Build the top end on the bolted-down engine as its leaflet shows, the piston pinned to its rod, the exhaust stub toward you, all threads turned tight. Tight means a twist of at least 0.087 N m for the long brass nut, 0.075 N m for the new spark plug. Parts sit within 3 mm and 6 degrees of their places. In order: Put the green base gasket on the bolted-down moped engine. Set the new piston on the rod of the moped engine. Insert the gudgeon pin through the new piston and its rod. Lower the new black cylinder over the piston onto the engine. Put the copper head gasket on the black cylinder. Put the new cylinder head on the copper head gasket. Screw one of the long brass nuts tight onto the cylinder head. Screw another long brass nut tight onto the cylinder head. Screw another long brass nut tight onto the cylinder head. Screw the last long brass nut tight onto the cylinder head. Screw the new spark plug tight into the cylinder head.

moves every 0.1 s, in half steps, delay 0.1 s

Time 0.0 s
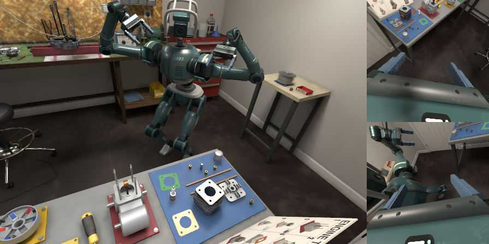C536 R451564526577559476449535421110e377591571 L549587493462567436415503553110e621605531

hold
R500496500 L500496500
R500486500e500486500 L500486500e500486500
R500470500e500470500 L500470500e499470502
R500456500e501458498 L500456500e499456496
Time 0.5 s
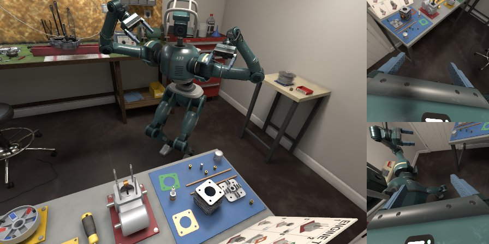C536 R451561526577559476449535421110e377588571 L549583493462566436415503553110e621602531

R500446500e503448497 L500446500e498448487
R500448500e502450499 L500448500e497450489
R500458500e500458500 L500458500e499458498
R500460500e500458500 L500458500e500458500
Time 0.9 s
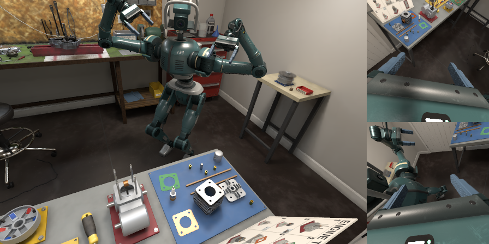C536 R451551526577559476449535421110e377578571 L549573493462567436415503553110e620592529

R500458500e500458500 L500458500e501456502
R500456500e500456500 L500458500e500456500
R500456500e500456500 L500456500e501456502
R500458500e500458500 L500456500e500456500
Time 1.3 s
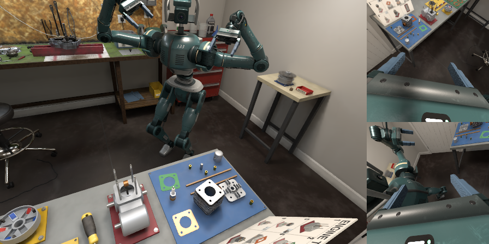C536 R451541526577559476449535421110e377569571 L549564493462567436415503553110e620583529

R500460500e500460500 L500458500e500458500
R500462500e499462502 L500464500e501462504
R500474500e497470503 L500474500e504470516
R500488500e497484503 Le506482516
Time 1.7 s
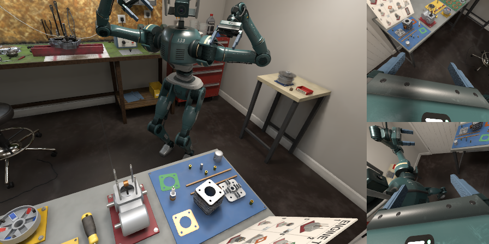C536 R451534526577559476449535421110e377562571 L549556493462567436415503553110e621575530

hold
hold
hold
hold
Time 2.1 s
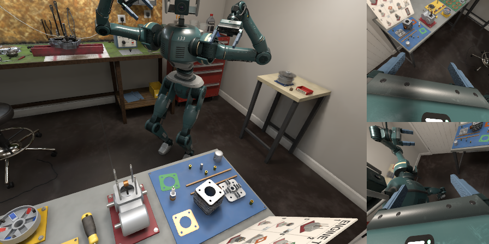C536 R451534526577559476449535421110e377561571 L549556493462567436415503553110e621574532

hold
B503498503
B508495510
B515491517
B521487524
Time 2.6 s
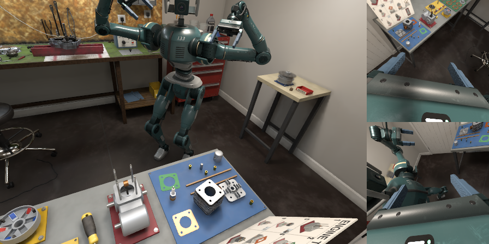C536 R450534524577559478451534420110e374561566 L549556493463567435414503551110e619574533

B528483531
B534479538
B539477543
B544474549
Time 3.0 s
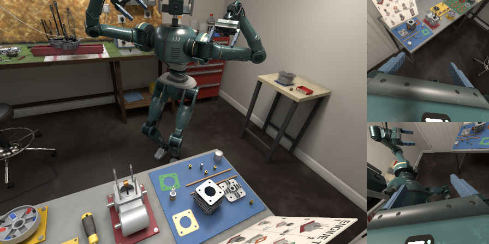C536 R444534513579559485458534416110e363561545 L545556491470566432410503543110e610574538

B548472553
B552470558
B556468563
B558467565
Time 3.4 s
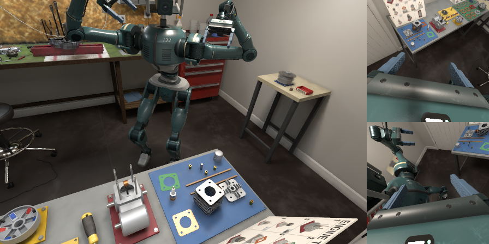C536 R436534492581559498472534410110e351561510 L539556486481566428404503528110e596574543

B560465567
B562465569
B564464571
B564465570
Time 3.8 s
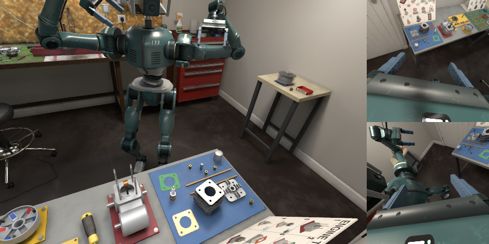C536 R431534465579559514491534407110e344561465 L533556480496566425400503508110e577574547

B563464570
B563465570
B560466567
B558467564
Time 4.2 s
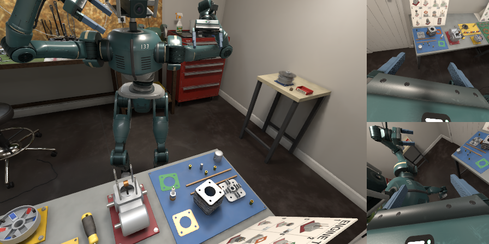C536 R432534437575559530510535407110e346561419 L529556472511567426401503488110e559574547

B554468561
B551470557
B546473552
B542476548
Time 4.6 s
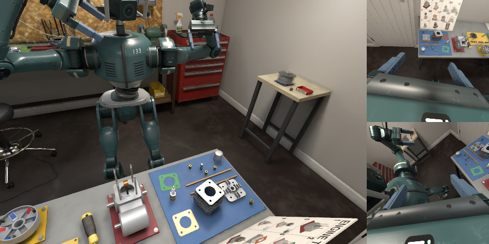C536 R437534413569559542526535410110e355561383 L526556464524567429404503471110e543574544

B537478542
B531481535
B526484528
B519488522
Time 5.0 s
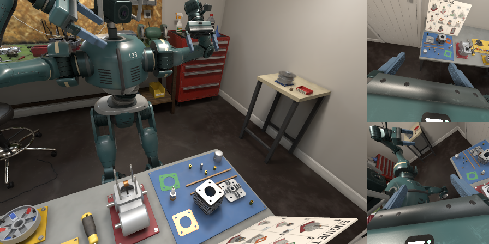C536 R443534398563559550536535414110e364561360 L525556460532567432408503460110e534574540

B512492515
B506496508
hold
hold
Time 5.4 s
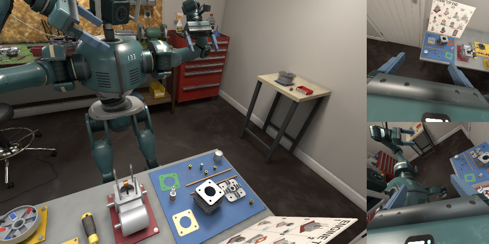C536 R445534393561559553540535415110e367561354 L525556458534567434410503457110e531574540

L500500500
hold
hold
hold
hold
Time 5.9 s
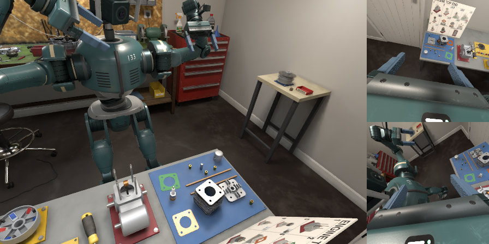C536 R445534394561559552539535415110e367561354 L525556458534567434410503457110e531574540

L501500496
L505502489499500502500
L511504476496500505500e515502486
L516506465495498509500e522500475
L520508452495498509500e530500469
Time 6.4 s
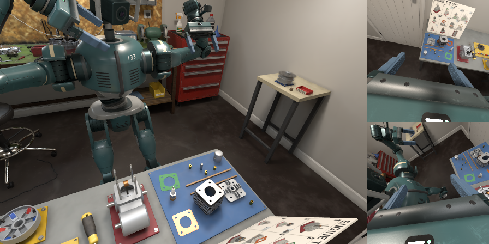C536 R445534394561559552539534415110e367561354 L527557455533566433410500457110e534574537

L522512440495498511500e532496461
L523514428495498511500e536496454
L522522417496498513500e540496449
L519530408497498512500e541494439
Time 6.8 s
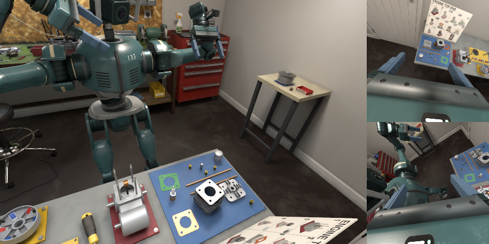C536 R445534394561559552539534415110e367561354 L532559442528567431411491455110e541574527

L511536397497498510500
L505544391498498508500
L498552387498498508500e534492420
L489560386499500504500e528492419
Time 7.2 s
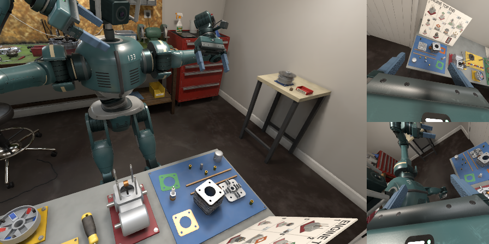C536 R445534394561559552539534415110e367561354 L534567420524568430412484454110e550572512

L478566389500502500500e522486417
L468570395501504498500e517482413
L461572403501506496500e513484414
L456576414502508494500e508486417
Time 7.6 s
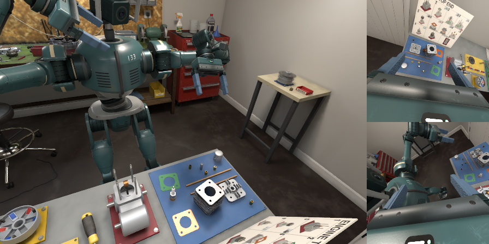C536 R445534393561559552539535415110e367561354 L529581398522568431412484456110e554569494

L451580423503510490500e505486420
L449578433501512490500e498484422
L451574446501512490500e495484432
L454570457501512490500e491482437
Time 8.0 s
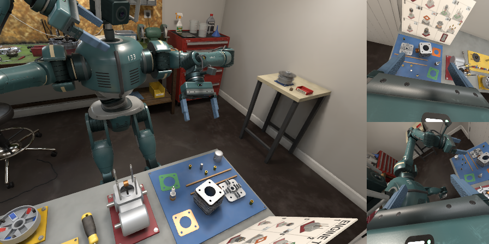C536 R445534393561559552539535415110e367561354 L519598382521568430408490462110e554566477

L460564467501512490500e491486445
L464556475501512490500e493492454
L470548483502512492500e489492459
L476538489502510494500e493492473
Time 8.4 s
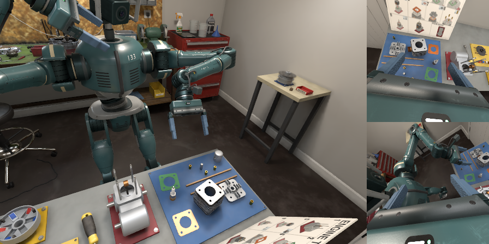C536 R445534393561559552539535415110e367561354 L511611376520568429405497470110e552564467

L483526493501508496500e492490479
L488518497501504498500
hold
hold
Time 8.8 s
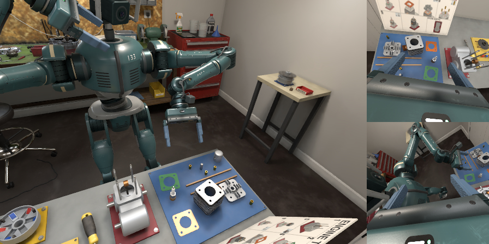C536 R445534393561559552539535415110e367561354 L508616374519568429403500474110e551563464

hold
R493518481499502496500 L492510500500500500484
R486538461496506493500 L482524497
R478556439493508488500 L470536495
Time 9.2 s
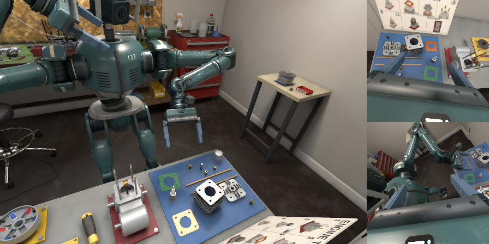C536 R444536391563558551539533414110e363565354 L507617374519568429403500474110e551564462

R475566430492510485500 L464542494
R474572424492510485500 L464546496
R474572424491510487500 L468548495
R474574424491510487500 L474552497
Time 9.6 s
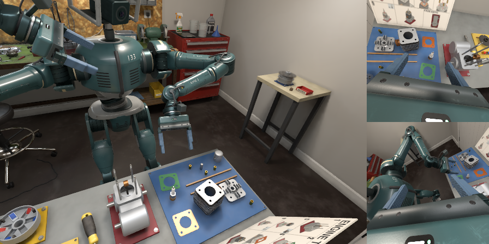C536 R439550377572554544536525410110e349579357 L500626373519568429403500474094e549569453

R474572426492510485500 L482554497
R472572423490510485500 L486556498
R472572423489512486500 L490558499
R474572424491512487500 L494558500
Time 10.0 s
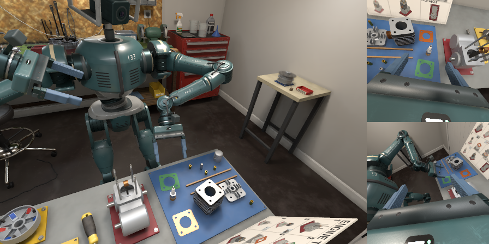C536 R434565361580548535532515406110e336589365 L496637373519568429403500474094e547576448

R474572426491512487500 L498558501
R472572423489512486500 L498558501
R472568425489512486500 L500558500
R477560435491510489500 L502550501
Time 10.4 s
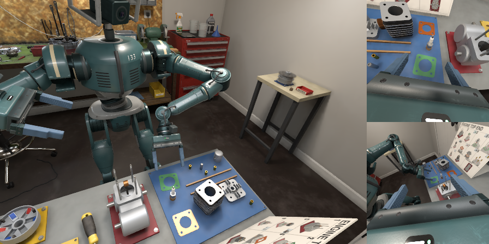C536 R428580345587542525525506403110e328595372 L496649373519568429403500474094e545584446

R482548449494508492500 L502538501e492516491
R489530468 L500524500e492510491
R493516481499502498500 L498512499
hold
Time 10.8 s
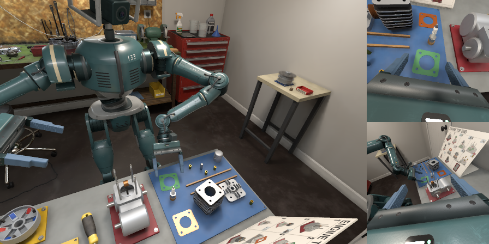C536 R425589336591538519520502402110e327598374 L496657373519568429403500474094e544587445

R501502498 L502502501
hold
L502500501501500498500
hold
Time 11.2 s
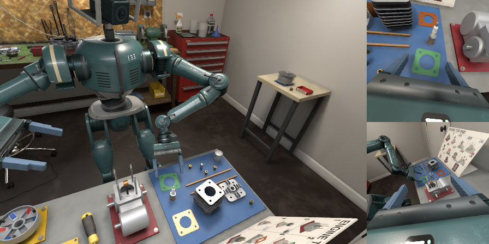C536 R425589335591537519520501402110e327598374 L496657373519568429403500474094e544587445

hold
hold
L499510496
L498518491499500502500
L500526487
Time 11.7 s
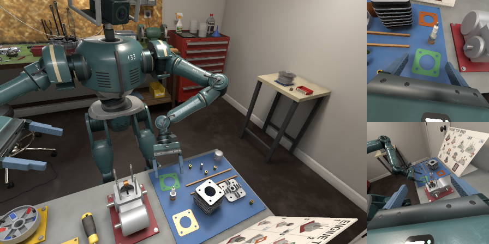C536 R425589335591537519520501402110e327598374 L496659372519568429403500474094e544588445

L502526486
L503524488
L503516490
L502508494
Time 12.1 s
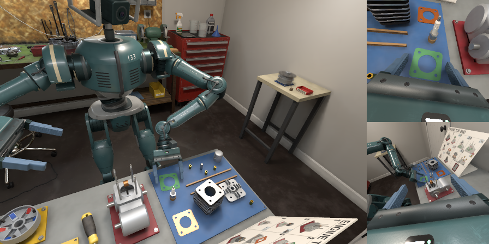C536 R425589335591537519520501402110e327598374 L497663369519568429403499474094e543591444

hold
hold
L501506496501500498481
hold
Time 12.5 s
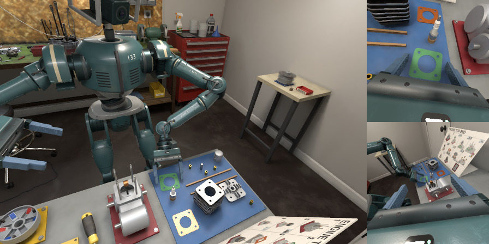C536 R425589335591537519520501402110e327598374 L496663369518567428403499475092e543591444

hold
hold
hold
hold
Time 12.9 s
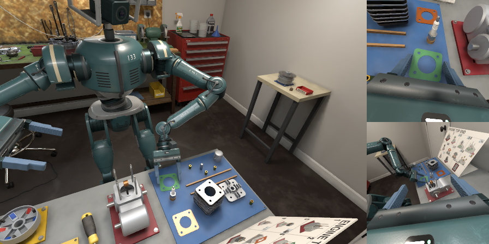C536 R425589335591537519520501402110e327598374 L496663369518567428403499475077e543591443

L504506501502498499496
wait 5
L501480502
L501452502
L501418498
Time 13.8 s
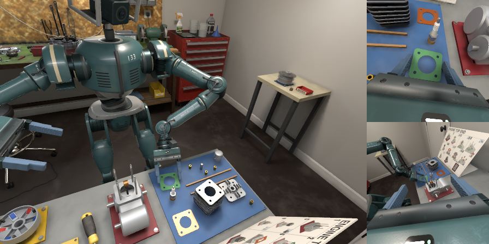C536 R425589335591537519520501402110e327598374 L497659369519568429403500474077e543588444

L501402498
L499394498
L495392494e503428505
L483396487500498500500
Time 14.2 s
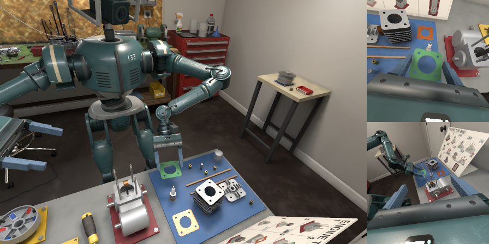C536 R425589335591537519520501402110e327598374 L496637369519568429403500474077e545575446

L469402476500494500500
L456414466500492500500
L444424457500490500500
L435438450500490500500
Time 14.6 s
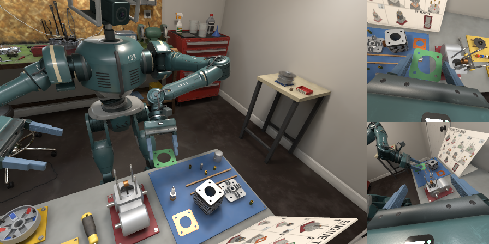C536 R425589335591537519520501402110e327598374 L488619362523568430405500469077e538564437

L428448446499488502500
L424454445498488501500
L423460442498488499500
L423476442500488500500
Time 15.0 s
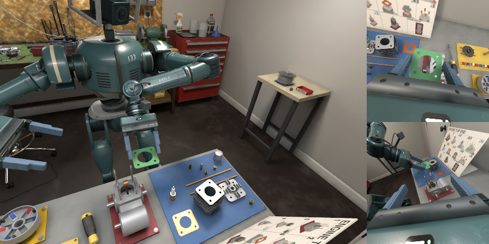C536 R425589335591537519520501402110e327598374 L473609350529567432408500461077e522559422

L428494446500488500500
L454526466e438514463
L481546486498498499500e472520481
L498544499e497516495
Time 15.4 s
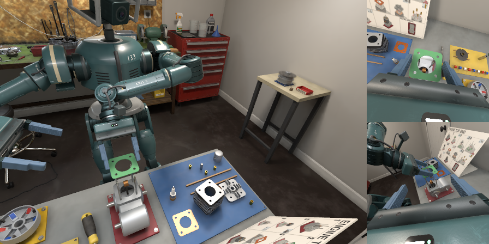C536 R425589335591537519520501402110e327598374 L463613342533567434410501456077e509561414

L502526501e501512498
L500512500
hold
hold
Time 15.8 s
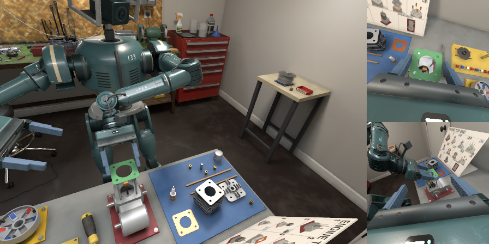C536 R425589335591537519520501402110e327598374 L463616342533567433410500456077e509563414

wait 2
L499508502
L497518503
L497536503
L498550501
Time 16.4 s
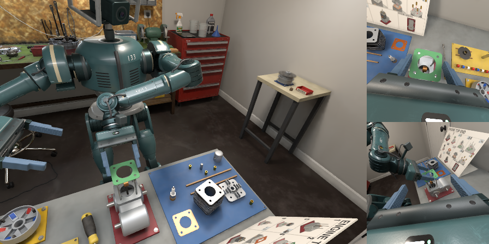C536 R425589335591537519520501402110e327598374 L463619343533567433410500456077e509565413

L500566500
L500574500
L500578500
L500570500
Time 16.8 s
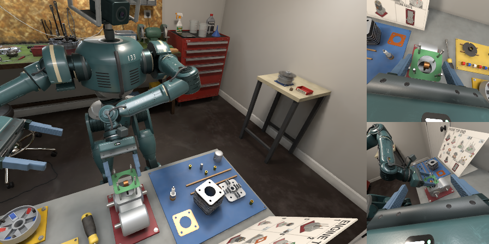C536 R425589335591537519520501402110e327598374 L463633343533567434410500456077e508574412

L499550502
L500524500
L500508500
hold
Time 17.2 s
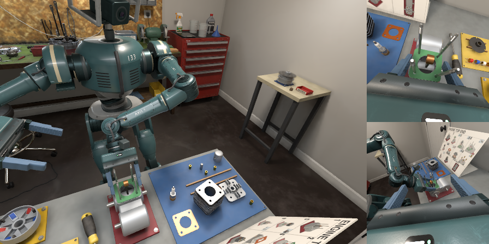C536 R425589335591537519520501402110e327598374 L463641343533567434410500456077e507578412

hold
L500500500499500502515
hold
hold
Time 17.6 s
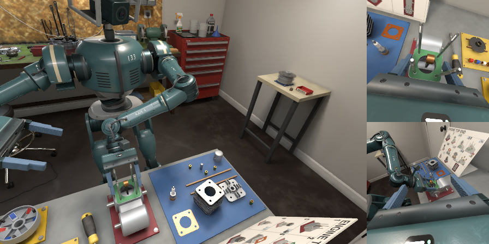C536 R425589335591537519520501402110e327598374 L463642343532567433410499456086e507578412

hold
hold
hold
L499472502
L499442504
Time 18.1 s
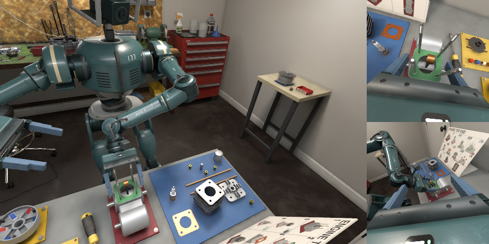C536 R425589335591537519520501402110e327598374 L462640343532567433410499456092e508577412

L495412509
L493398517e508436509
L492388519
L500396521501496502500
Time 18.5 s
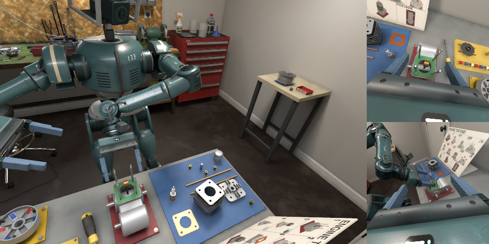C536 R425589335591537519520501402110e327598374 L461620346532567433410499456092e510565414

L533442530506486516500
L571492543506474531500
L593526552508466538500
L596536557509464540500
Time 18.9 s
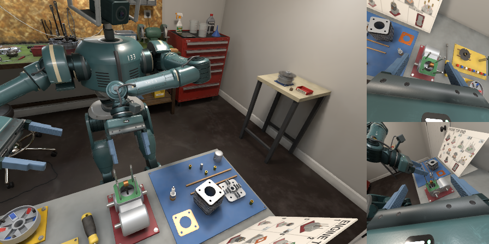C536 R425589335591537519520501402110e327598374 L473614354529575441419486442092e523564422

L594538557510462538500
L594540557510460536500e577532572
L594540557511458534500e567524576
L593538558511458532500e562526581
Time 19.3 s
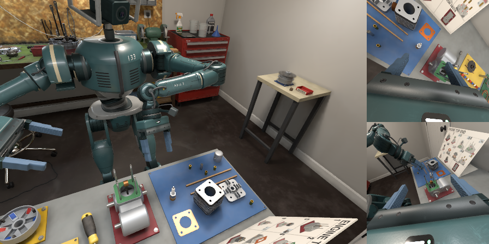C536 R425589335591537519520501402110e327598374 L492622366522586453445472421092e540571437

L595538559514458531500
L595538559514456529500
L593538558516456525500
L591536558516456523500
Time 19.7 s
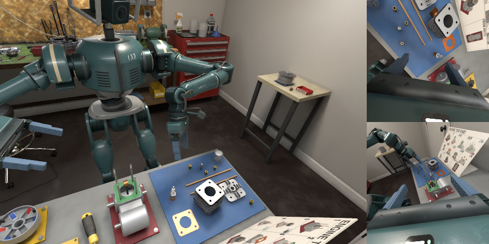C536 R425589335591537519520501402110e327598374 L511630379515594468479472407092e550576455

L593536558516454523500
R500500500 L593534558517452522500
L593534558517452520500
L593536558520452518500e511500555
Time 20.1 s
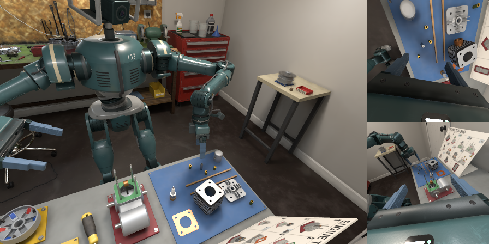C536 R425589335591537519520501402110e327598374 L530637391508598483516482403092e554580470

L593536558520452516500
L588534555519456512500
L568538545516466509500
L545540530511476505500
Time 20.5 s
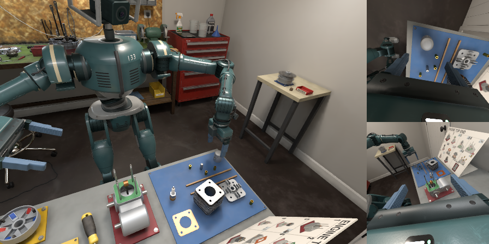C536 R425589335591537519520501402110e327598374 L548645402500600498546498411092e555581478

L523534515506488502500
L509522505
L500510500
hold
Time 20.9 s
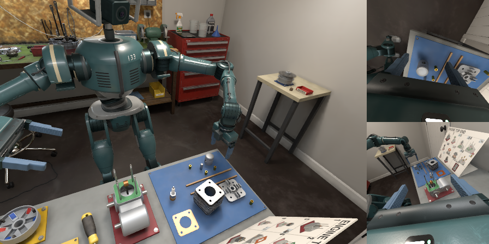C536 R425589335591537519520501402110e327598374 L551650404499600501551501414092e555582478

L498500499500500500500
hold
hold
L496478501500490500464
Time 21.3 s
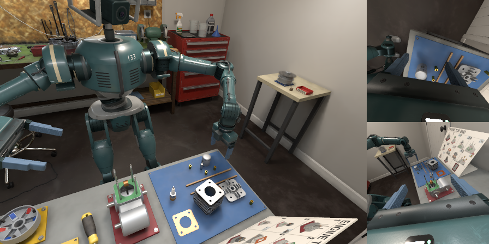C536 R425589335591537519520501402110e327598374 L551650404499600501551501414092e555582478

L490462505500476500500
L478472517500450500500
L467496526500426500500
L460510530500414500500
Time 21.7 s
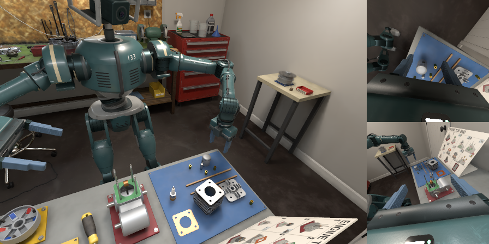C536 R425589335591537519520501402110e327598374 L546645407499600500576501435063e555581481

L458514529500408500500e501496519
L458516529500408500500e500500521
L459514528500410500500e499504516
L466514525500424500500e500502515
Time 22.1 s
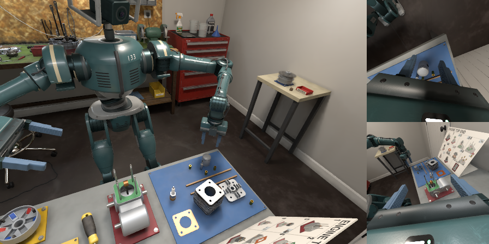C536 R425589335591537519520501402110e327598374 L538648413500600500600500494056e555582486

L473510521500438500500e499502510
L483506514500460500500
L490504507500478500500
hold
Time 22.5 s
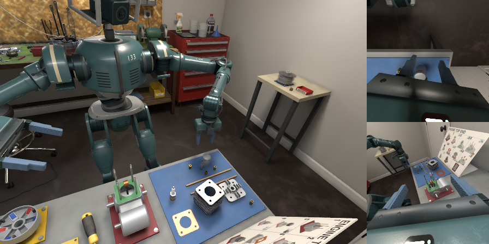C536 R425589335591537519520501402110e327598374 L534650417500600500597500526056e555582487

hold
hold
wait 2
L499478496500508500500
L501462488500520500500
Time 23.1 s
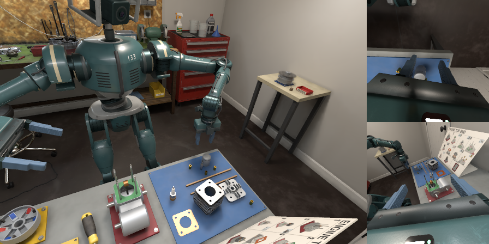C536 R425589335591537519520501402110e327598374 L533648416500600500597500525056e555582487

L505472476500548500500
L506494464502572501500
L508508459502584501500
L507512456500586500500
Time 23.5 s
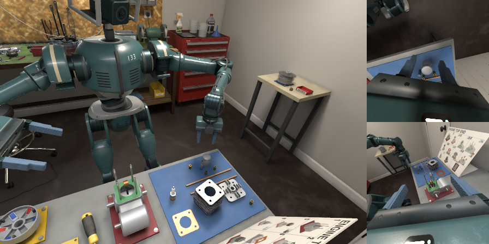C536 R425589335591537519520501402110e327598374 L535645410500600501598501481056e555582481

L507512456500588500500e497500460
L508512459500588500500e497496462
L508512459499588502500
L506512458499586502500
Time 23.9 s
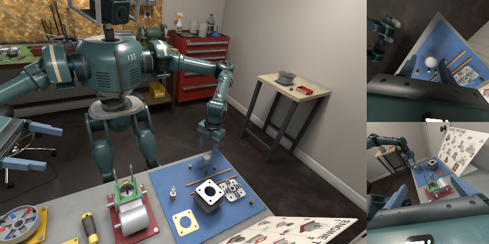C536 R425589335591537519520501402110e327598374 L536648401499600501567501426056e554582473

L506510464500572500500
L504508472498558499500
L503504484498538499500
L501502490500522500500
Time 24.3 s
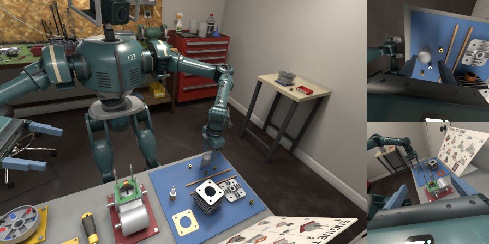C536 R425589335591537519520501402110e327598374 L537650395499600500531501405056e553583467

hold
L501500498500502500500
hold
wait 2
L498502508500484500500
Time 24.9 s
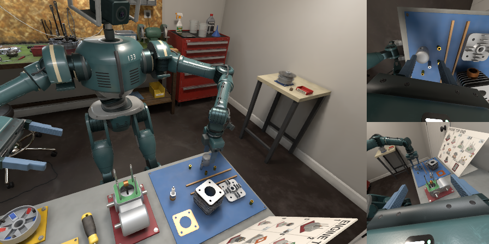C536 R425589335591537519520501402110e327598374 L537650394499600501527501404056e553583467

L496508515498468499500
L494520519498460499500
L495532517500460500500
L497534512500474500500
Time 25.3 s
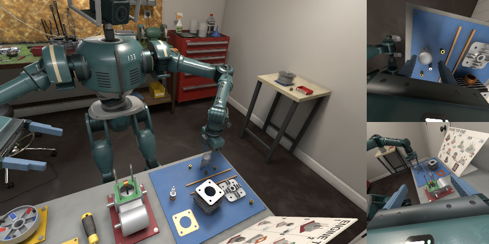C536 R425589335591537519520501402110e327598374 L536652397500600500547500412056e553585470

L498528506e499506502
L499516502e500500500
Le499500496
hold
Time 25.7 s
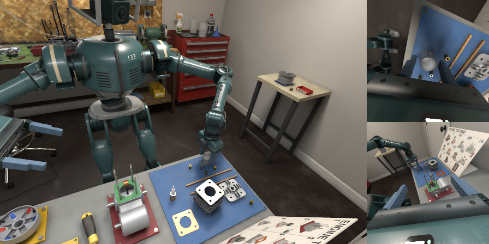C536 R425589335591537519520501402110e327598374 L536657398500600500554500416056e553586470

hold
L500500500500500500460
L500500500500500500460
L500500500500500500460
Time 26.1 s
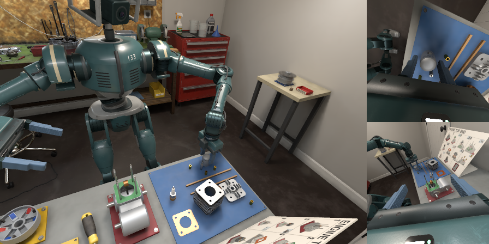C536 R425589335591537519520501402110e327598374 L536657398500600500554500416042e553586470

L500500500500500500460
L500500500500500500490
L500500500500500500490
L500500500500500500490
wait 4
L499472498
L493444494
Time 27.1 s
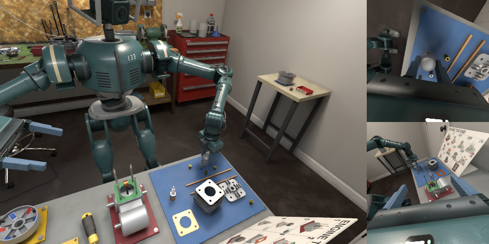C536 R425589335591537519520501402110e327598374 L536657398500600500554500416038e554585470

L469428476500502500500
L443428460
L424434447500504500500e483474430
L417442442500504500500e475474420
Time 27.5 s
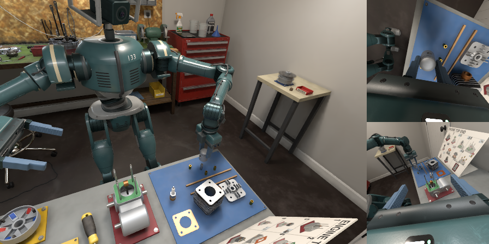C536 R425589335591537519520501402110e327598374 L528642393500600500553500415038e552581462

Re495496503 L414446439500504500500e468478418
L414448439e463482418
L414448439499504502500e456478421
L415448440e449476418
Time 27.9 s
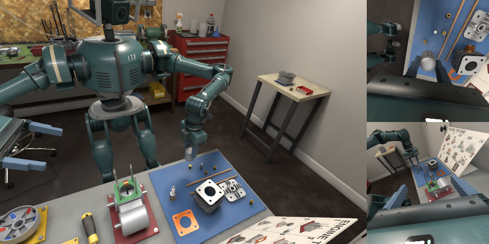C536 R425589335591537519520501402110e326597374 L511631380500600500551500414038e545576444

L415446440500504500500e445476424
L415446440e438476426
L414448439500504500500e429472427
L415450442500504500500e425472435
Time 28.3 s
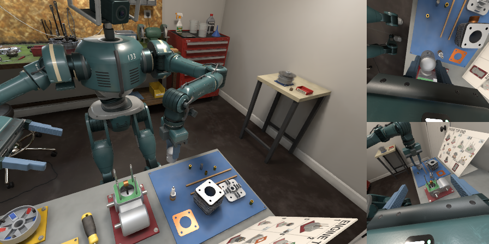C536 R425589335591537519520501402110e326597374 L493620367500600501549501413038e532571428

L415448440498504499500e418466439
L415446440498504499500
L414452439500504500500
L415464442
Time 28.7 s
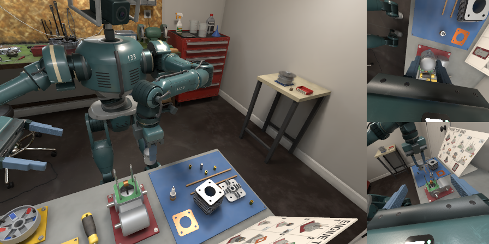C536 R425589335591537519520501402110e326597374 L476609354500600501546500411038e513564415

L425504449500502500500
L443544460498502499500
L469570476
L490568491
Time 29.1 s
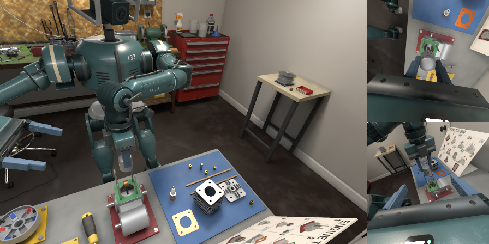C536 R425589335591537519520501402110e326597374 L461612345501600501545500411038e498568409

L500550500
L500528500
L500512500
Le500492500
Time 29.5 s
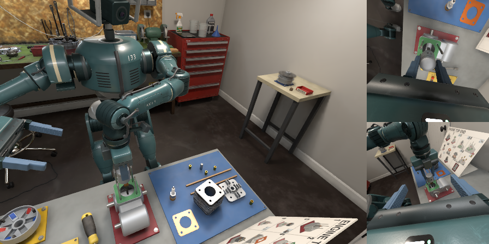C536 R425589335591537519520501402110e326597374 L461621344500600500545500411038e498572409

hold
hold
hold
L504504501
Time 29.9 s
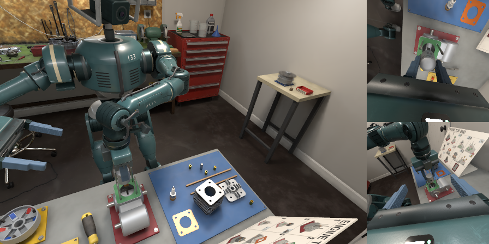C536 R425589335591537519520501402110e326597374 L461622344500600500545500411038e498571409

L506508500498502501500
L506518500
L504526499
L500536500
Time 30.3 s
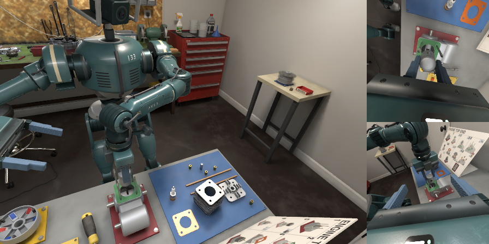C536 R425589335591537519520501402110e326597374 L462625344500600499544499410038e500573409

L500540500
L500532500
L500518500
hold
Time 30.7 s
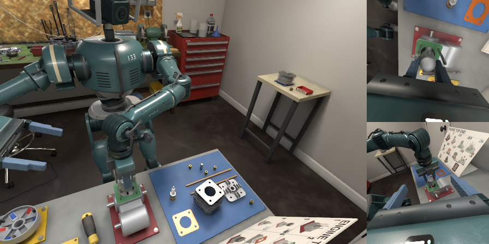C536 R425589335591537519520501402110e326597374 L462632344500600499544499410038e500576409

hold
hold
L500502500500500500510
L500502500500500500507
hold
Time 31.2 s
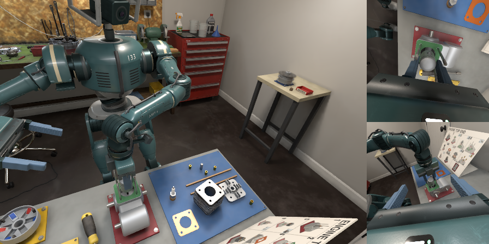C536 R425589335591537519520501402110e326597374 L462632344500600499544499410048e500576409

hold
hold
hold
L500474500
L500444500
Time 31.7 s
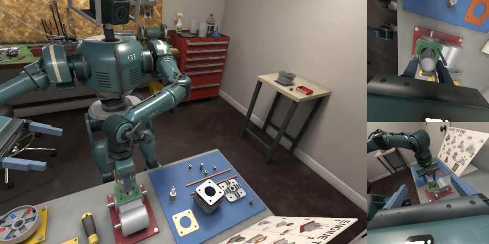C536 R425589335591537519520501402110e326597374 L462630344500600499544499410045e500576409

L500416500
L505408504501502498500
L530434519495512490500e533454516
L559474540491524481500
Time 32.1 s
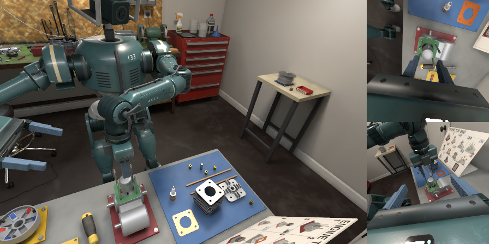C536 R425589335591537519520501402110e326597374 L464614345502600498541497409045e502567410

L582510553489532474500
L587526559488536469500
L587530559491538468500
L585530560493536467500
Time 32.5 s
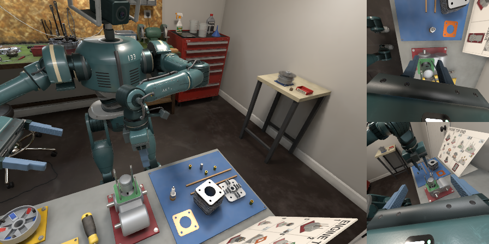C536 R425589335591537519520501402110e326597374 L481618358521597486515483403045e521565420

L586530561496534465500e564486552
L586530561496534463500e561486555
L586528561498534464500
L585528558500534463500
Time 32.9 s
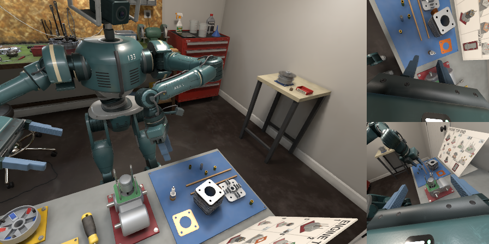C536 R425589335591537519520501402110e326597374 L499624370540588476486480403045e534563432

L586528561501532461500
L585530560502530459500
L583532559504528459500
L579540556505524462500e530504546
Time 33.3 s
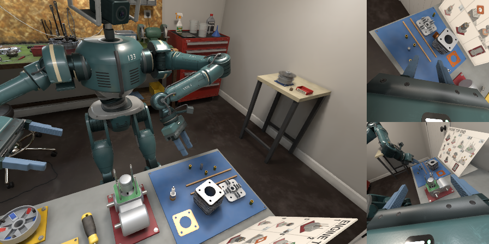C536 R425589335591537519520501402110e326597374 L517630383557575466460489409045e543564443

L568558547505520468500
L549574533505514476500
L525578520504508487500
L508566507
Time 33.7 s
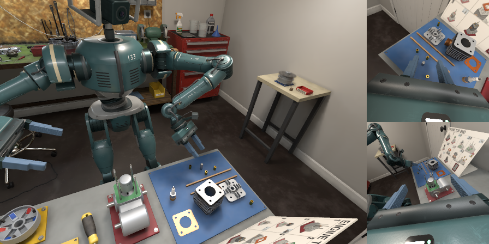C536 R425589335591537519520501402110e326597374 L528644391565565461449500414045e546570447

L500544500
L500526500e497522495
L498510499e500516500
hold
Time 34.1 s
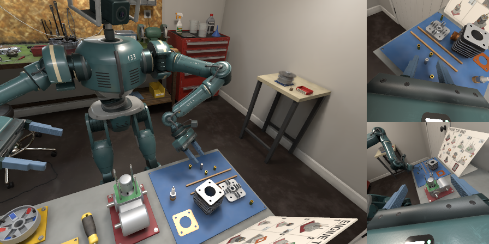C536 R425589335591537519520501402110e326597374 L528651391565565461449500414045e546575446

hold
hold
L500500500
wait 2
L507508498498500499485
L512516495
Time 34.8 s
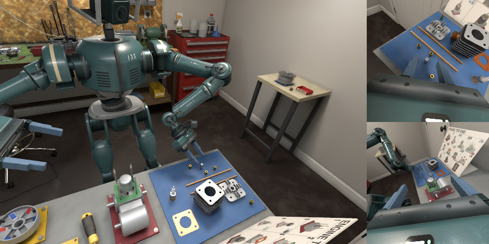C536 R425589335591537519520501402110e326597374 L528651391565565461449500414045e546575446

L517524492e505522510
L517524490e505532512
L516522494e504524509
L510516495e499514502
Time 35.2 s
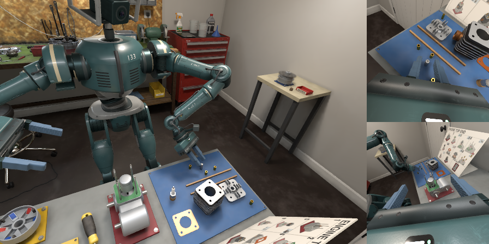C536 R425589335591537519520501402110e326597374 L531655389565565461449499414030e547580448

L505508497e498508499
hold
hold
hold
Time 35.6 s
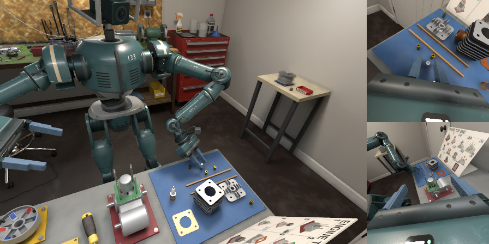C536 R425589335591537519520501402110e326597374 L532657389565565461449499414030e547581448

L500500500500500500470
hold
hold
hold
hold
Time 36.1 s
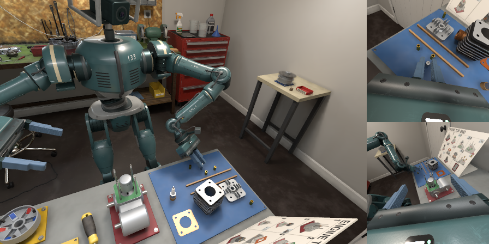C536 R425589335591537519520501402110e326597374 L532657389565565461449499414011e547581448

hold
hold
hold
L500476500
L495450496497500503500
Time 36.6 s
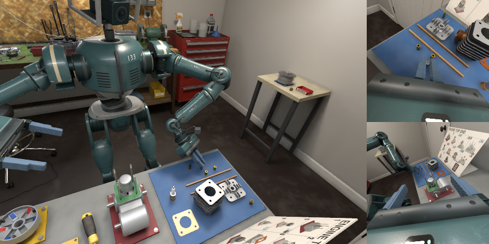C536 R425589335591537519520501402110e326597374 L532657389565565461449500414010e547580449

L476442481484500518500
L458450465472500533500
L444464455467498542500
L441476454468500547500
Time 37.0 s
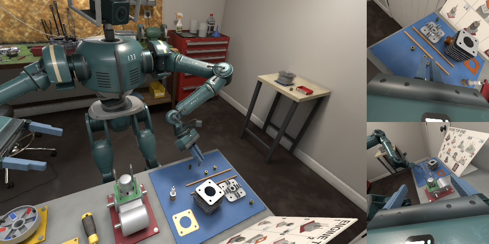C536 R425589335591537519520501402110e326597374 L526646384555568452451480415010e549577453

L438482455469500549500
L438482455470500552500e506514516
L438484455474498553500e505514512
L438482455476498555500e505514512
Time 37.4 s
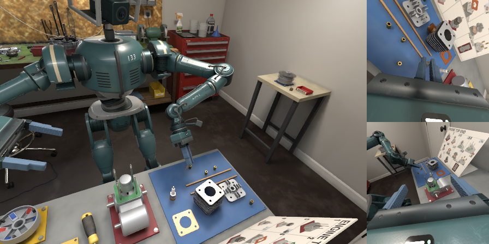C536 R425589335591537519520501402110e326597374 L513642374530571437465447423010e550580456

L436482456479500556500
L438480457481500557500
L437480459486500556500
L439480459488500557500
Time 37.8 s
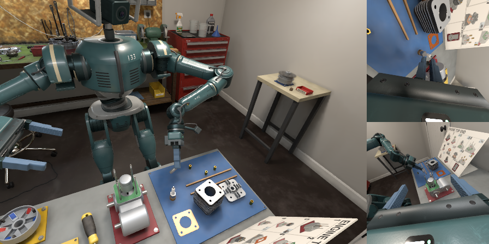C536 R425589335591537519520501402110e326597374 L500638365502568427492427432010e550584457

L437480459491502558500
L437480459494504557500
L433486460496504551500
L432496461498502541500
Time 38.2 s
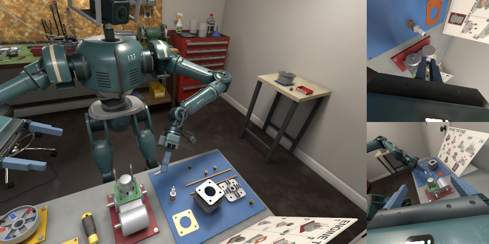C536 R425589335591537519520501402110e326597374 L487634356475559423522426436010e548590454

L444504471500502523500
L458508479
L478508489500500500500
L487504494
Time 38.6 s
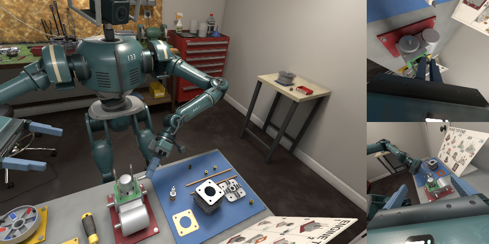C536 R425589335591537519520501402110e326597374 L476634350466554423532430436010e544594448

hold
L498502499
hold
hold
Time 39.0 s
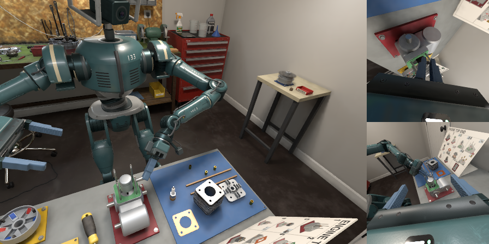C536 R425589335591537519520501402110e326597374 L475635350466554423532430436010e544595447

hold
L496500499e500490494
L492498498500502500500e496492491
L487498494
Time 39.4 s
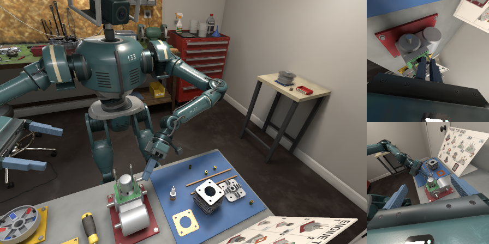C536 R425589335591537519520501402110e326597374 L474635349466554423532430436010e543594446

L483500493
L480500490
L478498489
L480500490
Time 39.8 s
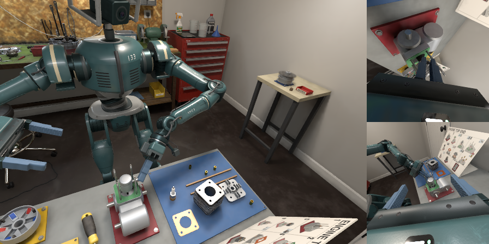C536 R425589335591537519520501402110e326597374 L470635347465554424531430436010e541595443

L483500493
hold
hold
hold
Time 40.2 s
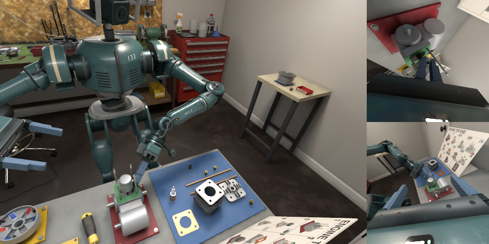C536 R425589335591537519520501402110e326597374 L468635346465554423531430436010e540596441

L500500500501500498510
L500500500501500498508
L500500500500500500500
hold
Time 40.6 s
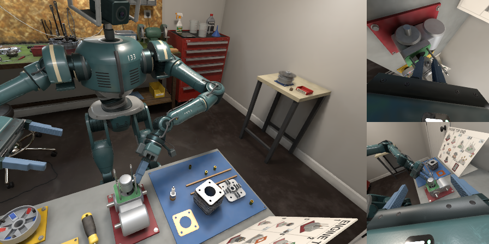C536 R425589335591537519520501402110e326597374 L468635347466555424531430436018e540595441

L507502504
L520502510
L524502511
L515500506
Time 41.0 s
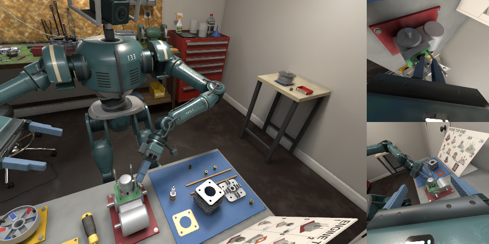C536 R425589335591537519520501402110e326597374 L472635348466555423531430436018e542595444

hold
hold
hold
L500500500500500500482
hold
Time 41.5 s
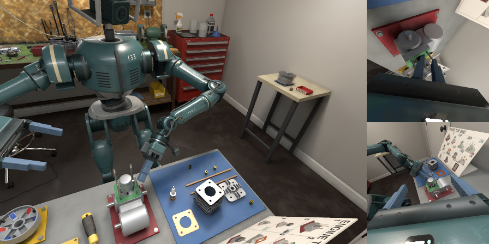C536 R425589335591537519520501402110e326597374 L472635348466554424531430436013e542595444

hold
hold
L497500497
L491500495
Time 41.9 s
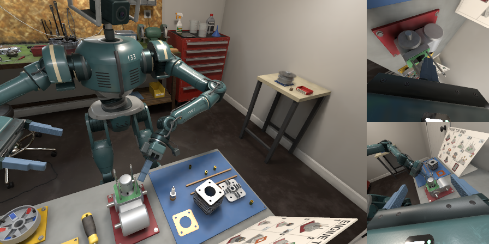C536 R425589335591537519520501402110e326597374 L472635348466554424531430436000e542595444

L487500494
L485500494
L485500494
L487500494
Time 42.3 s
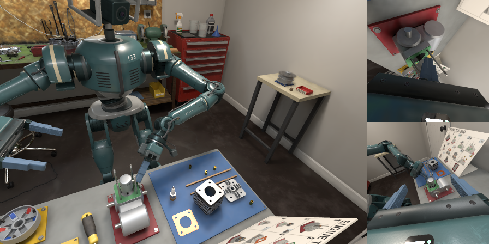C536 R425589335591537519520501402110e326597374 L469635347465554424531430436000e540596442

L491500495
L493500496
hold
hold
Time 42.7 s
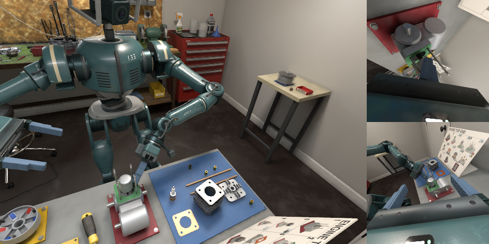C536 R425589335591537519520501402110e326597374 L467635346466555424531430436000e539596440

hold
L518498509
L539492518
L555470524
L553450526
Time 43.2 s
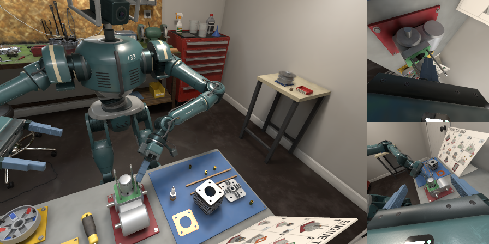C536 R425589335591537519520501402110e326597374 L472634348466555424531430436000e543593446

L544446519
L530460513
L515478506
hold
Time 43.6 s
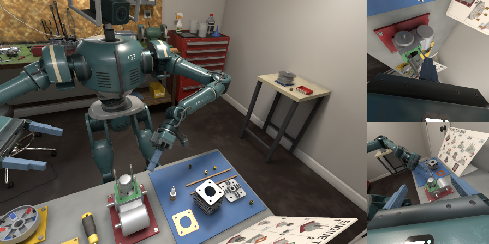C536 R425589335591537519520501402110e326597374 L481624352466554423531430436000e548585452

L500500500
hold
L500496500
L500478500e499478496
L500454500
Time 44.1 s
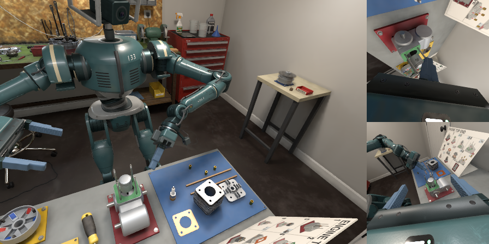C536 R425589335591537519520501402110e326597374 L481623352466555424531430436000e548584451

L500428500
L500414500
L500408500
L500410500
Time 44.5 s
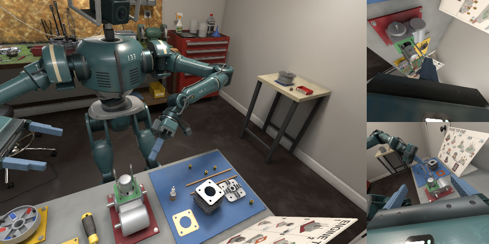C536 R425589335591537519520501402110e326597374 L481608352466555424531430436000e548574452

L500426500
L501446498
L501472498
L498490499
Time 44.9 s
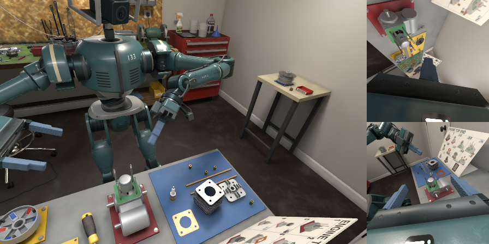C536 R425589335591537519520501402110e326597374 L481594352466555424531430436000e548568452

hold
hold
hold
L505502497502498499500
L514506489503496497500
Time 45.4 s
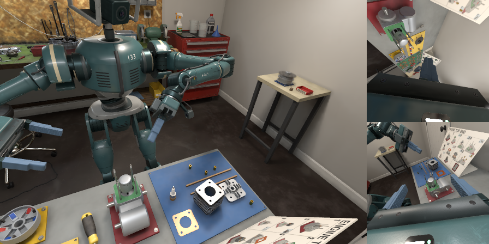C536 R425589335591537519520501402110e326597374 L481594352466555424531430436000e548568452

L527510479506492495500
L542516469510486493500
L557518462515482490500
L568522459518480489500
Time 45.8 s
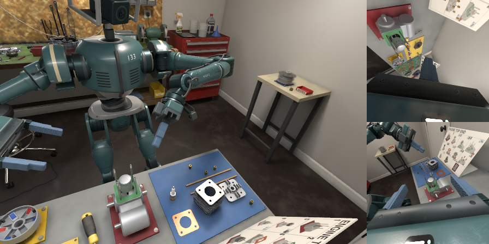C536 R425589335591537519520501402110e326597374 L488596348474561425533432434000e546566448

L579526458522478488500e484502470
L584530462527476487500e480502467
L586532469529474488500e477500464
L588528476532472489500e473494463
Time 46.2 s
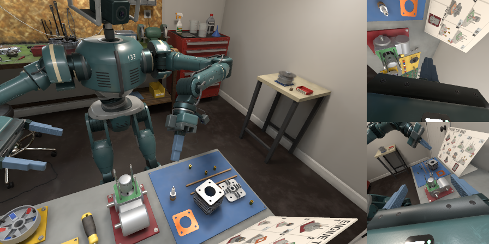C536 R425589335591537519520501402110e326597374 L504602339491574434538441429000e542566442

L585528487536474492500e471498458
L578526498537476494500
L569526508537478496500
L561520514538478499500
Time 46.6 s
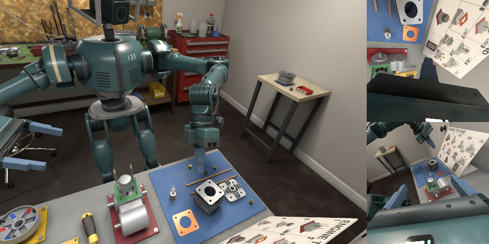C536 R425589335591537519520501402110e326597374 L521608337505589455549458424000e536566434

L548516520537482502500
L536512525534484504500
L527508529531486507500
L519504528527488508500
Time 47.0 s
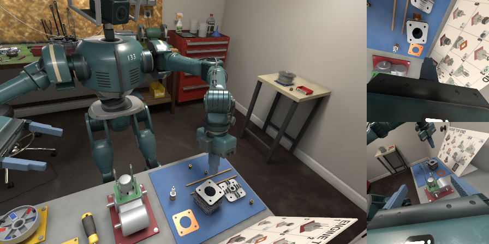C536 R425589335591537519520501402110e326597374 L531611342508598480559479422000e529565427

L513502527524490509500
L508500523521494508500
L503500518515496506500
L500500513511496505500
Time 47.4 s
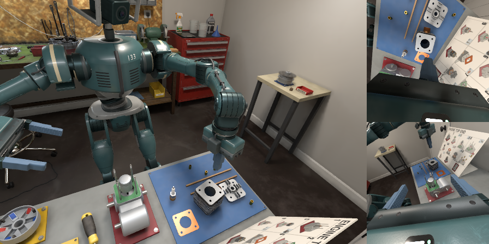C536 R425589335591537519520501402110e326597374 L533611347502600496565496424000e525565423

L500500508
hold
hold
hold
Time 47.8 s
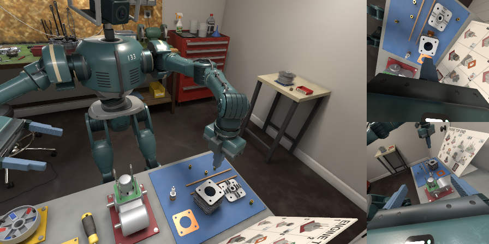C536 R425589335591537519520501402110e326597374 L533611348500600500566500425000e524565422

L500528500500500500540
L500560500500500500540
L502590501500500500540
L500602500500500500540
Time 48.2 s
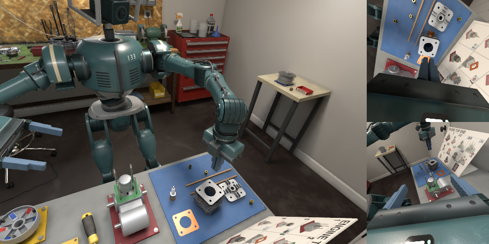C536 R425589335591537519520501402110e326597374 L533619348500600500566500425012e526571423

L500596500500500500540
L500576500500500500540
L500550500500500500540
L498526499500500500540
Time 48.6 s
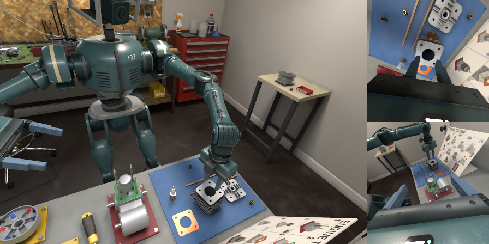C536 R425589335591537519520501402110e326597374 L533637348500600500566500425048e526580423

L498510499500500500540
L500504500500500500540
L500500500500500500533
hold
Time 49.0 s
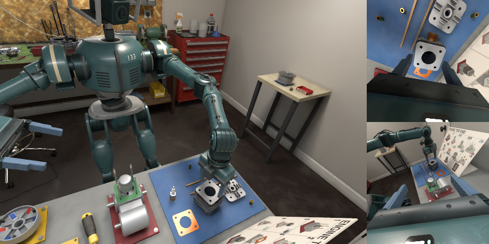C536 R425589335591537519520501402110e326597374 L533640348500600500566500425084e526580423

hold
hold
hold
L502514499
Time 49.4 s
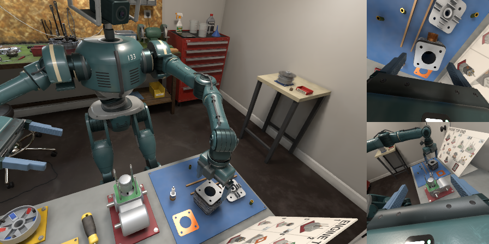C536 R425589335591537519520501402110e326597374 L533639348500600500566500425103e526580423

L502528499498500501500
L502542499
L502544499e493516494
L501546498
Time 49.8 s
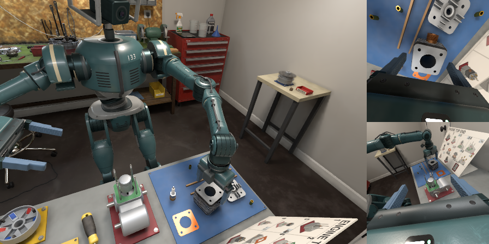C536 R425589335591537519520501402110e326597374 L533647348499600499566500425103e525584422

L500542500
L499536502
L500526500
L500514500
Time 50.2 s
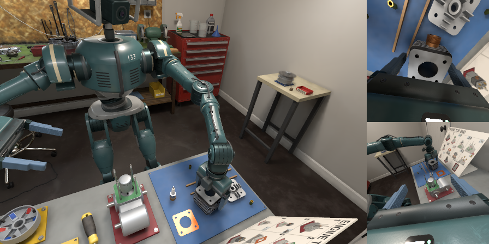C536 R425589335591537519520501402110e326597374 L533654348499600499566500425103e523587422

hold
L500500500
hold
hold
L500500500500500500460
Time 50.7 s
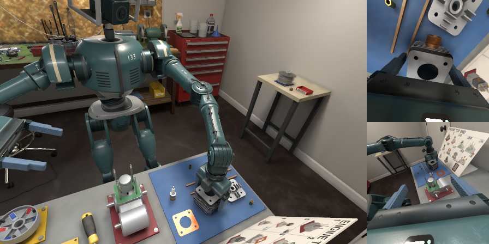C536 R425589335591537519520501402110e326597374 L533655348499600499566500425103e523588422

L500500500500500500460
L500500500500500500460
L500500500500500500460
L500500500500500500460
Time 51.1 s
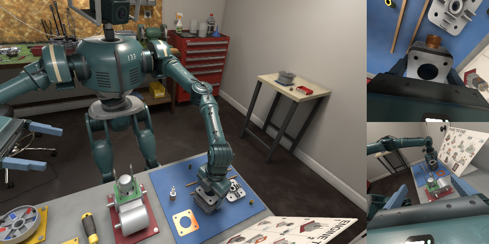C536 R425589335591537519520501402110e326597374 L533655348499600499566500425082e523588422

L500500500500500500490
L500500500500500500490
L500500500500500500490
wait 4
L500472500
L500440500
L501404498
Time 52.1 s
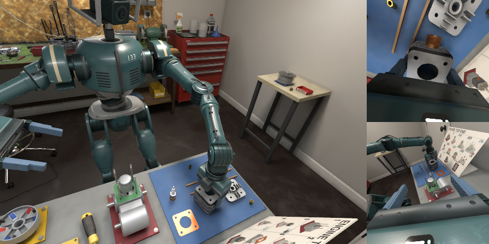C536 R425590335591537519520501402110e326597374 L534650348499600499566500425082e525585422

L494384498500498500500
Re500502500 L480380498500490500500e508438502
L457388498500478500500e501442502
L434408497500466500500e494452498
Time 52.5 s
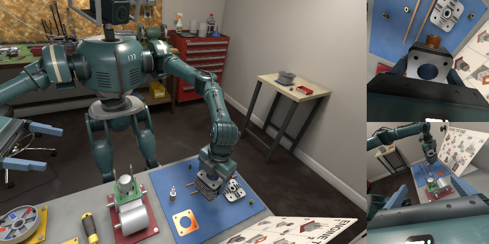C536 R425589335591537519520501402110e326597374 L529628348500600500572500430082e526574423

L414424494500456500500e483460493
L400442494500450500500e477468487
L393454496500446500500e472476481
L391456495500444500500e464476479
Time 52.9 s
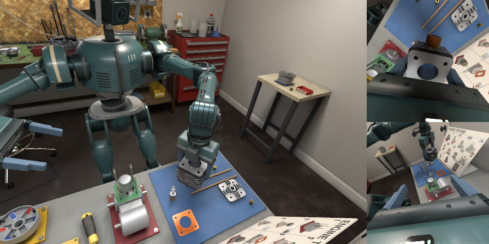C536 R425589335591537519520501402110e326597374 L510615346500600500591500459082e522567421

L393456496500442500500e458472479
L393458494500444500500e450474477
L393458496500442500500e445474476
L391458495499442502500e440476476
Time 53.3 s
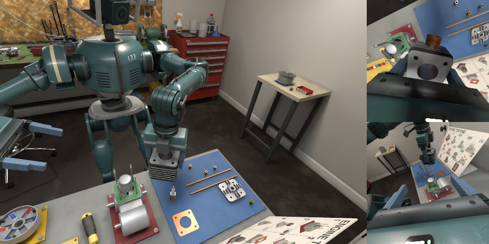C536 R425589335591537519520501402110e326597374 L488608345501600500600499498082e512562415

L391460495500442500500e431476478
L393472496500444500500e428484477
L401488496498448499500e435492481
L434520497498466499500e464510489
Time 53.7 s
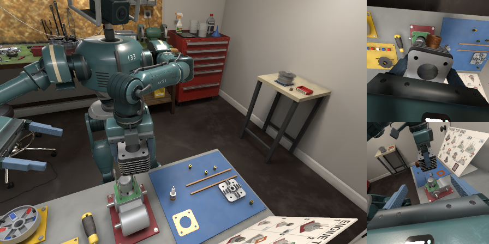C536 R425589335591537519520501402110e326597374 L465602344501600500592499538082e498559411

L473544498500484500500e491520495
L498544499e506520500
L502522501
L499506502
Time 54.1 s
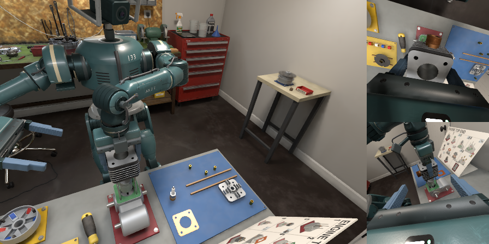C536 R425590335591537519520501402110e326597374 L462611344501600500589499545082e497563409

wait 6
L499494502
hold
hold
hold
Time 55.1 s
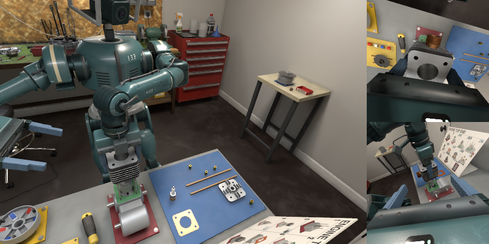C536 R425589335591537519520501402110e326597374 L462611344501600500590499545082e497563410

L499504502
L499512504498500501500
L499524504
L499532502
L500540500
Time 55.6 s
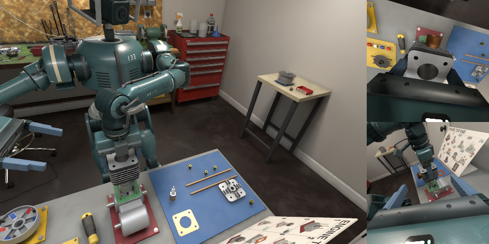C536 R425589335591537519520501402110e326597374 L462615344500600499590500545082e499566410

L500548500
L499558502
L499566502e501530496
L499558502e499528496
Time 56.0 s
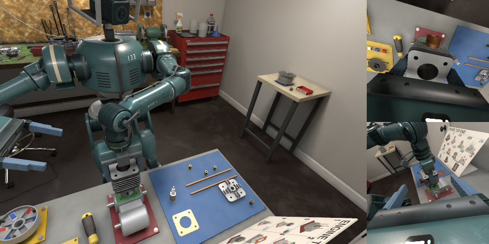C536 R425589335591537519520501402110e326597374 L462627344500600499590500545082e500572409

L500540500e499522498
L500522500e499514498
L500512500e498502499
L499504502
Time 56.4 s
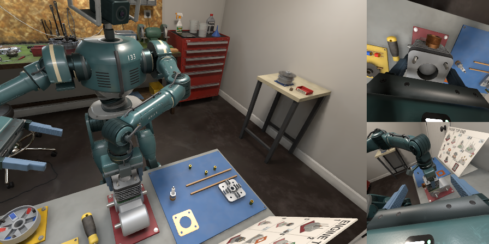C536 R425589335591537519520501402110e326597374 L462636344500600499590500545082e500576409

hold
L499498502500500500500
hold
L500502500500500500518
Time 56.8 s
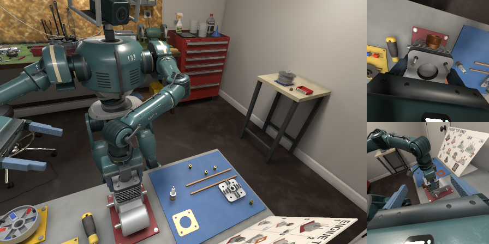C536 R425589335591537519520501402110e326598374 L462636344500600500590500545082e500575409

hold
hold
L500500500
hold
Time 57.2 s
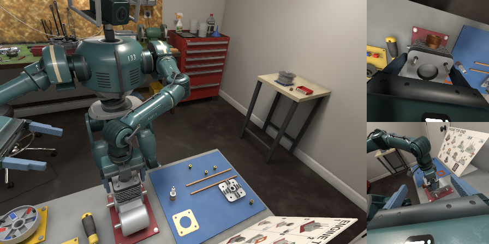C536 R425589335591537519520501402110e326598374 L461636344500600500590500545100e500575409

hold
L500474500
L500444500
L500414500
L502400501500502500500
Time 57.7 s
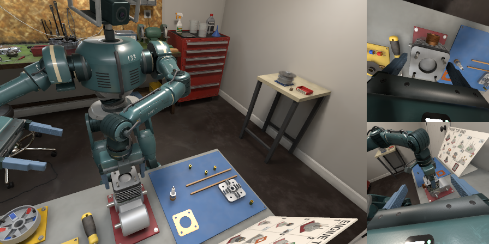C536 R425589335591537519520501402110e326598374 L462626344500600499590500545100e500571409

L509402496498518499500
L520416495497536497500e502454507
L534452491495560494500e514470510
L545486488493578494500e526490510
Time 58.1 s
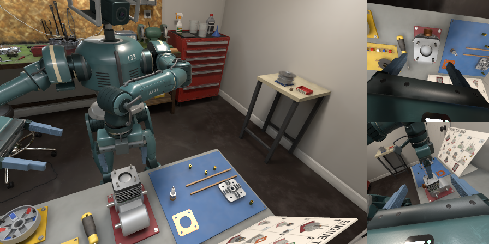C536 R425589335591537519520501402110e326597374 L465609343502600497598499522100e501562411

L550508485492586491500e533504510
L550512485493586490500e534506512
L548514487493588488500
L550514487496588486500
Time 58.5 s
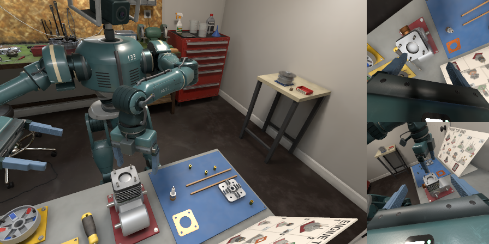C536 R425589335591537519520501402110e326597374 L476611341504599490591492460100e508563413

L548512485496588484500
L550512485496588484500
L550512485497588482500e526504512
L550512485495586480500e527500514
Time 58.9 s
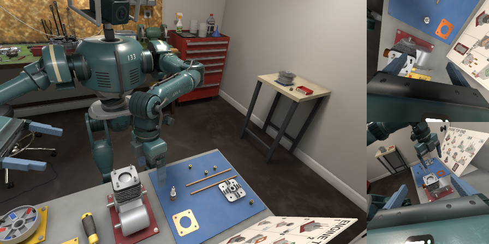C536 R425589335591537519520501402110e326597374 L486614338507598483549482415100e513565415

L548512485496586478500e525502514
L548512487498586477500
L550512487501586475500
L550514487499584475500
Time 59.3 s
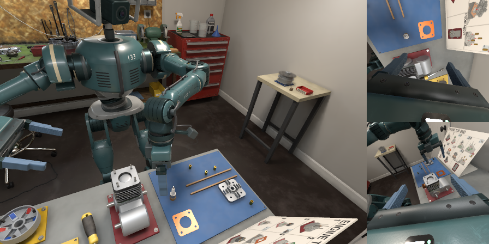C536 R425589335591537519520501402110e326597374 L496617335510597476487478403100e518566418

L548518485500584473500
L548522485500586471500e519508512
L550534485503586470500e516510509
L548552487503580470500
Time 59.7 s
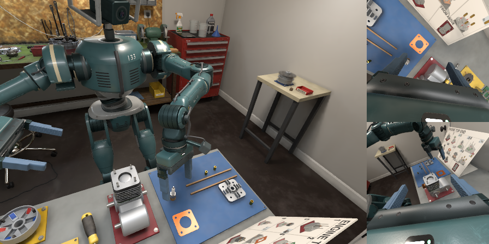C536 R425589335591537519520501402110e326597374 L507622332513594470430487430100e522569420

L539576488501564475500
L527596493501546482500
L516606496501526488500
L505606497
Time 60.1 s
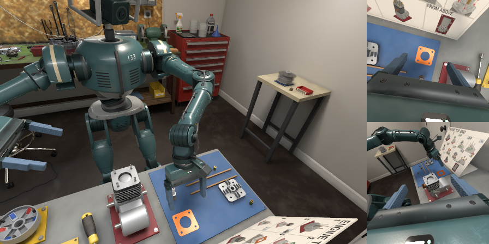C536 R425589335591537519520501402110e326597374 L513640330515593466409499458100e524578421

L498592499
L500572500e488532497
L498544499
L500524500
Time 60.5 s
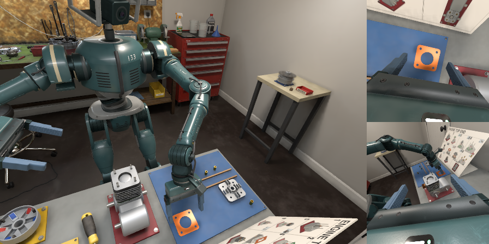C536 R425589335591537519520501402110e326597374 L513656330515593466409499459100e521586420

L500510500
hold
hold
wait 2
L501508496500500500490
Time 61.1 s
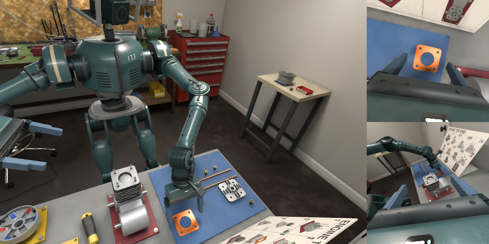C536 R425589335591537519520501402110e326597374 L513657330515593466409499459100e521587420

L502518492
L503528490
L503530488
L505526491
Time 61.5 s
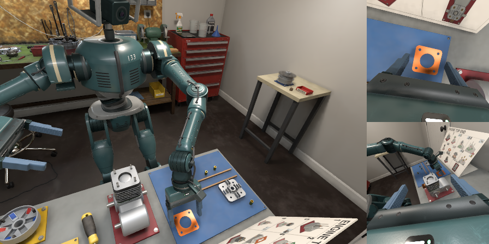C536 R425589335591537519520501402110e326597374 L513661329515593466409499459090e517591418

L502518494
hold
L501506498
hold
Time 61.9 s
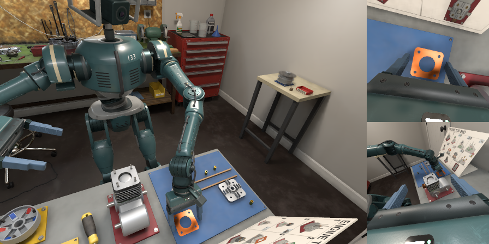C536 R425589335591537519520501402110e326597374 L514664328515593466409499459090e516592418

hold
L501506498500502500480
hold
L500506500500500500500
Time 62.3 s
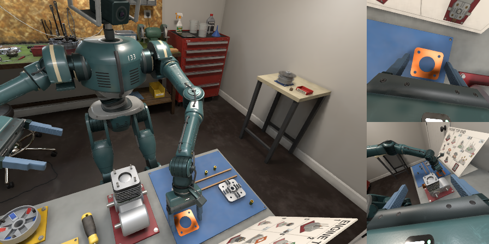C536 R425589335591537519520501402110e326597374 L514664327515593466409499459080e516592418

hold
hold
hold
L500506500500500500496
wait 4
L502478501
L502448501
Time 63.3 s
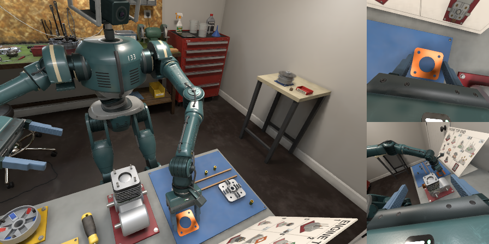C536 R425589335591537519520501402110e326597374 L514664327515593466409499459073e516591418

L500412500
L498394501e520438502
L493382502
L484386504
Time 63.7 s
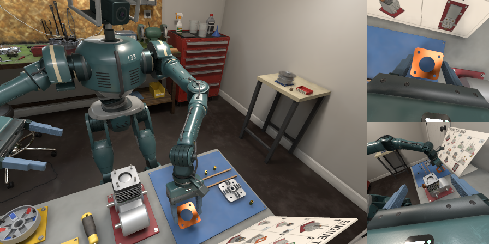C536 R425589335591537519520501402110e326597374 L514645327515593466409499459073e521580419

L466396509
L447404516500498500500
L427418521e492446500
L414432525500498500500
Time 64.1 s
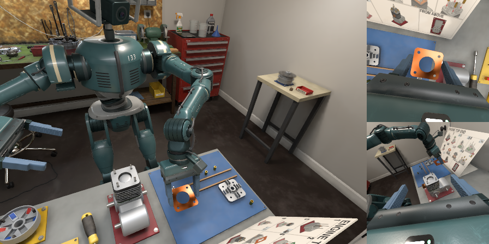C536 R425589335591537519520501402110e326597374 L505624330515593466409499458073e521569420

L402448528502498501500
L400456529
L395460530500498500500
L397464531500498500500
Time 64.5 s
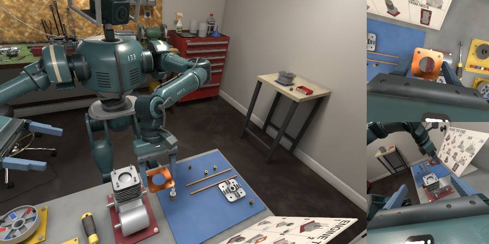C536 R425589335591537519520501402110e326597374 L485613336516593466410500457073e516562417

L394476529500498500500e453474482
L402492528500498500500
L436524519
L472548509
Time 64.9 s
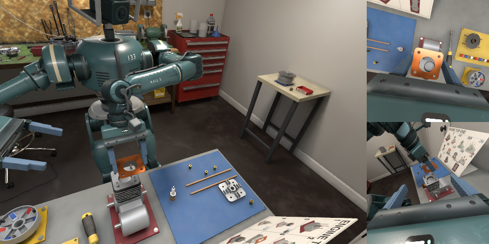C536 R425589335591537519520501402110e326597374 L464609342517593466410500456073e507559414

L496546501
L500528500
hold
L500504500
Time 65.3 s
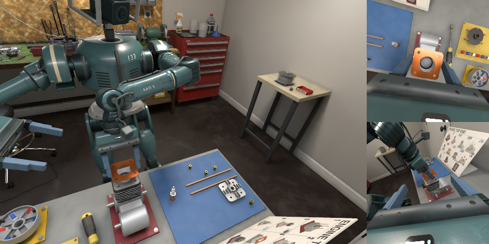C536 R425589335591537519520501402110e326597374 L463617342517593467410500456073e507562413

hold
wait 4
L501500498
hold
hold
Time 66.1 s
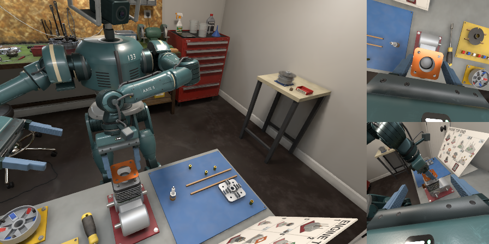C536 R425589335591537519520501402110e326597374 L463617342517593466410500456073e507562413

hold
L498508501
L498518499
L498530499502500501500
L500534500
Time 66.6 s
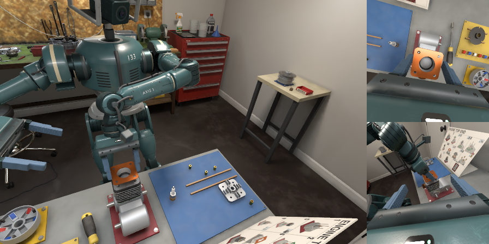C536 R425589335591537519520501402110e326597374 L463621342516593467410500456073e507564413

L500530500500500500500
L500520500
hold
hold
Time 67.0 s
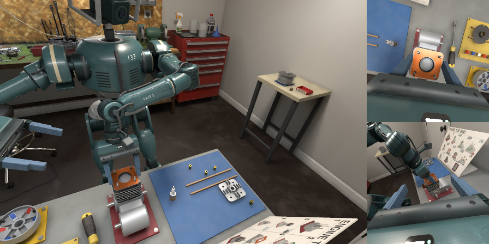C536 R425589335591537519520501402110e326597374 L463625342516593467410500456073e507566412

hold
L500502500500500500529
hold
hold
hold
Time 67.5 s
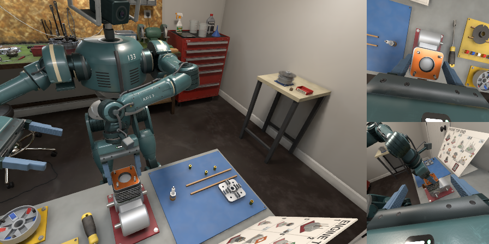C536 R425589335591537519520501402110e326597374 L463625342516593467410500456086e507567412

hold
L500498500
hold
hold
hold
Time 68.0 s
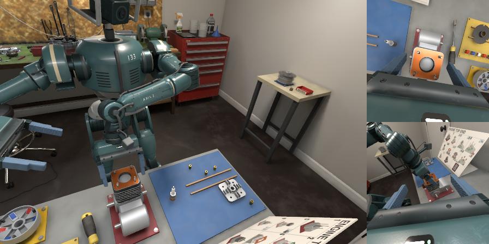C536 R425589335591537519520501402110e326597374 L463625342516593467410500456102e507567412

L499474504e501478504
L497444510
L499414510
L510408509498500499500
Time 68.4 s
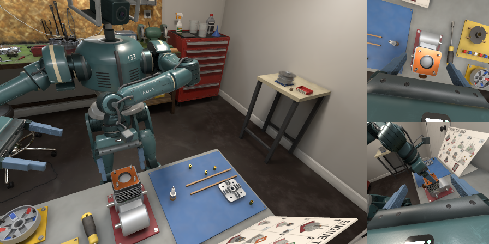C536 R425589335591537519520501402110e326597374 L462615343516593467410500456102e508561414

L547442512495500496500
L582490518489500495500
L603526519487498494500e584504547
L605538520485498494500
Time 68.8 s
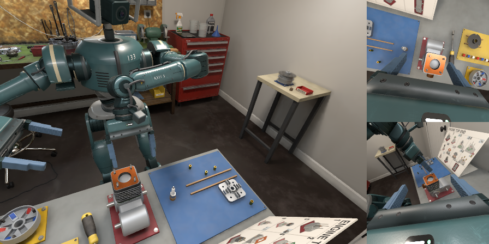C536 R425589335591537519520501402110e326597374 L477610347519590460410500455102e519557421

L604540522486500492500
L602542523486500492500
L604540522486498492500
L602540521485498494500
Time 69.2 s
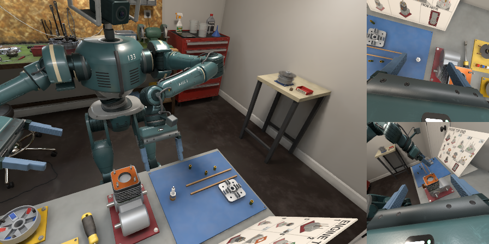C536 R425589335591537519520501402110e326597374 L498618352525584451411500455102e535562433

L602538521487500494500e556520566
L603540524488500492500
L603538524486500492500
L603540524486500492500
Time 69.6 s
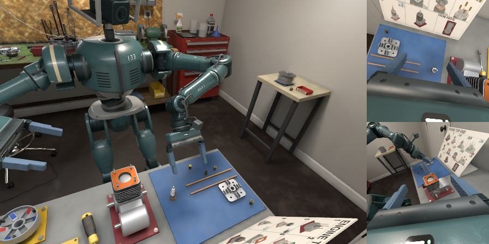C536 R425589335591537519520501402110e326597374 L519626357528577443411500455102e546567448

L602540521485498494500
L603540524485498494500
L602538523486500492500
L602540523486500492500
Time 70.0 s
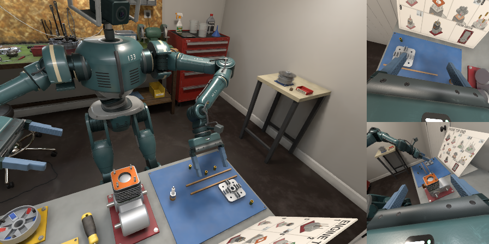C536 R425589335591537519520501402110e326597374 L541635361532569436411499454102e552574462

L596548522487500494500
L586556521489500495500
L556562514493500496500
L523560507
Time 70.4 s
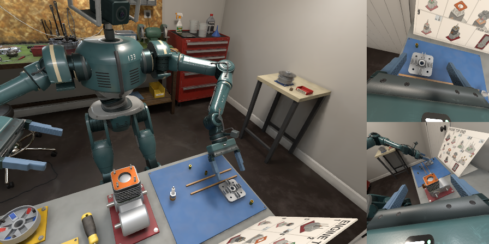C536 R425589335591537519520501402110e326597374 L557646366535563430411499455102e554581471

L504544501498498499500e496520491
L501526498e497508489
hold
L500504500
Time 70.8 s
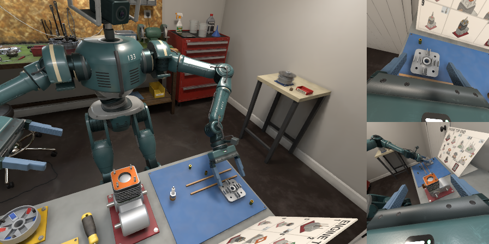C536 R425589335591537519520501402110e326597374 L558652366536562430411499454102e553584469

hold
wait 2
L502512494500502500500
L506526487
L507536483500502500500
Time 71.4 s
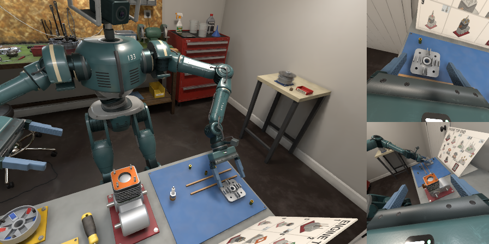C536 R425589335591537519520501402110e326597374 L559655364535562430411499455102e553585468

L509538482
L506534485
L505524489
L502512494
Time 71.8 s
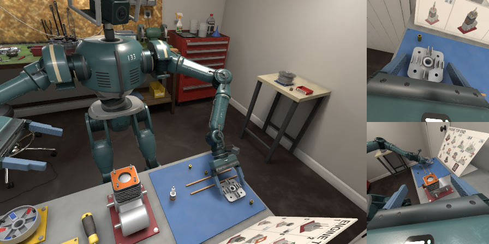C536 R425589335591537519520501402110e326597374 L560662361535562430411499455102e551589463

hold
hold
hold
L500500500500500500460
L500500500500500500460
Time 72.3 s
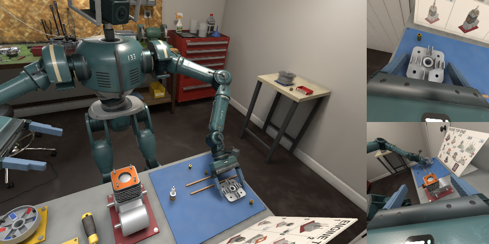C536 R425589335591537519520501402110e326597374 L560662361535562430411499455098e551590463

L500500500500500500460
L500500500500500500460
L500500500500500500490
L500500500500500500490
L500500500500500500490
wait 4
L500474500
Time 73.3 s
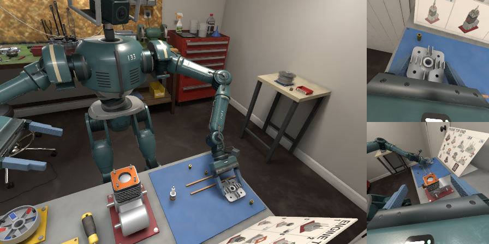C536 R425589335591537519520501402110e326597374 L560662361535562430411499455083e551590463

L498444499
L487414496
L466408494
L439418488
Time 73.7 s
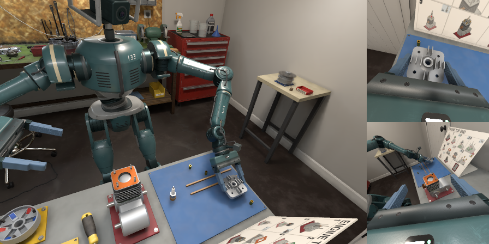C536 R425589335591537519520501402110e326597374 L558650361535562430411499455083e553582465

L415438484
L400450479
L400454479
L400454479e484482449
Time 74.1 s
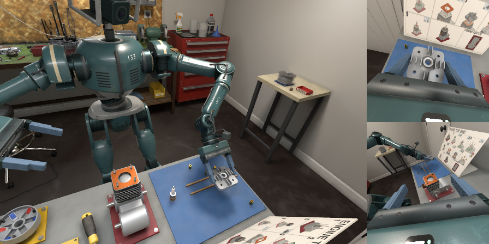C536 R425589335591537519520501402110e326597374 L541637357535562430411499455083e551578459

L399456481e478478446
L399456481e472480440
L399456481e467480436
L399456481
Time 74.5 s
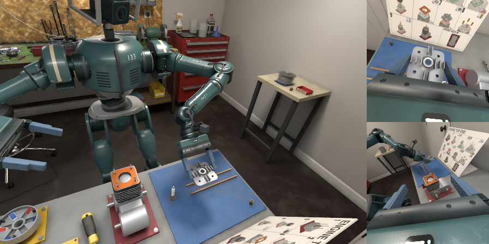C536 R425590335591537519520501402110e326598374 L520629353535562430411500455083e546574446

L401454482
L399458483
L399454481498502499500
L399454481
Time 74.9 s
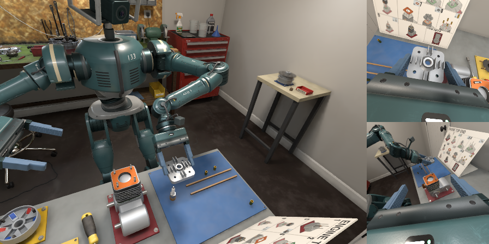C536 R425589335591537519520501402110e326597374 L499619349535562430411500455083e536570433

L401456484
L401456482e429474444
L399456481e427470450
L399468483
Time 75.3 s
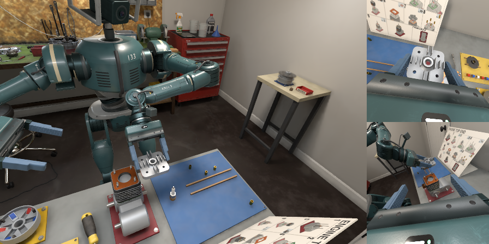C536 R425589335591537519520501402110e326597374 L479610345535562429410500456083e521565420

L406488485
L436520490
L474546495
L498544499499502502500
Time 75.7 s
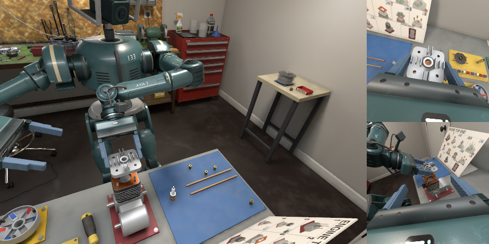C536 R425589335591537519520501402110e326597374 L463610342535562430410500456083e510567414

L502526501
L500510500
hold
hold
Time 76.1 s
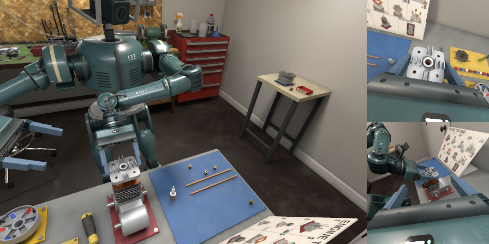C536 R425589335591537519520501402110e326597374 L463616342534562429410499456083e510569414

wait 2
L499506502
L499516502501500498500
L499528502
L498534501
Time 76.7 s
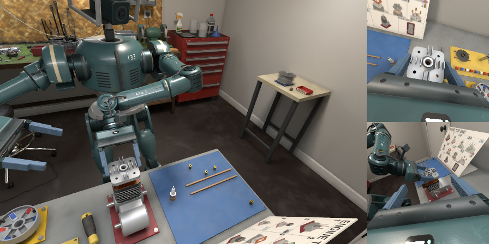C536 R425589335591537519520501402110e326597374 L463618342534562429410500456083e510570413

L499530502
L500518500
L500506500
hold
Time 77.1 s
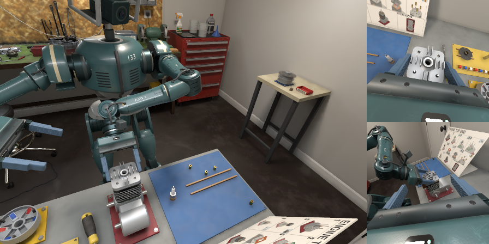C536 R425589335591537519520501402110e326597374 L463623342534562429410500456083e510573413

hold
L500502500500500500517
hold
hold
hold
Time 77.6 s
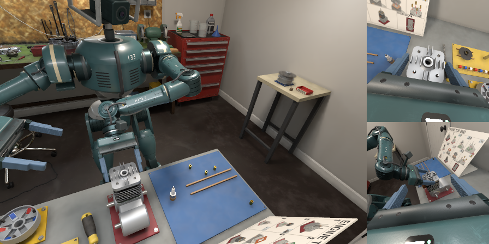C536 R425589335591537519520501402110e326597374 L463623343534562429410500456100e510573413

hold
hold
L496478507
L494456515
L492448519
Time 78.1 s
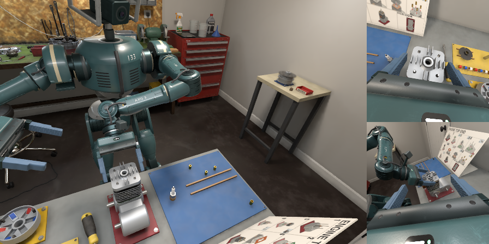C536 R425589335591537519520501402110e326597374 L462621343534562429410500456100e510571413

L493454517
L495474509
hold
L500500500
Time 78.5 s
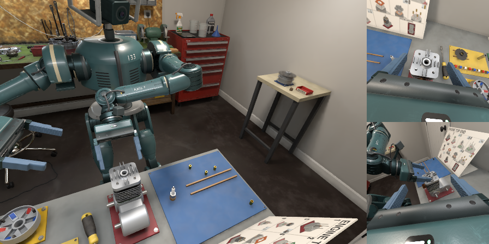C536 R425589335591537519520501402110e326597374 L461613346534562429410500456100e510567414

hold
L500496500500500500460
L508478502501498502460
L521466508505496506460
L552484523511494512460
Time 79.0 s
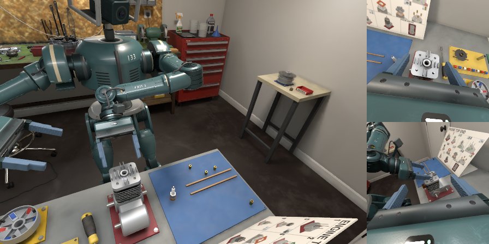C536 R425589335591537519520501402110e326597374 L463609347534563431411499455080e512565415

L579516537517492520460
L595534544520490523460
L595538544520488523462
L595538546523488521500e575514565
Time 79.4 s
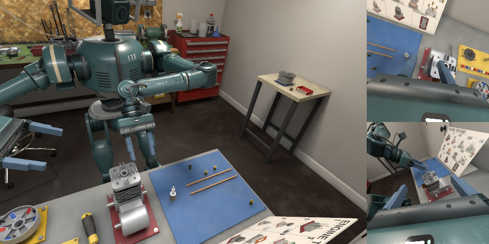C536 R425589335591537519520501402110e326597374 L480614356528576442415492449044e529569426

L595536546523486521500
L595534546523486521500
L595536546524486519500
L595536546522486517500
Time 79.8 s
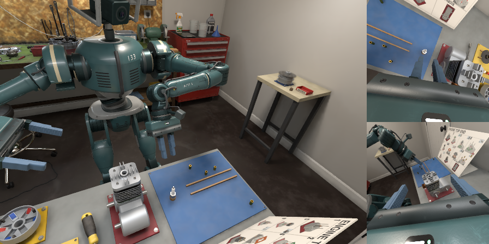C536 R425589335591537519520501402110e326597374 L500622366520588458422489439024e543573441

L593534546522486517500
L595534546524484517500
L594534548524484517500
L596534549525484516500
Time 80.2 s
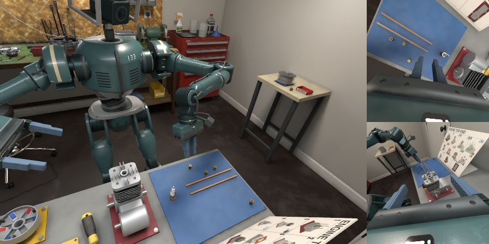C536 R425589335591537519520501402110e326597374 L519629375512596475430490429024e550576455

L594534548525484516500
L592536548525484516500e511506532
L587544544523484513500e508504523
L572562538520488510500e504516516
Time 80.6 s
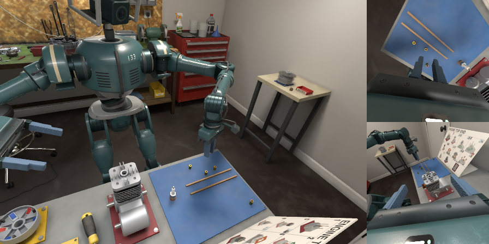C536 R425589335591537519520501402110e326598374 L538636385503600493440496420024e552578463

L554576528515492506500
L530578517510494503500
L511568505
L498546499
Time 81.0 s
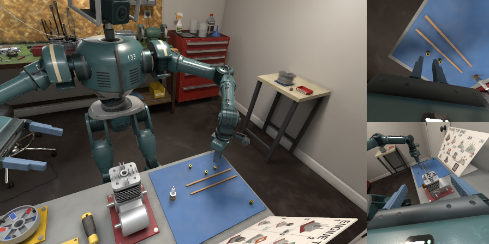C536 R425589335591537519520501402110e326597374 L546652389499600500444500417024e552584463

L498526499
L500510500
hold
hold
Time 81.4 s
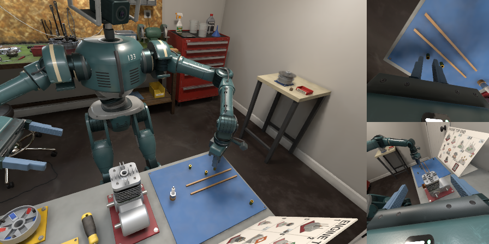C536 R425589335591537519520501402110e326597374 L546655389500600500443500418024e552586463

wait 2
L500502500500490500500
L500508500500478500500
L501518498499470502500
L502524499499470502500
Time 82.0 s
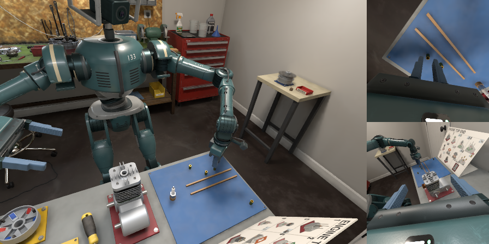C536 R425589335591537519520501402110e326597374 L545656389499600500452500412024e552586462

L502526501500480500500
L500520500
hold
L500504500
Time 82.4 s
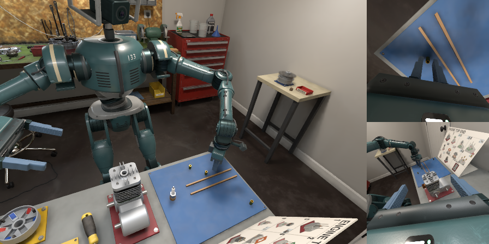C536 R425589335591537519520501402110e326597374 L546661389499600500463500407024e551588462

hold
hold
L500500500500500500476
hold
hold
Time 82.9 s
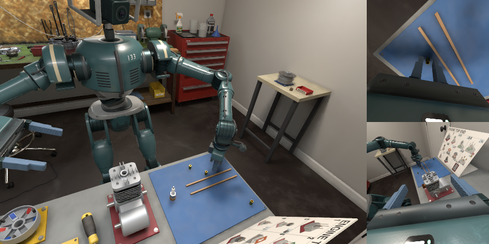C536 R425589335591537519520501402110e326597374 L546661389499600500462500407015e551588462

hold
hold
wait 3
L500470500
L496440499500496500500e506472508
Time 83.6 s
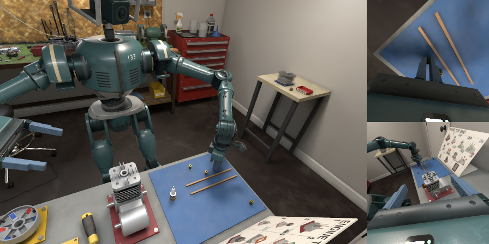C536 R425589335591537519520501402110e326597374 L546661389499600500462500407009e551588462

L481416492500478500500e504462499
L463412485500456500500
L443424473500430500500
L428446469502414501500
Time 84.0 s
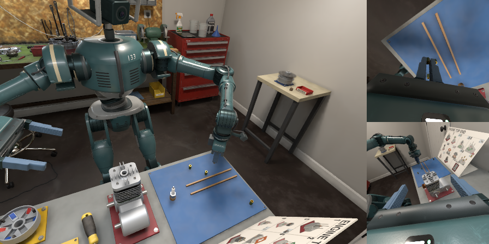C536 R425589335591537519520501402110e326597374 L541644387500600499483499401009e552581460

L420462466502406501500e483484451
L421464464500404500500
L422466467500404500500
L422466467499404502500
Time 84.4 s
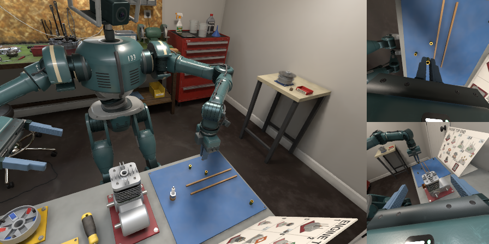C536 R425589335591537519520501402110e327598374 L525635380500600500548500412009e548578450

L422466467499404502500
L423464465500402500500e466482444
Re498494501 L421464464500402500500e462476443
L421466464500404500500e461478449
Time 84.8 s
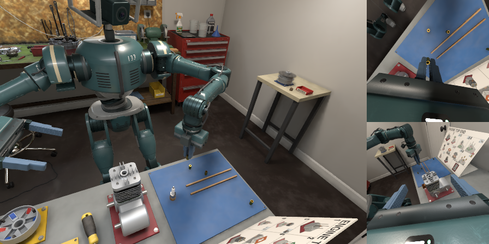C536 R425589335591537519520501402110e326597374 L509628373500600500593500463009e541575438

L420468466499402502500e457484448
L423464465499402502500e452478449
L423466465500404500500
L423466465500404500500
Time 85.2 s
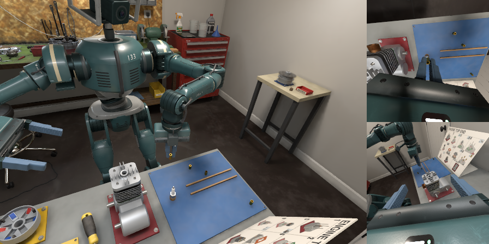C536 R425589335591537519520501402110e326597374 L492621365500600500595500531009e531571427

L420466466500402500500
L420464466500402500500
L423466465500404500500e432472461
L427472466500408500500e431472465
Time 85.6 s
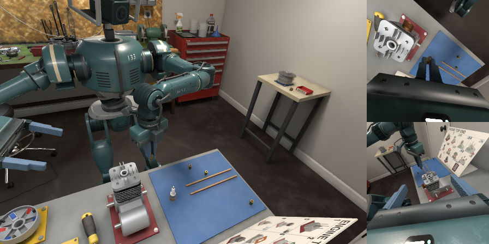C536 R425589335591537519520501402110e326597374 L476613358500600501553499585009e517566417

L439490474498426499500
L459512484498448499500
L482522491499472502500
L495520496
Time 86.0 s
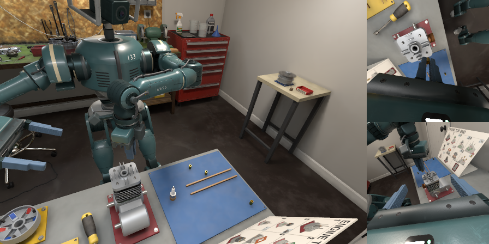C536 R425589335591537519520501402110e326597374 L465613353500600500508500600009e509565413

hold
L500504500
hold
hold
hold
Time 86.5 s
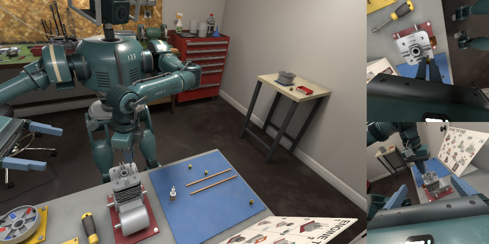C536 R425589335591537519520501402110e326597374 L465615353499600500506500600009e509566413

L500504500499500498500
L500508500
L498514499
L498516499
L500514500
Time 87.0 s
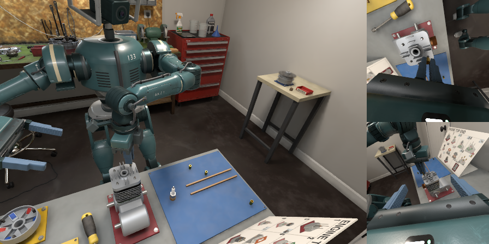C536 R425589335591537519520501402110e326597374 L464617353500600500506500600009e509567413

L500508500
L500504500
hold
hold
L500502500501546498500
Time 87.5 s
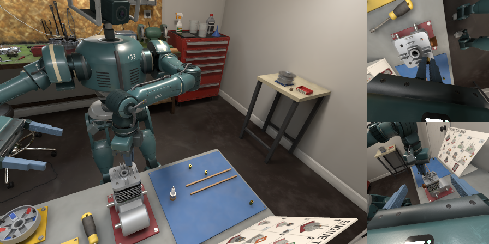C536 R425589335591537519520501402110e326597374 L464618353500600500506500600009e509568413

L500502500501592498500
L500502500500614500500e502502501
L500502500500614500500
L500502500500616500500
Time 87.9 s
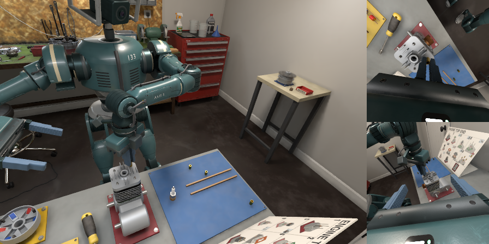C536 R425589335591537519520501402110e326597374 L464618353501600499563500578009e509568413

L500502500500616500500
L500502500500616500500e502500501
L500502500500614500500
L500502500500616500500
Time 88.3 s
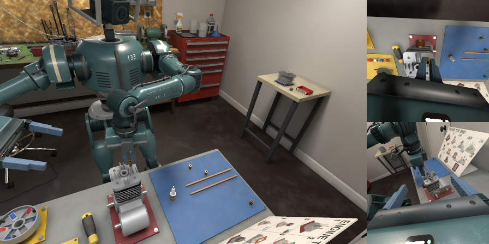C536 R425589335591537519520501402110e326597374 L465618353500600499600500506009e510569413

L500502500500616500500
L500502500500618500500e499500498
L500502500500618500500
L500502500500616500500
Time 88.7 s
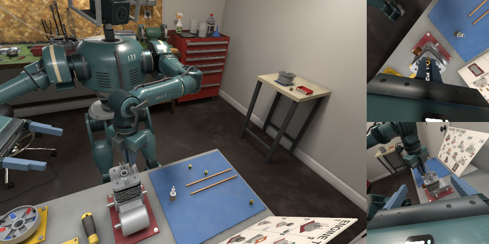C536 R425589335591537519520501402110e326597374 L465618353499600499572500430009e510570413

L500502500501616498500
L500502500501616498500e499500502
L500502500500616500500
L500502500500616500500
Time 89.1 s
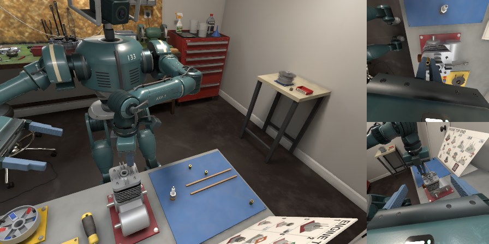C536 R425589335591537519520501402110e326597374 L465618353499600500497500400009e510570413

L500502500500616500500
L500502500500614500500e498500499
L500502500500614500500
L500502500500614500500
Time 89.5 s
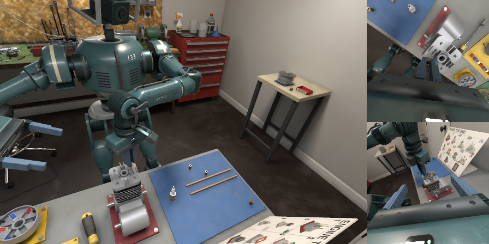C536 R425589335591537519520501402110e326597374 L465618352499600500425500434009e509571413

L500502500500616500500
L499502502500616500500e500500500
L499502502500610500500
L502502501500570500500
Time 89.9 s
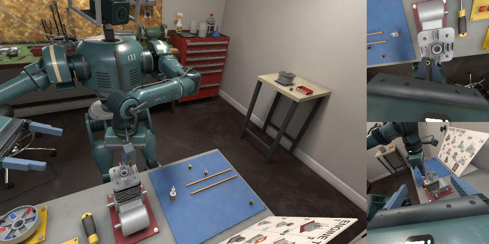C536 R425589335591537519520501402110e326597374 L465618352500600501401500511009e509571412

hold
L502502501500504500500
hold
L502502501500500500510
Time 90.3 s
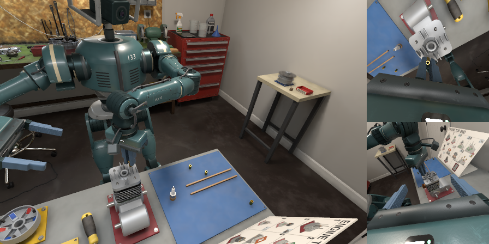C536 R425589335591537519520501402110e326597374 L465618352500600501405500532009e509572412

L502502501500498500508
hold
hold
L500500500500492500500
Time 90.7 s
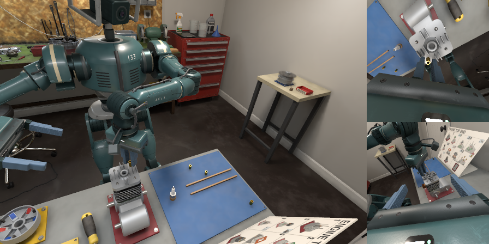C536 R425589335591537519520501402110e326597374 L465618352500600501405499532017e509572412

L500498500500452500500
L502498501500408500500e502494501
L502500501500382500500
L500500500500380500500
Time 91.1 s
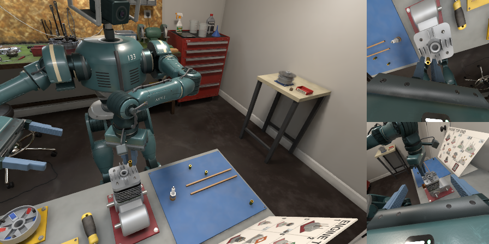C536 R425589335591537519520501402110e326597374 L465618352499600501401500489017e509571413

L498500501500378500500e500494500
L499500502500378500500
L500498500500378500500
L500500500500378500500
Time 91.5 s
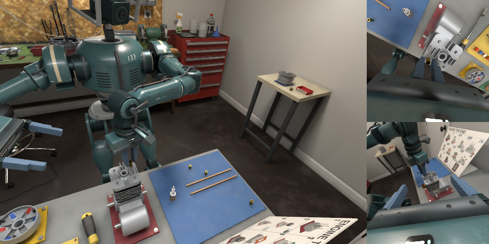C536 R425589335591537519520501402110e326597374 L465618353499600500445500417017e510571413

L500500500500378500500e500494500
L499500502500378500500
L500498500500378500500
L500500500500378500500
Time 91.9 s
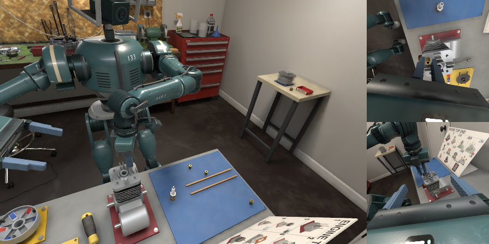C536 R425589335591537519520501402110e326597374 L465618353500600499528500404017e510570413

L500500500499378502500e502494501
L498500499499380502500
L500500500500378500500
L500500500500378500500e498496499
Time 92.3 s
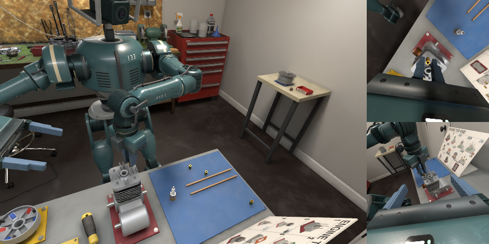C536 R425589335591537519520501402110e326597374 L465618353500600499592500460017e510570413

L500500500500378500500
L500500500500378500500
L500500500499380502500e497494497
L501500498499380502500
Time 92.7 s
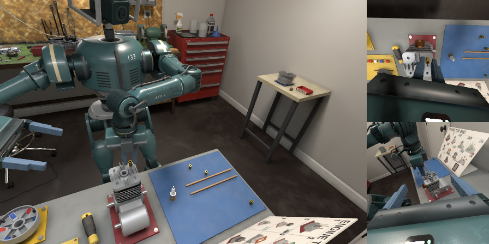C536 R425589335591537519520501402110e326597374 L465618353501600499589499545017e509569413

L500498500500378500500
L500500500500378500500e496494499
L500500500500378500500
L500500500500386500500
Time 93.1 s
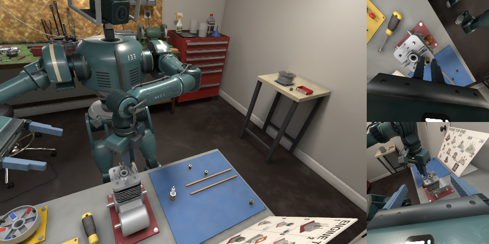C536 R425589335591537519520501402110e326597374 L465618353501600500523500597017e509568413

L499500502500426500500
L500500500
hold
hold
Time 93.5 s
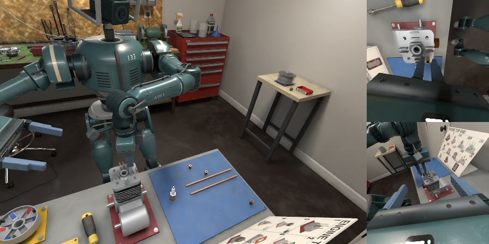C536 R425589335591537519520501402110e326597374 L465618353501600501480500598017e509568413

L500500500500500500483
hold
hold
hold
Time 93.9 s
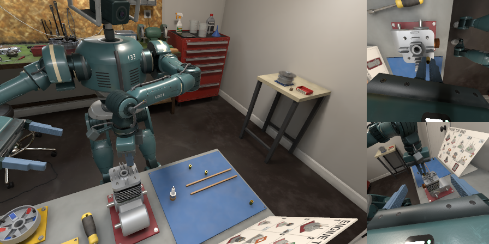C536 R425589335591537519520501402110e326597374 L465618353501600501480500598009e509568413

L500500500500508500500
L500500500500548500500e500498500
L500500500500592500500
L500500500500616500500e502500501
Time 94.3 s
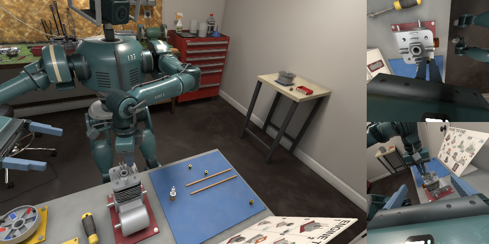C536 R425589335591537519520501402110e326597374 L465618353501600500502500600009e509568413

L500500500500620500500
L500500500500622500500
L500500500500622500500e505502504
L500500500500622500500
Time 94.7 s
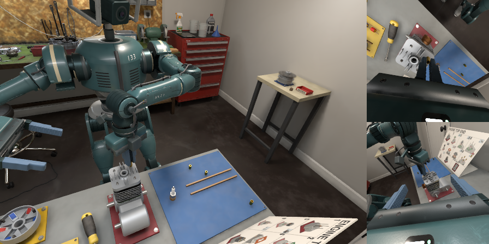C536 R425589335591537519520501402110e326597374 L465618353501600499577500563009e509569413

L499500502500622500500
L499500502500622500500
L499500502501620498500e500500500
L499500502501622498500
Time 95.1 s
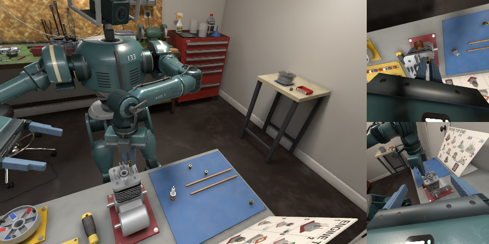C536 R425589335591537519520501402110e326597374 L465618352500600499598500481009e510570413

L501500502501620498500
L501500502500622500500
L502500501501620498500e498498499
L502500501501620498500
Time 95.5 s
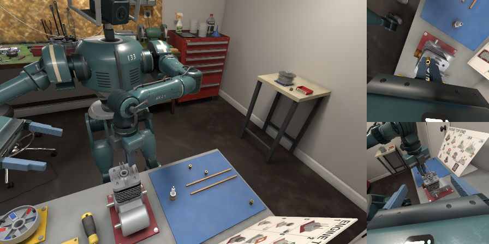C536 R425589335591537519520501402110e326597374 L464618353499600499549500413009e510571413

L502502501501622498500
L502502501501622498500
L502502501500622500500e500500500
L502502501500622500500
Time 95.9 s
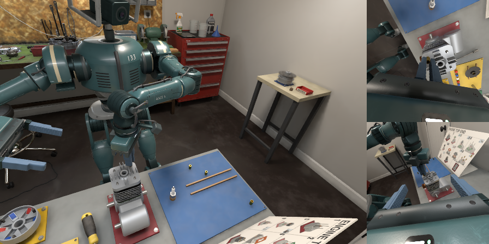C536 R425589335591537519520501402110e326597374 L464618353499600500465500406009e509571413

L502502501500620500500
L502502501500622500500
L502502501500622500500e498494499
L502502501498620499500
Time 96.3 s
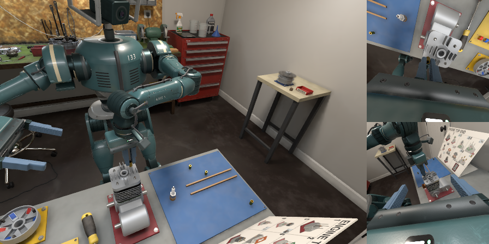C536 R425589335591537519520501402110e326597374 L465618353499600501406500467009e509571413

L502502501498612499500
L500502500500574500500
L500502500501530498500
hold
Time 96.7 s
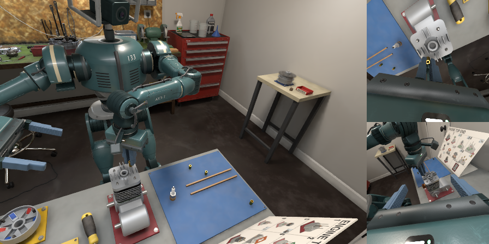C536 R425589335591537519520501402110e326597374 L465618353500600501405500530009e509571413

L500502500500500500500
L500502500500498500510
L500502500500500500508
L500500500500500500500
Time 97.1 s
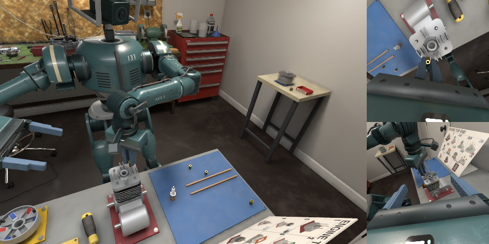C536 R425589335591537519520501402110e326597374 L465618353500600501405500530018e509572413

hold
L500498500500492500500
L500498500500452500500
L500500500500406500500e503496503
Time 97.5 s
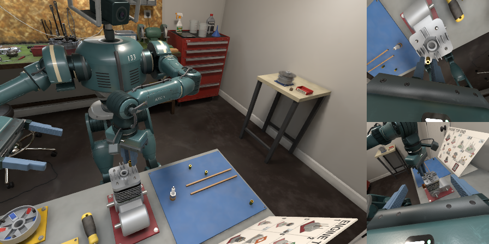C536 R425589335591537519520501402110e326597374 L465618353500600501403500526017e509572413

L500500500500382500500
L500500500500380500500
L498500499500378500500
L500500500500378500500e502498501
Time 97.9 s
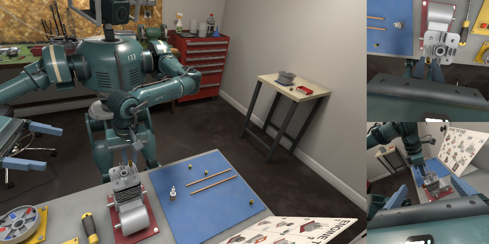C536 R425589335591537519520501402110e326597374 L465618353500600501415500447017e509572413

L500500500500378500500
L500500500500378500500e503492503
L500500500500378500500
L501498498500380500500
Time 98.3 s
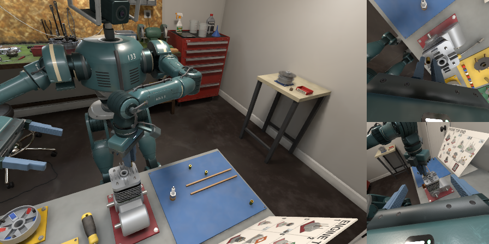C536 R425589335591537519520501402110e326597374 L465618353499600500487500401017e509570413

L500500500500380500500e500498500
L500500500500378500500
L500500500500378500500e501492502
L500500500500380500500
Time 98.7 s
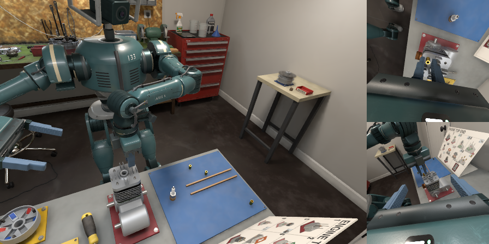C536 R425589335591537519520501402110e326597374 L465618353500600500567500426017e510570413

L500500500500378500500
L500498500499378502500
L500500500500378500500e498494499
L502500501500376500500
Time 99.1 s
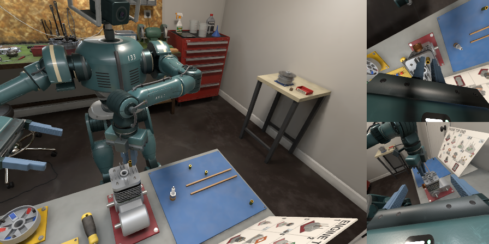C536 R425589335591537519520501402110e326597374 L465618353500600499600500504017e509569413

L500500500500380500500
L500500500500380500500e498496499
L500500500500378500500
L500498500500376500500e499490502
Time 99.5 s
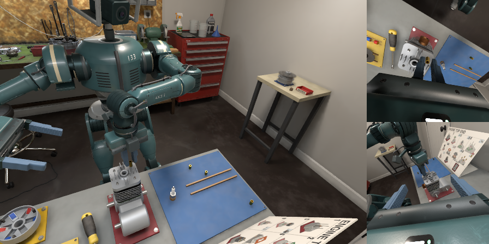C536 R425589335591537519520501402110e326597374 L465618353501600500562500579017e509568413

L500500500500378500500
L500500500498386499500
L498500499500426500500
L500500500
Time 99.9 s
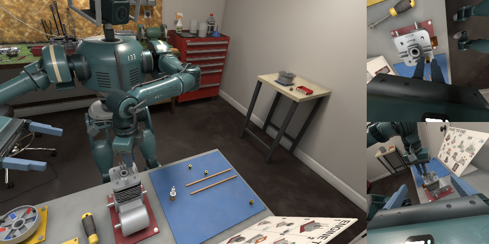C536 R425589335591537519520501402110e326597374 L465618353501600500484500599017e509568413

hold
hold
L500500500498500499483
hold
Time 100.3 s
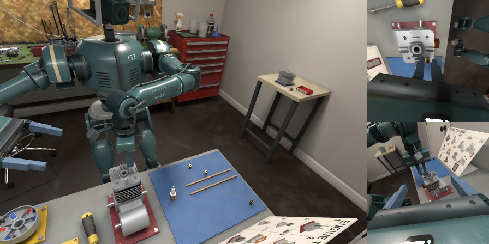C536 R425589335591537519520501402110e326597374 L465618353501600500479500598017e509568413

L500500500500500500500
hold
hold
hold
L500500500500526500500
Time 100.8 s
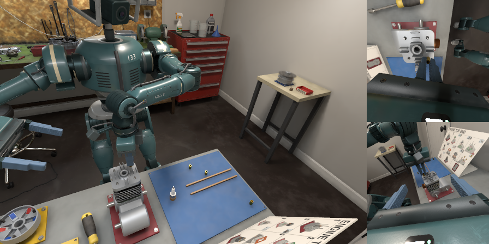C536 R425589335591537519520501402110e326597374 L465618353501600500479500598009e509568413

L500500500500572500500e503498503
L500500500500608500500
L500500500500618500500
L500500500500622500500
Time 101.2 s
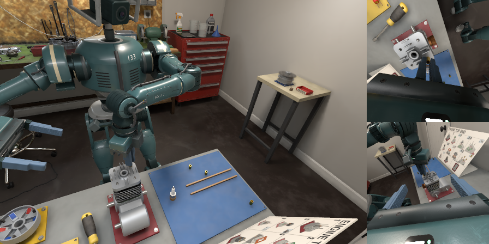C536 R425589335591537519520501402110e326597374 L465618353501600499542500591009e509568413

L500500500500622500500e502500501
L500500500500622500500
L500500500501622498500
L500500500501622498500
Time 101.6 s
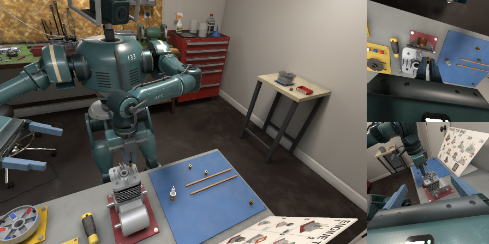C536 R425589335591537519520501402110e326597374 L465618353500600499597500525009e509569413

L500500500500620500500e500498500
L500500500500622500500
L500500500501622498500
L500500500501622498500
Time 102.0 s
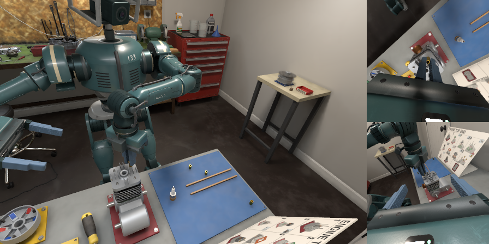C536 R425589335591537519520501402110e326597374 L465618353499600499582500442009e510570413

L500500500500622500500e500502500
L502500501500622500500
L502500501500620500500
L502500501500622500500e500500500
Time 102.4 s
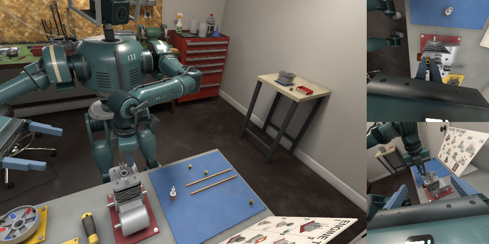C536 R425589335591537519520501402110e326597374 L465618353499600500509500400009e509571413

L502500501500624500500
L500500500498622499500
L502500501498622499500
L502500501500622500500e501498502
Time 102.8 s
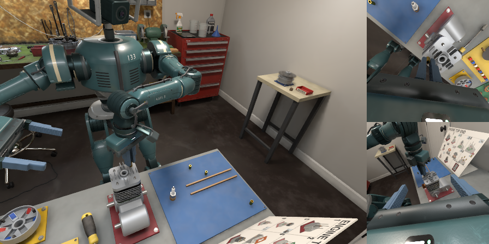C536 R425589335591537519520501402110e326597374 L465618353499600500429500430009e509572413

L502500501500622500500
L502500501500622500500
L502500501500622500500
L502500501500596500500e500500500
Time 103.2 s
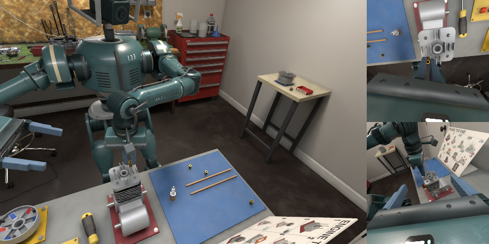C536 R425589335591537519520501402110e326597374 L465618353500600501400500510009e509572412

L500500500500550500500
hold
hold
hold
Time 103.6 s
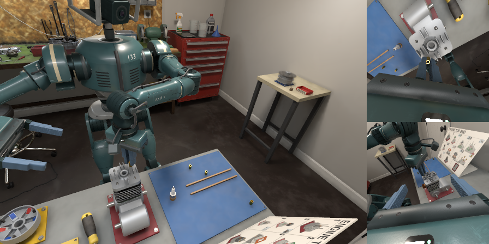C536 R425589335591537519520501402110e326597374 L465618353500600501405500531009e509572412

L500500500500500500510
L500500500500500500508
hold
hold
L500500500500474500500
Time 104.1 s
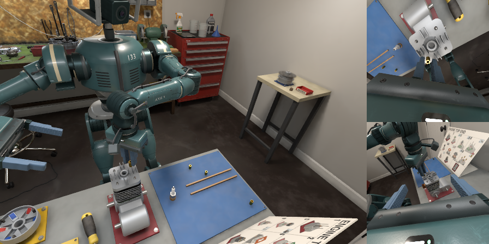C536 R425589335591537519520501402110e326597374 L465618353500600501405500531017e509572412

L500500500500426500500
L500500500500392500500e503494503
L500500500500380500500
L500500500500378500500
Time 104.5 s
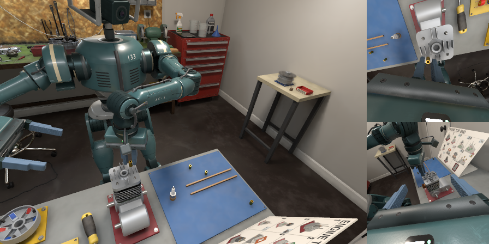C536 R425589335591537519520501402110e326597374 L465618353499600501403500477017e509571413

L499500502500378500500
L500500500500376500500e502498501
L500500500500376500500
L500500500500378500500e500490500
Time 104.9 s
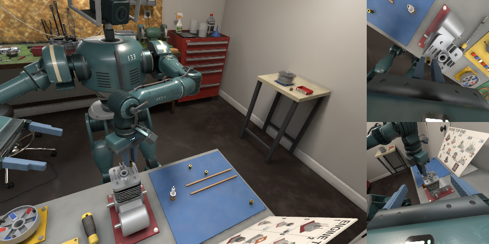C536 R425589335591537519520501402110e326597374 L465618353499600500455500411017e510571413

L500500500500378500500
L501498498500380500500
L500500500500378500500
L500500500500378500500e500498500
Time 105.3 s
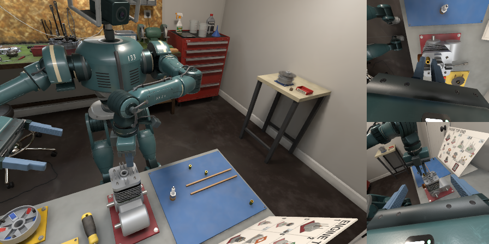C536 R425589335591537519520501402110e326597374 L465618353499600499540500408017e510571413

L500500500500380500500
L500500500499378502500e500490500
L500502500499380502500
L500498500500378500500
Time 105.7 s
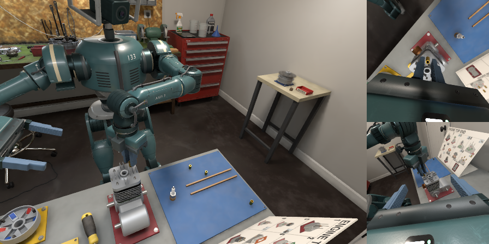C536 R425589335591537519520501402110e326597374 L465618353500600499596500471017e510569413

L500498500500378500500
L500500500500380500500e498496499
L500500500499378502500
L500500500499380502500e497492497
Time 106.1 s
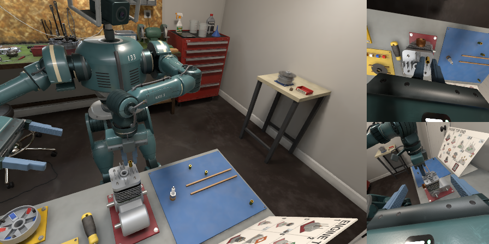C536 R425589335591537519520501402110e326597374 L465618353501600499584500554017e509569413

L500500500500376500500
L500498500500376500500
L500500500500378500500e499494502
L500502500500406500500
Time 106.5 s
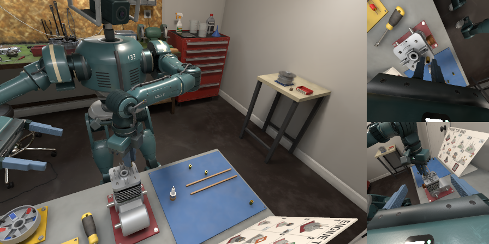C536 R425589335591537519520501402110e326597374 L465618353501600500511500599017e509568413

L500500500500452500500
L499498502500486500500
hold
L500500500
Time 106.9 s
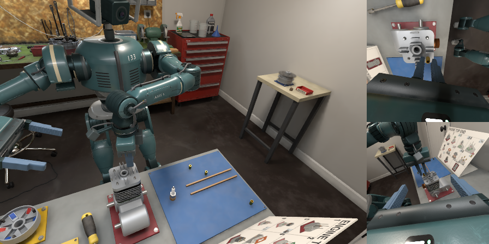C536 R425589335591537519520501402110e326597374 L465618353501600501479500598017e509567413

L501500498500500500483
hold
hold
hold
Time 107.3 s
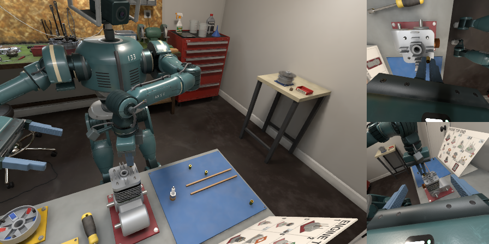C536 R425589335591537519520501402110e326597374 L465618353501600501479500598009e509567413

L500500500500526500500
L500500500500572500500
L500500500500608500500
L500500500500620500500e505502504
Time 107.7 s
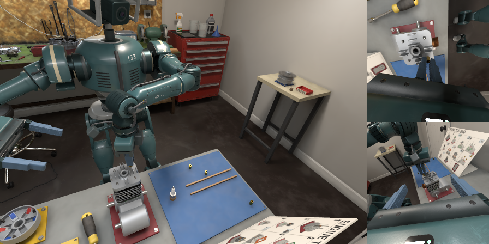C536 R425589335591537519520501402110e326597374 L465618353501600500512500599009e509568413

L500500500500622500500
L500500500500622500500
L499500502500622500500e501502498
L499500502500620500500
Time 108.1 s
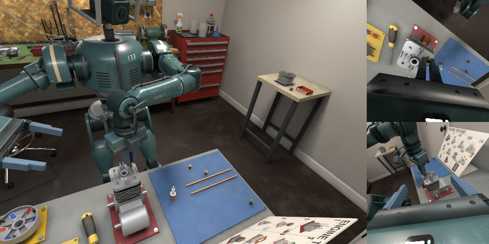C536 R425589335591537519520501402110e326597374 L465618352501600499584500554009e509569413

L499500502500620500500
L499502502500622500500
L499502502501620498500e500502500
L501502502501620498500
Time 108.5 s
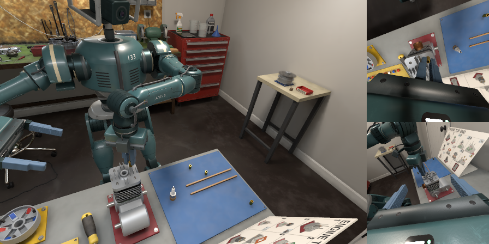C536 R425589335591537519520501402110e326597374 L465618352500600499596500471009e510570413

L501502502501622498500
L501502502501622498500e500500500
L501502502501622498500
L502502501501622498500
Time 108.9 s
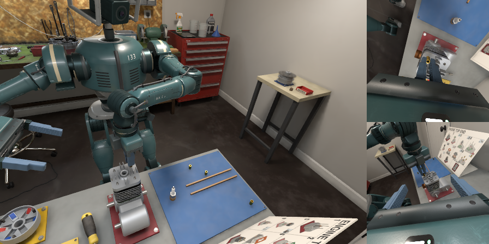C536 R425589335591537519520501402110e326597374 L464618353499600499540499408009e510570413

L502502501501624498500
L502502501501622498500e498500499
L502502501501622498500
L502502501500622500500
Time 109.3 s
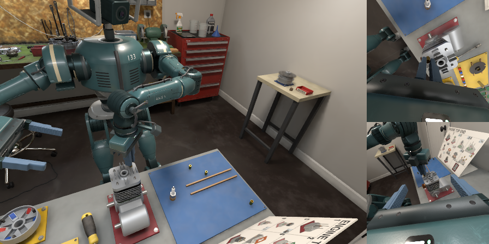C536 R425589335591537519520501402110e326597374 L464618353499600500455500411009e509571413

L502502501500620500500
L502502501500620500500e497496497
L502502501501622498500
L502502501501622498500
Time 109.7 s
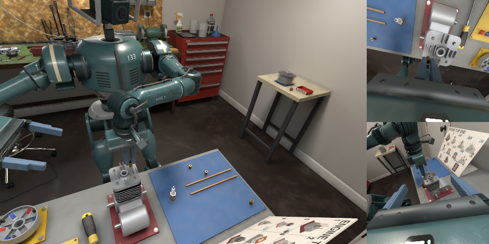C536 R425589335591537519520501402110e326597374 L465618353499600501403499476009e509571413

L502502501500596500500
L500502500500550500500
hold
hold
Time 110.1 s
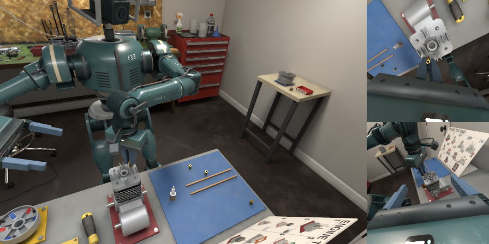C536 R425589335591537519520501402110e326597374 L465618353500600501405500531009e509572412

hold
L500502500500500500510
L500502500500500500508
hold
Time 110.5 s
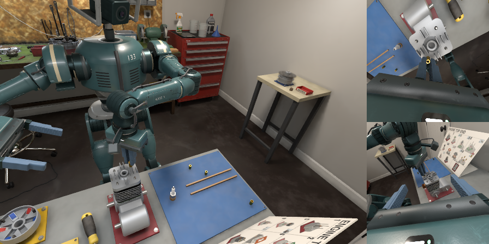C536 R425589335591537519520501402110e326597374 L465618353500600501405500531017e509572412

hold
L500498500500472500500
L500498500500426500500e500496500
L500500500500392500500
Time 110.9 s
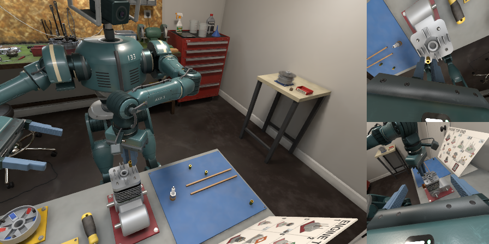C536 R425589335591537519520501402110e326597374 L465618353500600501400500508017e509572412

L500500500500382500500e503494503
L500500500500378500500
L500498500500378500500
L498500499500378500500e500498500
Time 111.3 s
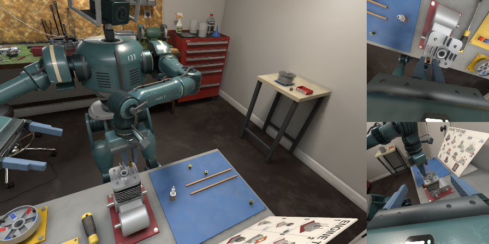C536 R425589335591537519520501402110e326597374 L465618353499600500429500430017e509571413

L500500500500378500500
L500500500500376500500
L500500500500378500500e500494500
L500500500500378500500
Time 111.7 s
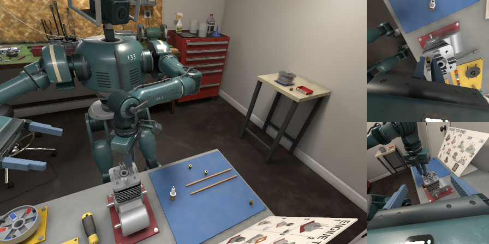C536 R425589335591537519520501402110e326597374 L465618353499600500509500400017e509571413

L500498500500380500500
L500500500500378500500
L501500498500378500500e498494499
L500500500500378500500
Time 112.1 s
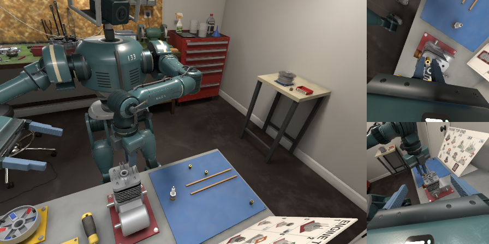C536 R425589335591537519520501402110e326597374 L465618353500600500582500442017e509570413

L500500500500378500500
L500500500500380500500e498496499
L500500500500380500500
L500498500498378499500
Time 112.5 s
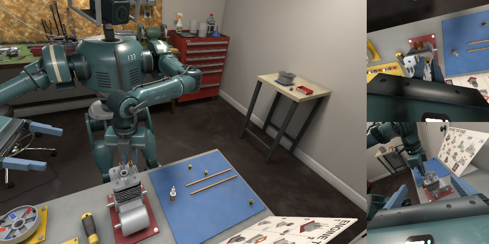C536 R425589335591537519520501402110e326597374 L465618353501600500597499525017e509569413

L500500500500378500500e499492502
L500500500499376502500
L500500500499376502500
L500500500500378500500
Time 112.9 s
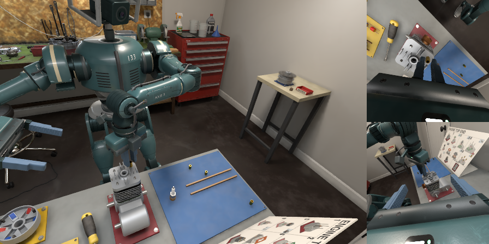C536 R425589335591537519520501402110e326597374 L465618353500600500543500590017e509568413

L500500500500378500500e498494499
L500500500500404500500
L500500500500452500500
L500500500500486500500
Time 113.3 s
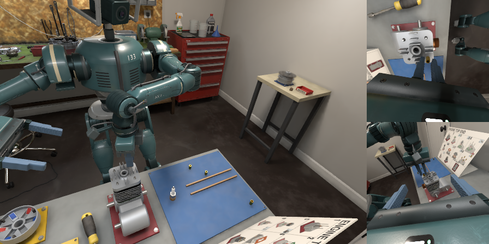C536 R425589335591537519520501402110e326597374 L465618353501600500479500598017e509568413

hold
hold
L500500500500502500483
hold
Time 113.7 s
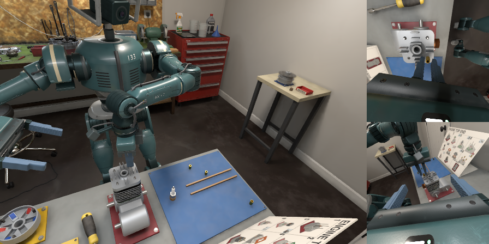C536 R425589335591537519520501402110e326597374 L465618353501600500479500598017e509568413

L500500500500500500500
hold
hold
hold
L500500500500526500500
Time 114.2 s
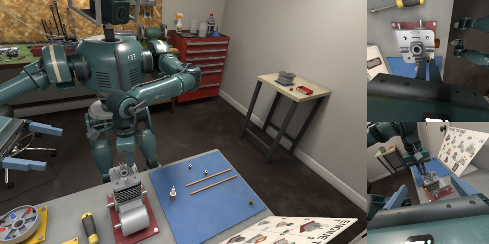C536 R425589335591537519520501402110e326597374 L465618353501600500479500598009e509568413

L500500500500570500500
L500500500500604500500e503500503
L500500500500614500500
L500500500500616500500
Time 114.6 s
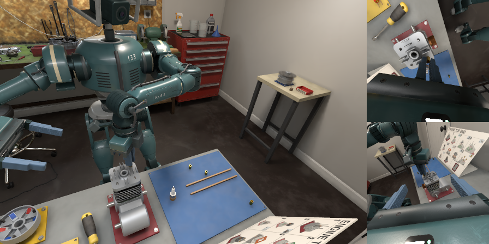C536 R425589335591537519520501402110e326597374 L465618353501600500540500592009e509568413

L500500500500618500500
L500500500500618500500e502500501
L500500500500616500500
L500500500500616500500
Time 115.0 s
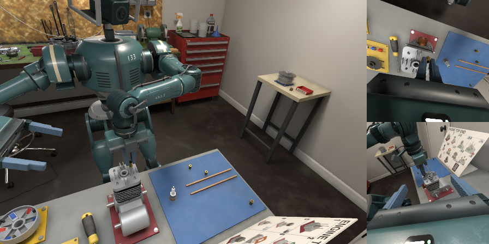C536 R425589335591537519520501402110e326597374 L465618352500600499595500531009e509569413

L499500502500616500500
L499500502500618500500e503500503
L499500502500618500500
L502500501501618498500
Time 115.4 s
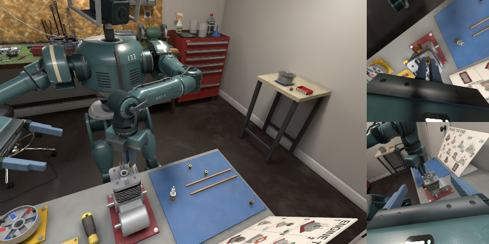C536 R425590335591537519520501402110e326597374 L465618353499600499587500450009e510570413

L502500501501618498500
L502500501500616500500e500502500
L502500501500618500500
L502500501500616500500
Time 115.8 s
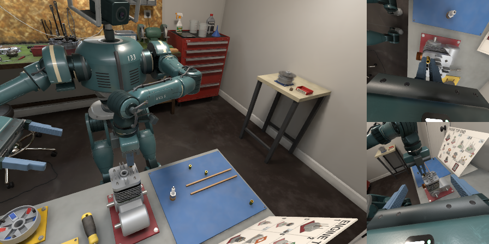C536 R425589335591537519520501402110e326597374 L464618353499600500520500402009e509571413

L502500501498618499500e502498501
L502500501498610499500
L502500501500596500500
L502500501501584498500
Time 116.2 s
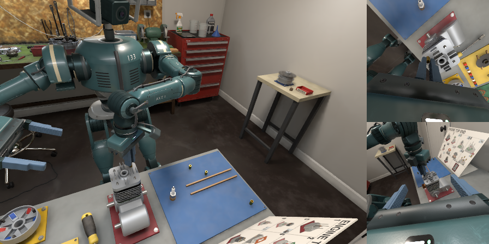C536 R425589335591537519520501402110e326597374 L464618353499600500446500416009e509571413

L502500501501572498500
L502500501500562500500
L502500501500556500500
L500500500498550499500e503494503
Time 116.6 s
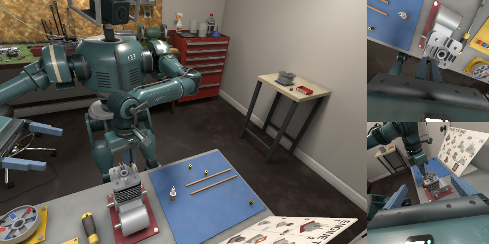C536 R425589335591537519520501402110e326597374 L465618353499600501414500449009e509572413

L500500500500546500500
L502500501500540500500
L501500502500534500500
L501500502500524500500
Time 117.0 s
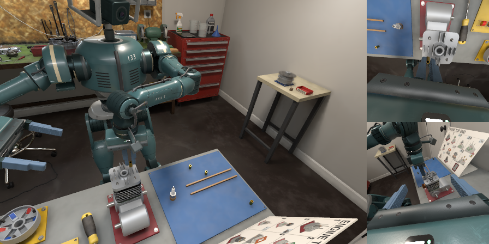C536 R425589335591537519520501402110e326597374 L465618353500600501403500475010e509571413

L501500502500512500500
hold
hold
L500500500500500500514
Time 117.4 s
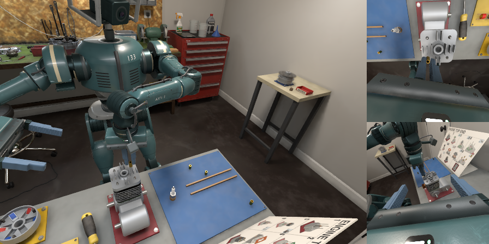C536 R425589335591537519520501402110e326597374 L465618353500600500402500480010e509571413

hold
hold
hold
hold
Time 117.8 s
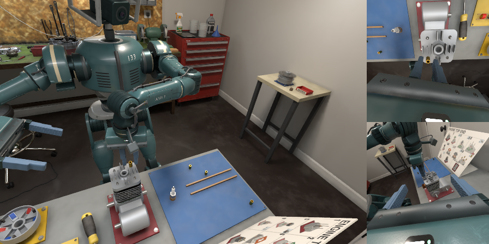C536 R425589335591537519520501402110e326597374 L465618353500600500402500480024e509571413

hold
L500482500
L500466500
L500470500
hold
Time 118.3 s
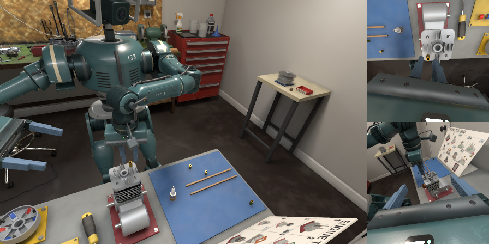C536 R425589335591537519520501402110e326597374 L465613353500600500402500480024e509569413

hold
hold
B504500500
B517500500
B533499500
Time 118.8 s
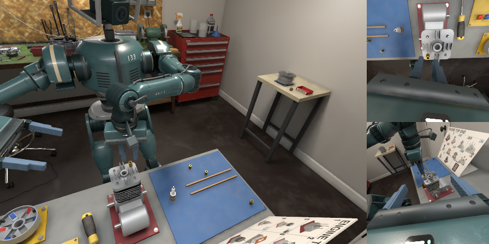C536 R425589335591537519520501402110e327597372 L465613352500600500402500480024e510569411

L504504495502500501500 B544498500
R502504494500500500500 B544498500
B534499500
R499498504 B517499500
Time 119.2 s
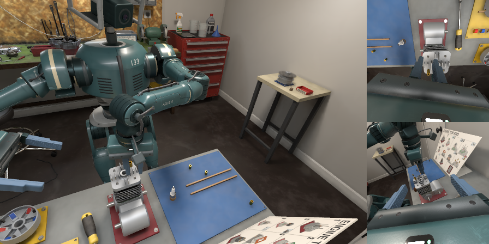C536 R433590319591537519520501402110e335597357 L473614336500600501402500480024e517569395

hold
hold
hold
hold
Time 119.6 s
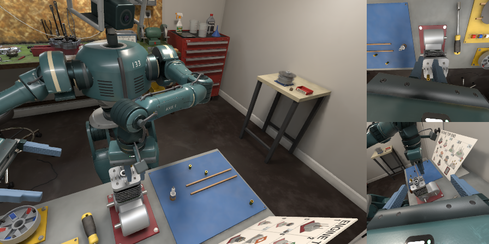C536 R433589317591537519520501402110e335597356 L473613335500600501402500480024e517569394

hold
hold
R498500506 L505480506500492500500
R495500511 L513468514500480500500
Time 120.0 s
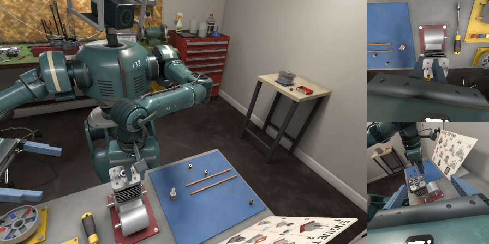C536 R433589317591537519520501402110e334597356 L473613335500600501402500480024e517568395

R492500519 L531492536500454500500
R491500522 L546532557500430500500
R491500522 L558552567500416500500e584526547
R491500522 L557554569500412500500e579522552
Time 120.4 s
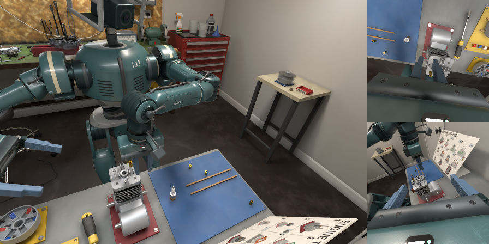C536 R432590321591537519520501402110e330595360 L481614343499600500417500445024e531571402

R489500522 L555554568502412499500
R489500522 L555556568502412499500
R491500522 L557556569500412500500
R491500522 L557554569500414500500
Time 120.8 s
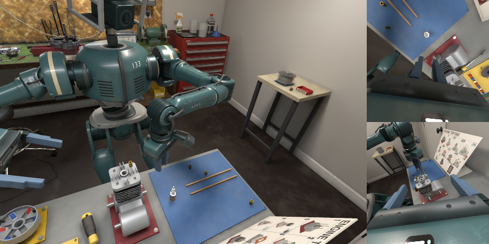C536 R430590325591537519520501402110e326592363 L492626358500600500466500406024e545577414

R489502522499500502500 L558554567500414500500
R489500522 L558554567502412501500e549520575
R489500524 L557554569502412501500
R491500524 L557552569501412498500
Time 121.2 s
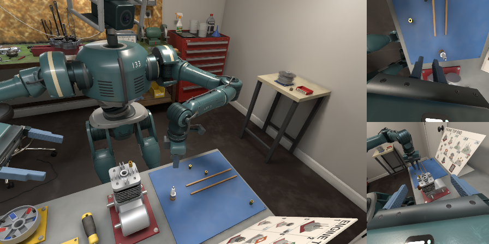C536 R428589330591538519520501402110e321584368 L504637372499600500528500404024e555582430

R491502522 L557554569501414498500
R492500521 L556554566500416500500
R492500519e494424521 L544554550500436500500
R494500515498500499500e494444521 L526548531500458500500
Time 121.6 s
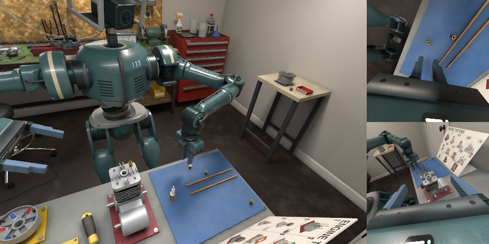C536 R426590335591538519520501402110e318569373 L515648386500600500577500437024e561587447

R495502509e499468512 L513536514500480500500
R497500503 L503522505
L500510500
hold
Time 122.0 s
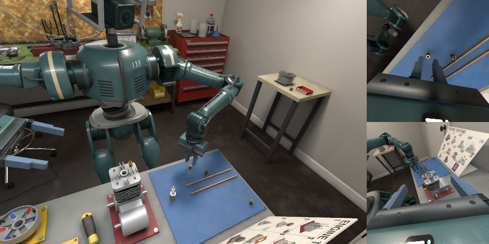C536 R425590336591538518520500402110e318565375 L518655389500600500585500447024e561589449

hold
hold
L500500500
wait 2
L501512502500488500500
L503522505499480502500
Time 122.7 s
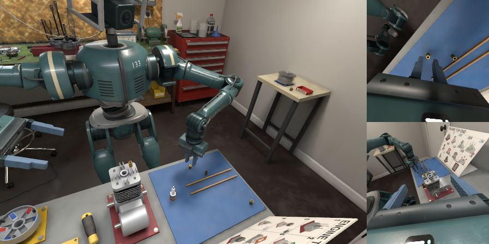C536 R425590336591538519520500402110e318565375 L518656389500600500586500449024e561590450

L503528505499484502500
L501524502
L499516502
hold
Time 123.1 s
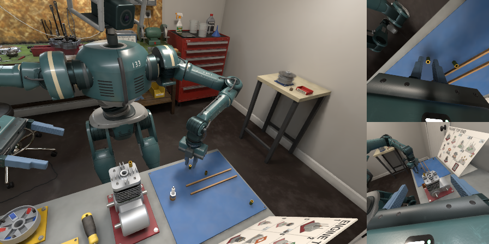C536 R425590336591538519520500402110e318565375 L518661390499600500590501456024e561592451

hold
hold
L501500498500500500476
hold
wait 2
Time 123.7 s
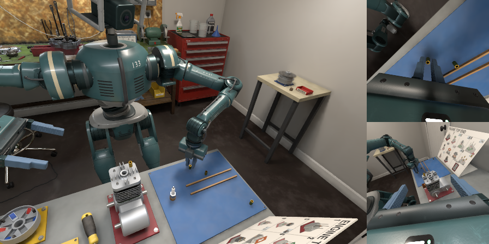C536 R425590336591538519520500402110e318565375 L518661390499600500590501456010e561592450

hold
hold
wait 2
L500472500
L500442500e506470502
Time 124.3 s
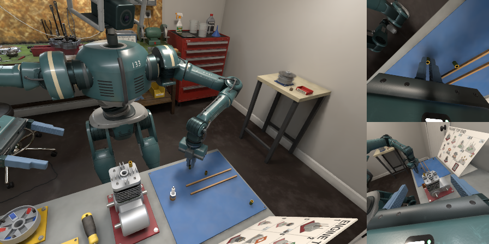C536 R425590336591538519520500402110e318565375 L518659390499600500590501456009e561591451

L500412500500498500500
L496400499502496501500
L485394487502486501500
L470400475502474501500
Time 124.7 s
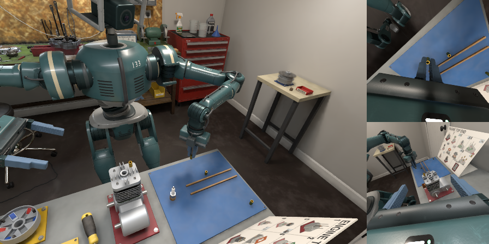C536 R425590337591538519520500402110e318565375 L517639389499600500592501460009e562583449

L454414457500458500500
L439430445500444500500e473464413
L427446435500434500500
L424456432500428500500
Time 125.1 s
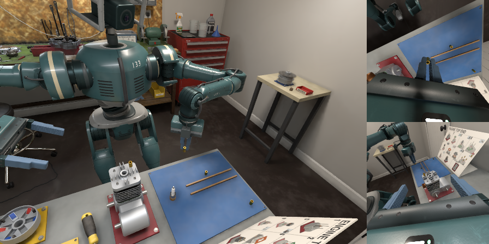C536 R425590337591538519520500402110e318565375 L505624378500600500600500496009e557576433

L423464430500426500500
L421464429499426502500
L421466429499426502500
L421464429500424500500
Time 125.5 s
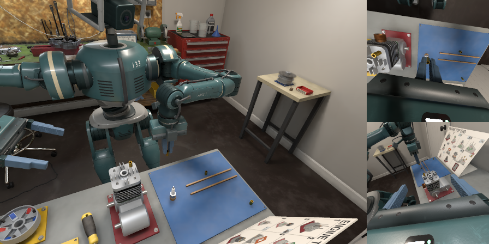C536 R425590336591538519520500402110e318565375 L489616363499600500588500547009e544572414

L423464430500426500500e420464431
L422464431498426499500
L424466432498426499500
L422468431498426499500
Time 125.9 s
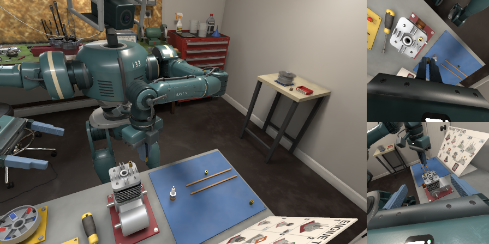C536 R425590337591538519520500402110e318565375 L473608349500600501551499586009e526565400

L425480430498426501500
L428496433498432501500
L453526455498454499500
L480548482498480499500
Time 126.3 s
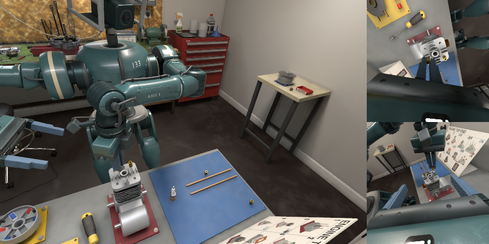C536 R425590336591538519520500402110e318565375 L459608336500600500509500600009e508564392

L499546496
L504528499
L502512501
hold
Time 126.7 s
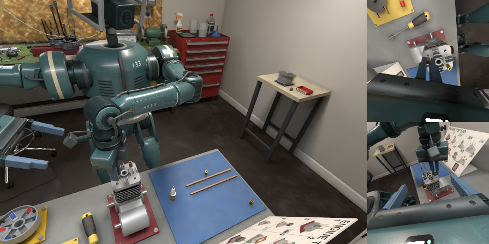C536 R425590336591538519520500402110e318565375 L459614335500600500506500600009e508567391

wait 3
L498504499
L496508499
L498512499e500502500
L500514500
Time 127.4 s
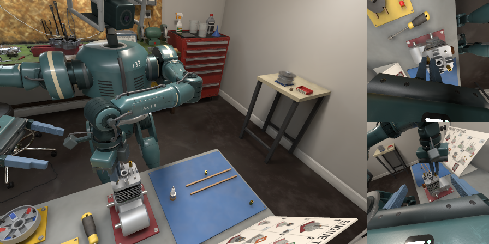C536 R425590336591538519520500402110e318565375 L458615335500600500506500600009e508568391

L500512500
L500510500
hold
hold
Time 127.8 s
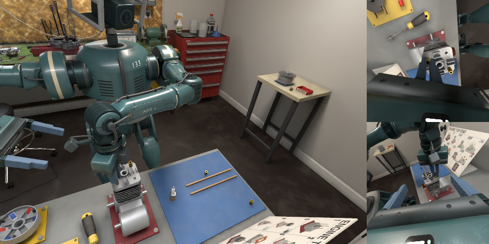C536 R425590337591538519520500402110e318565375 L458618335500600500506500600009e508569391

hold
hold
L500502500500548500500
L500502500500594500500e502502501
L500502500500614500500
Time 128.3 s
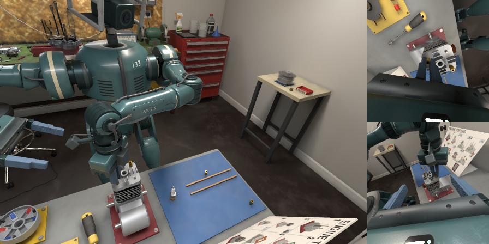C536 R425590337591538519520500402110e318565375 L458618335500600500538500593009e508569391

L502502501500616500500
L502502501500618500500e501504498
L502502501500616500500
L502502501500618500500
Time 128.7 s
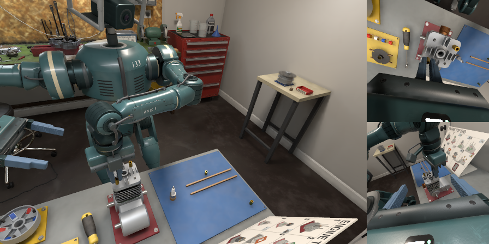C536 R425590337591538519520500402110e318564375 L459618336500600500594500534009e509570391

L500502500501618498500e496498499
L501502498501618498500
L501502498500616500500
L501500498500618500500
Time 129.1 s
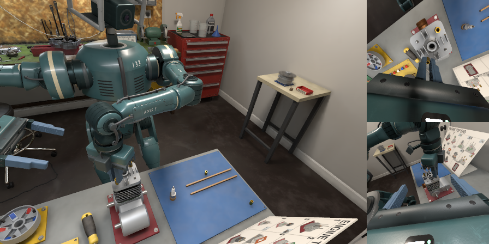C536 R425590337591538519520500402110e318565375 L459618336500600500588500453009e509570391

L501500498500620500500
L501500498500618500500e498496499
L501500498500616500500
L501500498500616500500
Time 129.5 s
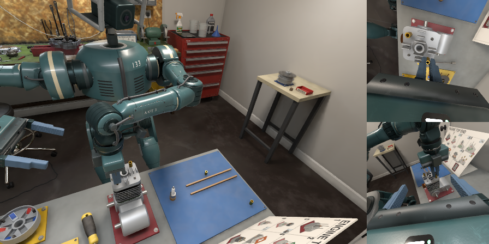C536 R425590337591538519520500402110e318565375 L459618335500600500522500403009e509570391

L501500498500616500500
L499500498500616500500e499496502
L498500499498618499500
L498500499498618499500
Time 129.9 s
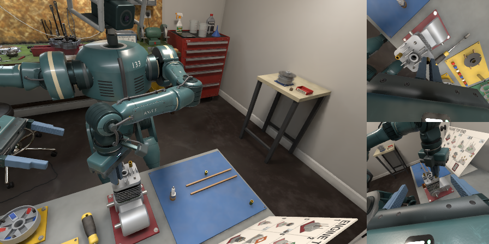C536 R425590337591538519520500402110e318565375 L459618335500600500442500418009e508570391

L498500499500618500500
L498500499500618500500
L498500499500618500500e500500500
L498500499500618500500
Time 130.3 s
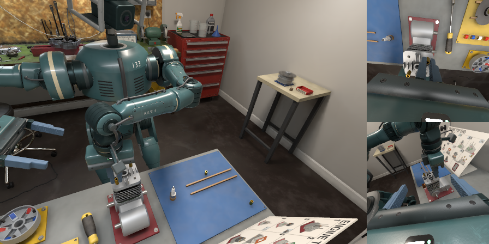C536 R425590336591538519520500402110e318565375 L459618335500600500401500489009e508571391

L498500499500610500500
L500500500500570500500
L500500500
L500500500500504500500
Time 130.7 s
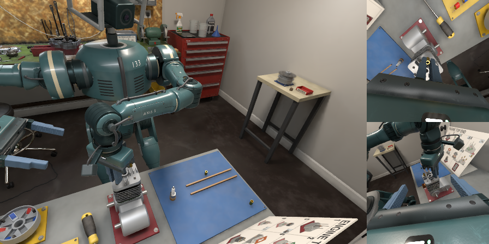C536 R425590336591538519520500402110e318564375 L459618335500600500408500540009e508572391

hold
hold
L500500500500500500510
L500500500500500500508
hold
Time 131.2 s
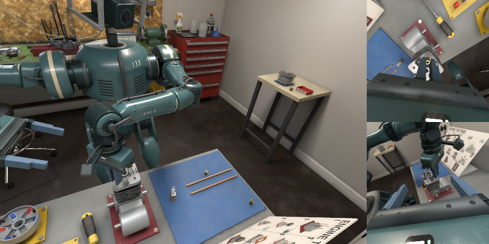C536 R425590336591538519520500402110e318564375 L459618335500600500409500540018e508572391

hold
L500500500500492500500
L500500500500452500500e500496500
L502500501500408500500
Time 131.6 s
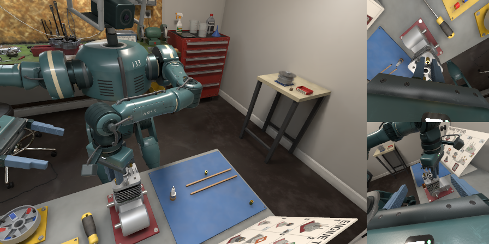C536 R425590336591538519520500402110e318564375 L459618335500600500404500528017e508572391

L502500501500384500500e500492500
L502500501500378500500
L502500501500378500500
L500500500500378500500
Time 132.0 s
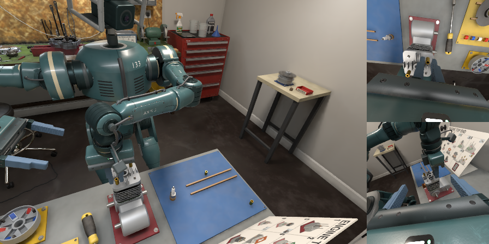C536 R425590336591538519520500402110e318565375 L459618335500600500416500446017e508571391

L500500500500378500500e498494499
L499500502500380500500
L501500502500380500500
L499500502500378500500
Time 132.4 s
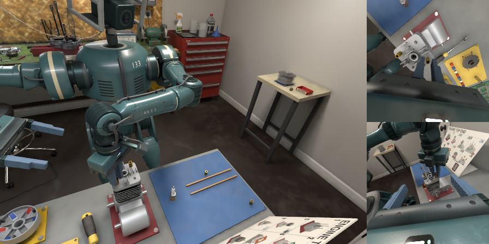C536 R425590336591538519520500402110e318565375 L459618335500600500486500401017e509571391

L500500500500378500500e498494499
L498500499500378500500
L500500500500378500500
L498500499499378502500
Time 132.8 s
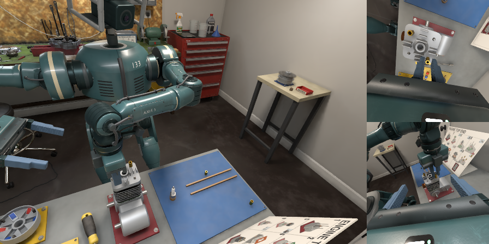C536 R425590336591538519520500402110e318565375 L459618335501600500567500426017e508570391

L500500500499378502500e504498501
L500500500500378500500
L500500500500380500500e498490499
L498500499500380500500
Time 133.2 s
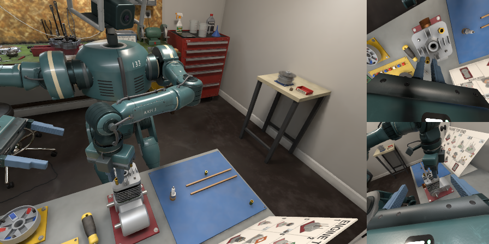C536 R425590336591538519520500402110e318565375 L459618335500600500600500504017e508570391

L500498500500378500500
L499500502500378500500
L500502500499378502500e504496501
L501500498499378502500
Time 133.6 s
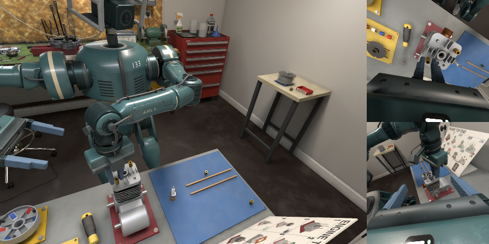C536 R425590336591538519520500402110e318565375 L459618335500600500560500580017e508569391

L500498500500380500500
L500500500500386500500e500498500
L500500500500428500500
L500500500500470500500
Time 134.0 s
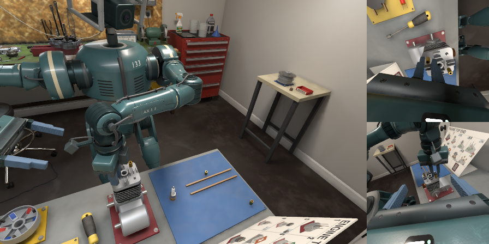C536 R425590336591538519520500402110e318565375 L459618335500600500491500600017e509569391

hold
hold
L500500500500502500483
hold
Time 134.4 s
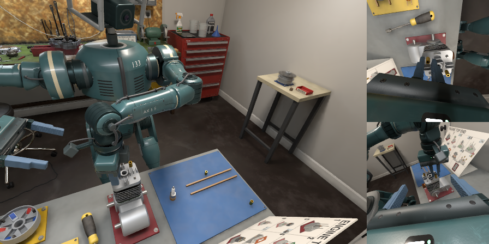C536 R425590336591538519520500402110e318565375 L459618335500600500489500599011e508569391

hold
hold
L500500500500508500500
L500500500500548500500
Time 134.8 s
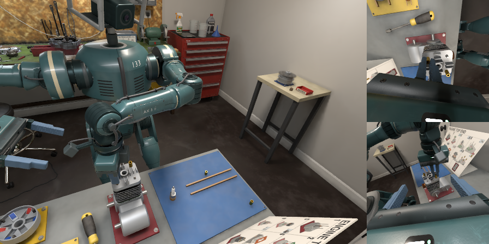C536 R425590337591538519520500402110e318565375 L459618335500600500491500600009e508569391

L500500500500592500500e500502500
L500500500500616500500
L500500500500620500500
L500500500500620500500e500502500
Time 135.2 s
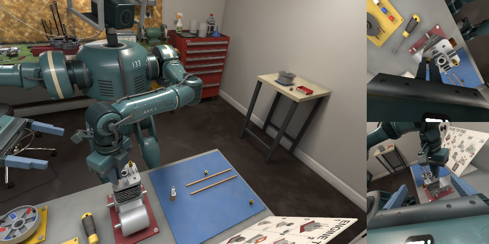C536 R425590337591538519520500402110e318565375 L459618335500600500561500579009e509570391

L500500500500622500500
L500500500500622500500
L501500498500622500500e498500499
L501502498500620500500
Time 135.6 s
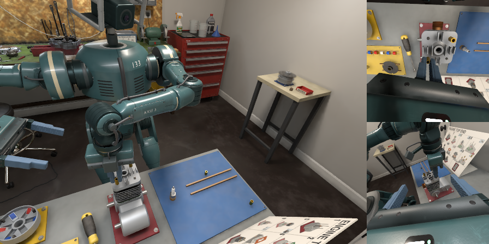C536 R425590337591538519520500402110e318565375 L459618335500600500600500504009e508570391

L501502498500620500500
L500502500500622500500e500500500
L500502500500622500500
L498502499500622500500
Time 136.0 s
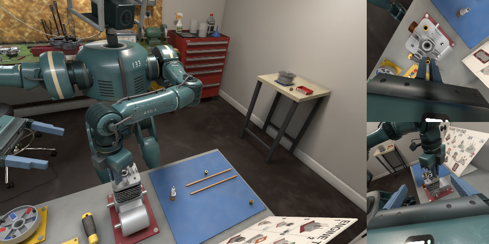C536 R425590336591538519520500402110e318565375 L459618335500600500568500427009e508570391

L498502499500622500500
L498502499500622500500e498498499
L498502499500620500500
L498502499500624500500
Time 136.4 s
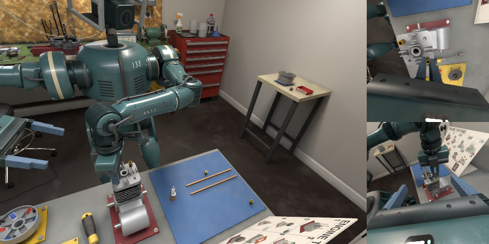C536 R425590337591538519520500402110e318565375 L459618335500600500487500401009e508570391

L498502499500622500500
L498502499500622500500e500498500
L500502500500622500500
L500502500500622500500
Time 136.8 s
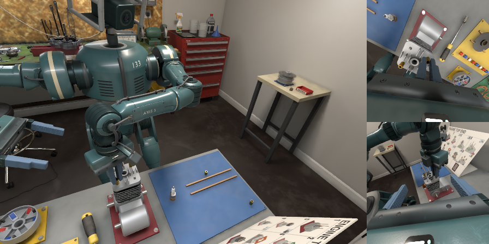C536 R425590336591538519520500402110e318565375 L459618335500600500416500445009e508571391

L500502500500622500500
L500502500500620500500
L500502500500612500500e502500501
L500502500500572500500
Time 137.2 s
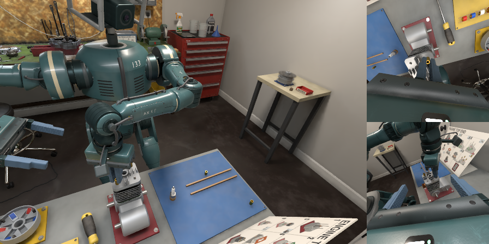C536 R425590337591538519520500402110e318565375 L459618335500600500404500528009e508572391

L500502500500530500500
hold
hold
L500502500500498500510
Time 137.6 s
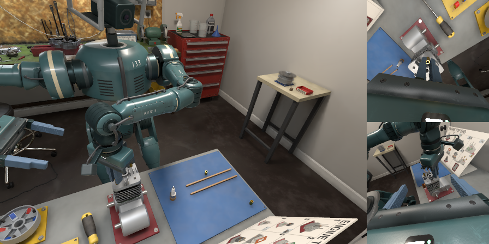C536 R425590337591538519520500402110e318564375 L459618335500600500409500540009e508571391

L500502500500498500508
hold
hold
L500498500500492500500
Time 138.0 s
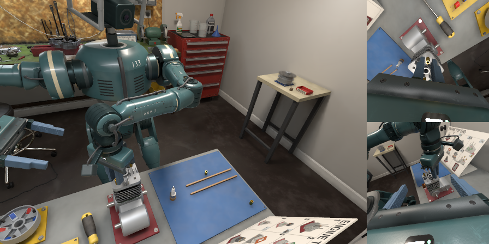C536 R425590337591538519520500402110e318564375 L459618335500600500408500540017e509572391

L500498500500452500500
L500500500500408500500e498494499
L500500500500384500500
L500498500500380500500
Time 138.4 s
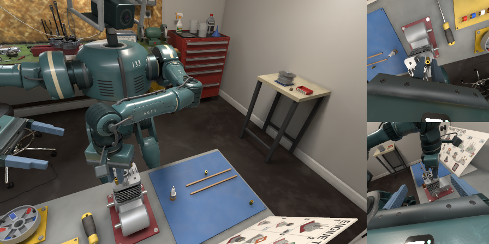C536 R425590337591538519520500402110e318565375 L459618335500600500401500487017e508571391

L500500500500378500500
L500502500500378500500e500500500
L500500500500376500500
L500500500500378500500e501492502
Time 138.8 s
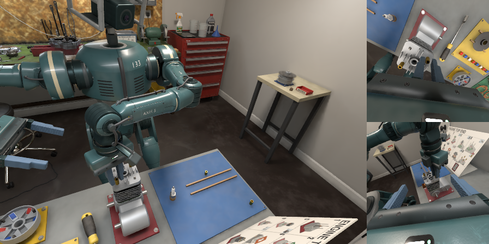C536 R425590336591538519520500402110e318564375 L459618335500600500447500415017e508571391

L500500500500378500500
L502498501500378500500
L500498500499378502500
L500500500500378500500e501494502
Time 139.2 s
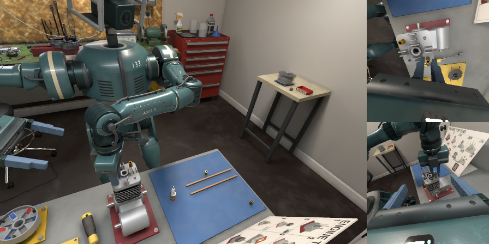C536 R425590337591538519520500402110e318565375 L459618335500600500531500405017e508571391

L500502500500378500500
L500500500500380500500
L500500500500378500500
L500500500500380500500e500498500
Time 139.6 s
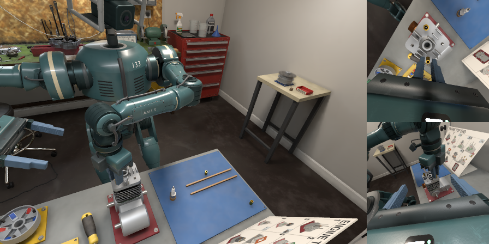C536 R425590336591538519520500402110e318565375 L459618335500600500593500462017e508570391

L498500499499378502500
L500500500499378502500e502490501
L500500500500378500500
L500498500500380500500
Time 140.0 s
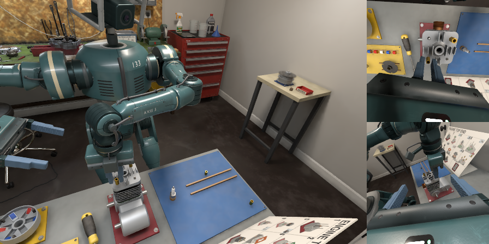C536 R425590337591538519520500402110e318565375 L459618335500600500588500547017e508569391

L499498502500380500500
L502500501500378500500e500494500
L500500500500378500500
L498500499499386502500
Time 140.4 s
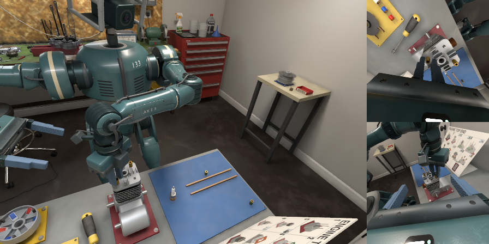C536 R425590336591538519520500402110e318565375 L459618335500600500520500598017e508568391

L500500500499428502500
L500500500500470500500
L500500500
hold
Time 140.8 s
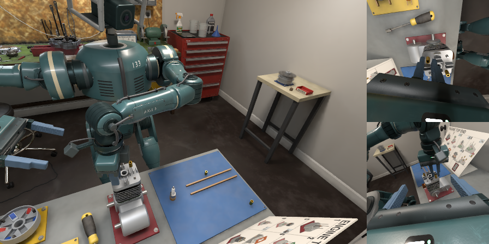C536 R425590336591538519520500402110e318565375 L459618335500600500488500599017e508569391

L500500500500500500483
hold
L500500500
hold
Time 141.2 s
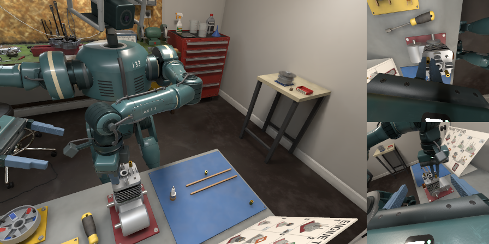C536 R425590336591538519520500402110e318565375 L459618335500600500488500599009e508569391

L500500500500510500500
L500500500500550500500
L500500500500592500500e500498500
L500500500500616500500
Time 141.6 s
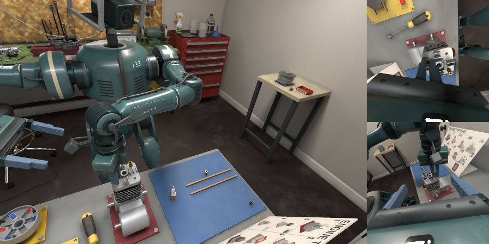C536 R425590336591538519520500402110e318565375 L459618335500600500521500598009e508569391

L500500500500622500500
L500500500500622500500
L500500500500622500500e500502500
L501500498500622500500
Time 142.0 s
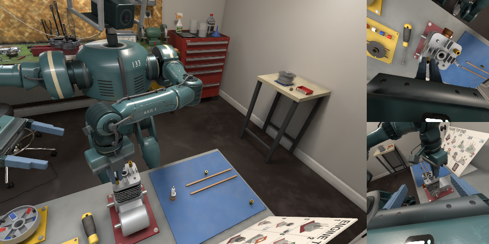C536 R425590336591538519520500402110e318565375 L459618335500600500589500546009e509570391

L501500498500620500500
L501500498500622500500e498500499
L501500498500620500500
L500500500500620500500
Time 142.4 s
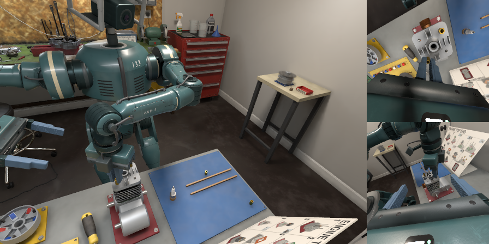C536 R425590337591538519520500402110e318565375 L459618335500600501593500462009e508570391

L500500500500622500500
L498502499500622500500e498498499
L498502499500620500500
L498502499500622500500
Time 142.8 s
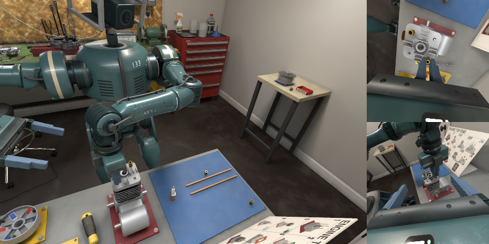C536 R425590337591538519520500402110e318565375 L459618335500600500531500405009e508570391

L498502499500622500500
L498502499500622500500e503500503
L498502499500622500500
L498502499500622500500
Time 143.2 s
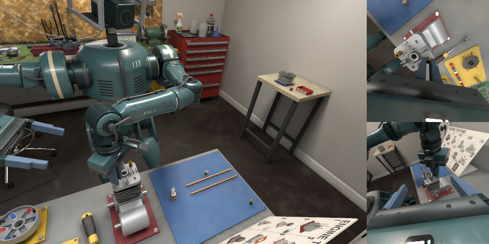C536 R425590337591538519520500402110e318565375 L459618335500600500447500415009e508571391

L500502500500622500500
L500502500500622500500e502498501
L500502500500622500500
L500502500500622500500
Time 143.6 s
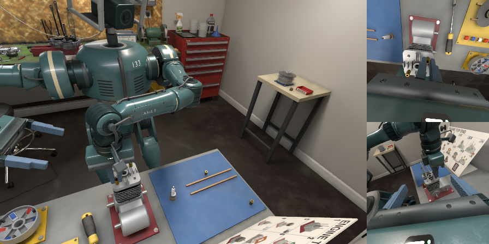C536 R425590337591538519520500402110e318565375 L459618335500600500401500486009e508571391

L500502500500612500500
L500502500500574500500
L500502500500530500500
hold
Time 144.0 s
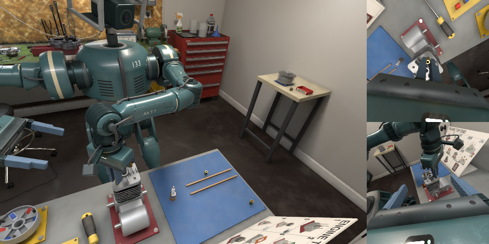C536 R425590337591538519520500402110e318565375 L459618335500600500408500539009e508572391

hold
L500502500500500500510
L500502500500500500508
L500500500
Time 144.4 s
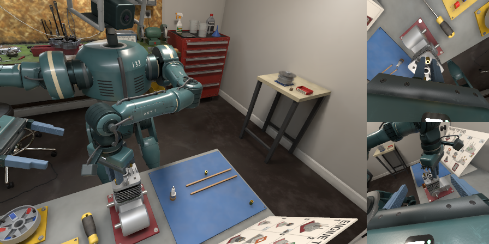C536 R425590336591538519520500402110e318565375 L459618335500600500408500540019e508572391

hold
L500498500500490500500
L500500500500450500500e500494500
L500500500500408500500
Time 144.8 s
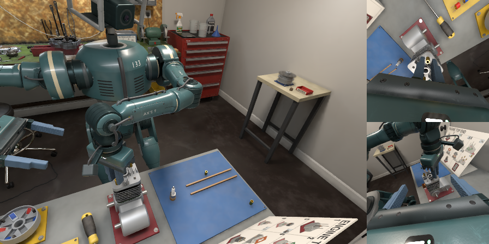C536 R425590336591538519520500402110e318565375 L459618335500600500404500526017e508572391

L500500500500386500500
L500500500500378500500e501496502
L500500500500378500500
L502498501500378500500
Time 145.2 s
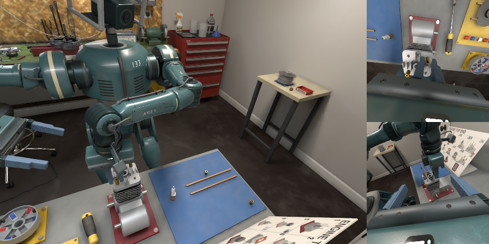C536 R425590337591538519520500402110e318565375 L459618335500600500416500446017e508571391

L500500500500378500500e498496499
L500500500500376500500
L500500500500378500500
L500500500500378500500
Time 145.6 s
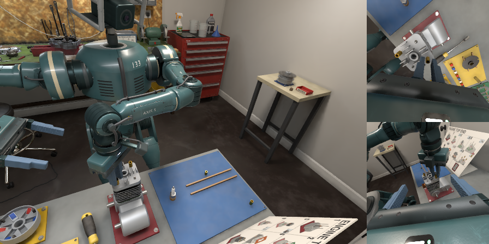C536 R425590336591538519520500402110e318565375 L459618335500600500488500401017e508571391

L500500500500378500500e498494499
L500500500500380500500
L500500500500378500500
L500500500499378502500
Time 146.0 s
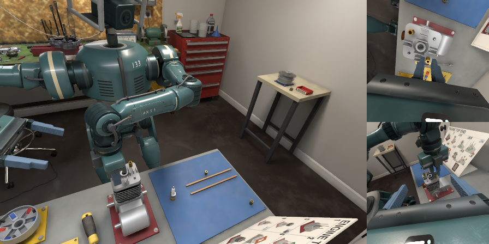C536 R425590337591538519520500402110e318565375 L459618335501600500568500427017e508571391

L500500500499378502500e504496501
L500500500500378500500
L500498500500378500500
L500500500500380500500e500498500
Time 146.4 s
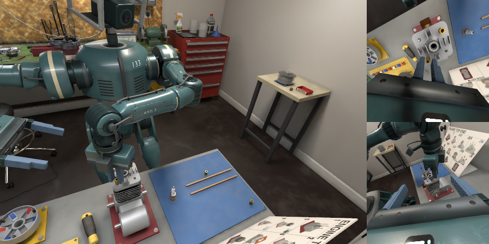C536 R425590336591538519520500402110e318565375 L459618335500600500600500505017e508570391

L500500500500378500500
L500500500500378500500e498492499
L500500500500376500500
L500498500500378500500
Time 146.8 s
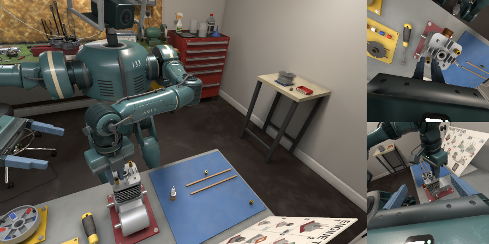C536 R425590337591538519520500402110e318565375 L459618335500600500560500580017e508569391

L500500500499378502500e502494501
L500500500500388500500
L500500500500426500500
hold
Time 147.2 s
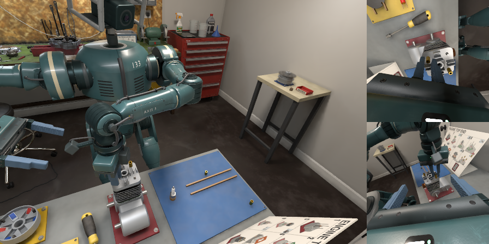C536 R425590336591538519520500402110e318565375 L459618335500600500490500600017e508568391

L500500500
L500500500500500500500
L500500500
L500500500500500500483
hold
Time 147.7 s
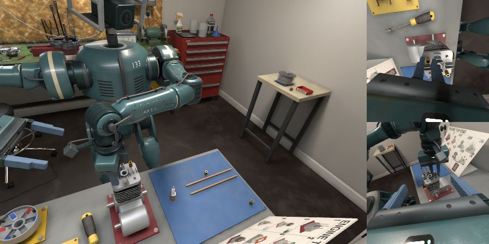C536 R425590336591538519520500402110e318565375 L459618335500600500488500599012e508568391

hold
hold
L500500500500508500500
L500500500500548500500
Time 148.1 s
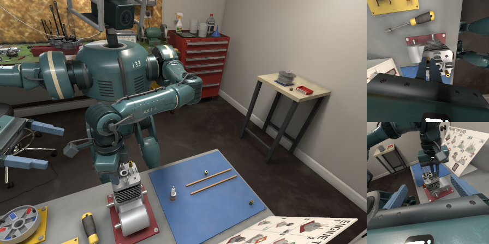C536 R425590336591538519520500402110e318565375 L459618335500600500490500599009e508569391

L500500500500594500500
L500500500500618500500e500502500
L500500500500620500500
L500500500500620500500
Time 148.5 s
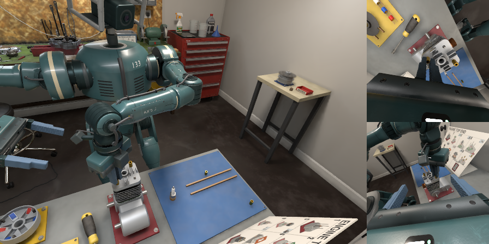C536 R425590337591538519520500402110e318565375 L459618335500600500560500580009e508569391

L501500498500622500500e498502499
L501500498500624500500
L501500498500622500500
L501500498500620500500e500502500
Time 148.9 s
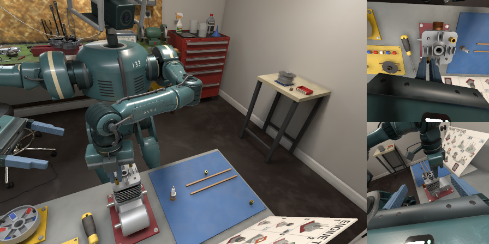C536 R425590337591538519520500402110e318565375 L459618335500600501600500505009e508570391

L501500498500622500500
L501500498500624500500
L500500500500622500500e500498500
L498500499500620500500
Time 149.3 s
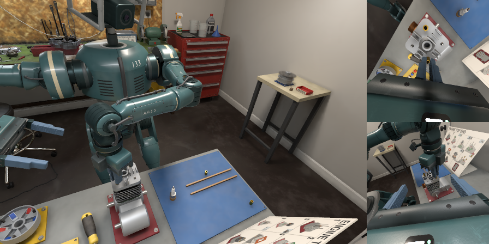C536 R425590337591538519520500402110e318565375 L459618335500600501568500426009e508571391

L498500499500620500500
L498500499500622500500
L498500499500622500500e503500503
L498500499500622500500
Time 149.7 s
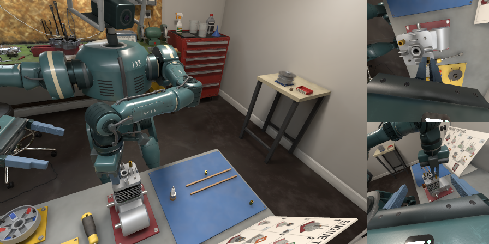C536 R425590336591538519520500402110e318565375 L459618335501600500487500401009e508571391

L498500499500622500500
L498500499500622500500
L498500499500622500500e500496500
L500500500500622500500
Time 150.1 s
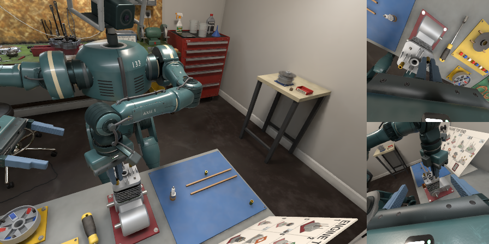C536 R425590337591538519520500402110e318565375 L459618335501600500416500446009e508571391

L500500500500622500500
L500500500502622501500
L500502500502612501500e498502499
L500500500500574500500
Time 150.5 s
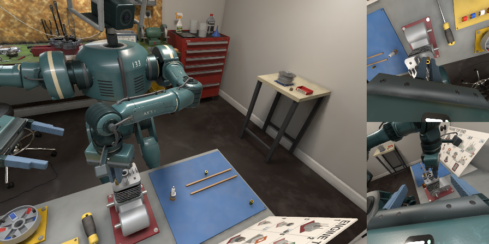C536 R425590336591538519520500402110e318565375 L459618335500600500404500528009e508572391

hold
L500500500500506500500
hold
hold
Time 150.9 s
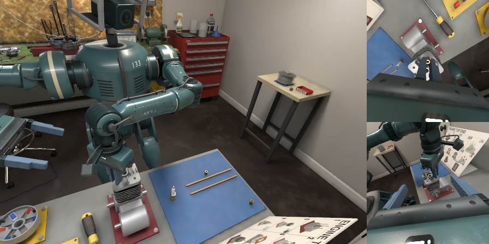C536 R425590336591538519520500402110e318565375 L459618335500600500408500540009e508572391

L500500500500498500510
L500500500500498500508
L500500500500500500500
hold
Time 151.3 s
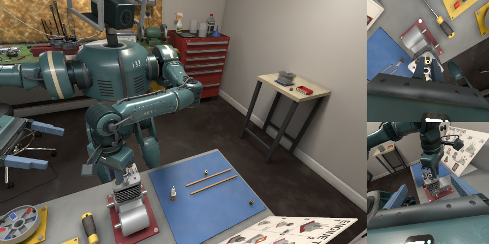C536 R425590336591538519520500402110e318565375 L459618335500600500408500540017e508572391

L500500500500492500500
L500500500500452500500
L500500500500408500500e500498500
L500500500500384500500
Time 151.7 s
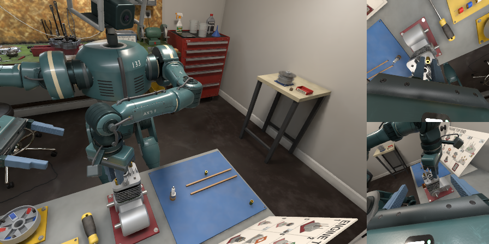C536 R425590336591538519520500402110e318565375 L459618335500600500400500508017e508572391

L500500500500380500500e498492499
L499500502500378500500
L500500500500376500500
L500500500500380500500
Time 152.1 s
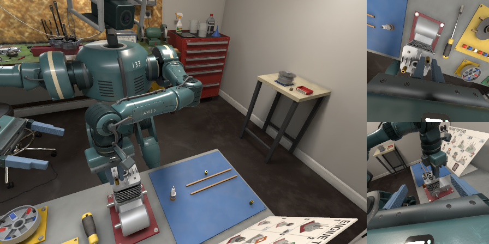C536 R425590337591538519520500402110e318565375 L459618335500600500430500428017e508571391

L500500500500380500500e500500500
L500500500500378500500
L500500500500378500500e501492502
L500500500500378500500
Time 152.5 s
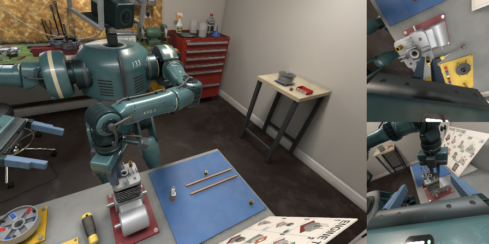C536 R425590337591538519520500402110e318565375 L459618335500600500509500400017e508571391

L500498500500378500500
L500498500500380500500
L500500500500378500500e503496503
L500500500500378500500
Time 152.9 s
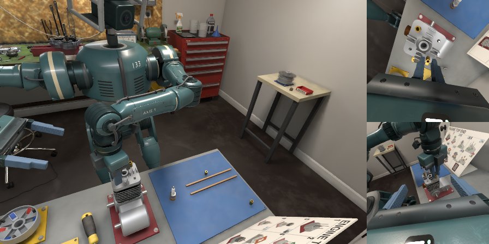C536 R425590336591538519520500402110e318565375 L459618335500600500582500443017e508570391

L500500500500378500500
L500502500499380502500e504500501
L500500500499378502500
L500498500500376500500
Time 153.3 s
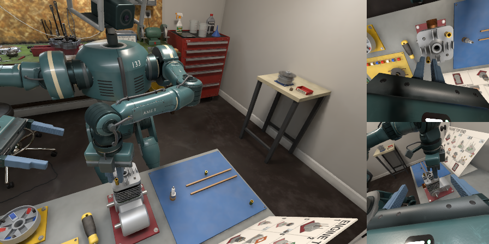C536 R425590336591538519520500402110e318565375 L459618335500600500596500527017e509570391

L500500500500378500500e498492499
L500500500500380500500
L502500501500378500500
L500500500500378500500
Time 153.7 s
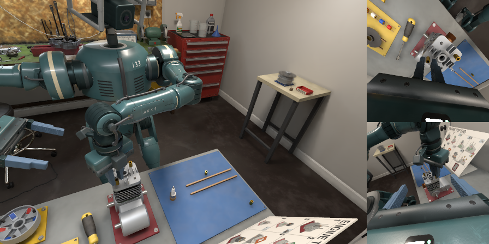C536 R425590337591538519520500402110e318565375 L459618335500600500542500591017e508569391

L500500500500386500500e500496500
L498500499500428500500
L500500500500472500500
hold
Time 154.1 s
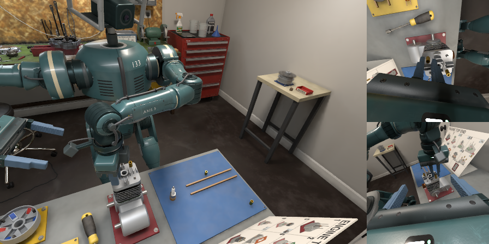C536 R425590336591538519520500402110e318565375 L459618335500600500488500599017e508569391

hold
L500500500500500500483
hold
hold
hold
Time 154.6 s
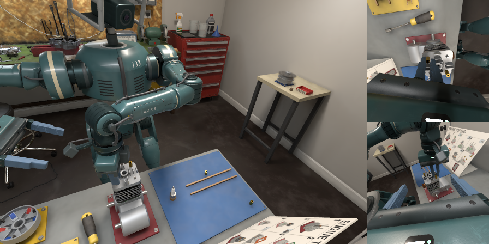C536 R425590337591538519520500402110e318565375 L459618335500600500488500599009e508569391

L500500500500508500500
L500500500500546500500
L500500500500588500500
L500500500500608500500e503500503
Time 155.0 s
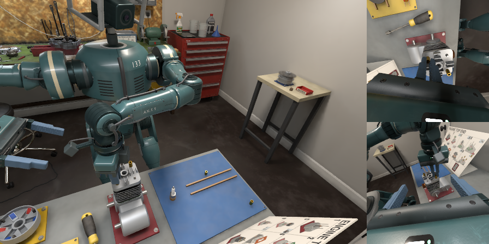C536 R425590336591538519520500402110e318565375 L459618335500600500509500600009e508569391

L500500500500614500500
L500500500500614500500
L500500500500614500500
L500500500500614500500e500498500
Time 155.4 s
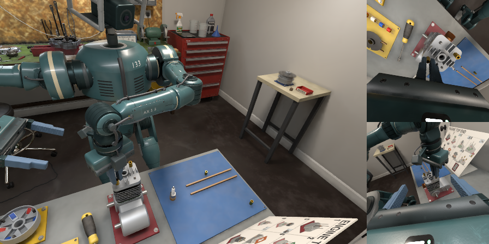C536 R425590336591538519520500402110e318565375 L459618335500600500579500562009e508570391

L500500500500614500500
L500500500500614500500
L500500500500616500500
L500500500500616500500e500502500
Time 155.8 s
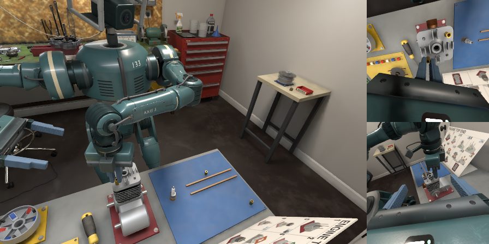C536 R425590336591538519520500402110e318565375 L459618335500600500599500484009e509571391

L500500500500614500500
L500500500500614500500
L500500500500612500500e500500500
L500500500500614500500
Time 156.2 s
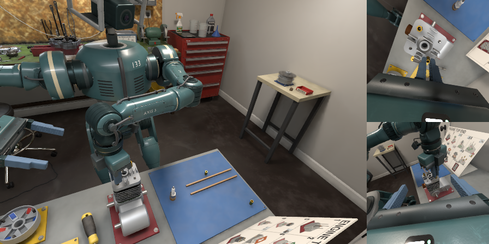C536 R425590336591538519520500402110e318565375 L459618335500600500556500417009e509571391

L500500500500614500500
L500500500500616500500e498496499
L500500500500614500500
L500500500500602500500
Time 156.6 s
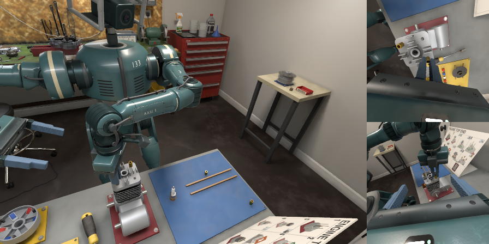C536 R425590337591538519520500402110e318565375 L459618335500600500477500403009e508571391

L500500500498588499500
L500500500498576499500
L500500500500568500500
L500500500500560500500
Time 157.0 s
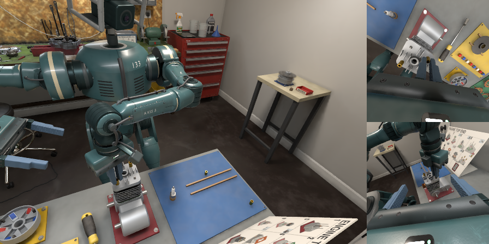C536 R425590336591538519520500402110e318565375 L459618335500600500426500433009e508572391

L500500500500552500500
L500500500500546500500e500494500
L500500500500542500500
L500500500500538500500
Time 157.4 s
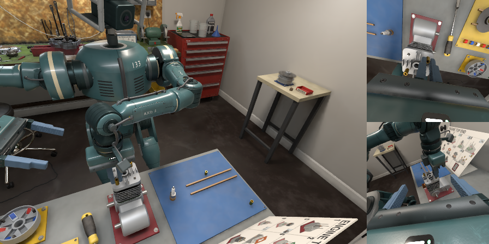C536 R425590336591538519520500402110e318565375 L459618335500600500407500463010e508571391

L500500500500532500500
L500500500500518500500
hold
L500500500500502500500
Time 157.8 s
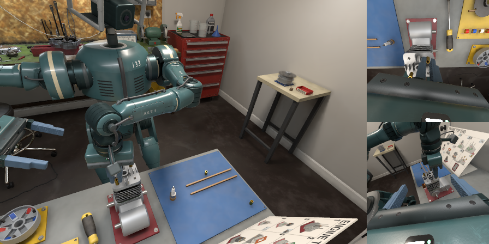C536 R425590336591538519520500402110e318565375 L459618335500600500402500480010e508571391

hold
hold
L500500500500500500514
hold
hold
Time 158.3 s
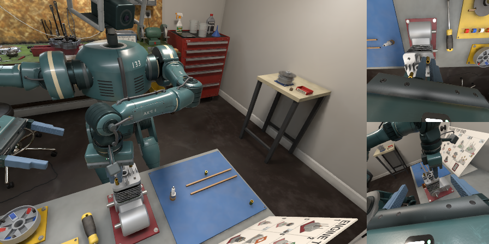C536 R425590336591538519520500402110e318565375 L459618335500600500402500480020e508571391

hold
hold
hold
L500474500
L503450503500496500500
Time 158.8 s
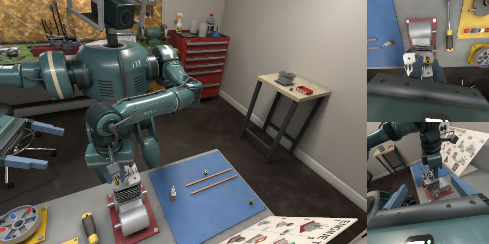C536 R425590336591538519520500402110e318565375 L459616335500600500402500480024e508571391

L525450516500472500500
L553470532500444500500e558482521
L573494542500422500500e580494532
L582514547500412500500e590508541
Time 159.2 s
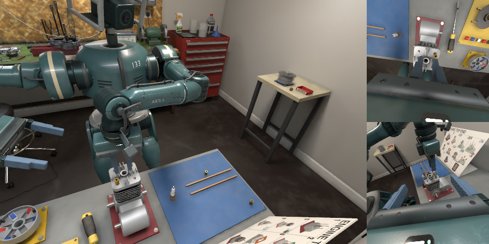C536 R425590336591538519520500402110e318565375 L468609341500600499414500449024e518567395

L583524551502408501500e588514547
L585524552502408501500
L585524552502408501500
L584524549500408500500
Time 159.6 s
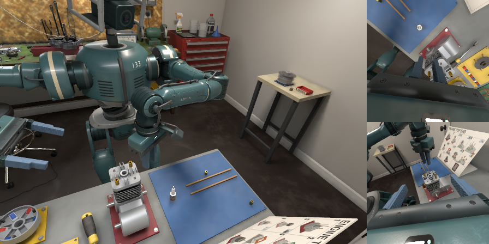C536 R425590336591538519520500402110e318565375 L485614352500600500464500407024e536570406

L584524549500408500500
L584524549502408501500e562512566
L582524549502408501500e558506571
L582524549502408501500
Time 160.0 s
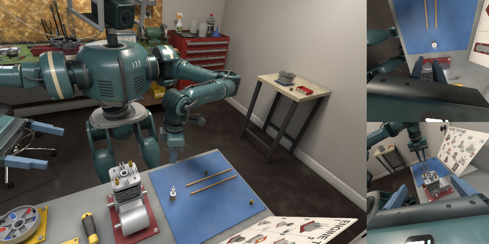C536 R425590336591538519520500402110e318565375 L502619362499600500529500404024e550573420

L584524549502408501500
L585526550500408500500
L584528549501410498500
L583536551502410499500
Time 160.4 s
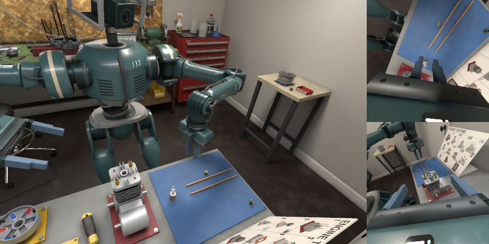C536 R425590336591538519520500402110e318564375 L520625373500600500582500442024e559576437

L578550546502414501500e526514576
L569566541500422500500
L550584529500444500500
L527596516500470500500
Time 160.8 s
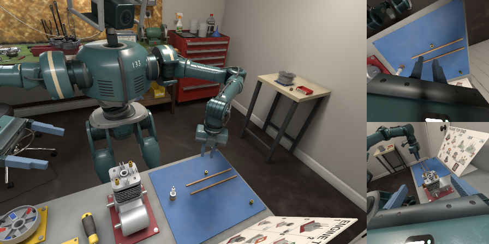C536 R425590337591538519520500402110e318565375 L534638381499600500600501493024e562581451

L510592507500488500500
L504572501
L500546500
L498526499
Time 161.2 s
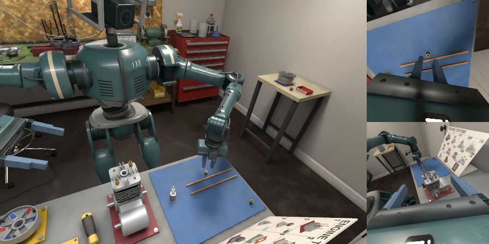C536 R425590336591538519520500402110e318565375 L535654382499600500600501498024e562587451

hold
L500502500
hold
hold
L500500500
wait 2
L500502500500486500500
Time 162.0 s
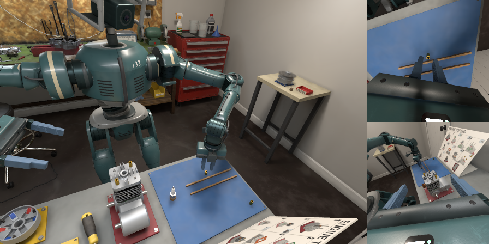C536 R425590336591538519520500402110e318565375 L535655382499600500600501498024e562587451

L500506500501474498500e501496498
L499514502501464498500
L499522502498462499500
L499526502498474499500
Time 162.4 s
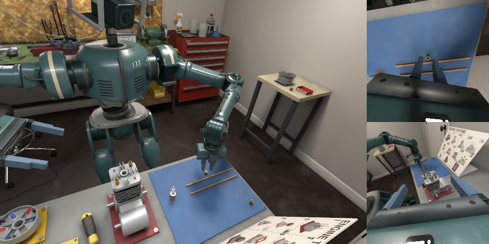C536 R425590336591538519520500402110e318565375 L535657382500600500598500518024e562588451

L502522501
hold
L500504500
hold
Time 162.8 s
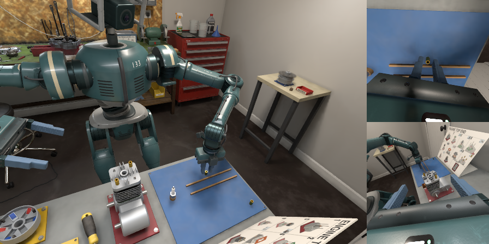C536 R425590336591538519520500402110e318565375 L535661382500600499597500525024e562589451

hold
L500500500500500500476
hold
hold
hold
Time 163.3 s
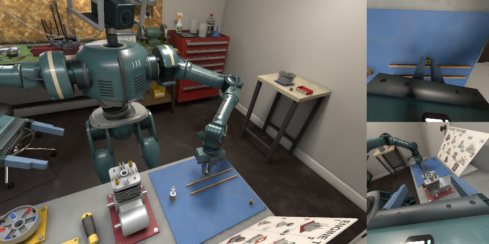C536 R425590336591538519520500402110e318565375 L535661382500600499597500525009e562589451

hold
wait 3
L500474500
L499444498
L495414496500498500500
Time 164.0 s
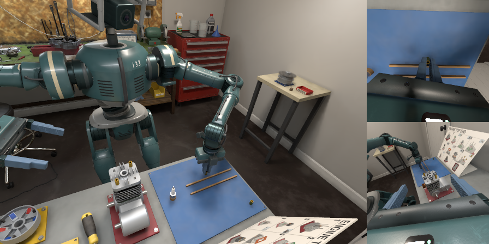C536 R425590336591538519520500402110e318565375 L535657382500600499597500525009e562587452

L488404492502494501500
L468406480499482502500e497466474
L446418465499470502500e490470449
L428438454500460500500e481476428
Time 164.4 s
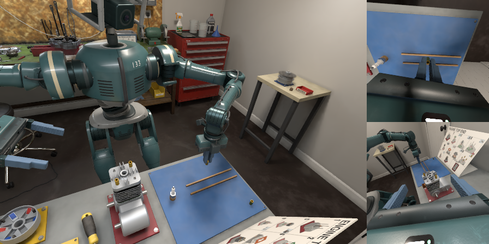C536 R425590337591538519520500402110e318564375 L530638380500600499594501534009e561581447

L418452447502456501500e473480415
L414458446500454500500
L414460446499452502500
L413462448499452502500
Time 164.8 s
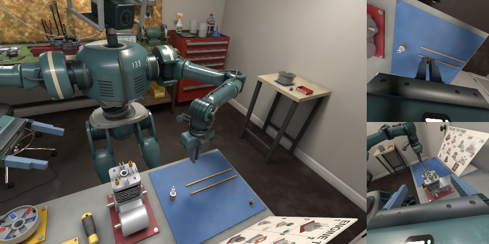C536 R425590336591538519520500402110e318565375 L514628369500600500579500561009e555577429

L413462448499452502500
L412460445500452500500
L414462446500452500500
L414460446498452499500e430470432
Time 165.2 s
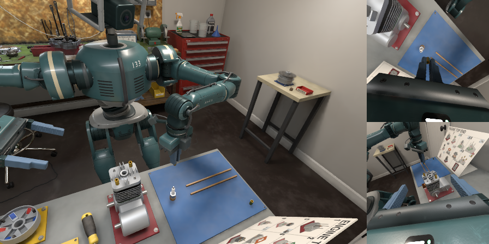C536 R425590337591538519520500402110e318565375 L496620357500600500554500584009e543573412

L415460448498452499500e425468436
L413460448499452502500e423470444
L417466449499454502500e419476449
L437488459498464499500e434488462
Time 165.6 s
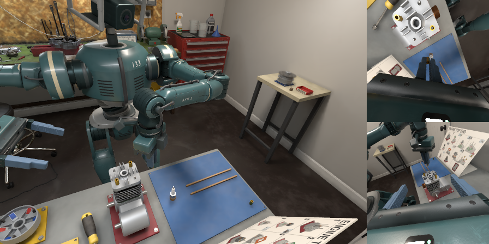C536 R425590336591538519520500402110e318565375 L478612346500600500522500598009e526567399

L456512473498476499500e457500477
L479522488499488502500e481510488
L495520496
hold
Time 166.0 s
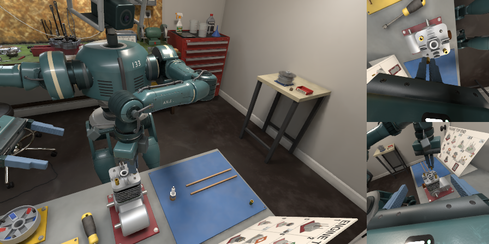C536 R425590336591538519520500402110e318565375 L470613341500600500506500600009e521568396

L502504501
hold
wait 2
L500504500501500498500
L500508500
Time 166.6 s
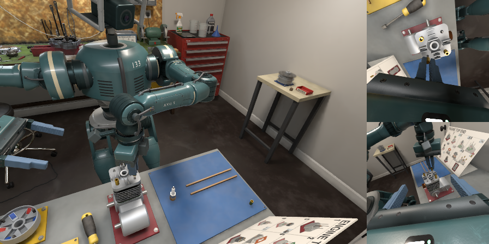C536 R425590336591538519520500402110e318565375 L470614341500600500507500600009e521568396

L498514499
L498514499
L500512500
L500508500
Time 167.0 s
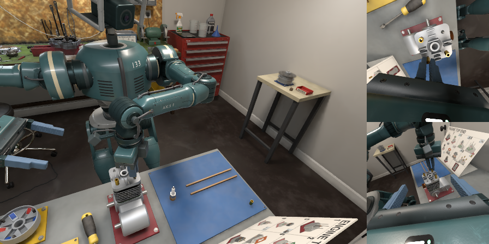C536 R425590336591538519520500402110e318565375 L470617341501600500507500600009e521570396

L500506500
hold
hold
L502504501500546500500
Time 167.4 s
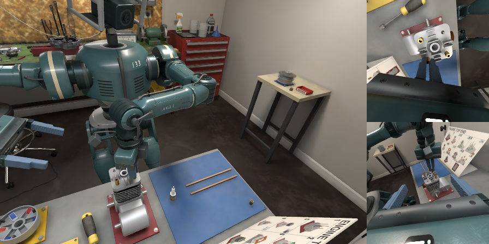C536 R425590337591538519520500402110e318565375 L470617341501600500507500600009e521570396

R500500500 L502504501500594500500
L502504501500616500500e502500501
L502504499500618500500
L502504499500618500500
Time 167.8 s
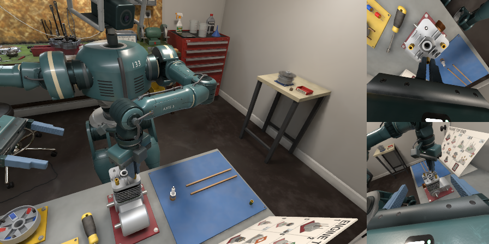C536 R425590337591538519520500402110e318565375 L470617341500600500572500570009e521570396

L502504499500618500500
L502504499498620499500
L501504498498620499500e502498501
L501502496500620500500
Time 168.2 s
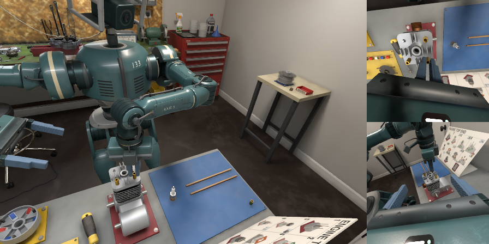C536 R425590337591538519520500402110e318565375 L470618341500600499600500493009e521571396

L501502496500620500500
L501502496500620500500
L501502496500618500500
L499502496498620499500e500500500
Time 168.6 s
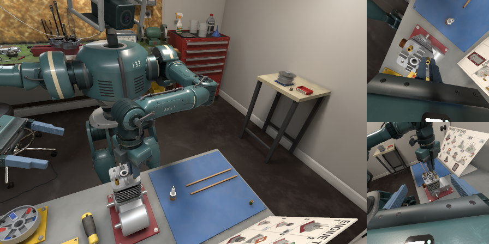C536 R425590337591538519520500402110e318565375 L471618341499600500560500420009e521572396

L499502498498618499500
L499502498500618500500
L499502498500620500500
L497502497500620500500e496496499
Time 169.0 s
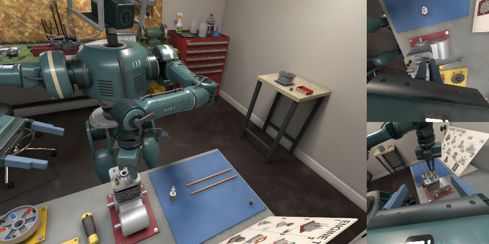C536 R425590337591538519520500402110e318565375 L471618341500600500480500402009e521573396

L496502499500618500500
L496502499499618502500
L496502499499618502500
L498502499500620500500
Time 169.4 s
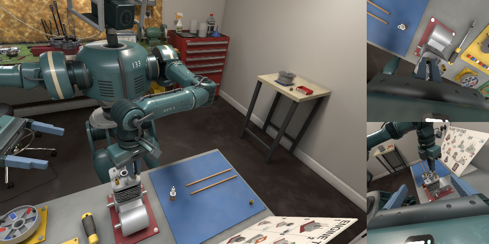C536 R425590337591538519520500402110e318565375 L471618341500600501413500450009e520573396

L498502501500618500500e500500500
L498502501500618500500
L498502501500610500500
L498502501500572500500
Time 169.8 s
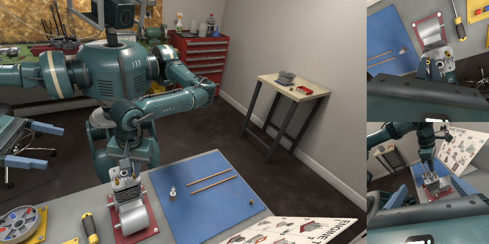C536 R425590337591538519520500402110e318565375 L470618341500600500404500529009e520573395

hold
hold
hold
L499502502500500500510
L499502502500500500508
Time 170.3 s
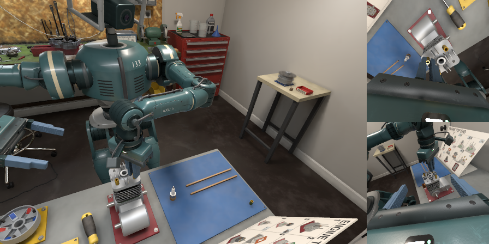C536 R425590337591538519520500402110e318565375 L470618341500600500409500542009e520573395

hold
hold
L501500498500472500500
L501500498500426500500e498492499
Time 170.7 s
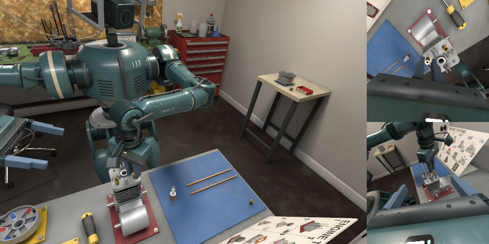C536 R425590337591538519520500402110e318565375 L470618341500600500409500540017e520573396

L500500500500392500500
L500498500500382500500
L500498500499380502500
L500500500499378502500e504498501
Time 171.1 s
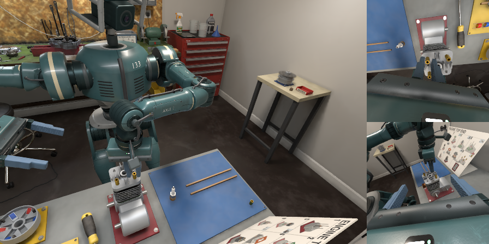C536 R425590337591538519520500402110e318565375 L470618341500600501406500467017e520573396

L502500501500378500500
L500500500500378500500
L500502500500378500500e503498503
L500500500500378500500
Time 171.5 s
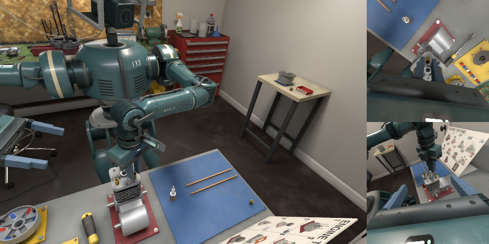C536 R425590337591538519520500402110e318565375 L470618341499600500464500407017e521573396

L502500501500378500500
L500500500500378500500e500496500
L500500500500378500500
L500500500499378502500
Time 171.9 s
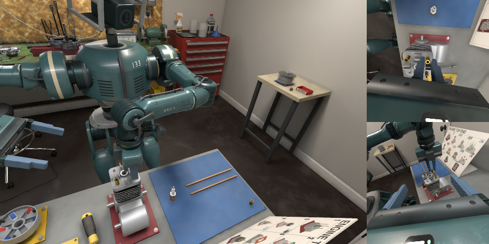C536 R425590337591538519520500402110e318564375 L470618341500600500549500413017e521572396

L500500500499380502500e500494500
L500500500500378500500
L500498500500378500500
L500500500499378502500
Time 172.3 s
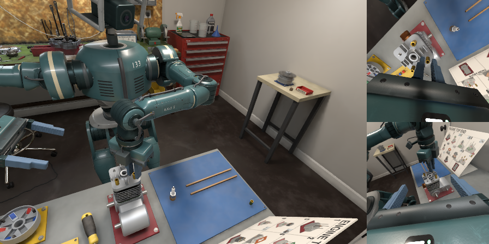C536 R425590337591538519520500402110e318565375 L470618341500600499598499481017e521571396

L500502500499376502500e500494500
L500500500502378501500
L500498500500378500500
L500500500500380500500
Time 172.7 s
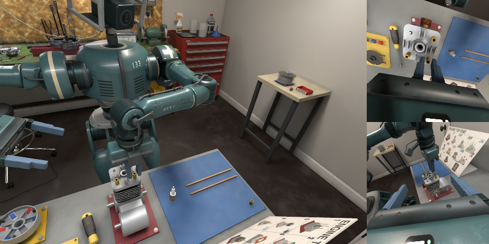C536 R425590337591538519520500402110e318565375 L470618341501600500577500564017e521571396

L500500500500380500500e498496499
L500500500500378500500
L500500500500404500500
L500500500499452502500
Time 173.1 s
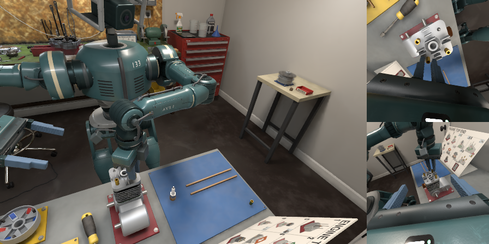C536 R425590337591538519520500402110e318565375 L470618341501600500502500600017e520570396

L500500500
hold
hold
L500500500500500500483
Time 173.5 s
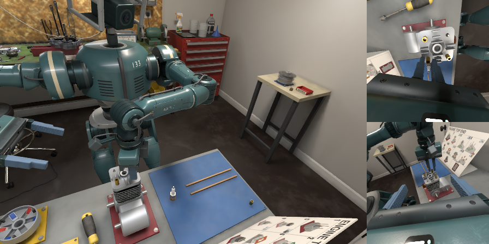C536 R425590337591538519520500402110e318565375 L470618341500600500491500600017e521570396

hold
hold
hold
L501500498500526500500
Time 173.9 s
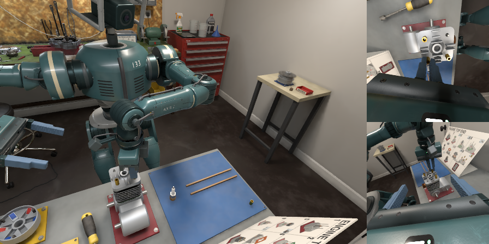C536 R425590337591538519520500402110e318565375 L470618341500600500490500600009e521571396

L501500498500572500500
L501500498498606499500e500496500
L501500498498620499500
L501500498498624499500
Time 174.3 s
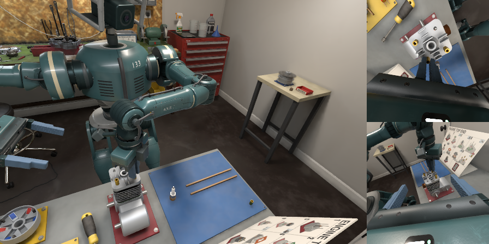C536 R425590337591538519520500402110e318565375 L470618341500600500553500585009e521571396

L501500498500622500500
L501500498500622500500e500498500
L501500498498620499500
L501500498498622499500
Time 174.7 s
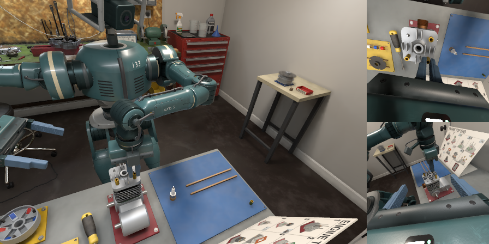C536 R425590337591538519520500402110e318565375 L470618341500600500599500514009e521571396

L499500498500622500500
L499502498500622500500
L499502498498622499500e500498500
L499502498498622499500
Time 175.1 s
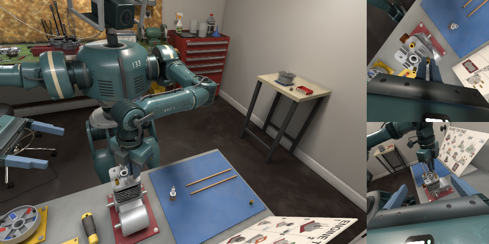C536 R425590337591538519520500402110e318565375 L470618341500600500575500433009e521572396

L499502498500622500500
L498502499500620500500
L498502499500622500500e501498502
L498502499500622500500
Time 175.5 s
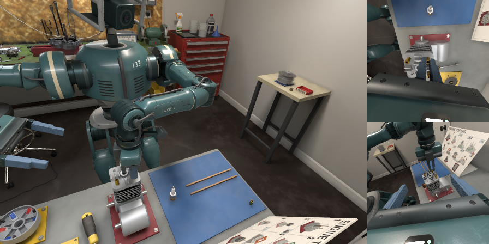C536 R425590337591538519520500402110e318565375 L470618341500600500497500400009e521572396

L498502499500622500500
L498502499500622500500
L500502500499622502500e502498501
L500502500500622500500
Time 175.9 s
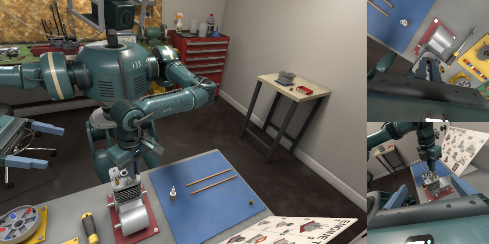C536 R425590337591538519520500402110e318565375 L470618341500600501421500438009e521573396

L500502500500622500500
L500502500500622500500
L500502500500620500500
L500502500500594500500e500496500
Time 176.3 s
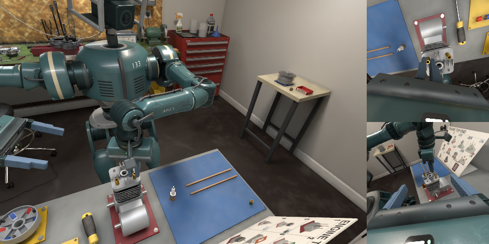C536 R425590337591538519520500402110e318565375 L470618341500600501402500520009e520573396

L500502500500550500500
hold
L500502500500502500500
hold
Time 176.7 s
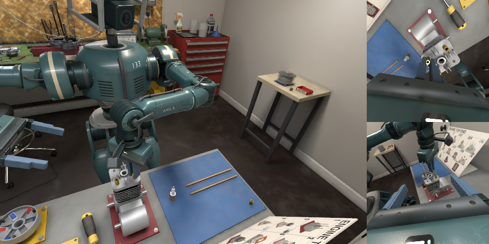C536 R425590337591538519520500402110e318565375 L470618341500600500409500541009e521572396

hold
L500502500500498500510
L500502500500498500508
hold
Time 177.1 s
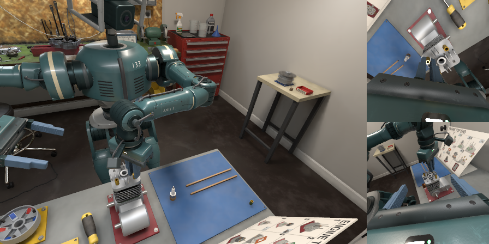C536 R425590337591538519520500402110e318565375 L470618341500600501409500541017e521573396

hold
L500498500500474500500
L500498500500428500500
L500500500500392500500
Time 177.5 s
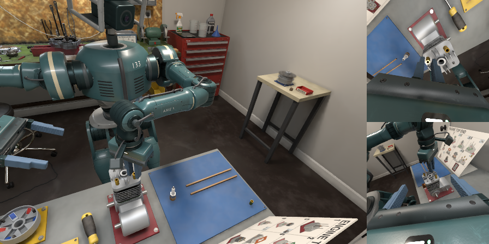C536 R425590337591538519520500402110e318565375 L470618341500600501402500520017e521573396

L500500500500380500500
L500500500500378500500e500494500
L500500500500378500500
L501500498500378500500
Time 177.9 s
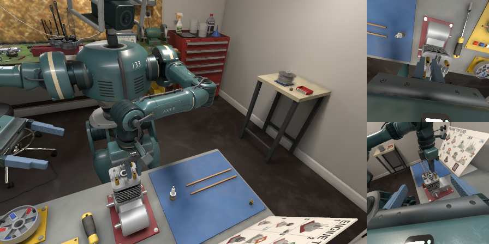C536 R425590337591538519520500402110e318565375 L470618341500600501422500438017e521572396

L498500499500380500500
L500500500500380500500e502494501
L500500500500380500500
L500500500500378500500
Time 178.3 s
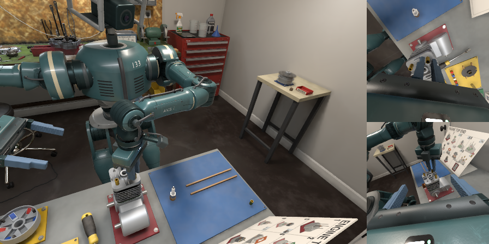C536 R425589337591538519520500402110e318564375 L470618341500600500496500400017e521572396

L500502500500378500500
L500498500500378500500e500498500
L500498500500378500500
L500500500500378500500e501490502
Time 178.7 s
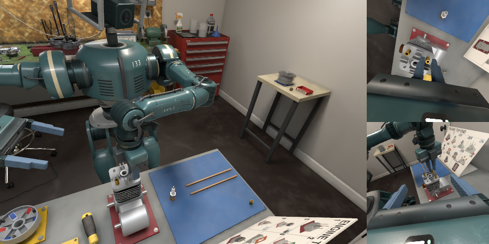C536 R425590337591538519520500402110e318564375 L470618341500600500575500433017e521572396

L500500500500378500500
L500498500500378500500
L500498500499378502500
L500502500500378500500e501494502
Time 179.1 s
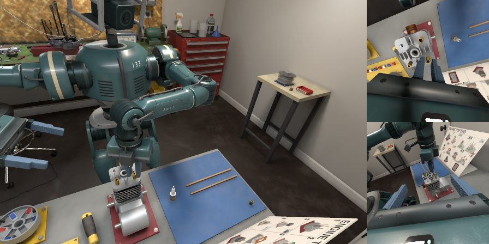C536 R425590337591538519520500402110e318565375 L470618341500600499599500515017e521572396

L500500500500380500500
L500500500500378500500
L500500500500378500500
L500500500500378500500
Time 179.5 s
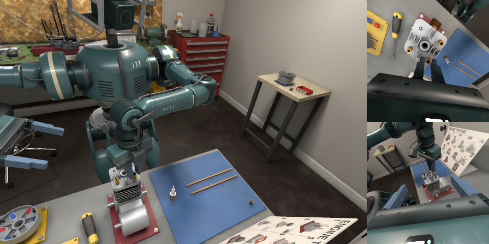C536 R425590337591538519520500402110e318565375 L470618341501600500552500585017e521571396

L500500500500378500500e500496500
L500500500500404500500
L500500500500452500500
hold
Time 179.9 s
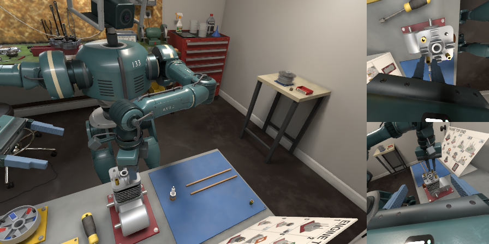C536 R425590337591538519520500402110e318565375 L470618341501600501490500600017e520570396

hold
L500500500498500499483
hold
L502500501500500500500
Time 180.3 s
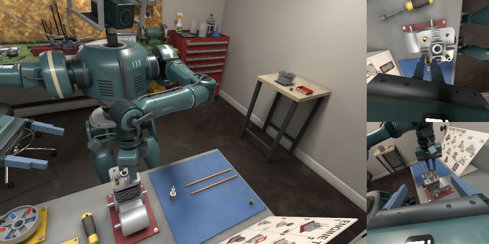C536 R425590337591538519520500402110e318565375 L470618341501600500490500600010e521570396

hold
L501500498500508500500
L501500498500548500500
L501500498500592500500e500498500
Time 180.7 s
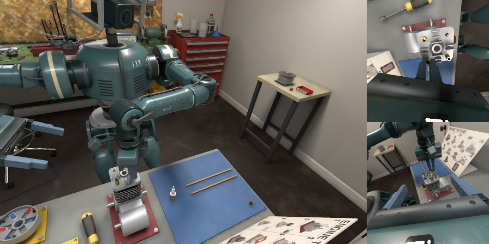C536 R425590337591538519520500402110e318565375 L470618341501600500503500600009e521571396

L501500498500618500500
L501500498500624500500
L501500498500624500500
L501500498500622500500e500498500
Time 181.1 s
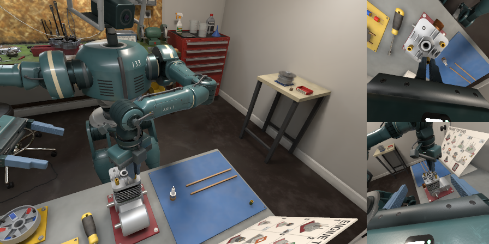C536 R425590337591538519520500402110e318564375 L470618341500600500577500564009e521571396

L501500498500624500500
L501500498500622500500
L501500498500622500500
L499500498500624500500
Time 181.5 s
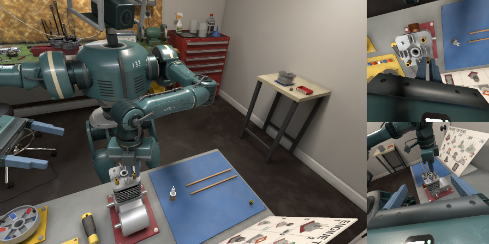C536 R425590337591538519520500402110e318565375 L470618341500600500598500482009e521572396

L499500498500622500500e498498499
L499500498498622499500
L499500498498624499500
L499500498500624500500
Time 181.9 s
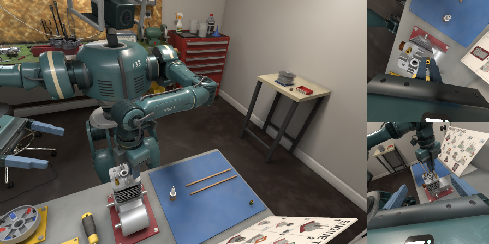C536 R425590337591538519520500402110e318565375 L471618341500600500550500413009e521572396

L499500498500622500500e498496499
L498500499500624500500
L498500499499624502500
L498500499500622500500
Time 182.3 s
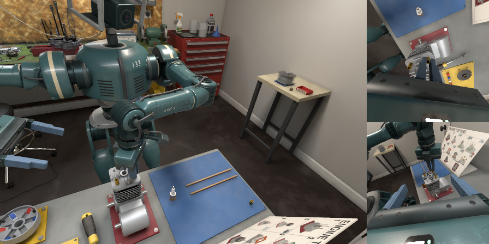C536 R425590337591538519520500402110e318565375 L471618341500600500465500406009e521573396

L498500499500620500500
L498500499500622500500e498498499
L498500499500622500500
L500500500500622500500
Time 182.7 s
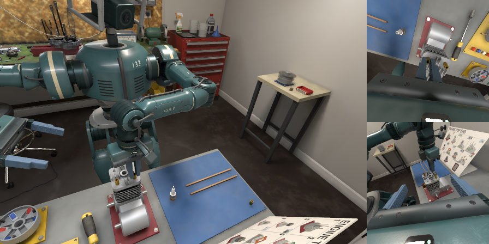C536 R425590337591538519520500402110e318565375 L470618341500600500406500467009e521573396

L500500500500620500500
L500500500500614500500e500496500
L500500500500574500500
L500500500500530500500
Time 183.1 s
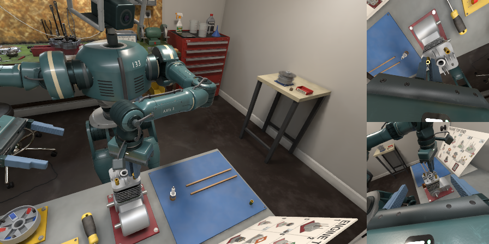C536 R425590337591538519520500402110e318565375 L470618341500600500408500539009e521573396

hold
hold
L500500500500500500510
L500500500500500500508
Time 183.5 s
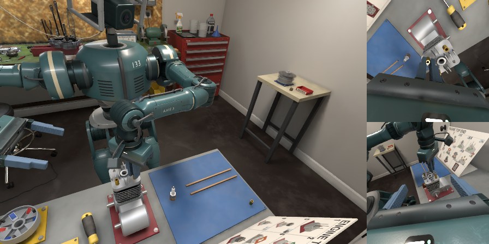C536 R425590337591538519520500402110e318565375 L470618341500600500409500541012e521573396

hold
hold
L500500500500492500500
L500500500500452500500
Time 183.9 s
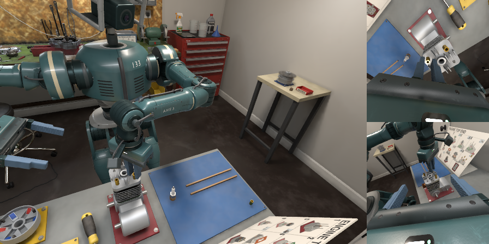C536 R425590337591538519520500402110e318565375 L470618341500600500408500539017e521573396

L500500500500408500500
L500500500500384500500e500498500
L500500500500380500500
L500500500500378500500
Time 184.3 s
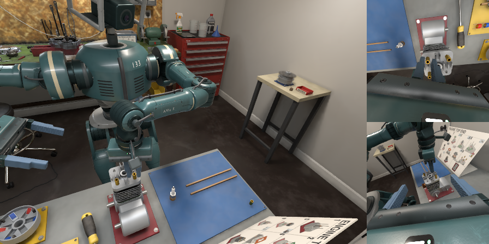C536 R425590337591538519520500402110e318565375 L470618341500600500406500467017e521573396

L500500500500378500500e500498500
L500500500500378500500
L500500500500380500500
L500500500499380502500e502494501
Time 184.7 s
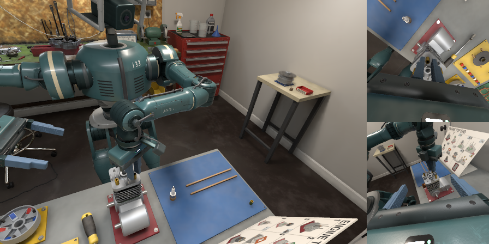C536 R425590337591538519520500402110e318565375 L470618341500600500465500406017e521573396

L500500500499378502500
L500498500500378500500
L500498500500380500500
L500500500500378500500e500496500
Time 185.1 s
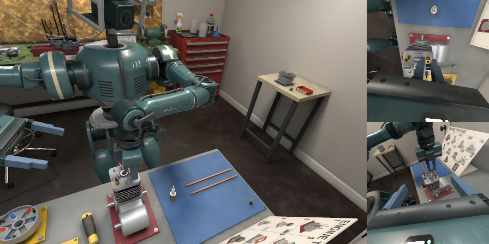C536 R425590337591538519520500402110e318565375 L470618341500600499549500413017e521572396

L500500500500376500500
L500500500500376500500
L500500500500380500500e498494499
L500500500500378500500
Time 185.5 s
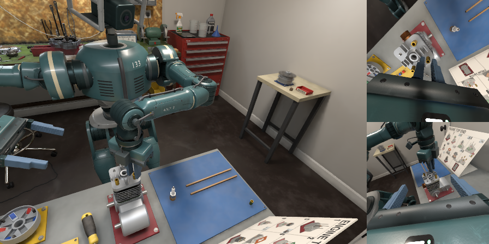C536 R425590337591538519520500402110e318565375 L470618341500600499598500482017e521572396

L500498500499378502500
L500500500499378502500
L502500501500378500500e500494500
L500500500500378500500
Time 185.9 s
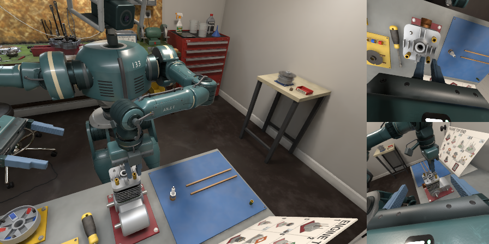C536 R425590337591538519520500402110e318565375 L470618341501600500577500564017e521571396

L500500500500378500500
L500502500499380502500e500498500
L500500500500386500500
L500498500500428500500
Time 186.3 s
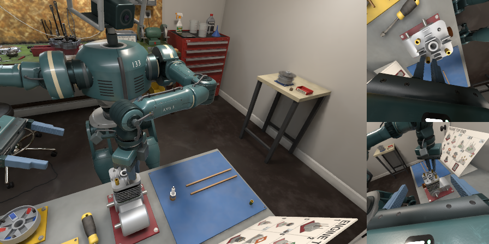C536 R425590337591538519520500402110e318565375 L471618341501600500503500600017e521570396

L498498499500470500500
L500500500
hold
L500500500500500500483
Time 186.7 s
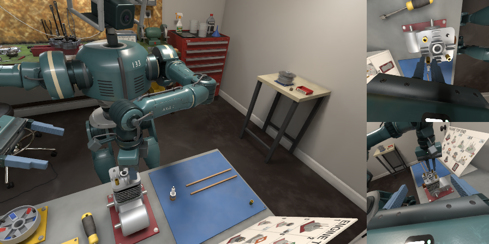C536 R425590337591538519520500402110e318565375 L470618341501600500490500599017e521570396

hold
L500500500
hold
L501500498500508500500
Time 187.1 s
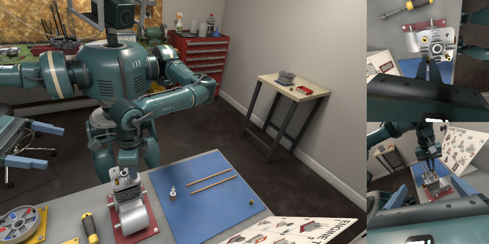C536 R425590337591538519520500402110e318565375 L470618341501600500490500599009e520570396

L501500498500548500500
L501500498500594500500
L501500498500618500500e503496503
L501500498500624500500
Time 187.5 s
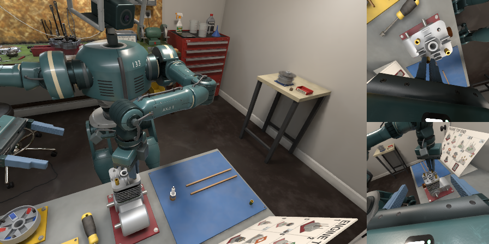C536 R425590337591538519520500402110e318565375 L470618341501600500543500590009e521571396

L501500498500622500500
L501500498500622500500
L501500498500622500500
L501500498500622500500e502502501
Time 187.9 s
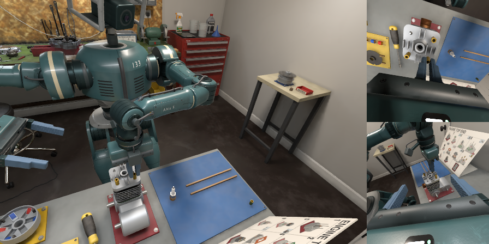C536 R425590337591538519520500402110e318565375 L470618341500600500597500526009e521572396

L499500498500622500500
L499500498500624500500
L499500498500624500500e498498499
L499500498500622500500
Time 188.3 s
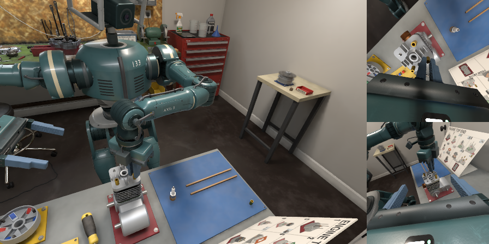C536 R425590337591538519520500402110e318565375 L470618341500600500582500442009e521572396

L499500498500622500500
L499500498500624500500
L498500499499626502500e500498500
L498500499499622502500
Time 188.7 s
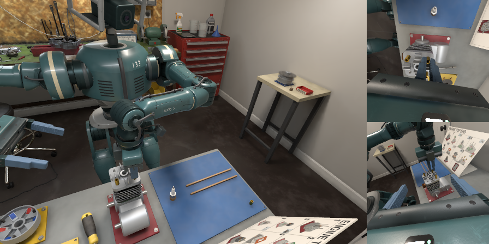C536 R425590337591538519520500402110e318565375 L470618341500600500508500400009e521572396

L498502499500624500500
L498502499500622500500
L498502499500622500500e500502500
L498502499500622500500
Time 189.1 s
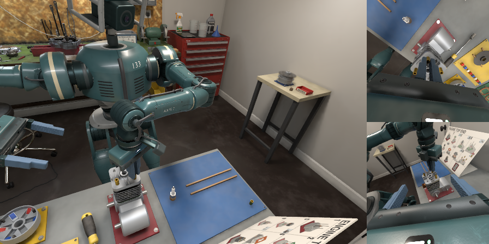C536 R425590337591538519520500402110e318565375 L470618341500600501429500430009e521573396

L500502500500622500500
L500502500500620500500
L500502500500622500500e500498500
L500502500500614500500
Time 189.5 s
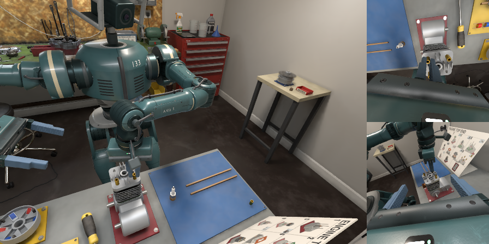C536 R425590337591538519520500402110e318564375 L470618341500600500400500510009e520573396

L500502500500574500500
hold
hold
L500502500500500500500
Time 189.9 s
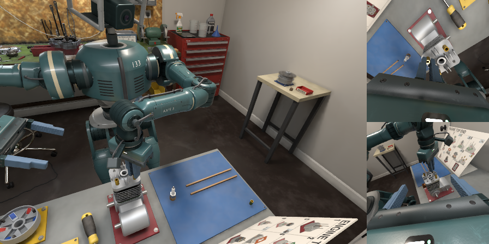C536 R425590337591538519520500402110e317565375 L470618341500600500409500541009e521573396

hold
L500502500500500500510
L500502500500500500508
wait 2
L500498500500492500500
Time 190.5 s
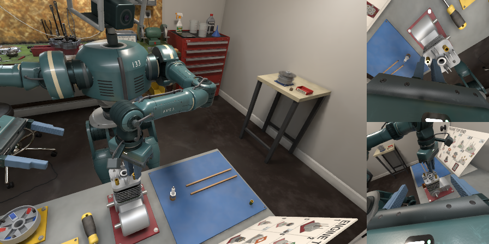C536 R425590337591538519520500402110e318565375 L470618341500600500409500541017e521573396

L500498500500452500500
L500498500500408500500e500498500
L500500500500384500500
L500500500500378500500e503494503
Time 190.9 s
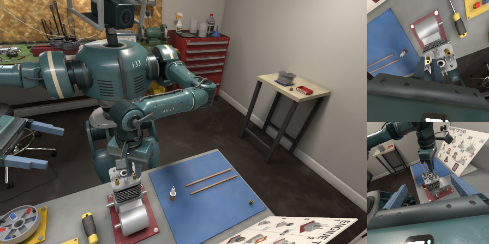C536 R425590337591538519520500402110e318564375 L470618341500600501400500500017e521573396

L500500500499376502500
L500500500500376500500
L500500500500378500500
L498500499500378500500e500496500
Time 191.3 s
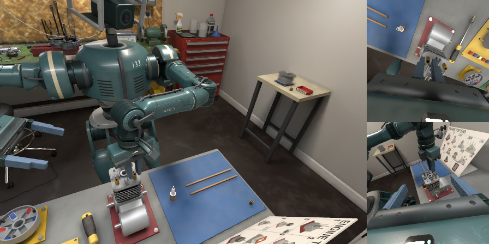C536 R425590337591538519520500402110e318565375 L470618341500600500437500422017e521573396

L500500500500378500500
L500500500500378500500
L500500500500380500500e501494502
L501500498500378500500
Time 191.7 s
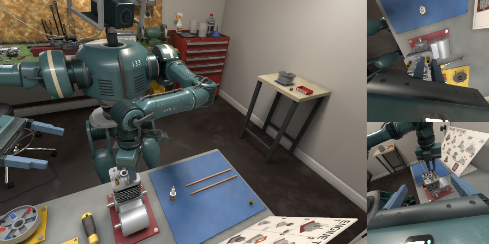C536 R425590337591538519520500402110e318565375 L470618341500600500519500402017e521572396

L501498498500378500500
L500498500499378502500
L499500502499380502500e504498501
L500500500500378500500
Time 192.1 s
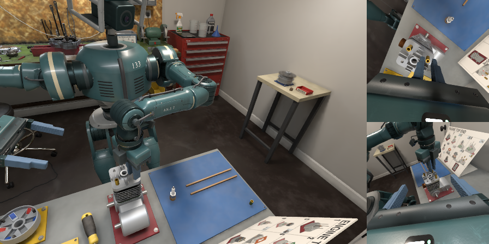C536 R425590337591538519520500402110e318565375 L470618341500600499587500451017e521572396

L500500500500378500500
L500502500500380500500e498496499
L502500501500380500500
L500498500500378500500
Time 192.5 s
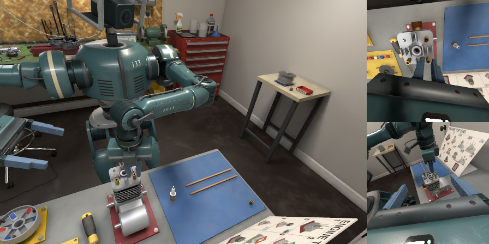C536 R425590337591538519520500402110e318565375 L470618341501600499593500535017e521571396

L500498500499380502500e500494500
L500500500500378500500
L500500500500378500500
L500500500500386500500
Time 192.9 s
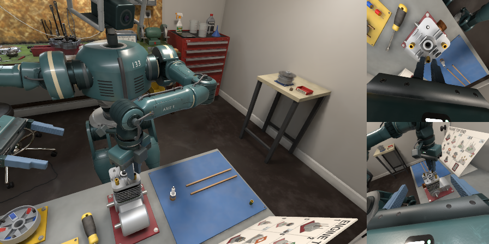C536 R425590337591538519520500402110e318565375 L470618341501600500533500594017e521571396

L500500500500428500500e501494502
L500500500500470500500
hold
hold
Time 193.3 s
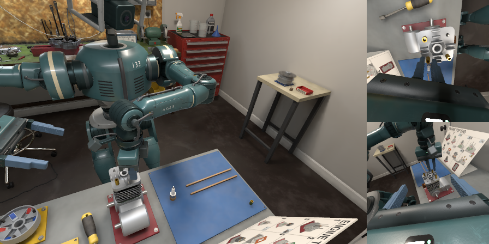C536 R425590337591538519520500402110e318565375 L470618341501600500490500599017e520570396

L500500500500502500483
hold
hold
hold
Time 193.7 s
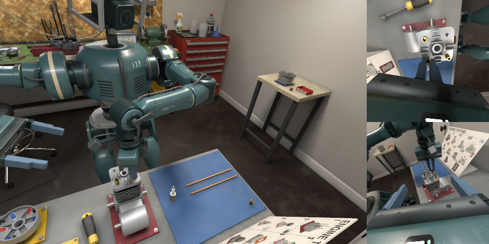C536 R425590337591538519520500402110e318565375 L470618341501600500490500600009e520570396

L501500498499508502500
L501500498499544502500
L501500498500586500500
L501500498498608499500
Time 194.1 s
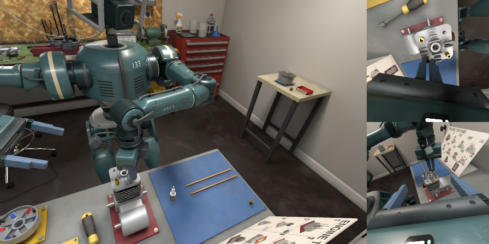C536 R425590337591538519520500402110e318565375 L470618341500600500520500598009e521571396

L501502498498616499500e502498501
L501502498500616500500
L501502498500614500500
L501502498500614500500
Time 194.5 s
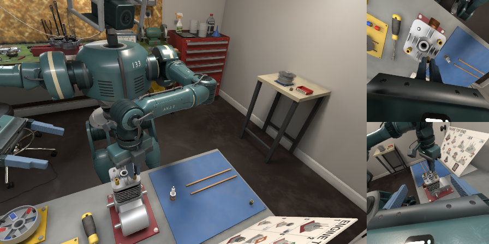C536 R425590337591538519520500402110e318565375 L470618341500600500585500552009e521571396

L501502498500614500500
L501502498500614500500e500502500
L501502498498614499500
L501502498498614499500
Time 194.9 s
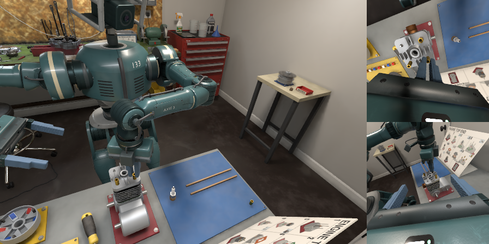C536 R425590337591538519520500402110e318565375 L470618341500600500596500473009e521572396

L501502498500614500500e500500500
L499502498500614500500
L498502499500614500500
L498502499500612500500
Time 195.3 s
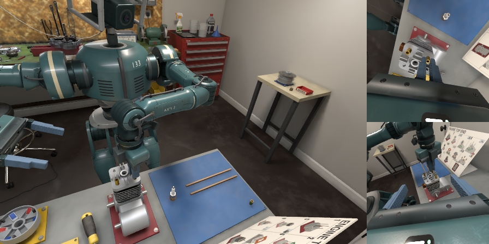C536 R425590337591538519520500402110e318565375 L470618341499600500547500412009e521572396

L500502500500614500500e500502500
L500502500500614500500
L500502500500612500500
L498502499500602500500e498498499
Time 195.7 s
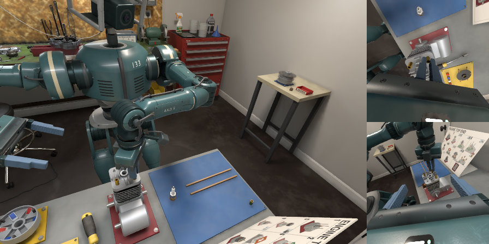C536 R425590337591538519520500402110e317565375 L470618341499600501468500405009e521573396

L498502499500588500500
L500502500500578500500
L500502500500568500500
L500502500500558500500
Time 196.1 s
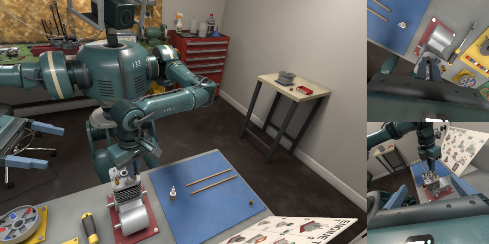C536 R425590337591538519520500402110e318565375 L470618341500600501422500437009e521573396

L500502500500552500500
L500502500500548500500
L500502500500542500500
L498502499500536500500
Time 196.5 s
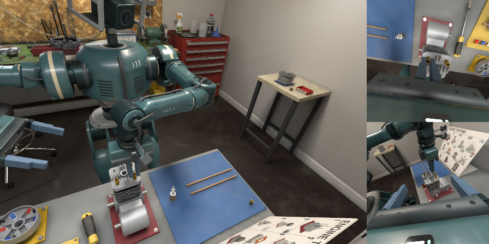C536 R425590337591538519520500402110e318565375 L470618341500600501406500466010e521573396

L500502500500532500500
L500502500500520500500
hold
hold
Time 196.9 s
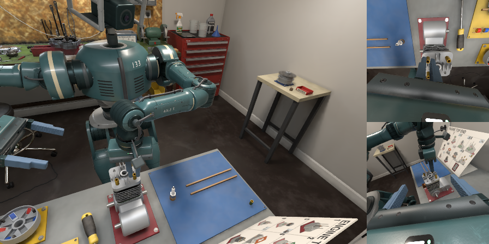C536 R425590337591538519520500402110e318565375 L470618341500600500402500480010e521574396

L500502500500500500514
hold
L500500500
hold
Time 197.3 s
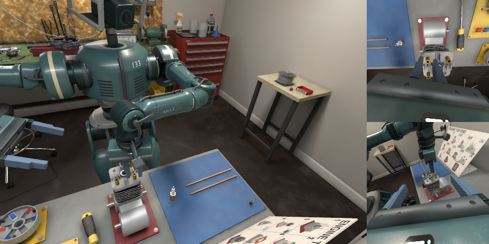C536 R425590337591538519520500402110e318565375 L470618341500600501402500481024e521574396

hold
hold
L500474500e496476499
L504452499500496500500
L530456503500478500500
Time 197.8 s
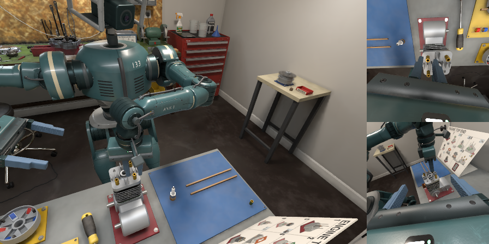C536 R425590337591538519520500402110e318565375 L471613341500600500402500480024e520570396

L561478505500458500500
L586508506500442500500
L596530505500432500500
L600542506500428500500
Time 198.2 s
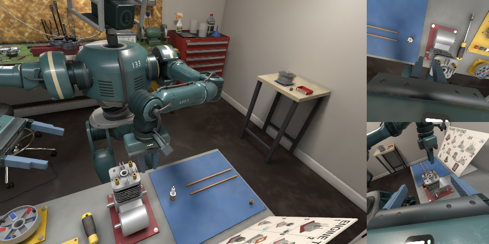C536 R425590337591538519520500402110e318565375 L486613342500600500417500444024e530571402

L600542508500430500500
L600540508501430498500e550516542
L600540508501430498500e543514538
L600540506500430500500e541516539
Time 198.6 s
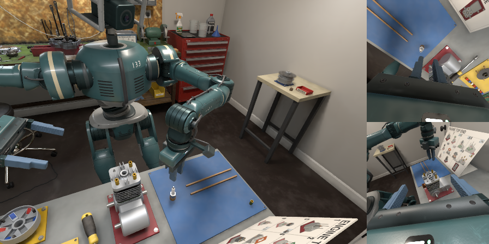C536 R425590337591538519520500402110e318565375 L507622344500600500455500411024e541575410

L600542506500430500500e536518540
L602542507500428500500
L598540508501430498500
L600540508501430498500
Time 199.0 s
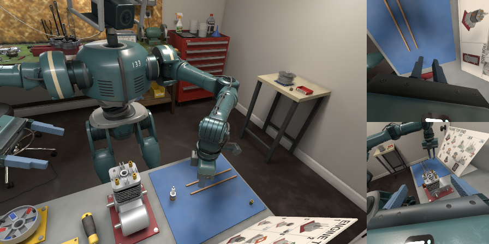C536 R425590337591538519520500402110e318565375 L528630346500600500505500400024e548579418

L600540508499430498500
L600540508498430499500
L598538506498432499500
L600540506500430500500
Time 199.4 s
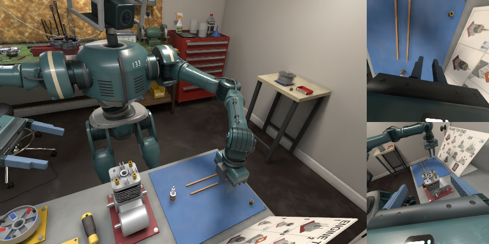C536 R425590337591538519520500402110e318565375 L549639347500600500553500415024e551583422

L600540506500428500500e499510498
L598542508500430500500e493510494
L594540507499432498500e489512488
L571542506499448498500
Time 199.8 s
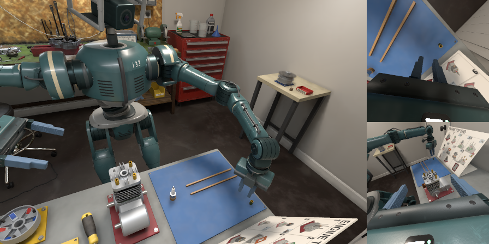C536 R425590337591538519520500402110e318565375 L569647349500600500588500452024e549586421

L547542503500466500500
L523534500500484500500
L507522498
L501510498
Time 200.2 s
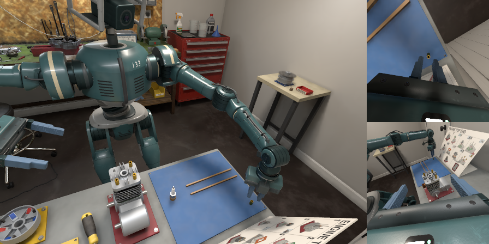C536 R425590337591538519520500402110e318565375 L576654349500600500594500467024e546589418

hold
hold
hold
hold
L499502502500488500500
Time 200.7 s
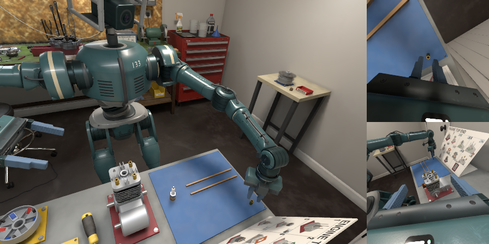C536 R425590337591538519520500402110e318565375 L576655349500600500594500466024e546589418

L501506502500476500500
L501516502498466501500
L501524502498466501500
L501526502500478500500
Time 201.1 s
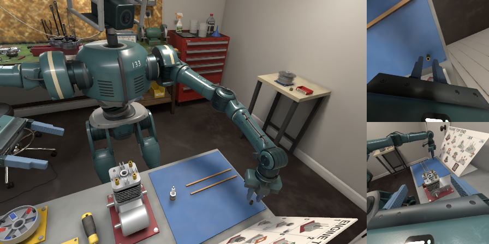C536 R425590337591538519520500402110e318565375 L576657349500600499599500487024e546591418

L500522500500490500500
hold
hold
L500500500
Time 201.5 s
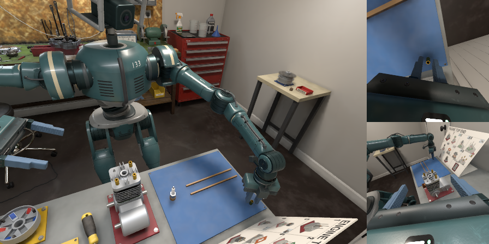C536 R425590337591538519520500402110e318565375 L576660349500600499600500491024e546593418

hold
L500500500500500500476
hold
hold
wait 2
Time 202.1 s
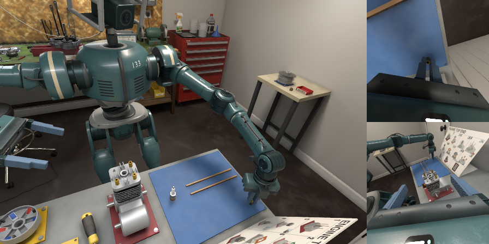C536 R425590337591538519520500402110e318565375 L576660349500600499600500491009e546593418

hold
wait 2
L500474500
L500444500
L494412500500498500500
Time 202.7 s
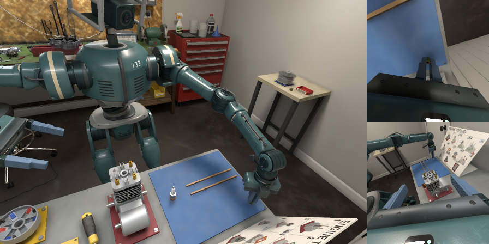C536 R425590336591538519520500402110e318565375 L576655349500600498600500491009e547590419

L481402501500494500500e524450519
L455408497500484500500
L430426498502474501500
L409446498501466502500
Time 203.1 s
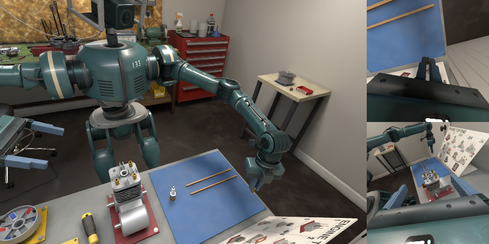C536 R425590337591538519520500402110e317565375 L567637349500600499600500502009e552582423

L396458499499462502500
L392466498499460502500
L392470498499460502500e496486491
L393470496501460502500
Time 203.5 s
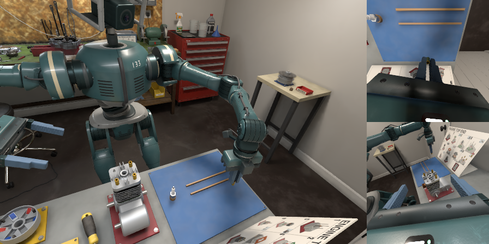C536 R425590337591538519520500402110e317565375 L546629349500600498596500529009e552579424

L390470497502458501500
L390468497500458500500
L392470498499460502500
L392468498499460502500
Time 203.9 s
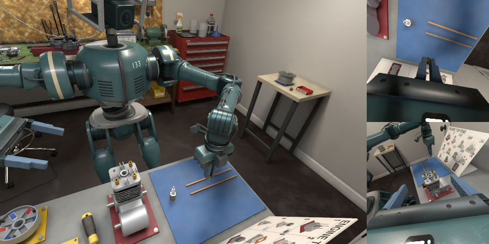C536 R425590337591538519520500402110e318565375 L523623348500600499583500555009e549577419

L392468498499458502500
L390468497500458500500e464480460
L392468498501458502500e455476454
L394468498501460502500
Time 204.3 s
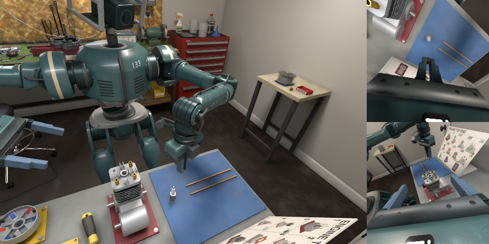C536 R425590337591538519520500402110e318565375 L501616348500600499564500577009e541574410

L392470500499460502500
L394468498500460500500
L390468497500460500500
L392468498500460500500
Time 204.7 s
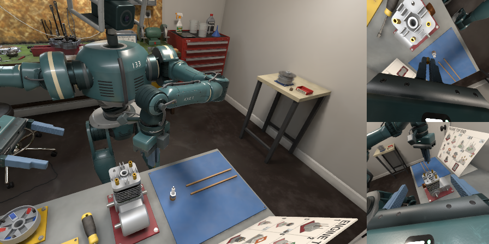C536 R425590337591538519520500402110e318565375 L478609347500600500539500592009e529570401

L392472500499458502500e428474462
L394482498499460502500e425478466
L401502498500462500500e427492471
L435530500500476500500e454510480
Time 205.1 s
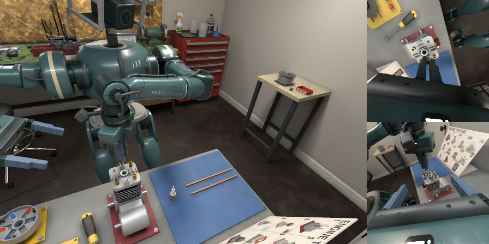C536 R425590337591538519520500402110e318565375 L457606347501600500511500599009e513566393

L473550500499490502500e488524492
L498546499499498502500
L502528501
L500510500
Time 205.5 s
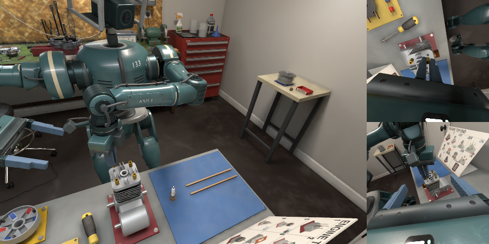C536 R425590337591538519520500402110e318565375 L453614347500600500507500600009e512570392

hold
hold
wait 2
L500504500
L500508500
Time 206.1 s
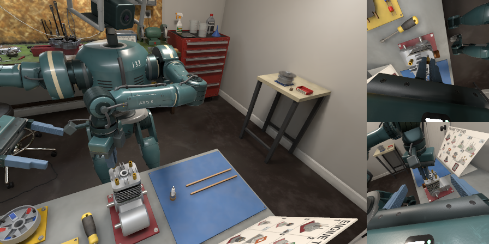C536 R425590337591538519520500402110e317565375 L453615347500600500507500600009e512570392

L500514500
L500514500
L500512500
L500508500
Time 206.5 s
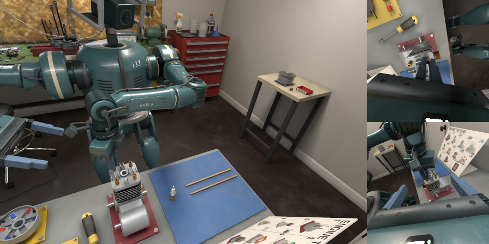C536 R425590337591538519520500402110e317565375 L453617347500600500507500600009e512572392

L500506500
hold
hold
L502504499500548500500
L502504499500596500500
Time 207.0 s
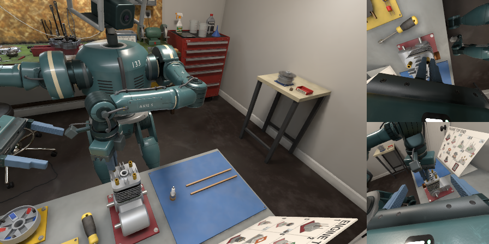C536 R425590337591538519520500402110e317565375 L453618347500600500509500600009e512572392

L502504499500620500500
L502504499500624500500e500496500
L502504499500622500500
L502504499501622498500
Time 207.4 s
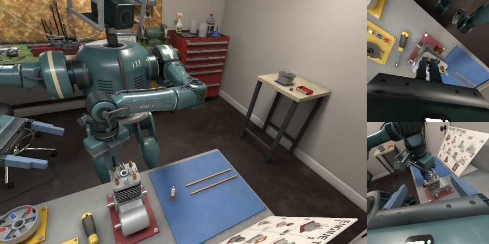C536 R425590337591538519520500402110e318565375 L453618347500600500581500559009e512572392

L502504499501622498500
L503504497500624500500
L501502496500626500500e500500500
L501502496500624500500
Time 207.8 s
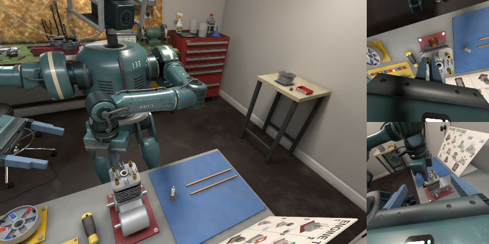C536 R425590337591538519520500402110e318565375 L453618347500600501597500476009e512573392

L501502496498622499500
L501502496498622499500
L501502496500624500500e500500500
L499502498500624500500
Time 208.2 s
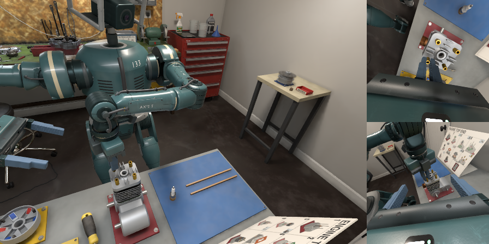C536 R425590337591538519520500402110e317565375 L453618347500600500544500410009e512574392

L499502498498622499500
L499502498500624500500
L499502498500624500500e498496499
L499502498500624500500
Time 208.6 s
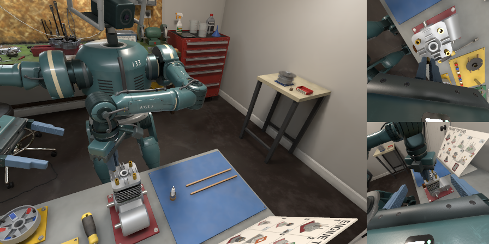C536 R425590337591538519520500402110e318565375 L453618347500600500459500409009e512573392

L499502498500622500500
L498502499500622500500
L498502499500622500500
L500502500500624500500e502498501
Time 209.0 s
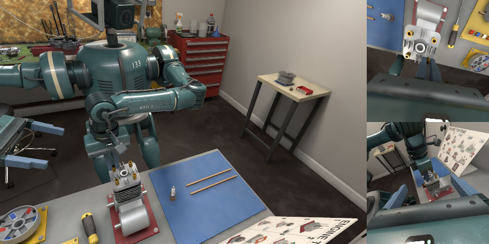C536 R425590337591538519520500402110e317565375 L453618347500600500404500473009e512574392

L500502500500622500500
L500502500500614500500
L500502500500572500500
L500502500500528500500
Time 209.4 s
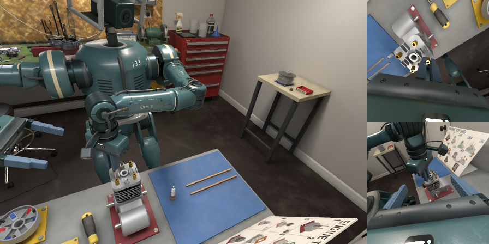C536 R425590337591538519520500402110e317564375 L453618347500600500415500552009e512574392

hold
hold
L502502501500498500510
L502502501500498500508
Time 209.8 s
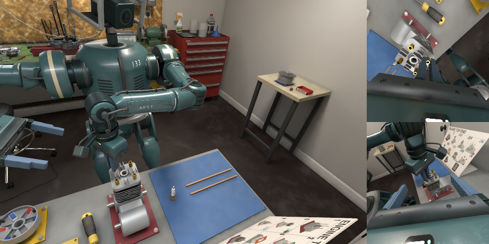C536 R425590337591538519520500402110e318564375 L453618347500600500418500557009e512574392

hold
hold
L500500500500492500500
L500500500500452500500
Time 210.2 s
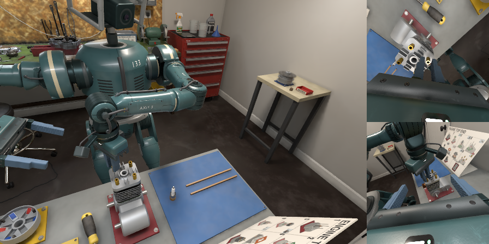C536 R425590337591538519520500402110e318564375 L453618347500600500417500556017e512574392

L500500500500408500500e500494500
L500500500500384500500
L501498498500378500500
L500500500500378500500
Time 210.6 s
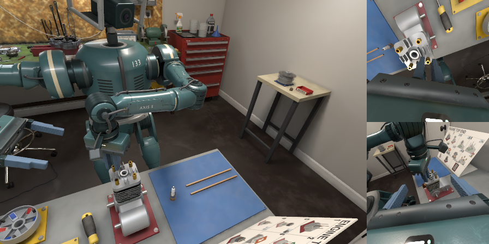C536 R425590337591538519520500402110e318564375 L453618347500600500400500495017e512574392

L500500500500378500500e503496503
L500500500500378500500
L502498501500378500500
L500498500500380500500
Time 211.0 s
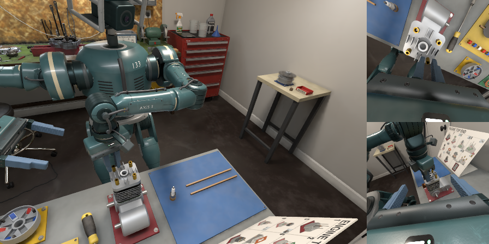C536 R425590337591538519520500402110e318566375 L453618347500600500440500420017e512574392

L500502500500378500500e500494500
L500502500500378500500
L500500500500378500500
L499500502500378500500
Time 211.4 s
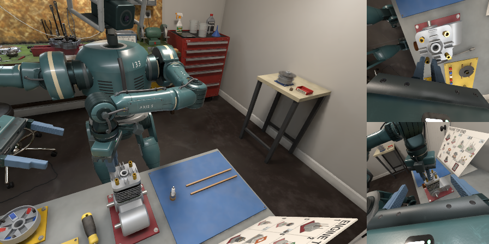C536 R425590337591538519520500402110e318565375 L453618347500600500522500403017e512573392

L499500502500378500500
L499500502500378500500e500496500
L500500500499380502500
L501500498499378502500
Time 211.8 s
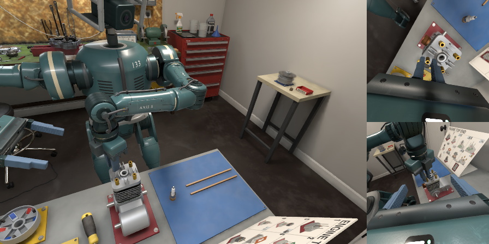C536 R425590337591538519520500402110e318565375 L453618347501600500589500454017e512573392

L500500500500376500500e498496499
L500500500500378500500
L500500500500378500500
L500500500499378502500
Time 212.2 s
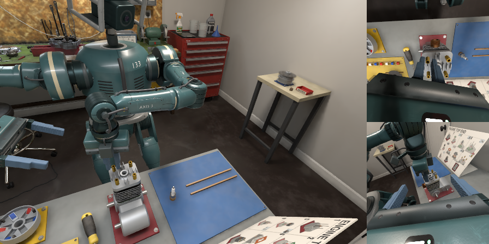C536 R425590337591538519520500402110e318565375 L453618347500600500592500539017e512573392

L500500500499378502500e504496501
L500500500500378500500
L500500500500386500500
L500502500500428500500
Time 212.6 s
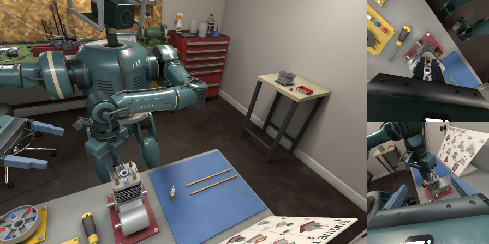C536 R425590337591538519520500402110e317565375 L453618347500600500530500595017e512573392

L500500500500470500500
hold
hold
L500500500500500500483
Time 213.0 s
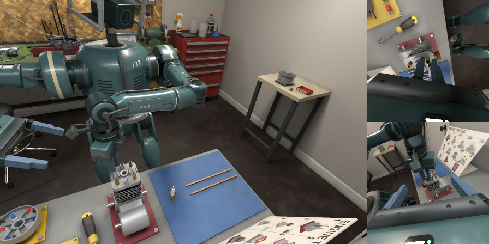C536 R425590337591538519520500402110e317565375 L453618347500600500507500600017e512573392

hold
hold
hold
L500500500500508500500
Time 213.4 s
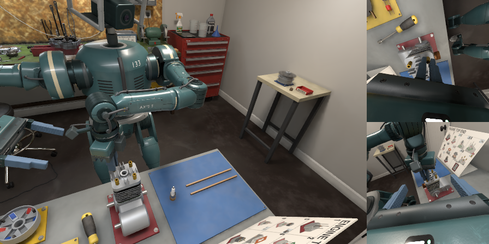C536 R425590337591538519520500402110e317565375 L453618347500600500507500600009e512573392

L500500500500550500500
L500500500500594500500e500496500
L500500500500616500500
L500500500500618500500
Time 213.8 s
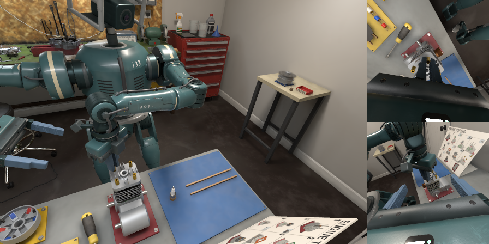C536 R425590337591538519520500402110e317565375 L453618347500600500559500581009e512573392

L500500500500620500500
L500500500500620500500
L500500500500622500500e498494499
L500500500501622498500
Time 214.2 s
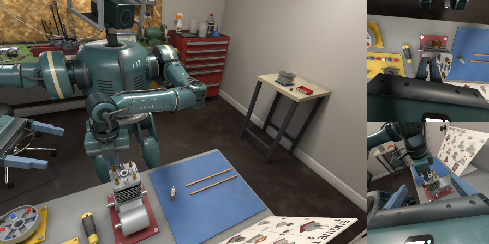C536 R425590337591538519520500402110e317565375 L453618347500600500600500508009e512573392

L500500500501622498500
L502500501500620500500
L502500501500622500500
L502500501500622500500e502500501
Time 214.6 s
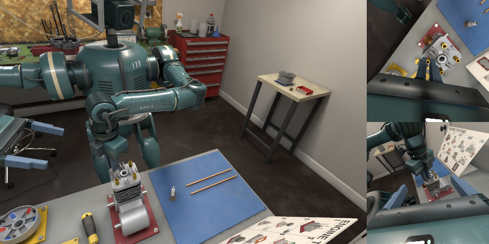C536 R425590337591538519520500402110e317565375 L453618347500600500570500428009e512574392

L502500501500620500500
L502500499498620499500
L502500499499620498500
L502500499499622498500e500496500
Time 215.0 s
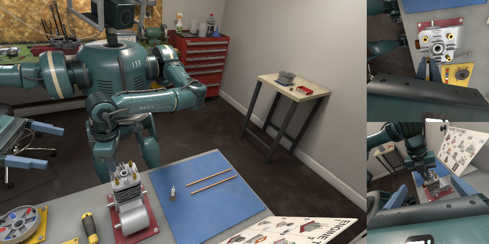C536 R425590337591538519520500402110e317565375 L453618347500600500491500400009e512574392

L502500499498622499500
L502500499500622500500
L502500499500622500500
L502500499498622499500e502496501
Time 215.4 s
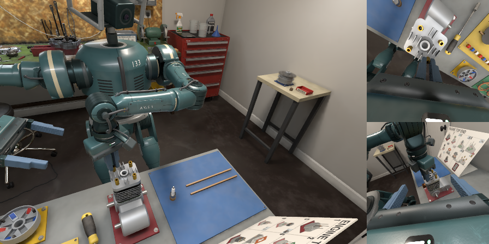C536 R425590337591538519520500402110e318564375 L453618347500600500418500443009e512574392

L501500498498622499500
L501500498498622499500
L501500498498620499500
L501500498498614499500
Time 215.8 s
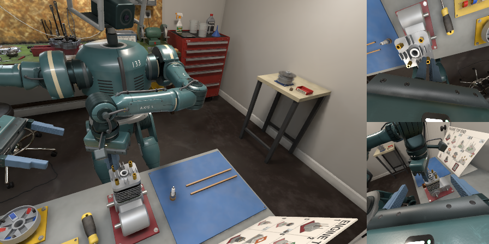C536 R425590337591538519520500402110e318565375 L453618347500600500404500527009e512574392

L501500498500572500500
L501500498500528500500
hold
hold
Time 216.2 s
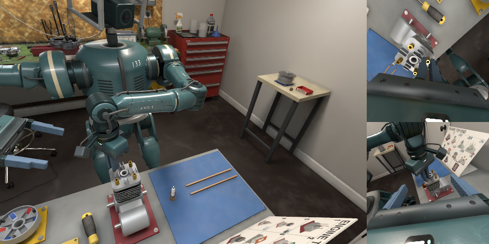C536 R425590337591538519520500402110e317565375 L453618347500600500417500556009e512575392

L501500498500498500510
L501500498500498500508
hold
hold
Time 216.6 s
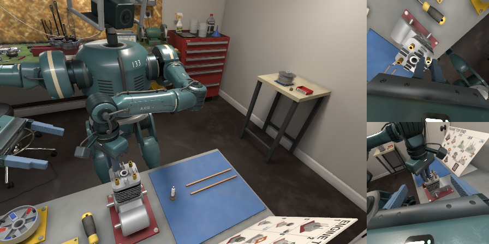C536 R425590336591538519520500402110e318565375 L453618347500600500417500556017e512575392

L500500500500492500500
L500500500500452500500e500492500
L500500500500408500500
L500500500500384500500
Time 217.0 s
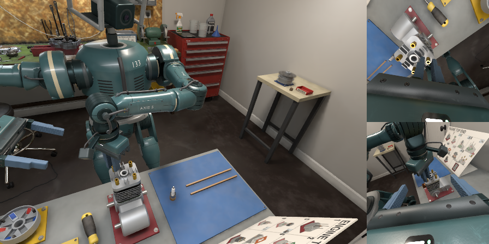C536 R425590337591538519520500402110e318565375 L453618347500600500403500526017e512574392

L500500500500380500500
L500500500500378500500e500496500
L500500500500380500500
L500500500500378500500
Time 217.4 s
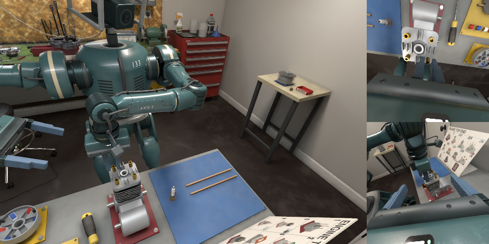C536 R425590337591538519520500402110e317565375 L453618347500600500418500443017e512574392

L500500500500378500500e498496499
L500500500500378500500
L500498500500378500500
L499500502500378500500
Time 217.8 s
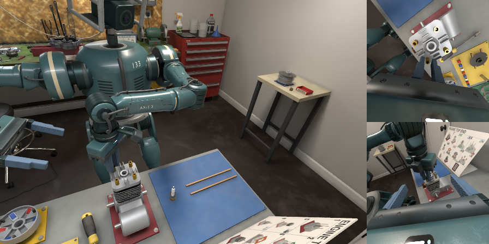C536 R425590337591538519520500402110e318565375 L453618347500600500490500400017e512574392

L499500502500378500500e500500500
L500500500500378500500
L500500500500378500500e498492499
L500500500499380502500
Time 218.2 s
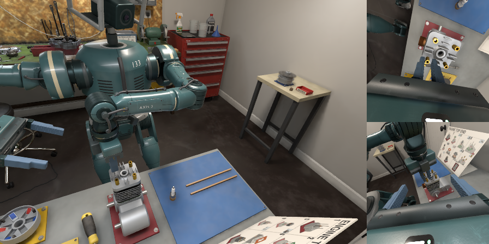C536 R425590337591538519520500402110e317565375 L453618347501600500571499429017e512573392

L500498500499380502500
L500500500499378502500
L500500500502378501500e498494499
L500500500502378501500
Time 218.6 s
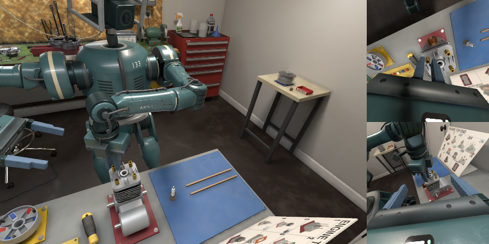C536 R425590337591538519520500402110e318565375 L453618347500600500600500508017e512573392

L500500500500378500500
L500500500500378500500
L500500500500378500500
L500500500500380500500e500492500
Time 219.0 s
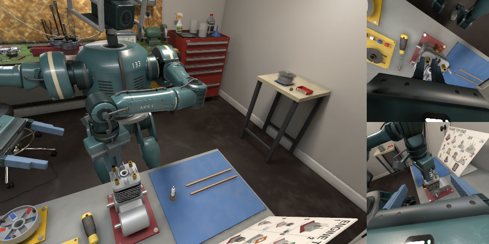C536 R425590337591538519520500402110e318565375 L453618347500600500558500582017e512573392

L500500500500386500500
L501498498500426500500
L500500500500470500500
hold
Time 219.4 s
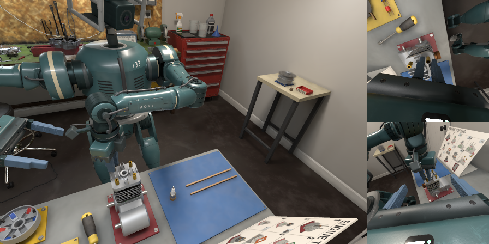C536 R425590337591538519520500402110e318565375 L453618347500600500507500600017e512572392

hold
L500500500500502500483
hold
hold
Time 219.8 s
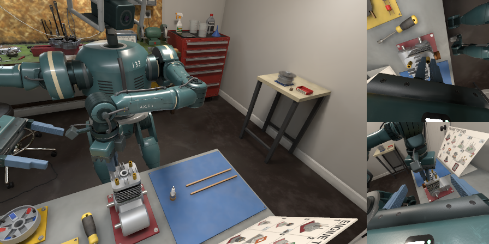C536 R425590337591538519520500402110e318565375 L453618347500600500507500600009e512572392

hold
L500500500500508500500
L500500500500548500500
L500500500500592500500
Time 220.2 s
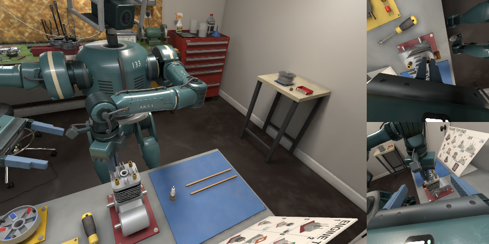C536 R425590337591538519520500402110e318565375 L453618347500600500520500598009e512572392

L500500500500616500500
L500500500500622500500e500500500
L500500500500624500500
L500500500500622500500
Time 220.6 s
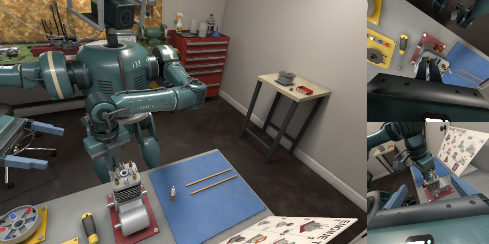C536 R425590337591538519520500402110e317565375 L453618347500600500587500549009e512573392

L500500500500622500500
L500500500500622500500e500498500
L500500500500620500500
L502500501500622500500
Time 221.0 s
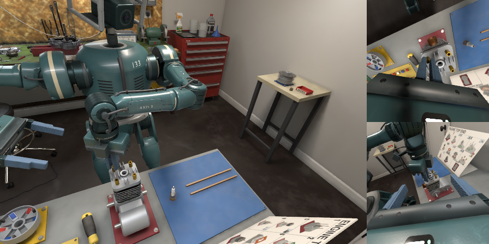C536 R425590337591538519520500402110e317565375 L453618347500600500594500465009e512573392

L502500501500622500500
L502500501500622500500e502500501
L502500501500622500500
L502500499500620500500
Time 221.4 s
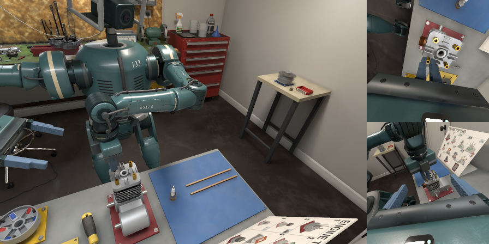C536 R425590337591538519520500402110e317564375 L453618347500600500533500406009e512574392

L502500499500620500500
L502500499498622499500e502494501
L502500499498622499500
L502500499498624499500
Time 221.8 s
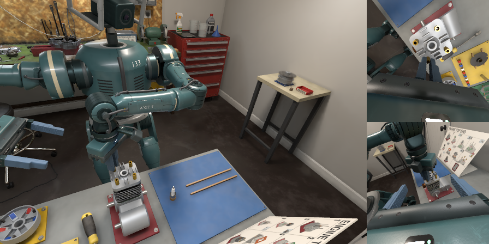C536 R425590337591538519520500402110e318564375 L453618347500600500449500414009e512574392

L502500499499622498500
L502500499498622499500
L501500498498622499500
L501500498500620500500e498496499
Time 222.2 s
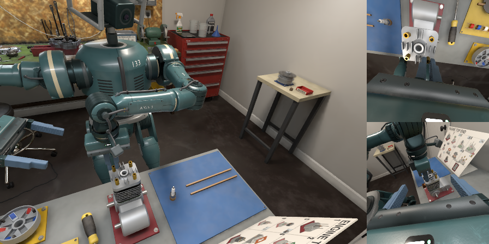C536 R425590337591538519520500402110e318564375 L453618347500600500401500484009e512574392

L501500498500620500500
L501500498498614499500
L501500498498574499500
L501500498500530500500
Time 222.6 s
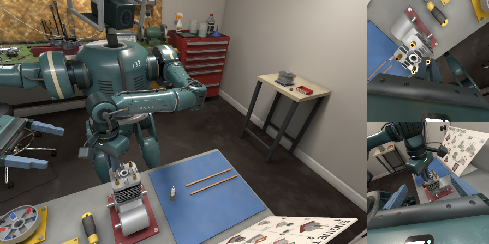C536 R425590337591538519520500402110e318565375 L453618347500600500416500554009e512574392

hold
hold
L501500498500498500510
L501500498500498500508
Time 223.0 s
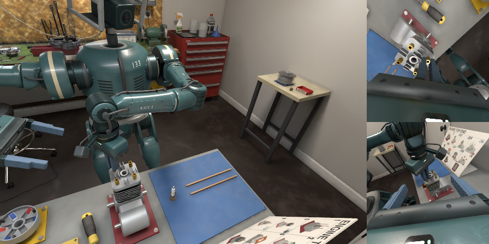C536 R425590337591538519520500402110e317565375 L453618347500600500418500557012e512574392

hold
hold
L500500500500492500500
L500500500500452500500
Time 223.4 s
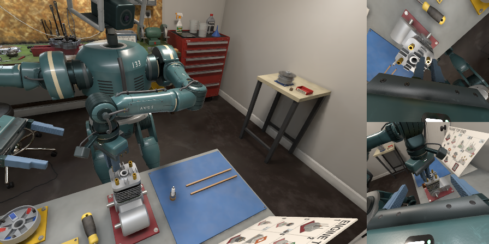C536 R425590337591538519520500402110e317565375 L453618347500600500416500555017e512574392

L500500500500406500500e500494500
L500500500500382500500
L500500500500378500500
L499500502500378500500
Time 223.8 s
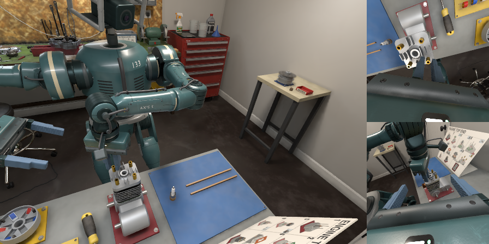C536 R425590337591538519520500402110e317565375 L453618347500600500401500483017e512574392

L500500500500380500500e500496500
L500500500500380500500
L500500500500378500500
L500500500500378500500e498496499
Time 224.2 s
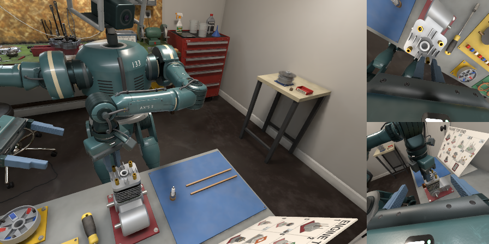C536 R425590337591538519520500402110e317565375 L453618347500600500449500414017e512574392

L500500500500376500500
L500500500500378500500
L500500500500380500500
L500500500500380500500e500498500
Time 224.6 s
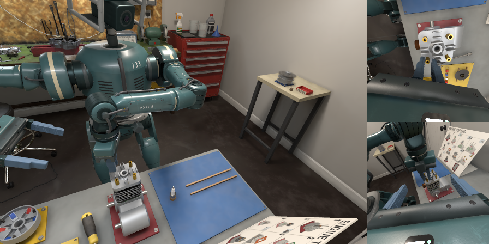C536 R425590337591538519520500402110e318565375 L453618347500600500534500406017e512574392

L500500500500378500500
L500500500500378500500
L500500500499378502500e502498501
L500498500499380502500
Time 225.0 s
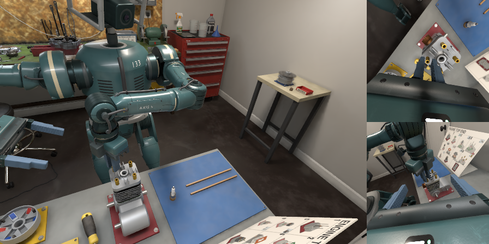C536 R425590337591538519520500402110e318565375 L453618347500600500594500466017e512573392

L500498500500380500500
L499500502502378501500e498494499
L500500500500378500500
L500500500500376500500
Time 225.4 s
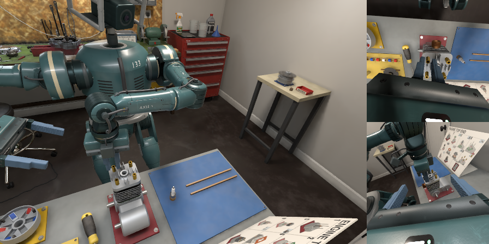C536 R425590337591538519520500402110e317565375 L453618347500600500587500550017e512573392

L500500500499380502500
L500500500499380502500
L500500500500386500500e500492500
L500500500500428500500
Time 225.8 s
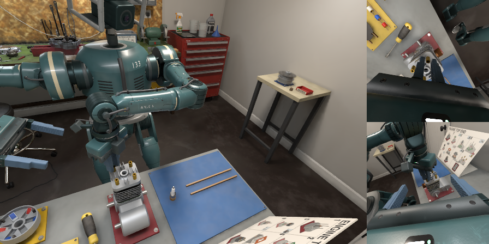C536 R425590337591538519520500402110e318565375 L453618347500600500520500598017e512573392

L500500500500470500500
hold
hold
L500500500500500500483
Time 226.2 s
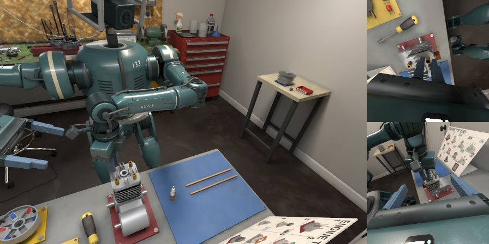C536 R425590337591538519520500402110e317565375 L453618347500600500507500600017e513572392

hold
hold
hold
L500500500500508500500
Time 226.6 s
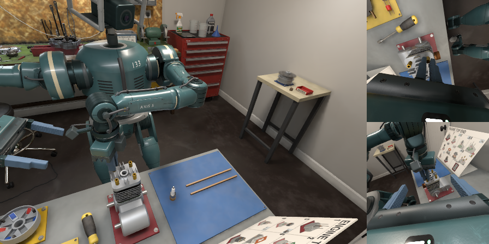C536 R425590337591538519520500402110e317565375 L453618347500600500507500600009e513572392

L500500500500550500500
L500500500500594500500
L500500500500616500500
L500500500500618500500
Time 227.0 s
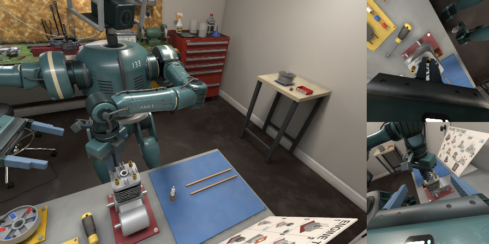C536 R425590336591538519520500402110e317565375 L453618347500600500558500582009e512573392

L500500500500622500500e498496499
L500500500500624500500
L500500500500622500500
L500500500498622499500
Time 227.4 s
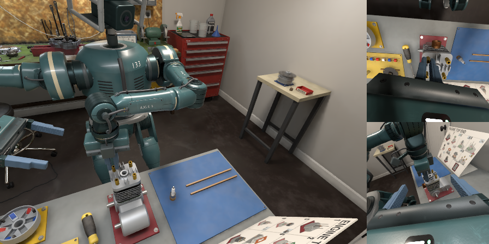C536 R425590337591538519520500402110e318565375 L453618347500600501600500508009e512573392

L500500500498622499500
L502500501500622500500e502498501
L502500501500622500500
L502500501500622500500
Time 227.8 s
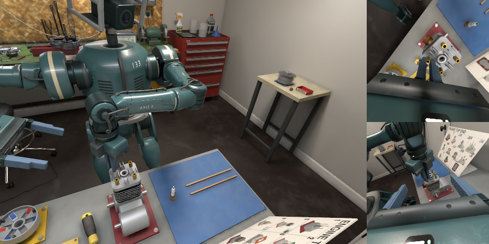C536 R425590336591538519520500402110e317565375 L453618347500600500570500429009e512573392

L502500501501622498500
L502500499501622498500e498496499
L502500499500620500500
L502500499498620499500
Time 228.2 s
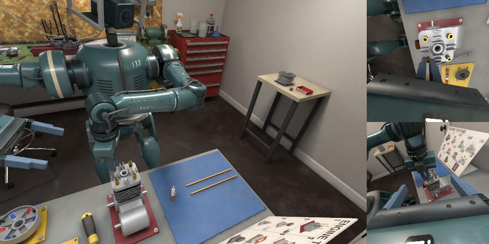C536 R425590337591538519520500402110e317564375 L453618347500600500491500400009e512574392

L502500499498622499500
L502500499498622499500
L502500499498622499500e502496501
L502500499498620499500
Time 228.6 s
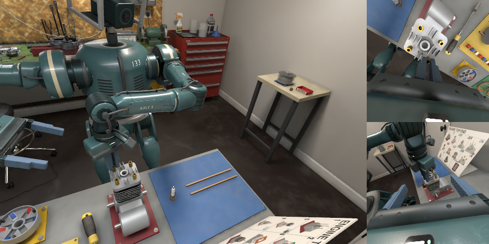C536 R425590337591538519520500402110e317564375 L453618347500600500418500443009e512574392

L501500498498622499500
L501500498498622499500
L501500498498622499500
L501500498500614500500
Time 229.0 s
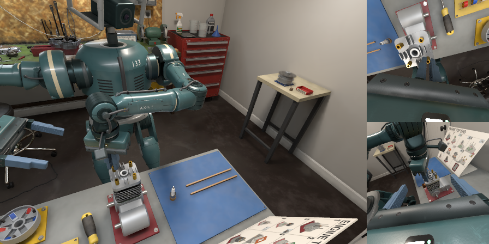C536 R425590337591538519520500402110e318564375 L453618347500600500403500526009e512575392

L501500498500574500500e498494499
hold
hold
hold
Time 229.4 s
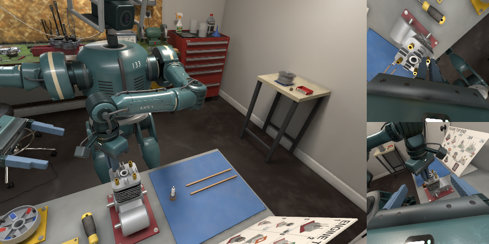C536 R425590337591538519520500402110e317565375 L453618347500600500417500556009e512574392

L501500498498500499510
L501500498498500499508
hold
hold
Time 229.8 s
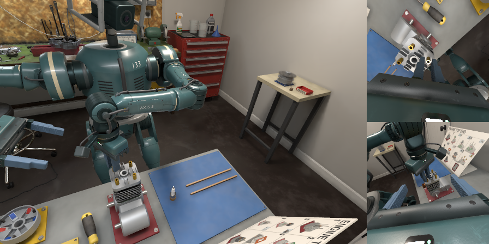C536 R425590336591538519520500402110e318565375 L453618347500600500417500556017e512574392

L500500500500492500500
L500500500500452500500
L500500500500406500500
L499500502499382502500
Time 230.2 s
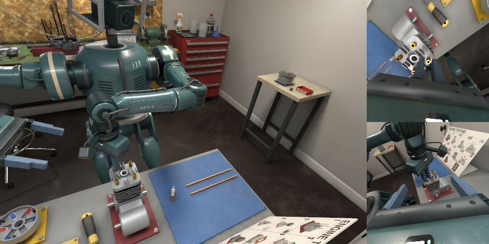C536 R425590337591538519520500402110e318565375 L453618347500600500403500526017e512574392

L500500500499378502500e502494501
L500500500500380500500
L500500500502378501500
L498500499502378501500
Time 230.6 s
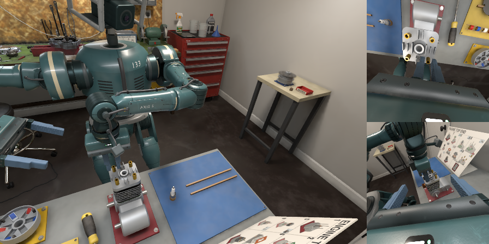C536 R425590337591538519520500402110e317565375 L453618347500600500418500443017e512574392

L500500500500378500500
L500500500500378500500e500494500
L500500500500380500500
L500498500500378500500
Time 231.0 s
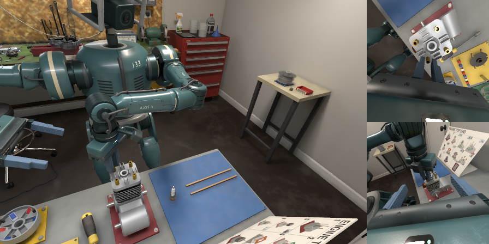C536 R425590337591538519520500402110e317565375 L453618347500600500491500400017e512573392

L500500500500378500500
L500500500500378500500e498494499
L500500500500378500500
L500500500500378500500
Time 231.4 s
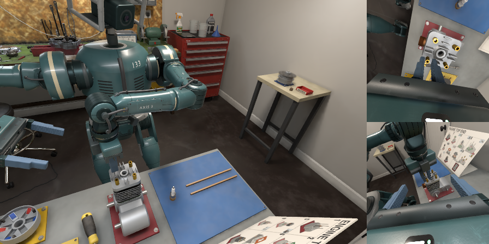C536 R425590337591538519520500402110e318566375 L453618347501600500571500429017e512573392

L500500500499378502500
L500500500499378502500e504496501
L500500500500378500500
L500500500500378500500
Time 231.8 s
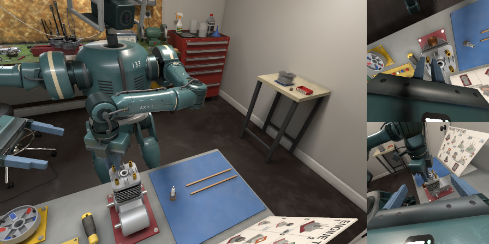C536 R425589337591538519520500402110e317565375 L453618347500600500600500509017e512573392

L500502500500380500500
L500498500499378502500e502498501
L500498500499378502500
L500500500500380500500
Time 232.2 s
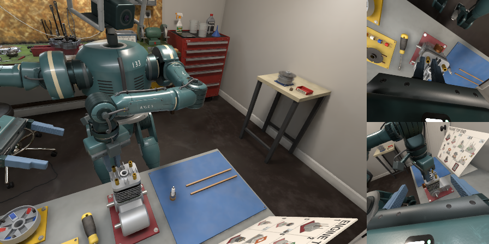C536 R425590337591538519520500402110e318565375 L453618347500600500557500582017e512573392

L500500500502388501500e498494499
L500500500500426500500
L500500500500470500500
L500500500
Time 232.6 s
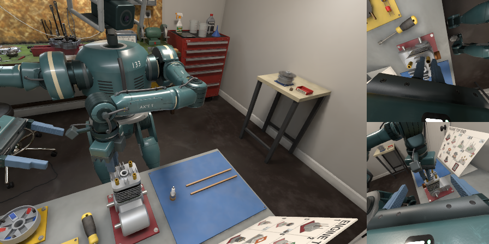C536 R425590337591538519520500402110e317565375 L453618347500600500507500600017e512572392

hold
L500500500500500500483
hold
hold
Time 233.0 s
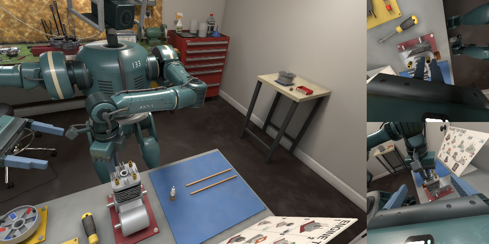C536 R425590337591538519520500402110e318565375 L453618347500600500507500600010e512572392

hold
L501500498500508500500
L501500498500548500500
L500500500500594500500
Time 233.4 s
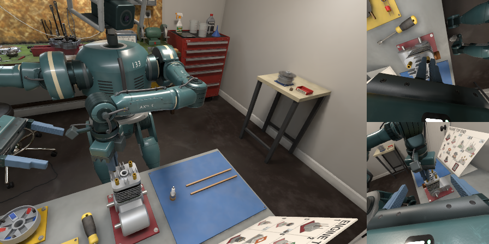C536 R425590337591538519520500402110e318565375 L453618347500600500520500598009e512572392

L500500500500618500500
L500500500500622500500
L500500500500620500500e500498500
L500500500500622500500
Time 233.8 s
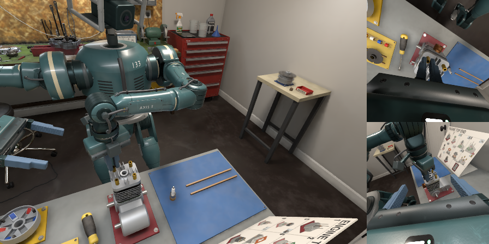C536 R425590337591538519520500402110e317565375 L453618347500600500587500550009e512573392

L500500500500624500500
L500500500500622500500
L500500500500622500500e500496500
L500500500500622500500
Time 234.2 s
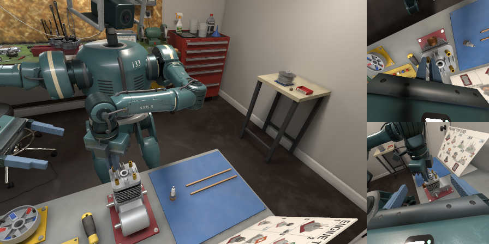C536 R425590337591538519520500402110e318565375 L453618347500600500593500465009e512573392

L502500501500622500500
L502500501500622500500
L502500499500620500500
L502500499500622500500
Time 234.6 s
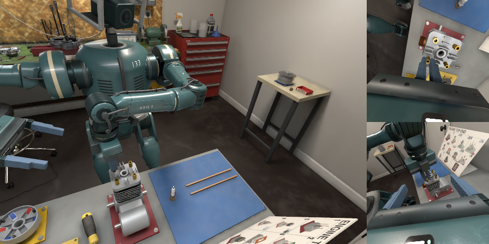C536 R425590337591538519520500402110e317565375 L453618347500600500532500405009e512574392

L502500499500620500500e500494500
L502500499498618499500
L502500499498606499500
L502500499498592499500
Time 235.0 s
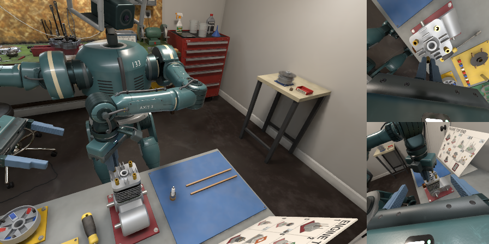C536 R425590337591538519520500402110e317565375 L453618347500600500452500412009e512574392

L501500498500576500500
L501500498500566500500
L501500498498558499500
L501500498498552499500
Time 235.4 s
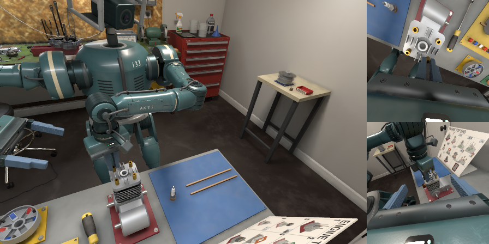C536 R425590337591538519520500402110e318565375 L453618347500600500416500445009e512574392

L501500498498546499500
L501500498500542500500e500492500
L500500500500538500500
L500500500500532500500
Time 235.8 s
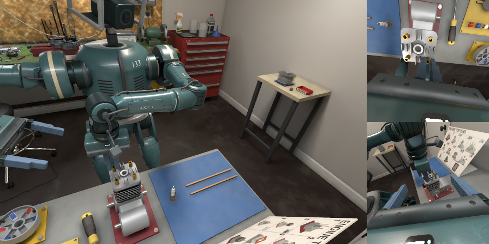C536 R425590337591538519520500402110e318564375 L453618347500600500404500472010e512573392

L500500500500518500500
hold
L500500500500502500500
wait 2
L500500500500500500526
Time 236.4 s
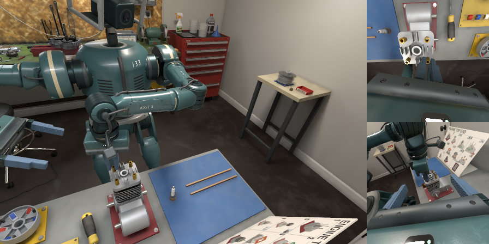C536 R425590337591538519520500402110e317565375 L453618347500600500402500480010e512574392

hold
hold
hold
hold
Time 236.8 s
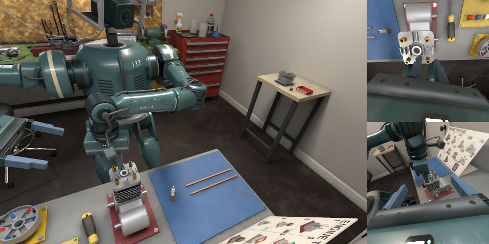C536 R425590337591538519520500402110e318565375 L453618347500600500402500480036e512574392

hold
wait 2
L502472501
L504448501500496500500
L516446503500468500500
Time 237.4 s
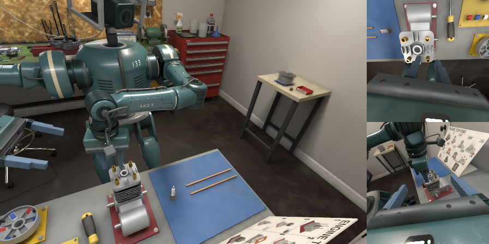C536 R425590337591538519520500402110e317564375 L454613347500600500402500479036e512571392

L532464503500438500500
L546486505500418500500
L550502506500410500500e542500519
L550510506500406500500e541502518
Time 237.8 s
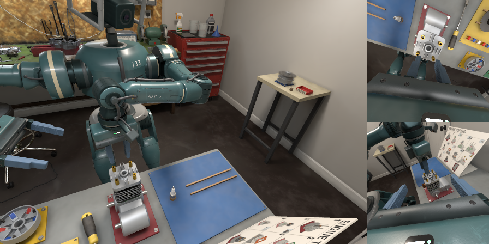C536 R425590337591538519520500402110e318565375 L462609348500600500426500432036e518569395

L551510504500406500500e540500520
L551512504502404501500e541502522
L551512504502404501500
L550510506500406500500
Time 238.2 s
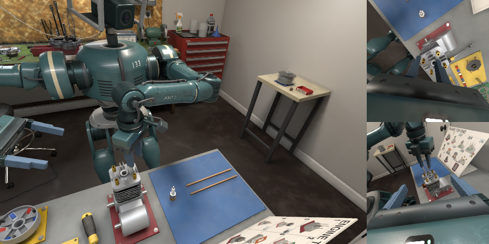C536 R425590337591538519520500402110e317565375 L472611349500600500485500401036e526570399

L550512506500406500500
L551512504500406500500
L551512504502404501500e533500524
L551510504502404501500
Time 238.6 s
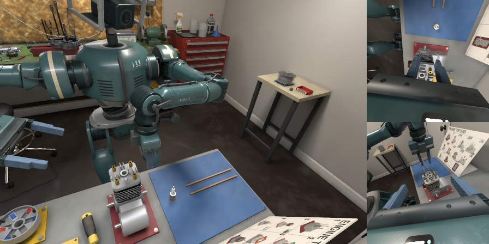C536 R425590337591538519520500402110e317565375 L483614350500600500551500414036e534571404

L549510504500408500500
L549514504500406500500
L550520506500406500500
L551534504500406500500
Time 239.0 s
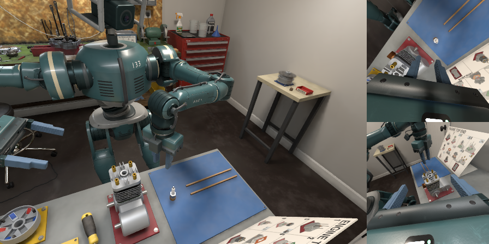C536 R425590337591538519520500402110e317565375 L493616351500600500594500465036e540573409

L546552505500410500500e526522524
L534580504502434501500e518532518
L520598502500460500500
L508596500
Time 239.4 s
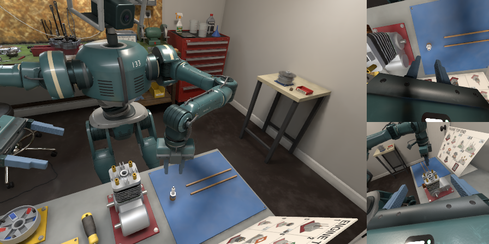C536 R425590337591538519520500402110e317565375 L501632352499600500599501513036e544580413

L502574501500496500500
L502548501
L500526500
L500510500
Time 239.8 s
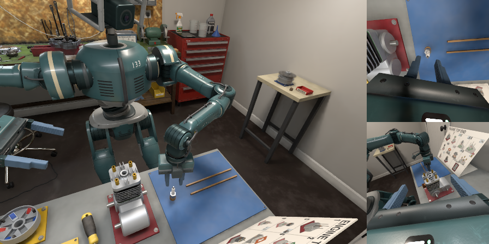C536 R425590337591538519520500402110e317565375 L501643352499600500599501515036e544586414

hold
hold
L500500500
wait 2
L501512498500514500500
L501526498502528501500
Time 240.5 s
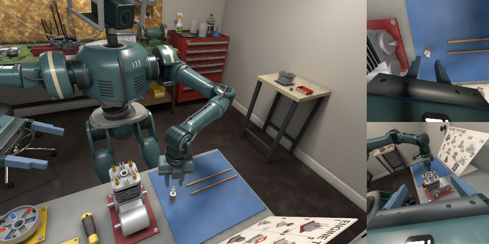C536 R425590337591538519520500402110e317565375 L501643352499600500599501514036e544586414

L499542498502532501500
L498550499502526501500
L500552500501516498500
L500548500e494516498
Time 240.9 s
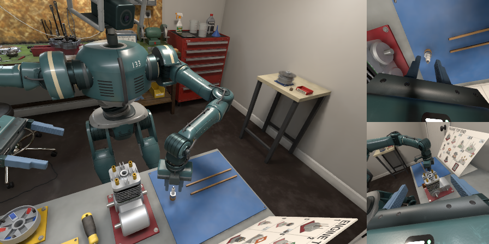C536 R425590337591538519520500402110e317565375 L501652352499600502600501494036e542591413

L500538500e496510499
L500528500
L500514500
hold
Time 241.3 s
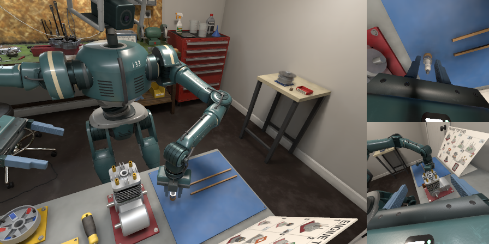C536 R425590337591538519520500402110e317565375 L501660352500600501600500493036e541593413

L500500500
hold
L500500500499500502464
hold
hold
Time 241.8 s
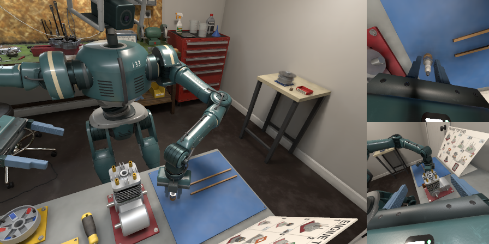C536 R425590337591538519520500402110e317565375 L501660352499600501600501493023e542593413

hold
hold
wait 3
L500472500
L500442500
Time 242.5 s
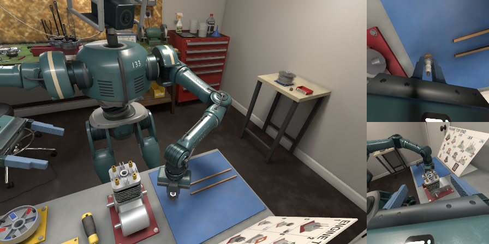C536 R425590337591538519520500402110e317565375 L501660352499600501600501493019e542592413

L501412498
L500398500
L496390499501494498500e500444492
L488388499502488499500e496442491
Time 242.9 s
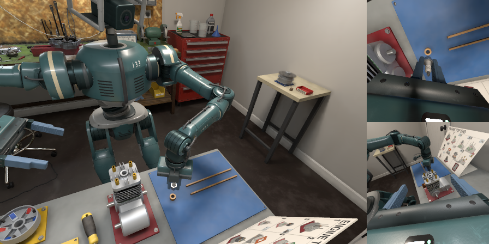C536 R425590337591538519520500402110e317565375 L501641352499600501600501493019e543583413

L473392494502472501500e487446482
L459400490500454500500e476452476
L443412488500434500500e462450466
L431426486501420498500
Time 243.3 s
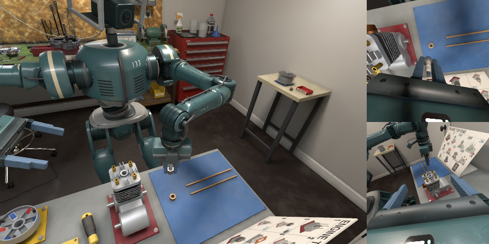C536 R425590337591538519520500402110e318565375 L495619350500600501598500519019e539572408

L423442484501412498500
L419454485500408500500
L421464485500408500500
L422466483498408499500
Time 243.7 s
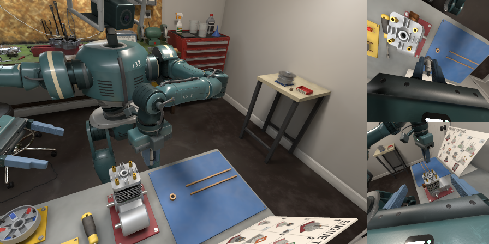C536 R425590337591538519520500402110e317565375 L479608347500600502568499573019e527566400

L422480483498408499500e438472471
L427498487498414499500
L453526490500442500500
L478548496500472500500
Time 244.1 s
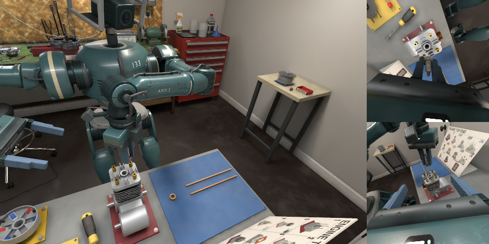C536 R425590337591538519520500402110e317565375 L463605344500600501513499599019e516563395

L496546499
L500528500
L500510500
hold
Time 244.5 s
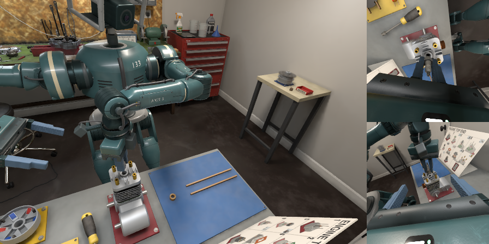C536 R425590337591538519520500402110e317565375 L462613344500600501506499600019e516566394

hold
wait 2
L502504501
L501510502
L501516502
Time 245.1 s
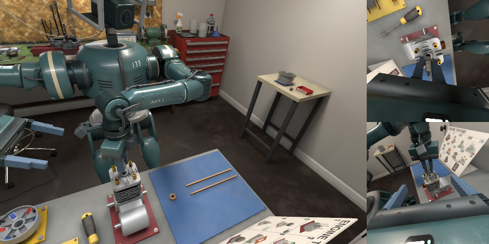C536 R425590337591538519520500402110e317565375 L462614344500600501506499600019e516567394

L500518500
L500516500
L500512500
hold
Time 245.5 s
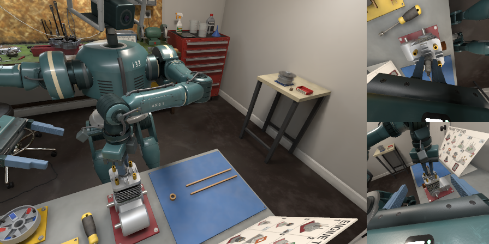C536 R425590337591538519520500402110e317565375 L462617344500600501506499600019e517569394

hold
L500500500
hold
L500500500500508500500
L500500500500548500500
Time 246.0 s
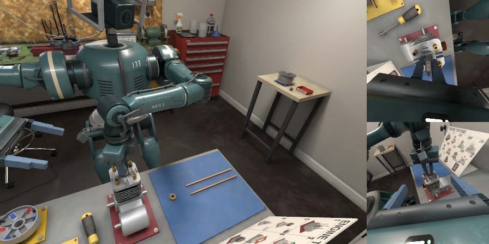C536 R425590337591538519520500402110e317565375 L462617344500600501508499600020e517569394

L500498500500592500500
L500498500500616500500e500502500
L500498500500618500500
L500498500500620500500
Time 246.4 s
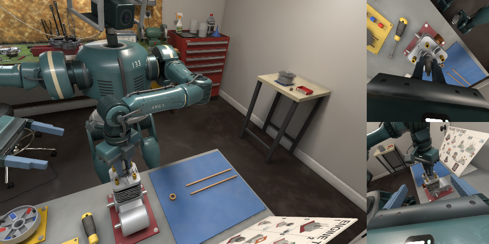C536 R425590336591538519520500402110e317565375 L462617344501600501573499568019e517570394

L500498500500620500500e500500500
L500498500500620500500
L500498500500620500500
L502498501500620500500
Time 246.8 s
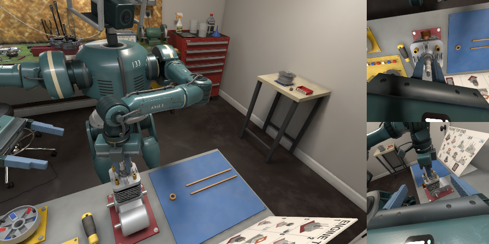C536 R425590336591538519520500402110e317565375 L462617344501600500599499489019e517571394

L502498501500620500500e505498504
L502498501500620500500
L502498501500620500500
L502498499500620500500
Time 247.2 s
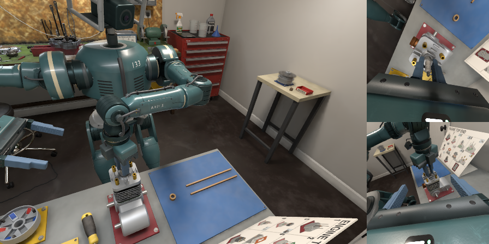C536 R425590337591538519520500402110e317565375 L462617344500600500557499418019e517571394

L502498499500620500500e505498504
L502498499500618500500
L502498499500618500500
L502498499500618500500
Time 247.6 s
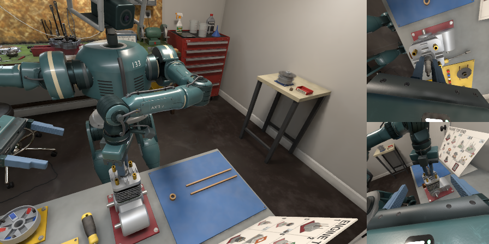C536 R425590337591538519520500402110e317565375 L461618344500600500475500403019e517572394

L502498499500620500500
L503498497500620500500e500496500
L503498497500618500500
L503498497500618500500
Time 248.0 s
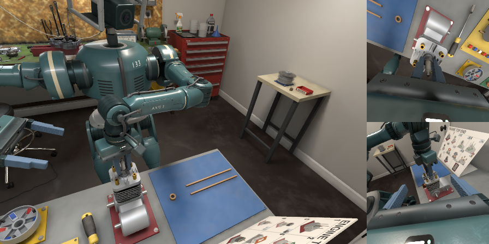C536 R425590337591538519520500402110e317565375 L462618344499600500410499456019e517572394

L501498496500620500500
L501498496500620500500e501498502
L501498496499610502500
L501498496500572500500
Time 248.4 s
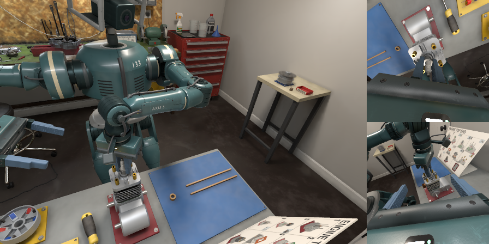C536 R425590337591538519520500402110e318565375 L462618344499600501407499537019e517573394

hold
hold
hold
L499498498499500502510
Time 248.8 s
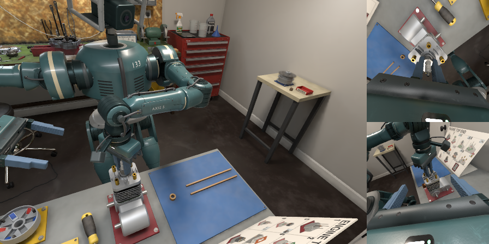C536 R425590337591538519520500402110e317565375 L462618344500600501413499549019e517573394

L499498498499500502508
hold
L500500500
L500500500500472500500
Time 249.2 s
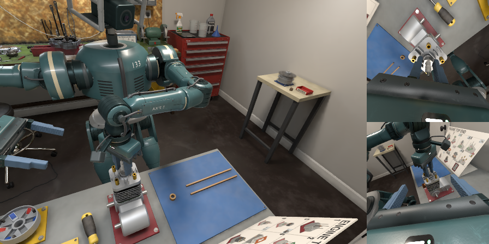C536 R425590337591538519520500402110e317565375 L462617344499600501413499549027e517573394

L500500500500426500500
L500500500500392500500e502496501
L500500500500380500500
L500500500500380500500
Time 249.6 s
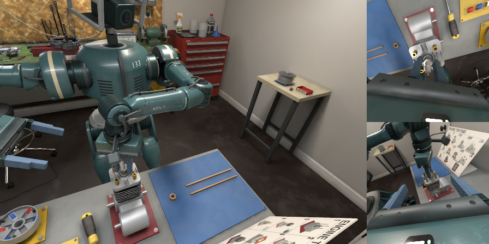C536 R425590337591538519520500402110e317565375 L462617344499600500401499486027e517572394

L500502500500378500500e500498500
L501500498500380500500
L501498498500378500500e498494499
L500500500500378500500
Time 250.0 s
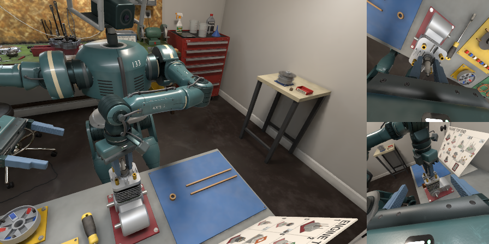C536 R425590337591538519520500402110e317565375 L462617344500600499447499415027e517572394

L500500500500378500500e498494499
L500500500500378500500
L500498500500378500500e496490499
L500500500499380502500
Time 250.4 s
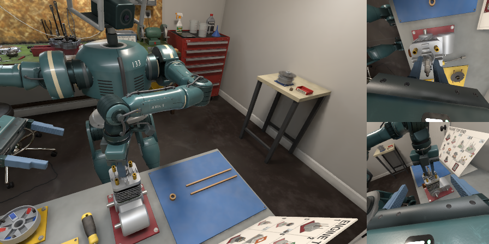C536 R425590337591538519520500402110e317565375 L462617344501600499532499405027e517571394

L500500500499378502500
L502500501502378501500
L502500501502380501500e498496499
L499500502500380500500
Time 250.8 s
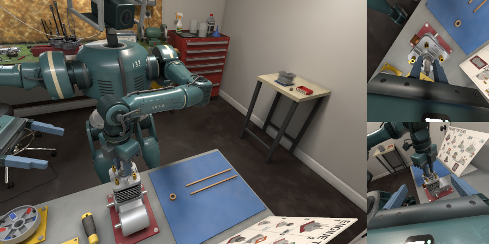C536 R425590337591538519520500402110e317565375 L462617344501600500593499463027e517571394

L499500502500378500500e498492499
L500500500500376500500
L501500498500378500500
L500500500499380502500e502494501
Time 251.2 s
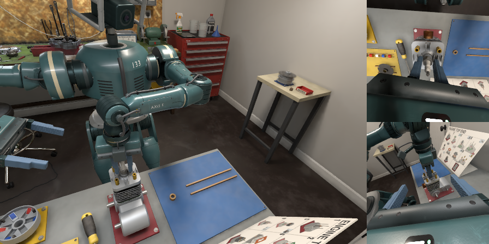C536 R425590337591538519520500402110e317565375 L462617344501600501588499548027e516570394

L500500500500378500500
L500498500500376500500
L498500499500380500500
L500500500500404500500e503494503
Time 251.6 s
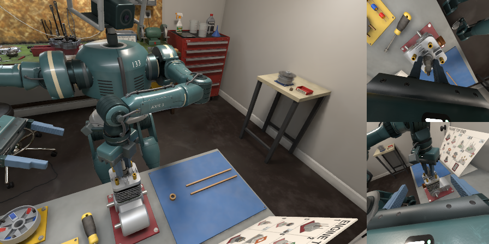C536 R425590337591538519520500402110e317565375 L462617344500600501520499598027e517569394

L500500500500450500500
hold
hold
L500500500500500500472
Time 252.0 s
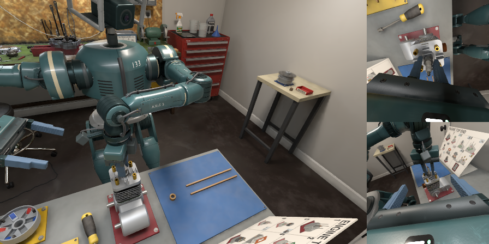C536 R425590337591538519520500402110e317565375 L462617344500600501498499600027e517568394

hold
hold
hold
L501500498498508499500
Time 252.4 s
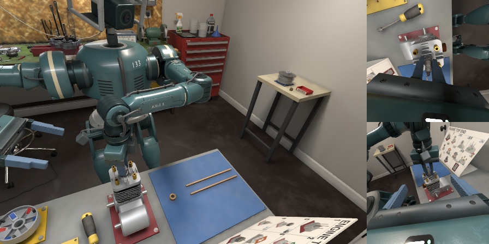C536 R425590337591538519520500402110e317565375 L462617344500600502498498600020e517568394

L501500498498550499500
L501500498500594500500
L501500498500616500500
L501500498500620500500e503500503
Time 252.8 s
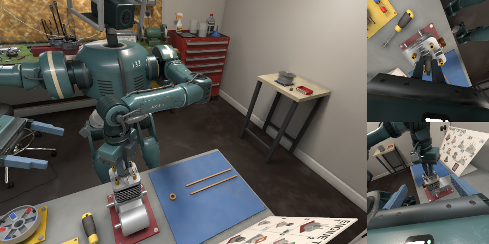C536 R425590337591538519520500402110e317565375 L462617344501600501551499586019e516570394

L501500498500620500500
L501500498500622500500
L502502499500622500500
L502502499500620500500e502500501
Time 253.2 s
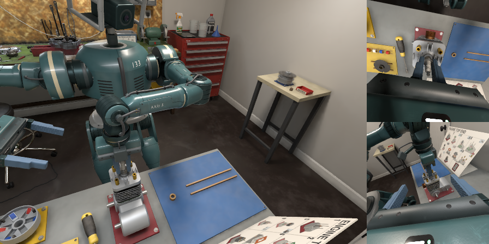C536 R425590337591538519520500402110e317565375 L462617344501600500599499517019e516570394

L502502499500622500500
L502502499500620500500
L502502499500620500500
L502502499500622500500
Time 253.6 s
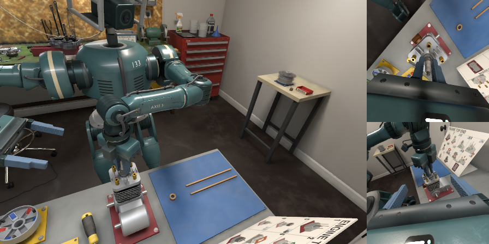C536 R425590337591538519520500402110e317565375 L462617344501600500576499435019e517571394

L502502499500622500500e502498501
L502502499500620500500
L502502499500622500500
L502502499500620500500
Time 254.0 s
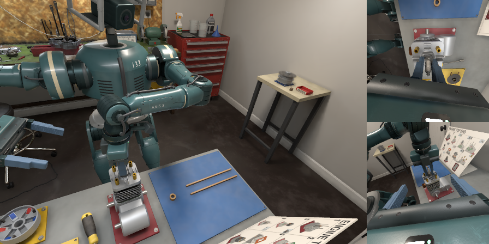C536 R425590337591538519520500402110e317565375 L462617344500600499499499400019e517572394

L502502499500622500500
L502502499500622500500e500496500
L502502499500624500500
L502502499498620499500
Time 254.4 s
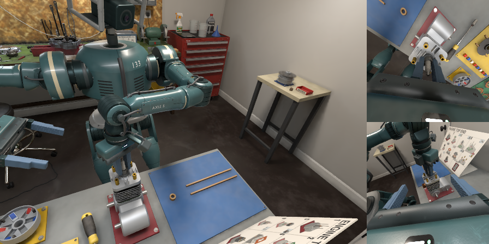C536 R425590337591538519520500402110e317565375 L462617344499600500423499436019e517572394

L502502499498622499500
L501502498500622500500
L501502498500622500500e498496499
L501502498498614499500
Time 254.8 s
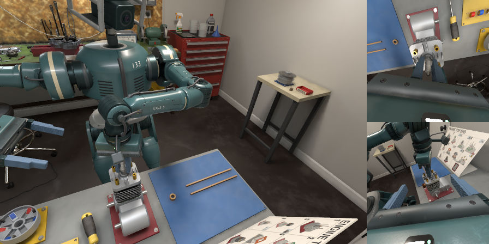C536 R425590337591538519520500402110e318565375 L462617344499600501402499518019e517573394

L501502498500574500500
L501502498500528500500
hold
hold
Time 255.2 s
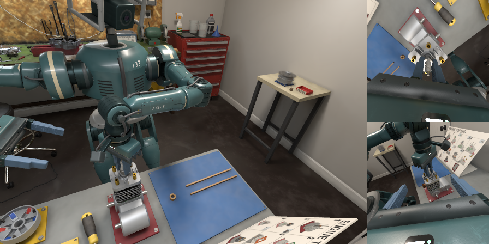C536 R425590337591538519520500402110e317565375 L462617344499600501413499549019e517572394

L501502498500498500510
L501502498500498500508
hold
hold
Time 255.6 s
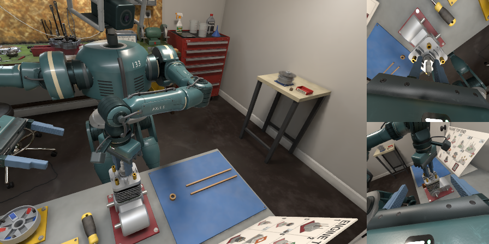C536 R425590336591538519520500402110e317565375 L462618344499600501413499549027e517573394

L500500500500474500500
L500500500500428500500
L500500500500392500500
L500500500500380500500e505496504
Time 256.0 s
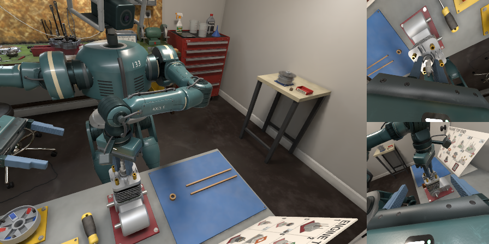C536 R425590337591538519520500402110e317565375 L462618344499600500400499507027e517573394

L500500500500380500500
L500498500500378500500
L500498500500378500500
L500500500500378500500e500494500
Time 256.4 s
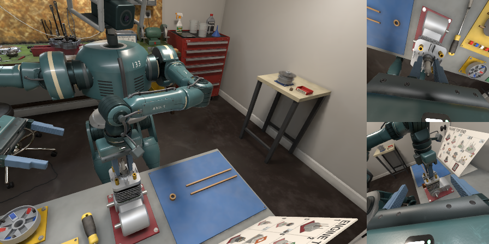C536 R425590337591538519520500402110e317565375 L462617344499600499431499428027e517573394

L500502500500380500500
L500500500500378500500
L500500500500378500500e498494499
L500500500500378500500
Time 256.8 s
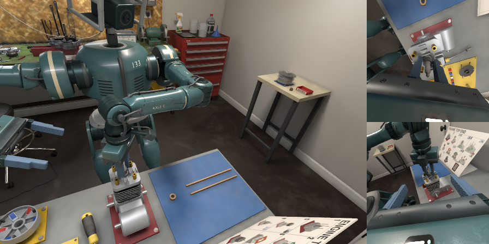C536 R425590337591538519520500402110e317565375 L462618344500600499509499400027e517572394

L500500500500376500500
L500500500500380500500
L500500500500378500500e496492499
L500500500499378502500
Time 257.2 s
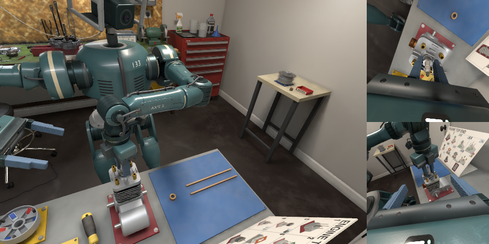C536 R425590337591538519520500402110e317565375 L462618344501600499583499444027e517571394

L500498500499378502500
L502500501502380501500
L500500500502378501500e496492499
L500500500500378500500
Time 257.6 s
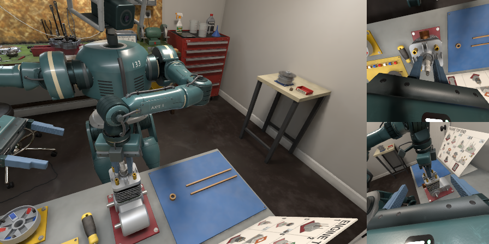C536 R425590337591538519520500402110e317565375 L462618344501600501596499528027e516570394

L500500500498380499500
L500500500500380500500
L500500500499378502500e502494501
L500500500499378502500
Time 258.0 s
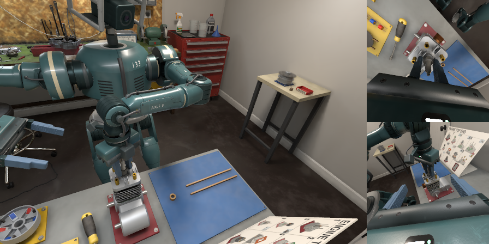C536 R425590336591538519520500402110e317565375 L462618344500600501541499591027e517570394

L500500500500404500500
L500500500500450500500
hold
L500500500
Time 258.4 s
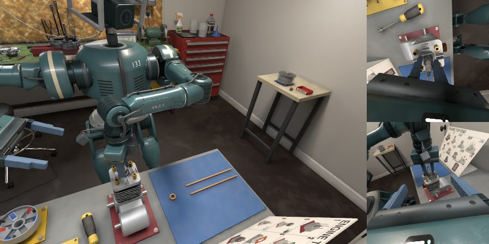C536 R425590337591538519520500402110e317565375 L462618344500600501498499600027e517569394

hold
L500500500500500500472
hold
hold
hold
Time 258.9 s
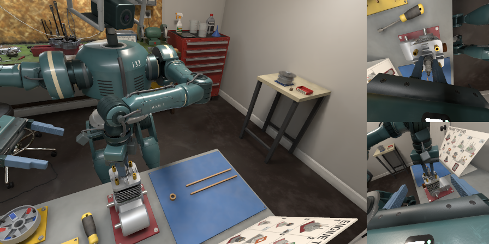C536 R425590337591538519520500402110e317565375 L462618344500600501498499600020e517569394

hold
hold
L501500498500526500500
L501500498500572500500
L501500498500608500500e498498499
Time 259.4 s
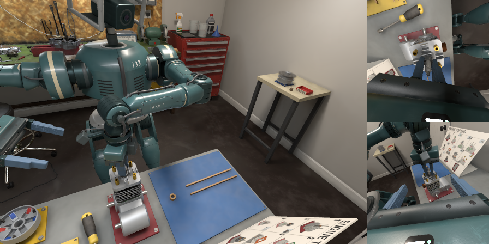C536 R425590337591538519520500402110e317565375 L462618344500600501511499599019e517570394

L501500498500620500500
L501500498500622500500
L501500498500624500500
L500500500498620499500e502500501
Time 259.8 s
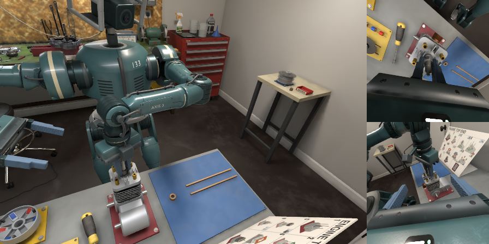C536 R425590337591538519520500402110e317565375 L462618344500600501582499557019e517570394

L502500499498622499500
L502500499500622500500
L502500499501622498500
L502500499498622499500e502498501
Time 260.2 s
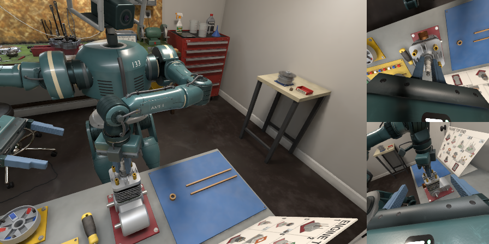C536 R425590337591538519520500402110e317565375 L462618344500600500596500473019e517571394

L502500499498620499500
L502500499499622498500
L502500499498624499500
L502500499498622499500e504502501
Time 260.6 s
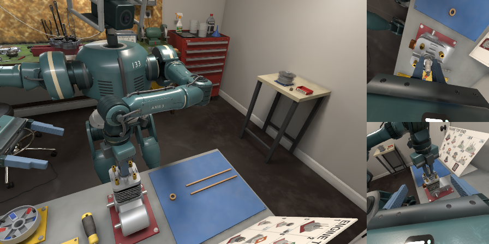C536 R425590337591538519520500402110e317565375 L462618344500600500542500409019e517572394

L502500499498622499500
L502500499498620499500
L502500499498622499500
L502500499498620499500e502500501
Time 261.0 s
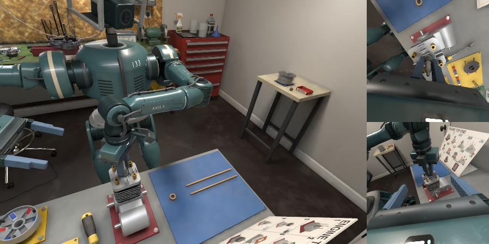C536 R425590337591538519520500402110e317565375 L462618344499600500457500410019e517573394

L502500499498622499500
L502500499498620499500
L501500498498620499500e498496499
L501500498498622499500
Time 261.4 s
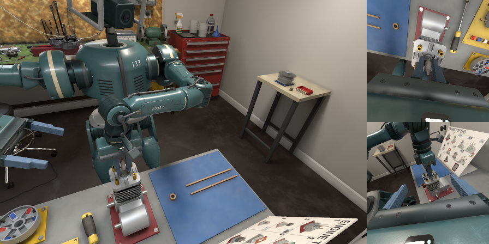C536 R425590337591538519520500402110e317565375 L462618344499600500403499475019e517573394

L501500498498622501500
L501500498499596502500
L501500498500548500500
L501500498500514500500
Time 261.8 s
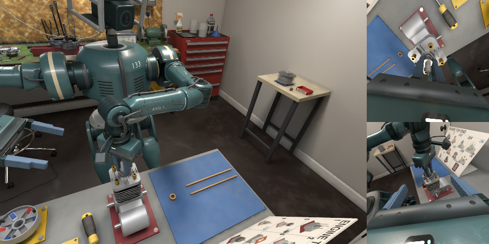C536 R425590337591538519520500402110e318566375 L462618344500600501412499547019e517573394

hold
hold
L501500498500498500510
L501500498499498502508
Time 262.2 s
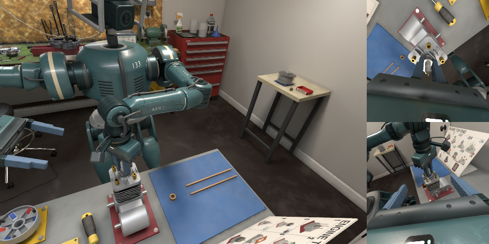C536 R425590337591538519520500402110e317566375 L462618344500600501413499549020e517573394

hold
L500502500500500500500
L500500500500476500500
L500500500500430500500e502494501
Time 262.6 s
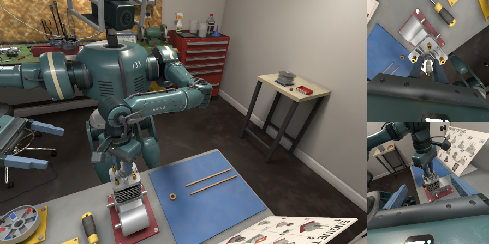C536 R425590337591538519520500402110e317566375 L462618344499600501412499548027e517573394

L500500500500396500500
L500500500500384500500
L500502500500384500500e500496500
L500500500500384500500
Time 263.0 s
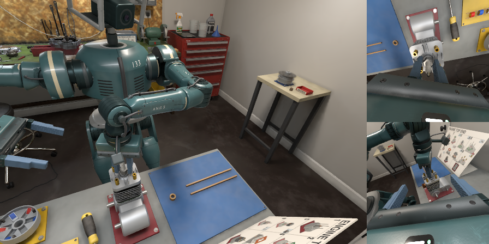C536 R425590337591538519520500402110e317565375 L462618344499600500403499477027e517573394

L500500500500384500500
L500498500500382500500
L500500500500382500500e498492499
L500500500500382500500
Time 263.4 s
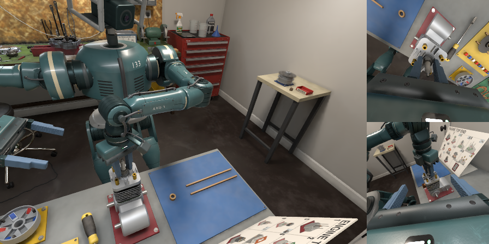C536 R425590337591538519520500402110e317565375 L462618344500600499452499412027e517572394

L500500500500384500500
L500500500500382500500
L500500500500384500500e498496499
L500500500499384502500
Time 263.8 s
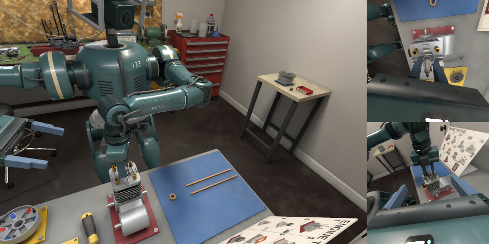C536 R425590337591538519520500402110e317565375 L462618344501600499533499406027e517572394

L500500500499384502500
L502500501502384501500e498498499
L500500500500384500500
L499500502500382500500e498492499
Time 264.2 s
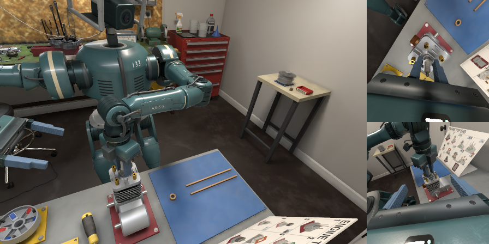C536 R425590337591538519520500402110e317565375 L462618344501600500592499461027e517571394

L499500502500384500500
L500498500500384500500
L500500500499408502500
L500502500499452502500
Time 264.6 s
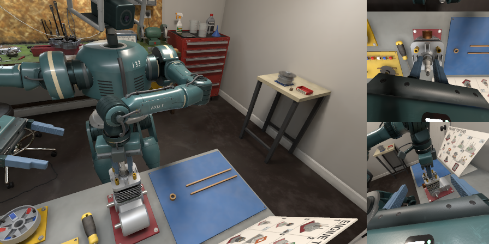C536 R425590337591538519520500402110e317565375 L462618344501600500591499541027e517571394

L500500500500486500500
L500500500
hold
L500500500500500500472
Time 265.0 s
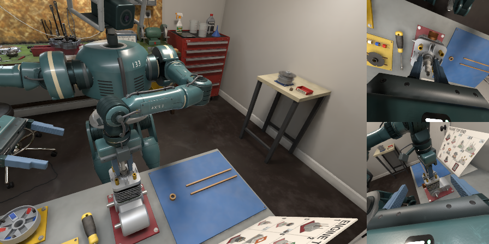C536 R425590337591538519520500402110e317565375 L462618344501600500586499552027e517571394

L500500500
hold
hold
L500500500500526500500e500496500
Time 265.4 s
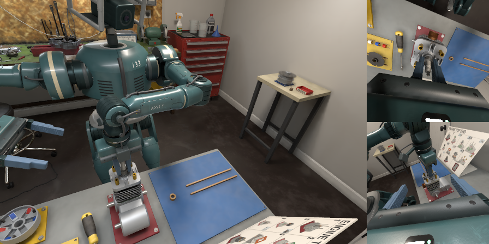C536 R425590337591538519520500402110e317565375 L462618344501600500585499552020e517571394

L500500500500572500500
L502500501500606500500
L502500501500618500500e502500501
L502500501500620500500
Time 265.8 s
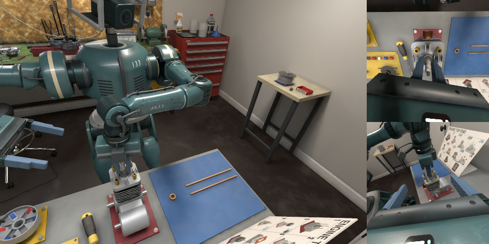C536 R425590336591538519520500402110e317565375 L462618344501600500600499501020e517571394

L502500501500618500500
L502500501501620498500
L502500499500620500500e502502501
L502500499500620500500
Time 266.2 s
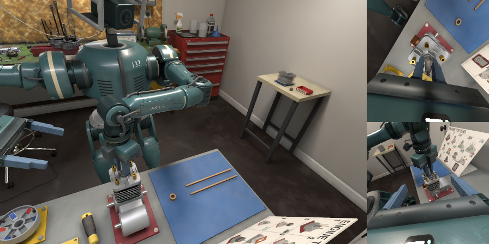C536 R425590337591538519520500402110e317565375 L462618344500600500566499425020e517572394

L502500499498618499500
L502500499498620499500
L502500499498620499500e502500501
L502500499498610499500
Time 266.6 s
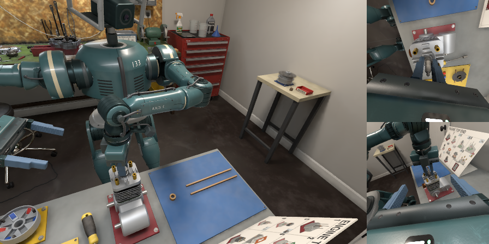C536 R425590337591538519520500402110e317565375 L462618344499600500487500401020e517573394

L503500497498598499500
L503500497498582499500
L503500497498572499500
L503500497498562499500e500492500
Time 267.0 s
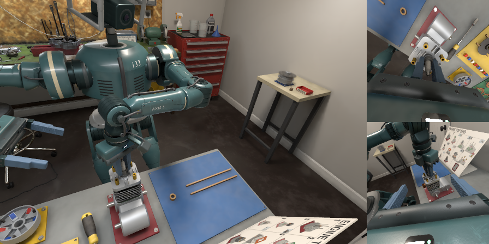C536 R425590337591538519520500402110e317565375 L462618344499600500428499431020e517573394

L503500497498554499500
L503500497498546499500
L503500497498542499500
L501500498498540499500
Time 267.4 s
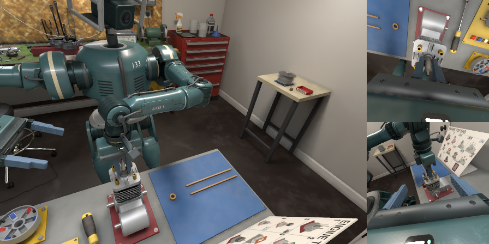C536 R425590337591538519520500402110e317565375 L462618344499600500408499461020e517573394

L501500498500538500500
L500500500500528500500
L500500500500516500500
hold
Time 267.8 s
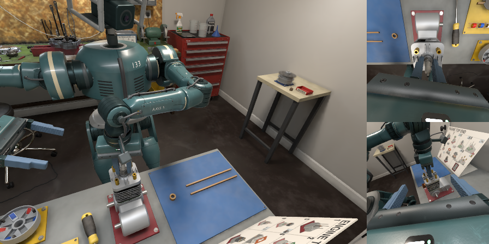C536 R425590336591538519520500402110e317565375 L462618344499600500402499480022e517573394

hold
L500500500500502500510
L500500500500502500506
hold
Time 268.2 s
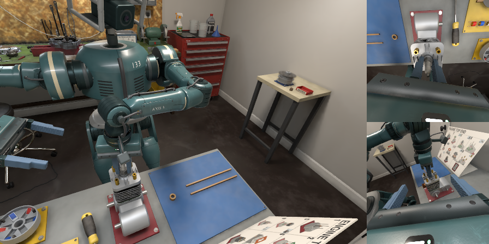C536 R425590337591538519520500402110e317565375 L462618344499600500402499481030e517573394

hold
hold
hold
L500474500500500500532
L501448502498500501500
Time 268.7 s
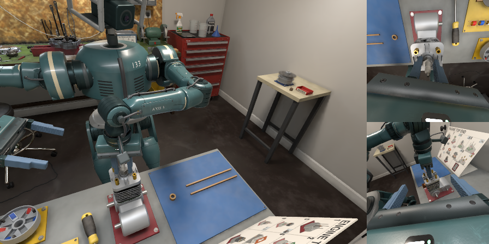C536 R425590337591538519520500402110e317565375 L462618344499600500402499482028e517572394

L502422509493500502500
L505414520489500503500e521456514
L509428540474500505500e555464533
L513456562462500508500
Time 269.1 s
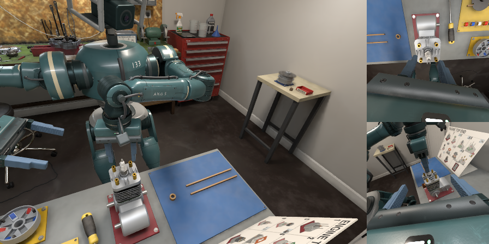C536 R425590336591538519520500402110e317565375 L462602346498600493402497482060e523564398

L517474572455500510500
L517476572455500510500
L513480564462502510500
L509484548471502508500
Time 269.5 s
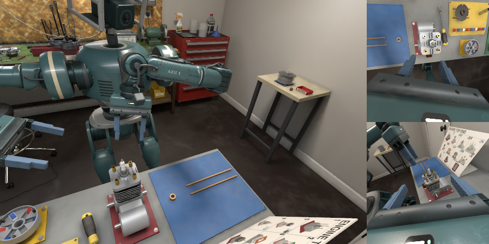C536 R425590337591538519520500402110e317565375 L466596361492592462402485485060e539564410

L506490531482500505500
L504496516491500502500
L500498506496500501500
hold
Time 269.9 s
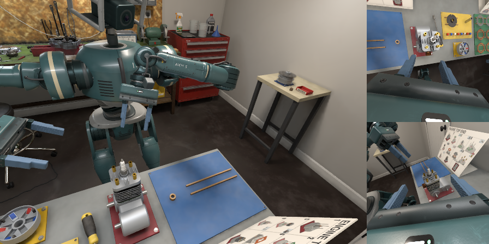C536 R425590337591538519520500402110e317565375 L467594367489587451403481488060e543565414

hold
hold
hold
hold
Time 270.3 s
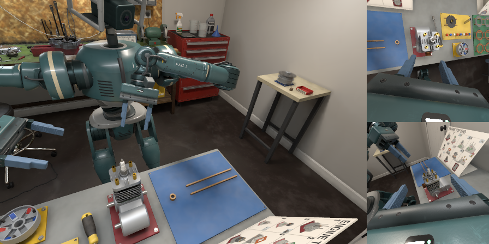C536 R425590337591538519520500402110e317565375 L467594367489586451403480488060e543565414

hold
hold
hold
hold
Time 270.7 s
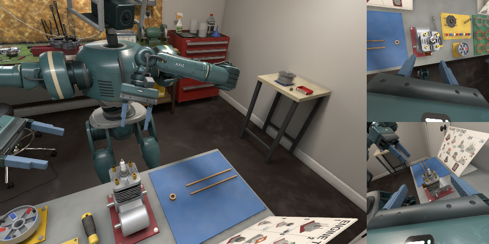C536 R425590337591538519520500402110e317565375 L467594367489586451403480488060e543565414

hold
hold
hold
hold
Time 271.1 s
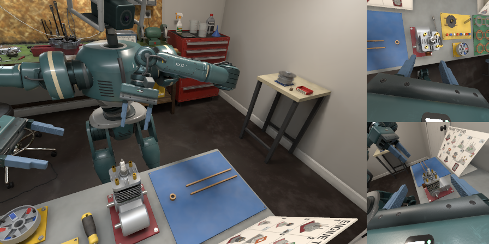C536 R425590337591538519520500402110e317565375 L467594367489586451403480488060e543565414

done
